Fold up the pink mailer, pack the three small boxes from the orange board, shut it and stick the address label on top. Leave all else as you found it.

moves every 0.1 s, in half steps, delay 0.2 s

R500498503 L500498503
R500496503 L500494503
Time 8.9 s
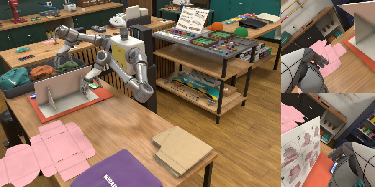C529 R350670675500600500418500442103t509490633i525612635m507613635r489613631e329635765 L411686604500600500582500558104t509510633i525388635m507387635r489387631e496690591

R500488503e498492499 L500488503e497492500
R500478503e498482499 L500478503e497480500
R502466504e498470499 L502466504e499470502
R502460504e498464499 L502458504e497462500
R500450503e500456500 L500448503e496452499
R500442503e501452498 L500442503e494448498
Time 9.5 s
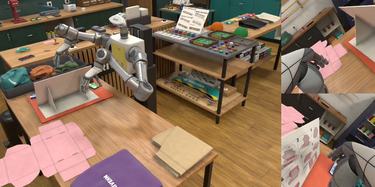C529 R350665675500600500418500442103t509490633i525612635m507613635r489613631e329629765 L411681604500600500582500558104t509510633i525388635m507387635r489387631e496684591

R500442503e501452498 L500442503e494448498
R502450504e500456500 L500448503e496454499
R502456504e500460500 L502454504e497458500
R500458503e498462499 L502458504e497462500
R500456503e498460499 L500456503e497458500
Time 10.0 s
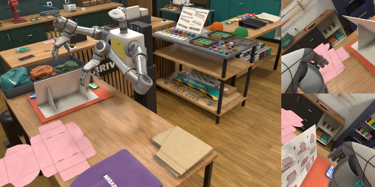C529 R350652675500600500418500442103t509490633i525612635m507613635r489613631e329617765 L411668604500600500582500558104t509510633i525388635m507387635r489387631e496671591

R500454503e498458499 L500452503e497456500
R500450503e500456500 L500450503e497454500
R500454503e500458500 L502454504e497458500
R502458504e500462500 L500458503e497462500
R502460504e498464499 L500460503e497462500
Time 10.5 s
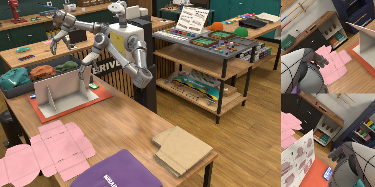C529 R350640675500600500418500442103t509490633i525612635m507613635r489613631e329605765 L411656604500600500582500558104t509510633i525388635m507387635r489387631e496660591

R500456503e498462499 L500456503e497460500
R500454503e498460499 L502454504e497458500
R502454504e500458500 L502454504e497458500
R502460504e498462499 L502458504e497462500
R500460503e498462499 L500456503e497460500
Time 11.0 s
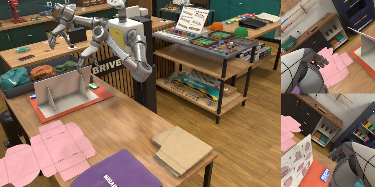C529 R350630675500600500418500442103t509490633i525612635m507613635r489613631e329594765 L411646604500600500582500558104t509510633i525388635m507387635r489387631e496649591

R500454503e498460499 L500454503e496456499
R499454504e500460500 L500454503e496458499
R501458506e500462500 L502458504e497462500
R502460504e498464499 L501458506e497462500
R502464504e498464499 L499464504e499464502
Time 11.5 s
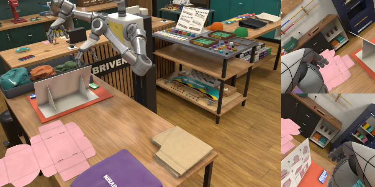C529 R350619675500600500418500442103t509490633i525612635m507613635r489613631e329584765 L411635604500600500582500558104t509510633i525388635m507387635r489387631e496639591

R500472503e496470499 L500472503e500472503
R500484503e497482500 L500482503e500484503
R500492503e498496499
hold
hold
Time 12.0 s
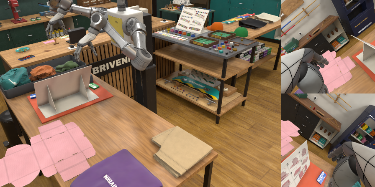C529 R350613675500600500418500442103t509490633i525612635m507613635r489613631e329577765 L411628604500600500582500558104t509510633i525388635m507387635r489387631e496632591

hold
hold
B500501500
B500504499
B500509499
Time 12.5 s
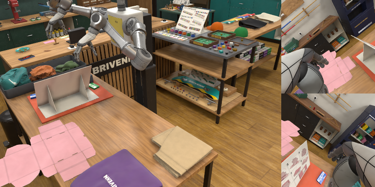C529 R350612675500600500418500442103t509490633i525612635m507613635r489613631e329577765 L411628604500600500582500558104t509510633i525388635m507387635r489387631e496632591

B499515498
B499522497
B499528496
B499533496
B499538495
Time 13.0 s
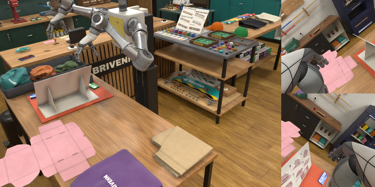C529 R354612670500600500418500443103t509490633i525612635m507613635r489613631e335577759 L414628598500600500582500557104t509510633i525388635m507387635r489387631e500632584

B499543494
B499548493
B498552493
B498556493
B498560492
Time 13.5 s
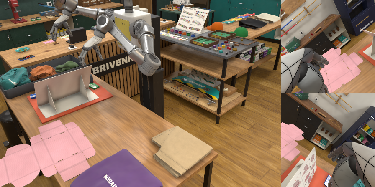C529 R366612654500600500417500445103t509490633i525612635m507613635r489613631e348577744 L425628581500600500583500555104t509510633i525388635m507387635r489387631e510632565

L504498501 B499563492
B499566491
B498568491
B498571490
B498572491
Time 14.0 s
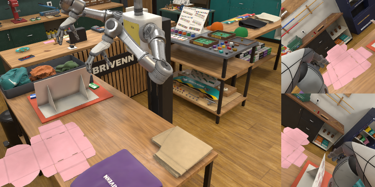C529 R383612631500600500415500447103t509490633i525612635m507613635r489613631e368577722 L439628556500600500585500553104t509510633i525388635m507387635r489387631e524632538

B498573491
B498573490
B498573490
B498572490
B498571491
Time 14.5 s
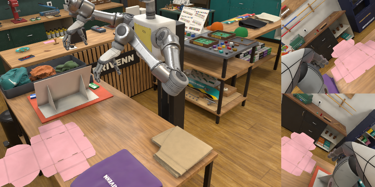C529 R401612604500600500413500450103t509490633i525612635m507613635r489613631e389577695 L455628527500600500587500550104t509510633i525388635m507387635r489387631e539632506

B498570491
B498568491
B499565491
B499562492
B498559492
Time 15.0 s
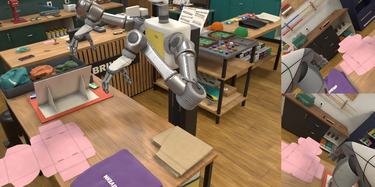C529 R418612577500600500412500453103t509490633i525612635m507613635r489613631e408577670 L469628499500600500588500547104t509510633i525388635m507387635r489387631e552632476

B498555492
B499551493
B499546494
B499542495
B499536495
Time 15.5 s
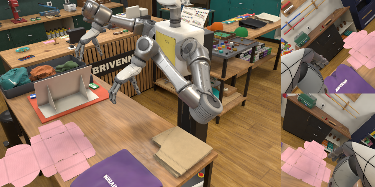C529 R430612557500600500411500455103t509490633i525612635m507613635r489613631e423577649 L479628477500600500590500545104t509510633i525388635m507387635r489387631e561632452

B499531496
B499525497
B499520497
B499514498
B500508499
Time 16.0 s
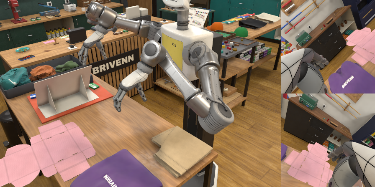C529 R436612545500600500410500457103t509490633i525612635m507613635r489613631e431577638 L484628465500600500590500543104t509510633i525388635m507387635r489387631e566632438

hold
hold
hold
hold
hold
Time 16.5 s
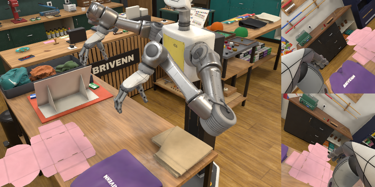C529 R437612544500600500410500457103t509490633i525612635m507613635r489613631e431577636 L485628463500600500590500543104t509510633i525388635m507387635r489387631e567632436

hold
R502500501498500499500
R506502499494502495500
R513506493489504489500e498508503
R522510481482506484500e497510500
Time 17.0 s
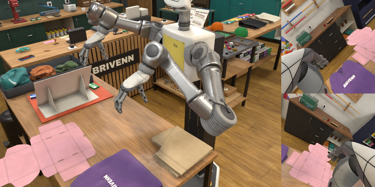C529 R437613543501600499410501457103t509490633i525612635m507613635r489613631e431578636 L485628463500600500590500543104t509510633i525388635m507387635r489387631e567632436

R531510473477508477500e496510505
R538512466470510470500e496514505
R546510463465514460500e495520506
R553506457462518451500e493526510
R560498455458522440500e494526511
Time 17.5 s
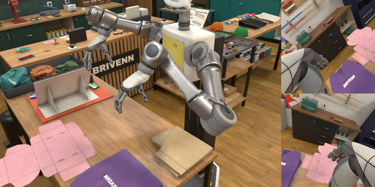C529 R446615534523595477408513463103t509490633i525612635m506613635r489613631e431580637 L485628463500600500590500543104t509510633i525388635m507387635r489387631e567632437

R562490452455528430500e493528515
R564478453455534420500e493530515
R558466454457538409500e493534515
R549452457458542397500e493538520
R534442463462546385500e494540518
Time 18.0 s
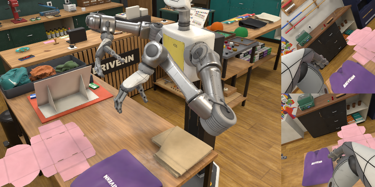C529 R463610520558551437422557474103t509490633i525612635m506613635r489613631e429586640 L485628463500600500590500543104t509510633i525388635m507387635r489387631e567632436

R514432468467548376500e494542518
R492428474470550368500e495544516
R467430480472550360500e495546519
R441436488472548352500e496548522
R414444497473546345500
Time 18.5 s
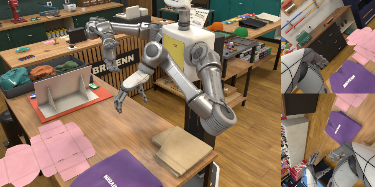C529 R464590509533470410503595470103t509490633i525612635m506613635r489613631e428594644 L485628463500600500590500543104t509510633i525388635m507387635r489387631e567632437

R386454503470544336500
R358470507466544328500
R329494512460546323500e497568498
R307526521456550325500e497570488
R298562534452558332500e499572484
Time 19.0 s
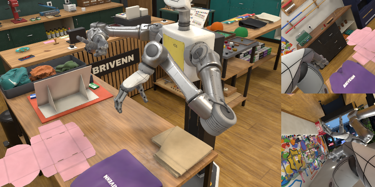C529 R428581510439471426575509434103t509490633i525612635m506613635r489613631e428605647 L485628463500600500590500543104t509510633i525388635m507387635r489387631e567632436

R300592550456564350500
R312608564467568376500e503566480
R331614575483566401500e504562475
R353614579498560420500e505554474
R381618580510548432500e506552472
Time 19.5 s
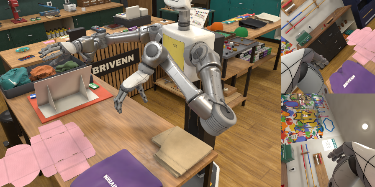C529 R378606523420551467489434426103t509490633i525612635m506613635r489613631e428620644 L485628463500600500590500543104t509510633i525388635m507387635r489387631e567632437

R410622577516536437500e508550473
R440622572518526438500e508546476
R467618563516516439500e508540476
R490612553514510445500e509538479
R504598544511504450500e508530483
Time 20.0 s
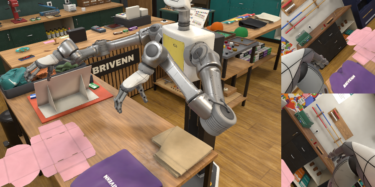C529 R358639542457590495437466430103t509490633i525612635m506613635r489613631e430632639 L485628463500600500590500543104t509510633i525388635m507387635r489387631e567632436

R514586534507500455500e507526485
R518568526505496461500e505520484
R520554520504496468500e505518484
R519536515503496477500e504512485
R515524509501498483500
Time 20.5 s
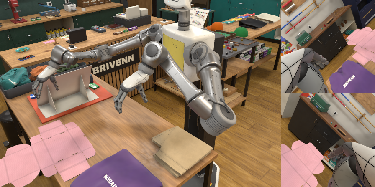C529 R362661550493600501430496429103t509490633i525612635m506613635r489613631e432639637 L485628463500600500590500543104t509510633i525388635m507387635r489387631e567632436

R510512507
R505504504
hold
hold
hold
hold
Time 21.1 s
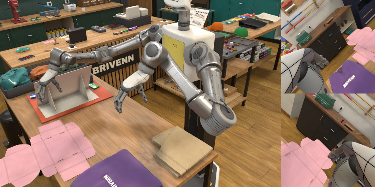C529 R365664551501600501431501428103t509490633i525612635m506613635r489613631e432640637 L485628463500600500590500543104t509510633i525388635m507387635r489387631e567632437

R502496504
R504496505
hold
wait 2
R503542502t500502501i500498501m500497500r500498500 L465518523t500498501i500502501m500502500r500502500e482482497
R503586502500498500500t501506501i500494501m500494500r500494500 L428538541500502500500t501494501i500506501m500506500r500506500e462464496
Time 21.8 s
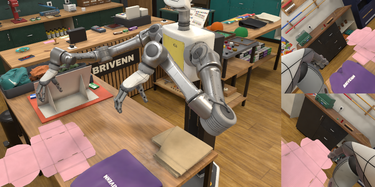C529 R365664552501600501431501428103t509490633i525612635m506613635r489613631e432640637 L485628463500600500590500543104t509510633i525388635m507387635r489387631e567632437

R500616503i500491500m500491500r500491500 L408552550i500509500m500509500r500509500e448464498
R499614504t501505500i500493499m500495500r500495500 L408554550500504500500t501495500i500507499m500505500r500505500e433492509
R502612504t501503500m500495500r500495500 L414558550t501497500m500505500r500505500e420528522
R505608504500500500500t501503500i500501499 L419562546t501497500i500499499
R504608501t500503500i500499500m500498500 L425572545500502503500t500497500i500502500m500502500
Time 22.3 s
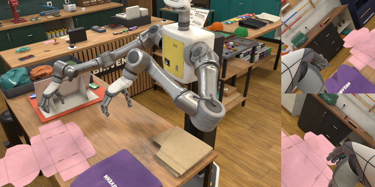C529 R365690552501600501431502427089t510497634i525601635m506604635r489605631e437652637 L464641474502600500591498541089t510502634i525399635m506396635r489395631e553628438

R504612501t500510501i500494501m500497500 L427578542t500490501i500506501m500503500
R503610502t500501500i500499500m500499500 L428582541500504503500t500499500i500500501m500501500
R503602502i500502500 L428582541i500498500
R503566502m500501500 L430582542m500499500
L430580542499502502500
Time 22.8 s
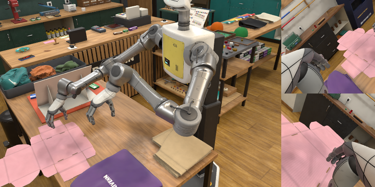C529 R365718552502600502432503427082t511502634i525600635m506601635r489603631e443662632 L445661484502600501592498540083t511498634i525399636m506399635r489398631e537641447

L431580540
R503496502 L430580539500502503500
L430582539500502503500
L430582539e451530553
L430582539499502502500
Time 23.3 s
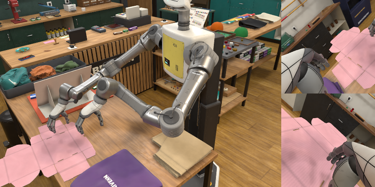C529 R365722552501600502431502427085t510500634i525602635m506602635r489603631e444663632 L426681494502600501592498538085t510500634i525398635m506398635r489398631e524652459

L430580539500504503500
L431580540
L431580540
L430580539499502502500
L430580539
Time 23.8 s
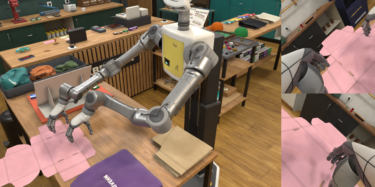C529 R365722552501600502431502427085t510500634i525602635m506602635r489603631e444663632 L408702503502600501593497536085t510500634i525398635m506398635r489398631e512658475

L430580539500502503500
L436574537499502504500
L462546524
L487516510
L501500498
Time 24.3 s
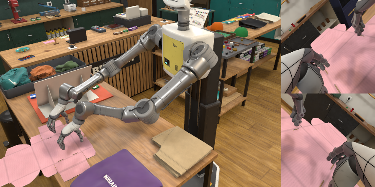C529 R365722552501600501431502427085t510500634i525602635m506602635r489603631e444663632 L391721512503600501594497535085t510500634i525398635m506398635r489398631e500660496

hold
hold
hold
R503498500
R504498498 L504496501
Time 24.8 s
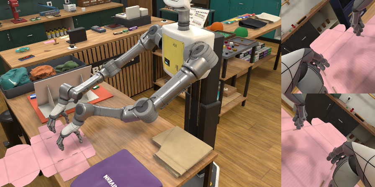C529 R365722552501600501431502427085t510500634i525602635m506602635r489603631e444663632 L391722512502600500594498535085t510500634i525398635m506398635r489398631e500660496

hold
hold
hold
hold
R504536501 L504538501e494506518
R507572500 L506572502e496516535
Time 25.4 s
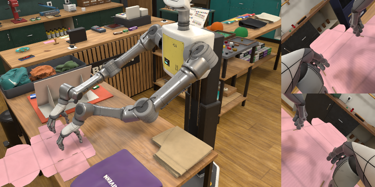C529 R365722552501600501431502427085t510500634i525602635m506602635r489603631e444663632 L391721512501600500594498535085t510500634i525398635m506398635r489398631e500660496

R507570500 L507568500
R504536501 L506536499
R504518501 L507520500
R507516500 L507516500
R507520500 L504518501
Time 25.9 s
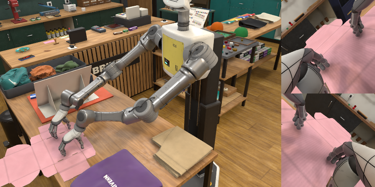C529 R365734552502600501431502427085t510500634i525602635m506602635r489603631e447667627 L391734513502600501594498535085t510500634i525398635m506398635r489398631e500664501

R504526501 L503524500
L503524500
hold
Rm502500502 Lm501501502
R504524501 Li501499500
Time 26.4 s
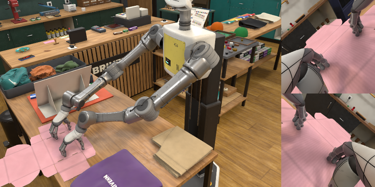C529 R365735552499600500431500427085t510500634i525602635m506602634r489603631e447667626 L392735513500600500594501535086t510500634i524399635m506398634r489398631e500664504

R509524505m502501502 L509524502
R528524519t500501500 L528524516t500499500
R549524535m502501502 L550524533
R566524546 L565524547m502504502
R571524552t500499500i500499500m502498501 L571524549t499505499m502510502
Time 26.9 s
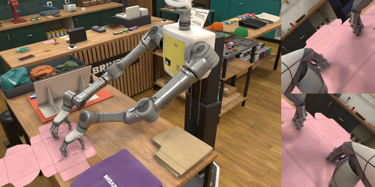C529 R369735554499600500431500427086t511503634i525602635m506610635r489603631e449670632 L395735515500600499594500535085t511496634i525398635m506390635r489398631e503666500

R570524554t500504501i500496501m500494501 L571524549t499507499m501512502e541534483
R565524553t500510501i500493501m499492501 L567524547t499507499m501514501e538530486
R565524550t500513500i500491501m499491501 L566524546t499507499m500514501e535530491
R566526548t499503499i500494500m499493500e534520567 L566522546t500502500m501517501
R567524551t498497499i500496500 L566520546t500499500i499501500m500519501
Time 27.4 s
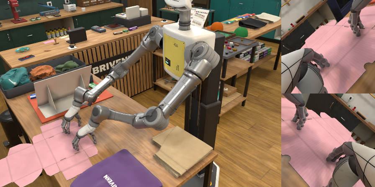C529 R384735565499600501431500427074t513514635i524600636m506610635r489603631e457678651 L410735526498600499594503535092t510502633i525398635m507389634r489398631e513675494

R565522550t498492500i500497500m500491500 L566520546m500520501
R565522550t498491500i500497500m500492501 L566520546t500498500m500521501
R565522550t498491500i500498500 L567520544m500520501
R567522551t498487499m500492501r500499500 L567520544t500499501m500519502e526522505
R567520551t498486498i501500500r500499500 L567520544m500519502e524520505
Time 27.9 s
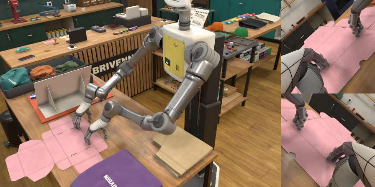C529 R399735576498600499431498427079t512510634i525602635m506608634r489603631e467681668 L425735537497600499594503535087t510500633i524398635m507395634r489398631e522682494

R565520550t498487499m500489502r499500500 L567520547e524522508
R563520549t499496500i500498501m500487502r500501500 L567522547m500519501
R565518550t500502501m500485502 L567522547
R565518550t501505501i500497501m500482502 L566522546
R565518550m500481501 L569522545
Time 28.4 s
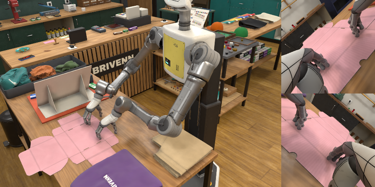C529 R414735588498600498431497427094t510497634i525604635m506610634r489603631e478683681 L440735548497600499594503535084t510499634i524398635m506400635r489398631e529687496

R560518546m500481502 L565522543t500501499e525518514
R543520533i500498500m500481501 L545522527m501515501
Rt500500499m500482501 L523522513m501514501
Rm500482501
Rm500481501 Lm500514501
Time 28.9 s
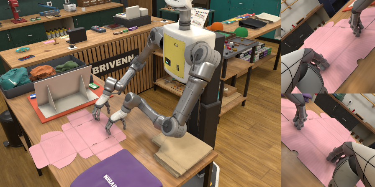C529 R424735595497600498432497427087t510500634i525602636m506605635r489603631e487682690 L450735556497600498594504535085t510500633i524398635m507399635r489398631e533691498

R508512506t500498500i500501500m500484501r500502500 L509514502
R508478503507498490500t499495500i500506500m500488502r500505500 L514478498503498492500m500513502
R503444492507494490500i500506500m500490502 L519440489502494497500
R497436465505482494500m500503501 L529428469497486510500m500499500e513498480
R495458441502470497500m500512500 L542450452490480520500m500489499e532504474
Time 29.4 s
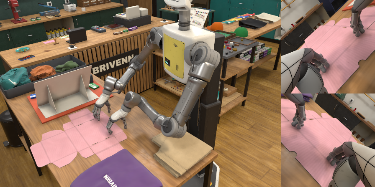C529 R425731595501600500433501426087t510496633i525606636m507592636r489607631e484680691 L452730556498600499593502537079t510500633i524398635m507412637r489398631e534691498

R493478427501462496500m500513499 L551470443485476526500m500487498e546510473
R490486427501462496500m500509499 L549478447486476527500e547510478
R489488429500462497500 L531486466491484518500
R491490430500462497500m500502499
R492488428500462497500
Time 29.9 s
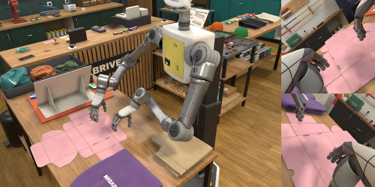C529 R422724579503600503458504409095t510495633i525607636m507606636r489608631e466673681 L461721544479597488583524551085t510500633i524398635m507399635r489398631e543693492

R492488428497464498500 L503500500
R492488425497464498500
R492488428498464499500
R493488427500462497500
R492490428500462497500
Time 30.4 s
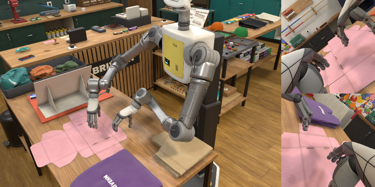C529 R420722560504600503490504401095t510495633i525607636m507607635r489608631e451667665 L461721544479597487583524551086t510500633i524398635m507398635r489398631e543693492

R492490428500464497500
R492488428498464499500
R492488428498464499500
R492488428498464499500
R492488428501464498500
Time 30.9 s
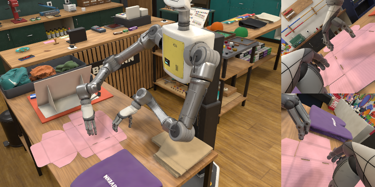C529 R417720542505600505524503403095t510495633i525607636m507607635r489608631e442660642 L461721543479597487583524551086t510500633i524398635m507398635r489398631e543693492

R494488432501466498500
R497492458500478500500
R499496484
hold
hold
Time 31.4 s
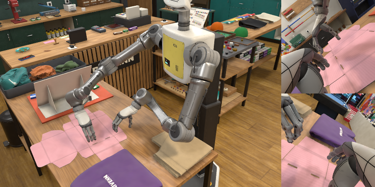C529 R415718529505600506545503411096t510495633i525607636m507607635r489608631e440655623 L461721543479597488583524551086t510500633i524398635m507398635r489398631e543693492

R503498502500500500500
hold
L501500498
L502500497
L501500498
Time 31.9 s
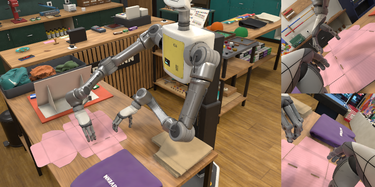C529 R415718529505600506545503411096t510495633i525607636m507607635r489608631e440655623 L461721543479597488583524551086t510500633i524398635m507398635r489398631e544693492

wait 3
Li500499500m499501500
Lt499502501i498496501m499513499r500508500
Lt499506501i495493500m498541481r499536490
Lt499508500i493492499m500549460r500555466
Lt499507499i494494498m501535453r500546447
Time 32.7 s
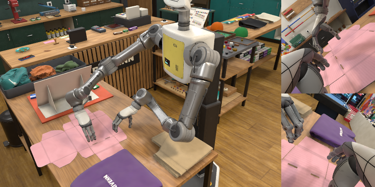C529 R415718529505600506545503411096t510495633i525607636m507607635r489608631e440655623 L461721543479597488583524551085t510502634i523395636m506407634r489403631e544693492

Lm502515469r502521454
Lr501504474
Lm500502493r501501491
Lr500501496
hold
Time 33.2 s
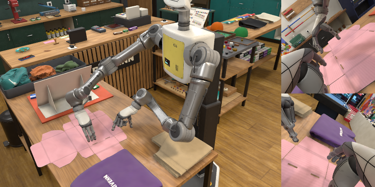C529 R415718529505600506545503411096t510495633i525607636m507607635r489608631e440655623 L461721543479597488583524551073t509510633i516388634m507453585r489456574e544693492

Lt500497501i500505502
Lt501494501i500510502
Lt502491500i500512501
Lt502490500i500512500
Lt502491500i500509498
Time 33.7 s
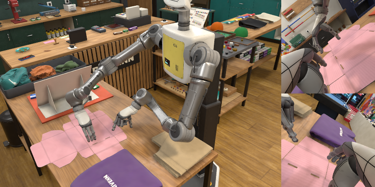C529 R415718529505600506545503411096t510495633i525607636m507607635r489608631e440655623 L461721543479597488583524551065t509505634i516395636m506453580r489457571e544693492

Lt502490498i500509495
Lt502490495i500509492
Lt503490492i500509490
Lt503490490i500505494
Lt501495495i500504496
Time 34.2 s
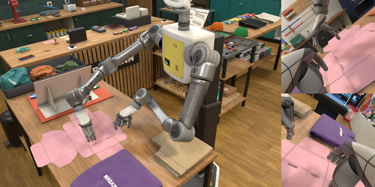C529 R415718529505600506545503411096t510495633i525607636m507607635r489608631e440655623 L461721543479597488583524551040t512489631i517413629m506453580r489457571e544693492

Lt501497497i500503499
Lt500499499i500503499
hold
Lt500498499
Lt500500501i501502499
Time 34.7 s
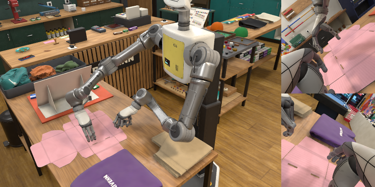C529 R415718529505600506545503411096t510495633i525607636m507607635r489608631e440655623 L461721543479597488583524551029t514481623i517419624m506453580r489457571e544693492

Lt500495500i501507498m500500498r500499498
Lt500499499i500499500m501500500r500500501
Lt500498499i500501500r500500501
Li499496501m500500501
hold
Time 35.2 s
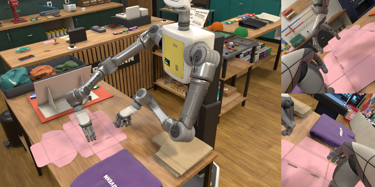C529 R415718529505600506545503411096t510495633i525607636m507607635r489608631e440655623 L461721543479597488583524551025t515479622i517421623m507453580r489457571e544693492

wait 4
Lt500501500
L503498502
hold
hold
L503498500
Li503504502
Li504506503
Li504512496
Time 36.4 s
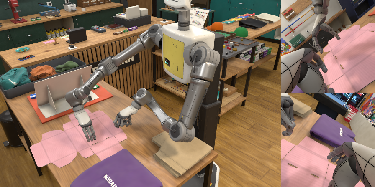C529 R415718529505600506545503411096t510495633i525607636m507607635r489608631e440655623 L461721543479597488583524551026t515479622i517420624m507453580r489457572e544693492

Li503512496
Li503512495
Li502511494
Li501511494
Li500510493
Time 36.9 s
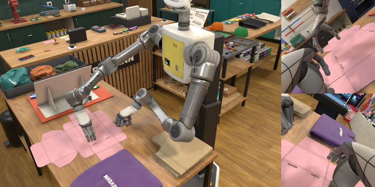C529 R415718529505600506545503411096t510495633i525607636m507607635r489608631e440655623 L461721543479597488583524551018t515479622i523438619m507453580r489457572e544693492

Li499509493
Li499509492
Li499508492
Li500508492
Li499507491
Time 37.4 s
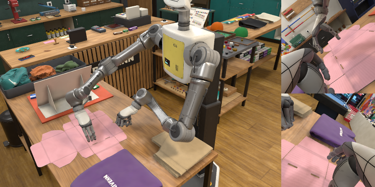C529 R415718529505600506545503411096t510495633i525607636m507607635r489608631e440655623 L461721543479597488583524551010t515479622i523454607m507453580r489457572e544693492

R503500500 L502500501i499506491
R503520502 L504532501500502500500i499506491
R506544505 L509572502i499505491
R508562506500502500500 L510574500500502500500i499504491e520506497
R508562506 L504546498i499502492
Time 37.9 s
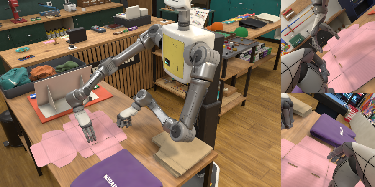C529 R416723529505600506545503411096t510495633i525607636m507607635r489608631e441657622 L462728543479597488583524550005t515479622i521464593m507453580r489457572e546694492

R506550505 L501520498i500501494
R503532502 Li500500495
R503522502 Li500499496
R504520501 Li500498496
R503524502 Li500498497
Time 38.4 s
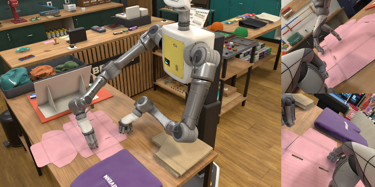C529 R416734530506600506545502411095t510495633i525607636m507607634r489608631e444662620 L462735543479597488583524550004t515479622i520465582m507453580r489457572e548694492

R503530502m500501502 Li501498497
R502530504 Li501498497
Rm499502504 Li501498497
R501528506m499503504 Li500498497
Rt500500501 Li500498497
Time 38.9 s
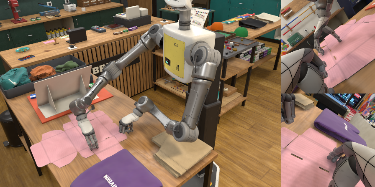C529 R417735529506600502544499410095t510495633i525607636m507605633r489608631e445663619 L463734543479597488583524550006t515479622i521462577m507453580r489457572e548694492

Rm498505505 Li500498497
Li500498497
Rm497506504 L497500498i500498497
Rm497507504 Li500497497
R504530505512502501500 L497500498i501497498
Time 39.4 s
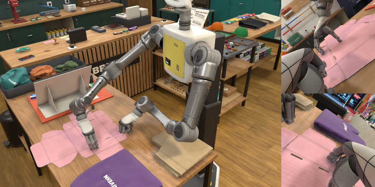C529 R416735529506600501545498411094t509495634i525607636m508605635r489608631e445663619 L462734543479597488583524550007t515479622i521459572m507453580r489457572e547694492

Rt500500499m496508503 Li501497498
hold
Rm496509502 Li500499499
R503532502 L500504497
Rm495509502 L500514497
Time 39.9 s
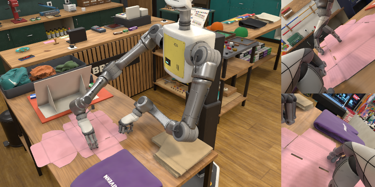C529 R416735530506600500544497410095t510495633i525607636m508605636r489608631e445663620 L462734543479597488583524550009t515479622i522455569m507453580r489457572e547694492

L498518496
Rm495510501 L492512494
L489504491
Rm495511501 L487504490
L489504489
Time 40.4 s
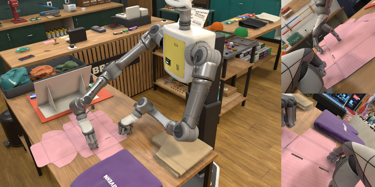C529 R416735530506600500545497411095t510495633i525607636m507606635r489608631e445663620 L461737543479597488583524550009t515479622i522455569m507453580r489457572e547694492

L490504490
Rm494512501 L490502490t500500501
Rt500500501 L493500490
L495498491
Rm495512501 L496496492
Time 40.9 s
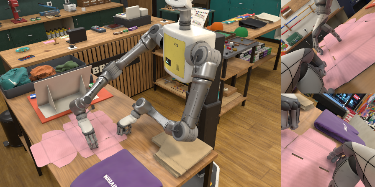C529 R417735530506600500545497411095t510495634i525607636m506606635r489608631e445663620 L459736542479597488583524550011t515481622i522455569m507453580r489457572e546694492

Rt500499500 L495492494
Rm495513501 L495482494
L493474492e487492490
Rt500498499 L492472491
Rm496513501 L490474490
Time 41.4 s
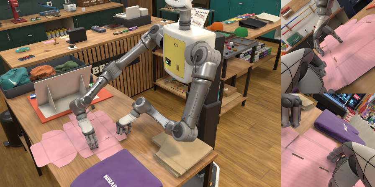C529 R416735530506600500545498411094t510496634i525607636m506606635r489608631e445663620 L459733541479597488583524550012t514482623i522455569m507453580r489457572e545693491

L489474489
Rm497513501 L486474489
L483474487
L481474485
Rm499511501 L478476483
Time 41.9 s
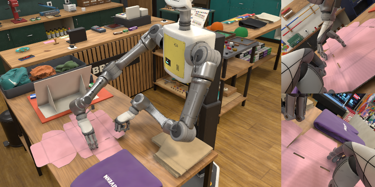C529 R416735530506600500544498410096t510495634i525607636m504609635r489608631e445663620 L457727540479597488583524550013t514483624i522455569m507453580r489457572e543692490

L483484487
Rm500509501
Rm500509501 L496496495
hold
Rm501508502
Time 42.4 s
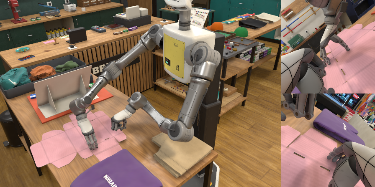C529 R416735530506600500544498410097t510495634i525607636m505610635r489608631e445663620 L453723537479597488583524550009t515479622i522455569m507453580r489457572e541690489

L510506503500502500500e502498497
Rm501507502 L537518514e520506497
L553534520500504500500
Rm501506502 L543556516
L522560507
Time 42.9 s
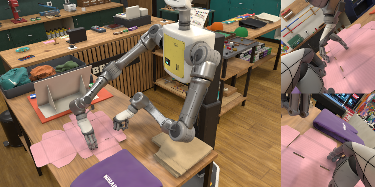C529 R416735530506600500543498410097t509495634i525607636m506610635r489608631e445663620 L459726540479597488584524549009t515479622i522455569m507453580r489457572e545692488

Rm501505502 L507540500
hold
Rm501505501
Rm501504501
hold
Rm501503502
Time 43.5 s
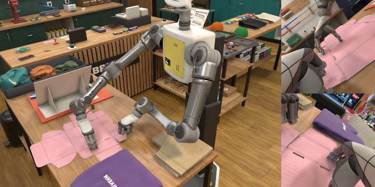C529 R416735529506600500543498410097t509494633i525607636m506609635r489608631e445663620 L462734541479597488584524548009t515479622i522455569m507453580r489457572e548694490

L500508497
L500518497e498498496
Rm502502503 L496518495
Rt500501500 L492508494
L490504493
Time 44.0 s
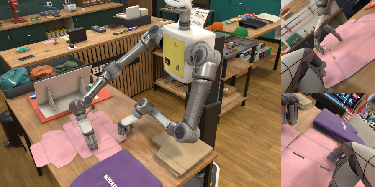C529 R416735529505600500543498410098t509494633i525607636m506609634r489608631e445663620 L462737541479597488584524548009t515479622i522455569m507453580r489457572e548693489

Rm502502503 L490504493
Rm502501503 L489504491
Rt500502501 L489502491
L489502491
Rm502500503 L489504489
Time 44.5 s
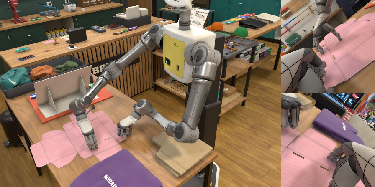C529 R416735529506600500543498410098t509494633i525607636m506609635r489608631e445663620 L460737540479597488584524548009t515479622i522455569m507453580r489457572e547693489

L490502490
L492500491
Rt500503500i500499500m501499501 L492498491
Rt500507502i500496501m500498501 L493496492
Rt500512502i499494501m500496501 L495488491
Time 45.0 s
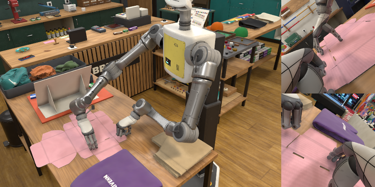C529 R416735529505600500543498410097t509494634i525607636m506609635r489608631e445663620 L459736539479597489585524548012t514482623i522455569m507453580r489457572e547693489

Rt500511502i500496501 L495480491
Rt500510501m501496502 L492474491
Rt500509501 L489474491e487490490
Rt500508501 L489474489
Rt500507501i500501500m501496502 L485474486
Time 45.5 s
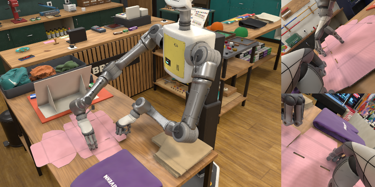C529 R416735529505600501543499410095t510495634i525603636m505610633r489608631e445663620 L458732539479597488584524548013t514483624i522455569m507453580r489457572e545692488

Rt500505501 L483474487
Rt500504501i500502500m501497502 L479474484
Rt500503500i500502499 L476476482
L475480480
Rt500505501i500501500 L479490484
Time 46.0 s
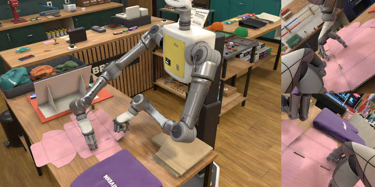C529 R416735529505600501543499410095t510495634i524603637m505610633r489608631e445663619 L455726537479597488585524548014t514484624i522455569m507453580r489457572e543690487

Rt500504501m502496502
Rt500504501i500501500m502497502
Rt500503500 L493504492
Rt500502500 L495504494
Ri500502499 L506496505499502502500e500498497
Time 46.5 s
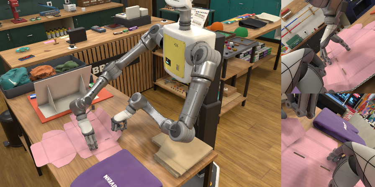C529 R416735529505600502543499410096t509495634i524605636m505609633r489608631e445663619 L453723536480597489585523548013t514483623i522455569m507453580r489457572e541689486

L521488521e502502504
L523500545e499512524
Rm501498503 L517524566
L502542570
L488546561
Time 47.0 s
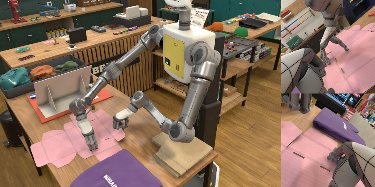C529 R416735529505600502543499410098t509493633i524606635m505609632r489608631e445663620 L457723542479597489585524547009t515479623i522455569m507453580r489457572e541691491

Rt500502501 L479550547
L477556533e483506532
L477542513
L478518496502502501500
L480502487
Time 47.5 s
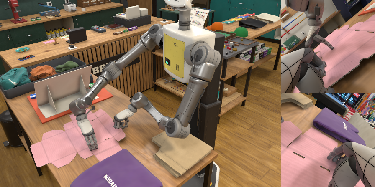C529 R416735529505600502543499410097t509494634i524607635m505609633r489608631e445663620 L453736554479597488585524547009t515479622i522455569m507453580r489457572e537694502

L478502483
L481496485
L487488490
L490474493
L487462490
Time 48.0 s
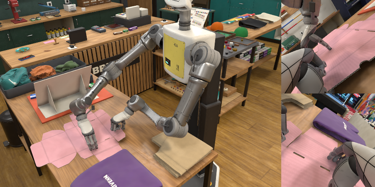C529 R416735529505600502543499410097t509494634i524607635m505609633r489608631e445663620 L448736552479597488585524547009t515479622i522455569m507453580r489457572e536693501

L481456485e479484489
L475456483e475480486
L467460480498500503500e475480486
L464468478495500509500e479484489
L461476472493500512500e481484488
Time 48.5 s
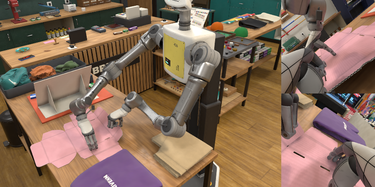C529 R416735529505600502543500410097t509494634i524607635m505609633r489608631e445663619 L444727550478597488585525547012t514482623i522455569m507453580r489457572e531690498

L459482471493500512500e483484489
L456490471493500512500e485486491
L455500470493500512500e485488491
L458510470492500514500e488490493
L459520468492500514500e491492495
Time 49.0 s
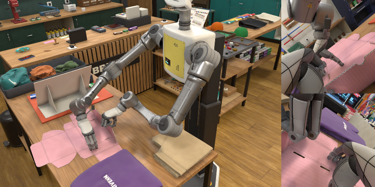C529 R416735529505600502543499410097t509494634i524607635m505609633r489608631e445663619 L434722544469593483582535545013t514483624i522455569m507453580r489457572e527686496

L462530471494500511500e493494500
L469532478498500506500e493496502
L481524485
L490518487
L508504499501500498500
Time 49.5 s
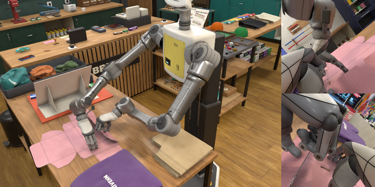C529 R416735529505600501544499410098t509493634i524607635m505610633r489608631e445663619 L426726539462590479579543543011t515481622i522455569m507453580r489457572e525685496

L533488516503500492500
L555484530505500486500e517512501
L566488538509500482500e518516506
L570498541510500480500e521518511
L568504542509500482500e522520517
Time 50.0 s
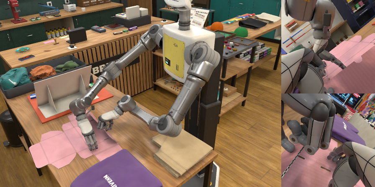C529 R416735529505600501543499410099t509493633i524607635m505610633r489608631e445663620 L434724543468593483582536545009t515479622i522455569m507453580r489457572e528687496

L548504529507498488500
L523504513
hold
hold
hold
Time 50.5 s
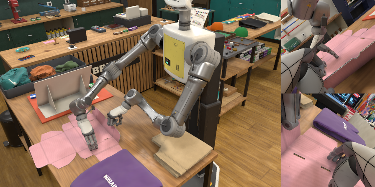C529 R416735529505600501543499410099t509493633i524607635m505610633r489608631e445663620 L446724550478597488585525547009t515479622i522455569m507453580r489457572e532690499

hold
hold
L502502501
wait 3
L480498490498498503500
L462496481496496505500
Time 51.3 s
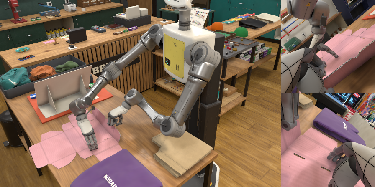C529 R416735529505600501543499410099t509493633i524607635m505610633r489608631e445663620 L446725551478597488585525547009t515479622i522455569m507453580r489457572e532690499

L453492476495496509500
L454488475494498511500e476482492
L456490471492500514500e480482487
L456498469492500514500e484484488
L458508470492500514500e488490493
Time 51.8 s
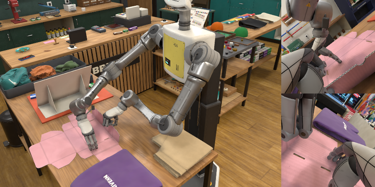C529 R416735529505600501543499410099t509493633i524607635m505610633r489608631e445663620 L436723546473595484582532548010t515480623i522455569m507453580r489457572e527687498

L459518471492500514500e489492494
L461532472494500511500e491494498
L465540473497500508500
L479530481
L491520485
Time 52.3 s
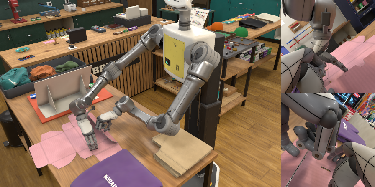C529 R416735529505600501543499410099t509493633i524607635m504610633r489608631e445663619 L426726539463590478578543546010t515480622i522455569m507453580r489457572e524685498

L507502498501500498500
L524488508502498494500
L541482522505500491500
L550484531507500488500e513510503
L554492534508500486500e514510505
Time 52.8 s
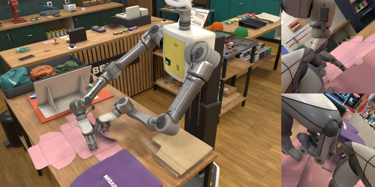C529 R416735529505600501543499410100t509493633i524607635m504611633r489608631e445663620 L428725540465592480579540547008t515478622i522455569m507453580r489457572e526687498

L554498534508500486500e514512511
L556502535508500486500e516516515
L550504533507500485500
L533504523
hold
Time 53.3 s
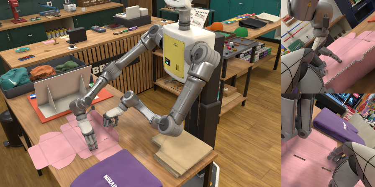C529 R416735529505600501543499410100t509493633i524607635m504611633r489608631e445663620 L442724549476596486583528549009t515479622i522455569m507453580r489457572e531690500

L503500500501500498500
hold
hold
Rt501508501i500496501m502495503r500492500 L500456500
Rt501519502i500490502m502491503 L502416497500502497500e476482492
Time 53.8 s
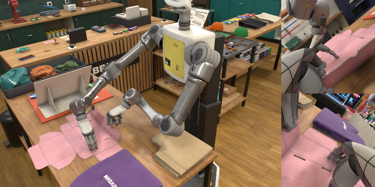C529 R416735529505600501543499410100t509493633i524607635m504611633r489608631e445663620 L445724551479597488584525549009t515479622i522455569m507453580r489457572e531691501

Rt502533502i500483502m502487503 L510408490499510494500e477474475
R507520508t502543499i499478501m502484502 L520432480499520489500e489474456
R507484508t502541499 L528462474497530485500
R505442506t501533497i499484500m501486501 L532486472496534482500
R500400503t502527490i500477494m500478498r500496500e470458525 L534498473496534482500
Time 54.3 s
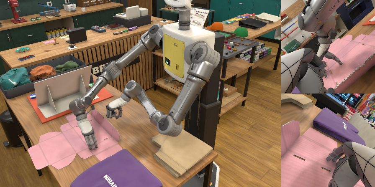C529 R417734530505600504544501410052t514525635i524588637m506599635r489600631e445662620 L448708548484598489591519537009t515479622i522455569m507453580r489457572e528686493

R505384506503502500500t502524489i500475493m500474497r500492500e468450528 L540498475498534483500
R507410513503506500500t498489502i501497499m500502500r500499500 L533496480498528486500
R505454509i501507503m500509502r500498500 L519498489499516492500
Rm500509502r500496500
Rm500495500r500491500
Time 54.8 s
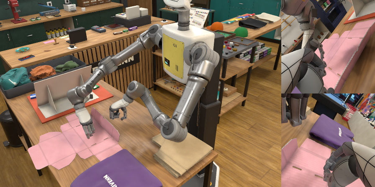C529 R417713531505600506542503409016t518542630i524568633m506582634r489595631e439654628 L456707543493599490599508513009t515479622i522455569m507453580r489457572e533681480

R502500501m500490500r500490500
Rm500489500r500489500
Rt500507499i500496499m500500499r500489500
R503498500t502521495i499488497m500499499r500490500
R502494501500502500500t500499500i500501500m500498500r500499500 L503498500500502500500
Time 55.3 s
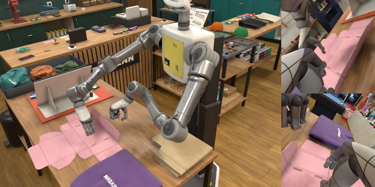C529 R417713531506600506541503409031t515528634i525574635m506577635r489582631e439654628 L456707542494599490599507513009t515479622i522455569m507453580r489457572e533681480

R502476507499508502500i500504501m500497501r500499500 L510500493499510494500
R505460516499518502500t498487503m500496501r500498500 L519500485499518492500
R510468533500528503500 L529500479498528486500
R512486550502534501500 L534500476498532483500
R513498558502538501500 L535500474498534483500
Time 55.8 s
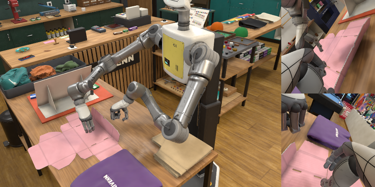C529 R417708535505600505530504405029t515528634i524573635m506575636r489575631e438654636 L459708540498599489600502501009t515479622i522455569m507453580r489457572e535678474

R512500560502540501500 L535500474498536483500
R512502560503540502500 L535500474496536482500
R512502560503538502500 L536500472497536480500e508448450
R512502557500538503500 L536502472499534482500e508446453
R512502557500540503500 L536502472499534482500
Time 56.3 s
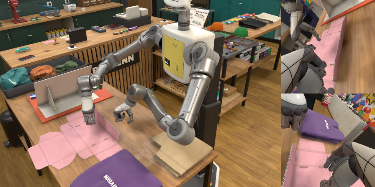C529 R420708548505600506499506400029t515527634i524573635m506574635r489574631e443658655 L467708534508599485596488473009t515479622i522455569m507453580r489457572e539667462

R513502558503540502500 L537502475497534480500
R513502558503538502500 L537500475496536482500
R512504560503538502500 L537500475498536483500
R510504559503538502500 L535500474499534482500
R512502557503540502500 L535502474497534480500
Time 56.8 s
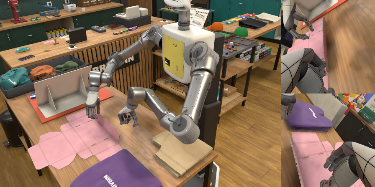C529 R422708563505600505465506406029t515527634i524573635m506574635r489574631e452664670 L477708527518596478580473446009t515479622i522455569m507453580r489457572e541655452

R514504554503538502500 L534502476496532482500
R519518537502532501500 L522500484499520489500
R524532518502526501500 L511498496499508494500
R519526505502516501500
L501500498
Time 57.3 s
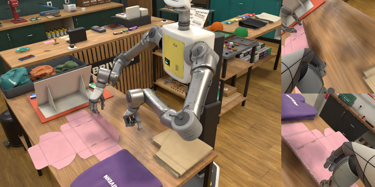C529 R426711575505600504437506423029t515527634i524573635m506574635r489574631e462671678 L484709521524593472561463429009t515479622i522455569m507453580r489457572e541647448

hold
R501500498
hold
hold
L503498502
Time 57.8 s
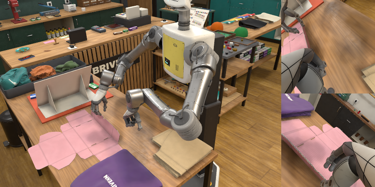C529 R427713575505600505433507426029t515527634i524573635m506574635r489574631e463673677 L484709521524593471560462430009t515479622i522455569m507453580r489457572e540647448

hold
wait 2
Lt500498502i500501505m500500501
Lt503481503i500498529m499501516r500501507
Lt508453500i503461557m497469549r499491536
Lt512433487i506403540m497412547r495446557
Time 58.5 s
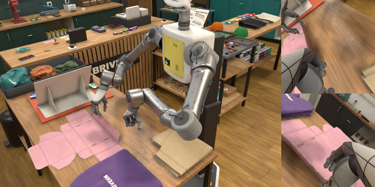C529 R427713575505600505433507426029t515527634i524573635m506574635r489574631e463673677 L484709521524593471560462430007t515478624i522456572m507453581r489457572e540647448

Lt512437477i506398508m499390515r493398534
Lt509457475i503434483m501417485r493398496
Lt505481485
Lt502493493i500491492m500489490
Li500493493m500493493r500495494
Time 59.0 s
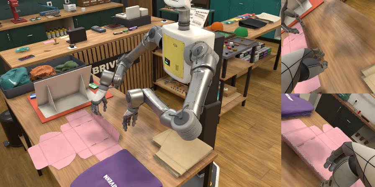C529 R427713575505600505433507426029t515527634i524573635m506574635r489574631e463673677 L484709521524593471560462430035t529399605i528352612m505344619r482354616e540647448

R502510501 L499510504r500498498
R500530500 L492530514t500499499
R497548498 L487546520
R489556494 L485550523
R487560490 L488540519
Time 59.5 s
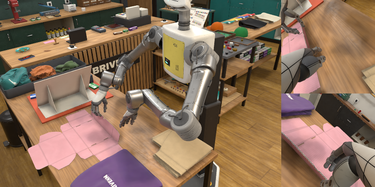C529 R427717575505600505433507426029t515527634i524573635m506574635r489574631e465675677 L483713523524593471560462430040t530396601i529345604m505335610r481344605e539651451

R487560490 L494520508
R493546492
R498522496
R500502500
hold
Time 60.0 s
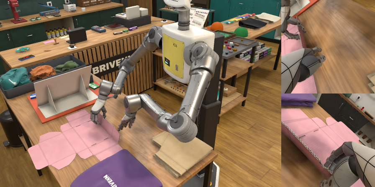C529 R424731573505600505434507426029t515528634i524573635m506574635r489574631e468679673 L480720525524593471560462430039t530395601i529345604m505335610r481344605e537655454

R500498500500500500500
hold
R503498500
Rt501505500i500498500m500496500r500496500
Rt501506500i500496500m500495500r500495500
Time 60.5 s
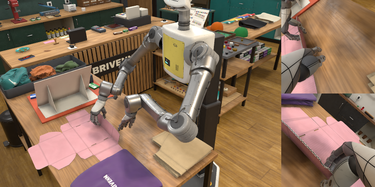C529 R423732573505600505434507426029t515528634i524573635m506574635r489574631e467679673 L480720525524593471560462430039t530395601i529345604m505335610r481344605e537655454

Rt501506500m500495500r500495500
Rt501505500i500496500m500494500r500495500
Rt501504500i500496500m500495500r500495500
Rt501504500i500496500m500494500r500495500
Rt501504500i500496500m500494500r500495500
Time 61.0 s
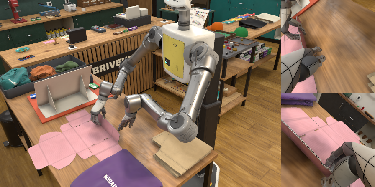C529 R424732573505600505434507426016t516535634i524568635m506567636r489567631e468679673 L480719525524593471560462430039t530395601i529345604m505335610r481344605e537655454

Rt501504500i500496500m500494500r500495500
Rt501504500i500496500m500494500r500495500
Rt500501500i500495500m500494500r500495500
Rt500506498i500497499m500498499r500495500
Rt502519493i499491496m500495497r500497500
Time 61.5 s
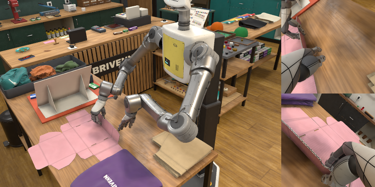C529 R424731573505600505434507426004t517540635i525563636m506559636r489560631e468679673 L480719525524593471560462430039t530395601i529345604m505335610r481344605e537655454

Rt503530486i498485493m499493495
Rt503531484i497483492m499491494
Rt503530485i497482492m499489494r500499500
Rt503528486
Rt503528486
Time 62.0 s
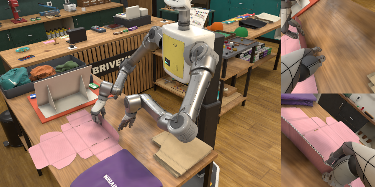C529 R423732573505600505433507426000t518545633i525561635m506557635r489556632e468679673 L480719525524593471560462430039t530395601i529345604m505335610r481344605e537655454

Rt503528486
Rt503529486
Rt503529486 B496499500
Rt503529486 B486497500
Rt502528486i495482492 B472495500
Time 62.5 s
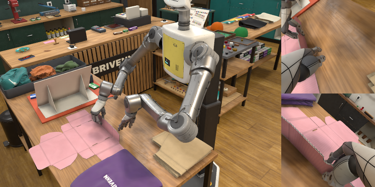C529 R424732573505600505433507426000t518545633i527560635m506557635r489555632e468679673 L481719525524593471560462430039t530395601i529345604m505335610r481344605e538655454

Rt502528486 B458492500
Rt502528486 B447490500
Rt502528486 L506496505 B441489499
Rt502528486 B439489499
Rt502528486 B441489500
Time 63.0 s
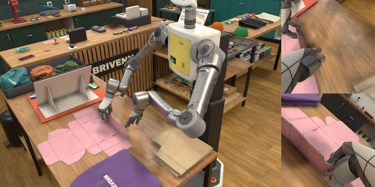C529 R439731584505600505433507426000t518545633i524561635m506557635r489555632e486679687 L496719537524593471560463430039t530395601i529345604m505335610r481344605e556655467

Rt502528486 B448490500
Rt502528487 B459492500
Rt501528487 B472494500
Rt501527487
Rt501527486
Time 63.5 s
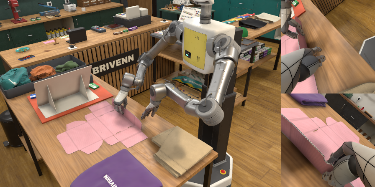C529 R461731601504600505433506426000t518545633i524561635m506557635r489555632e505679701 L518719553524593471560462430039t530395601i529345604m505335610r481344605e575655481

Rt501527486
Rt501527486
Rt501527487
Rt500527487
Rt500527487
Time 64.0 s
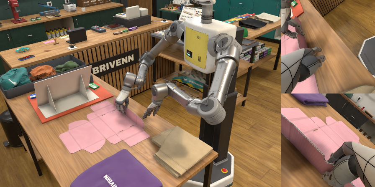C529 R461732601505600505433507426000t518545633i524561635m506557635r489555632e506679701 L518720553524593471560462429039t530395601i529345604m505335610r481344605e575655482

R500498500t500527487
Rt500527487
Rt500527487
Rt500527487
Rt499527487 Le507518508
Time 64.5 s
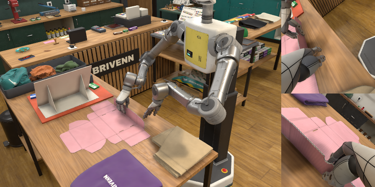C529 R461732601505600505433507426000t518545633i524560635m506557635r489555632e506679701 L518720554524593471560462429039t530395601i529345604m505335610r481344605e575655482

Rt499527487 Le523548520
Rt499527487 Le534574534
Rt499527487 Le539582545
Rt499527487 Le535582552
Rt499527487 Le533578558
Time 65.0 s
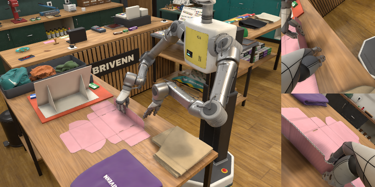C529 R461731601505600505433507426000t518545633i524560635m506557635r489555632e506679701 L518719554524593472560463429039t530395601i529345604m505335610r481344605e582667487

Rt498527487 Le522556547
Rt498527487
Rt498527487
Rt498527487
Rt498527487
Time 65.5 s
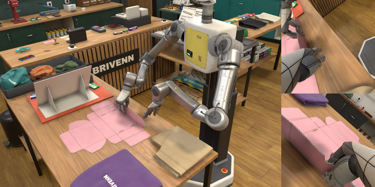C529 R461731601505600505433507426000t518545633i524560635m506557635r489555632e506679701 L519719554524593472560463429039t530395601i529345604m505335610r481344605e587679496

R503500500t498527487 L502500501
R503508500t497527487 L499506504
R503518500t497526487 L494512508
R502520501t497527487 L488510493
R502522501t497527487 L480504474
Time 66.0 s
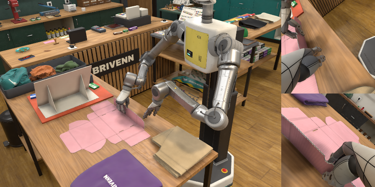C529 R461732601504600504433506426000t518545633i524560634m506556634r489555632e506679701 L518721555524593471560462430039t530395601i529345604m505335610r481344605e586679497

Rt503530485i498484493m500492496 L471500462500498500500
R503520502t503530484 L464496468
Rt504530484 L458494475
Rt503530485 L455494486
Rt503530485 L453494492
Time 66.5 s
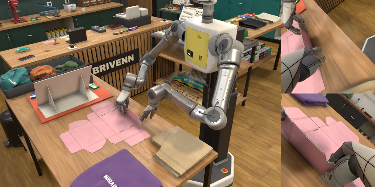C529 R461732601504600504433506426000t518545633i523559634m506556634r489555632e506680701 L511721548525593471560462430039t530395601i529345604m505335610r483344606e583676495

Rt503529485 L452492493r497499498
Rt503529485 L455492490
Rt503529485 L456492489r496498497
Rt503529485 L455494490
Rt503529485 L452498496m497497497r500499500
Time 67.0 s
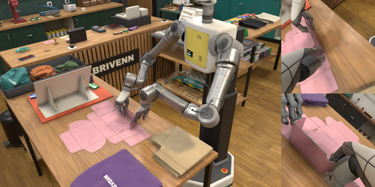C529 R461732601504600504433506426000t518545633i523559634m506556634r489555632e506680701 L499720545525592471560462430038t530395601i529345604m507337613r480344605e574673497

Rt503529485 L452502506m497496496
Rt503529485 L456504514m498496496
Rt503529485 L463504525m500499498r501501501
Rt503529485 L473504532m501501501
Rt503529485 L485502539
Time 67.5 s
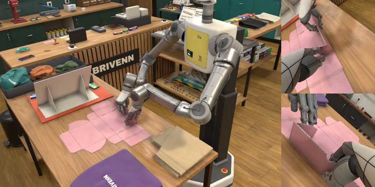C529 R461732601504600504433506426000t518545633i523559634m506556634r489555632e506680701 L487720547525592471560462430040t530395601i528346606m504333609r480343605e565671502

Rt503529485 L497500543i501498498
Rt503529485 L505500539i502498497
Rt503529485 L508502526i502498497
R505514504t503529486 L507502513
R505508504t503529486 L503500502i502499498
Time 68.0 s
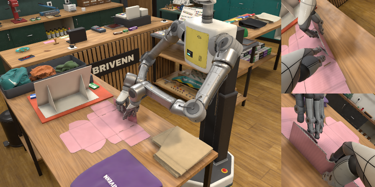C529 R461732601504600504433506426000t518545633i523559634m506556634r489555632e506680701 L486721556524593471561462430039t530395601i528345606m505334610r481344605e561673507

Rt503529486 L499496472i502498496
R503506502t503529485 L501494440
R503496502500500497500t503530485 L527490435i501497495
R503484502t503529485 L557490448i500496495
R503472502497500498500t503529485 L577494481i500497496
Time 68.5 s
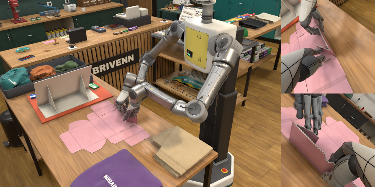C529 R461732601505600504433507426000t518545633i523560634m506556634r489555632e506679701 L488720548524593472561462430039t530395601i530346607m505334610r481344605e565671502

R504464501497500498500t503529485m500491496 L584498506i499498498
R503466502497500498500t503529485 L563482493498502496500i500498497
R502466501497500498500t503529485 L536458457495504494500i500498497
R500468500497500498500t503529485 L517442432495504494500i500499499
R498466499497500498500t503529485 L515438428495504494500i500502502
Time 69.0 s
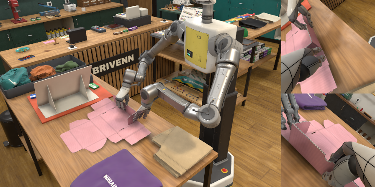C529 R462724602507600502433506426000t518545633i523560634m506556634r489555632e504677703 L503716542525592470559461430040t530395601i529344603m505334610r481344605e577671493

R502466501498500496500t503529485 L518438428492504494500e506458462
R503466502498500496500t503529485 L518436428492504494500i500501501
R502466501495500496500t503529485 L520448425492502491500
R500464500t503529485 L524460420490502490500
R502466501497500498500t503529485 L527476415486500489500
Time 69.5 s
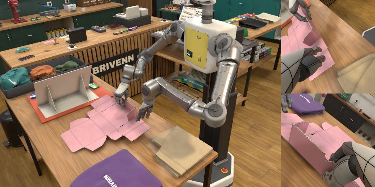C529 R462716601509600499434505425000t518545633i523560635m506556634r489555632e502673705 L508701523528589464555454430040t530395601i529345604m505334610r481344605e581660482

R502468501497500498500t503529485 L531488418486500489500
R502478501t503529485 L523496444489500491500
Rt503529485
R502498501t503529485
Rt504529485
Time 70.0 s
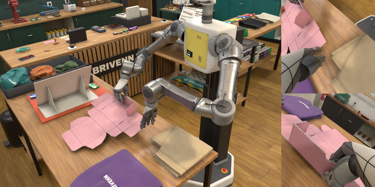C529 R462710601511599497434505425000t518545633i523560635m506556634r489555632e500671706 L513698507534583456551444434040t530395601i529345604m505334610r481344605e586653476

Rt504529485
Rt504529485
Rt504529485 L501514498
Rt504529485 L498542499
Rt504529485 L497568500
Rt504529485 L496578502
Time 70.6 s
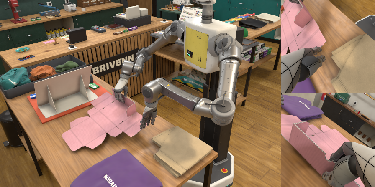C529 R461710601511599497434505425000t518545633i523560635m506556634r489555632e500671706 L513700507534583456551444434040t530395601i529345604m505334610r481344605e586655477

R502498501498498499500t504529485 L485570503502500501500
R502498501498494499500t504529485m500490495 L461554511503500502500
R502498501500490500500t504529485 L441538515505500506500
R502498501500488500500t504529485 L431534515508500509500
R503498500500488500500t504529485i499483492 L432536513510502510500
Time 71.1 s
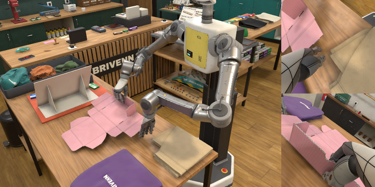C529 R462710601511599497436505424000t518545633i523560635m507556634r489555632e499670706 L507717508534584457551445434040t530395601i529345604m505334610r481344605e581661483

R504498498498488499500t504529485 L431536510513502513500
R504496495498490499500t504529485m498492496 L432534513515502514500
Rt504530485i497481491 L433532519516502515500m502498498
Rt504530485i497480491m499493497 L439522526512502514500m502498497
Rt504530485m500494497 L454510527507502510500
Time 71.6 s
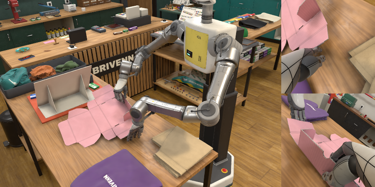C529 R461710602511599498442505419000t518545633i524562635m506554633r489555632e498668707 L489727511528590466555456429039t530395601i529346606m504335611r481344605e571665491

R507510498500496500500t504529485i499479490 L468500526m500501500
R507534498502496504500t504529485 L475498523i500498497m499500500
R504556498505498506500t504529485i500479491 L479496517i500500499
R504564498508500506500t504528486i503481492m500492496
R504564498508500506500t504528486 L497496500i500501501
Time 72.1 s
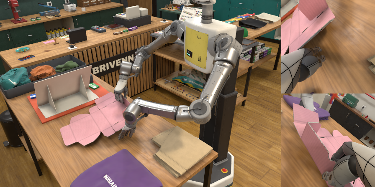C529 R462715602510600499443505418000t518546632i518561634m506555634r489555632e500671706 L479730517523593471557463427040t530395601i529344604m505334610r481344605e564666497

R504564498507500508500t504528486 L501496496i500500501
R506558499505498506500t504528486i498481492 L501496496
R506544499505498504500t504528485m498491495 L500496497
R504530501t504529485
Rt504529485 L499496502500500500500
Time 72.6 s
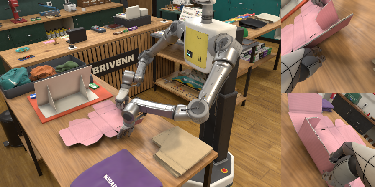C529 R461730601504600505443506418000t518545633i524561635m507556634r489555632e504677702 L478729517523593470557463427039t530395601i529345604m504335610r481344606e564665497

Rt504529486m500492496
R502508504t504528486i498480491 Lr500498498
Rt504528486
R502510504t504528486 L493492502502504501500m501499499
R502514504t504528486 L476484502502510501500r500498498
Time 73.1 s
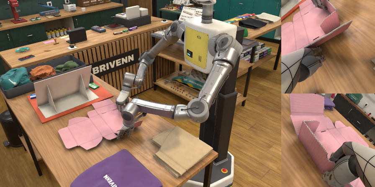C529 R461732601504600505443506418000t518546633i522561635m506556634r489555632e505678702 L477729516523593470557462427039t530395601i529345605m504335611r481344606e563665497

R502520504t504528486 L465474503500514500500r500498497
R504524505t504528486 L466466512500512500500m500499498
R505526506t503529485i501482492 L473462522
Rt503529485 L478462529500504503500
Rt503529485 L477464533m499498498
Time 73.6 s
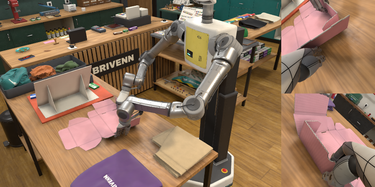C529 R461733601503600505443506418000t518546633i521561634m506556634r489555632e505678702 L471724517521592468551462423039t530395601i529345605m506336611r481346608e556661500

Rt503529485i498481492 L475472539r500496494
Rt503529485 L474480543r500496494
Rt503529485 L475490546m499497497r500496493
R506524505t503528485 L478498539m499496495r499495492
Rt503528485 L486500525i500499499m500494493r499495492
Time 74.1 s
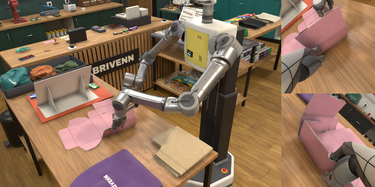C529 R461733601503600505442506419000t518546632i525562635m507556634r489555632e505678702 L466718526520593468550462422038t530395601i529345605m505337613r482346608e550658504

Rt503529485 L492500507i500499498m501493492r499496493
Rt503529485 L495502484i500498498m501491491r499496492
Rt503529485 L493502467i500498497m500490490r499495491
Rt503529485 L489504456i500498497m499490489r499495491
Rt503529485 L480506457m498491488r499497494
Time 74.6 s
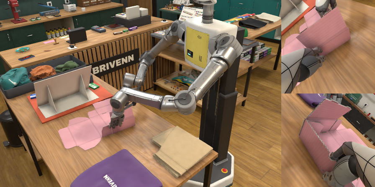C529 R461733601503600505442506419000t518545632i525562635m507555634r489555632e505678702 L463718527520593468550462422037t530395601i529346606m506339615r481342603e548657505

Rt503529485 L470506464i500499499m498493491r500500499
Rt503529485 L465504480r501505508
Rt503529485 L472500504m499498497
Rt503529485 L478498526i500499499
Rt503529485 L482500534m500500499r500502503
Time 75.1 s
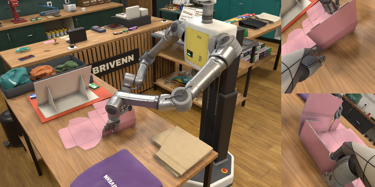C529 R461733601503600505442506419000t518545632i525562635m507555634r489555632e505678702 L457720518520593468550463422042t530395601i529345605m504329603r481341601e542653510

Rt503529485 L482504534m499500500
Rt503529485 L483510532m501500500
Rt503529485 L484516531500500500500m500500501
Rt503529485 L485520526m500501502
Rt503529485 L489520521m500503504
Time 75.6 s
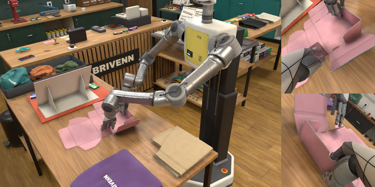C529 R461733601503600505442506419000t518545632i525562635m507555634r489555632e505678702 L452721526520593468550463422042t530395601i529345604m504330604r481344605e537653518

Rt503529485 L492518517
Rt503529485 L497512508
Rt503529485 L499506502m501503503
Rt503529485 L507492490m501503504
Rt503529485 L520470470m500503504
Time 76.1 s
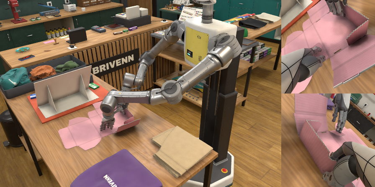C529 R461733601503600505442506419000t518545632i525562635m507555634r489555632e505678702 L449725531520593469550463422040t530395601i529345604m504333608r481344605e534652523

Rt503529485 L533458447
Rt503529485 L541464433m500501501
Rt503529485 L542474436m500499499
Rt503529485 L536470450m500499498
R506516505t503529485 L528456471m500499498
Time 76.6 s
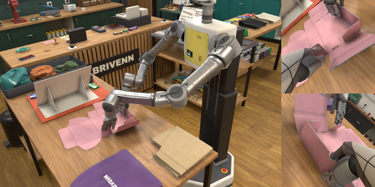C529 R461733601503600505442506419000t518545632i525562635m507555634r489555632e505678702 L455719520519593468550463422039t530395601i529345604m505336612r481344605e543654509

R506508505t503529485 L516434489
R506502505t503529485 L509418502e500466474
Rt503529485 L507412508
Rt503529485 L505426506
Rt503529485 L504458505
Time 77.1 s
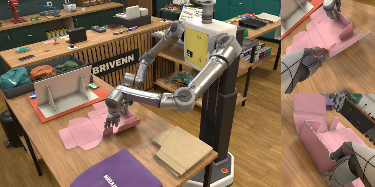C529 R461733601504600505442507419000t518545632i525562635m507555634r489555632e505678702 L460704515519593468550463422039t530395601i529345604m505335610r481344605e547649500

Rt503529485
Rt503529485 L503500500
Rt503529485
R503500500t502517493i498489496m499496498
R502494501t500502500i500499500m500499500
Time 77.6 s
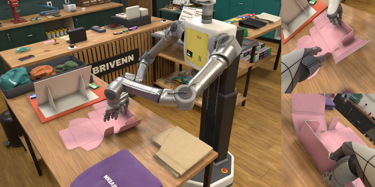C529 R461733601504600505443507418000t518545632i525562635m507555634r489555632e505678702 L460696516520593468550463422039t530395601i529345604m505335610r481344605e546646499

R502490501t500499500i500501500m500501500r500501500
hold
R503494500t500500499i500501499m500501499r500502500
Rt500500499i500501500m500501500r500502500
Rt500497499i500504500m500505500r500505500
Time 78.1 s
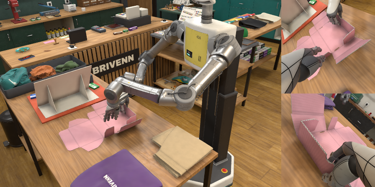C529 R461732602504600506443507418002t517542633i525564635m507557634r489556632e504677702 L460697516520593468550463422039t530395601i529345604m505335610r481344605e546646499

Rt498491500i500509500m500514500r500511500
Rt497485501i500513500m500515501r500516500
Rt498486501i500510500m500512501
Rt499493501i500504500m500506501r500509500
Ri500499500
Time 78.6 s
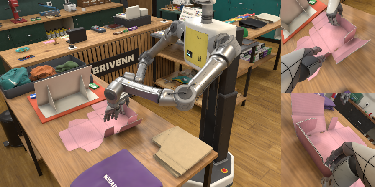C529 R461732602504600506443507418030t515529633i525577635m507572635r489572631e504677702 L460697516520593468550463422039t530395601i529345604m505335610r481344605e546646499

Ri500497500 Lt499504504i500503503m500500501
Lt494526522i499512513m500508508r501503503
Lt487562535i497525522m501521517r503513512
Lt482596529i497534525m502535521r506528521
Lt485586513i498525516m502543517r506535521
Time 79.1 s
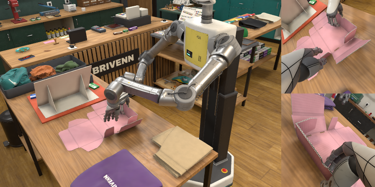C529 R461732602504600506443507418032t515527634i525575635m507575635r489576631e504677702 L460697516520593468550463422054t525420622i528356617m505343619r482348610e546646499

Li498519509
Lt496527495m500517503r502516506
Lm500505500
R503498500 Lt500504499i500503501r501504501
R503472500e486486502 Lt501497500i500506501m500504500r500505500
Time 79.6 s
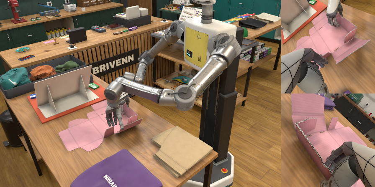C529 R461732602504600506443507418032t515527634i525575635m507575635r489576631e504677702 L460697516520593468550462422104t509508634i525387635m507387636r488385631e546646499

R503430500e472470506 Lt501492501i500509501m500507500r500508500
R499400504500498500500e461454511 L507502518500490503500t502490500i500511500m500510500r500510500
R499392512502494501500e458446515 L512506547502476507500t502490500i500510500m500511500r500510500
R494412531506486499500 L516510568504466508500t502491500i500510500m500511500r500511500
R490442553508474499500 L518510572503462510500t502491500i500510500m500511500r500511500
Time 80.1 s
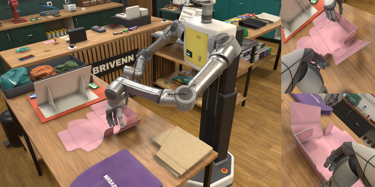C529 R461715603504600506444507417032t515527634i525575635m507575635r489576631e498669705 L461697520521593470557464426083t511498634i524400636m507398635r489397632e548649499

R484472571511466499500 L518510572503462510500t502490500i500511500m500511500r500511500
R483488578511464499500 L517510573504462511500t502490500i500511500m500511500r500511500
R483496578511464499500 L517512573505462509500t502490500i500511500m500511500r500511500
R481500577511464499500 L518512572504462508500t502491500i500511500m500511500r500511500
R483500575512464497500 L518512572504462508500t501491500i500506500m500511500r500511500
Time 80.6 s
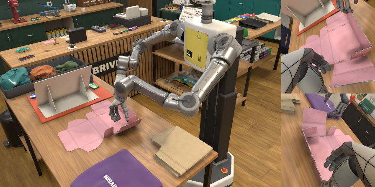C529 R457708619501599515469515406032t515527634i525575635m507575635r489576631e494651718 L465700539521596481581472449051t513483634i524417636m507415636r489415632e554661502

R484500576512464497500 L518510572503462510500t501492500i500506500m500505500r500505500
R484500576511464499500 L518512572503464510500t500497500m500504500r500504500
R484500576511464499500 L518512572503464510500t500497500
R484500576513464500500 L518512572503462510500t500497499i500503499m500503499
R485500575513464500500 L519512570503462510500t501490498i500506498m500504499
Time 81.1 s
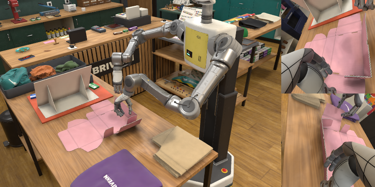C529 R452708639495597524500524403032t515527634i525575635m507575635r489576631e494637727 L469704558518598490596480478032t514474634i524426636m507426636r489425632e556673513

R485500575513464500500 L519510570503462510500t500501500i501500500m500501500
R485498575512466497500 L520510573503464510500t500502501i500498501m500499501e495520546
R484498576512466497500 L520512573503462510500e484502531
R485500575513464500500 L516512571503462510500m500499500e480496530
R490500555510472500500 L511522571504466508500e485508549
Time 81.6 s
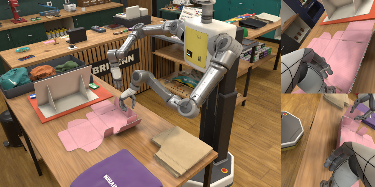C529 R448708659488594531530534411032t515527634i525575635m507575635r489576631e495628731 L473707577511599498599489511029t515472634i525427636m507427636r489426632e556680525

R496498528 L502536572502474507500
L499534554502484504500
L500516526
L502502504
hold
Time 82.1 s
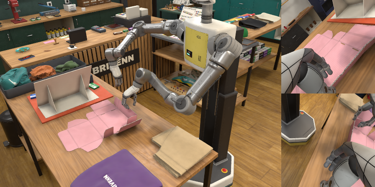C529 R446709667484593533541537417032t515527634i525575635m507575635r489576631e495626732 L473713592507600502595493531030t515473634i524427636m507427635r489426632e554683537

hold
hold
Ri500501501
Rt502510500i501513501m500507502r500501500
Rt506533496i502537498m500532504r499514503
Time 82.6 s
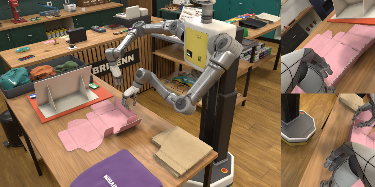C529 R446709667484593533541537417032t515527634i525575635m507575635r489576631e495626732 L473713592507600502595493531030t515473634i524427636m507427635r489426632e554683537

Rt511558483i503561483m499558498r497539500
Rt514566468i502560473m498570482r494564485
Ri501538477m498557472r494559476
Rt505522482
Rt501505496i500509491m500514487
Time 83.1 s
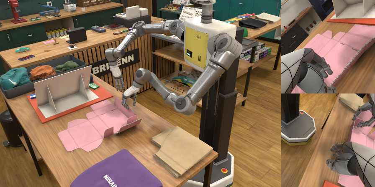C529 R446709667484593533541537417036t528596609i528646613m505652623r484638621e495626732 L473713592507600502595493530030t515473634i524427636m507427635r489426632e554683537

Rt501503497m500505495r499508492
R502502497r499506494 L503502500500498500500
R500522487500498500500 L498522503500494500500
R497542478500496500500 L492542504500492500500
R495552474502494501500 L488554499
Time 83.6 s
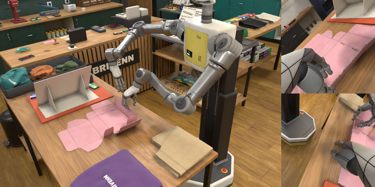C529 R446710666484593533541537417040t530604601i528655604m505666610r481656606e495627731 L473715592507600502594493532030t515473634i524427636m507427635r489426632e555683538

R494546475502494501500 L488558493
R499526484 L489560489e504504501
R503506492 L490552490e503502500
R504496498499500502500 L496530492
hold
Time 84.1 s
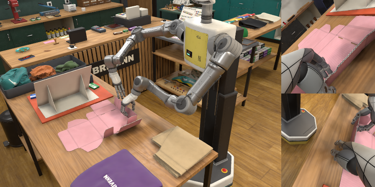C529 R444720661483593534544538419040t530604601i528655604m505666610r481656605e492635726 L469730591507600502594493534030t515473634i524427636m507427635r489426632e556685539

L501498498
L501498498
Lt500497500i500503500m500502500r500503500
Lt501495500i500506500m500505500r500506500
Lt501495500i500506500m500505500
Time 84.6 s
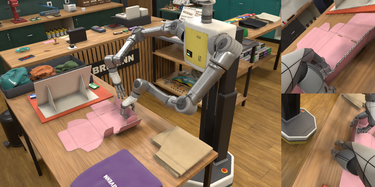C529 R444720661482593533544538418040t530604601i528655604m505666610r481656605e493635726 L468731590507600502594493534029t515472634i524427636m507427635r489426632e557685539

Lt501495500i500506500m500505500r500506500
Lt501496500i500506500m500505500r500506500
R503498500 Lt501496500i500506500m500505500r500506500
Lt501496500i500507500m500505500r500506500
Lt501496500i500501499m500505500r500506500
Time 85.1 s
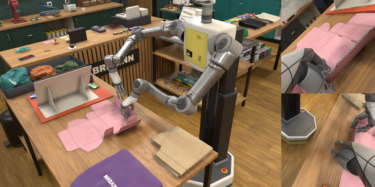C529 R444720661482593533544537418040t530604601i528655604m505666610r481656605e493635726 L468731590507600502594493534013t516465634i525437636m507435635r489436632e557685539

Lt500501500m500505500r500506500
Lm500505500r500505500
Lm500505500
Lt501485496i499508498m500503498
Lt503472490i498515495m499505496
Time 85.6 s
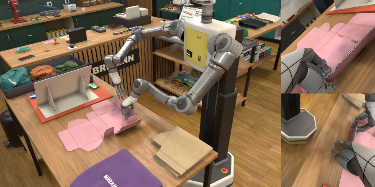C529 R444720662482593533544538418040t530604601i528655604m505666610r481656605e493635726 L468731590507600502594493534008t516464634i525438635m507442636r489444632e557685539

Lt504466484i497519492m499508494
Lt503472486m499509495
Lt502473487i497520491m500510495r500501500
Lt502474488
Lt502474488
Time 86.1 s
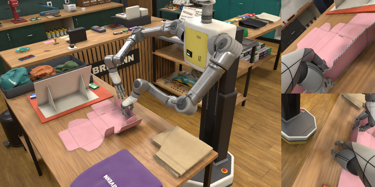C529 R444720662482593533544538418040t530604601i528655604m505666610r481656605e493635726 L468731590506600502594493534000t518456632i524440635m506443634r489445632e557685539

Lt502474487
Lt502473487
R512498494500502500500 L506498495t501473487m498509496
R538498484500508500500 L517498481500502500500t501473487
R561498474500512500500 L530498468500504500500t501473487
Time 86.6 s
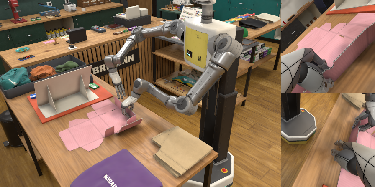C529 R445720661483593533544537418040t530604601i528655604m505666610r481656605e493635727 L469731590506600502594493534000t518456633i525441635m507444634r489446632e557685539

R572496469500514500500 L535498461t501473487
R571496466500514500500 L535498461500504500500t501473487m500509495
R570498468500514500500 L532500462500504500500t501473487r500504498e525502458
R569500470500514500500 L532500462501504498500t501473487
R569500470500514500500 L532500462501504498500t501473487
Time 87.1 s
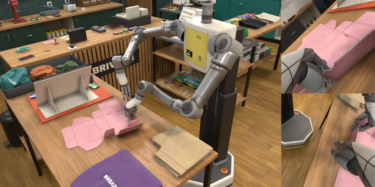C529 R461719654486593535533538414040t530604601i528655604m505666610r481656605e496636730 L476731581506600502595494531000t518456633i525442635m505444635r489445632e564688530

R570498468500514500500 L534498463t500473487r500505498
R572498469500514500500 L535498461500504500500t500473487
R570498468500514500500 L533498460t500473487
R570500468498514499500 L533500460500504500500t500473487r501504498
R559498472498512499500 L529500469t500473487
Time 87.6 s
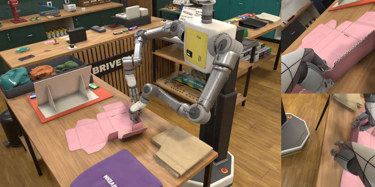C529 R479720646491592537522538410040t530604601i528655604m505666610r481656605e499642730 L484731572506600502596494528000t518456633i525442635m505444634r488446632e573688520

R537498485 L516498482t500473487e509494482
R514498495500502500500 Lt499473487
Lt499473487i496518491r500505497
Lt499473488
R508498499500502500500 L504498498500502500500t499473487m501508496
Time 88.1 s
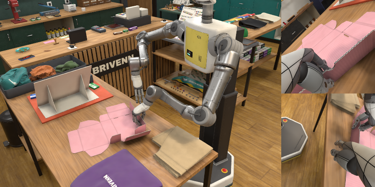C529 R486720643493593537517537409040t530604601i528655604m505666610r481656605e501646730 L488731568506600502596494527000t517457633i526442635m505444634r489446631e576688515

R526498495500508500500 L507498498500508500500t499472486
R542498492500514500500 L509500495500514500500t499472486
R549498492500514500500 L509498495501516498500t499471486m499506497
R549498492502514501500 L511498496501516498500t499471486
R549500492502516501500 L509498495500516500500t499471487r500503499
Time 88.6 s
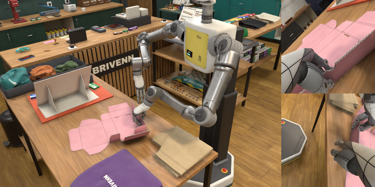C529 R493719641496593537510537408040t530604601i528655604m505666610r481656605e504649731 L489731567507600501598493520000t517458633i529443634m507445634r489447630e577687513

R542500492500514500500 L509500495500514500500t499471487i492518491
R525498497 Lt499471487r500504498
Lt499472487
Lt499472487
Lt499472487i498518491
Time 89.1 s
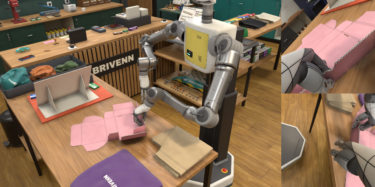C529 R501720640499593538502538407040t530604601i528655604m505666610r481656605e507653731 L490731566507600500599493511000t517457633i523443634m506444634r489446631e578685510

R497500498500498500500 L501502498t499472487
R482504497500492500500 L501512498t499472487
R470508497500486500500 L501520498t498472487
R462508496500484500500 L503524500t498472486
R461506498500486500500 L504524498t503470485i498514493m500506497r500502499
R458502503 Lt504469485
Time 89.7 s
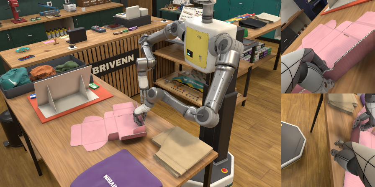C529 R497721640497593537508538408040t530604601i528655604m505666610r481656605e504652729 L490732566506600501599494511000t517458633i523444634m506445633r489447630e578685510

R456498504 Lt504469485
R453496499 Lt504469485
R454494487 Lt504469485
R457494480 Lt504469485
R461494472r498500500 Lt504469485
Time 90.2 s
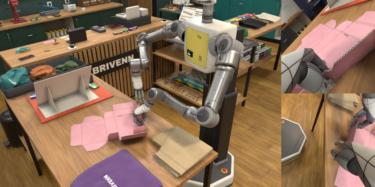C529 R485721640495593537513537408040t530604601i528655604m505666610r482657605e500649727 L489732566506600501599494511000t517458633i523445633m507446633r489448630e578686510

R463492469 Lt504469485
R464492468r496501499 Lt504469485
R464492472r496501498 Lt504469485
R464494472r497501498 Lt504469485
R464496468r500500499 Lt504469485
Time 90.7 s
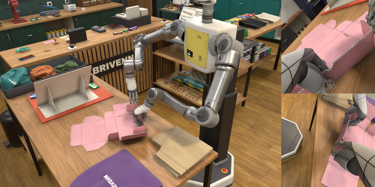C529 R475720634496593537513538408039t530605601i528655604m506664612r481656606e494650720 L489732566506600501599494511000t517458633i523444633m507446633r489447630e578686510

R468498463m498502497r502500500 Lt504469485
R479502459m498503497 Lt504469485
R489504456m499503497 Lt504469485
R499504456i501501499m500500499 Lt504469485
R510502457i501501498m501499501 Lt504469485
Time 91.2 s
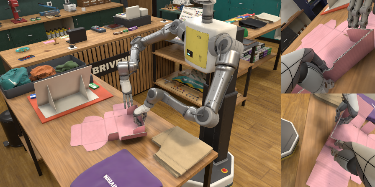C529 R468720625496593537512538408039t530605601i528654606m504667609r481656605e489653710 L489732566506600501599494511000t517458633i523444633m507446633r489447630e578686510

R525502464 Lt504469485
R533502470i501502498 Lt504469485
R530502480i501501499m500499501 Lt504469485
R521500489 L504516498t504469485
R511500496i501501499 L504512498t504469485
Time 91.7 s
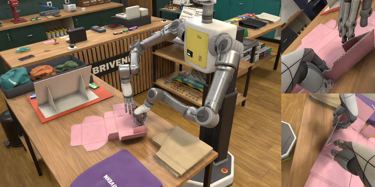C529 R472721616495593537512538408040t530605601i529655604m505666610r481656605e488657704 L490732566506600501599494511000t517458633i523444633m507446633r489447630e578686510

R495498506 L504508498t504469485
R469496527 Lt504469485
R458492548i501500500 L504504498500500500500t504469485
R480490568 L504492498503500500500t504469485
R517490573i500499501 L504480498t504469485m499506497
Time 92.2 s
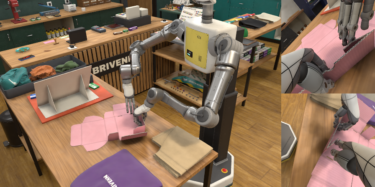C529 R469721619495593537512538408040t530605601i529656603m505665610r481656605e488654708 L490732566506600501599493511000t517458633i523444633m507445633r489447630e579686510

R552496563 L504468498504500501500t503469485e493488487
R554492551502498501500 L504464498t503470485i499515493
R519472550504498501500 L502464497504500501500t503470485
R477450553509496502500 L501466498504500501500t503470485
R457440555510496500500 L501466498504500501500t503470485
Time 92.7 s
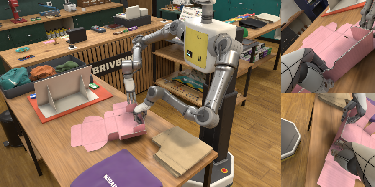C529 R475719635494593537513537408039t530605601i529655604m505665610r481656605e495647723 L490726566506600503599494510000t517458633i525444634m506445634r489447630e578684507

R457438555510496500500 L501468498504500501500t504470485
R459438557510496500500 L503466500504500501500t504470485
R461442561512498501500 L503466500504500501500t504470485
R459452567513498503500 L503466500504500501500t504470485
R458466571515498504500 L504468498504500501500t504470485
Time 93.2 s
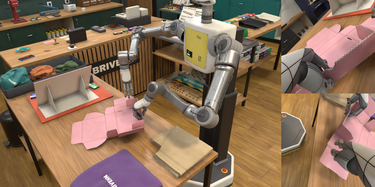C529 R465704650492589544516545412039t530605601i529655604m505665610r481656605e494630730 L490718566505600507599494510000t517458633i527444634m506445634r489446630e577682505

R457482575518500503500 L502466497504500501500t504470485i495515492
R463492568516500502500 L501470498504500501500t504470485i495516492
R482498539 Lt504469485
R496498512504500501500 L503494500t505469485r500504498
Lt504470485m500507496
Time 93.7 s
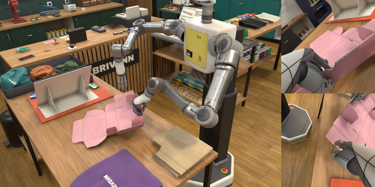C529 R454698668490583554516555418039t530605601i529655604m505665610r481656605e496621734 L490710566505599511599494510000t517458633i525444633m506445634r489446631e576681504

Lt504470485i499516492
R504498498 Lt504470485r500501500
Lt504470485m500506497
Lt504470485i501516493
R504498498 Lt504470485r500502499
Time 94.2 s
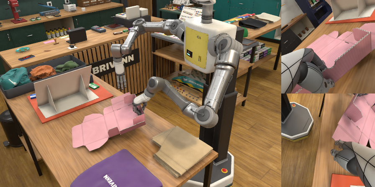C529 R454698668490583555515556419039t530605601i529655604m505665610r481656605e496622733 L490710566505599511599494510000t517457633i520443634m506445633r489447630e576681504

Lt504470485
Lt504470485i495517491
Lt504470485i494517491
R503500500 Lt504470485
R501524498 Lt504470486
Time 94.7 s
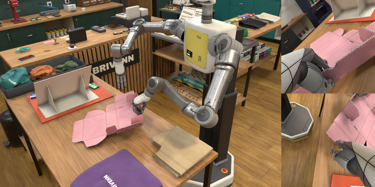C529 R455698668490583555515556419039t530605601i529655604m505665610r481656605e496622733 L490710566505599511599494510000t517458633i527445634m507445633r489446631e576681504

R500554497 Lt504470486i497516492
R498574496 Lt504470486
R498576493 Lt504470485i496517491
R490562474497500500500 L503498500502504501500t505468484i492517490
R479546451494500501500m500501499 L503498500502508501500t505468484e497488488
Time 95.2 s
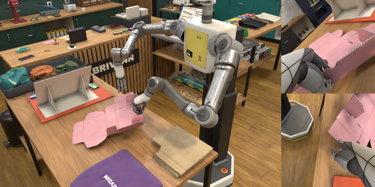C529 R454710668490583555515556419039t530605601i529655604m505665611r481656605e495631731 L490710566505599511599494510000t517459634i529446633m507445633r488445631e576681504

R471536440490498500500 L504498498500512500500t505469484i496516491
R466534436487498500500r500501500 L501498498500512500500t505469485i498516493
R466534436484498498500r501503498 L500498503502512501500t505469485i498516492m500505498
R466534436481498498500 L501498506503512500500t505469484i498518491m500504498
R469532436478498499500i500503497m502505495r501502497 Lt505469485
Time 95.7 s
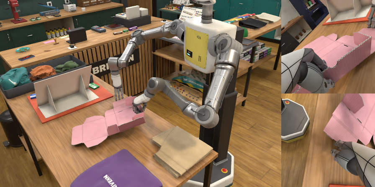C529 R446722656491586551515552416036t530605601i528653607m503662615r480655607e490642720 L490710565505599510600494503000t517458633i523443634m506446632r489449629e576678501

R474528432477496497500i501504496m502505494r501498502 L502498504502504501500t505470485m499504498
R484516439482496497500m503504495r500500499 Lt505470485i501517492
R495504451i502504494m503499500r500499500 Lt505470485i502516492
R502498458496498502500i503505494m500501499r499504495 L502520501498502499500t505470485
R505498461i504506492m499500500 L500548503494502498500t504470486
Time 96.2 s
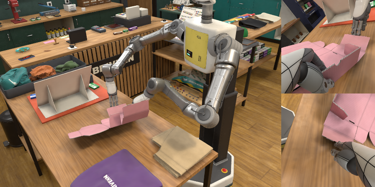C529 R439730641494592538517539409037t530605601i527652609m506664612r482653610e487650709 L490710566505599510600495498000t517458633i518443634m506446632r489449629e576677500

R504500468i505507490m499504495 L500566507491502498500t504470485
R497496488i503504493m499501498 L500566503490500500500t504471486i502518492
Ri502503494m500502497r500499500 L503564502490500500500t503472486i502519491
R500494500i499501499m500501499 L504562501490500500500t503473487i502520491m500505498
R500494500i498500500r500503496 L505552504t503473487
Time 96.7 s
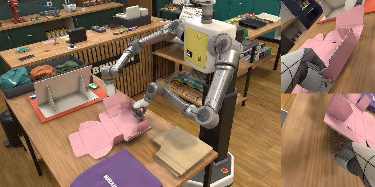C529 R438730635493593537517538409039t530605601i530655604m505665611r481654609e486651706 L489723566507600504600494499000t518456633i519441634m506445633r489449629e578682505

R498496499 L504540501t503473487i500521490
L503524500t503473487
R501496498m500501498 Lt503472486e495496496
Ri500501498 Lt503472487i496522489m500504498
Ri500499500 Lt503472487
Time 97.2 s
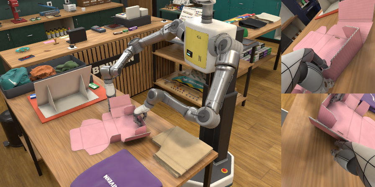C529 R438729635493593537517538409040t530605601i529655605m505666610r482653610e485651706 L490732566506600500600494499000t517456633i524441635m506446633r489449629e579684507

Ri500499500m500500499 Lt503472487
Rm499500500 Lt503472487i496522489
R502498497i500499501 Lt503472486
R513494490500490500500i500499502m499499501 L504516498t503472486
R526490482500482500500m500500501 L504520498t503472487
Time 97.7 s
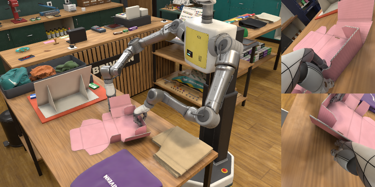C529 R438729635493593537517538409039t530605601i529654605m505666610r482653610e485651706 L490732566506600500600494499000t517457633i525441635m506446633r489449629e578684507

R533484480500484500500i500501499 L504524498t503470485i497517492m499505497
R531478486m501501499 L504528498t503470485
R522470484m501500499 L504528498500502497500t503470485i497516493
R514464478i501502498m501498502 Lt504469485m500504499
R510464470m501502498 Lt504469485
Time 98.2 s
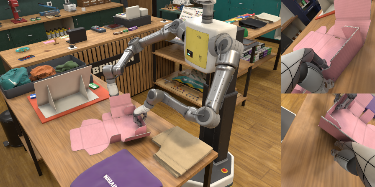C529 R444726632489593536525538411038t530605601i528654605m504665612r482653610e485650707 L489733566505600500600495499000t517458633i526442634m505447632r489449629e579684507

R511468466m501503497 L507524498t504469485
R513474460m500502497 Lt504469485
R513482457m500501498 Lt504469485
R515490454m500503496 Lt504469485
R515496454m500506493 Lt504469485
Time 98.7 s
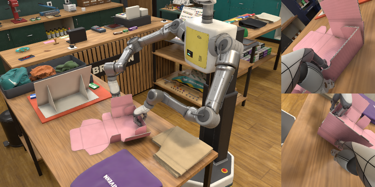C529 R447719624489592537525538411038t530605601i529655604m505662614r482653610e483649702 L489733566506600500600494499000t517458633i526442634m506448632r489449629e578684507

R514500463m499509491 Lt504469485
R510502477i501504496m501513486 Lt504469485
R493502510i501504495m502514484r499504495 Lt504468484
R474504538 Lt504467484
R455510549i501503496m502512485 Lt504467484
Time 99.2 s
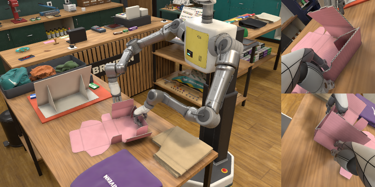C529 R448718618489593536524538411034t530605601i528652608m503657619r482653610e482650699 L490733566506600500600494499000t517460634i526443634m506448632r489449629e579684507

R446518544i500501499m500507491r500499500 Lt504467484
R440522529i500500501m500506492 L506512499t504467484
R433518514m499504495r500503495 L506502499t504467484
R429512504i500499501 Lt504468485
R431506498i500500499m499500500 L504502501t504468485
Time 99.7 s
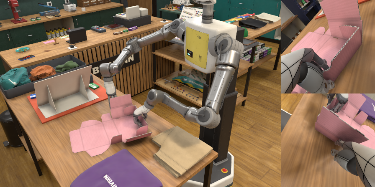C529 R436722627490593536526537411043t530605601i529656604m506673600r481650613e481649699 L490733566506600500600494500000t517459633i526442634m506448632r489449629e579684507

R457502497i500501499m499495507 Lt504468485m500503498
Ri500500499m500493510 Lt504468485
Ri500499501m500493509 Lt504469485
Lt504469485m500505497
Lt504469485
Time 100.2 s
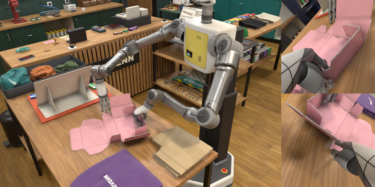C529 R424724627490593536526537411041t530605601i529655604m505668607r481653610e478649692 L490733566506600500600494499000t517458633i526442634m506447633r489449629e579684507

Lt504469485
R501500498 Lt504469485
Lt504469485
R500498500 Lt504469485
Lt504469485
Lt504469485
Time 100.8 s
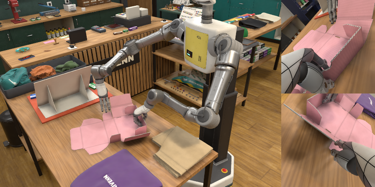C529 R424724627490593536525537411039t530605601i529655604m505666610r481653610e478649692 L490733566506600500600494499000t517458633i526442634m506447633r489449629e579684507

Lt504469485
R505490506 L504494498t504469485
R509474522500504500500 L504474498t504469485
R510458536500506500500 L501456498t504469485
R511452544500508500500 L502446501t504470485
R514452544500508500500 L503446500t504470486m499508496
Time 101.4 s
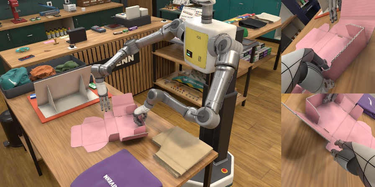C529 R424721630490593536524537410039t530605601i529655604m505666610r481653610e479646697 L490730566507600500600493499000t517458633i526443634m506446633r489448629e578683506

R513452543501508498500e507466540 L503446500t504470486r500502499
R513456543501506498500 L501448498t504470486
R514466544501506498500 L503450500t504470486e479478489
R515490539500506500500 L503448500t504470486
R512522530 L503448500t503470486
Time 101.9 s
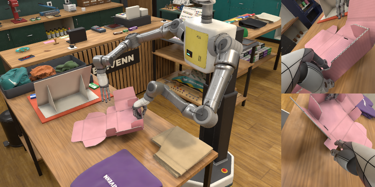C529 R427709641492593537519537409039t530605601i529655604m505666610r481653610e482638710 L490717566507600500600493499000t517458633i526443634m505446633r488448630e574679504

R511538516 L501456498t503470486
R505526506 L501476498t503471486
R503506500 Lt503471486
Lt503471486
Lt503471486
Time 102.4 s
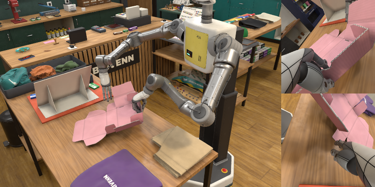C529 R429714647493593537516537409039t530605601i529655604m505666610r481653610e484640713 L490707566507600500600493499000t517458633i526443634m505445633r488448630e571676502

Lt503471486
Lt503471486
Lt503471486m501508495
R504496498 Lt503471486
Lt503471486
Lt503471486
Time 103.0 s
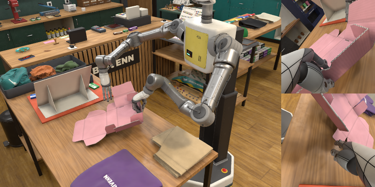C529 R429714647493593537517537409039t530605601i529655604m505666610r481653610e484640713 L490707566507600500600493499000t517458633i526443634m506445633r488448630e571676502

Lt503471486
R503502500 Lt503471486
R504526498 Lt503471486
R504556495 Lt503471486
R505574494 Lt503471486
R505572491 Lt503471486m498509495
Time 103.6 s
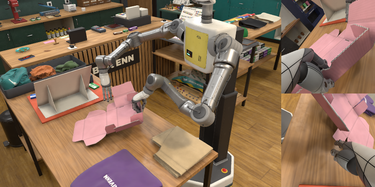C529 R429717646493593537517537409039t530605601i529655604m505666610r481653610e485643711 L490707566507600500600493499000t517458633i526443634m507445633r488448630e571676502

R507546480 Lt503471486
R509518469 Lt503471486
R512498461 Lt503471486
R512496461 Lt503471486r500503499
R512496461500500500500 Lt503471486
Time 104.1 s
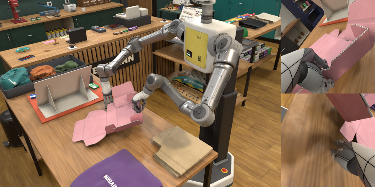C529 R430730642493593537517537409039t530605601i529655604m505666610r481653610e485650706 L490707566507600500600493499000t517458633i526443634m505445633r488448630e571676502

R509498462 L503502500t503471486
R505496474 L502518501t503471486
Rm501500500 L502538501t503470486i495516492
R502496497m501501500 L503552500t503470486i495517492m501507496
R501498498 L503554500t503471486
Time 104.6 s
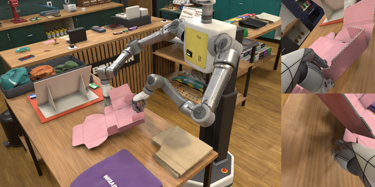C529 R432730634493593537516538409039t530605601i529655604m504665611r481653610e483651701 L490710566507600500600493499000t517458633i526442634m505447632r488450629e572678503

R500496497m501501499 L503554500t503471486
R500496497m500502498 L503554500t503471486e512514507
R500496497m500501498 L503554500t503471486e512512507
L504552498t503471485e511512509
R500496497 L503544500t503471486i497516492
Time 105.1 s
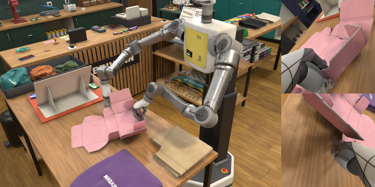C529 R431729633493593537517538409039t530605601i529655604m505665612r481653610e483651701 L490724566507600500600493499000t517458633i525442634m507446633r488450629e577682505

R500496497 L503534500t503471486r500500501
L503518500t503471486
Rm499504494 Lt503470486
Rm499504493 Lt503470486r500498501
Rm499505493 Lt503470486r500497501
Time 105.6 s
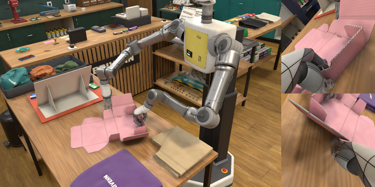C529 R431729633493593537517538409038t530605601i529655605m505663614r481653610e483651700 L490733566507600500600493499000t517458633i527442634m507446633r488450630e579684507

Rm499505492 Lt504470486
Rm500505491 Lt504470486r500499500
Rm500506490 Lt504470486r500501499
Rm500506490 Lt504470486r500502499
Rm500505490 Lt504470486r500502499
Rm500502496 Lt504470486
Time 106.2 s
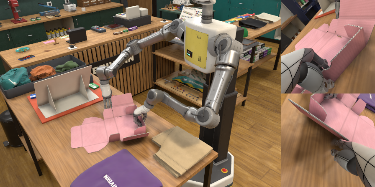C529 R431729633493593537517537409040t530605601i529655605m505667607r481653610e483651700 L490733566507600500600493499000t517458634i527442634m507446633r488448630e579684507

Rm500500499 Lt504470486
Rm500499502 Lt504470486
Rm500499503 Lt504470486
Rm500499503 Lt505470486
Rm500499503 Lt505470485
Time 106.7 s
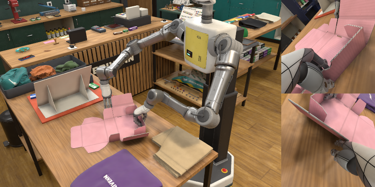C529 R431729633493593537517537409041t530605601i529655605m505669603r481653609e483651700 L490733566507600500600493499000t517458634i527442634m507446633r488450629e579684507

Rm500499503 Lt505470485
Rm500499502 Lt505470485
R496490489500498500500m500498503 L504504498t505470485
R488480473500494500500m500499501 L504508498t505470485
R486468462500492500500m500499501 L504510498
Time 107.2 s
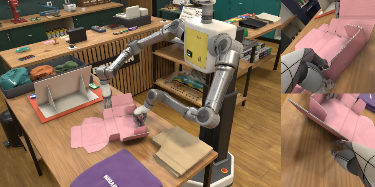C529 R431729633493593537517538409040t530605601i529655605m504667608r481653609e483651699 L490733566507600500600493499000t517458633i527442634m507446633r488450629e579684507

R493464460 L504512498
R499464459 L504514498
R503470457m500501500
R507480452m500500501
R511488450m500501499
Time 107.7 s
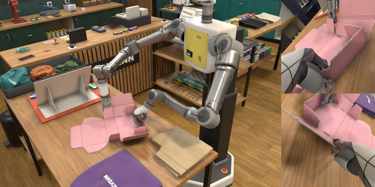C529 R428722624492593537520538410039t530605601i529655605m505665610r481653609e479649692 L490733566506600500600494499000t517459633i527443634m507447632r488450629e579684508

R512498451
R514506453m499502498
R514516455m500502497e495508464
R512524459m500502497
R509524469m500502497
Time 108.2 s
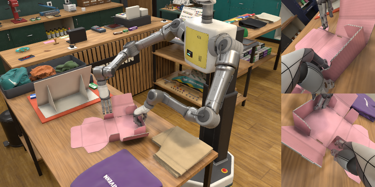C529 R431721612492593537520538410039t530605601i529655605m505665611r481653609e477651684 L489733566506600500600494499000t517459633i527443634m507447632r488450629e579684508

R507518480
R503510492 Lt504468485i495514494m499504499
Lt504468485
R498484516 Lt504469484m499504498
R491460541 Lt503469485i496516493m499505497
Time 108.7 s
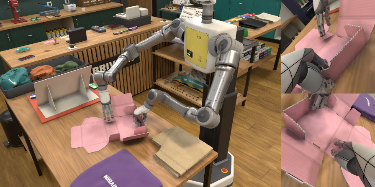C529 R432726606492593537520537410040t530605601i529655605m505667609r481653609e477653679 L490733566506600500600494499000t517458633i526443634m507447632r488450629e579684508

R484456563m500499501 Lt504469485m499505498
R483470575 Lt504469485
R486474567m500499501 Lt504469485
R491466554 Lt504469485
R498448532 L504508498t504469485i494515493
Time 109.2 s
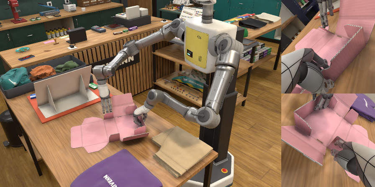C529 R429718619492593536520537409039t530605601i529655605m504666609r481653609e478647692 L490733566506600500600494499000t517458633i528442634m505447633r488450629e579684507

R506428512 L504504498t504469485
R510416500 L503502500t504469485
R511412499 Lt503470485
R508436499 L502502497t503470485i497516493m500505497
R504470498 Lt503470485
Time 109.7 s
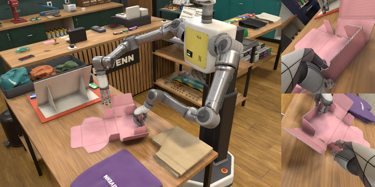C529 R429703625491593536520537409039t530605601i529655605m504666610r481653609e477639699 L490733566507600500600493499000t517457633i525442634m505446633r488450629e579684507

Lt503470486
Lt503470486
Lt503470486
Lt502470486
Rt500499501i500500501m500500501 Lt502471486
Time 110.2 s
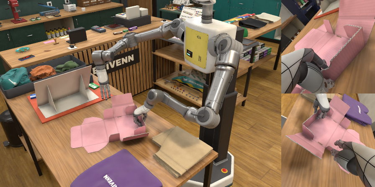C529 R430697625492593537520537410039t530605601i529655605m504666610r481653609e476637699 L490733566507600500600493499000t517457633i525441634m505446633r488450629e579684507

Rt497486514i497493508m500487512r500499500 Lt502471486
Rt489453532i492479520m499437527r501467519 Lt502471486
Rt483416534i489468524m501394501r505415512 Lt502471486
Rt483406519i491469519m502401463r507397470 Lt502471486
Ri495476512m502445446r506429441 Lt501471486
Rt495466496 Lt501471486
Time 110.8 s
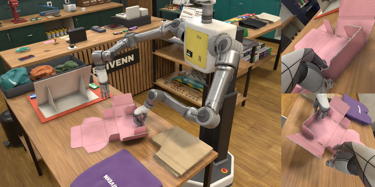C529 R430697625492593537520538410042t517545636i519629627m505578628r485591630e476637699 L490733566507600500600493499000t517457633i525441634m505446633r488449629e579684507

Rt498484496m501499488 Lt501471486
Rm501500496 Lt501471486i497516493
Rm500500498 Lt501471486
Lt501471486
R503500492499500502500t501505501i500494501 Lt500471486m500506497
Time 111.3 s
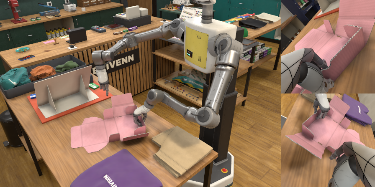C529 R430697625492593537520537410072t509491633i516612634m507547581r489544572e476637699 L490733566507600500600493499000t517457633i524441634m505446633r488449629e579684507

R503506480492498504500t502509501i500490501 L501502498500498500500t500471486
R506512466486498505500t502511501i500488501 L501502498500496500500t500471486
R506516462485498506500t502511500i500490500 L502502497500494500500t500471486
R505518461485496506500t502510500i500490500 L502502497500494500500t500471486
R505518461485496506500t502510500i500490500 L501502498500494500500t500471486
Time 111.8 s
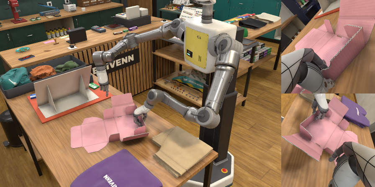C529 R430699620490595531520532408056t510501634i516600636m506547580r489544572e477640698 L490733566506600500600494500000t517457633i523442634m505446633r488449629e579685508

R505518461485496506500t502510500i500489500 L501502498498494499500t499471486
R505518461485498506500t502510500i500489500 L501502498498494499500t499471485
R505516461482498507500t502510500i500489500 L501502498500496500500t499471485i499515493r500502499
R504516462482496507500t502509500i500490500 Lt499471486
R505518464485496506500t501507500i499494500 L502502497500498500500t499471486i498514494
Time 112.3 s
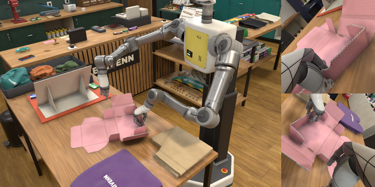C529 R430704609484597518521521405032t513516634i517583636m506547580r489544572e479646696 L490733566507600500600493505000t517457633i523442634m505446633r488449630e579686509

R506518462485498506500t500497500i500497500 Lt499471486i497512495
R505516461485498506500t500508498i501486497m500500499r500500498 Lt499471486
R505518461484496508500t500501500i500498500m500500501r501500500 Lt498471486m501507496
R504518462484496508500t501504500m500500501r500500501 Lt498471486
R504518462485496506500i499506501r500500501 Lt498471486
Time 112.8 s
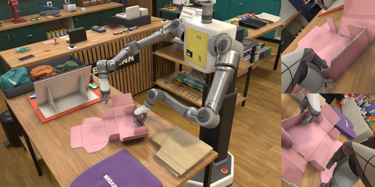C529 R431709599479598504523509403017t514525633i517570635m506547579r489544571e481653693 L490733566506600500600494506000t517457633i525442634m505446633r488449630e579686510

R504514468486498505500 L503502500t498471486m499508496
R505508481 Lt498471486
Lt498471486
Lt498471486
Lt498471486
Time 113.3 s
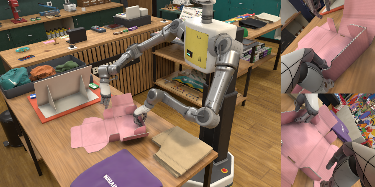C529 R431713592475597494525500403018t515526634i516574635m507547581r489544572e483657691 L490733566506600500600494506000t517457633i525442634m506445633r488449630e579686510

R500506500 Lt498471486
R501530498 Lt498472486
R502550497 Lt497472486
R502558497 Lt497472486
R503550500e507516485 Lt497472486
R503528500e502506491 Lt497472486
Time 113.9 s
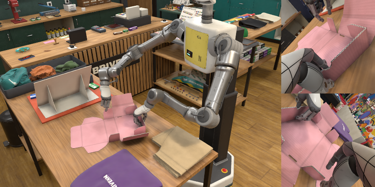C529 R431719591475597494525500403018t515526634i516574635m507547581r489544572e484661689 L490733566506600500600494506000t517457633i525442634m506446633r488449630e579686510

R503506500 Lt497472486
Lt497472486
Lt497472487
Rt501502500i500497500 Lt497472487
Rt501505500i500495500 Lt497472487
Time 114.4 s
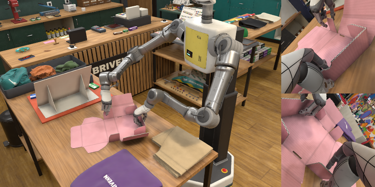C529 R431725591475597494525500403018t515526634i516574635m507547581r489544572e484661688 L490733566506600500600494506000t517457633i525442634m506446633r488449630e579686510

Ri500495500 Lt497472487
Ri500495500 Lt497472487
Rt500503501i500495500 Lt497472487
Rt500503501i500495500 Lt496472487
Rt500504500i500494500 Lt496472487
Rt501506500i501494500 Lt496472487
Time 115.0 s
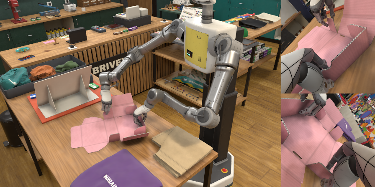C529 R431725591475597494525500403009t515531634i517567636m507547580r489544572e484661688 L490733566506600500600494506000t517457633i525442634m506446633r488449630e579686510

Rt501506500i501494500 Lt496472487
Rt501505500i501494500 Lt496472487
Rt501505500i501494500 Lt496472487
Rt501505500 Lt496472487
Rt500502499 Lt496472487
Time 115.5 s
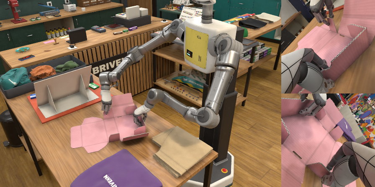C529 R431725591475597494525500403000t517539635i518558636m506547580r489544572e484661688 L490733566506600500600494506000t517457633i525442634m506446633r488449630e579686510

Rt501508497i501492497m500500499r500500499 Lt496472487
Rt501516494i502485494m500500497r500500497 Lt496472487
Rt503523491i504479491m500500496 Lt496472487
Rt503524491i504482492r500500497 Lt496472487
R507494500t503524491m500500497r500500497 Lt496472487
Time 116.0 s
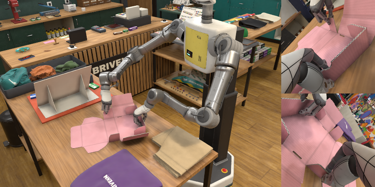C529 R431725591475597494525500403000t517539635i518554635m506547579r489544570e484661688 L490733566506600500600494506000t517457633i525442634m506446633r488449630e579686510

R518486499t503522491i504481491m500500497r500500497 Lt496472487
R530480500t502521492m500500497r500500497 L504502498500498500500t496472487
R538478499t502520492i504479491m500500497r500501497 L502502497500496500500t496472486i498511495
R541482499t502519492m500500497r500501497 Lt496471486
R544486499t502519492m500500497r500501497 L501502498500496500500t496471486i498509496
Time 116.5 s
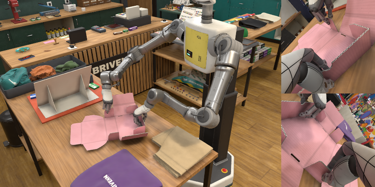C529 R434722591475597494525500403000t517542634i518555636m507547574r489544565e485661691 L490733566506600501600494507000t517458633i525443634m506446633r488448630e580686510

R546492500t502520492m501500497r500501497 L500502500500496500500t496470486i498507497
R547498501t502521492i504481491m500501497 L498500499500496500500t496470485
R549504505t502522492r500501499 L498500499500496500500t496469485
R548510507t502522492r500501499 L498502499500496500500t496469485
R546512505t502522491m500501499 L500502500500496500500t496469486
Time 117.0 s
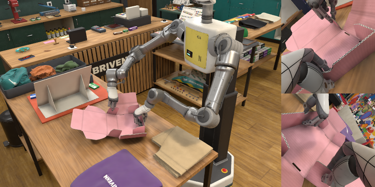C529 R444720592474596494525501403000t517540634i518554635m507547569r489545561e489663696 L490733566507600500599493509000t517459633i526445633m506446633r488447630e580687510

R544518506t502523491 Lt496469486
R541524506t502522492 Lt496470486
R540530508t502521492 Lt496470486i498506498
R532532507t502521492i504480491 Lt496470486r501505498
R519524505t502520492i504479491 L498502499t496470486i498506497
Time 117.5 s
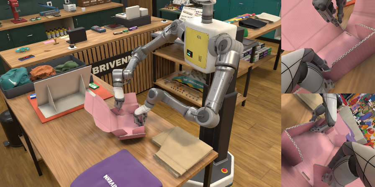C529 R453723594474596494525500403000t517541634i518555635m507549568r489546560e493667701 L490733566507600500599493511000t517459633i526445634m506446633r488447630e579687511

Rt502520492 Lt496470486i498507497
Rt502520492 Lt496470486
Rt501519492 Lt496470486
Rt503526488i506471485 L500500500t497481493i499504498m500505497r500503499
Rt503531485i507466481 L500494500t499497499i500501500m500501500r500501500
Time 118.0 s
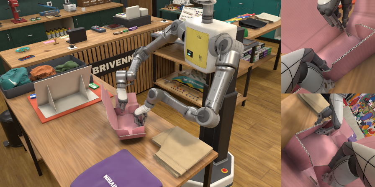C529 R457725595475596494525500403000t517542633i518556636m507549568r489546560e495668701 L490733566507600500599493511000t517459633i525445634m506446633r489447630e579687511

R500508500t503531485 L500490500t500501500i500499500m500499500r500499500
Rt503531485
R500506500t503531485 L500476500t500500499i500499500m500499500r500499500
Rt503531485 L500438500i500498500m500499500r500498500e479480484
Rt503531484i507466480 L501400496502502501500t500502499i500496500m500496500r500496500e470468474
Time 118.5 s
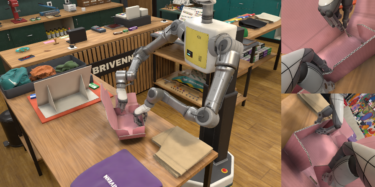C529 R457725595475597494525500403000t517543633i518556636m507549568r489546560e495668701 L490731566507600500599493511002t516462634i525444634m506444633r489445631e579687511

Rt503531484 L500386487500508500500t499506500i500491501m500489501r500489500e467458464
Rt503531485i507466481 L500400477500518500500t498510500i500487501m500486501r500484501
Rt503531485 L498432466500530500500t498512500i500485501m500485501r500487500
Rt503531485 L498460453502538501500t498511501i500486501m500486501r500486500
Rt503531485i507466480 L499476449502540501500t498510501i500487501m501487501r500488500
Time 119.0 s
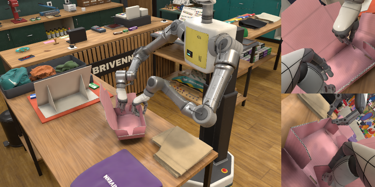C529 R456725595475597494525500403000t517543633i518556636m507549568r489546560e495668701 L490708562506600500600494499027t515473634i525430635m506430634r489430631e574677501

Rt503531485 L499482449502540501500t498510500i500488500m501488500r500487501
Rt503531485 L498484450503542500500t498510500i500489500m500489500r500487500
Rt503531485 L496484449502542501500t498511500i500489500m500489500r500487500
Rt503531485 L499484449502540501500t498511500i500489500m500489500r500488500
Rt503531485 L499484449502540501500t498511499i500489499m500489500r500489500
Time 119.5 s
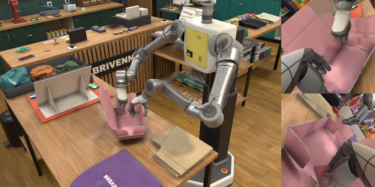C529 R456725595475597494525500403000t517543633i518556635m507549568r489546560e495668701 L489704550505600499593495464062t512488634i525411636m506411635r489410631e578663486

Rt503531485 L498484450503540502500t498511499i500489499m500489500r500489500
Rt503531485 L498484450503540502500t498511499i500489500m500489500r500489500
Rt503531485 L498484450502542501500t498511499i500492501m500489500r500490500
Rt502531485 L498484450503542500500i500493500m500491500r500491500
Rt502531485 L498484450503540500500t499504500i500495499
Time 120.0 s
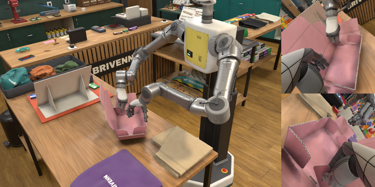C529 R456725595475597494525500403000t517543633i518556635m507549568r489546560e495668701 L488700537502600498574497433097t509506633i525393635m507393635r489392632e580649476

Rt502531485 L496484449502540501500
Rt502531485 L496484449502540501500
Rt502531485 L498484450502540501500
Rt502531485 L499484452502540501500
Rt502531485 L499486449500540500500
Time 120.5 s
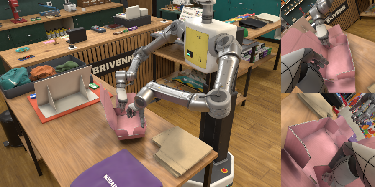C529 R456725595475597494525500403000t517543633i518556635m507549568r489546560e495668701 L487697524501600499546499411104t509510633i525388634m507388635r489387632e578639473

Rt502531485 L498490438500540500500
Rt502531485i507466480 L497500425500536500500
Rt502531485 L498514408500524500500
Rt502531485 L499528396498512499500
Rt502531485 L501536390
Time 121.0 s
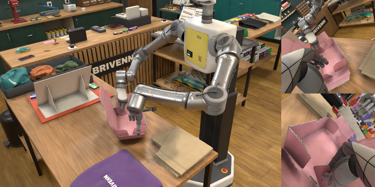C529 R456725595475597494525500403000t517543633i518556635m507549568r489546560e495668702 L486696507499600501516501401104t509510633i525388634m507388635r489387632e573636474

Rt502531485 L501544407
Rt502531485 L502556448498500499500e474516518
Rt502531485 L501568488e477524520
Rt502531485 L502572504
Rt502531485 L501560506
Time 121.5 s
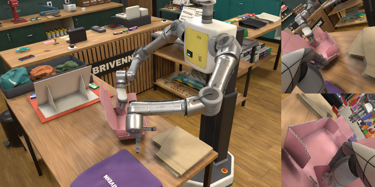C529 R457725595475597494525500403000t517543633i518556635m507549568r489546560e495668702 L486708489499600501514501401104t509510633i525388634m507388635r489387632e569639478

Rt502531485 L500534503
Rt502531485
Rt502531485i507465480
Rt502531485
Rt502531485
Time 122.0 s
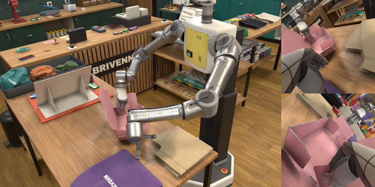C529 R457725595475597494525500403000t517543633i518556636m507549568r489546560e495668702 L485717490500600500514500401104t509510633i525388634m507388635r489387632e568643480

Rt502531485 Lr500505500
Rt502531485 Lr499531498
Rt501531485 Li501500500r499564474
Rt501530485 Lr500560451
Rt501530485 Lr498536448
Rt501530485
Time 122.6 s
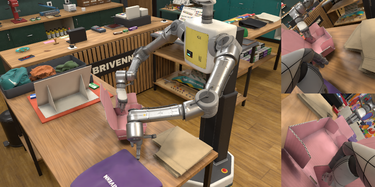C529 R457725595475597494525500403000t517543633i518556636m507549568r489546560e495668702 L485717490500600500514500401104t509510633i526388634m507388635r488449607e568643480

Rt501531485 Lr501501486
Rt501530485 Lr501500494
Rt501530486 L498500506504500501500r501499496
Rt501530486 L490506520513502503500
Rt501530485i507465479 L484506533520504503500
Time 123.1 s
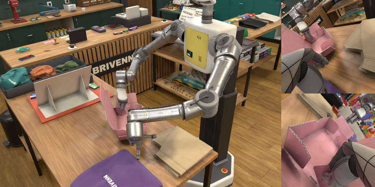C529 R457725595475597494525500403000t517543633i518556636m507549568r489546560e495668702 L485717490499600501514501401104t509510633i526388634m507388635r489457572e567644480

Rt501530485 L485500542523502503500
Rt501530485 L491494544523502503500
Rt501531486 L497492546520500503500
Rt501531486 L497492546520500503500
Rt501531486 L496492548520500503500
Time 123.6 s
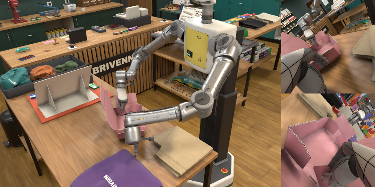C529 R457725595475597494525500403000t517542633i518555635m507549568r489546560e495668702 L482717500497598520512520403104t509510633i526388634m507388635r489457571e564648485

Rt501531485 L496500545520500503500
Rt501531485 L495518542522500501500
Rt501531485 L497530543519500502500
Rt501531485 L495526549514500501500m500499500e480520530
Rt501531485 L496514545509500502500e488512519
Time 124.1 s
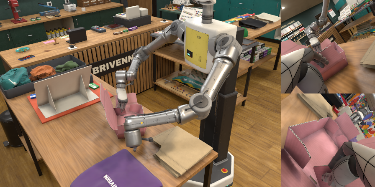C529 R457725595475597494525500403000t517542633i518555635m507549568r489546560e495668702 L481719512495593537511537408104t509510633i526388634m507388635r489457571e561654490

Rt501531485 L499504527m501499500
Rt501531485
Rt501531485
Rt501531485
R502508501t501531485 L502494504t501496501i500506501m499503500
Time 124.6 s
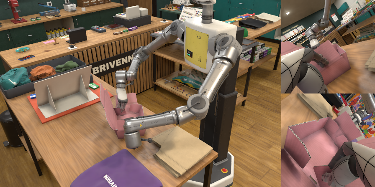C529 R457725595475597494525500403000t517542633i518555635m507549568r489546560e495668702 L480721518495591541511541409104t509510633i526388635m507387635r489457571e561656491

R502512501t501531485 L500484513507500500500t501492501i500509501m499506500
R502514501t501531485 L499476522512500501500t502490501i500511501m500509500
R500516500t501531485 L498474526516500502500t502490500i500511500m500510500
R500518500t501531485 L498476529513500503500t501491500i500511500m500510500
R499522502t501530485 L497478533t501491500i500510500m500510500
R498522503t501530486 L495482536t502491500i500510500m500510500
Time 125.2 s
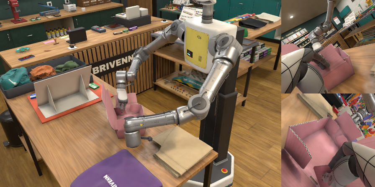C529 R457726594475596493525500403000t517543633i518556635m507549568r489546560e495669701 L480717523494587548511549413080t511497634i526402636m507400635r489457571e562657492

Rt500530486 L496490538t502491500i500504500m500506500
Rt500530486 L496496538t500498500i500504500m500505500
Rt500530486 L499502534t500498500m500504500
Rt500530486i507465479 L498506532i500501500m500501500
Rt500530486 L498512529t501488499i500506499m500505499r500500498e490504510
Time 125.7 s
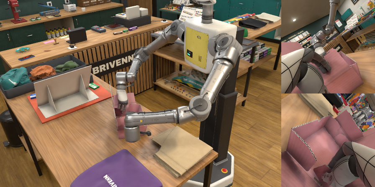C529 R457728595475597494525500403000t517542633i518555635m507549568r489546560e495669701 L478714532494587549510550414058t512487634i526413636m507412635r489457571e563659492

Rt500530486 L498514526t502477496i499511498m500510497r500500497
Rt500530485 L499516522497500500500t500499500i500499500m500500501r500500501
Rt500530486 L499518517494500498500t499508501i500495501r500500502
Rt500530486 L499518514491500498500i501491502m500494502
Rt500530486 L499516517490500500500t499505500i501493501m500494501
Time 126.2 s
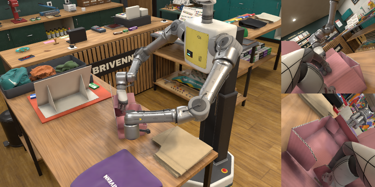C529 R457728595475596494525500403000t517542633i518555635m507549568r489546560e495669701 L478717538493587549510549414039t514475633i525420634m507419634r489457570e562660493

Rt500530486 L499514517486500499500i500499500m500493502
Rt500530486 L499514517481500498500i500501499m500492502
Rt500530486 L499514514471500495500
Rt500530486 L500518513464500495500i500501500m500494503
Rt500530486 L500520513459500494500
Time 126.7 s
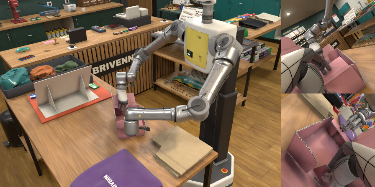C529 R457728595474596494525500403000t517542633i518555635m507549568r489546560e495669701 L477719540494592539511539409053t513484634i526414635m507416633r489457572e562658492

Rt500530486 L500520513458500495500
Rt500530486 L500530513456500494500m500498503e473472502
Rt500530486i507465479 L501538511460500492500
Rt500531485 L502540504474498495500i499499501
Rt500531485 L504542498484498498500i499497502m500498502
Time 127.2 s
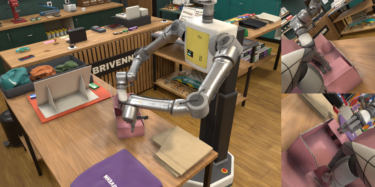C529 R457728595474596494525500403000t517542633i518555635m507549568r489546560e495669701 L477719542498600509512509401053t513484634i526417634m507412635r489457572e557650491

Rt500530486 Li499494502
Rt500530486
Rt500530486 Li498492503m500495503
Rt500530486 Li498491503
Rt500530486 L504532495t501496500i499500502m500502501
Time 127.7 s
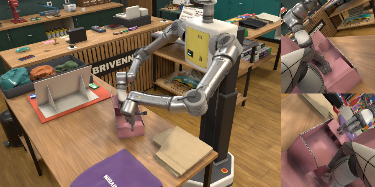C529 R457728595474596494525500403000t517542633i518555635m507549568r489546560e495669701 L477719543499600505512505401051t513484634i526419634m507415635r489457572e557650491

Rt500530486 L504512495t500496500m500502500
Rt500530486 L509500492497498500500t501485498i500510498m500507499r500500498
Rt500530486 L515504487513496503500t502474494i499517497m499513497r500500497
Rt500530486 L521508486528494504500t503467490i499520495m499517495r500500497
Rt500530486 L523510487535494504500t501480495i499512498m500509498r500500497
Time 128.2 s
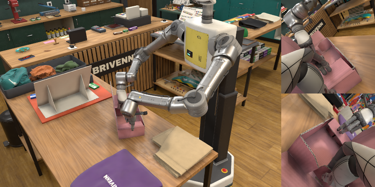C529 R456728595475597494525500403000t517542633i518555635m507549568r489546560e495669701 L477719542498600508513508401035t515473633i525421635m507422634r489457570e560651489

Rt500530486 L518506486538494506500t499493499i500507499m500503501r500500497
Rt500530486 L511500486538496506500t498506502i501500501m500497503r500500497
Rt500530486 L508496483538500506500t498510503i501498502m500496503r500500497
Rt500530486 L506494482538500506500t498510502r500499497
Rt500530486 L505494484540500508500t498508502i500496501m501497501r500500506
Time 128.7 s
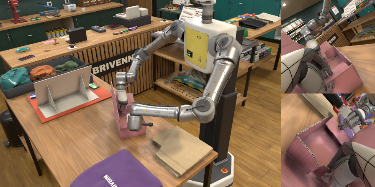C529 R457728595475597494525500403000t517542633i518555635m507549568r489546560e495669701 L480719540493592540516540410021t516465632i525429634m506427634r489457565e568660489

Rt500530486 L505494484540500508500t499508501i500492500m501494501r500501506
Rt500530486 L505496491526500505500t499508501i500490500m500492501r500500506
Rt500530486 L502500497512500501500i500494500m500492500
Rt500530486i507465479 L502500501i500499500m500495500
Rt500530486 Lm500497500
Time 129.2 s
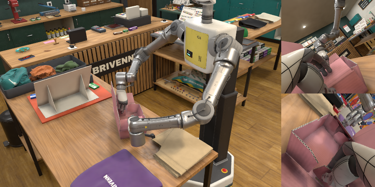C529 R457728595475597494525500403000t517542633i518555635m507549568r489546560e495669701 L481717538489578562513563423043t514478634i525419635m507419635r489457571e568666494

Rt500530486 Lm500499500
R502498501500500500500t500530486 L502498501
Rt500530486 Lm500501500
Rt500531486
Rt500531485 Lm500502501
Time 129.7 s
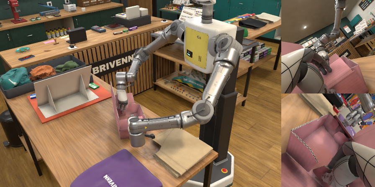C529 R456727595474596494525500403000t517542634i518555635m507549568r489546560e495669702 L481717538489578562513563423045t514479634i525420635m507417635r489456571e567666494

Rt500531485 Lm500503501
Rt500531485
Rt500531485 Lm500503500
Rt500531485
Rt500531485 Lm500502499
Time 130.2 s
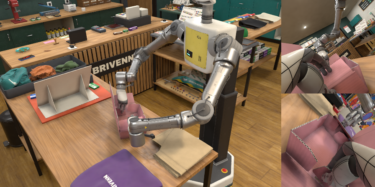C529 R456727595474596494525500403000t517542634i518554635m507549568r489546560e495669702 L481717538489578562513563423044t514479634i525420635m507419636r489456571e567666494

Rt500531485
R504504498t500531485 L503502502496500499500
R502510497t500531485 L504506505484500498500
R502514497t500531485 L502510507474500495500
R501512498501498498500t500531485 L501514511465500493500
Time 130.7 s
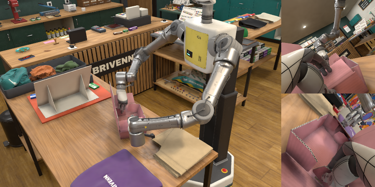C529 R457728595474596494525500403000t517542634i518555635m507549568r489546560e496669701 L481717538489580559514560421044t514479634i525420635m507419635r489456571e568665493

Rt500531485 L500516510460500492500
Rt500531485 L499518512459500491500
Rt500531485 L501522508459500491500m499509499
Rt500531485 L501522508458500493500i500504500m499510499e481466488
Rt499531486 L501520508459500494500i500505500m499512499
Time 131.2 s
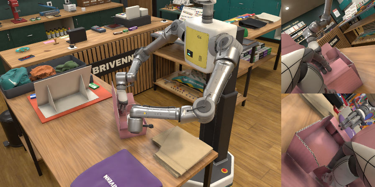C529 R457728595475596493525500403000t517542634i518555635m507549568r489546560e495669701 L481720540495595531516532407048t514479634i525416636m507414636r489456571e567659489

Rt499531486 L499514512471500495500i500504500
Rt499531486 L499510514480500497500m500508499
Rt499531485 L498512516481500498500m500505499
Rt499531485 L498514516480500497500i500499500m500502500
Rt499531485 L497516513478500496500i500498500
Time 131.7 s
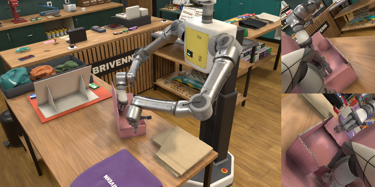C529 R457728594475597494525500403000t517542634i518554635m507549568r489546560e495669701 L480723543498600508517508402040t514479634i525422635m506424634r489456571e563654489

Rt499531485 L500516510480500497500m501499500
Rt499531485 Lm501498500
Rt499531486 L503502500496500499500
Rt499531486 Lm500498501
Rt499531486 L501500498m500498501
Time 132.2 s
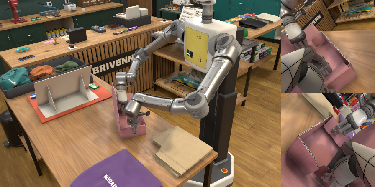C529 R457728595475597494525500403000t517542634i518555635m507549568r489546560e495669701 L480726544501600495517495402042t514479634i525420635m507422634r489456571e559653490

Rt499531485 L501500498502498501500t501497500i500503500m500499501
Rt499531485 L501498496506492502500t501494500i500505500
Rt499531485 L503496492509490502500i500501500
Rt499531485 L502500494507492500500t501495500
Rt499531486 L502504497504496501500t501495500i500499500
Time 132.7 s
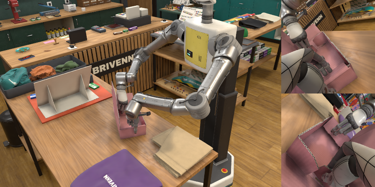C529 R457728595475597494525500403000t517542634i518555635m507549568r489546560e495669701 L480726544500600499521499402038t514474634i526421636m507420636r489456571e561653489

Rt499531486 L501506498506500502500t500499500
Rt499531485 L501506498509500502500t500494498i500505499m500505499
Rt499531485 L501506498510500503500t500494498r500500498
Rt499531485 L501504498513500503500t500494499i499506499
Rt499531485 L501504496515500504500t500493499r500500497
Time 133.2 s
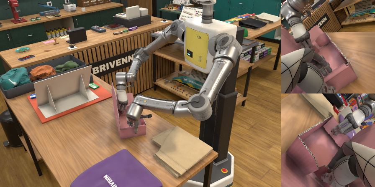C529 R457728594475597494525500403000t517542634i518555635m507549568r489546560e495669701 L480727543499600505523505403033t515471634i526422635m507422635r489456571e563655489

Rt499531485 L501502496515500504500t500492499m499504499
Rt499531486 L502502494516500505500t500491498i500505499m499504499r500500498
Rt499531486 L503502492519500505500t500490498i500506499m500505499
Rt499531486 L505502491520500503500t500490497i500507499m500505498r500499498
Rt499531485 L505502491520500503500t500490497i499507499m500506498e504512505
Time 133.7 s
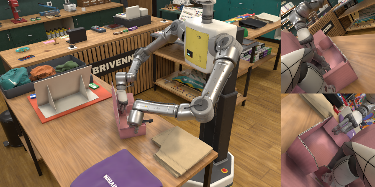C529 R457728594475597494525500403000t517542634i518555635m507549568r489546560e495669701 L480727542495598519522520404027t516467633i525425635m507424635r489456567e567659489

Rt499531485 L503500492518500503500t499490497i499507498m500506498
Rt499531485 L502498494515500504500t499491498i499507499
Rt499531485 L502498494515500504500t498491498i499507499m500505499r500500499
Rt499531486 L501498496512500504500t498490497i500507499m500506499
Rt499531486 L501498498508500503500t498488497i499508498m500507499
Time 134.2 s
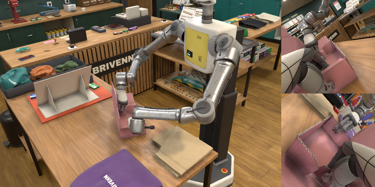C529 R457728594475597494525500403000t517542634i518555635m507549568r489546560e495669701 L481727541492594534521534409017t517462632i525429635m507429634r489455566e569662491

Rt499531486 Lt498487496i499508498m500507498r500500499
Rt499531485 Lt498486496i499508498m499507498
Rt499531485 Lt498485495i499508498m499506498
Rt499531485 Lt498484494i500508498m499506498r500499499
Rt499531485 Lt498483493i499507498m500506498
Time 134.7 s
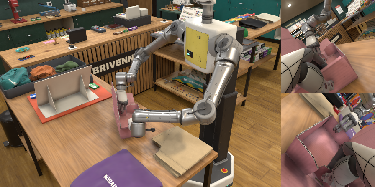C529 R457728594475597494525500403000t517542634i518554635m507549568r489546560e495669701 L481727541491593537521538410007t517458632i525435634m506435633r489455564e570663491

Rt499521492i505476488 L500498503498500499500t497482493i499508498m500507498r500499498
R499504502t500505499i501494498 L499498504492500497500t497483493m500506498
R499502502t500499500i500501500 L498498506485498496500t496487495i500505498m500504499r500500498
L498498509481498495500t495490497i500504499m500502500r500500498
R502500501t500500499i500501500 L501500508482498497500t494492497i500502499m500501500
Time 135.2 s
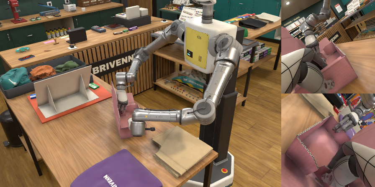C529 R456728594475597494525500403000t517540634i518556636m507549568r489546560e495669701 L481727541493595532522533408006t517458632i525436634m507436634r489454562e569662490

Rt500500499 L504500505490500497500t494493498
R503492500t500497499i500503499 Lt495493498
R503470500t499493500i499510499m500499505r500498504 L502500501t495493498r499499500
R503448500t498488500i498514499m500499504r500499506 Lt495494498i500503500
R503438500t498488501i498515501m500499508r500499507 Lt495494498
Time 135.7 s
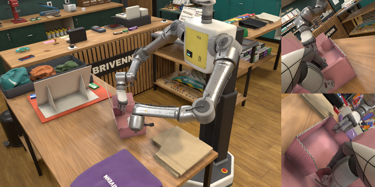C529 R456726595475597494526500403001t516536633i518559635m507548569r489546561e494668701 L481727541494597524523525406006t517458633i525436634m507435634r489454560e568660489

R509444505500502497500t498490501i499512501m500500505r500499506 Lt495494498m500501500
R533464520499508492500m500501504r500499505 Lt495494498
R558482537501514486500i500504500m500500502 Lt495494498
R570490546502518484500t500500499m500500502 Lt495494498m500502499
R565500540502516484500t500501500m500500502r500500501 Lt496494498
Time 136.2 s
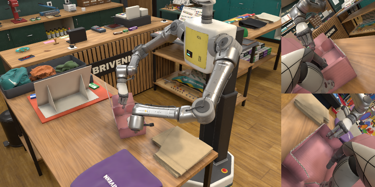C529 R463715598480598495520499402023t514523635i516577635m507548577r489544570e495664707 L481727541494597524523525406007t517458633i526436635m507435635r488453561e568660489

R540524523t500501500m500500502 Lt496494498
R515546507501502496500 Lt496494498
R503558500m500500502 L501500498t496494498m500501500
R501550498m500500501 Lt496494498
R503530500 Lt496494498
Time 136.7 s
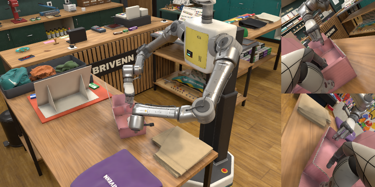C529 R471722604487599497513499401023t514524634i516578635m507547579r489544571e501668712 L481727542494597524523525406006t517458633i526436635m507435634r488453561e568660489

Lt496495498m500502499
Lt496495498
R502498501 Lt496495498
Lt496494499
Lt496495499
R500498500 Lt496494498m500502500
Lt496494498i499504499
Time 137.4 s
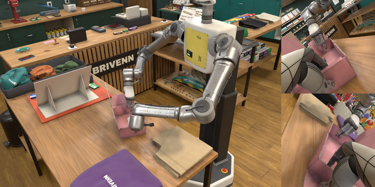C529 R471726604487599497513499401023t514524634i516578635m507547580r489544571e503670712 L481727541494597524523525406006t517457633i526435635m507435635r488453561e568660489

Lt496494498
Lt496494498m500503499
Lt496494498
Rt500501500 Lt496494498
Rt501505500i500496500 Lt496494498
Ri500495500 Lt496494498
Rt501505500i500495500 Lt496494498
Rt501505500i500495500 Lt496494498
Ri500495500 Lt496494498
Rt501504500i500495500 Lt496494498
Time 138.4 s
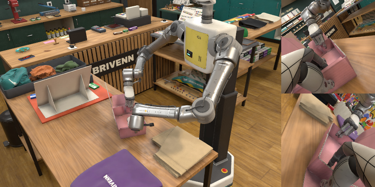C529 R471726604487599497513499401014t515530634i516573636m507547580r489544571e503670711 L481727541494597524523525406006t517457633i526435635m507435635r488453561e568660489

Rt500504500i500495500 Lt496494498
Rt501504500i501495500 Lt496494498
Rt501504500i501495500 Lt496494498
Rt501504500i501494500 Lt496494498
Rt501504500i500495500 Lt496494498
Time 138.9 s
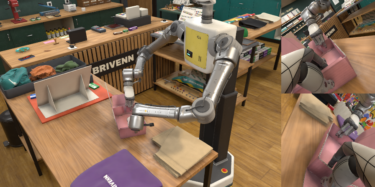C529 R471726604487599497513499401004t516536634i517565636m507547580r489544571e503670711 L481727541494597524523525406006t517457633i526436635m507435635r488453561e568660489

Rt501504500i500494500 Lt496494498
Rt500504500i500494500 Lt496494498
Rt501504500 Lt496494498
Lt496494498
Rt501509497i502489496m500500499r500500499 Lt496494498
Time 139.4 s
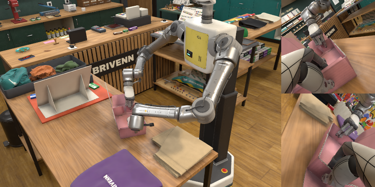C529 R471726604487599497513499401000t517541635i518558636m507547580r489544571e502670711 L481727541494597524523525406006t517457633i526436635m507435635r488453561e568660489

Rt502522490i504476489m500500497r500500497 Lt496494498
Rt504533483i507466481 Lt496494498
Rt504533483i507467481m500500497r500500497 Lt496494498
Rt504533484i506466481m500500497r500500497 Lt496494498
Rt504532484m500500497r500500497 Lt496494498
Rt504533483m500500497r500500497 Lt496494498
Rt504533483m500500497r500501497 Lt496494498
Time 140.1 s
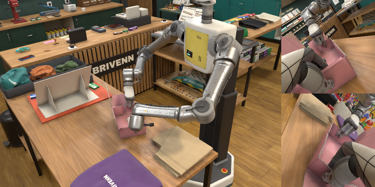C529 R471726604487599497513499401000t517543634i518555635m507548575r489544566e503670711 L481727541494597524523525406006t517457633i526436635m507435635r488453561e568660489

R502498494500496500500t504533483m500500497r500501497 Lt496494498
R504498485502490501500t504532484m500500497r500501497 Lt496494498
R506498479502486501500t504532484m500500497 Lt496494498
R506498479503486500500t504533483m500500497r500501498 Lt496494498
R504502485503490500500t504533483m500501498 Lt496494498
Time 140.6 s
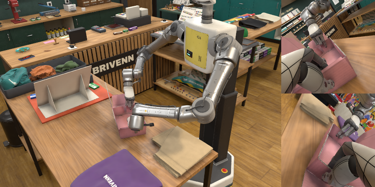C529 R471727602486599497518499402000t517543634i518555635m507548571r489545562e500669709 L481727541494597524523525406006t517458633i526436635m507435635r488453561e568660489

R502506491t504533483r500501499 Lt496494498
R500510497t504533483m500501499 Lt496494498
R498512499t504533483 Lt496494498
R498516499t504533483 Lt496494498
R500516500t504533484i506468482 Lt496494498
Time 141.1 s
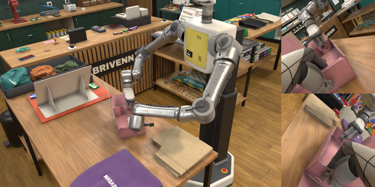C529 R471727599487599497524500403000t517542634i518555635m507549568r489546560e498669706 L481727541494597524523525406006t517458633i526436635m507435635r488453561e568660489

R502514501t504534483 Lt496494498
R502514501500500500500t504534483 Lt496494498
R502514501t504534483 Lt496494498
Rt505534483 Lt496494498
Rt505534483i506469482 Lt495493498
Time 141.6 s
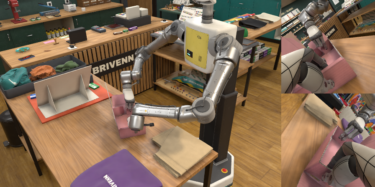C529 R471728599487599497524500403000t517542634i519554635m507549567r489546560e498669706 L481727541494597524523525406006t517458633i526436635m507435635r488453561e568660489

Rt505534483 Lt496484494i499509497m499508497r501501501
Rt505534483 Lt498473487i498515494m499513494
Rt505534483 Lt498470485i497516494m499514493r500501500
Rt505534483 Lt498471485r500500499
Rt505534483 Lt498471486
Rt505534483 Lt497471486
Rt505534483 Lt497471486
Rt505534483 Lt497471486
Rt504531486i505472485 Lt497471486
R500510503t502515495i502487495 Lt497471486
R500504503t500499500i500501500 Lt496471486
R502502501 Lt496471486
Lt496471486
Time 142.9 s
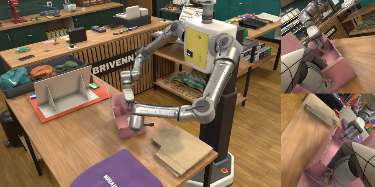C529 R471728599487599497524500403000t517541634i519555635m507549567r489546560e498669706 L481727541494597524522524406004t518456633i526437635m508436635r489454561e568660489

Rt500500499i500501500 Lt496472486
R502498501t500499500i500501500 Lt496472486
R502482501t499495499i499507499m500499502r500499502 Lt495472486
R502458501t499491500i498512499m500500502r500498505 Lt495472486
R503442500t498490500i498514500m500499507r500497507 Lt495472486
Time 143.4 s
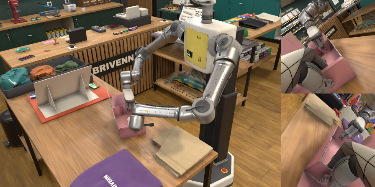C529 R471728599487599497524500403000t517538634i518557635m507549567r489546560e498668706 L481727541494597524522524406004t518456633i526437635m508436635r489454561e568660489

R500440500t498490501i498513501m500499504r500498507 Lt495472486
R479454501499496504500t498491500i499511501m500499508r500499506 Lt494472486
R448472503499490512500t499495500 Lt494472486m498513494
R425486503499486514500t500498500m500500506 Lt494472486
R420492502498486516500m500500502r500500501 Lt494472486
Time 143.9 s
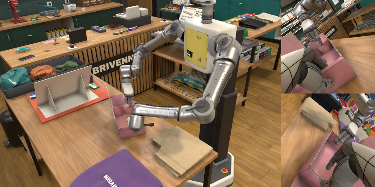C529 R468716599484599496526500403021t514524634i516576636m507547576r489543570e493662707 L481727541494597524522524406004t518456633i526436635m508436635r489454561e568660489

R443510502499490512500m500500502 Lt493472486
R475536503500496507500 Lt493472486
R497552500 Lt493472486
R504556501 Lt493472486
R504540501 Lt492472486
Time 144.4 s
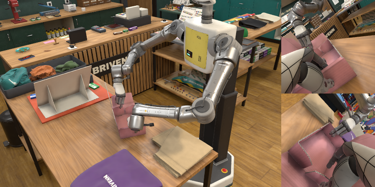C529 R453721600476597494533502406023t514523634i516578636m507547580r489543571e490660705 L481727541494597524522524406004t518456633i526436635m507436635r489454561e568660489

Lt492472486
R503502500 Lt492472486
Lt492472486
Rt500501500i500498500 Lt491472486
Rt501505500i500495500 Lt491472486
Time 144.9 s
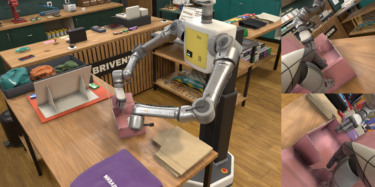C529 R454727600475597494533502406023t514523634i516578636m507547580r489543571e492663704 L481727541494597524522524406004t518456633i526436635m507436635r489454561e568660489

Ri500494500 Lt491472486
Rt501505500i500494500 Lt491472486
Rt501505500i500494500 Lt491472486
Ri501494500 Lt491472486
Rt501504500i501494500 Lt491472486
Rt501504500i501494500 Lt491472486
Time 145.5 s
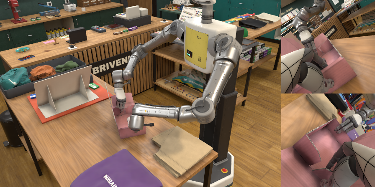C529 R454727600475597494533502406011t515530634i516570636m507547580r489543571e492663704 L481727541494597524522524406004t518456633i526436635m507436635r489454561e568660489

Rt501504500i500494500 Lt491472486
Rt501504500i500494500 Lt491472486
Rt501504500i501494500 Lt491472486
Rt501504500i501494499 Lt491472486
Rt501504500i501495499 Lt491472486
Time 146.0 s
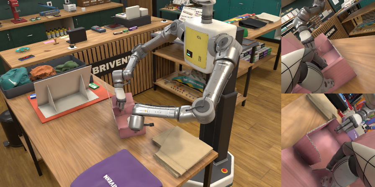C529 R454727600475597494533502406001t516536634i517561636m507547580r489543571e492663704 L481727541494597524522524406004t518456633i526436635m507436635r489454561e568660489

Rt501504500i500498500 Lt491472486
Rt501504500i500499500 Lt491472486
Rt500501499i500497499 Lt491472486
Rt501514495i503483493m500500498r500501498 Lt491472486
Rt503527488i505473486m500500496r500500497 Lt491472486
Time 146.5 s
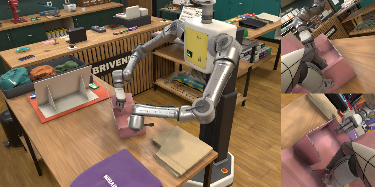C529 R454727600475597494533502406000t517541635i518557636m507547580r489543571e492663704 L481727541494597524522524406004t518456633i526436635m507436635r489454561e568660489

Rt505535483i507469482r500500497 Lt491472486
Rt504536482i506470482m500500497r500500497 Lt491472486i498515494
Rt505536482i507467481m500500497r500500497 Lt491472486
R502498494500504500500t505536483m500500497r500500497 Lt491472486
R505498486498510499500t504536483m500500497r500501497 Lt491472486i497514495
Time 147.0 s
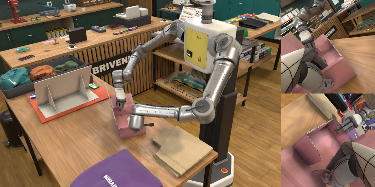C529 R454727600475597494533502406000t517542634i518554635m507547576r489544567e492663704 L481727541494597524522524406004t518456633i527437635m507436635r489454561e568660489

R507498480497512500500t504535483m500500497r500501497 Lt491472486
R507498480497512500500t504534483m500500497r500501497 Lt491472486
R508502486497508500500t504534483i507465480m500500497r500501497 Lt491472486
R508506493t504534483m500500497 Lt491472486
R508510499t504534483m500501498r500501499 Lt491472486
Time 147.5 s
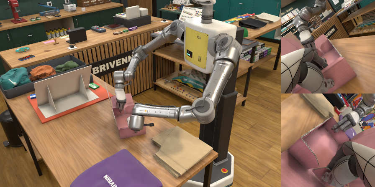C529 R454727596475597494525500403000t517543634i518555636m507547571r489545562e494667702 L480727541494597524523524406004t518456633i527437635m507436635r489454561e568660489

R509514502t504534483m500501498r500501499 Lt491472486i496514494
R508516503t504534483 Lt491472486
R508518503t504534483 Lt491472486
Rt504534483 Lt491472486i497515494
R504514501501500498500t504534483 Lt491472486
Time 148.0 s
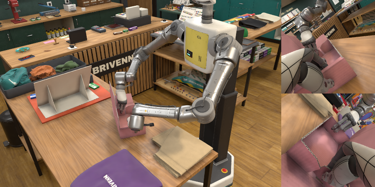C529 R456728596475596493525500403000t517543634i518555636m507548568r489546560e495668702 L481727541494597524523524406004t518456633i526436635m507436635r489454561e568660489

Rt504534483 Lt491472486
Rt504534483 Lt491472486
Rt504534483 Lt491472486
Rt504534483 L502500501504500501500t491472486
Rt504534483 L502500501509498502500t491472486
Rt504534483 L502498501512498504500t491472486
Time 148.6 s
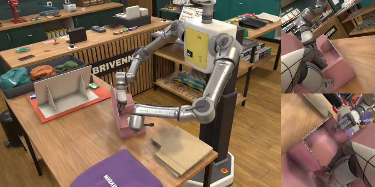C529 R456728596474596493524499403000t517543634i518555636m507548568r489546560e495669702 L481727541494597524523525406004t518456633i526437635m507436635r489454561e568660490

Rt504534483 L502498501513498503500t491472486
Rt504534483 L502498501515498504500t491472486
Rt503534483 L500498503513498503500t491472486
Rt503533483 L499498504500500500500t491472486
Rt503534483 L498502506485500496500t491472486
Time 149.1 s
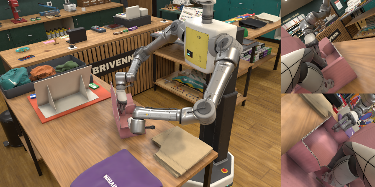C529 R456728596474596493524499403000t517543634i518555636m507548568r489546560e495669702 L481727542491594534523535409004t517457633i526437635m507436635r489454561e570664491

Rt503534483 L498508509475500493500t491472486e479474494
Rt503533484 L498516509472500494500t491472487
Rt503533484 L500524507479500494500t491472487
Rt503533484 L499532504t503470485i497516493m499514492
Rt503533484 L500534503t504469485i497515494
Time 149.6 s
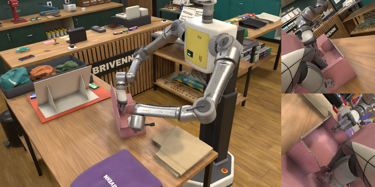C529 R456728596474596493524500403000t517543634i518555636m507548568r489546560e495668702 L481728542493598519524520405004t518457633i526437635m507437635r489454558e567658489

Rt503533484 L500534503t504469485
Rt503533484 Lt503469485
Rt503533484 Lt503470485m498513494
Rt503533484 Lt503470485
Rt503533484 Lt503470485
Rt503533484 Lt503474488i497513495m498512495
Rt503533484 Lt501489496i499505498m499505498r500500501
Rt503533484 Lt500501500i500499500m501500500r500500501
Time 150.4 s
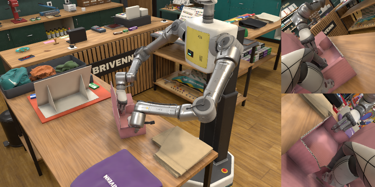C529 R456728596474596493524500403000t517543634i518555636m507548568r489546560e495669701 L481728542493598517524519405003t517457633i526438635m508437634r489454559e567659489

Rt503533484 Lm501499500r500500501
Rt503533484 Li500499500r500500501
Rt503533484 Lt500498499i500499500m500498500
Rt503533484 Lt500499499i500497500m500497500
Rt503533484 Li500498500m500498500
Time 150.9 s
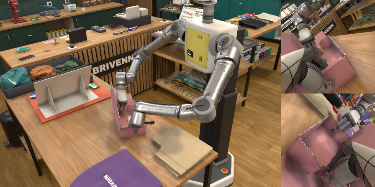C529 R456728596474596493524499403000t517543634i518555636m507548568r489546560e495669701 L480728542492598517524519405009t517462634i526436635m508436634r489454557e567659489

Rt503533484 Lt501498499i500499500m499500500
R503516502t503533484 Lt501497499i500501500m500501500r500500503
R503520502t503533484 L504530498500500490500t501496499
R503524502t503533484
R503526502t504534483 Lt501496499r500500504
R503526502t504534483 Lt501495499
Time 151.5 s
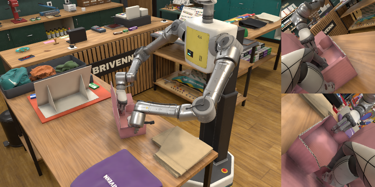C529 R456729596474596493524499403000t517543634i518555636m507548568r489546560e495669701 L480728543492598517524518405011t516462633i526435635m508435634r489454557e567659489

Rt504534483 Lt501495498
Rt504534483 Lr500500504
R503526502t504534483
Rt504534483
Rt504534483 Lt501495499r500501504
Rt504534483 Lt500502501i499499501m499499501r500502510
Rt504534483 Lt499504501i499502501m499503501r500503514
Rt504534483 Lt499505501i499503501r500502513
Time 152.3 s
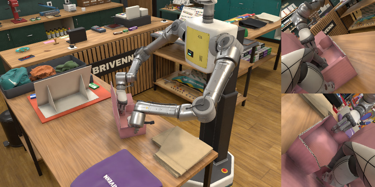C529 R456729596474596493524499403000t517543634i518555636m507548568r489546560e495669701 L480728542491598517524518405011t517462633i526435635m508435634r489455559e567659489

Rt504534483 Li500505500m499505500
Rt504534483 Li500506500m499505500r500499507
Rt504534483 Lt500499500i500502499m499501499
Rt504534483 Lt501489497i499506497m500505497r500499505
Rt504534483 Lt502477492i497511495m499510494r500499502
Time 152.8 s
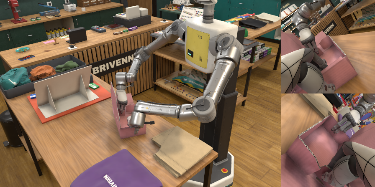C529 R456729596474596493524499403000t517543634i518555636m507548568r489546560e495669701 L480728542491598517524519405012t516466634i526439636m507438636r490457565e567659489

Rt504534483 Lt504468486i496517493m499516492r500498500
Rt504534483 Lt503472487r500499499
Rt504534483 Lt503471487r499499499
Rt504534483 Lt503471487i498515493r500500499
Rt504534483 Lt503471487r500500499
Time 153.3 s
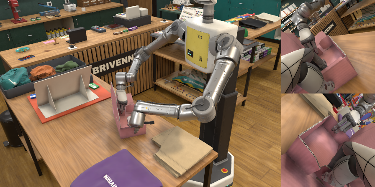C529 R456729596474596493524499403000t517543634i518555636m507548568r489546560e495669701 L480728543492598517524518405004t517461633i524441635m506441634r489454562e567659489

Rt504534483 Lt503471487
Rt504534483 Lt503471487
Rt504534483 Lt503471487
Rt504534483 Lt503471487
Rt503529487i506469484 Lt503471487
R503516502t501513496i502486495 Lt503471487
R503506502t500499500i500501500 Lt503471487
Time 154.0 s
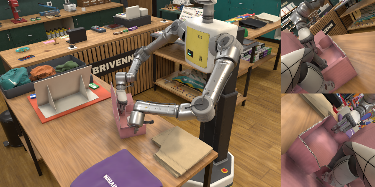C529 R456729596474596493524499403000t517543634i518555636m507548568r489546560e495669701 L480728543493598516524517404003t517461633i526442634m506441634r489452561e566658490

R502504501 Lt503471487
Rt500500499i500501500 Lt503471487r500501500
Rt500501499i500502500 Lt503471487
R503500500t500500499i499506501 Lt503471487
R501484498t499497499i498513500m500499503r500499502 Lt503471487
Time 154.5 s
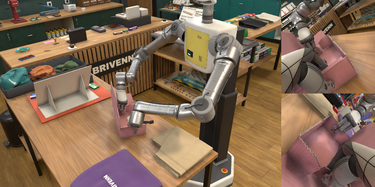C529 R456729596475597493524500403000t517539634i518555635m507548568r489546560e495668702 L480728543493598516523517404003t517461633i526442634m506441634r489452560e566658489

R501462498t499493499i498518499m500499506r500499506 Lt503471487
R498446499t498489500i498516498m500498508r500498508e490482507 Lt503471487
R500442500t498489500i499511499m500500504r500498507e490482507 Lt503471487i496514494
R518454509502502494500t498490501i500507501m500500502r500499505 Lt503471487
R543472523503506487500t499495501m499500502 Lt503471487
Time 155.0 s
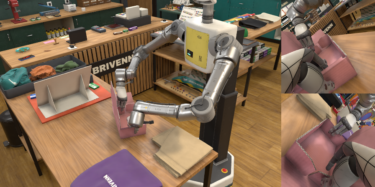C529 R456719596475597493524500403015t515528634i516574635m507546575r489544568e493665703 L480728542493598516524517404003t517461633i526442634m506441634r489453560e566658489

R561486532502508484500r500500502 Lt503471486
R567492534503508482500m500500502 Lt503471486
R546512523503506487500m500500502 Lt503471486
R518540509m500500503 Lt503471487
R503558500 Lt503471487
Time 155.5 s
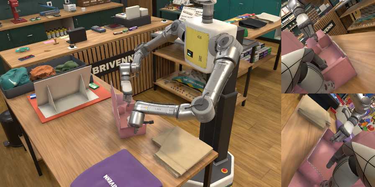C529 R470715603486599496519499402022t514523635i516578636m507546577r489543571e497664711 L480728542493598516524517404003t517461632i525442634m506441634r489453560e566658489

R501558498m500501502 Lt503471487
R500540500 Lt503471487
R500518500 Lt503471487
Lt503471487
Lt503470487
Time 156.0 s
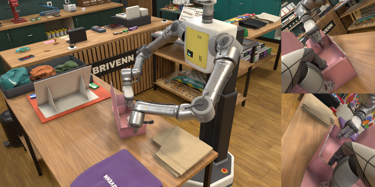C529 R470726604487599497519499402023t514523635i516578636m507547580r489543571e500668710 L480728543493598516523517404003t517461632i525442634m506442634r489453560e566658489

Lt503471487
Lt503471487
R500502497 Lt503471487
R498504496 Lt503471487
Lt503471487
Lt503471487
Lt503471487
Lt503471487
Rt501505500i500496500 Lt503471487
Rt501507500i500494500 Lt503471487
Ri500494500 Lt503471487
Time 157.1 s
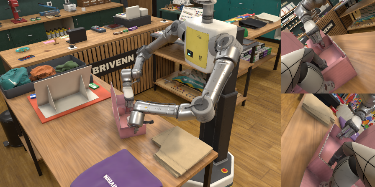C529 R470727603487599497518499402022t514523635i516578636m507547580r489543571e500669710 L480728543493599516523517404003t517461632i525442635m506442634r489453560e566658489

Rt501506500i500494500 Lt503471487
Rt501505500i500494500 Lt503471487
Rt501505500i500493500 Lt503471487
Rt501505500i501493500 Lt503471487
Rt501505500i501493500 Lt503471487
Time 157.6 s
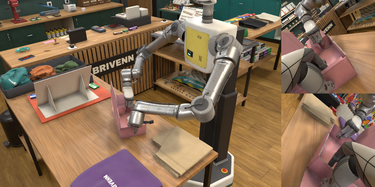C529 R470727603487599497518499402008t516533635i517568636m507547580r489543571e500669710 L480728543493599516523517404003t517461632i525442635m506442634r489453560e566658489

Rt501505500i501493500 Lt503471487
Rt501505500i501493500 Lt503471487
Rt501505500i501494499 Lt503471487
Rt501505500i500496499 Lt503471487
Rt500504498i500494498 Lt503471487
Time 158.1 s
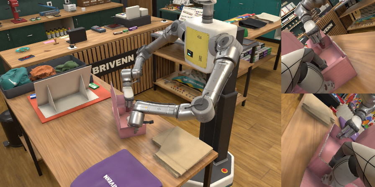C529 R470727603487599497518499402000t517540635i518558636m507547580r489543571e500669710 L480728543493599516523517404003t517461632i525442635m506442634r489453560e566658489

Rt502517493i503481493m500500498r500500498 Lt503471487
Rt503529486i506469485m500500496r500500497 Lt503471487
Rt504534483i507465481r500500497 Lt503471487
Rt504533483i506466480m500500497r500500497 Lt503471487
Rt504534483i507466480m500500497r500500497 Lt503471487
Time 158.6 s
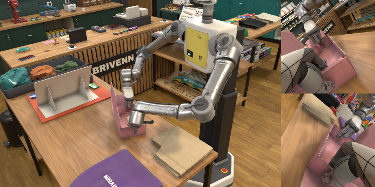C529 R470727603487599497518499402000t517543634i519556636m507547577r489543569e500669710 L480728543493598516523517404003t517461632i525442635m506442634r489453560e566658489

R501500496500498500500t504534483i507466481m500500497r500500497 Lt503471487
R502500491500494500500t504534483m500500497r500500497 Lt503471487
R504500485502492501500t504534483m500500497r500501497 Lt503471487
R505500484503492500500t504534483m500500497r500501497 Lt503471487
R504502485503492500500t504534483m500500497 Lt503471487
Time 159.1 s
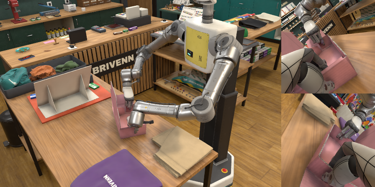C529 R470727602487599496521499402000t517543634i518555636m507547573r489544564e499668708 L480728543493598516523517404003t517461632i525442634m506442634r489453560e566658489

R500506490t504534483m500500497r500501498 Lt503471487
R498510496t504534483m500501497 Lt503471487
R495512496t504534483r500501499 Lt503471487
R494514498t504534483r500502499 Lt503471487
R495516496t504534483 Lt503471487
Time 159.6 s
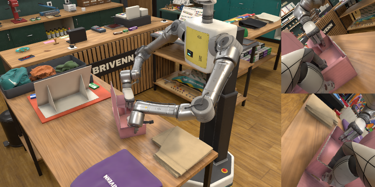C529 R470728600487599497525500403000t517542634i518555635m507548568r489545561e498668706 L480728543493599516523517404003t517461632i525442635m506442634r489453560e566658489

R497514498t504534483 Lt503471487
R498512499t504534483 Lt503471487
Rt504534483 Lt503471487
Rt504534483 Lt503471487
Rt504534483 Lt503471487
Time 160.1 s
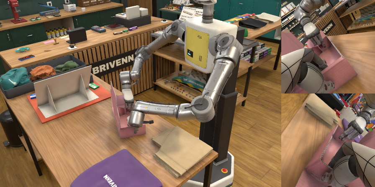C529 R470729600487599497525500403000t517542634i518555635m507548568r489547560e498669705 L480728543493599516523517404004t517461632i525442635m506441634r489453560e566658489

Rt504534483 Lt502475490i498512495m499510495
Rt504534483 L506530495t502479492i498510496m499509496
Rt504534483 L506532495t501482494i498509497m500507497
Rt504534483 L506534495t501483495i498508497
Rt504534483 Lt501485495i499507497m500506497
Rt504534483 Lt501486495
Rt504534483 Lt501486496m500505498
Rt504534483 L506534495t501487496i498506498m500505498
Rt504534483 Lt501487496
Rt504534483 Lt501487496
Rt504534483 Lt501487496
Rt504534483 Lt500490497i500504498m500503498
Rt504534483 Lt500492498i500503499m500502499
Rt504534483 Lt500494499m500501500
Rt504534483 Lt500495499i499502499
Rt504534483 Lt500495499
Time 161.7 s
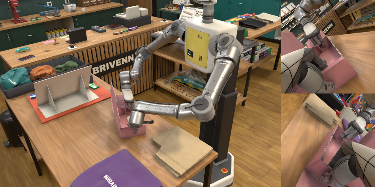C529 R470729600487599497525500403000t517542634i518555635m507548568r489547560e497669705 L480728543493598516523517404006t516463633i525441635m507441634r489453560e566658490

Rt504534483 Lt500495499i500501500m500501500
Rt504534483 Lt500495499r500501502
Rt504534483 Lt500495499
Rt504534483 Lt500495499r500501503
Rt504534483i507467482 Lt501488497i499505498m499504498r500502504
Rt504534483 L508532493497498490500t502477491i498510495m499509495
Rt504534483 L506532495491498488500t504468485i497515493m499514492r500501503
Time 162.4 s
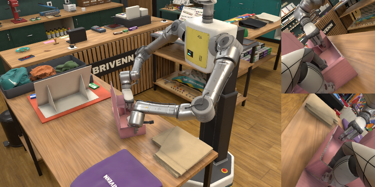C529 R470729600487599497525500403000t517542634i518555635m507548568r489547560e497669705 L480729543492598516523517404007t516464634i526441635m507441635r489453560e566659489

Rt504534483 L507532498484498488500t503469486r500500502
Rt504534483 L507530498480498487500t504468486i496515494m498514493r500500501
Rt504534483 L507530498478498486500t503469486
Rt504534483 L507530498477500485500t503469486
Rt504534483 L506528499475500486500t503469486i497516493m502514493
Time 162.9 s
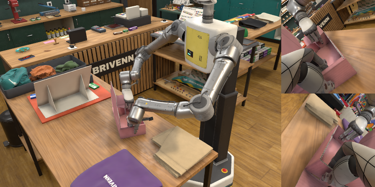C529 R470729600487599497525500403000t517542634i518554635m507548568r489547560e497669705 L480729543496600501525502403003t517461633i525442635m504442634r489453558e563655489

Rt504534483 L507526498480498490500t503469485
Rt504534483 Lt504469485
Rt504534483 Lt504469485
Rt504534483 Lt504469485
Rt504534483 Lt504469486
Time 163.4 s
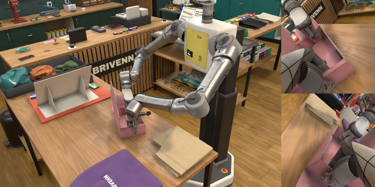C529 R470729600487599497525500403000t517542634i518554635m507548568r489547560e498669706 L479730543501599489525489404003t517462633i525442635m507442633r489454560e559653491

Rt504534483 L509524495498500496500t504469486
Rt504534483 Lt504469486
Rt504535483 Lt504468486
Rt504535483 L509524492501500498500t503474489i497512495m499511495
Rt504535483 L509526492t502478492i498510496m499508497
Rt504535483 L509528492504500498500t502481494i499509497m499507498
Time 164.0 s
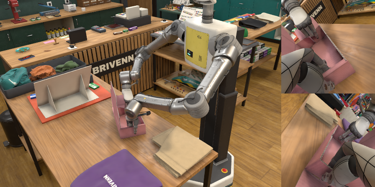C529 R470729600487599497525500403000t517542634i518554635m507548568r489547560e498669706 L479730543502599489525489404003t517462633i525442635m507442633r489453560e559653491

Rt504535483 L509530492504500498500t501483495i499508497m498506498
Rt504535483i507468482 L509532492506500499500t501484495i499506498m499505498
Rt504535483 L510532490506498499500t501485495
Rt504535483 L511532489t501485495i499504498m500503499
Rt504535482 Lt501485495
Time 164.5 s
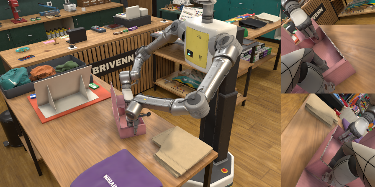C529 R470729600487599497525500403000t517542634i518554635m507548568r489547560e498669706 L479730544500600492524492403005t516464634i525444634m506444633r488453558e560654491

Rt504535482 Lt501485496
Rt504535482 L511532489505498496500t501486496i499503499m500502499
Rt504535482 Lt501486496
Rt504535482 Lt501486496
Rt504535483 Lt501486496
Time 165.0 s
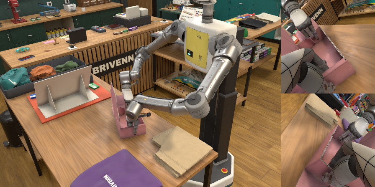C529 R470729600487599497525500403000t517542634i518554635m507548568r489547560e498669705 L479730544500600491524492403005t516465634i525444634m507444633r488454558e559654491

Rt504535483 L510530487508496496500t501488497m500501500
Rt504535482 L511530486512496497500t501489497i500502499
Rt504535482 L512530484518498499500t501490498i500501500m500500501
Rt504535482 L512530484522498501500t501490497e521520499
Rt504535482 L512530481524496501500t501490497
Rt504535482 L512530481529496502500t501489498
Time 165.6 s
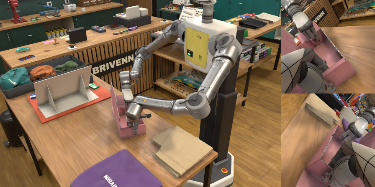C529 R469729600487599496525500403000t517542634i518554635m507548568r489547560e498669705 L479730544497600499523499403007t516467635i525444634m507444634r488453559e561655490

Rt504535482 L513530480530496500500t501489498
Rt504535483 L513530480530496500500t501488497m500499500
Rt504535483 L511532479524494498500t501488497
Rt504535482 L510534480518494496500t502487497i500499500r501502499
Rt504535482 Lt502487497r501502499
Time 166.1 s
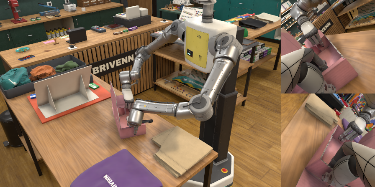C529 R469729600487599496525500403000t517542634i518555635m507548568r489547560e498669705 L479729544493599515522517404010t515470635i525445634m507443634r488451562e565658490

Rt504535482 Lt502487497r500502500
Rt504535482 Lt502487497
Rt504535482 L511534483t501487497
Rt504535482 Lt501488497
Rt504535482 Lt501488497
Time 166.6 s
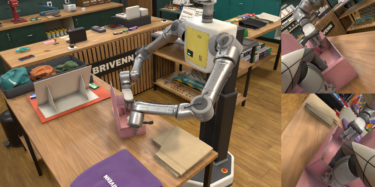C529 R469729600487599496525500403000t517542634i518555635m507548568r489547560e497669705 L479729544492598517521518404010t515469635i525444634m507443634r488451563e566659490

Rt504535482 Lt501488497r501502500
Rt504535482 Lt501488497
Rt503535482 Lt501488497
Rt503535482 Lt501488497
Rt503535482 Lt501488497
Rt503535482 Lt501488497
Rt503535482 Lt501488497
Rt503535482 Lt501488497
Rt503535482 Lt501488497
Rt503535482 Lt501488497
Rt503535482 Lt501488497
Rt503535482 Lt501488497
Rt503535482 Lt501488497
Rt503535482 Lt501488497
Rt503535482 Lt501488497
Rt503535482 Lt501488497
Rt503535482 Lt501488497
Rt503535482 Lt501488497
Rt503535482 Lt501488497
Rt503535482 Lt501488497
Rt503535482 Lt501488497
Rt503535482 Lt501488497
Rt503535482 Lt501488497
Rt503535482 Lt501488497
Rt503535482 Lt501488497
Rt503535482 Lt501488497
Rt503535482 Lt501488497
Rt503535482 Lt501488497
Rt503535482 Lt501488497
Rt503535482 Lt501488497
Rt503535482 Lt501488497
Rt503535482 Lt501488497
Rt503535482 Lt501489497r500502500
Rt503535482 Lt501492498i501496501m500496501r500501501
Rt503535482 Lt500497499i501490501m500491501r500503504
Rt503535482 Lt500499499i501488501m500489501r501505507
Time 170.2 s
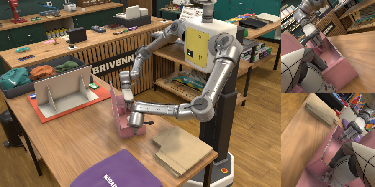C529 R469729600487599496525500403000t517542634i518555635m507548568r489547560e497669705 L479729544492598518522519404010t515469635i525444634m507443634r489451564e566659490

Rt503535482 Lr501506507
Rt503535482 Lt500498499r501505507
Rt503535482 Lr501505508
Rt503535482 Lr500505508
Rt503535482 Lt500498500r500505508
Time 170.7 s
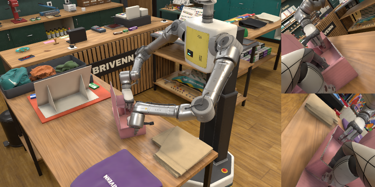C529 R469729600487599496525500403000t517542634i518555635m507548568r489547560e497669705 L480729543491598519522520405022t515469634i526431635m507431635r489453566e566659490

Rt503535482 Lr500505508
Rt503535482 Lt500497500r501505509
Rt503535482 Lr501505509
Rt503535482 Lr501505510
Rt503535482 L508532486t500500499i500497500m500497500
Rt503535482 L510522487t499504499i500494500m500494500
Rt503535482 L510512487t499508499i500491500m500491500r500504509
Rt503535482 L509500489t498512500i500489500m500489500
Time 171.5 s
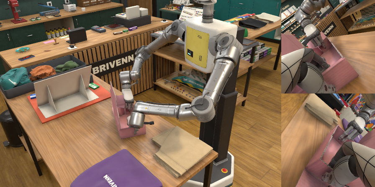C529 R469729600487599496525500403000t517542634i518555635m507548568r489547560e497669705 L480728543491598518523520405025t515470634i526428635m507428635r489458571e567659489

Rt503535482 L507484490503496492500t498512500i500489500m500489500r500503506
Rt503535482 L506460495498494493500t498512500i500489500m500489500r500501502
Rt503535482 L506444502492490494500t498511500i500489500m500489500r500498497e501458473
Rt503535482 L511456509486480492500t498511500i500489500m500489500r500496494
Rt503535482 L519476512485472491500t498511500i500489500m500489500
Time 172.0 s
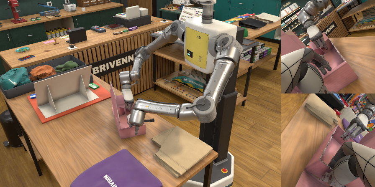C529 R470729599487599497525500403000t517542634i518554635m507548568r489547560e498669706 L481721542495599516527517405060t512487634i526411635m507411635r489460577e568654485

Rt503535482 L522486514485468491500t498509500i500491500m500490500r500498497
Rt503535482 L522486514485468491500m500494500
Rt503535482 L521486516485468491500
Rt502535482 L519486515485468491500
Rt502535482 L519488515483466492500
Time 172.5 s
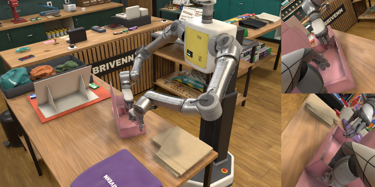C529 R470729599487599497525500403000t517542634i518554635m507548568r489547560e498669706 L486716544502600501553500415085t510500634i526399635m507398635r489457572e571648480

Rt502535482 L516488512486472495500
Rt502535482 L511494509492484497500
Rt502535482
Rt502535482
Rt502535482i506469483
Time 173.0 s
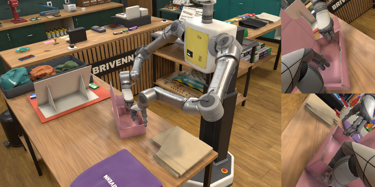C529 R469729599487599497525500403000t517542634i518554635m507548568r489547560e498669706 L489714546507599492568490427085t510500634i526399635m507398635r489457572e572650480

Rt502535482
Rt502535482
Rt503535482 Lt500501500i500498500m500499500
Rt503535482 Lt499504500i499495500m500497500r500501510
Rt503535482 Lt499507500i499492500m500493500r499495534
Rt503535482 Lt499508499m500491500r497460556
Rt503535482 Lt499506499i499496500m500492500r497435548
Rt503535482 Li500497499
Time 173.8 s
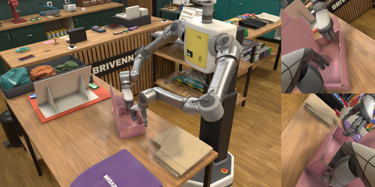C529 R469729599487599497525500403000t517542634i519555635m507548568r489547560e498669706 L489714546507599493567490427097t509506634i525392635m507393635r491457595e572650480

Rt503535482 Lr503465503
Lr502486498
Rt506529486i505473486 L500502500
R502502501t503512495i502489495 L494526498
R502490501t500499500i500501500 L487558497
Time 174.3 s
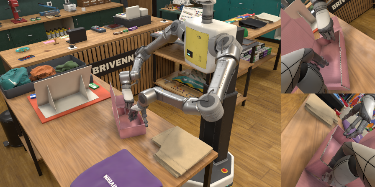C529 R469729599487599497525500403000t517542634i519555635m507548568r489547560e498669706 L489714546507599493567490427104t509510633i525392636m507387635r488388632e572650480

R502488501t500499500i500501500 L481578495
R502486501t500499500i500501500 L481578495
R512464504t500499500 L488560496
R521430509t500498500i500502500 L496538499
R515414527500500497500t499495500i498507500m500499503r500499502 L497524498
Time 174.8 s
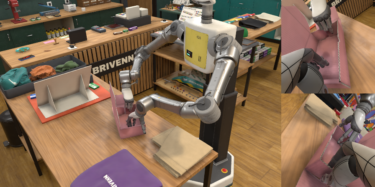C529 R470727600487599497525500403000t517540634i519557636m507548568r489547560e497667707 L485730545508599493567490427104t509510633i525392636m507387635r488387631e570657486

R502420547501500496500t499492500i498510500m500499506r500497506 L497524498
R482440567502500491500t498490500i498512500m500499508r500497507 L500524497m499499500
R466458580503500490500t498490500i499512500m500500505r500498507 Lm498498501
R454466586503500487500t498490500i499512500m500501504r500499505e499434550 Li500494498m498496501
R455468589504500488500t498489500i499511500m500500502 Li500493498m497495502
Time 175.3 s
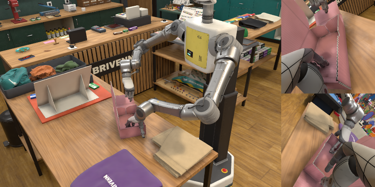C529 R470709611490599497525500403011t515530634i517568636m507547575r489544566e495653719 L484734546504600494567493426103t509510633i525392636m508390634r488387631e571659487

R456474590504500488500t498489500i499511500m500500502r500500502 Li500492498
R458480591503500490500t498489500i500511500m500500502 Lm496494502
R456494593t498489500i500511500m500500502 Li500499500m496493502
R459508592502500494500t498489500i500511500m500499502 Li500501500m496492502
R462520592t498489500i500511500 Lm496491502
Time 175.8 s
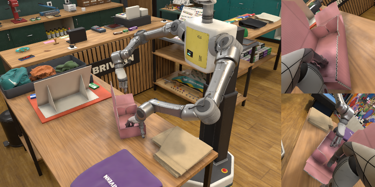C529 R459702634499600499525499403037t513514634i516586636m507548578r489544571e498638731 L483734546503600495567494426104t509510633i525386634m508391634r488387631e571660487

R463526588t498489499i500511499m500500501 Lm495490501
R475542559t498489499i500511499
R490560523t498489499i500510500 Lm495489500
R500570497t499491499i501509499 Lm495488500
R502570494i500506499 Lm495487500
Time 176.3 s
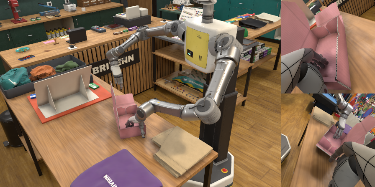C529 R451710653501600499525499403063t510496634i516604635m507547580r489544571e502638734 L484734546503600495567494426104t509510633i525388634m507391636r488387631e571659487

R502548494
R502520497i500504499 Lm495486500
hold
hold
Lm498495500
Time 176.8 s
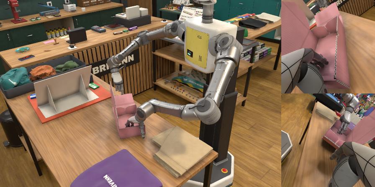C529 R452722653501600500525500403074t509490633i516612634m507547580r489544571e502644732 L483734545503600495567495426104t509510633i525388634m505384635r488387631e571659487

L504518498m499499500
Lm499501501
R500498500 Lm500503501
Lm500504502
R500498500 Lm501506502
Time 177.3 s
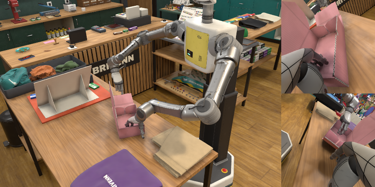C529 R452721653501600500525500403074t509490633i516612634m507547580r489544571e502644732 L483734545503600495567495426104t509510633i525388634m504379634r488387631e571660487

Lm501507502
Lm501508502
Lm501509503
Ri502500500m499500508 Lm502510503
Ri505500501m498507529 Lm502511503
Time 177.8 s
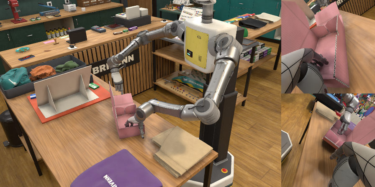C529 R451721653501600500525500403074t509490633i516612634m507547580r489544571e502644732 L483734546503600495568494426104t509510633i525388634m505381634r488387631e571660487

Ri507500500m499534549 Lm502512503
Ri507502500m500560544 Lm502514504
Rm500551525 Lm502515504
Rm502534505 Lm502516504
Rm501514500 Lm502516503
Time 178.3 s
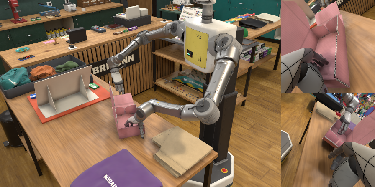C529 R451721653501600500525500403100t509490633i525613635m506599636r489544571e502644732 L482734546503600495568494427104t509510633i525388634m506382634r488387631e571660487

Lm502517503
R506498492496500499500 Lm502518503
R515500477487504497500 Lm502519503
R520500460478506496500 Lm502520503
R522494451476504495500 Lm502521503
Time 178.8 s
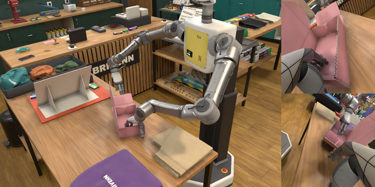C529 R452721651501600496524496403103t509490633i525613635m506613636r489544571e503645733 L482734546503600495568495427104t509510633i525388634m506383634r488387631e571660488

R517484448476500495500
R513482447479500494500 Lm501517503
R511482446481500495500e495522484
R513484447482500497500e495520484 Lm500509502
R515492448481500495500 Lm499506502
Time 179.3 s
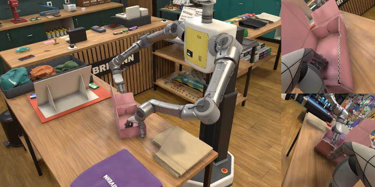C529 R456718637506597477522476405103t509490633i525613635m506613636r489544571e505651730 L483734546503600495567494426102t509510633i525388634m508396636r488387631e571660487

R513514454479500494500 Lm499504502
R511530456481500495500 Lm499502502
R513526454487500497500 Lm499500502
R511514456493500500500 Lm499499502
R506504472 Lm499497502
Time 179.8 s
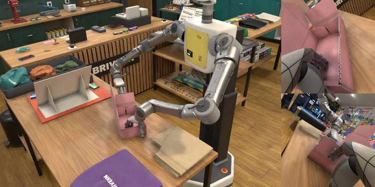C529 R460721625510592462521461410103t509490633i525613635m506613636r489544571e506661724 L483734546503600495567494426102t509510633i525388634m508396636r488387631e571660487

Rm501500499 Lm498496502
Lm498495502
Lm498493501
Lm498492501
R501500498m500501500 Lm498491501
Lm498490501
Lm497489501
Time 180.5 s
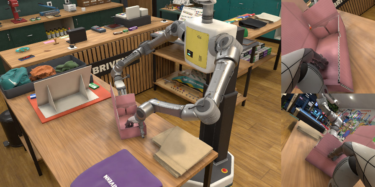C529 R460722621509592461521460411103t509490633i525613635m507612635r489544571e505663722 L483734545503600495567494426104t509510633i525388634m507393636r488387631e571660487

Lm497488500
Lm497487500
Lm497486500
Rm500501501 Lm497485500
Lm497484499
Lm496483499
R503494492496500499500t501506501i500496501m500497500 Lm496483499
R511484476491498498500t501509501i500493501m500493500 Lm496482498
R517476465488498496500t502511500i500490500m500490499 Lm497483498
R514476465486498495500t502511500i500490500m500490500 Lm497483498
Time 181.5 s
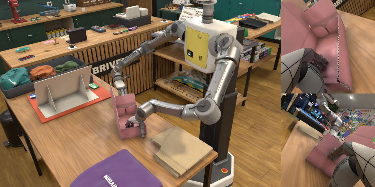C529 R461721620510591459521458412101t509493634i525610635m507611636r489544571e506664722 L483734545503600495567494426104t509510633i525388634m506390636r488387631e571659487

R510478470488500496500t502510500i500490500m500490500 Lm497484498
R507480468t502510500i500490500m500490500e493502490
R510484465497500500500t502511501i500489500m500490500e487498487
R508490463t501504500i500490500m500495500
R510496465t501503500i500496500m500495500 Lm499490499
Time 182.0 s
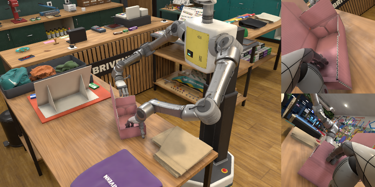C529 R464715611512587452520450416067t512510634i525593636m507593636r489544571e505665719 L483734545503600495567494426104t509510633i525388634m505384635r488387631e571660487

R507502468t500502500i500497500m500497500 Lm499491499
R508508470t500507499i500498499m500496499 Lm499492500
R506514472t501517498i500494499m500492498r500500497
R507516475t500501500i501504500m500501500r500500501 Lm500493500
R504520478504500501500i501507501m500504501r500500501 Lm500494500
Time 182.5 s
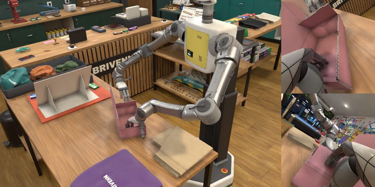C529 R466716603512586451520450416044t514520633i525580634m507582634r489544570e503668715 L483734545503600495567494426104t509510633i525388634m505383635r488387631e571660487

R503520482506500502500t499491501i501510501
R504518485509500502500i500507501 Lm500495500
R504514488510500503500i500501500m500503501 Lm500496500
R504512488513500503500i500498500m500503501 Lm500497501
R503512490519500505500m500502501
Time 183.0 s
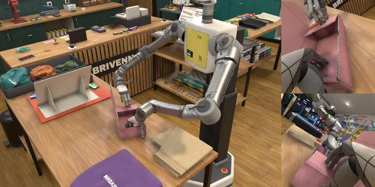C529 R467719599512588455521453414054t513516634i526589636m507585635r489544571e501668712 L483734545503600495568494427104t509510633i525388634m506383635r488387631e571660487

R503512490530500508500 Lm500498501
R503510490535500510500 Lm500498501
R503512490538500509500m500500501 Lm500499501
R503512490538500509500m500499501e462478464 Lm500500502
R504512488537500511500
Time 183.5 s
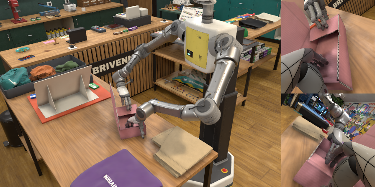C529 R468723597507597476523475406055t513516634i526586635m507588635r489544571e494663707 L483734545503600495568494427104t509510633i525388634m506384635r488387631e571660487

R502510491531500509500m500498500 Lm501501502
R501508496518500506500m500498500 Lm501501502
Rm500498500 Lm501502502
hold
Rm500498500 Lm500503502
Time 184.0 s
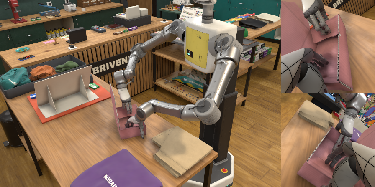C529 R468725596500600500524500403054t513516634i526586635m507587636r489544571e489661701 L483734545503600495568495427104t509510633i525388634m506384635r488387631e571660487

R502504497504500501500t500503500i500497500m500499499
R504512485512500501500t501505500i500495500 Lm500504502
R506520482518500503500i500495500 Lm501504502
R503522490521500506500t501504500i500501500
R500524500524500505500t500504500i499498500m500498500 Lm501505502
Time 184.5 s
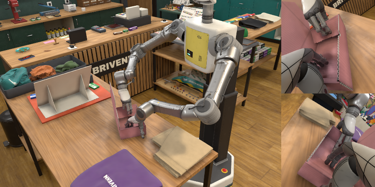C529 R468727594500600505524505403049t513519634i526583635m507586635r489544571e488662696 L483734545503600495568494427104t509510633i525388634m506385635r488387631e571660487

R500524503524500505500t500508499i499497500m500497500r500500498
R499520504519500505500t500506499i499495500m500497500 Lm501505503
R501516506514500505500t500506499i500495500m500497500r500500497 Lm501506503
R499510504508500503500t500506499i500495499m500496499
R498508506t500507499i500495499m500496499r500500498
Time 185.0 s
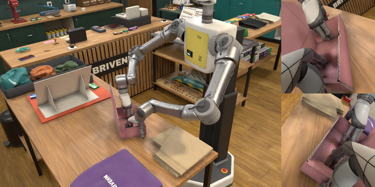C529 R468732595495597522523523405042t514523634i525580635m507583635r489544570e486662689 L483734545503600495568495427104t509510633i525388634m506386635r488387631e571660487

R500506507t499508499i500495499m500496499
R500506507t499508499i500495500m500497500r500501498 Lm501507502
R498506509t499509499i500494500m500496500
R500506510t499510498i500493499m500496499 Lm501508502
R499508512t499511498i499492499m500495499r500500499
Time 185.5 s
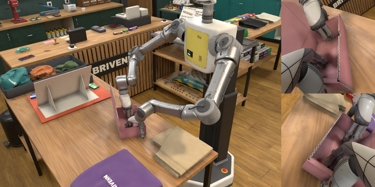C529 R468733596494597524523525406033t515528633i526577635m507578634r489544567e486662690 L483734545503600495568495427104t509510633i525388634m506385635r488387631e571660487

R499508512t499511497i499490498m500494499
R499508512t498512497r500500499 Lm501508502
R499508512t498513497i499489498m500494499 Lm501509502
R499508512503500500500t498514496m500493498r500500499 Lm501510503
R499508512t498515496i499488498m500492498
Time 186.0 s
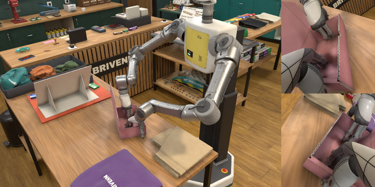C529 R467733597494597524523525406027t516532633i526575635m507575634r489545565e486662691 L483734545503600495568495427104t509510633i525388634m506385635r488387631e571660487

Rt498515495i499487497r500500498
Rt498516495m499491497 Lm501511503
Rt498517494i498486497
Rt498518494m499491497 Lm501512503
Rt498520493i498486496m500490497
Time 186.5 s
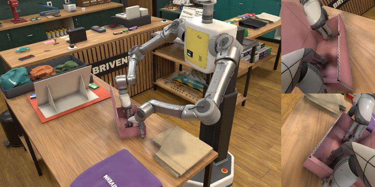C529 R467733597494597524523525406024t516533633i526574635m507574634r489546564e486662691 L483734545503600495568495427104t509510633i525388634m507385635r488387631e571660487

Rt498521493i499486496r500499499
Rt497522493i499485496m500491497 Lm501512502
Rt497523492m499491497r500499499
Rt497524491i498486496m499491497 Lm500513502
Rt497526491i497486496m499490497r500499499
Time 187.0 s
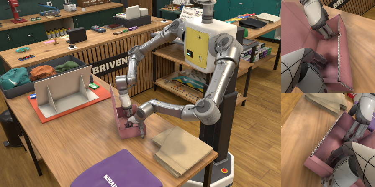C529 R467733598494596526524526406018t516535633i526569635m507569633r489547562e486662690 L483734545503600495568495427104t509510633i525388634m507386635r488387631e571660487

Rt497527490i497486496
Rt497528489i498486495m500490496
Rt497529488i498485495m500489496r500499499 Lm501513503
Rt497530488i498485495
Rt497530487
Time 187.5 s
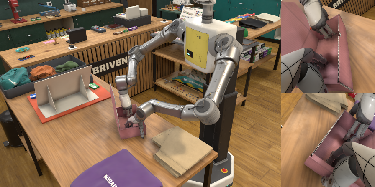C529 R467734598494596527524528407012t516537633i525565634m506565633r489548561e485662690 L482734546503600495568495426104t509510633i525388634m506387635r488387631e571660488

R501504506496502499500t497530487
Rt496530487
Rt496529487
Rt496529487 Lm501514503
R501502506t497518493i499493497m500495497
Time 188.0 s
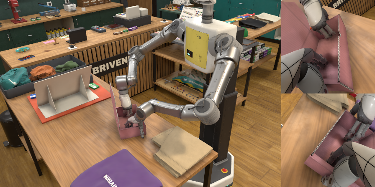C529 R467734598493596527524528407009t517538633i525563634m507563633r489548561e485662690 L482734546503600495568495426104t509510633i525388634m506386635r488387631e571660487

R500496503492504497500t499503499i500499499m500499499r500500501
R502490501488504496500t500499500i500501500m500501501
R500482503476502495500m500501501 Lm501514502
R499476504472502494500r500499499
R498476509472502494500t501503499i500499500r500499499
R498480509478502496500t501505499r500499499
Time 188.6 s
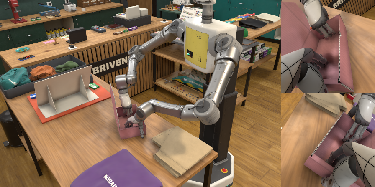C529 R467732598496598519525519405014t516534634i525564634m507564634r488549563e487662694 L482734546503600495568495426104t509510633i525388634m507387635r488387631e571660487

R499490504485502496500t501505499r500499498
R501496498494502498500t500499501i501505502m500503502r501497503
Rt500501500i500502501m500501501r501495509
Rt500498501i500503501m500503501r501497507
Rt500498501i500498500m500498500r500498507
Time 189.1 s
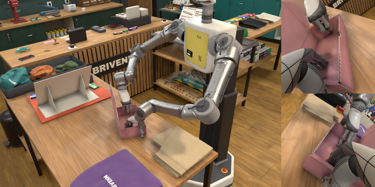C529 R467729599499600507524507403014t516535633i526566635m507565635r489546563e488661699 L482734546503600495568494427104t509510633i525388634m507388635r488387631e571660488

Ri500496500m500496500r500500505
hold
Ri500495500m500495500
Ri500495500m500496500
Ri500495500m500495500
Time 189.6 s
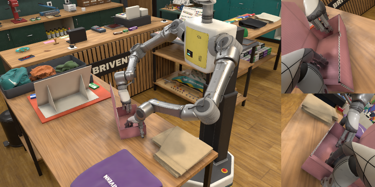C529 R467728598498600506524507403013t516533634i525563635m507562635r490543568e488661700 L482734546503600495568495427104t509510633i525388634m507387635r488387631e571660488

Rt500503499i500499499m500499499
Rt501514496i499495497m500495497r500500501
Rt503526491i497489495m499490494r500501499
Rt504535485i496484493m499484491r500501497
R502504501t504533486 Lm500513503
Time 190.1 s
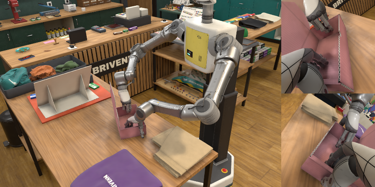C529 R467728598498600507524507403008t516535634i526559635m507559635r489544568e488661699 L482734546503600495568495426104t509510633i525388634m507387635r488387631e571660488

Rt504533486r500501497
Rt503532485i498486494m496487493r500501497
Rt503532485
Rt503532485r500501497
Rt503532486m496486493
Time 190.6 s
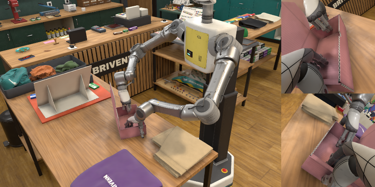C529 R467728598498600507524507403003t516538634i524557634m510557634r489546563e488661699 L482734546503600495567495426104t509510633i525388634m506387635r488387631e571660487

Rt503532486r499501498
R503506500t502527488i498489495m496488494 Lm501512502
R503512502t502522491i499492496m496491495
R502520504t501519493i499493497m497492496
R500528503t501517494i499494498m499494497
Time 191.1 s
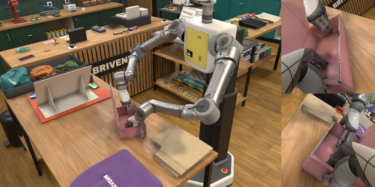C529 R467728598498600507524507403003t516538633i525557634m508558634r489547561e488661699 L482734546503600495567495426104t509510633i525388634m506387635r488387631e571660488

R502532504t500515495i499495499m499495498
R502534504t501515496
R502536504t501514496
Rt501514496
Rt501515496m500497499
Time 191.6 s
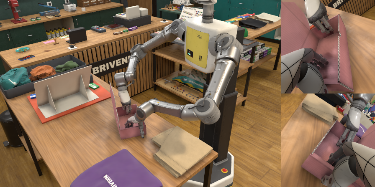C529 R467730598497600506524507403005t516535634i525557634m506556633r488547558e489662698 L483734546503600495568495427104t509510633i525388634m506386635r488387631e571660488

Rt501515496i499497499
Rt501515496 Lm501514502
R503528510498502493500t501513496i499498499m500498499
R501528511493502492500t501512497i500499499m500499500
R500528513487500490500t501511497
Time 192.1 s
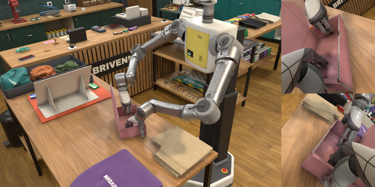C529 R467731598496600506524507403005t516535634i525556634m506556633r488546557e489662698 L483734546503600495568495427104t509510633i525388634m506386635r488387631e571660488

R502528514483502489500t501510497 Lm501515503
R501528516479502489500t501510497m501500500
R499528517477502487500t501511497
R499528517475504486500t501511497i500501500m500501500
R498530519477504485500t501512497 Lm501517502
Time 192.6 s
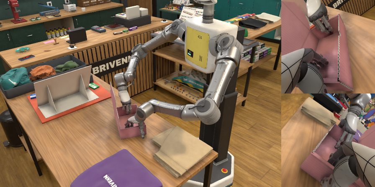C529 R467730597499600493526493404007t515532635i525555633m507556633r488547560e491663703 L483734545503600495568495426104t509510633i525388634m507385635r488387631e571660488

R498530519480504487500t501512497
Rt502513497r501498500
Rt502513497 Lm500518502
R498534516496504489500t502513497
Rt502513497r500498500
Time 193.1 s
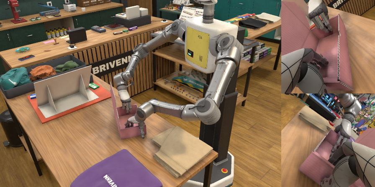C529 R467730597501598482526482405010t515530635i525556634m506556633r489549562e494663706 L483734545503600495568495426104t509510633i525388634m507387635r488387631e571660488

Rt502513498i500500501
Rt502513498
Rt501513497
R499534514t501512497 Lm501515503
Rt501512497
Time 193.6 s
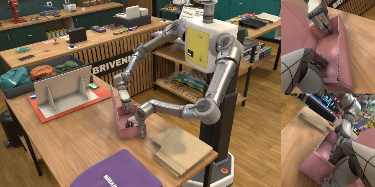C529 R467729597501598481526481405009t515531635i525556635m506556633r488549563e494663706 L483734546503600495567495426104t509510633i525388634m507389635r488387631e570660488

Rt501512497
Rt501512497 Lm500514503
Rt501511498i500501500m500501501r501497501
Rt501508498i500506500m500506501r500498502
Rt501503499i501511501m500511502r500497505 Lm500513502
Rt500502499i501511501m500511501r501494507
Rr501494508 Lm500512502
Rr501495509
Rt501503499r501496510 Lm500511502
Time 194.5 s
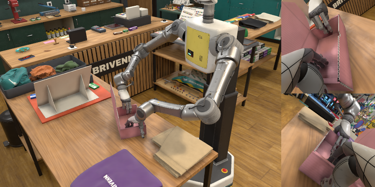C529 R467729598501598480526480405022t515530635i526568635m506568635r489547564e494664706 L483734546503600495567495426104t509510633i525388634m507389636r488387631e570660488

Rt501504499r501496510
Rr500497510
Rt501504499r500497510 Lm500510501
Rr500497511
Rt501504499
Rt501504499r500497512 Lm501510502
hold
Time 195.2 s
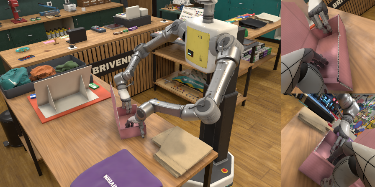C529 R467729598500598479525480405021t515531634i526569635m506569635r489543568e494664707 L483734546503600495567494426104t509510633i525388634m506388635r488387631e570660488

Rt501505499r500498511 Lm501510502
R500534510t500500499i500504500m500504500r500498512 Lm501509502
R500522510t499496499i500508500m500508500
R500510510t499491499i500510500m500510500r500498512
R500500507t498487500i500511500m500511500
R500480507502502491500t498487501i500511500m500511500r501499509 Lm500508503
R499450504506500495500t498488501i500511500m500511500r501500504
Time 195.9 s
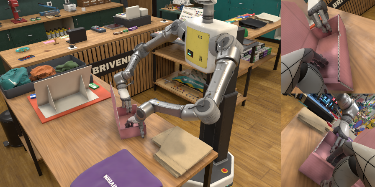C529 R467727599502598480524480405039t514524633i526579635m506579635r489541576e494663708 L483734546503600495567494426104t509510633i525388634m507389635r488387631e570660488

R500420507507500498500t498489500i500511500m500511500r500501497 Lm499506503
R497400518t498489500i500511500m500511500r499502492 Lm499504503
R488412541500506497500t498489500i500511500m500511500r499502492
R471442571495516496500t499491500i500508500m500508500e514444564 Lm499504502
R459470592492526497500m500505500 Lm499504502
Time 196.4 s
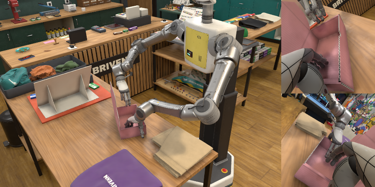C529 R465709604503598483522483404075t511506634i526597636m507597635r489543573e491652715 L483734546503600495567494426104t509510633i525388634m507389636r488387631e571660487

R454480599491530498500 Lm499504502
R454480599493530500500 Lm499503502
R456480597493528500500
R464484576494522498500 Lm499502502
R484492538
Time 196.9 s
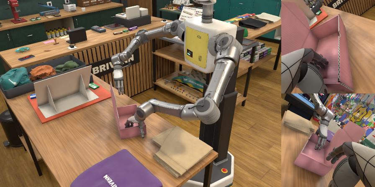C529 R454702628499597475498475403085t510500634i526601636m507602635r489543571e502639734 L483734546503600495567494426104t509510633i525388634m507390636r488387631e571659487

R494498508500504500500 Lm499501501
R500502497
Lm499500501
hold
Lm499500502
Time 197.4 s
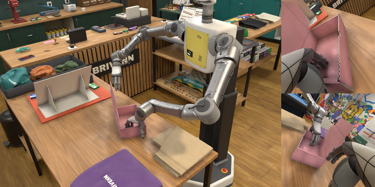C529 R452701633499597474493474404085t510500634i526601636m507602635r489543571e504637737 L483734546503600495567494426104t509510633i525388634m506389635r488387631e571659487

hold
R503502500 Lm499499502
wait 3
Ri500501500 Lm499498502
Rt500497500i499504500m500502500r500499505
Rt499494500i499506500m500505500r499502528
Rt499491499i499507500m500509500r499524552 Lm499497501
Rt499493499m500509500r499562552
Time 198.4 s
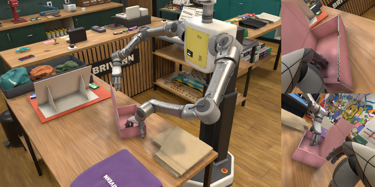C529 R452701633499597474493474404088t510499634i526604636m507603635r489542575e504637737 L483734546503600495567494426104t509510633i525388634m507389636r488387631e571659487

Ri500504499r501562531
Rr501545507 Lm499497501
Rr501518499
Rr500508499 Lm499496501
R479504491500498500500
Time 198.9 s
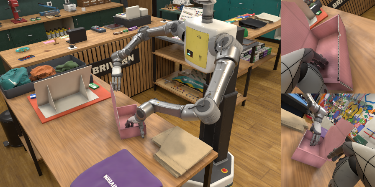C529 R452701633499597474493474404103t509490633i525612635m507613635r489608632e504637737 L483734545503600495567494426104t509510633i525388634m507388635r488387631e571659487

R441514482497496500500
R410520473493494500500
R398522472492492501500
R427516457494494501500
R481510430e464522445
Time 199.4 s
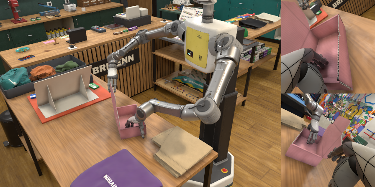C529 R439704629500596471496471404103t509490633i525612635m507613635r489613631e497646725 L483734545503600495567494426104t509510633i525388634m507388635r488387631e571659487

R524502433e484508475
R543498470500500503500e504498508 Lm498495501
R545500504 Lm498495502
R546504515
R547506511500502500500
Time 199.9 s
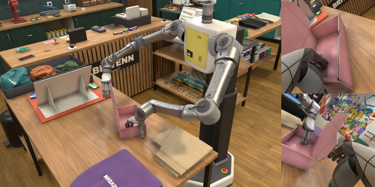C529 R438706618500595470499470405103t509490633i525612635m507613635r489613631e494649721 L483734545503600495567495426104t509510633i525388634m507387635r488387631e571660487

R546508505500504500500
R547510501500506500500i501500500
R548512497500508500500 Lm498495500
R549512492500512500500
R549510485500516500500i503498501
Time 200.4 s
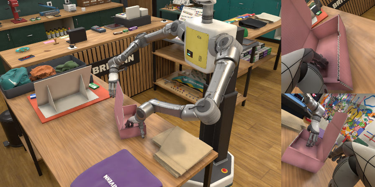C529 R449708620498595470495470405103t509490633i523613634m507613635r489613631e500647728 L483734545503600495567495426104t509510633i525388634m507388636r488387631e571660487

R547506475500522500500i504497501 Lm498495501
R543500467500526500500i504496501
R538494461500528500500i503496501
R532494459500532500500i502497501
R526492457499536502500
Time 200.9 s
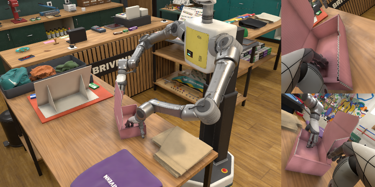C529 R460709616493595471477470407103t509490633i525608636m507613635r489613631e510660729 L483734545503600495567494426104t509510633i525388634m506388635r488387631e571660487

R520492455499538502500i500501500
R517492452500538503500 Lm499494501
R513492450502538501500i498502499
R507492448502540501500m502503499
R502494448500538503500i498501500
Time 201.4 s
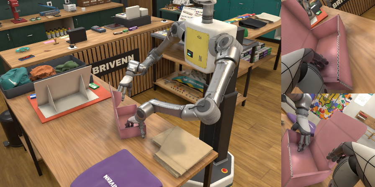C529 R465707605484595474449470419102t509490633i527606636m505611636r489613631e526686712 L483734545503600495567494426104t509510633i525388634m506387635r488387631e571660487

R497496458500530503500i499504499
R494498472i500505499m501503499 Lm499495501
R498500503500498500500 Lm499496501
R508502542500484500500i501504499m500503500
R510504569500474500500i500503499m500501500
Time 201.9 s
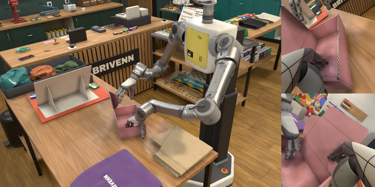C529 R465706596478595478432469433103t509490633i524610635m507613635r489613631e531696697 L483734545503600495567495426104t509510633i525388634m507386635r488387631e571660487

R500506576500466500500i500503499m499499501
R485504575500462500500 Lm498497501
R478504571501462498500
R483496558502462497500m500499500
R495486536506464495500i500499501
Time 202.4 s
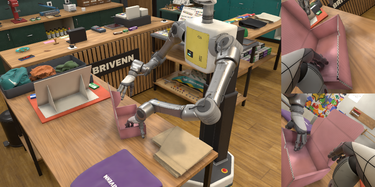C529 R465707612484595474452469418103t509490633i525614634m506614636r489613631e524677724 L483734545503600495567495426104t509510633i525388634m506387635r488387631e571660487

R510478513513468493500
R524474495519470492500 Lm499497500
R525476491518476493500
R513486493511486496500
R504494498
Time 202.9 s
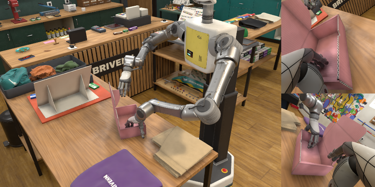C529 R467703618495598480477480405103t509490633i525611635m507613635r489613631e508654732 L483734545503600495567494426104t509510633i525388634m506387635r488387631e571660487

Lm499497502
hold
hold
Lm499497502
hold
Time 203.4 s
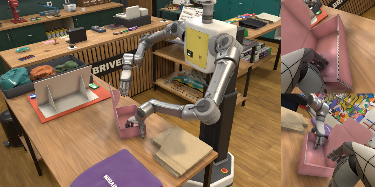C529 R468702617497599483480483404103t509490633i525611635m507613635r489613631e506652731 L483734545503600495567494426104t509510633i525388634m506387635r488387631e571660487

R500498497
hold
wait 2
R513516467512502497500 L514494495
R527534435526504495500 L522464494
R532546416533504493500 L524426498m501500500e499452472
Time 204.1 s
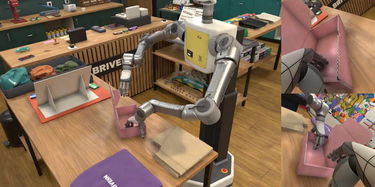C529 R469703616498599486479486403103t509490633i525611635m507613635r489613631e505654729 L484733545504600495567493426104t509510633i525388634m505384636r488387631e571659487

R531550420532502494500 L527396498498502496500m501503499e502438464
R519566439524502495500 L526392480504504501500e516434457
R505582461516502499500 L519404452511506506500
R490592480 L504430420516510512500
R483590489502500501500 L494454397520512513500
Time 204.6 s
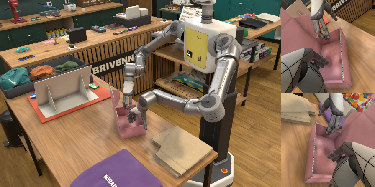C529 R474719599503599510476510403103t509490633i525611635m507613635r489613631e497669705 L489712540503600496566495425104t509510633i525387634m506387636r488387631e576646477

R485566496 L488470385523514515500
R490538500 L486472381523514515500
R493524502 L487472382522512517500
R496528505 L489472390522512517500
R498528506 L492482431514508511500
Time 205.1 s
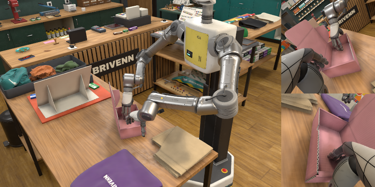C529 R470733597502600510477510403103t509490633i525611635m508610635r489613631e500674701 L486703513490598515556518419104t509510633i525387634m506387636r488387631e586638470

Rm498504501
Rm498505502 L496502499
R498522509m498507502
Ri500503499
Rm497508503
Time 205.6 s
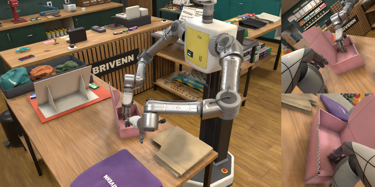C529 R470734597501600506477506403103t509490633i525611635m508609634r489613631e501675701 L485701504486597522552526418104t509510633i525387634m506387636r488387631e587640471

Ri500503499m497509503 L488500499
Rm496510502 L455508490503504502500
Ri500499500m496511501 L418516482506506502500
Ri500499500m496512501 L397524476506506502500
Rm496513501 L403522488505506504500
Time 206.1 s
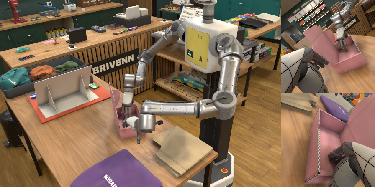C529 R470734597500600506477506403103t509490633i525613635m507609635r489613631e501675701 L477702502485596525549529418104t509510633i525387634m506387636r488387631e577643475

Rm496514500 L434514533e423504547
Rm495515500 L470506568e478506516
Rm495516499 L507502556497500500500e520506490
Rm495517499 L536502525
Rm495517499 L545502507
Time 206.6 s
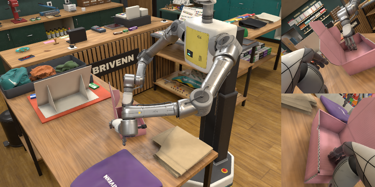C529 R470734597500600505477505403103t509490633i525612635m507609636r489613631e501675702 L463705510485595527546531417104t509510633i525388634m506387636r488387631e563646484

L545506510
Rm495516498 L543508516500498500500
Rm496512499 L543510520500496500500i502500500
L543512523501492498500
Rm496511499 L540512526501490498500e547500481
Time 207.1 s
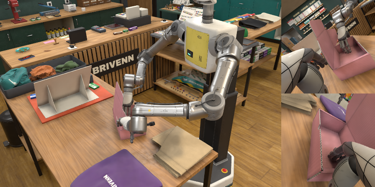C529 R470734597500600505477505403103t509490633i525612635m506615635r489613631e501675702 L474706513484595526548531418104t509510633i523387634m506387636r488387631e576647477

Rm496510499 L534510531500484500500e546494480
L529508538500480500500i504503501e542490482
Rm496509499 L523504543500476500500i504504501
L516500545500472500500i503505502
Rm497508500 L509496547500468500500i502505502
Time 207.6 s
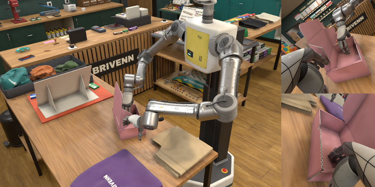C529 R470734597500600505477505403103t509490633i525612635m506615635r489613631e501675702 L482708521480595523561530427104t509510633i525391635m506387636r488387631e587645472

L505492552502468501500i501504501
Rm497507501 L500490558502468501500i499498499
Rm498507501 L495492556500464503500i498493498m501498499
Rm498506501 L488492551500462503500
L483492548500460503500i499494499m502498499
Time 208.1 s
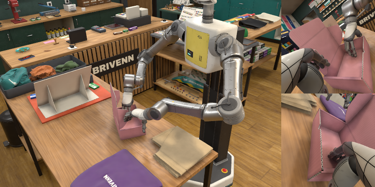C529 R470734597500600505477505403103t509490633i525612635m506615635r489613631e501675702 L483707533475595517580530448103t509510633i526393636m505389636r488387631e594656475

L476494545499460502500i500496499
Rm498505501 L474496538499464502500m502497500
Rm498504501 L478498526499478502500
Rm499503501 L490498507499494502500
L516502479499510502500i500501500m500498499
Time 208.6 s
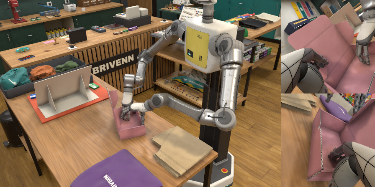C529 R470734597500600505477505403103t509490633i525612635m506616635r489613631e501675701 L479705543471595509592531474104t509510633i525387635m507388636r488387631e594678493

Rm499502501 L538504454499522502500
Rm498501502 L540506438500532500500
L528506431500538500500
Rm499500502 L518504428501540498500
Rm499500502 L512498431500538497500m500501500
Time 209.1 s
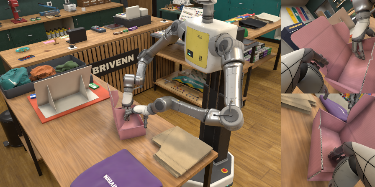C529 R470734597500600505477505403103t509490633i525612635m506615635r489613631e501675701 L485706533472595514584531456104t509510633i525388635m507386635r488387631e600663479

L511488450496534495500
Rm499500502 L513480477493532490500m499501501e446372469
Rm499499502 L518472506487532485500e450412487
L519470522485528483500e457442497
L513480520490518487500
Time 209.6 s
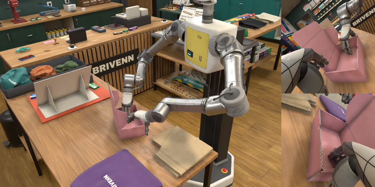C529 R470734597500600505477505403103t509490633i525612635m506615635r489613631e501675702 L490704524482597516568524431104t509510633i525388635m506387635r488387631e590630467

Rm499498503
hold
Rm499497503
hold
hold
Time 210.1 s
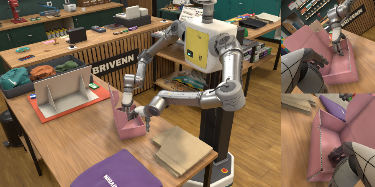C529 R470734597500600505477505403103t509490633i525612635m506614635r489613631e501675701 L492701526489598513564517425104t509510633i525388635m506387636r488387631e587627467

Rm499497502
L496500502
Rm499496502
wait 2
R501498506t501505501i500495501m500495501r500498500 L529480472500492497500
R499472504t501508501i500492501m500493501r500495500 L557458445498482496500
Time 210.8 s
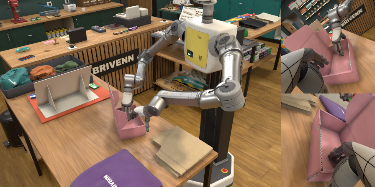C529 R470734597500600505477505403103t509490633i525612635m506614635r489613631e501675701 L491702526489598513564517425104t509510633i525388635m506387636r488387631e587627467

R500434497m500489500r500492500 L574446431498478496500
R500404493t501505500i500495500m500490499r500490500 L578446431498478496500
R502394491t501504500i500496500m500496500r500495500 L576446430498478496500
R498392493t501504500i500496500m500496500r500496500 L572448432498478496500
R498390496500498500500t500505500r500498500 L570448432499478494500
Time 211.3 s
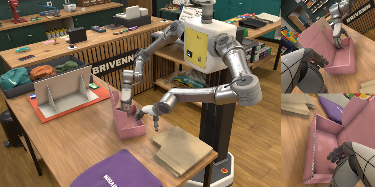C529 R469720596502599510476510403087t510499634i525603636m506602635r489603631e494668701 L506691511490599510575514436104t509510633i525388635m506387636r488387631e609613462

R498386499499496502500t500514501i500493501m500495500 L570450432498478493500
R502384501499496502500t500501500i501500500m501500500 L572448432498478493500
R502382501499496502500t500497500i500501500m501500500 L572448432496478495500
R500382503499494502500m500501500 L572448432496478495500
R494382501498494503500 L571448431498480493500
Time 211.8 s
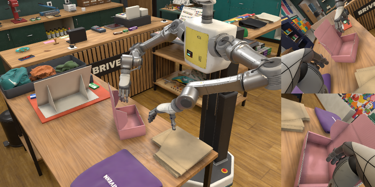C529 R469692595500600509478509403075t511508634i525598636m507599635r489600631e485655700 L524678493492599506587510452104t509510633i525388635m506387636r488387631e632595465

R475390493498494503500 L571448431499480494500
R452404483498494506500 L571448431499478494500
R428426475498492506500 L571448431498478493500
R412442470497490508500 L571448431498478493500
R403454466495490506500 L571448431496478495500
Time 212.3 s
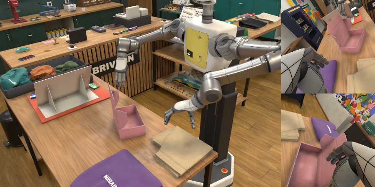C529 R462665592496600508483507402081t511503634i525600636m506600635r489600631e476639695 L542665475495600504595506470104t509510633i525388635m506387636r488387631e649579474

R404456467494490508500 L571446431496478495500e546470538
R420464473493486512500 L570446432498478493500
R439472481492484517500 L566450437499480494500
R466484492495488514500 L546468460498486496500
R487494500
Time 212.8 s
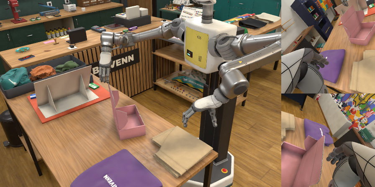C529 R439654583488599503494503400081t511503634i525600636m506600635r489600631e471632685 L560652456499600501599501489104t509510633i525388635m506387636r488387631e662571485

hold
hold
L500498503
hold
R504498505
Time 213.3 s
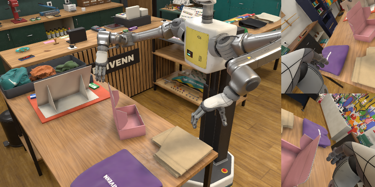C529 R436653582484599501497501400081t511503634i525600636m506600635r489600631e470632685 L564649452500600500600500493104t509510633i525388635m506387636r488387631e663570486

R504498508
hold
R502498504
hold
hold
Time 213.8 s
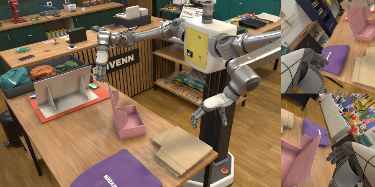C529 R436653583484599501497501400081t511503634i525600636m506600635r489600631e471632685 L564649452500600500600500493104t509510633i525388635m506387636r488387631e663570486

B500499500
B501496501
B502490502
B503484503
B504478503
B506472504
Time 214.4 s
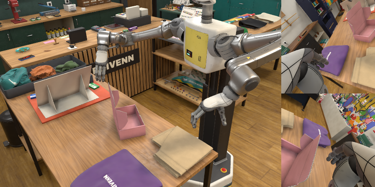C529 R435653584484599501498501400081t511503634i525600636m506600635r489600631e468632688 L563649455500600500600500494104t509510633i525388635m506387636r488387631e661570489

B507466506
B508461507
B509455507
B510450508
B511446509
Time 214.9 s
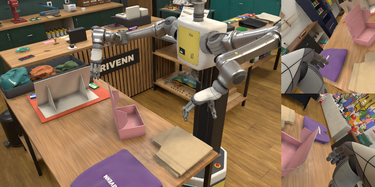C529 R424653596484599501500501400081t511503634i525600636m506600635r489600631e456632700 L555649469500600500600500495104t509510633i525388635m506387636r488387631e653570505

B512442510
B513438510
B513434511
B514431512
B515429512
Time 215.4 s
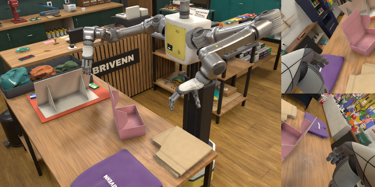C529 R406653614484599500503501400081t511503634i525600636m506600635r489600631e434632719 L541649491500600500600500499104t509510633i525388635m506387636r488387631e638570531

B515427512
B515425512
B516424513
B517423513
B516423513
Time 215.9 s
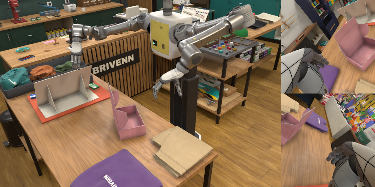C529 R383653636484599499508501400081t511503634i525600636m506600635r489600631e406632741 L524649519500600500600500503104t509510633i525388635m506387636r488387631e618570563

B516423513
B515424513
B515426512
B515427512
B515430512
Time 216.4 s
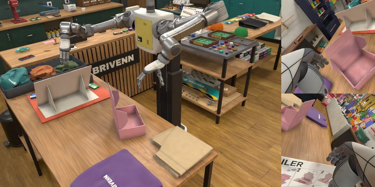C529 R358653657484599499512501401081t511503634i525600636m506600635r489600631e377632763 L504649547500600500600500508104t509510633i525388635m506387636r488387631e597570595

B514433512
B513436511
B512439510
B512443509
B511448508
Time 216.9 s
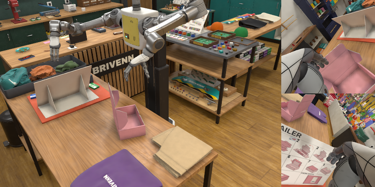C529 R335653674484599498516501401081t511503634i525600636m506600635r489600631e350632781 L485649570500600500599500512104t509510633i525388635m506387636r488387631e576570622

B510453508
B508458507
B507463507
B506468505
B505474504
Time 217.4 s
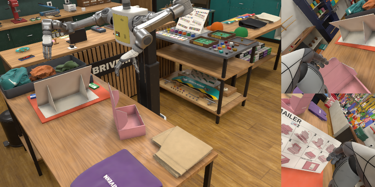C529 R319653686484599497519501402081t511503634i525600636m506600635r489600631e331632793 L472649586500600500599500515104t509510633i525388635m506387636r488387631e562570640

B504481503
B503487503
B502492501
hold
hold
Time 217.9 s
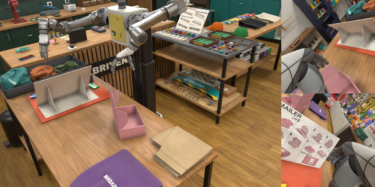C529 R313653691484599497520501402081t511503634i525600636m506600635r489600631e323632798 L467649592500600500599500516104t509510633i525388635m506387636r488387631e556570647

hold
R480536493498496503500
R458576485495492506500
R447602480494490508500
R447600480494490508500
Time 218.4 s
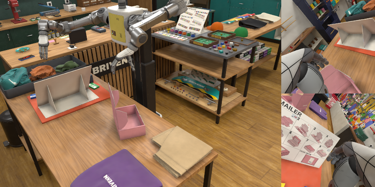C529 R309660689482598496523500403081t511503634i525600636m506600635r489600631e324635797 L467649592500600500599500516104t509510633i525388635m506387636r488387631e556570647

R450598479494490508500
R449598481493492510500
R449598481493492510500
R449598481493490510500
R449598481493490510500
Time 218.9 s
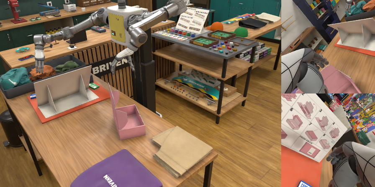C529 R296685682477597489531497405081t511503634i525600636m506600635r489600631e328646792 L467649592500600500599500516104t509510633i525388635m506387636r488387631e556570647

R450598479493490510500
R449598478493492510500
R452590481493492510500
R470558490
hold
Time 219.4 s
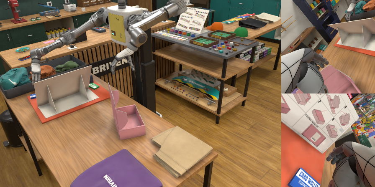C529 R283710676472594482539493408081t511503634i525600636m506600635r489600631e333653779 L467649592500600500599500516104t509510633i525388635m506387636r488387631e556570647

hold
hold
hold
hold
R499500502
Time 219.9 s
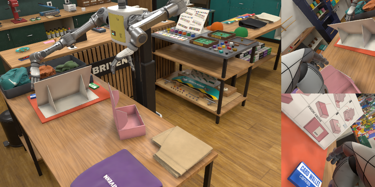C529 R281713676471594481540493408081t511503634i525600636m506600635r489600631e334654777 L467649592500600500599500516104t509510633i525388635m506387636r488387631e556570647

R497498500
hold
hold
hold
R501522506500498500500
R499546504
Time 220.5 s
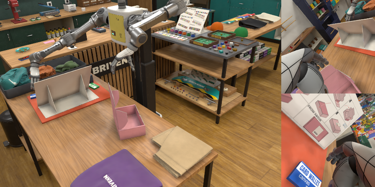C529 R281713675471594481540493408081t511503634i525600636m506600635r489600631e334653776 L467649592500600500599500516104t509510633i525388635m506387636r488387631e556570647

R500560503500496500500
R500556503
R502546504
R502534504
R502528504
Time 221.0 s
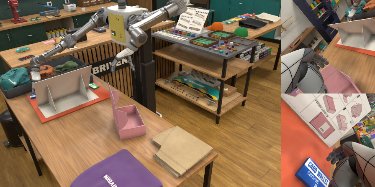C529 R280725675472594480542493409081t511503634i525600636m506600635r489600631e338656769 L467649592500600500599500516104t509510633i525388635m506387636r488387631e556570647

R502526504
R502516504
hold
hold
hold
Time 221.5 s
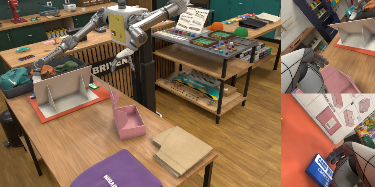C529 R280732675472594480542493409081t511502634i525600636m506600635r489600631e340657765 L467649592500600500599500516104t509510633i525388635m506387636r488387631e556570647

hold
hold
R502496507
hold
hold
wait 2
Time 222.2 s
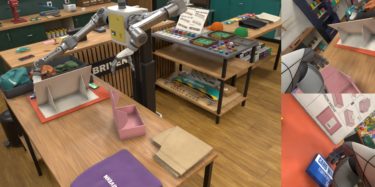C529 R280732676471594480542494409081t511502634i525600636m506600635r489600631e340657766 L467649592500600500599500516104t509510633i525388635m506387636r488387631e556570647

Rt500502500i500498500m500497500r500497500
Rt501503500i500497500m500495500r500495500
Rt501503500i500497500m500495500
Rt501504500i500497500m500495500r500495500
Rt501504500i500497500m500495500r500495500
Ri500496500m500495500r500495500
Rt501504500m500495500r500495500
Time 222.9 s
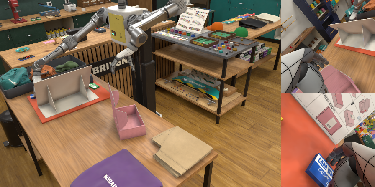C529 R280732676471594480542494409072t511506634i525596636m506593635r489594631e340657766 L467649592500600500599500516104t509510633i525388635m506387636r488387631e556570647

Rt501504500i500496500m500495500r500495500
Rt501504500i500496500m500495500r500495500
Rt501504500i500496500m500495500r500495500
Rt501504500i500496500m500495500r500495500
Rt501504500i500495500m500498500r500495500
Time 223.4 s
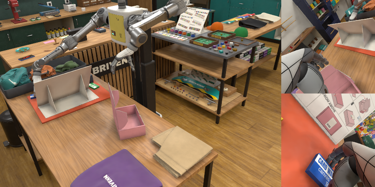C529 R280732676471594480542494409060t512512634i525590636m506586636r489586631e340657766 L467649592500600500599500516104t509510633i525388635m506387636r488387631e556570647

Rt500499500m500500499r500495500
Rt500499500i500495500r500495500
Ri500495500r500495500
Ri500494500r500495500
Rt500505500i500498499r500501500
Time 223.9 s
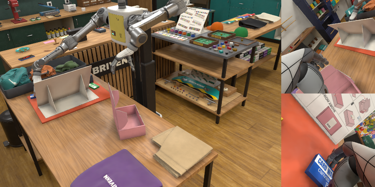C529 R280732676471594480542494409057t512512634i525585636m506585635r489578631e340657766 L467649592500600500599500516104t509510633i525388635m506387636r488387631e556570647

Rt501512499i500496499m500498500
Rt501519498i500493499m500496500
Rt501519498i499490499
R503490502t501519498i499488498m500493499
R503480502t501518498i499487498r500498500
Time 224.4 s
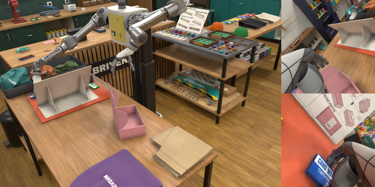C529 R280732676471594480542494409053t513515634i525584636m506585635r489579631e340657766 L467649592500600500599500516104t509510633i525388635m506387636r488387631e556570647

R500466503t501518498
R502452504t501518497
R502440504t501518497e479482527
R502438504t501518497
R500450503t501518497
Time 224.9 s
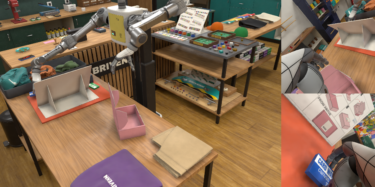C529 R281723676471594480542494409052t513515634i525583635m506584635r489577631e337656772 L467649592500600500599500516104t509510633i525388635m506387636r488387631e556570647

Rt501518498
R502492504t501518498
Rt501518498
Rt501519497
R500498503t501519497
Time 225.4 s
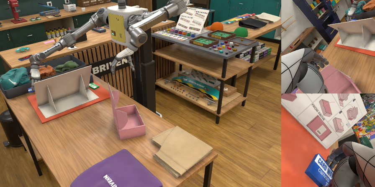C529 R281717676471594480542494409052t513514634i525583635m506584635r489577631e335654775 L467649592500600500599500516104t509510633i525388635m506387636r488387631e556570647

Rt501519497
Rt501518497
R502474501t501518497
R500434503t501518497
R500402503t501518498
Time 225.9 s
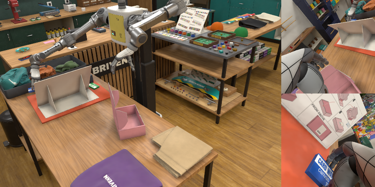C529 R281716676472594480542494409052t513515634i525583635m506584635r489577631e334654776 L467649592500600500599500516104t509510633i525388635m506387636r488387631e556570647

R502392504t501518498
R502392504t501518498
R502394504t501519498
R500392503t501519497e479448504
R502394501t501519497e480446500
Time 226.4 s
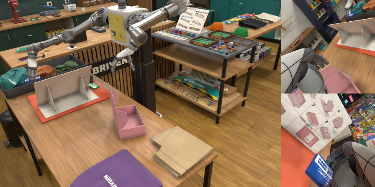C529 R281687676471594480542494409052t513515634i525583635m506584635r489577631e329644782 L467649592500600500599500516104t509510633i525388635m506387636r488387631e556570647

R500392503t501519497e482446497
R500394503t501518497e486448495
R500392503t501518497
R500392503t501518497
R502414504t501518498
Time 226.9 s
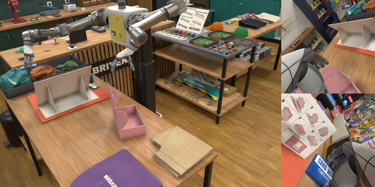C529 R281663676471594480542494409052t513515634i525583635m506584635r489577631e324631783 L467649592500600500599500516104t509510633i525388635m506387636r488387631e556570647

R502454504t501518498
Rt501518498
Rt501519498
Rt501519498
Rt501519497
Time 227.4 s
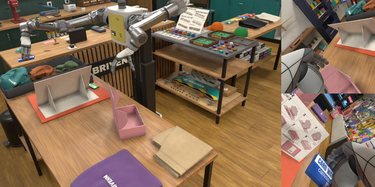C529 R281652676471594480542494409052t513514634i525583635m506584635r489577631e323625782 L467649592500600500599500516104t509510633i525388635m506387636r488387631e556570647

Rt501519497
Rt501518497 B499505506
Rt500518497m500493498 B498515515
Rt500518497 B495526527
Rt500519498 B493537537
Rt501519498 B491546547
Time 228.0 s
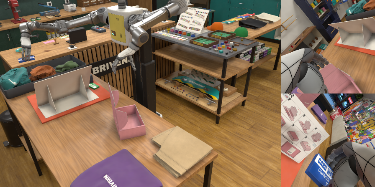C529 R285652670473594479544493411052t513514634i525583635m507583635r489577631e327625773 L473648591500600499598500518104t509510633i525388635m506387636r488387631e564570647

Rt501519498 B489553555
Rt501519497i499489498 B487559561
Rt501519497 B486563564
Rt501519497 B486564566
Rt501519498 B486563566
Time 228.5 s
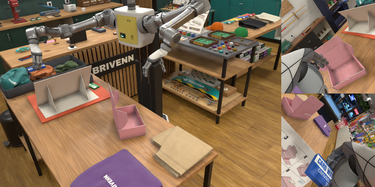C529 R328652620476594475560493420052t513514634i525582635m507583635r489577631e351625728 L527649577500600500593500536104t509510633i525388635m506387636r488387631e608570651

Rt501519498 B486561563
Rt501519498 B488556558
Rt501519497 B490550552
Rt501519497 B492541543
Rt501519497 B493532533
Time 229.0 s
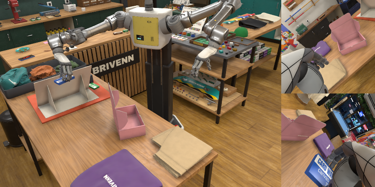C529 R390652574482594470576494435052t513514634i525582635m507583635r489577631e386625685 L594649576499600500583500556104t509510633i525388635m506387636r488387631e654570665

Rt501519497 B496521522
Rt501519497
Rt501519498
Rt501519498
Rt501519498
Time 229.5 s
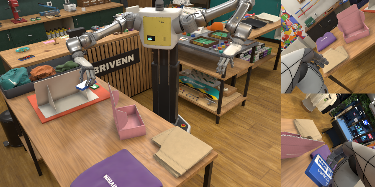C529 R416652560485594469581494442052t513514634i525582635m507583635r489577631e399625673 L619649580499600500578501563104t509510633i525388635m506387636r488387631e668570671

Rt501519497
R509494502t501519497
Rt501519497
Rt501519497
Rt501519497
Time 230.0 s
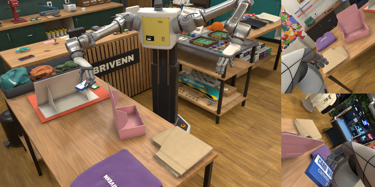C529 R415652560485594469581494442052t513514634i525582635m507583635r489577631e399625673 L618649579500600500578500563104t509510633i525388635m506387636r488387631e668570671

Rt501519497
Rt501519498
R521498506500506500500t501519498
R560498511500520500500t501519497
R593500516500532500500t501519497
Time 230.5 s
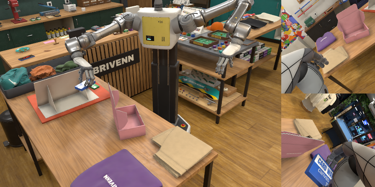C529 R414652560485594469581494442052t513514634i525582635m507583635r489577631e399626673 L617649579500600500578500563104t509510633i525388635m506387636r488387631e668570671

R607498519498536499500t501519497
R607500519498536499500t501519497
R608500517500536500500t501519498
R608500517500536500500t501519498
R606498516500536500500t501519497
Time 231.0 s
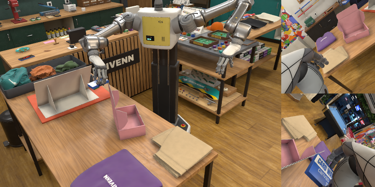C529 R438652564477594474561493421052t513514634i525582635m507583635r489577631e402632672 L618649580500600500578500563104t509510633i525388635m506387636r488387631e668570671

R603504516500534500500t501519497
R603514516500534500500t501519497
R586536516500530500500t501519497
R557568511500520500500t501519497
R525594507500510500500t501519497
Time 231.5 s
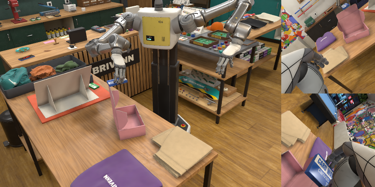C529 R465654567470594483534493406052t513514634i525582635m507583635r489577631e417639661 L618649579500600500578500563104t509510633i525388635m506387636r488387631e668570671

R506604505t501519498
R499604504t501519498
R500604503t501519498
R500604503t501519497
R500604503t501519497e515548524
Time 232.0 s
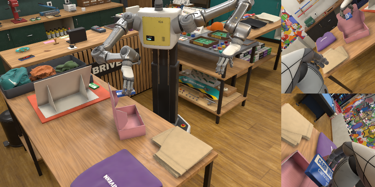C529 R470679568469594485527494404052t513514634i525582635m507583635r489577631e422654665 L617649580500600500578500563104t509510633i525388635m506387636r488387631e667570671

R499606504t501519497e516544522
R498604503t501519497e519544522
R498584503t501519497e519536517
R498544503t501519497
R498510503t501519497
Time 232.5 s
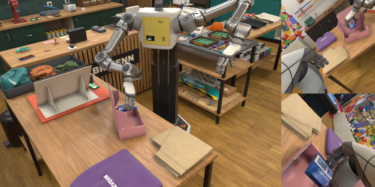C529 R470706568469594485528494404052t513514634i525582635m507583635r489577631e426665671 L618649579500600500578500563104t509510633i525388635m506387636r488387631e668570671

Rt501519497
Rt501519497
Rt501519498
R499498502t501519498
R500498500t501519497
Rt501519497
Rt501519497
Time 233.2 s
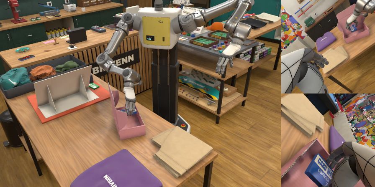C529 R470709568469594485528494404052t513514634i525582635m507583635r489577631e426666671 L618649579500600500578500563104t509510633i525388635m506387636r488387631e668570671

Rt501519497
Rt501519497
R499500502t501519497
R499522502t501519498
R499548502t501519498
R500564503500498500500t501519498
R500568503t501519497
R500566503t501519497
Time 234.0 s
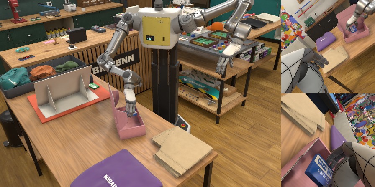C529 R470716568469594485528494404052t513514634i525582635m507583635r489577631e429669673 L618649579500600500578500563104t509510633i525388635m506387636r488387631e668570671

R499564504t501519497
R500548503t501519497
R498530503t501519498e510508500
R500518503t501519498e507504498
R499516502t501519498e508504499
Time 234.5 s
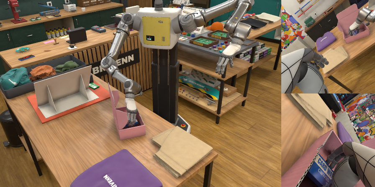C529 R470731568469594485528494404052t513514634i525582635m507583635r489577631e433674675 L618649579500600500578500563104t509510633i525388635m506387636r488387631e668570671

R500510503t501519497e508504499
Rt501519497e504500498
Rt501519497i499490499
Rt501519497
Rt501515498i499491499m500495498
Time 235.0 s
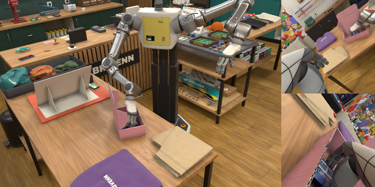C529 R470734568469594484529493404052t513514634i525582636m507583635r489577631e434675675 L618649580500600500578500563104t509510633i525388635m506387636r488387631e668570671

Rt500506500i500497500m500498500
Rt500499500i500501500m500501500
Rr500501500
Ri500501500m500501500r500502500
Rt500499500i500501500m500501500
Rt500498500i500503500m500503500r500503500
Rt499495500i500509500m500506500r500508500
Rt499493500i500512500m500508501r500512500
Rt499493500i500511500r500513500
R498500503i500503500m500503500
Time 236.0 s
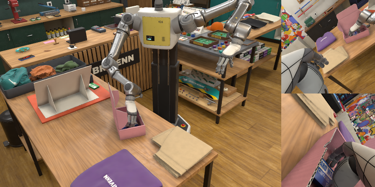C529 R471734568469594485529494404065t512509634i525592636m507590635r489586632e434675675 L618649579500600500578500563104t509510633i525388635m506387636r488387631e668570671

Ri500498500
hold
hold
R498498503
R499482502t500499500
R499462502
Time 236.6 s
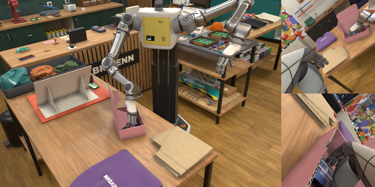C529 R470734568469594485528494404072t511505634i525594636m507593635r489594632e434675675 L618649579500600500578500563104t509510633i525388635m506387636r488387631e668570671

R499436502t500502500
R498420503t501503500
R499412502
R502412501e479462479
R499412502t500501500e479460479
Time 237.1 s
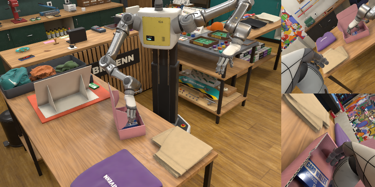C529 R470719568469594484529493404070t511507634i525594636m507593635r489594632e429670673 L618649580500600500578500563104t509510633i525388635m506387636r488387631e668570671

R500416503e483462479
R499442504
hold
R499496502
hold
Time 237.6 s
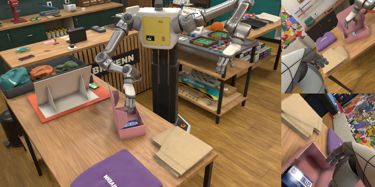C529 R470703568469594484529493404069t512508634i525594636m507593635r489594632e425663670 L618649580500600500578500563104t509510633i525388635m506387636r488387631e668570671

R499492502t500499500i500502500m500502500r500502500
R499456504502488501500t499496500i500505500m500505500r500505500
R498412503504476501500m500505500
R498384503506468499500
R498380503507466498500
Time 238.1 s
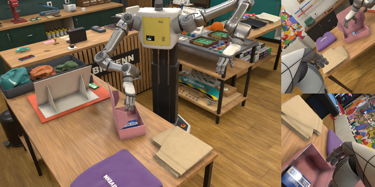C529 R470695568470594483536495407076t511505634i525598636m507597635r489598632e421658668 L618649579500600500578500563104t509510633i525388635m506387636r488387631e668570671

R498378503507466498500t500499500e461406475
R496378502508466499500
R493380510510464497500
R488386519510464497500
R470410545508464499500
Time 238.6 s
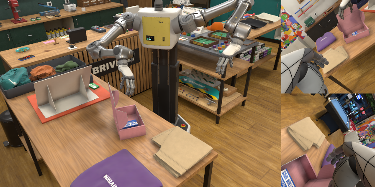C529 R470665568476595481562500422079t511503634i525598636m507598635r489599632e412636664 L618649579500600500578500563104t509510633i525388635m506387636r488387631e668570671

R453442575507466498500
R440470595508468496500
R435488601510470497500
R434498603508472499500
R435500601508474499500
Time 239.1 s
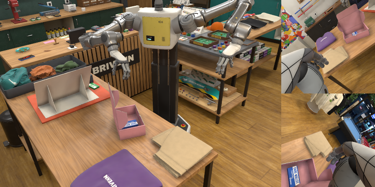C529 R459652586483596480582503444079t511503634i525598636m507598635r489599632e397626676 L617649580500600500578500563104t509510633i525388635m506387636r488387631e668570671

R436500602508474499500
R436500602508474499500
R434500603508474499500
R434500603508472499500
R434498603508472499500
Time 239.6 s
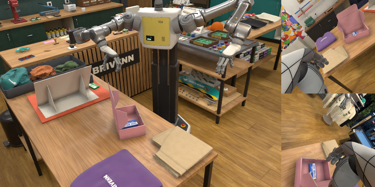C529 R444652611487597481593505464079t511503634i525598636m507598635r489599632e383622700 L618649580500600500578500563104t509510633i525388635m506387636r488387631e668570671

R436498602508474499500
R436500602508474499500
R436500602508472499500
R435500601508472499500
R435500601508474499500
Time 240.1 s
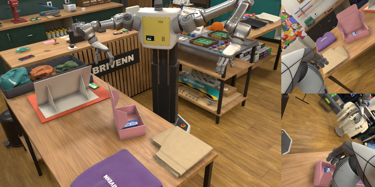C529 R428652637492598483599506488079t511503634i525598636m507598635r489599632e377615725 L617649580500600500578500563104t509510633i525388635m506387636r488387631e668570671

R436502602510474500500e501450581
R436504602510472500500e505450579
R438518596508472499500
R442540592508472499500
R448562581507472500500
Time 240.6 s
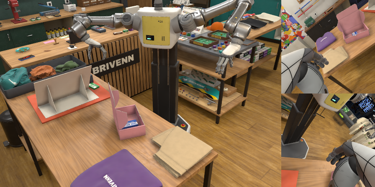C529 R412654662496599487599505513079t511503634i525598636m507598635r489599632e377603746 L617649580500600500578500563104t509510633i525388635m506387636r488387631e668569671

R454578573509472502500
R458588568509474502500
R460590565507474500500
R460592565507474500500
R462592566507474500500
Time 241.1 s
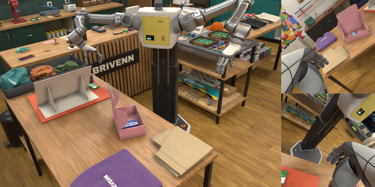C529 R401673680499600492593504536079t511503634i525598636m507598635r489599632e378604755 L617649580500600500578500563104t509510633i525388635m506387636r488387631e668569671

R462592566506474502500e501526508
R463590565506474502500
R461590564506474502500
R461590564507472500500
R460592565506472499500
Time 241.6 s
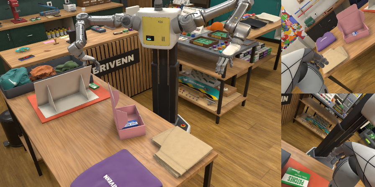C529 R391697696501600497582501557079t511503634i525598636m507598635r489599632e379611758 L617649580500600500578500563104t509510633i525388635m506387636r488387631e668570671

R462588562504474501500
R476558545503484502500
hold
R499502504
hold
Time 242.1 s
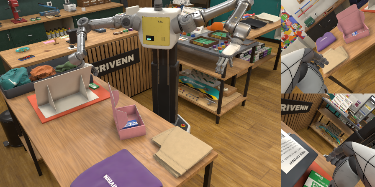C529 R384714708502600501572498570079t511503634i525598636m507598635r489599632e380620759 L617649580500600500578500563104t509510633i525388635m506387636r488387631e668570671

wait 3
R502500501
hold
R502500501
hold
hold
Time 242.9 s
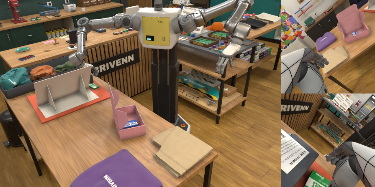C529 R384714707501600501572499570079t511503634i525598636m507598635r489599632e380620759 L617649580500600500578500563104t509510633i525388635m506387636r488387631e668570671

R500522503
R500546503500498500500
R499560502
R499556502
R502546501
R502536501
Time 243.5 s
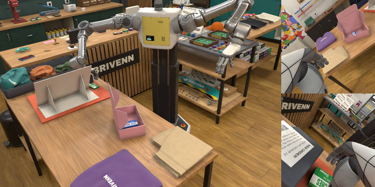C529 R384725708502600501571498570079t511503634i525598636m507598635r489599632e380629758 L617649580500600500578500563104t509510633i525388635m506387636r488387631e668570671

R502530501
R500528503
R502518501
hold
hold
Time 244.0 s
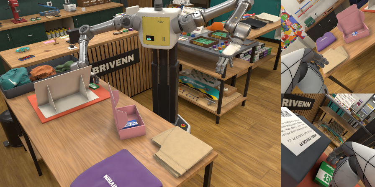C529 R384732707501600501571499570079t511503634i525598636m507598635r489599632e382635756 L617649580500600500578500563104t509510633i525388635m506387636r488387631e668570671

hold
Rt501503500i500497500m500496500r500497500
Rt501505500i500496500m500495500r500496500
Ri500496500r500495500
Rt501505500i500496500m500495500r500495500
Rt501505500i500496500m500495500r500495500
Rt501506500i500496500m500495500r500495500
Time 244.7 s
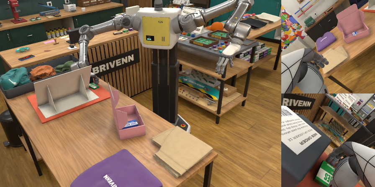C529 R384732707501600501571499570073t511505634i525594636m507595635r489594631e382635756 L617649580500600500578500563104t509510633i525388635m506387636r488387631e668570671

Rt501506500i500496500m500495500r500495500
Rt501506500i500495500m500495500r500495500
Rt501506500i500495500m500495500r500495500
Rt501506500i500495500m500495500r500495500
Rt501506500i500495500m500495500r500495500
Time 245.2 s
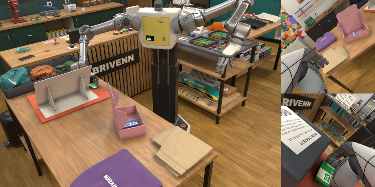C529 R384732707501600501571499570063t512509634i525588636m507589635r489587632e382635756 L617649580500600500578500563104t509510633i525388635m506387636r488387631e668570671

Rt501506501i500495500m500495500r500495500
Rt501506501i500495500m500495500r500495500
Rt500501500i500494500m500495500r500499500
Ri500499500m500495500
Rt500504500i500498500m500499500r500499499
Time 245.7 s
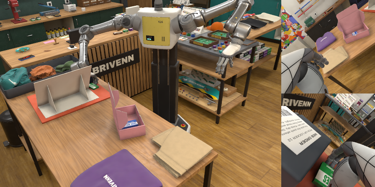C529 R384732707501600501571499570053t512512634i525581636m507581635r489581632e381635756 L617649580500600500578500563104t509510633i525388635m506387636r488387631e668570671

Rt501512499i500495499m500499499r500498499
Rt501519498i500491498m500498499r500497499
R500496503t501520498i499490498m500496499r500498500
R500484503t502521498i499490498m500495499
R500466503t501520498m500494499
R500450503t501519498i499489498r500497499
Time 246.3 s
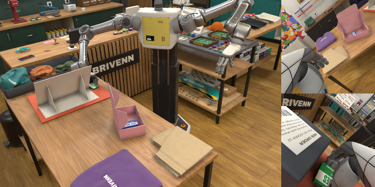C529 R384731707501600501571499570050t513513634i525580635m507581635r489581631e381634757 L617649580500600500578500563104t509510633i525388635m506387636r488387631e668570671

R500444503t501519498
R500440503t501519497
R502452501t501519497
R502476501t501520498r500498500
Rt501519498
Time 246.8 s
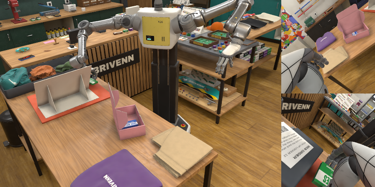C529 R384718708501600501571499570050t512513634i525580635m507580635r489580631e380624759 L617649580500600500578500563104t509510633i525388635m506387636r488387631e668570671

Rt501519498
Rt501519497
R502474501500506500500t501519497r500497500
R502430501500518500500t501519497
R500396503500528500500t501519498
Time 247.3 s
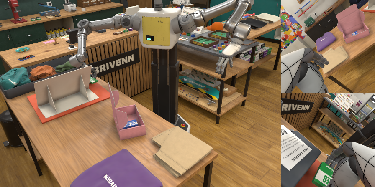C529 R384716707501600501572499569050t513513634i525580635m507580635r489581631e380622759 L617649580500600500578500563104t509510633i525388635m506387636r488387631e668570671

R500384503500532500500t501519498
R500384503500532500500t501519498r500496499
R499382502500534497500t501520498
R499384502500534497500t501520498
R499384502500532497500t501520498r500497499
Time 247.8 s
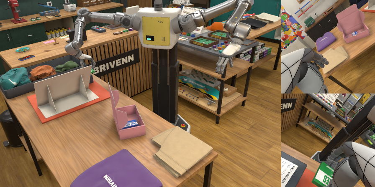C529 R384688708500600501588499548050t512513634i525580635m507580635r489580631e382596764 L617649580500600500578500563104t509510633i525388635m506387636r488387631e668570671

R502384501501532498500t501520497
R503382500501534498500t501520497
R513394483498534499500t501520497r500498500
R530414458498534499500t501520497
R545444431500534497500t501520497
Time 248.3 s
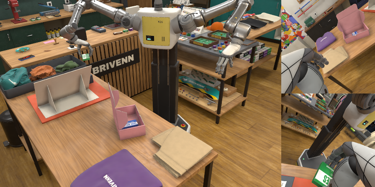C529 R385660706501600500598499521050t512513634i525580635m507580635r489580631e391569765 L617649580500600500578500563104t509510633i525388635m506387636r488387631e668570671

R555474416501530498500t501519497
R559492407500526497500t501519497r500497499
R560498405498526499500t501519497
R563500405497526498500t501520498e457602474
R564500403498526499500t501520498e459604458
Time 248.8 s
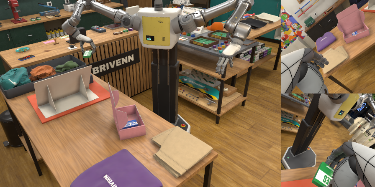C529 R398652685501600501600499495050t512513634i525580635m507580635r489580631e386580764 L617649579500600500578500563104t509510633i525388635m506387636r488387631e668570671

R564498403497526500500t501520498e464602445
R564498403497526500500t501520497r500498500e472590435
R564498403496524499500t501520497e479576426
R564498403496524499500t501520497
R565498406498526499500t501519497
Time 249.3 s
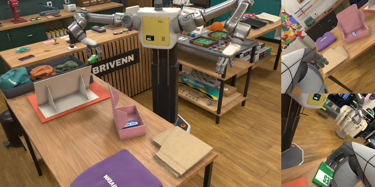C529 R414652660501600501596499473050t512513634i525580635m507580635r489580631e377604749 L617649580500600500578500563104t509510633i525388635m506387636r488387631e668570671

R565498406498526499500t500519497
R563498405496526499500t500519497
R564498403496526499500t500519498r500497500
R563498405497526500500t500519498
R563498405497524500500t500519498
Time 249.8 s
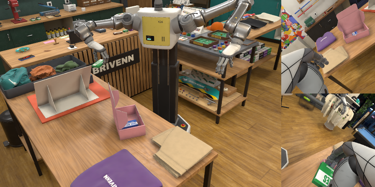C529 R429652635502600501588499452050t512513634i525580635m507580635r489580631e377617725 L617649580500600500578500563104t509510633i525388635m506387636r488387631e668570671

R563498405496524502500t500520497r500497499
R565500406497526500500t500520497
R565498406496526499500t500520497
R563498405496526499500t500520497
R563498405496526502500t500520497
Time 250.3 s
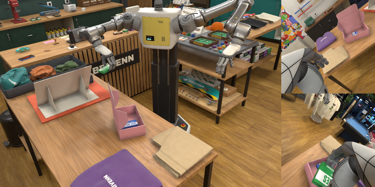C529 R445653611502600501575499434050t512513634i525580635m507580635r489580631e383623700 L617649579500600500578500563104t509510633i525388635m506387636r488387631e668570671

R563500405496524502500t500520497
R563498405497524500500t500519497
R562498406497526500500t500519497
R562500406497526500500t500520497
R561506408496528502500t500520498
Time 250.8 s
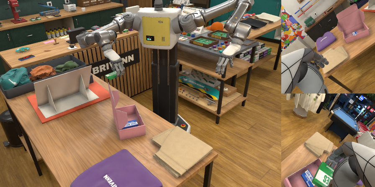C529 R461652586501600501559500419050t512513634i525580635m507580635r489580631e397626676 L618649579500600500578500563104t509510633i525388635m506387636r488387631e668570671

R553526417496530502500t500520498
R542556439496536502500t500519498m499494498
R526586462497538500500t500520497
R511604486497538500500t500520497
R501614498497538500500t500520498e525574510
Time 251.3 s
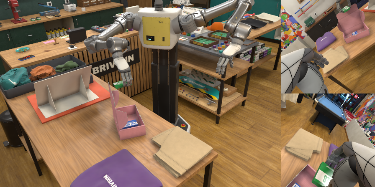C529 R473663567501600500534500406050t512513634i525580635m506580635r489580631e413632661 L618649579500600500578500563104t509510633i525388635m506387636r488387631e667570671

R499616504497538500500t500520498
R499616504497536500500t500520498
R502618504499536502500t500520498
R502616504499536502500t500520497i500490498
R502616504499536502500t500520497
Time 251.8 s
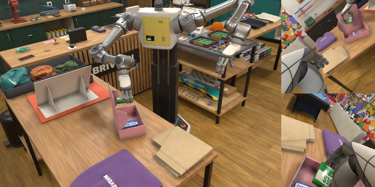C529 R474692566501600499502499400050t512513634i525580635m506580635r489580631e420651665 L618649580500600500578500563104t509510633i525388635m506387636r488387631e668570671

R499590504499530502500t500520497e541552509
R499548504t500520498e523524503
Rt500520498
Rt500520498m500495499
R500498503499500502500t500520497
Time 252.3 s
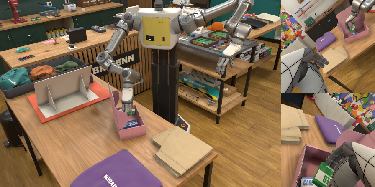C529 R474710567500600499483499401050t512513634i525579635m506580635r489580631e427662667 L618649579500600500578500563104t509510633i525388635m506387636r488387631e668570671

Rt500520497
Rt499520497
R498510503t499520497
R498532503t499520497
R499550504t499520497
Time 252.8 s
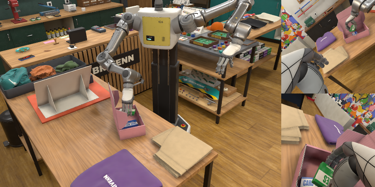C529 R474710567500600499483499401050t512513634i525580635m506580635r489580631e428662667 L618649579500600500578500563104t509510633i525388635m506387636r488387631e668570671

R499554504t499520497
R498554503t499520497
R499554502t499520497
R500546503t499520497
R499532504t499520497e510508500
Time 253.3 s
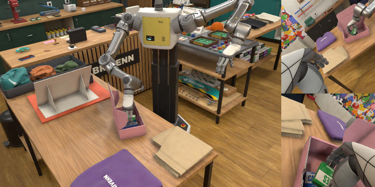C529 R474724567500600499483499401050t512513634i525580635m506580635r489580631e432668669 L618649579500600500578500563104t509510633i525388635m506387636r488387631e668570671

R499520504t499520497
R499516502t499520497
R499512502t499520497
R500506503t499520497
Rt499520497
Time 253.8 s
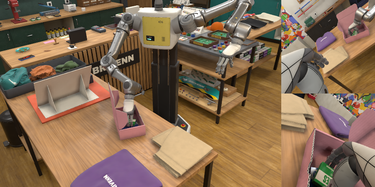C529 R474731567500600499483499401050t512513634i525580635m506580635r489580631e434670669 L618649579500600500578500563104t509510633i525388635m506387636r488387631e668570671

Rt499520497
Rt499520497
Rt499510499i499495499m500497499r500499500
Rt500500501i500500501m500499500r500499500
Rt500499500i500501500m500501500r500501500
Rm500501500r500501500
Rt500500499i500501500m500501500r500502500
Ri500501500m500501500
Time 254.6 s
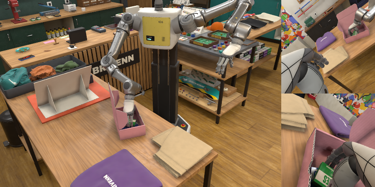C529 R474731567500600499483499401054t512511634i525581636m506581635r489581631e434670669 L618649579500600500578500563104t509510633i525388635m506387636r488387631e668570671

Rt499496500i500505500m500505500r500505500
Rt499493500i500511500m500510500r500511500
Rt499494500
Rt500498500i500506500m500506500
Rt500502500
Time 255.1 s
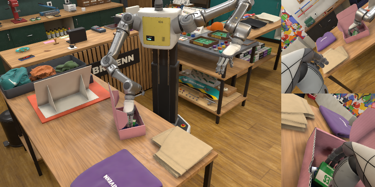C529 R474731567500600499483499401069t511505634i525591636m506590635r489591631e434670670 L618649579500600500578500563104t509510633i525388635m506387636r488387631e668570671

Rt500503500
Rt501504500
hold
R499488502
R499470502
R499448502
R498434503
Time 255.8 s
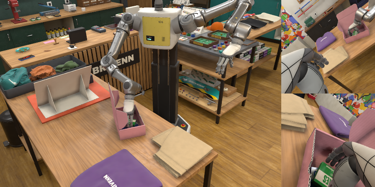C529 R474729567500600499483499401067t512509634i525593636m507592635r489593631e433669669 L618649579500600500578500563104t509510633i525388635m506387636r488387631e668570671

R499426502
R499424502e482466484
R500424503e482464484
R500424503e483464482
R500440503
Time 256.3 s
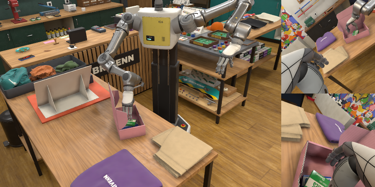C529 R474711567500600498483498402067t512509634i525593636m507592635r489593631e428662667 L618649579500600500578500563104t509510633i525388635m506387636r488387631e668570671

R499468502
hold
hold
hold
R500452503t500499500m500501500r500501500
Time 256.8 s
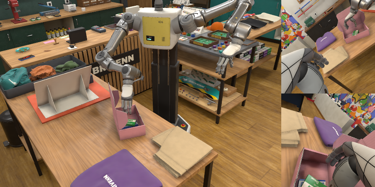C529 R474704567500600499483499401067t512509634i525593636m507592635r489593631e426659666 L618649579500600500578500563104t509510633i525388635m506387636r488387631e668570671

R500406503
R498378503
R499380504e488440473
R499380502e489434471
R498380503
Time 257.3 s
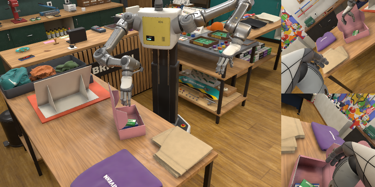C529 R474683567500600498483498401068t512509634i525593636m507593635r489594631e423650662 L618649580500600500578500563104t509510633i525388635m506387636r488387631e668570671

R492382507500498500500
R482388514500494500500
R454414530500486503500
R427446550499480504500
R407474562498474503500e415488568
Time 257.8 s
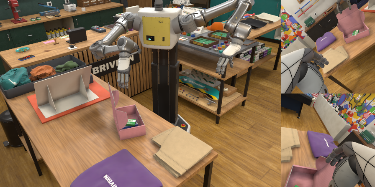C529 R470656569499600498487498401068t512509634i525593636m507593635r489594631e418636659 L618649579500600500578500563104t509510633i525388635m506387636r488387631e667570671

R402490566498472503500e411492583
R400498567499470504500
R402502566499470504500
R402500566499470504500
R400500567498472503500
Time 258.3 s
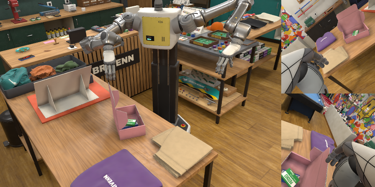C529 R446652585496600495512495401068t512509634i525593636m507593635r489594631e396634680 L617649580500600500578500563104t509510633i525388635m506387636r488387631e668570671

R399500569498472503500
R406502564498474503500
R438500541499482504500
R474500518
hold
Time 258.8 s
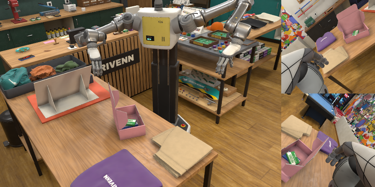C529 R424652599493599491534494406068t512508634i525593636m507593635r489594631e383630704 L617649580500600500578500563104t509510633i525388635m506387636r488387631e668570671

hold
B500499499
B497492491
B490479475
B483465458
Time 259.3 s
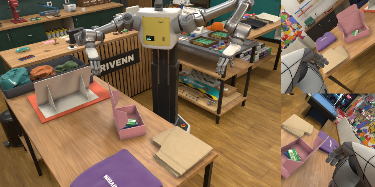C529 R422652600492599492534495406068t512508634i525593636m507593635r489594631e382630706 L616650579500600500579500562104t509510633i525388635m506387636r488387631e666570671

B478455445
B476450440
B476450441
B480457449
R513496493500500500500 B486469462
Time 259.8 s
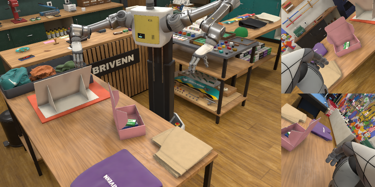C529 R382653644492599493516494401068t512508634i525593636m507593635r489594631e364630753 L569648587500600500589500546104t509510633i525388635m506387636r488387631e637570667

B493484480
hold
hold
hold
hold
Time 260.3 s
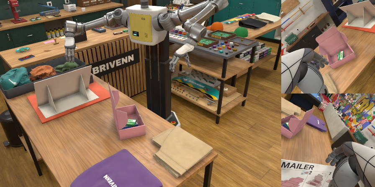C529 R372653659491599494509494401068t512508634i525593636m507593635r489594631e360630771 L554649590500600500592500540104t509510633i525388635m506387636r488387631e626570666

hold
hold
hold
hold
hold
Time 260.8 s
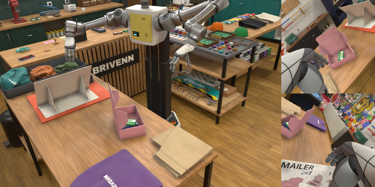C529 R371652660491599493509494401068t512508634i525593636m507593635r489594631e360630771 L554649591500600500592500540104t509510633i525388635m506387636r488387631e626570666

hold
R479528527499492502500
R459558550499486502500
R450574562499482502500
R449572559498482503500
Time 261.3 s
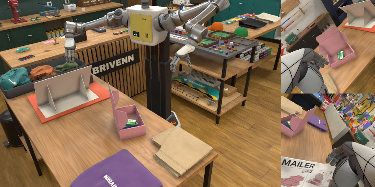C529 R368658664491599493514494401068t512508634i525593636m507593635r489594631e360631777 L554649590500600500592500540104t509510633i525388635m506387636r488387631e626570666

R450574558499482504500
R450574558499482504500
R452572556499482504500
R450572558499482504500
R450574558500482503500
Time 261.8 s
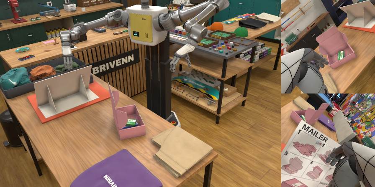C529 R355677678489599490531494405068t512508634i525593636m507593635r489594631e362634793 L554649590500600500592500540104t509510633i525388635m506387636r488387631e626570666

R450574558500482503500
R452572556499482504500
R453572557499482504500
R452572559500482503500
R450572558500482503500
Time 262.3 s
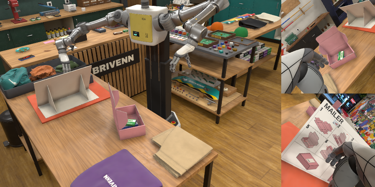C529 R342696692488598487546494411068t512508634i525593636m507593635r489594631e365638801 L554649591500600500592500540104t509510633i525388635m506387636r488387631e626570666

R452572556499482504500
R455568551499482504500
R472542534
R491516515
hold
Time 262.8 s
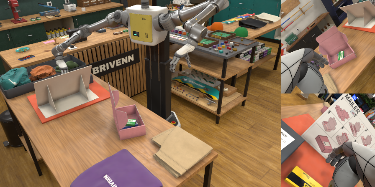C529 R331713705488598484558494419068t512508634i525593636m507593635r489594631e367644801 L554649591500600500592500540104t509510633i525388635m506387636r488387631e626570666

hold
hold
hold
R499522502
R499546504
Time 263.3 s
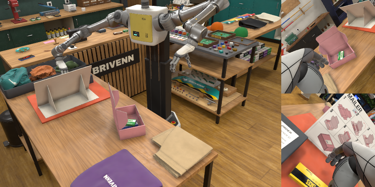C529 R331713705487598485558495419068t512508634i525593636m507593635r489594631e367644801 L554649591500600500592500540104t509510633i525388635m506387636r488387631e626570666

R500560503
R500556503
R500546503
R500536503
R500528503
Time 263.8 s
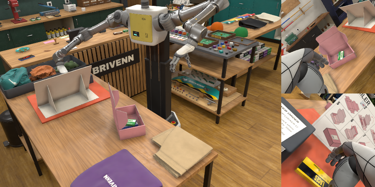C529 R331727705488598485558495419068t512508634i525593636m507593635r489594631e369651798 L554649590500600500592500540104t509510633i525388635m506387636r488387631e626570666

R502526501
R502516501
hold
hold
Rt500503501i500499500m500498500r500498500
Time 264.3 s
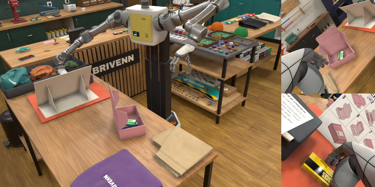C529 R331732705487598485558495419068t512508634i525593636m507593635r489594631e370654796 L554649591500600500592500540104t509510633i525388635m506387636r488387631e626570666

Rt501506501i500496500m500495500r500495500
hold
Rt501504500i500496500m500495500r500495500
Ri500495500m500495500r500495500
Ri500495500m500495500r500495500
Rt501504500i500495500m500495500r500495500
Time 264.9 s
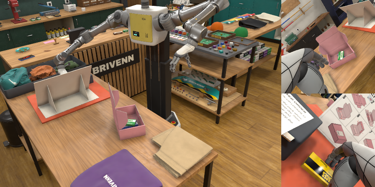C529 R331732705487598485558496419060t512510634i525587636m506587635r489587631e370654796 L554649591500600500592500540104t509510633i525388635m506387636r488387631e626570666

Ri500495500m500495500r500495500
Rt501505500i500494500m500495500r500495500
Ri500494500m500495500r500495500
Rt501506500i500494500m500495500r500495500
Rt501506500i500494500m500495500r500495500
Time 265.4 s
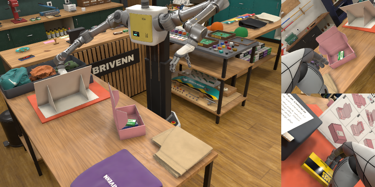C529 R331732705487598485558496419051t512512634i525579636m506579635r489579631e370654796 L554649591500600500592500540104t509510633i525388635m506387636r488387631e626570666

Rt501506500i500494500m500495500r500495500
Rt501506500i500494500m500495500r500495500
Rt501507500i500493500m500495500r500495500
Rt500503500i499497499m500499500r500495500
Rt501510499i499495498m500499499r500495500
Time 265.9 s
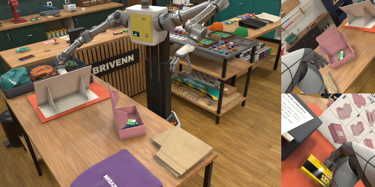C529 R331732705487598485558495419042t513514634i525572636m506572636r489571631e370654796 L554649591500600500592500540104t509510633i525388635m506387636r488387631e626570666

Rt501517498i499492497m500497498
Rt502521497i499490497m500495498
R500490503t502521497r500497499
R500476503t502521497i499488497m500494499r500496499
R500458503t501521497e490472513
R500446503t501520497m500494498r500498499
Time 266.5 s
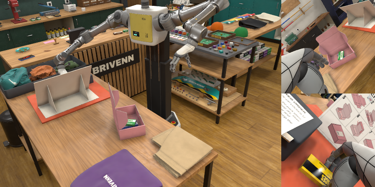C529 R331731705487598485558495419039t513516634i525571635m507572635r489568632e370653797 L554649590500600500592500540104t509510633i525388635m506387636r488387631e626570666

R499438502t501521497
R500442500t501521497
R502462501t501521497r500499500
R502486501500500500500t501521497i498489497
Rt501521497
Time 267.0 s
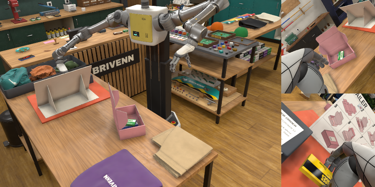C529 R331718705487598485558495419039t513515634i526571636m507571635r489568631e367646801 L554649591500600500592500540104t509510633i525388635m506387636r488387631e626570666

Rt501521497
Rt501521497
Rt501521497
R502496504t501521497r500498499
Rt501520497
Rt501520497
Rt501521497m499494498r500499500
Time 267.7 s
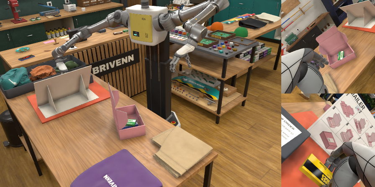C529 R331717705487598485558496419039t513516634i525571636m507572636r489568631e368646801 L554649591500600500592500540104t509510633i525388635m506387636r488387631e626570666

Rt501521497
Rt501521497
R509482489500506500500t501520497
R523452467500516500500t501520497
R536426450500522500500t501520497
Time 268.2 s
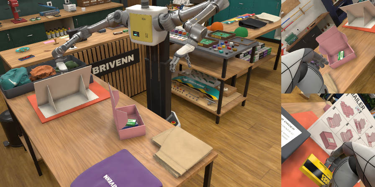C529 R331716705487598486557495418039t513516634i525571636m506572636r489568631e367645801 L554649591500600500592500540104t509510633i525388635m506387636r488387631e626570666

R541418443500524500500t501520497
R541418443500526500500t501520497
R542418442497526500500t501520497
R541420443497526500500t500520497
R540420445498526499500t500520497
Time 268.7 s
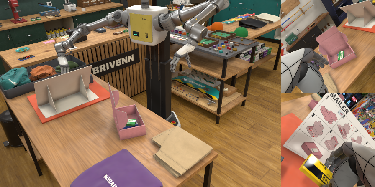C529 R341697691484598489538496408039t513516634i525571636m506572636r489568631e365638801 L554649590500600500592500540104t509510633i525388635m506387636r488387631e626570666

R538420444498526499500t500520497
R538418444500526500500t500520497
R541420443500526500500t500520497
R541420443500526500500t500520497
R538420444499526502500t500520497
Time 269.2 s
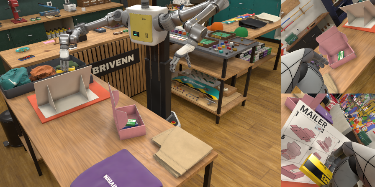C529 R350676676482598493516496401039t513516634i525571636m506572636r489568631e362637791 L554649591500600500592500540104t509510633i525388635m506387636r488387631e626570666

R538418444499526502500t500520497
R540420445500526500500t500520497
R541420443498524499500t500520497
R531436456500520500500t500520497
R516466479t500520497
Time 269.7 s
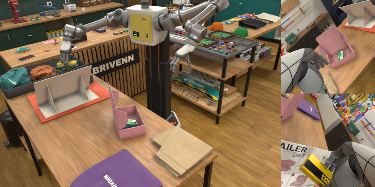C529 R360656661481598497492496400039t513516634i525571636m506572636r489568631e361634771 L554649590500600500592500540104t509510633i525388635m506387636r488387631e626570666

R504490498499502502500t500520497
Rt499520497
Rt499520497
Rt499520497 B500503503
Rt499520497 B499514513
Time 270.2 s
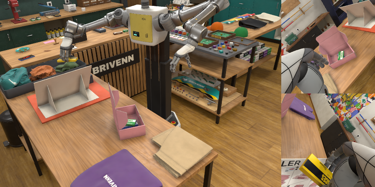C529 R362652658480598498488495401039t513516634i525571636m506572636r489568631e361633767 L554649591500600500592500540104t509510633i525388635m506387636r488387631e626570666

Rt499520497 B498528528
Rt499520497 B497542541
Rt499520497 B496551550
Rt499520497 B495556555
Rt499520496 B495555555
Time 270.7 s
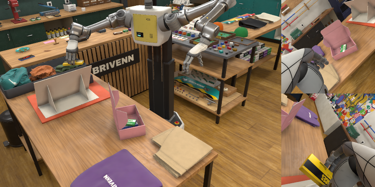C529 R387652634481598495499495400039t513516634i525571636m506572636r489568631e374633742 L585649588500600500587500550104t509510633i525388635m506387636r488387631e649570671

Rt499520496 B496549549
Rt499520496 B497539538
Rt499520497 B498525525
Rt498520497
Rt498520497
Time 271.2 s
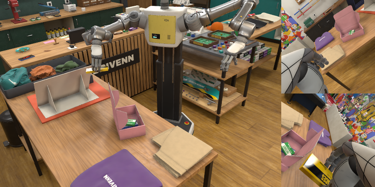C529 R428652605481598493514496401039t513516634i525571636m506572636r489568631e398633711 L631649589499600500578501562104t509510633i525388635m506387636r488387631e680570681

Rt498520497
Rt498520497i499489497m500493497
R510494500500500500500t498520497
R510494500t498520497
Rt498520497
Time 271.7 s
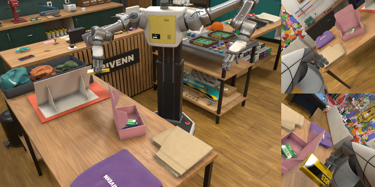C529 R427652605482598493514495401039t513516634i525571636m506572635r489568631e398633709 L630649590500600500578500563104t509510633i525388635m506387636r488387631e681570681

Rt498520497
Rt498520497
Rt498520497
R500498503t498520497
R523498483500510500500t498520497
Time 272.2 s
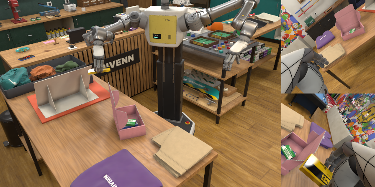C529 R428652605482598493514495401039t513516634i525571636m506572635r489568631e398633709 L631649590500600500578500563104t509510633i525388635m506387636r488387631e681570681

R553498455500526500500t498520497
R574498436500536500500t498520497
R579498430500540500500t498520497
R578498431499540502500t498520497
R578498434499540502500t498520497
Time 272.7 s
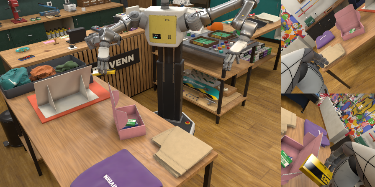C529 R440652593481598497492496400039t513516634i525571636m506572635r489568631e408635691 L631649589500600500578500563104t509510633i525388635m506387636r488387631e681570681

R577498436499538502500t498520497
R577498436499538502500t498520497
R577504433499538502500t497520497
R577510433499538502500t497520497e611480419
R563536445499532502500t497520497e596492440
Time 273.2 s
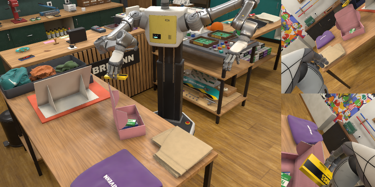C529 R460653576481598504459496409039t513516634i525571636m506572635r489568631e432634667 L631649590500600500578500563104t509510633i525388635m506387636r488387631e681570682

R544568463499524502500t497520497
R521596483t497520497
R505606496497504500500t497520497
R498610503t497520497
R499612504t497520497e513552515
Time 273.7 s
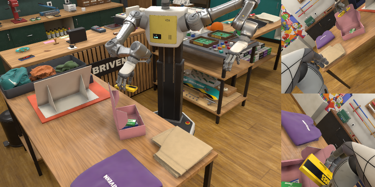C529 R470670567482598508444496418039t513516634i525571636m506572635r489568631e448639660 L631649589500600500578500563104t509510633i525388635m506387636r488387631e681570682

R500610503t497520497e515546514
R500610503t497520497e517544513
R499610504t497520497
R499608504t497520497
R496578505t497520497
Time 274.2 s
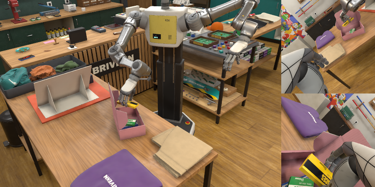C529 R470699567481598508444496418039t513516634i525571636m506572635r489568631e452651663 L631649589500600500578500563104t509510633i525388635m506387636r488387631e681570682

R499536504t497520497
Rt497520497
Rt497520497
R498498503t497520496
R498516503t497520496
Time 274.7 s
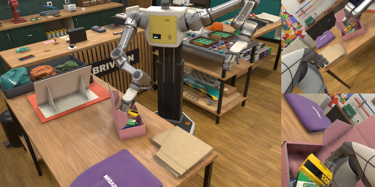C529 R470709567482598507444495418039t513516634i525571636m506572635r489568631e454656665 L631649590500600500578500563104t509510633i525388635m506387636r488387631e681570682

R499542502t497520497
R500560503t497520497
R500564503t497520497
R499550504t497520497e523512500
R500532503t496520497e517504498
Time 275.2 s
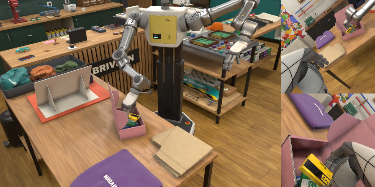C529 R470720567482598508444496418039t513516634i525571636m506572635r489568631e458660666 L631649589500600500578500563104t509510633i525388635m506387636r488387631e681570682

R499518502t496520497
R498518503t496520497
R499512504t496520497
Rt496520497
Rt496521497
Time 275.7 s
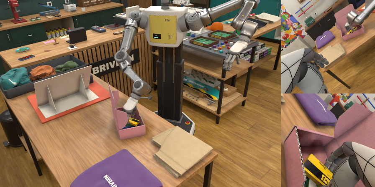C529 R470726567481598507444495417039t513515634i525571636m506571635r489567631e461661666 L631649590500600500578500563104t509510633i525388635m506387636r488387631e681570682

Rt496521497
Rt497519497i499491497m500494498r500500501
Rt498508499i500496499m500498499r500500501
Rt500499500i500501500m500501500r500501500
hold
Ri500501500m500501500
Rt500500499i500501500m500501500r500502500
Rt500499500i500502500m500502500r500504501
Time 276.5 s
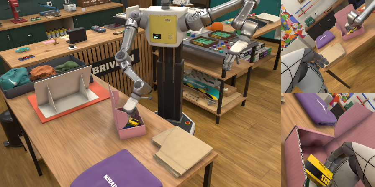C529 R470727567481598507444495417043t512513634i526573636m507573635r489568630e461661666 L631649590500600500578500563104t509510633i525388635m506387636r488387631e681570681

Rt499496500i500506500m500506500r500508501
Rt499494500i500512500m500513500r500514501
Rt499497500i499513500m500512500r500520500
Rt500501500r500513500
Ri500503499r500506500
Rt501503500
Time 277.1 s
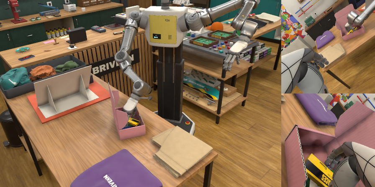C529 R470727567482598507444495418061t512509634i525587636m507587635r489588631e461661666 L631649589500600500578500563104t509510633i525388635m506387636r488387631e681570682

Rt500503500r500499500
Rt501503500
R499484502t500503500
R500464503
R499440504
R498422503
R499408502
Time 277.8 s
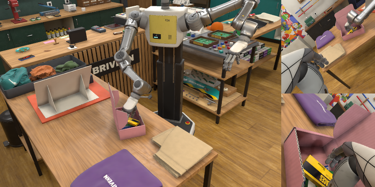C529 R470723567482598507444495418057t513514634i525587635m507587635r489588631e458660666 L631649589500600500578500563104t509510633i525388635m506387636r488387631e681570682

R499406502e479462484
R500432503e485468486
R498466503
hold
hold
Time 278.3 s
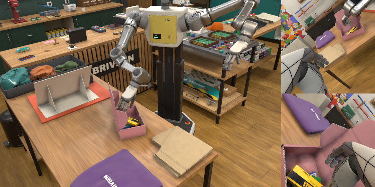C529 R470703567482598507444495418056t513514634i525587635m507587635r489588631e452653664 L631649590500600500578500563104t509510633i525388635m506387636r488387631e681570682

R500456503
R500410503
R498384503
R498386503e489446479
R499388502e491442478
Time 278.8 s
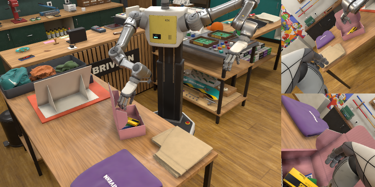C529 R470692567482598507444495418056t513514634i525587635m507587635r489588631e450648663 L631649589500600500578500563104t509510633i525388635m506387636r488387631e681570682

R498386503e494440478
R498386506
R492390514500498500500
R475410539496494499500
R457434565491490498500
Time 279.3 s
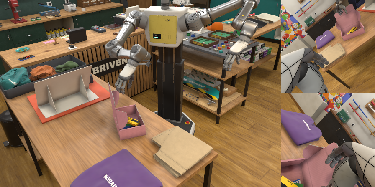C529 R470664567482598507444495417056t513514634i525587635m507587635r489588631e446635659 L631649589500600500578500563104t509510633i525388635m506387636r488387631e681570682

R443464584490484497500e407518562
R435486594490482497500e401528580
R434498598490482497500e404532592
R437500598490482497500e410532600
R437502598490482497500e416528609
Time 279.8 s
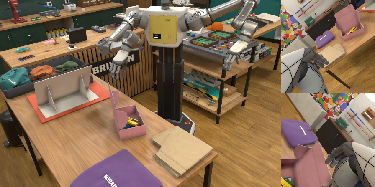C529 R458652585483598495454488412056t513514634i525587635m507587635r489588631e423639676 L631649590500600500578500563104t509510633i525388635m506387636r488387631e681570682

R436502597488482496500e423526617
R436504597488482496500e426520629
R434510598488482496500
R436520597490482497500
R438532594490482497500
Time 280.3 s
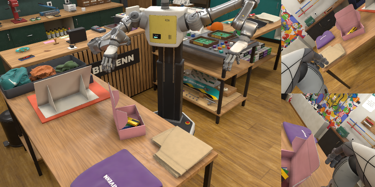C529 R443652608487597482469478408056t513514634i525587635m507587635r489588631e403645708 L631649590500600500578500563104t509510633i525388635m506387636r488387631e681570681

R442544589490482497500
R444554586488484496500
R444560583490484497500
R449558577488486499500
R467538550493492500500
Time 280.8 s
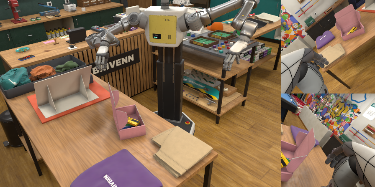C529 R428662630493595470482469406056t513514634i525587635m507587635r489588631e396647749 L631649590500600500578500563104t509510633i525388635m506387636r488387631e681570681

hold
R499502502
hold
hold
B502504497
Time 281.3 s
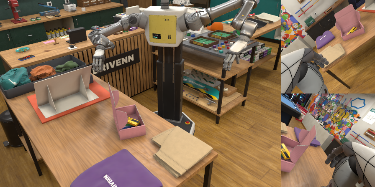C529 R422669638495594466487466407056t513514634i525587635m507587635r489588631e397647760 L631649589500600500578500563104t509510633i525388635m506387636r488387631e681570681

B505512492
R502498501 B510521485
B514529480
B518537474
B521545469
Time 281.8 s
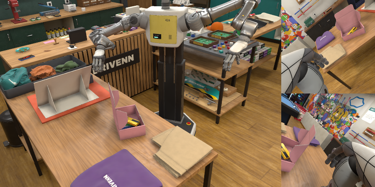C529 R423669638494594466484466407056t513514634i525587635m507587635r489588631e404647760 L630648584500600499580500560104t509510633i525388635m506387636r488387631e684570670

B524551464
B527555460
B530559457
B532563454
B533566453
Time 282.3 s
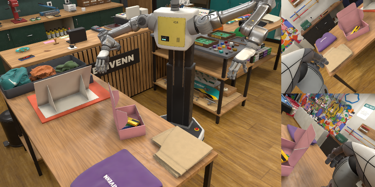C529 R430668633490594467473466410056t513514634i525587635m507587635r489588631e426647756 L629649553500600500586500550104t509510633i525388635m506387636r488387631e692570631

B533567452
B532566453
B532564453
B531561456
B529557459
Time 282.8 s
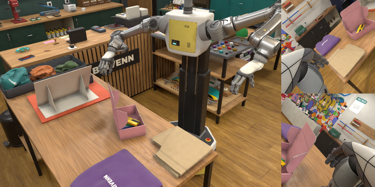C529 R438668624485594470458466416056t513514634i525587635m507587635r489588631e454647748 L620649513500600500594500535104t509510633i525388635m506387636r488387631e696570580

B525552462
B522547466
B519540471
B516532477
B511524483
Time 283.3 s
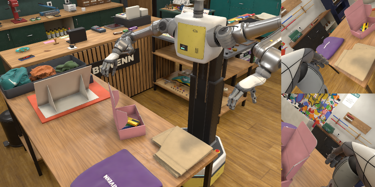C529 R442669617481594472447466422056t513514634i525587635m507587635r489588631e475646738 L607649482500600500598500522104t509510633i525388635m506387636r488387631e692570540

B507516489
hold
hold
hold
hold
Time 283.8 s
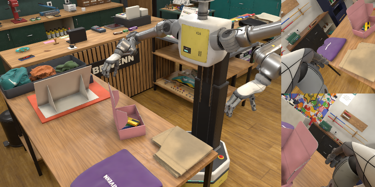C529 R443668615479594473444466425056t513514634i525587635m507587635r489588631e480646735 L603649473500600500598500518104t509510633i525388635m506387636r488387631e690570530

hold
hold
Lt500497501i500497499
Lt504475505i501487495m500491499r500497499
Lt510436501i502471484m500477496r498485495
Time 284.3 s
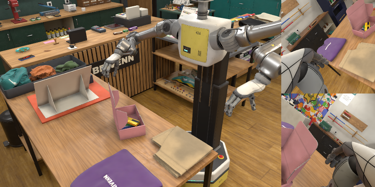C529 R443669615479594473444466425056t513514634i525587635m507587635r489588631e480647735 L602649473500600500598500518104t509510633i525388635m506387636r488387631e690570529

Lt517407481i503466477m499461485r496472488
Lt517414467i503470474m499464482r494465479
Lt511447470i502483483m499477485r495478485
Lm499489490r497489491
Lt502492492m499492492r498493493
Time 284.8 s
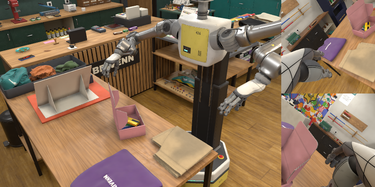C529 R443669616479594473444466425056t513514634i525587635m507587635r489588631e480646735 L602649473500600500598500518048t526411616i528350610m505345620r484354615e690570530

Lt501494494
R502518504t500502500i499499500m500499500r500499500 L482500517
R503552502t500507500i499496500m500498500 L445504541499500502500m500499499
R503580502t500502500i500499500m500499500 L417510562499500504500
R502590504 L408510570
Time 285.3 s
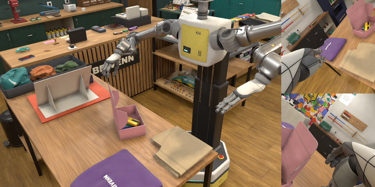C529 R443671616479594473444466425055t513515634i525586635m507587635r489587631e481650735 L600649475500600500598500518038t530396602i529348609m504334610r481344606e689570528

R502572504 L408510570499500504500
R503536502 L409510569499500504500
Rt500499500 L408510568498500506500
L408510568
L406510569500502507500
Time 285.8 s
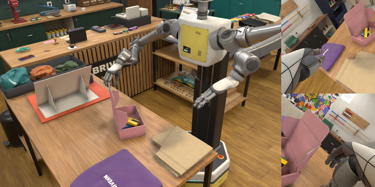C529 R444687616479594473444466425053t513517634i525586635m507586635r489587631e487660734 L577652492498600499598502518038t530395601i529348609m504334610r481344606e682576518

L406510569
L409510569501500506500
L408510568499500504500e413576436
L409510569498500506500e400576443
L409510569
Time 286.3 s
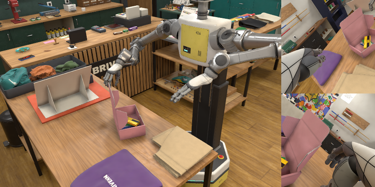C529 R444687616479594473444466425053t513516634i525586635m507586635r489587631e487659734 L553655509494600499598506518038t530395601i529348609m504334610r481344606e665594502

L410512567499500504500
L409510566499502504500
L409510569499502504500
L409508569498500506500
L410510567e373554498
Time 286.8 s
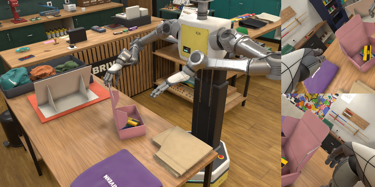C529 R444687616479594473444466425053t513516634i525586635m507586635r489587631e487660735 L528658525491600499598509518038t530395601i529348609m504334610r481344606e635613492

L410510567499500504500e375544508
L410510567499502504500e379538516
L410510567498502506500
L412512566498500506500
L410510567
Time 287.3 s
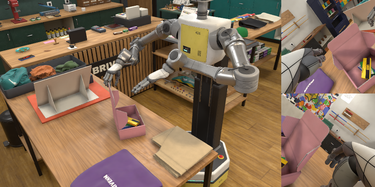C529 R444687616479594473444466425053t513516634i525586635m507586635r489587631e487659735 L504661543488599498598512517038t530395601i529348609m504334610r481344606e603624495

L412510566501500506500
L412510566e402520548
L413510564498500506500e406516554
R503498500 L410510564498500506500e410514557
L431508550e432512549
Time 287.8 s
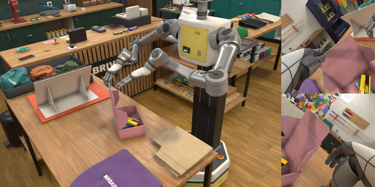C529 R443687616479594473444466425053t513516634i525586635m507586635r489587631e487659735 L481664560486599498597515518038t530395601i529348609m504334610r481344606e576630507

L466504524
hold
hold
hold
L503498500
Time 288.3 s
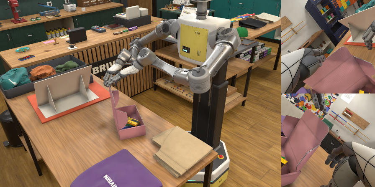C529 R443687616479594473444466425053t513516634i525586635m507586635r489587631e487660735 L469666568484599497597517518038t530395601i529348609m504334610r481344606e567632513

hold
L504498501
hold
hold
hold
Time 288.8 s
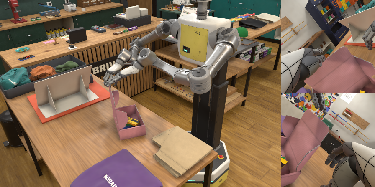C529 R443687616479594473444466425053t513516634i525586635m507586635r489587631e487659735 L469666568483599497597517518038t530395601i529348609m504334610r481344606e567632513

hold
L503522500
L504544501
L504546501
L507530500500502503500
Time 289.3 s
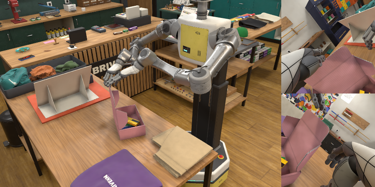C529 R443687616479594473444466425053t513516634i525586635m507586635r489587631e487659735 L469669568483599497597517518038t530395601i529348609m504334610r481344606e568635513

L519520505500500507500
L532516507497500510500
L538520509497500513500i500498497
L537526508497500513500i500498497e531536496
L532532507497500513500i501498497
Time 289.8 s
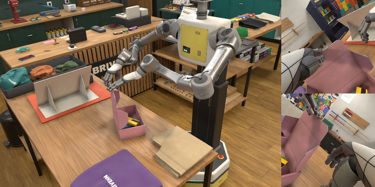C529 R443687616479594473444466425053t513516634i525586635m507586635r489587631e487659735 L473675569478597496596523517039t530395601i529346607m504334610r481344606e573643513

L528536506497500513500i501499497
L525540507497500513500i501500499
L522544504497500513500i500504503
L518550503499500512500i501504503r500501501
L513556503499500512500i501504503e530546513
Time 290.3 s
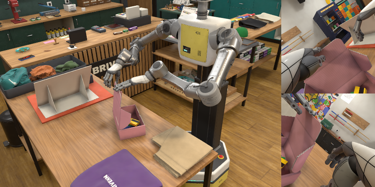C529 R444687616479594473444466425053t513516634i525586635m507586635r489587631e487659735 L479682571462592493591538516041t530395601i529342601m504333609r481342604e582655514

L507562500498500509500i501504503m500502503
L503564500499500504500i501504502m501504504r501504505
L498566499499500502500i501505504m501506507r501505506
L497564498502500501500i501506505m501508509
L497552498500500503500i501503504r501506507e513524515
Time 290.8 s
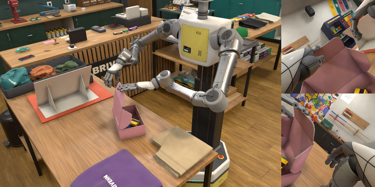C529 R444687616479594473444466425053t513516634i525586635m507586635r489587631e487660734 L481691572447584490583554515043t530395601i529341598m505331605r481340600e591668518

L498544499499500504500m500504505e512520514
L507538500i500501503m500504505r500505506e514516511
L516540499i500502503m500504505e518516506
L513528500i500502503m500504505e512508501
L507514498i499500502e502500497
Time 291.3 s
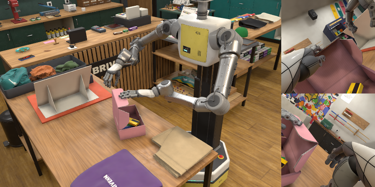C529 R444687616479594473444466425053t513516634i525586635m507586635r489587631e487659735 L481702572442581489580559514040t530395601i530345602m505334609r481343605e596674522

L510482500503500492500e494484488
L520458500503500490500m499504505e491470475
L530444493504502488500m499505505e498456463
L540444480503506487500m499503503
L556448460501514488500m500500499r499501501
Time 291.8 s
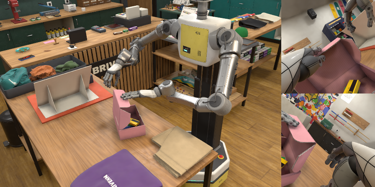C529 R443687616479594473444466425053t513516634i525586635m507586635r489587631e487659735 L484699572445583490582556514039t530395601i529345605m505336612r482345607e597670518

L568456441501518488500m500497496e569420424
L575460432501520488500m500496496r499500499e584408423
L575460432503522490500r500498498e589396430
L575460432503522490500m500499499r500497497
L570462435500522490500
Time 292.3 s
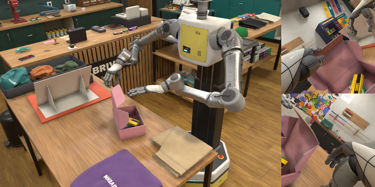C529 R443687616479594473444466425053t513516634i525586635m507586635r489587631e487659735 L500688560453588498588547503039t530395601i529345605m505334610r481347608e614650501

L547474458500514493500r500499499
hold
L502498497
hold
hold
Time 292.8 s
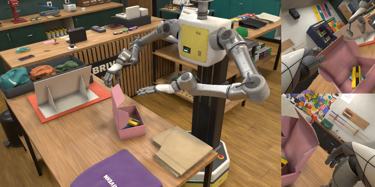C529 R444687616479594473444466425053t513516634i525586635m507586635r489587631e487659735 L511682550458591504590542492039t530395601i529345605m505334610r481344605e626636495

Lt497510510i499505506m500503503
Lt491540529i498518517m501513511r502506506
Lt484577535i497528522m501531520r505518515
Lt482598522i497535522m502539520r506527520
Lm501532513r506530518
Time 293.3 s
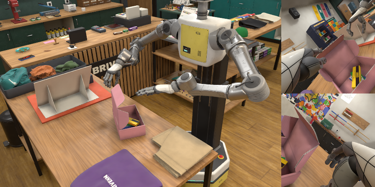C529 R444687616479594473444466425053t513516634i525586635m507586635r489587631e487659735 L511682549458591504590542492059t522431628i527362621m505349622r483351612e626635495

Lt493544497i499514507m501521506r503523511
Lt497519496i500505503m500512502r502516505
hold
R499498494 L498498496500502500500t500499500i500505501m500505500r500505501
R486496466 L475502470498508499500t501492501i500507501m500506500r500506500
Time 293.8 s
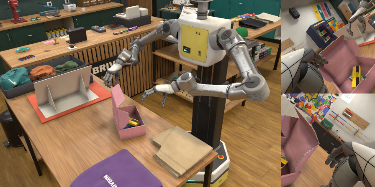C529 R443687616479594473444466425053t513516634i525586635m507586635r489587631e487659735 L511682549458591504590542492104t509508633i525387635m507385635r489385631e626635495

R473494434500502500500 L450504441498516496500t502489501i500510501m500509500r500509500
R485494415 L435504424499520494500t502489500i500510500m500510500r500511500
R506496416 L433502420501520496500t502491500i500511500m500511500r500511500
R516496447 L434502422501518496500t501491500i500510500m500511500r500511500
L436500426498518496500t502491500i500510500m500511500r500511500
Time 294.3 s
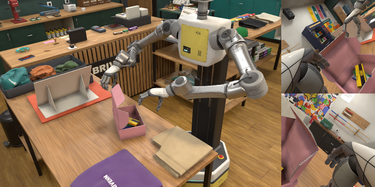C529 R440687602480594473443466425053t513516634i525586635m507586635r489587631e481665719 L500683538462592508590539482082t511497634i525400636m506397635r489397631e619626493

L434498429498520496500t502491500i500509500m500511500r500511500
L430500431498518496500t500498500i500504500m500505500r500505500
L420502446498514496500t500497500i500503500m500505500r500504500
L412504467497510498500t500498500i500502500m500501500e390482531
L405506492t501486498i499508499m500504499e392506538
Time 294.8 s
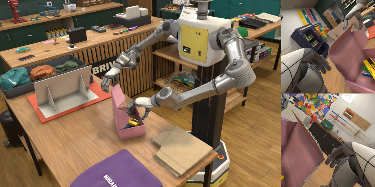C529 R441686598479594473443466425053t513516634i525586635m507586635r489587631e480667716 L483685519467593513587536467058t512486634i525413636m506412635r489412631e597611495

L411506515t500499500i500501500m500501500e401518540
L435502548
L465500569
L489500554
L501498521500500500500
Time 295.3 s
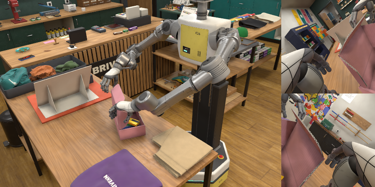C529 R441687598479594473443466425053t513516634i525586635m507586635r489587631e480667716 L461686522469594514586534463052t513483634i525415636m506414635r489413631e578612502

L503498502
hold
hold
hold
R509498485 L501498518
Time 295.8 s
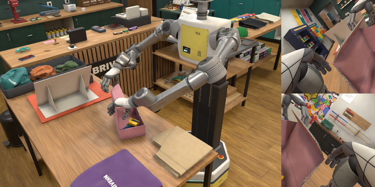C529 R441687598479594473443466425053t513516634i525586635m507586635r489587631e480667716 L460686527469594514586534463053t513484634i525415636m506414635r489413631e577613503

R514498468 L497498533
R518498461e490510457 L495498542
R518498463 L499498537
R518498471 L502500534
R518500476 L505500529
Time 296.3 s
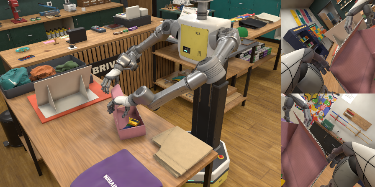C529 R443686592479594473443466425053t513516634i525586635m507586635r489587631e479669710 L459686533469594514586534463054t513484634i525415636m506414635r489413631e576613504

R521502486 L510502523
R526506492 L518506519
R534514501 L529514515t500499500
R540522508 L540520513
R543528510 L544528511
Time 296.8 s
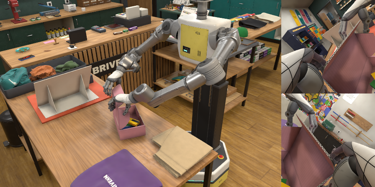C529 R448688588479594473443466425054t513515634i525586635m507586635r489587631e481672706 L461688539469594513586534463054t513485634i525415636m506414635r489413631e578616503

R541532509t500501500 L541532512t500498500
R537536508 L535538510
R534540508 L533540510
R531542509i500499501 L531542509
R527540508 L527540508t500499499
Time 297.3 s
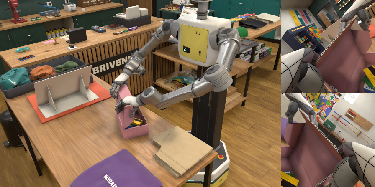C529 R458696590479594473443466425054t513515634i525586635m507586635r489587631e489679709 L471696542469594513586534463054t513484634i525414636m506414635r489413631e586626500

R524538505 L525538507i500500499
R521536506t500502501i499499500 L521536506
R519536505e519512505 L519536505
R516536505i500500499 L516536505
R513534503t500501500 L514532505
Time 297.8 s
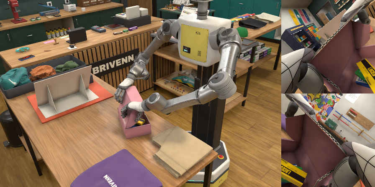C529 R464706592479594473443466425054t513516634i525586636m507586635r489587631e496684711 L477706543469594514586534463053t513483633i525414635m506414635r489413631e591635501

R513528503 L512528504i500503501
R510520503t500501499i501497500 L509520502t500500501
R505514504 L507514500
R497504510i500495500 L503502490i500505500
R488492519i500495500 L501492476i500505500
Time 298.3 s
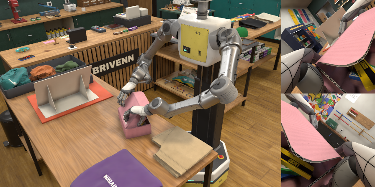C529 R466712593479594472443465425054t513516634i525589635m507586635r489587631e501687712 L479712544468594514586535463055t513484634i525412636m506414635r489413631e593641502

R478472526i499494500 L494474465i500505500
R468454526t500499500 L485456463i500504500
R457440520i500499500 L474440462
R453438515i500502500 L467436464i500499500
R467458507i500503500 L474456478i500497500
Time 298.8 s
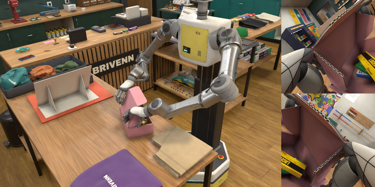C529 R461707597479594473443466425051t513517634i525583635m507586635r489587631e495680717 L477707537468594514586534463052t513484634i525417636m506414635r489413631e591632500

R488482503 L490482493
hold
hold
hold
hold
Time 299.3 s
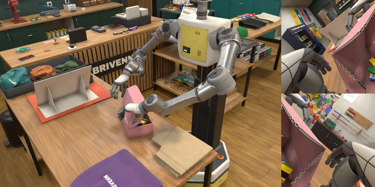C529 R455700599479594473443466425053t513516634i525585635m507586635r489587631e491676718 L473700533469594514586534463053t513484634i525414636m506414635r489413631e588626500

R501500498
hold
L503498500
hold
hold
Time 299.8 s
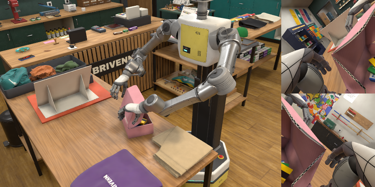C529 R455700598479594473443466425053t513516634i525585635m507586635r489587631e491677718 L473700533469594514586534463053t513484634i525414636m506414635r489413631e588626500

hold
R504500501 L504498501 B500501499
R506500499500498500500 L509498502500498500500 B502502497
R508498499500496500500 L514498501500496500500 B504504494
R508496499500496500500 L517500501500496500500 B506506491
R510498497500496500500 L522500501500496500500 B508509488
R512498497500494500500 L526498502500494500500 B509510486
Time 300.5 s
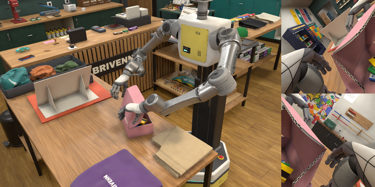C529 R455700599480594473444466425053t513516634i525585635m507586635r489587631e492676718 L473700533469594513587534464053t513484634i525414636m506414635r489413631e588627497

R515498497500494500500 L530498500500494500500 B510511484
R515498497500494500500 L529498502502494501500 B510511483
R514498498500494500500 L528498504502494501500 B510511484
R511498499500494500500 L528500504500494500500 B510510485
R513498500500494500500 L523498503 B509509487
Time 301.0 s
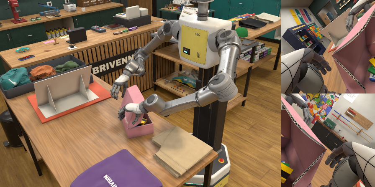C529 R455700598479594473443466425053t513516634i525585635m507586635r489587631e495675717 L473700533468594514587534464053t513484634i525414636m506414635r489413631e587630488

R510500500 L519498502500496500500 B507508489
R507498500500496500500 L513498503 B505506492
L510498503 B503503495
hold
hold
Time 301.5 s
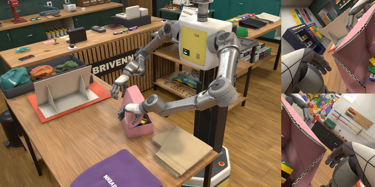C529 R455700598479594473443466425053t513516634i525585635m507586635r489587631e497674717 L473700533469594514586534463053t513484634i525414636m506414635r489413631e585631483

hold
hold
hold
R496498502509488502500t499497500i500503500m500503500r500502500 L511476509497496488500
R490498503519474502500t499493500i500507500m500506500r500506500 L519454517492490474500
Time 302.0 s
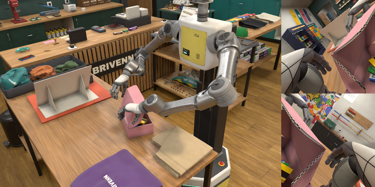C529 R455700599480594473443466425053t513516634i525585635m507586635r489587631e497674717 L473700533469594514586534463053t513484634i525414636m506414635r489413631e585632483

R484498505523468503500t498490500i500510500m500509500r500509500 L524440521488488466500
R484500505522468501500t498489500i500511500m500511500r500511500 L526444522490488464500
R486498505522468501500t498489500i500511500m500511500r500511500 L527444521490488464500
R489496501523466503500t498489500i500511500m500511500r500511500 L528444519490488464500
R490502490522466501500t498489500i500509501m500511500r500511500 L528442516487488465500
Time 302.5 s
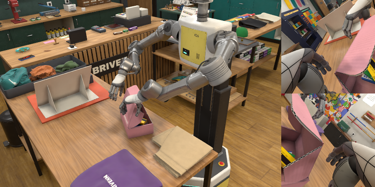C529 R452701600483597485465480408079t511503634i525599635m507599636r489600631e482657718 L479688538493600505595508470053t513484634i525414636m506414635r489413631e572598486

R493510477519466502500t499490499i500509500m500510500r500510500 L527442518487488465500
R497520455514464501500i500506499 L523444525487488465500e435352611
R500530437512462501500i500503499 L521446539488488466500e443384607
R505538421509460502500 L511458564491490473500e447432588
R508542418506464502500 L500474588495494481500
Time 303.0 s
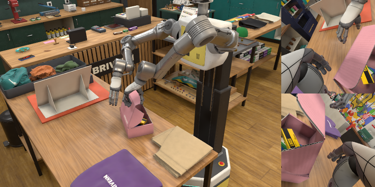C529 R449706592483599496496495400103t509490633i525611635m507612636r489613631e469646705 L486675544522598497596478481053t513484634i525414636m506414635r489413631e559563506

R512544439502478501500 L490488601
R517544468500492500500 L484494606
R519546485 L483496608e447504565
R519542489499500502500 L483498601
R512528494 L490498563
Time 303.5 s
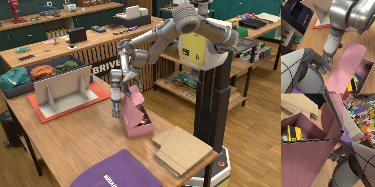C529 R452717579484599496514498401103t509490633i525611635m507612636r489613631e466650691 L483671568531595495594469484053t513484634i525414636m506414635r489413631e546558523

L499500522500500500500
R504498495 L504498498
hold
hold
hold
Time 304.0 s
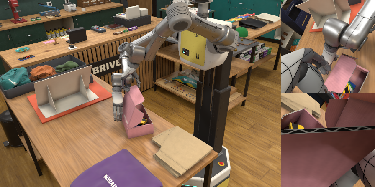C529 R453721577483598495514498401103t509490633i525611635m507612636r489613631e468653689 L481671576531595495594469484053t513484634i525414636m506414635r489413631e542559529

hold
R503496502
hold
hold
hold
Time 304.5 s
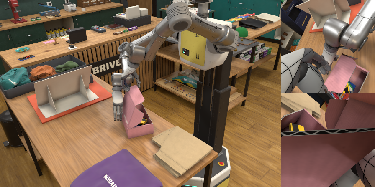C529 R453721578483598495514498401103t509490633i525611635m507612636r489613631e468653690 L481671576531595495594469484053t513484634i525414636m506414635r489413631e542559529

hold
R509502502 L503512500
R515506504 L500524500
R513506503 L497530498
L498528496500500503500
R504500501 L513526500501500508500
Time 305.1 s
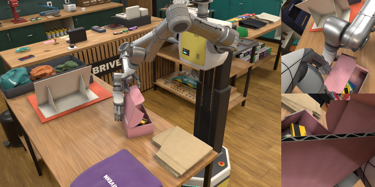C529 R455722578483598495514498401103t509490633i525611635m507612636r489613631e469654691 L481675576531595495594469484053t513484634i525414636m506414635r489413631e541562528

L531524506502500514500
L542524507504500518500
L547528508504502518500
L546536505505502519500
L545546507505500519500e516592439
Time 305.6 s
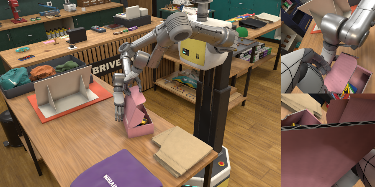C529 R455722579483598495514498401103t509490633i525611635m507612636r489613631e469654691 L484680577519598496597480484054t513484634i524413635m506414635r489413631e543573516

L548556507505500519500i502505501e517600445
L551564509504502518500t500498499i502502500m500501500r500501500
L553572510505502514500t501491499i502508500m501506500r500503500
L550580513503504510500t501480497i502518500m501513501
L500500500500500500500t502470493i502529499m502521501e500498500
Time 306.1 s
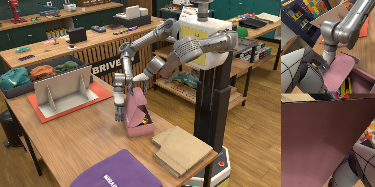C529 R455722578483598495514498401103t509490633i525611635m507612636r489613631e469654691 L491683578490600500598510485065t513483634i522400635m505403633r489414631e551596500

R500500500 L490494497501500488500t502473491i501531498m501522500e495468506
Lt501480493m500518499
Lt499486495i499515497m500511498r500504500
Lt497494499i500514498m500509499r500507500
Lt497495500i500516498m500511499r500509500
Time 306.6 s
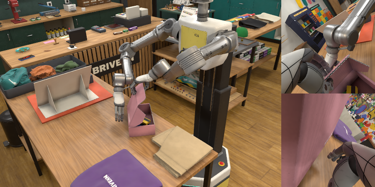C529 R455723579483598495514498401103t509490633i525611635m507612636r489613631e469654691 L490683578483599501597517485013t519451626i524422634m506422633r489416631e552598499

L507506500t497494499i499514498m500509499r500508500
L506504499t497490497i499513498m500509498r500507500
L504504498498500496500t498488495i499513497m500508498
L504502498t498488495m500508498r500504500
R503498500 L504500498t497487494i499513497m500509497r500503500
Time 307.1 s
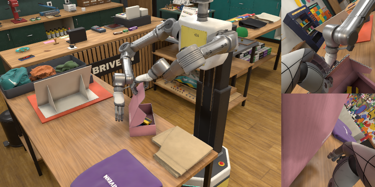C529 R455722579483598495514498401103t509490633i525611635m507612636r489613631e469654691 L490682579485599502598515485005t519450628i524429634m506429634r489428631e552597500

Lt497487494i499513497r500503500
L504500498t497488495r500503500
R502498501t500503501i500501500r500499500 Lt495495499i499507499m500505499
R493482525500508500500t501506501i500498500m500496500r500495500 L506498499t494503501i500503500m500503499
R482462562500518500500t501509501i500494500m500493500r500492500 Lt494506502i500501500m500502499
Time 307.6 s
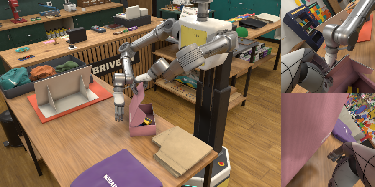C529 R455722579483598495514498401103t509490633i525611635m507612636r489613631e469654691 L490682579485599501598515485003t519450629i525431634m507432634r489433631e552596500

R475446589500526500500t502510500i500491500m500490500r500490500 L507496500t495508502i500499500m500500499
R474442596498530499500t502509500i500490500m500489500r500490500 L509494502t496507502i500498501m500499501
R478444591494532495500t502509500i500490500m500489500r500490500 L507492500t497505501r500501500
R484448583490534493500t502509500i500489500m500489500r500489500 L507494498t498503501m500499501
R492450572487536490500t502511500i500489500m500489500r500489500 L506494499t498502500
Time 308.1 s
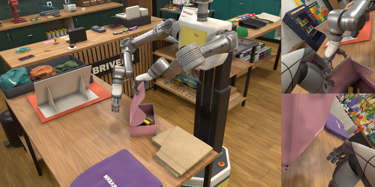C529 R450712597483599497495496400080t511503634i525600636m507600636r489600631e473647711 L491681579486599501598514485014t517461633i525429635m507432634r489434631e552595500

R497454566486536489500t500501500i500499500m500499500r500495500 L507494500t499501500i501500500
R501458564483536489500t500511499i500495500m500497499r500495500 L510482500t499501500i500499500
R504460566482534491500t500499500i500498500m500498500r500498500 L516468499t499500500
R510464573482534497500t501503500i500496500m500495500r500497500 L517458501
R516470581483536502500t500506500i500496500 L517458501t498512501i500490500m500490501r500490501e510456500
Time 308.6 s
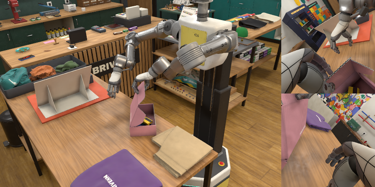C529 R448700614490599488464485408058t513515634i525589636m507590635r489588631e484643731 L492679579486599501598514485018t516464633i525428635m507431635r489435631e553592499

R521478587482536507500t500499500i500499500m500499500r500499500 L522454501t499508501i500499500m500495501r500491500
R523482588483536509500t500499500m500499500r500501500 L527446501t498510500i500497500m500494500r500490500
R518488565488526509500t500498500i500501500r499500500 L523456500t499507500i500497500m500495500r500491500
R511494529i500499500r499500500 Lt498510500i500492500m500491500r500490500
R502500504i500499500 Lt499509500i500492500m500491500r500491500
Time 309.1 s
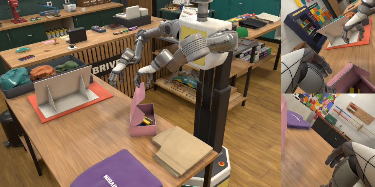C529 R451693635481595477439470426054t513516634i525586636m507586635r489587631e507647749 L497667579486599501598514485034t515474634i525424635m507424635r489424631e557582499

Rr501500500 L498502496
Rr501500500
Li500499500
R507496500
R508496499 L507496500
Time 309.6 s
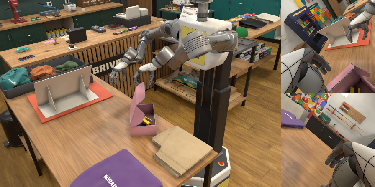C529 R451693636480595477438469428053t513516634i525585636m507586635r489587631e508647749 L497666579486599501598514485053t513484634i525415635m507414635r489414631e557581499

hold
hold
hold
hold
L509502505500496487500
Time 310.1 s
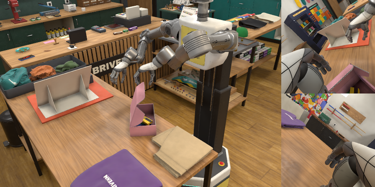C529 R452693636480595477438469428053t513516634i525585636m507586635r489587631e509647749 L498665579486599501598514485054t513484634i525415635m507414635r489414631e557581499

L514504508500490474500
L514506511499488469500e475440546
L515506514497490468500
L516504512497490468500
L515504509498490470500
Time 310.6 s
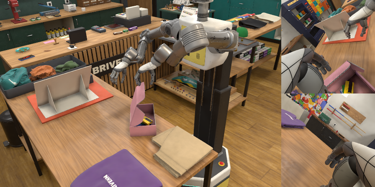C529 R452693636480595477438469428053t513516634i525585636m507586635r489587631e509647749 L501667581503600500600497491054t513484634i525415635m507414635r489414631e553571507

L515506507499494482500
L516508502
L516508499
L517510498
L520516500
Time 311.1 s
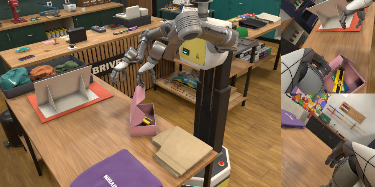C529 R452693636480595477438469428053t513516634i525585636m507586635r489587631e509647749 L505669583520598499598480497054t513484634i525415635m507414635r489414631e550566512

L524522501
L524526501
L523528500
L517530498e489528501
L511534499m499500500e487528500
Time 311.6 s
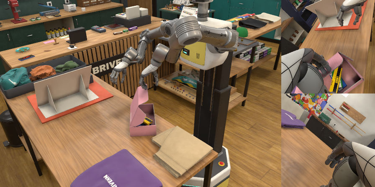C529 R452693636480595477438469428053t513516634i525585636m507586635r489587631e509647749 L509674583520598499598480496054t513484634i525415635m507414635r489414631e549572510

L506534499e487534500
L503534500
L498534499
L494534498
L490534497
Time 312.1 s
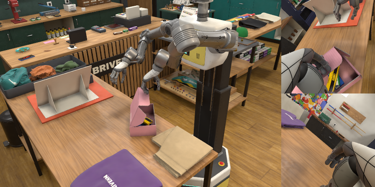C529 R452693636480595477438469428053t513516634i525585636m507586635r489587631e509647749 L510683583520598499598480496054t513484634i525415635m506414635r489414631e546580509

L488530499m501500500
L491520498
L498508499m501498501
L508482499m500496501
L517456501
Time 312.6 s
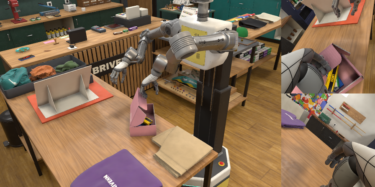C529 R452693636480595477438469428053t513516634i525585636m507586635r489587631e509647749 L508689582520598499598480496052t513484634i525415635m507417635r489414631e544586509

L517440501m500496501e515438509
L513436500498500499500
L503436500
L497440500m500500499
L496460499m500501499
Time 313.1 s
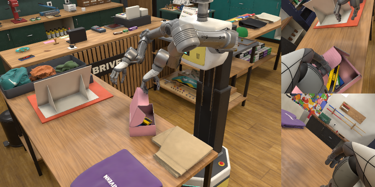C529 R452693636480595477438469428053t513516634i525585636m507586635r489587631e509647749 L510677582520598499598480497054t513484634i525415635m507413636r489414631e548572511

L500482500
Lm500501500
hold
hold
hold
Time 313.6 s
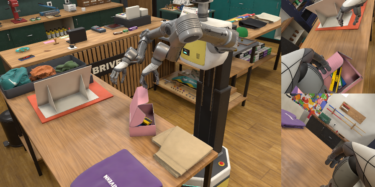C529 R452693636480595477438469428053t513516634i525585636m507586635r489587631e508647749 L509671583520598499598480497054t513484634i525415635m507414635r489414631e550567511

L502500497
L501500496
hold
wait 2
B496501503
B485503510
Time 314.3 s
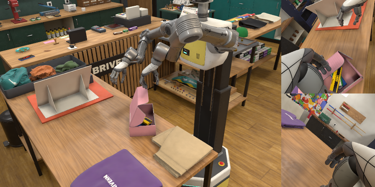C529 R452693636480595477438469428053t513516634i525585636m507586635r489587631e509647749 L509671582520598499598480497054t513484634i525415635m507414635r489414631e550568511

B470507521
B456509530
B447511536
B443511538
B446511536
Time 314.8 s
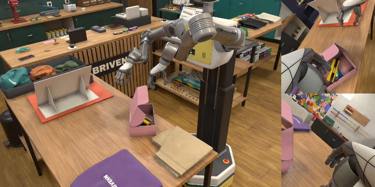C529 R468692631482595475444469423053t513516634i525585636m507586635r489587631e516647748 L529671581520598500598480504054t513484634i525415635m507414635r489414631e576567514

B456509530
L491504498 B470506521
hold
hold
hold
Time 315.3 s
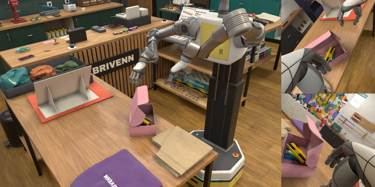C529 R487692627483595474451469419053t513516634i525585636m507586635r489587631e523648747 L552671583520598502597480513054t513484634i525415635m507414635r489414631e604568520

hold
hold
hold
hold
hold
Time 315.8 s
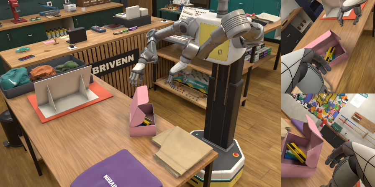C529 R486693627484595474451469419053t513516634i525585636m507586635r489587631e523647747 L551671583520598502597480513054t513484634i525415635m507414635r489414631e604568520

hold
hold
hold
L487538500500504513500
L468580496499508524500
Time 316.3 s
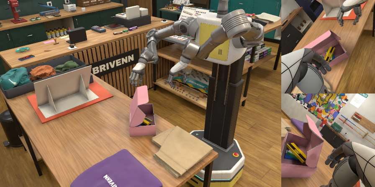C529 R486693627484595474451469419053t513516634i525585636m507586635r489587631e523647747 L551671583520598502597479513054t513484634i525415635m507414635r489414631e604568520

L458606493500510530500e482656464
L456606491498510532500e493654470
L458606495498510532500e500656480
L460604497500510533500e514656485
L461606498500510530500e519648495
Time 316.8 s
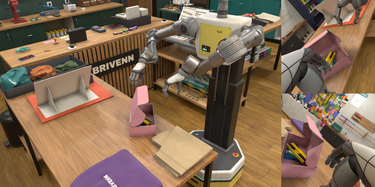C529 R486693626484595474451469419053t513516634i525585636m507586635r489587631e523647747 L539695581498600500600502505054t513484634i525415635m507414635r489414631e600601513

L461608495499508527500e518638506
L462608496500506520500e511620519
L467604497
L473570499
L480532500
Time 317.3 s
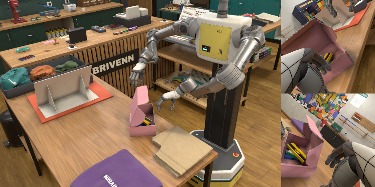C529 R486693627484595474451469419053t513516634i525585636m507586635r489587631e523647747 L528722581480598500598520499054t513484634i525415635m507414635r489414631e603633515

L484510501
L483508499
L470504502500492500500
L458500508500484500500
L452498513499482502500e461508538
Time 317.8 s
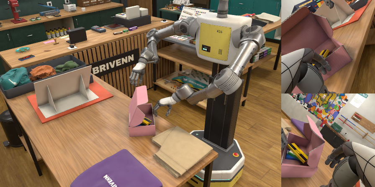C529 R486693627484595474451469419053t513516634i525585636m507586635r489587631e523647747 L522727581480598500598520501054t513484634i525415635m507415635r489414631e601638519

L452498513499480502500e460506540
L452498513499480502500e461508541
L453498512500480500500e465512542
L453496512500480500500e466512544
L451496511499480502500m499499500e467512546
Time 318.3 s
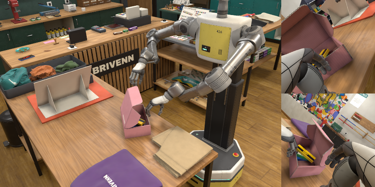C529 R486693627484595474451469419053t513516634i525585636m507586635r489587631e523647747 L509727584480598497596520517054t513484634i525415635m507415635r489414631e592640529

L451498511499480502500e468512548
L454498510499482502500e469508547
L472496506499488502500e481508531
L490496503e492506514
Lm501499500
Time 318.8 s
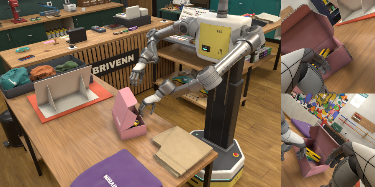C529 R486693627484595474451469419053t513516634i525585636m507586635r489587631e523648747 L497727587481598493592521532054t513484634i525415635m506414635r489414631e584642539

hold
hold
hold
L530474478499514504500
L558452451498526509500m500500501e553460412
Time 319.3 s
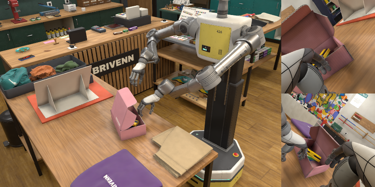C529 R486693627484595474451469419053t513516634i525585636m507586635r489587631e523648747 L497727586480598493592521532054t513484634i525415635m507414635r489414631e584643539

L564444423499530512500e568444396
R501498496 L551452413500528510500m500501500
R478502493 L538456405500526507500
R454504487499502502500 L531458400501526506500e580458425
R442506483 L528460398501524506500e585462432
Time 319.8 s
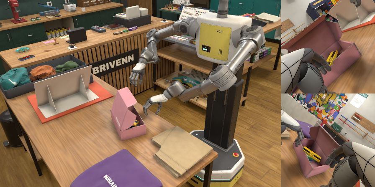C529 R484693626484595474451469419053t513516634i525585636m507586635r489587631e522647746 L509715569471596496595529510054t513484634i525415635m507414636r489414631e601632517

R439504481 L526460397501524506500e588474441
R441504482499502502500 L515460398502524504500e584488453
R441504482496502502500 L499460396502526504500e571498466
R443506482 L473468404502526504500
R441504482 L450474411500524503500
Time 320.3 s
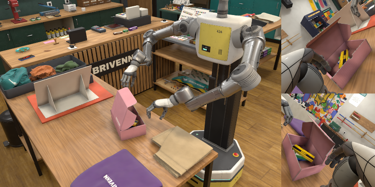C529 R469695621483595473450468420053t513516634i525585636m507586635r489587631e515648740 L512705544467594503594533490054t513484634i525415635m507414635r489414631e621625503

R441504482499502502500 L431478419502520501500
R441502482 L423476426502518501500
R450498474499502502500 L417474444502516501500
R458488463 L412468460499512502500
R468482453 L407464484499506502500
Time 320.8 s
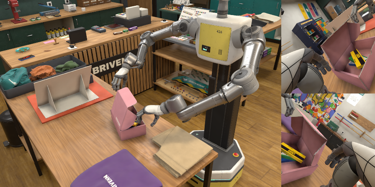C529 R453696616482594471449466421053t513516634i525585636m507586635r489587631e508647732 L494700524468594510590534473054t513484634i525415635m507414635r489414631e614633508

R475478448 L406462504499502502500
R494484440499500502500 L429474536
R512490436 L457486555
R517494455 L485494542
R512494481 L499494517
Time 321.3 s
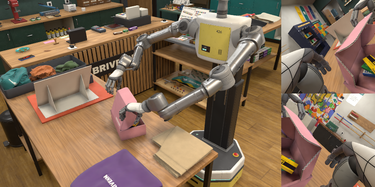C529 R448693602482594471449466421053t513516634i525585636m507586635r489587631e502651719 L474694528468594512589534470054t513484634i525415635m507414635r489414631e595633522

hold
hold
hold
hold
R501498498
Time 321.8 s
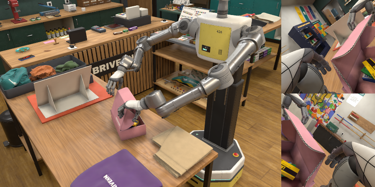C529 R449693599482594471449466421053t513516634i525585636m507586635r489587631e502652717 L473693530468594511589534470054t513484634i525415635m507414635r489414631e594632522

R501500498
hold
L504498501
hold
hold
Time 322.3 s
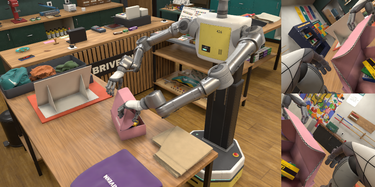C529 R449693599482594471449466421053t513516634i525585636m507586635r489587631e502652717 L473693530467594511589534470054t513484634i525415635m507414635r489414631e594632522

R509496485 L499498517
R517498468 L494498534
R520498460 L494498541
R518498466 L496500538
R516498472 L497500533
R515500477 L498500529
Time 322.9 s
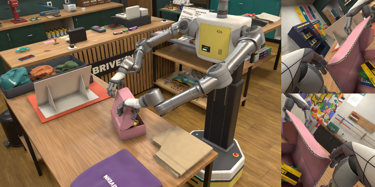C529 R451694592482594471449466421053t513516634i525585636m507586635r489587631e501656711 L471694537468594511589534470054t513484634i525415635m507414635r489414631e593631523

R515502481 L501500521
R513502487 L503502515
R514506495 L508506509t500498500
R514512501 L514512508
R516518505 L518518506
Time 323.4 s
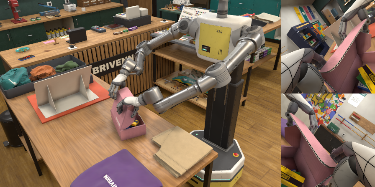C529 R454695588482594471449466421053t513516634i525585636m507586635r489587631e502659708 L471695542468594511589534470055t513485634i525415635m507414635r489414631e592631524

R518520506 L519522505t500498500
R518524506 L518524506
R519526505 L520526507t500498500
R519528505e513516500 L520526507
R518526506 L518524506
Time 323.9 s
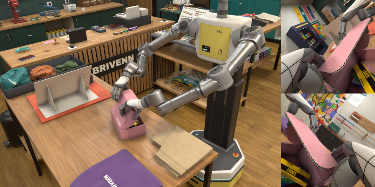C529 R458701590482594471449466421054t513516634i525585636m507586635r489587631e505664709 L475701543467594511589534470054t513484634i525414635m507414635r489414631e595635523

R512516504 L512516504
L509506502
hold
hold
Lt500499499i500502500
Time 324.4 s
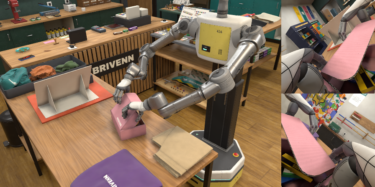C529 R460704591482594471449465421054t513516634i525586636m507586635r489587631e507665710 L477704544467594511589534470054t513484634i525413635m507414635r489414631e597638522

R504500501 L504500501
R508510503 L508510503
R509516505 L512516501
R506512505 L512508491i500502500
R502502504t500501500 L506488479
Ri500498499 L499458469500498500500t500501501i500503500
L500434474498494496500i500501500
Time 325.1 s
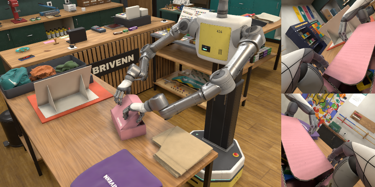C529 R461707591482594471449465421054t513516634i525587636m507586635r489587631e509667711 L478706543467594511589534470053t513483633i525414635m507414635r489414631e598639522

Rt500501500i500497500 L520428500499486489500i500499500
R503498502i500497500 L544436531498480483500
Ri500496500 L556448548496476482500
L552456557495476481500
L535470570497482485500
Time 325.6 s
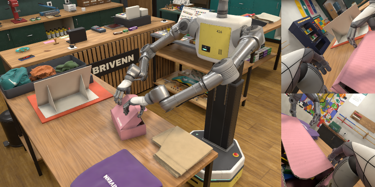C529 R461707592482594471449466421054t513516634i525587635m507586635r489587631e509667711 L483692543474596507594527480054t513484634i525415635m507414635r489414631e596609516

Ri500496500 L513482581499488489500e441408573
L498496592e438444581
Ri500496500 L484502599e438468584
L481516604e444498576
L482522589e455520559
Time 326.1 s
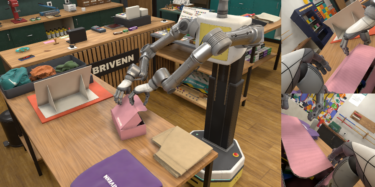C529 R461707592482594471449465421053t513516634i525586635m507586635r489587631e509667711 L488688562482598502598518491054t513484634i525415635m507414635r489414631e582587533

L490524553e475530529
L499520517e493532502
L504518501e498534493
Ri499496500 L504514498e499526494
L503508500e498516499
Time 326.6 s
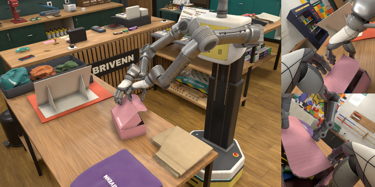C529 R461707592482594471449465421053t513516634i525586635m507586635r489587631e509667711 L484693577483598502598517491054t513484634i525415635m507414635r489414631e577592540

L503504500498500499500e498514499
Ri500499500 L503502500e497512500
Li500498500e499506502
Ri500501500
hold
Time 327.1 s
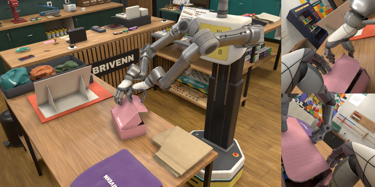C529 R461707592482594471449466421052t513516634i524583635m507586635r489587631e509667711 L484694577483598502598517490053t513484634i525416635m507414635r489414631e577593539

hold
R504496498i500502500 Li500498501
hold
Rt500500499 Li500497501
Rt500500499 Li500497500
Ri500501500
R489490511t499496500i500504500m500504500r500504500
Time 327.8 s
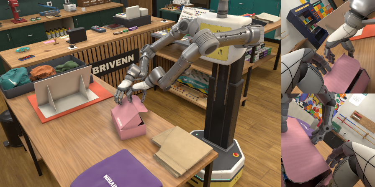C529 R461707592482594471449466421054t513515633i525585635m507586635r489587631e508667711 L484694577482598502598518491054t513484634i525415636m507414635r489414631e577593539

R470480530t499492501i500508500m500508500r500507500
R456478527507492500500t498489501i500510500m500510500r500510500
R450484509518480503500t498489500i500511500m500511500r500511500
R446486494522472504500t498490500i500511500m500511500r500511500
R446486491525470504500t498490500i500511500m500511500r500511500
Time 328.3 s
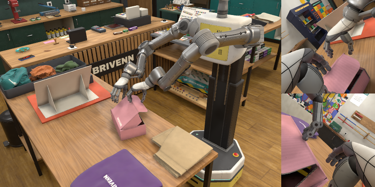C529 R453704596482595475455470416075t511505634i525596635m507596635r489597631e502656712 L484695577483598502598518491054t513484634i525413636m507414635r489414631e577593539

R448484493525470504500t498490500i500510500m500511500r500510500
R450484492525470504500t499492499i500505501m500509500r500508500 Li500501500
R458492485522468504500i500505500r500506500 Li500502500
R465500473518466503500
R477512457513464503500 Li500503500
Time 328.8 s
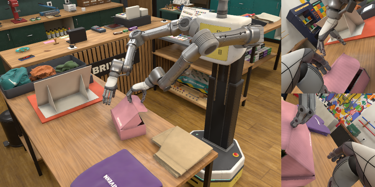C529 R439702594483598491481487403103t509491633i525610636m507612636r489612631e487631700 L484695577483598502598517491055t513484634i525412636m507414635r489414631e577593539

R487518445510462503500
R498526438510462503500 Li500503500
R499528436508462503500 Li500504500
R510536445506472502500
R522546459
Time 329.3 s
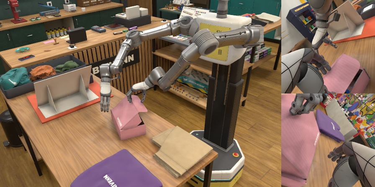C529 R434708580484598494514496401103t509490633i525612634m507612636r489613631e484630676 L484695577483598502598517491055t513484634i525413636m507414635r489414631e577593539

R529554469 Li500503499
R530554475499500502500 Li500503499
R523536480 Li500503499
R513514490
Li500502500
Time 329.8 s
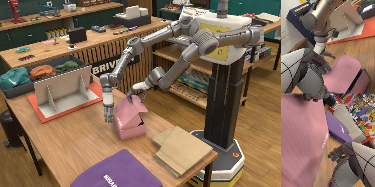C529 R440721572484598494520497402103t509490633i525612634m507612636r489613631e487639666 L484695577483598502598517491054t513484634i525415635m507414635r489414631e577593540

hold
hold
R504498501
hold
R506498502 Li500501501
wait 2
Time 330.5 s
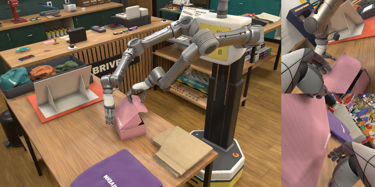C529 R440721571483598494520497402103t509490633i525612634m507612636r489613631e487639666 L484695577483598502598517491054t513484634i525415635m507414635r489414631e577593539

hold
R514502505 L508504503500502503500
R521506509500502500500 L510510503501504508500
R518504509 L503514502501504518500
L493514500503502525500i500501499
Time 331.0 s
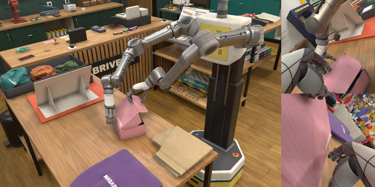C529 R442722572484598494519497402103t509490633i525612634m507612636r489613631e487640668 L485696577480598502597520489054t513484634i525415636m507414635r489414631e578595537

L486516495503500525500i500500499
L483516489504500521500
R504498501 L479516489502500514500i500499500
L476518489t500498500
Rt500499500 L476514492
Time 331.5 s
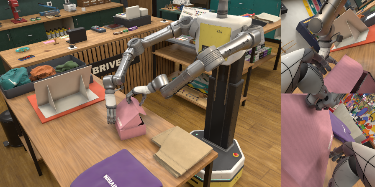C529 R442723573483598494519497402103t509490633i524612634m507612636r489613631e487639669 L481700576464593504592536489055t513486634i525415635m507414635r489414631e583614530

Ri501500501 L479510491t501496499
L485506493
L492506497
L501510498t501495500e498520506
Ri501499500 L504514501
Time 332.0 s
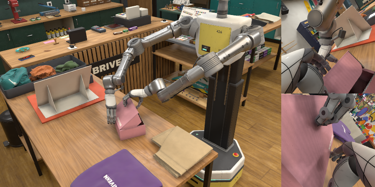C529 R442722573484598494519497402103t509490633i524613635m507612636r489613631e487639669 L476703574463593504592537489055t513486633i525415635m507414635r489414631e582620532

L504512501
hold
Ri502498500
Ri502497501 Lt501495501
Ri501495502 L503500500
Rt500501500i501493503 L507510500i500500501
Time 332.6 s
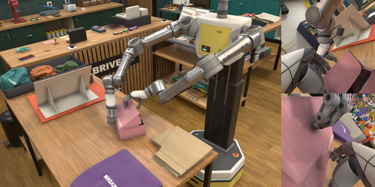C529 R442723573484598494519497402103t509490633i525610635m507612636r489613631e487640669 L476705574463593504592537489054t513485634i525414635m507414635r489414631e582621532

Ri501494502 L510520500500502500500
Ri501494501 L515530504
Ri501497501 L521534506498502499500
Rt500499500i501499500 L526536512498502486500t501496499
L526532515496502472500i500503499
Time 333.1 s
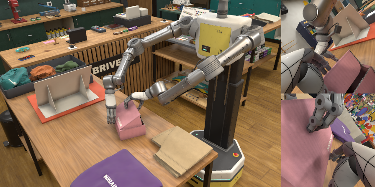C529 R442722573484598494519497402102t509491633i524605637m507612636r489613631e487640669 L478709575463593505592537489055t513484635i525412636m507414635r489414631e584626531

Ri501499500 L520524513495502461500i500504499
Ri501506498 L514518508493500460500t500499500
Ri500510497 L511512506495500464500t500503500m500502500
Ri500511497 L509510502495500471500i500499500
L507506500496500482500m500503500
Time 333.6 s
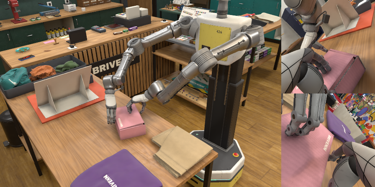C529 R442723573484598494519497402102t509490633i525603637m507612636r489613631e487640669 L484717578492600502599509487051t513481634i525416635m507413635r489414631e573612544

L506506499t500502500
hold
hold
hold
Lm499504500
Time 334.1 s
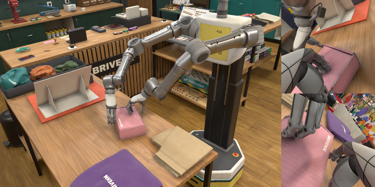C529 R443723573483598494519497402103t509490633i525611635m507612636r489613631e487640669 L484717578499600500599501487054t513484634i525415635m507413635r489414631e570608550

R500494503 L507504500m499504500
R485480509500502500500e496488492 L507488500m499504501
R473460519500504500500 L509466495
R478436536500512500500 L517434475501498508500m500500501
R497420553497520500500 L527410455501498518500m500498500
R512410560496524499500 L534400446503500522500e560456405
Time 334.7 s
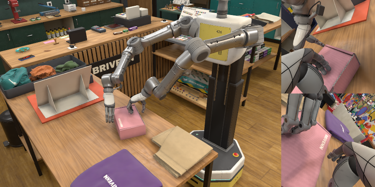C529 R438718575484598494517497402103t509490633i525611635m507612636r489613631e485634673 L484713577499600500599501487053t513484634i525414635m506417636r489414631e572602547

R516416558496524499500 L533404447503502522500e565464412
R512446537497516498500 L521440463503500515500e544488443
L508478483
R500500503
R500502500
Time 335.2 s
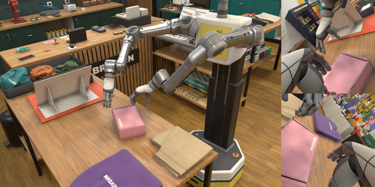C529 R440700587483598494500494400103t509490633i525611635m507612636r489613631e484623690 L490693566482598502598518488054t513484634i525414635m506415636r489414631e584593529

hold
hold
R507494500 L507494500
R506494499 L507494500
hold
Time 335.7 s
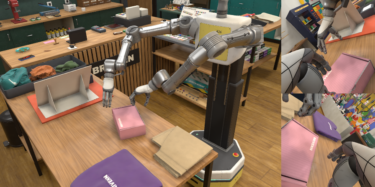C529 R440700588484598494500494400103t509490633i525611635m507612636r489613631e484623690 L490694566483598502598517488054t513484634i525414635m506415636r489414631e584593529

hold
hold
hold
R542496515497490498500t501505501i500499500m500498500r500497500 L543498480500498500500t500497500i500502500m501503499r500503500
R582498528492480494500t501508501i500496500m500494500r500494500 L582500459500494497500t501494500i500506500m501507499r500506500
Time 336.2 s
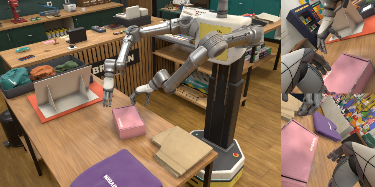C529 R440700587484599494500494400103t509490633i525611635m507612636r489613631e484623690 L490693566483598502598517488054t513484634i525414635m506415636r489414631e584593529

R603498536490476490500t502511501i500493500m500491500r500491500 L604498446501492496500t501491500i500509500m500510500r500509500e562478442
R604496535489476489500t502511500i500494499m500489500r500490500e511490549 L606498448501494496500t502489500i500511500m500511500r500511500e559482450
R602498535489476489500t502510500m500489500r500489500 L603500445501494496500t502490500i500511500m500511500r500511500e565482449
R600500534490476487500t502509500i500496499m500489500r500489500 L601504444501494496500t501491500i500511500m500511500r500511500e568486451
R600500534490474487500t502509500i500493500m500489500r500489500 L600504446501492496500t501491500i500507500m500504500r500505500e572490452
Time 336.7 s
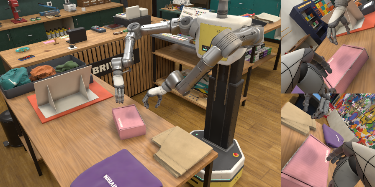C529 R462700595492598484518485403079t511505634i525600636m507600636r489600631e487620704 L513693554485599501599515493029t515472634i525427635m507428635r489427632e599587516

R600500534490474487500t502510500i500491500m500489500r500489500 L601502447499492494500t501496500i500505500m500504500r500505500e574490456
R602498535490474487500t502510500i500489500m500489500r500489500 L604500446499494494500t500498500i500503500e581492457
R602500535490476487500t502510500i500490500m500489500r500489500 L604502446501496496500t500501500i500501500m499500500e587494459
R601500532490476487500t501509500i500490500m500494500r500495500 L603500445501496496500t500492498i499504499m500502499e592500462
R595500530490476490500t500502500i500490500m500495500r500495500 L603502445501494496500t500500501i500501500m500501500e606510461
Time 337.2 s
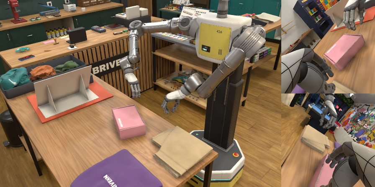C529 R487700603506596474536474411049t513519634i525587636m507582636r489583632e491620715 L538694540488599501599512499014t516465634i525435635m506435635r489435632e620584504

R563498520493484492500t500502500i500494500m500497500r500496500 L601502447t499500500m501500500e620520461
R527498508t500499500i500499500m500499500 L601502447500496497500t500492497i500505498m500502499e624520470
R506498499500498497500t501509499i500496499m500497499 L601502447500496497500t500499500i500499500m500500501e620512481
Rt500501500i500498500m500499500 L600502446501494496500m500500501e616504491
Rt500502500i500497500m500498500 L600502446e611504500
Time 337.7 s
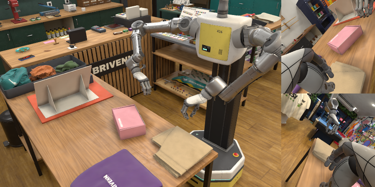C529 R500700607514595471544468416037t514524634i525578636m506577635r489577631e493622719 L564694526490599500599510503004t517458632i525439634m507437634r489435632e650587496

Rt500498500i501500500m500501500 L600500448500496497500e611502507
Rt500499500 L601502447500494497500e613506514
L601500447502494497500e613506521
L601500447502496497500
Ri499500500m500499500 L600502448501496496500
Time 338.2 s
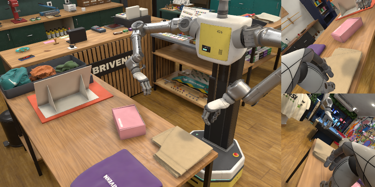C529 R500700607515595471544467416035t514525634i525576635m507577635r489577631e493623719 L589695512492600500599508508011t516463634i525436635m507436636r489435632e681588498

R502500501 L599502447500494497500
L596502448500494497500
L593502451
L588500454500496497500
L576500460501490496500
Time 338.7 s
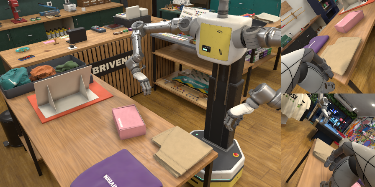C529 R501700607515595471544468416034t514525634i525576635m506576635r489577631e493623719 L614696499494600500599506512011t516463634i525436635m507436636r489435632e708592509

L556500470502482491500
L533500483500482490500
L513498493
hold
hold
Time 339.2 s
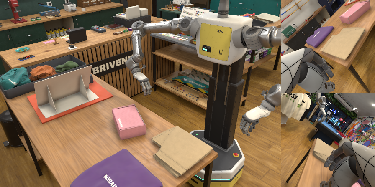C529 R500700607515595471544468416034t514525634i525576635m506576635r489577631e493623719 L626696492500600500597500522011t516463634i525436635m507436636r489435632e714589514

hold
hold
hold
R498502503 L498500503
R496502505 L496502502
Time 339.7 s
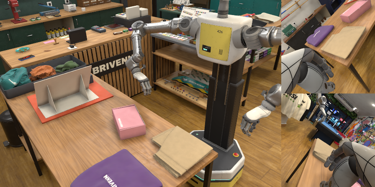C529 R501700607515595471544468416034t514525634i525576635m506576635r489577631e493623719 L627696492500600500597500522011t516463634i525436635m507436636r489435632e714589514

hold
L500500503
hold
hold
B500499500
B502494498
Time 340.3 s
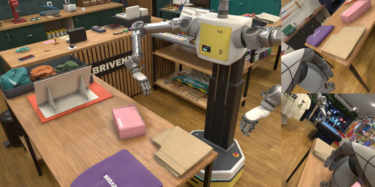C529 R500701608515595471544468416034t514525634i525576635m506576635r489577631e493623719 L626696492500600500597500522011t516463634i525436635m507436636r489435632e713589513

B505488495
B507480493
R495502504 B510473491
B512465488
B515459485
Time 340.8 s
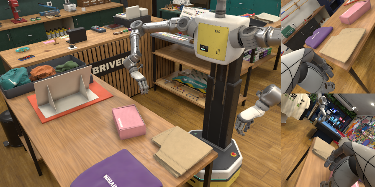C529 R493700613514595471543468416034t514525634i525576635m506576635r489577631e487623725 L617697496500600500598500521011t516463634i525436635m507436636r489435632e703589515

B516453483
B518448482
B520443480
B522439478
B523435476
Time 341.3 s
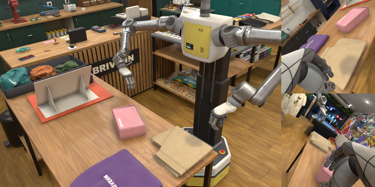C529 R468700634512595470538468413034t514525634i525576635m506576635r489577631e469623746 L584696509500600500599500515011t516463634i525436635m507436636r489435632e672589524

B524432476
B524429475
B524428474
B525427474
B525428475
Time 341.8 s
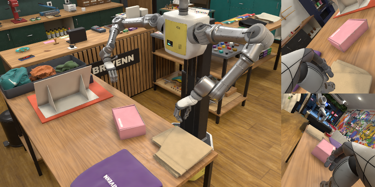C529 R434701667510595469530468410034t514525634i525576635m506576635r489577631e446623778 L540696532500600500600500506011t516463634i525436635m507436636r489435632e629589539

B525429475
B524431475
B523433476
B522436477
B521440478
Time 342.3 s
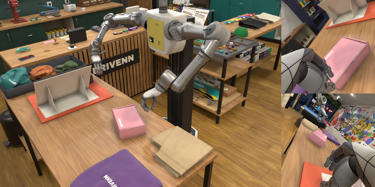C529 R403701703507595468522468408034t514525634i525576635m506576635r489577631e425623813 L496696560500600500600500497011t516463634i525436635m507436636r489435632e586589558

B519445480
B517450482
B516456485
B514462487
B511469489
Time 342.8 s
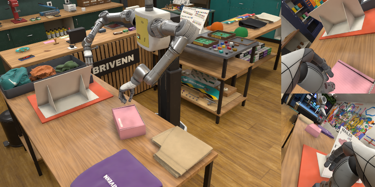C529 R382701733505595468515467407034t514525634i525576635m506576635r489577631e411623841 L465696583500600500600500490011t516463634i525436635m507436636r489435632e554589575

B509475491
B506483494
B504490496
hold
hold
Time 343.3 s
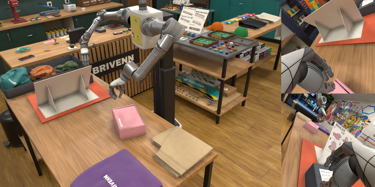C529 R374701746504595468513467406034t514525634i525576635m506576635r489577631e406623852 L452696594500600500599500487011t516463634i525436635m507436636r489435632e541589583

hold
hold
hold
hold
R478502506494488498500
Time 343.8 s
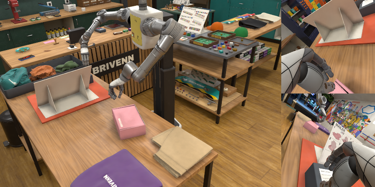C529 R374701745504595468513468406034t514525634i525576635m506576635r489577631e406623853 L452696593500600500599500487011t516463634i525436635m507436636r489435632e541589583

R458502508488476496500
R447502510483470492500
R445502509483470492500
R445502509483470492500
R448502508483470492500
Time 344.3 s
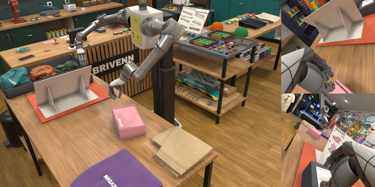C529 R365701747514591460528458414034t514525634i525576635m506576635r489577631e403635846 L452696594500600500599500487011t516463634i525436635m507436636r489435632e541589583

R448502508485470491500
R448504508485470491500
R447504507485470493500
R451504505486472495500
R470500502492482497500
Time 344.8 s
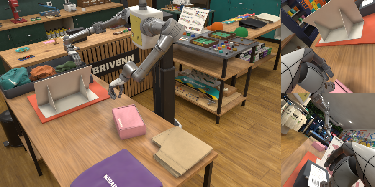C529 R351702748532582453545443431034t514525634i524576635m506576635r489577631e393646825 L452696594500600500599500487011t516463634i525436635m507436636r489435632e541589583

hold
hold
R504498505500498500500
hold
hold
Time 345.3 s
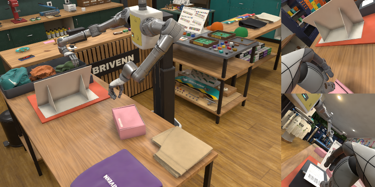C529 R348702749537580452549440437034t514525634i524576635m506576635r489577631e389647815 L452696594500600500599500487011t516463634i525436635m507436636r489435632e541589583

R509516489e499502489
R519534479
R524542473
R522542474
R519534479
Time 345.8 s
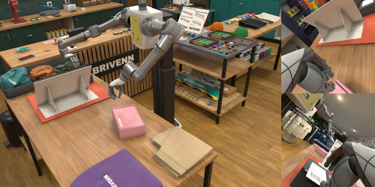C529 R350708745537580453549440437034t514525634i524576635m506576635r489577631e389650813 L452696593500600500599500487011t516463634i525436635m507436636r489435632e541589583

R514526485
R513522487
R513520490
R509512495
hold
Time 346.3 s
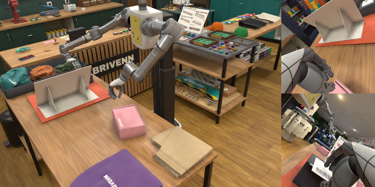C529 R354715740537580453549440437034t514525634i524576635m506576635r489577631e390654810 L452696593500600500599500487011t516463634i525436635m507436636r489435632e541589583

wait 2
Rt500503500i500497500m500497500r500496500
Rt501504500i500496500m500495500r500495500
Ri500496500r500495500
Rt501504500i500495500m500495500r500494500
Ri500496500m500495500r500495500
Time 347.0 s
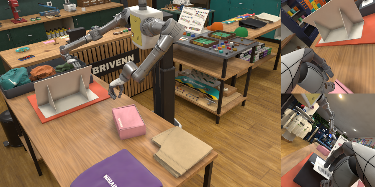C529 R354716740537580453550440437027t515529634i524573635m506572635r489572631e390655810 L452696593500600500599500487011t516463634i525436635m507436636r489435632e541589583

Rt500503500i500495500m500495500r500494500
Rt500503500i500495500m500495500r500494500
Rt501503500i500495500m500495500r500494500
Rt501504500i500495500m500495500r500494500
Ri500495500m500500499r500494500
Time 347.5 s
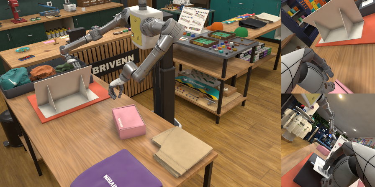C529 R354716740537580453550440437016t516532634i525565635m506565635r489563632e390655810 L452696593500600500599500487011t516463634i525436635m507436636r489435632e541589583

Rt500499500i500495500m500500499r500494500
hold
Rt501508498i500496498m500497500r500499499
Rt501510498
R502498504t501509498
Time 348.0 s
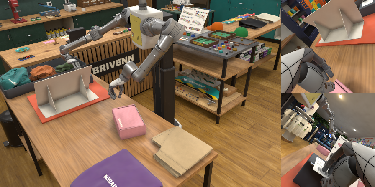C529 R354716740537580452550440438014t516532634i525561636m507564635r489557632e390655810 L452696593500600500599500487011t516463634i525436635m507436636r489435632e541589583

R503492502t501508498i499497499r500499500
R503488502t500506499
R503484502t500505499i499497499m500498499
R502474504t500505499i499497499m500498499r500499499
R500460507t500506498i500496499m500498499r500499499e495478516
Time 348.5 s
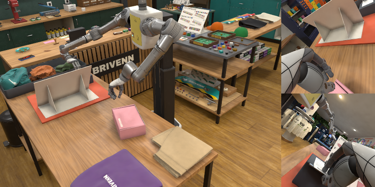C529 R354714740537580453550440438004t517539633i524559634m507561635r489557631e390654811 L452696593500600500599500487011t516463634i525436635m507436636r489435632e541589583

R498448509t500506498m500498499e493470522
R497442510t500506498i500496499m500498500
R495436509t500506498m500498500
R493426510t500507498i499496499m500497500
R493418512t500509497i499495498m500497499
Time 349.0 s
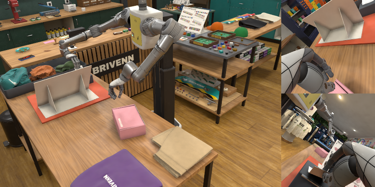C529 R353701742537580453550440437000t518544632i525556634m507559634r489556630e390647818 L452696594500600500599500487011t516463634i525436635m507436636r489435632e541589583

R493416512t500510497i499493498m500497499e494458521
R496434512t500511496i499492497m499496498
R497466508t501512496i498491497
Rt501514495i498491496m499495498r500499500
Rt501515495i498490496
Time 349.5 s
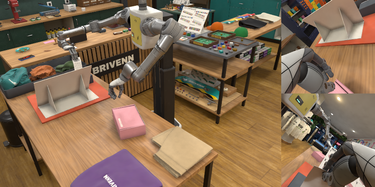C529 R351685744537580453550440437000t518544632i525555634m506559634r489556630e389639823 L452696594500600500599500487011t516463634i525436635m507436636r489435632e541589583

Rt501515494m500494498
R503482502t501515494r500499500
R503452502t501515494i497489495m500493497
R503428502t501515494
R504422501t501515494r500499500
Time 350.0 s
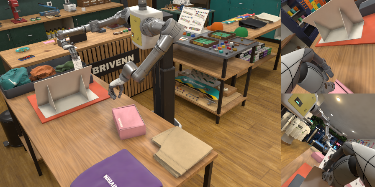C529 R351681744537580453550440437000t518545633i525555635m506558635r489554630e389638824 L452696594500600500599500487011t516463634i525436635m507436636r489435632e541589583

R502438501t501515494e495470506
R502468501t501515494
R502490501t501515494r500499500
Rt501515494
Rt501515494
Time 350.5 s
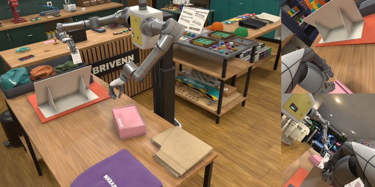C529 R351669744537580453550440437000t518545633i525555635m506558635r489553631e388632827 L452696593500600500599500487011t516463634i525436635m507436636r489435632e541589583

Rt501515494r500499500 B499502499
Rt501515494 B497507498
Rt501515494 B494515495
Rt501515494r500499499 B490524493
Rt501515494 B487532490
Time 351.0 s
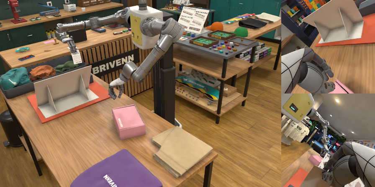C529 R353669744537580452549439437000t518545633i525555635m506558635r489552631e391632826 L453696592500600500599500487011t516463634i525436635m507436636r489435632e543589581

Rt501515494i497488495 B484540488
Rt501515494 B482547485
Rt501515494 B479553483
Rt501515494 B477557482
Rt501515494i499488495m500495498 B475562481
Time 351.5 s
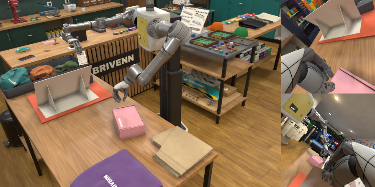C529 R369669734535580450546440435000t518545633i523555635m506557635r489551630e411632815 L462696579500600500598500482011t516463634i525436635m507436636r489435632e551589563

Rt500515494 B474566479
Rt500515494 B473569478
Rt500515494r500501500 B473569478
Rt500515494m500494497 B473570479
Rt500515494 B473569479
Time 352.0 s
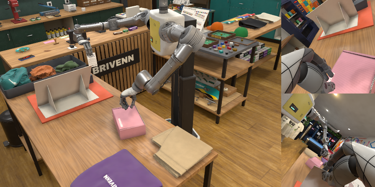C529 R395669719531580448541440432000t518544633i525555635m506557635r489552630e442632796 L476696557500600500597500475011t516463634i525436635m507436636r489435632e563589535

Rt500515494 B474567479
Rt500515494 B475564479
Rt501515494 B476560481
Rt501515494 B478555483
Rt501515494 B480549485
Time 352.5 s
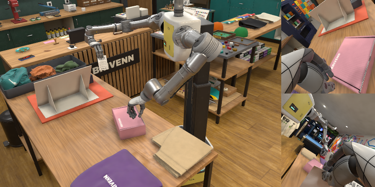C529 R419669701527580446536440429000t518544633i525555635m507557635r489552630e472632775 L488696533500600500595500468011t516463634i525436635m507436636r489435632e573589506

Rt501515494 B483542487
Rt501515494 B486535489
Rt501515494 B489527491
Rt501515494 B492519494
Rt501515494 B496510497
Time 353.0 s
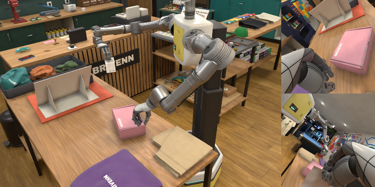C529 R432669689525580445533440427000t518544633i525555635m507557635r489552630e489632761 L494696519500600500593500464011t516463634i525436635m507436636r489435632e578589488

Rt501515494
Rt501515494
Rt501515494
Rt501515494
Rt501515494
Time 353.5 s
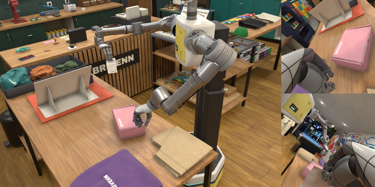C529 R434669688524580445532440427000t518544633i525555635m507557635r489552630e491632759 L494696518500600500593500463011t516463634i525436635m507436636r489435632e578589485

Rt501515494
Rt501515494
Rt501515494
Rt501515494
Rt501515494
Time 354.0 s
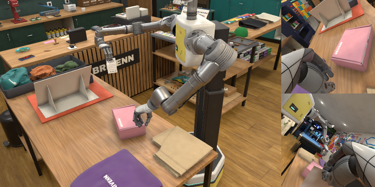C529 R434669688524580445532440427000t518544633i525555635m507557635r489552630e491632759 L495696517500600500593500463011t516463634i525436635m507436636r489435632e578589485

R506492502500502500500t501515494i497488494 L499500504500502500500
R516456512500514500500t502515494e532490534 L486504525502514504500
R527418524500528500500t502515494e559462568 L471508548507528508500
R537396531500536500500t502515494 L464510563508534509500
R540392530499538502500 L463508565507536510500
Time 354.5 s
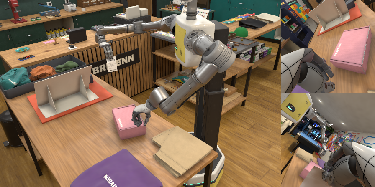C529 R436661690519580443525440424000t518544633i525554634m507557635r489552630e497628767 L491697522498600502589503454011t516463634i525436635m507436636r489435632e576593485

R538392529497538500500 L460510565507536510500
R535392527498538499500e584408555 L460512562508536509500
R534392518498538499500e584398545 L458512561510536510500
R532398502498538499500e577404531 L459512560509534512500
R519422462497532500500e541432512 L461512561507534510500
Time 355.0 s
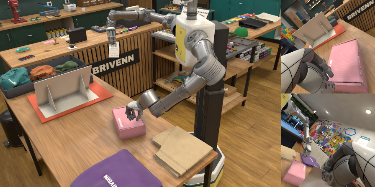C529 R444634696499580440499440420000t518544633i525554634m507557635r489552630e519606783 L480700539492599511569513429011t516463634i525436635m507436636r489435632e566607484

R503448424499524502500e498470496 L463510558505532509500
R487472399499518502500e464498485 L474506538505522506500
R480486391498514499500e443510476
R484492389497512500500e433506469
R487488389499512502500e431490462
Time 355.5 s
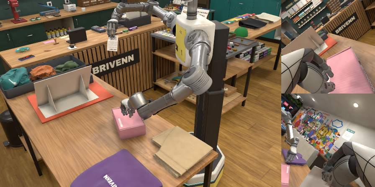C529 R443622678488580442482441422000t518544633i525554634m507557635r489552630e519597782 L472703550489598518551521416011t516463634i525436635m507436636r489435632e556617486

R487488389499512504500e430474456 L506498502
R486490391499512504500e431458449
R489492413e445450453
R492494441499506502500m499493496e464450462
R495494461499506502500e473460469
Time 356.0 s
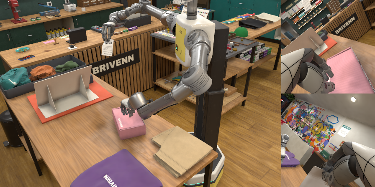C529 R439620652482580443475440424000t518544633i525554634m507557635r489552630e503589772 L473703550489598518551521417011t516463634i525436635m507436636r489435632e556617486

R497494465e471492475
R499498462500504503500e465534480
R495500448500506500500e450576474
R487498422499508502500e430600454
R480500401499508502500
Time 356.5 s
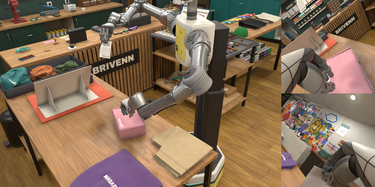C529 R437619641480580444472441424000t518544633i525554634m507557635r489552630e495591766 L473703550489598518551521417011t516463634i525436635m507436636r489435632e556617486

R479510393499506502500
R485524395497502500500
R486542403499494502500
R485558411499488502500
R486566413499486502500
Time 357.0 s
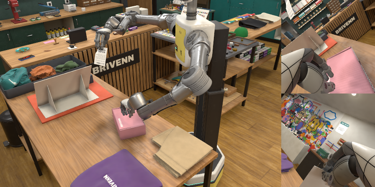C529 R432624615479580444471440425000t518544633i525554634m507557635r489552630e477610746 L473703550489598518551521417011t516463634i525436635m507436636r489435632e556617486

R491572417499490502500
R500576422
R518578431499508502500 L502498501
R537576445499522502500
R550574461499534502500
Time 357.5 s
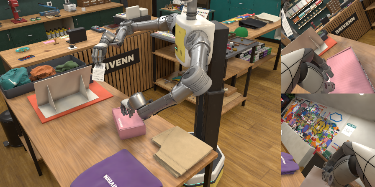C529 R431642594482580443475440424000t518544633i525554634m507557635r489552630e470628726 L473703550489598518551521417011t516463634i525436635m507436636r489435632e556617486

R553568470500540503500
R555564471502542501500e560636422
R555564471500542500500e562616419
R555564471499540502500e569606417
R555566471502540501500e574596413
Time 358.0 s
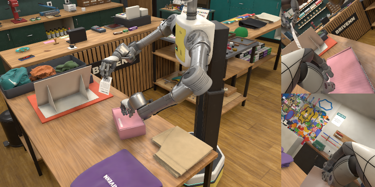C529 R443659585465580452452440436000t518544633i525554634m507557635r489552630e483666708 L473703550489598518551521417011t516463634i525436635m507436636r489435632e556617486

R556564470502540501500e567572416
R558564471502540501500e563556418
R555564471502540501500t504515494i496487494e565550419
R555564471503540500500e570544415
R556564470503540500500e571536414
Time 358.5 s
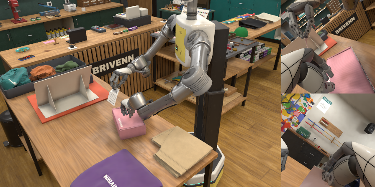C529 R455676578450580466433440457000t518544633i525554634m507557635r489552630e500685688 L473703550489598518551521417011t516463634i525436635m507436636r489435632e556617486

R556564470503540500500t504515494i498488494e555518419
R547552475502532501500e527502435
R524528488502518501500e508494463
hold
hold
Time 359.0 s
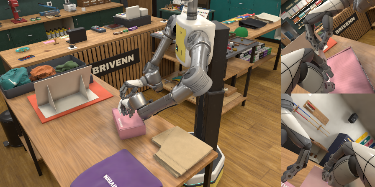C529 R466689572442579482424439478000t518544633i524555634m507557634r489552630e512689672 L473703550489598518551521417011t516463634i525436635m507436636r489435632e556617486

hold
hold
R501506498e491494498 L502498504
R498516496e486490499 L498500509
R496520495e482488501 L496502512
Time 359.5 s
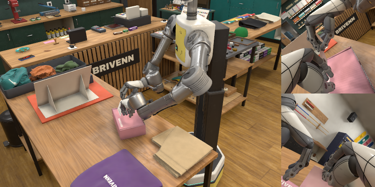C529 R466690572442580483423440477000t518544633i524555634m507557634r489552630e511689672 L473703550489598518551521417011t516463634i525436635m507436636r489435632e556617486

R498522496500498500500e482488501 L494502511
R500520497e482490501 L495500509
R502520501e484490501 L498500509
R517522508e488492506 L498500509
R533524513t504516494i498488495e500502510 L498500509
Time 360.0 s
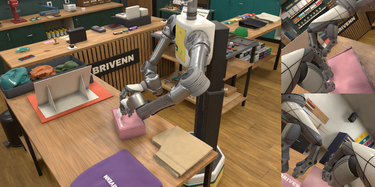C529 R465696571442580483424440477000t517543633i524555634m507557634r489552630e507686672 L471704552489598518551521417011t516463634i525436635m507436636r489435632e554618486

R542524517t504516494e511512511 L497502510
R539528518t504516494 L499502512
R535532517t504516494 L497500510
R529534515 L497500510
R526536512 L495500509
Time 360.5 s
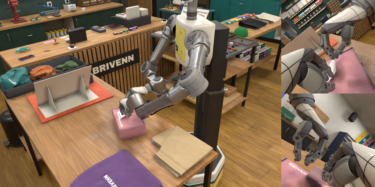C529 R473703574442580482424439477000t518544633i524555635m507556634r489552630e510689676 L470704554489598518551521417011t516463634i525436635m507436636r489435632e552619487

R523538510 L495500509
R518540509e512508504 L495500509500498500500
R515538507e508506503 L497500510
R508522506 L500500507
R505508504
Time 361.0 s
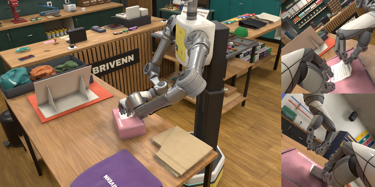C529 R478713576442580482424439477000t518544633i524555635m507556634r489552630e514692678 L469705556489598518552521417011t516463634i525436635m507436636r489435632e550620488

hold
hold
L488498526
L475498549
Rm500496498 L468498564
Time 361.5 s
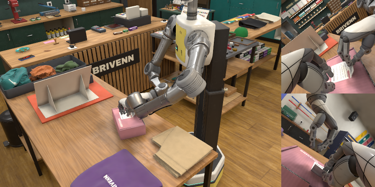C529 R479714576442580482424439477000t518544633i524555635m507556634r489553630e514692678 L468705557489598518552521417011t516463634i525436635m507436636r489435632e549620488

L468500561
L470508558
L474518550
L484526533
L495532514
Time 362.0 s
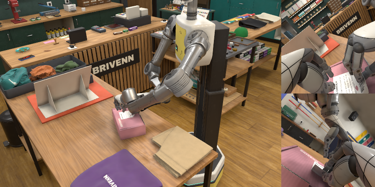C529 R479714576442580482424440477000t518544633i524555635m507556634r489553630e514692678 L460707572489598518552521417011t516463634i525436635m507436636r489435632e535623494

L503532502
L504532501
L502526501
L500522503
L502516501
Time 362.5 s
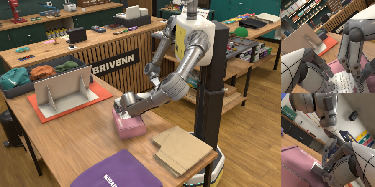C529 R479714576442580482424440477000t517544633i524555635m507556634r489553630e514692678 L459715574489598518552521417010t517462634i525436635m507436636r489435632e534630496

L500518503t500502501
Lt499503501
Lt499504502
Lt499505502
Lt499506502
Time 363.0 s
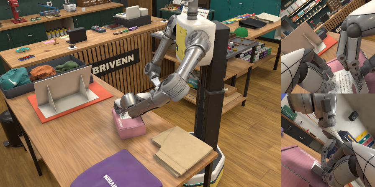C529 R479714576442580482424440477000t517544633i524555635m507556634r489553630e514692678 L460716573489598518552521417008t517460633i525436635m507436636r489435632e534630496

Rt503512496i499491496m499497499
Rt501504499i500497499m500499500r500499500 Lt499507502
Rt500499500i500501500m500501500r500501500 Lt499507502
Lt498508502
Ri499501500m500502500r500501500
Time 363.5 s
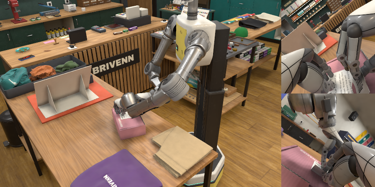C529 R479714577442580482424440477000t517542634i524555635m507556634r489554630e514692678 L459716573489598517552521417009t517460634i525436635m507436636r489435632e533629496

R500498500t500500499i500501500r500501500 Lt498509502
Rt500498500i500503500m500503500r500503500
Rt499493500i500509500m500508500r500509500 Lt498509503
Rt498487500i500513500m500512500r500515501 Lt498510503
Rt497483500i501514501m500513501r500511500
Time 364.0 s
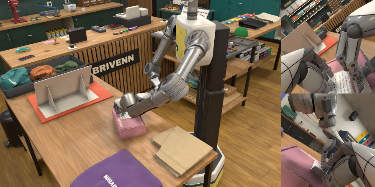C529 R479714576442580482424440477005t517538634i524559635m507561634r489558630e514692678 L459716573489598518552521417009t517461634i525436635m507436636r489435632e533630496

Rt497483499i501511501m500510501r500511501
Rt498486500r500507500 Lt498511502
Rt498487500 Lt498512502
Rt498488501
Rt498488501 Lt498512502
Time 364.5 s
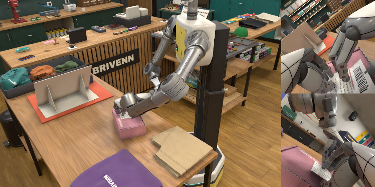C529 R478714576442580482424439477032t515527633i525575636m507575635r489574631e514692678 L459716573489598518552521417009t517461634i525436635m507436636r489435632e533629496

R505496504t498488501 Lt498512502
Lt498512503
R504496505t498489501 Lt498513503
R502496504
R500496503t499494501
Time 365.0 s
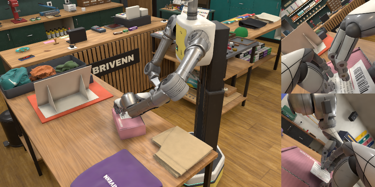C529 R479713576442580482424439477038t514521633i525575636m507575635r489575631e514692678 L459716574489598518552521417010t516462634i525436635m507436636r489435632e533629496

R505496504t499497501
R511498506t500499501 Lt498513502
R515498507t500501501 L502518501
R518498506t500501501 Lt498514502
R520498507t500501501
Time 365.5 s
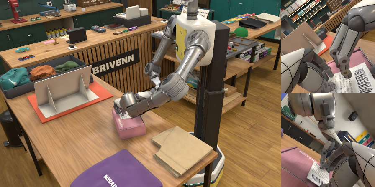C529 R481712577442580482424440477038t514520634i525575636m507575635r489575631e515693678 L459716574489598518552521417010t517462634i525436635m507436636r489435632e533630496

R522496507t500501500
R523494510t501504499
R525490510t501505499e506502499 Lt497514503
R529484512t501504499 Lt497515503
R537462518
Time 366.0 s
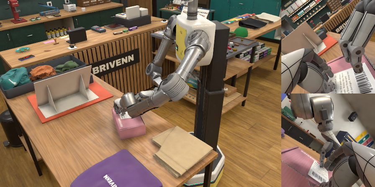C529 R487711579442580482424440477034t514524634i525575636m507575635r489575631e517694679 L459716574489598518552521417010t517462634i525436635m507436636r489435632e533630496

R538444532
R525444557e494502534
R502456580e480498558
R486466590e478496574
R482470592e480496578
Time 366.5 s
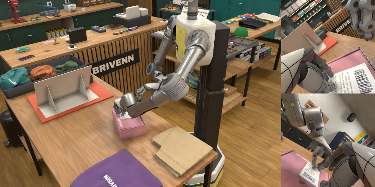C529 R493700590443580482424440477032t515526634i525575636m507575635r489575631e517695686 L459716574489598518552521417010t517462634i525436635m507436636r489435632e533630496

R485470592e501502581
R487470586e519508580
R490480558
hold
hold
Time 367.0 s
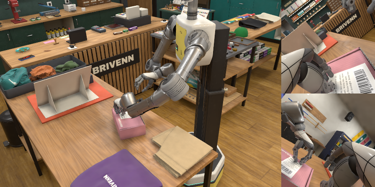C529 R490693611443580482424440476032t515526634i525575636m507575635r489575631e517695706 L459716574489598518552521417011t516463634i525436635m507436636r489435632e533630496

hold
hold
hold
R499500502
R496500502
hold
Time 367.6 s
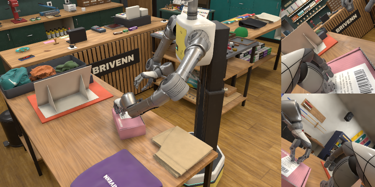C529 R490693611442580482424440477032t515526634i525575636m507575635r489575631e517695706 L459716574489598518552521417011t516462634i525436635m507436636r489435632e533630496

R499500502
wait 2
L502504501
L502490501
L503478500
L504470501t499508501
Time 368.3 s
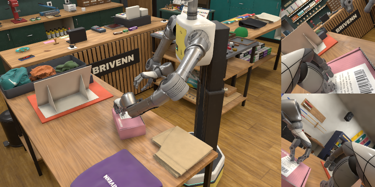C529 R489693611442580482424440477032t515526634i525575636m507575635r489575631e517695706 L459715574489598518552521417016t515468636i525436635m507436636r489435632e533629496

L505470504t501493499
L506478505t502488498
L524486508t502489498
L543494513t501493499
L556498515
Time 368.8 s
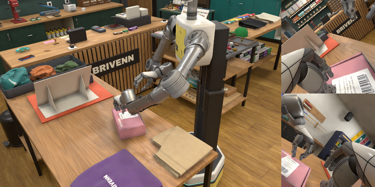C529 R489693611442580482424440477032t515526634i525575636m507575635r489575631e517695706 L461710574489598518552521417014t516466635i525436635m507436636r489435632e535624494

L559500518
L558504517
L552510517
L536520512
L518528506
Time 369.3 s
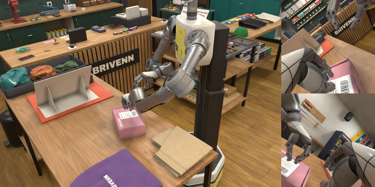C529 R489693611442580482424440477032t515526634i525575636m507575635r489575631e517695706 L475710578488598518552521417011t516463635i525436635m507436636r489435632e540622492

L506530502
L502526501
L500520503
L502514504
L502514504t500502500
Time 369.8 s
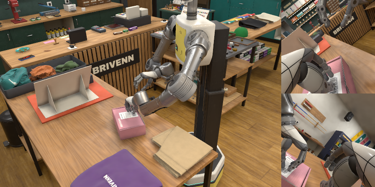C529 R489693611442580482424440477032t515526634i525575636m507575635r489575631e517695706 L477716578489598518552521417010t517461634i525436635m507436636r489435632e542628492

L501514506
L501514506t499504501
Lt499504501
L501510506t499507501i500498500m500498500r500498500
L501492506t498512501i500494500m500494500r500494500
L504472505t497517501i500491500m500491500r500491500
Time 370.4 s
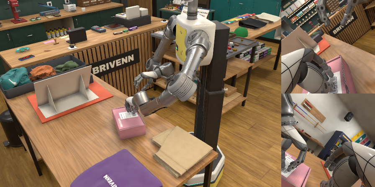C529 R489693611442580482424440477032t515526634i525575636m507575635r489575631e517695706 L477716578489598517552521417009t517461633i525436635m507436636r489435632e541627492

L516448499t497519500i500489500m500489499r500490500
L533434490t499507500m500492500r500492500
L555440481t500501500
L568450477t501496500
L575458475
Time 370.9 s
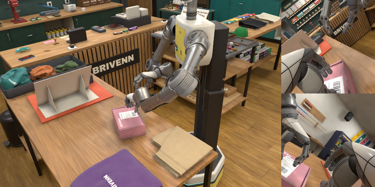C529 R489693611442580482424440477032t515526634i525575636m507575635r489575631e517695706 L481706577488598518552521417040t514480634i525423635m507423635r489423632e546617489

L571464476
L545478487
hold
hold
hold
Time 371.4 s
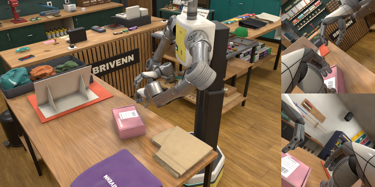C529 R490693611442580482424440477032t515526634i525575636m507575635r489575631e517695706 L496698571488598518552521417037t514476634i525423635m507423635r489422632e560609485

L502498501
hold
hold
hold
hold
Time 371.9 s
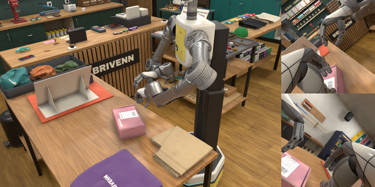C529 R489693611442580482424440477032t515526634i525575636m507575635r489575631e517695706 L496698571489598518552521417037t514476634i525423635m507423635r489422632e560609485

hold
hold
hold
hold
hold
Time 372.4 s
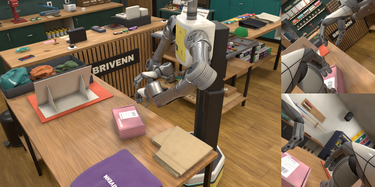C529 R489693611442580482424440477032t515526634i525575636m507575635r489575631e517695706 L496698571489598518552521417037t514476634i525423635m507423635r489422632e560609485

hold
hold
hold
hold
hold
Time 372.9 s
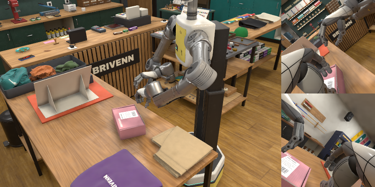C529 R489693611442580482424440477032t515526634i525575636m507575635r489575631e517695706 L496698571489598518552521417037t514476634i525423635m507423635r489422632e560609485

done
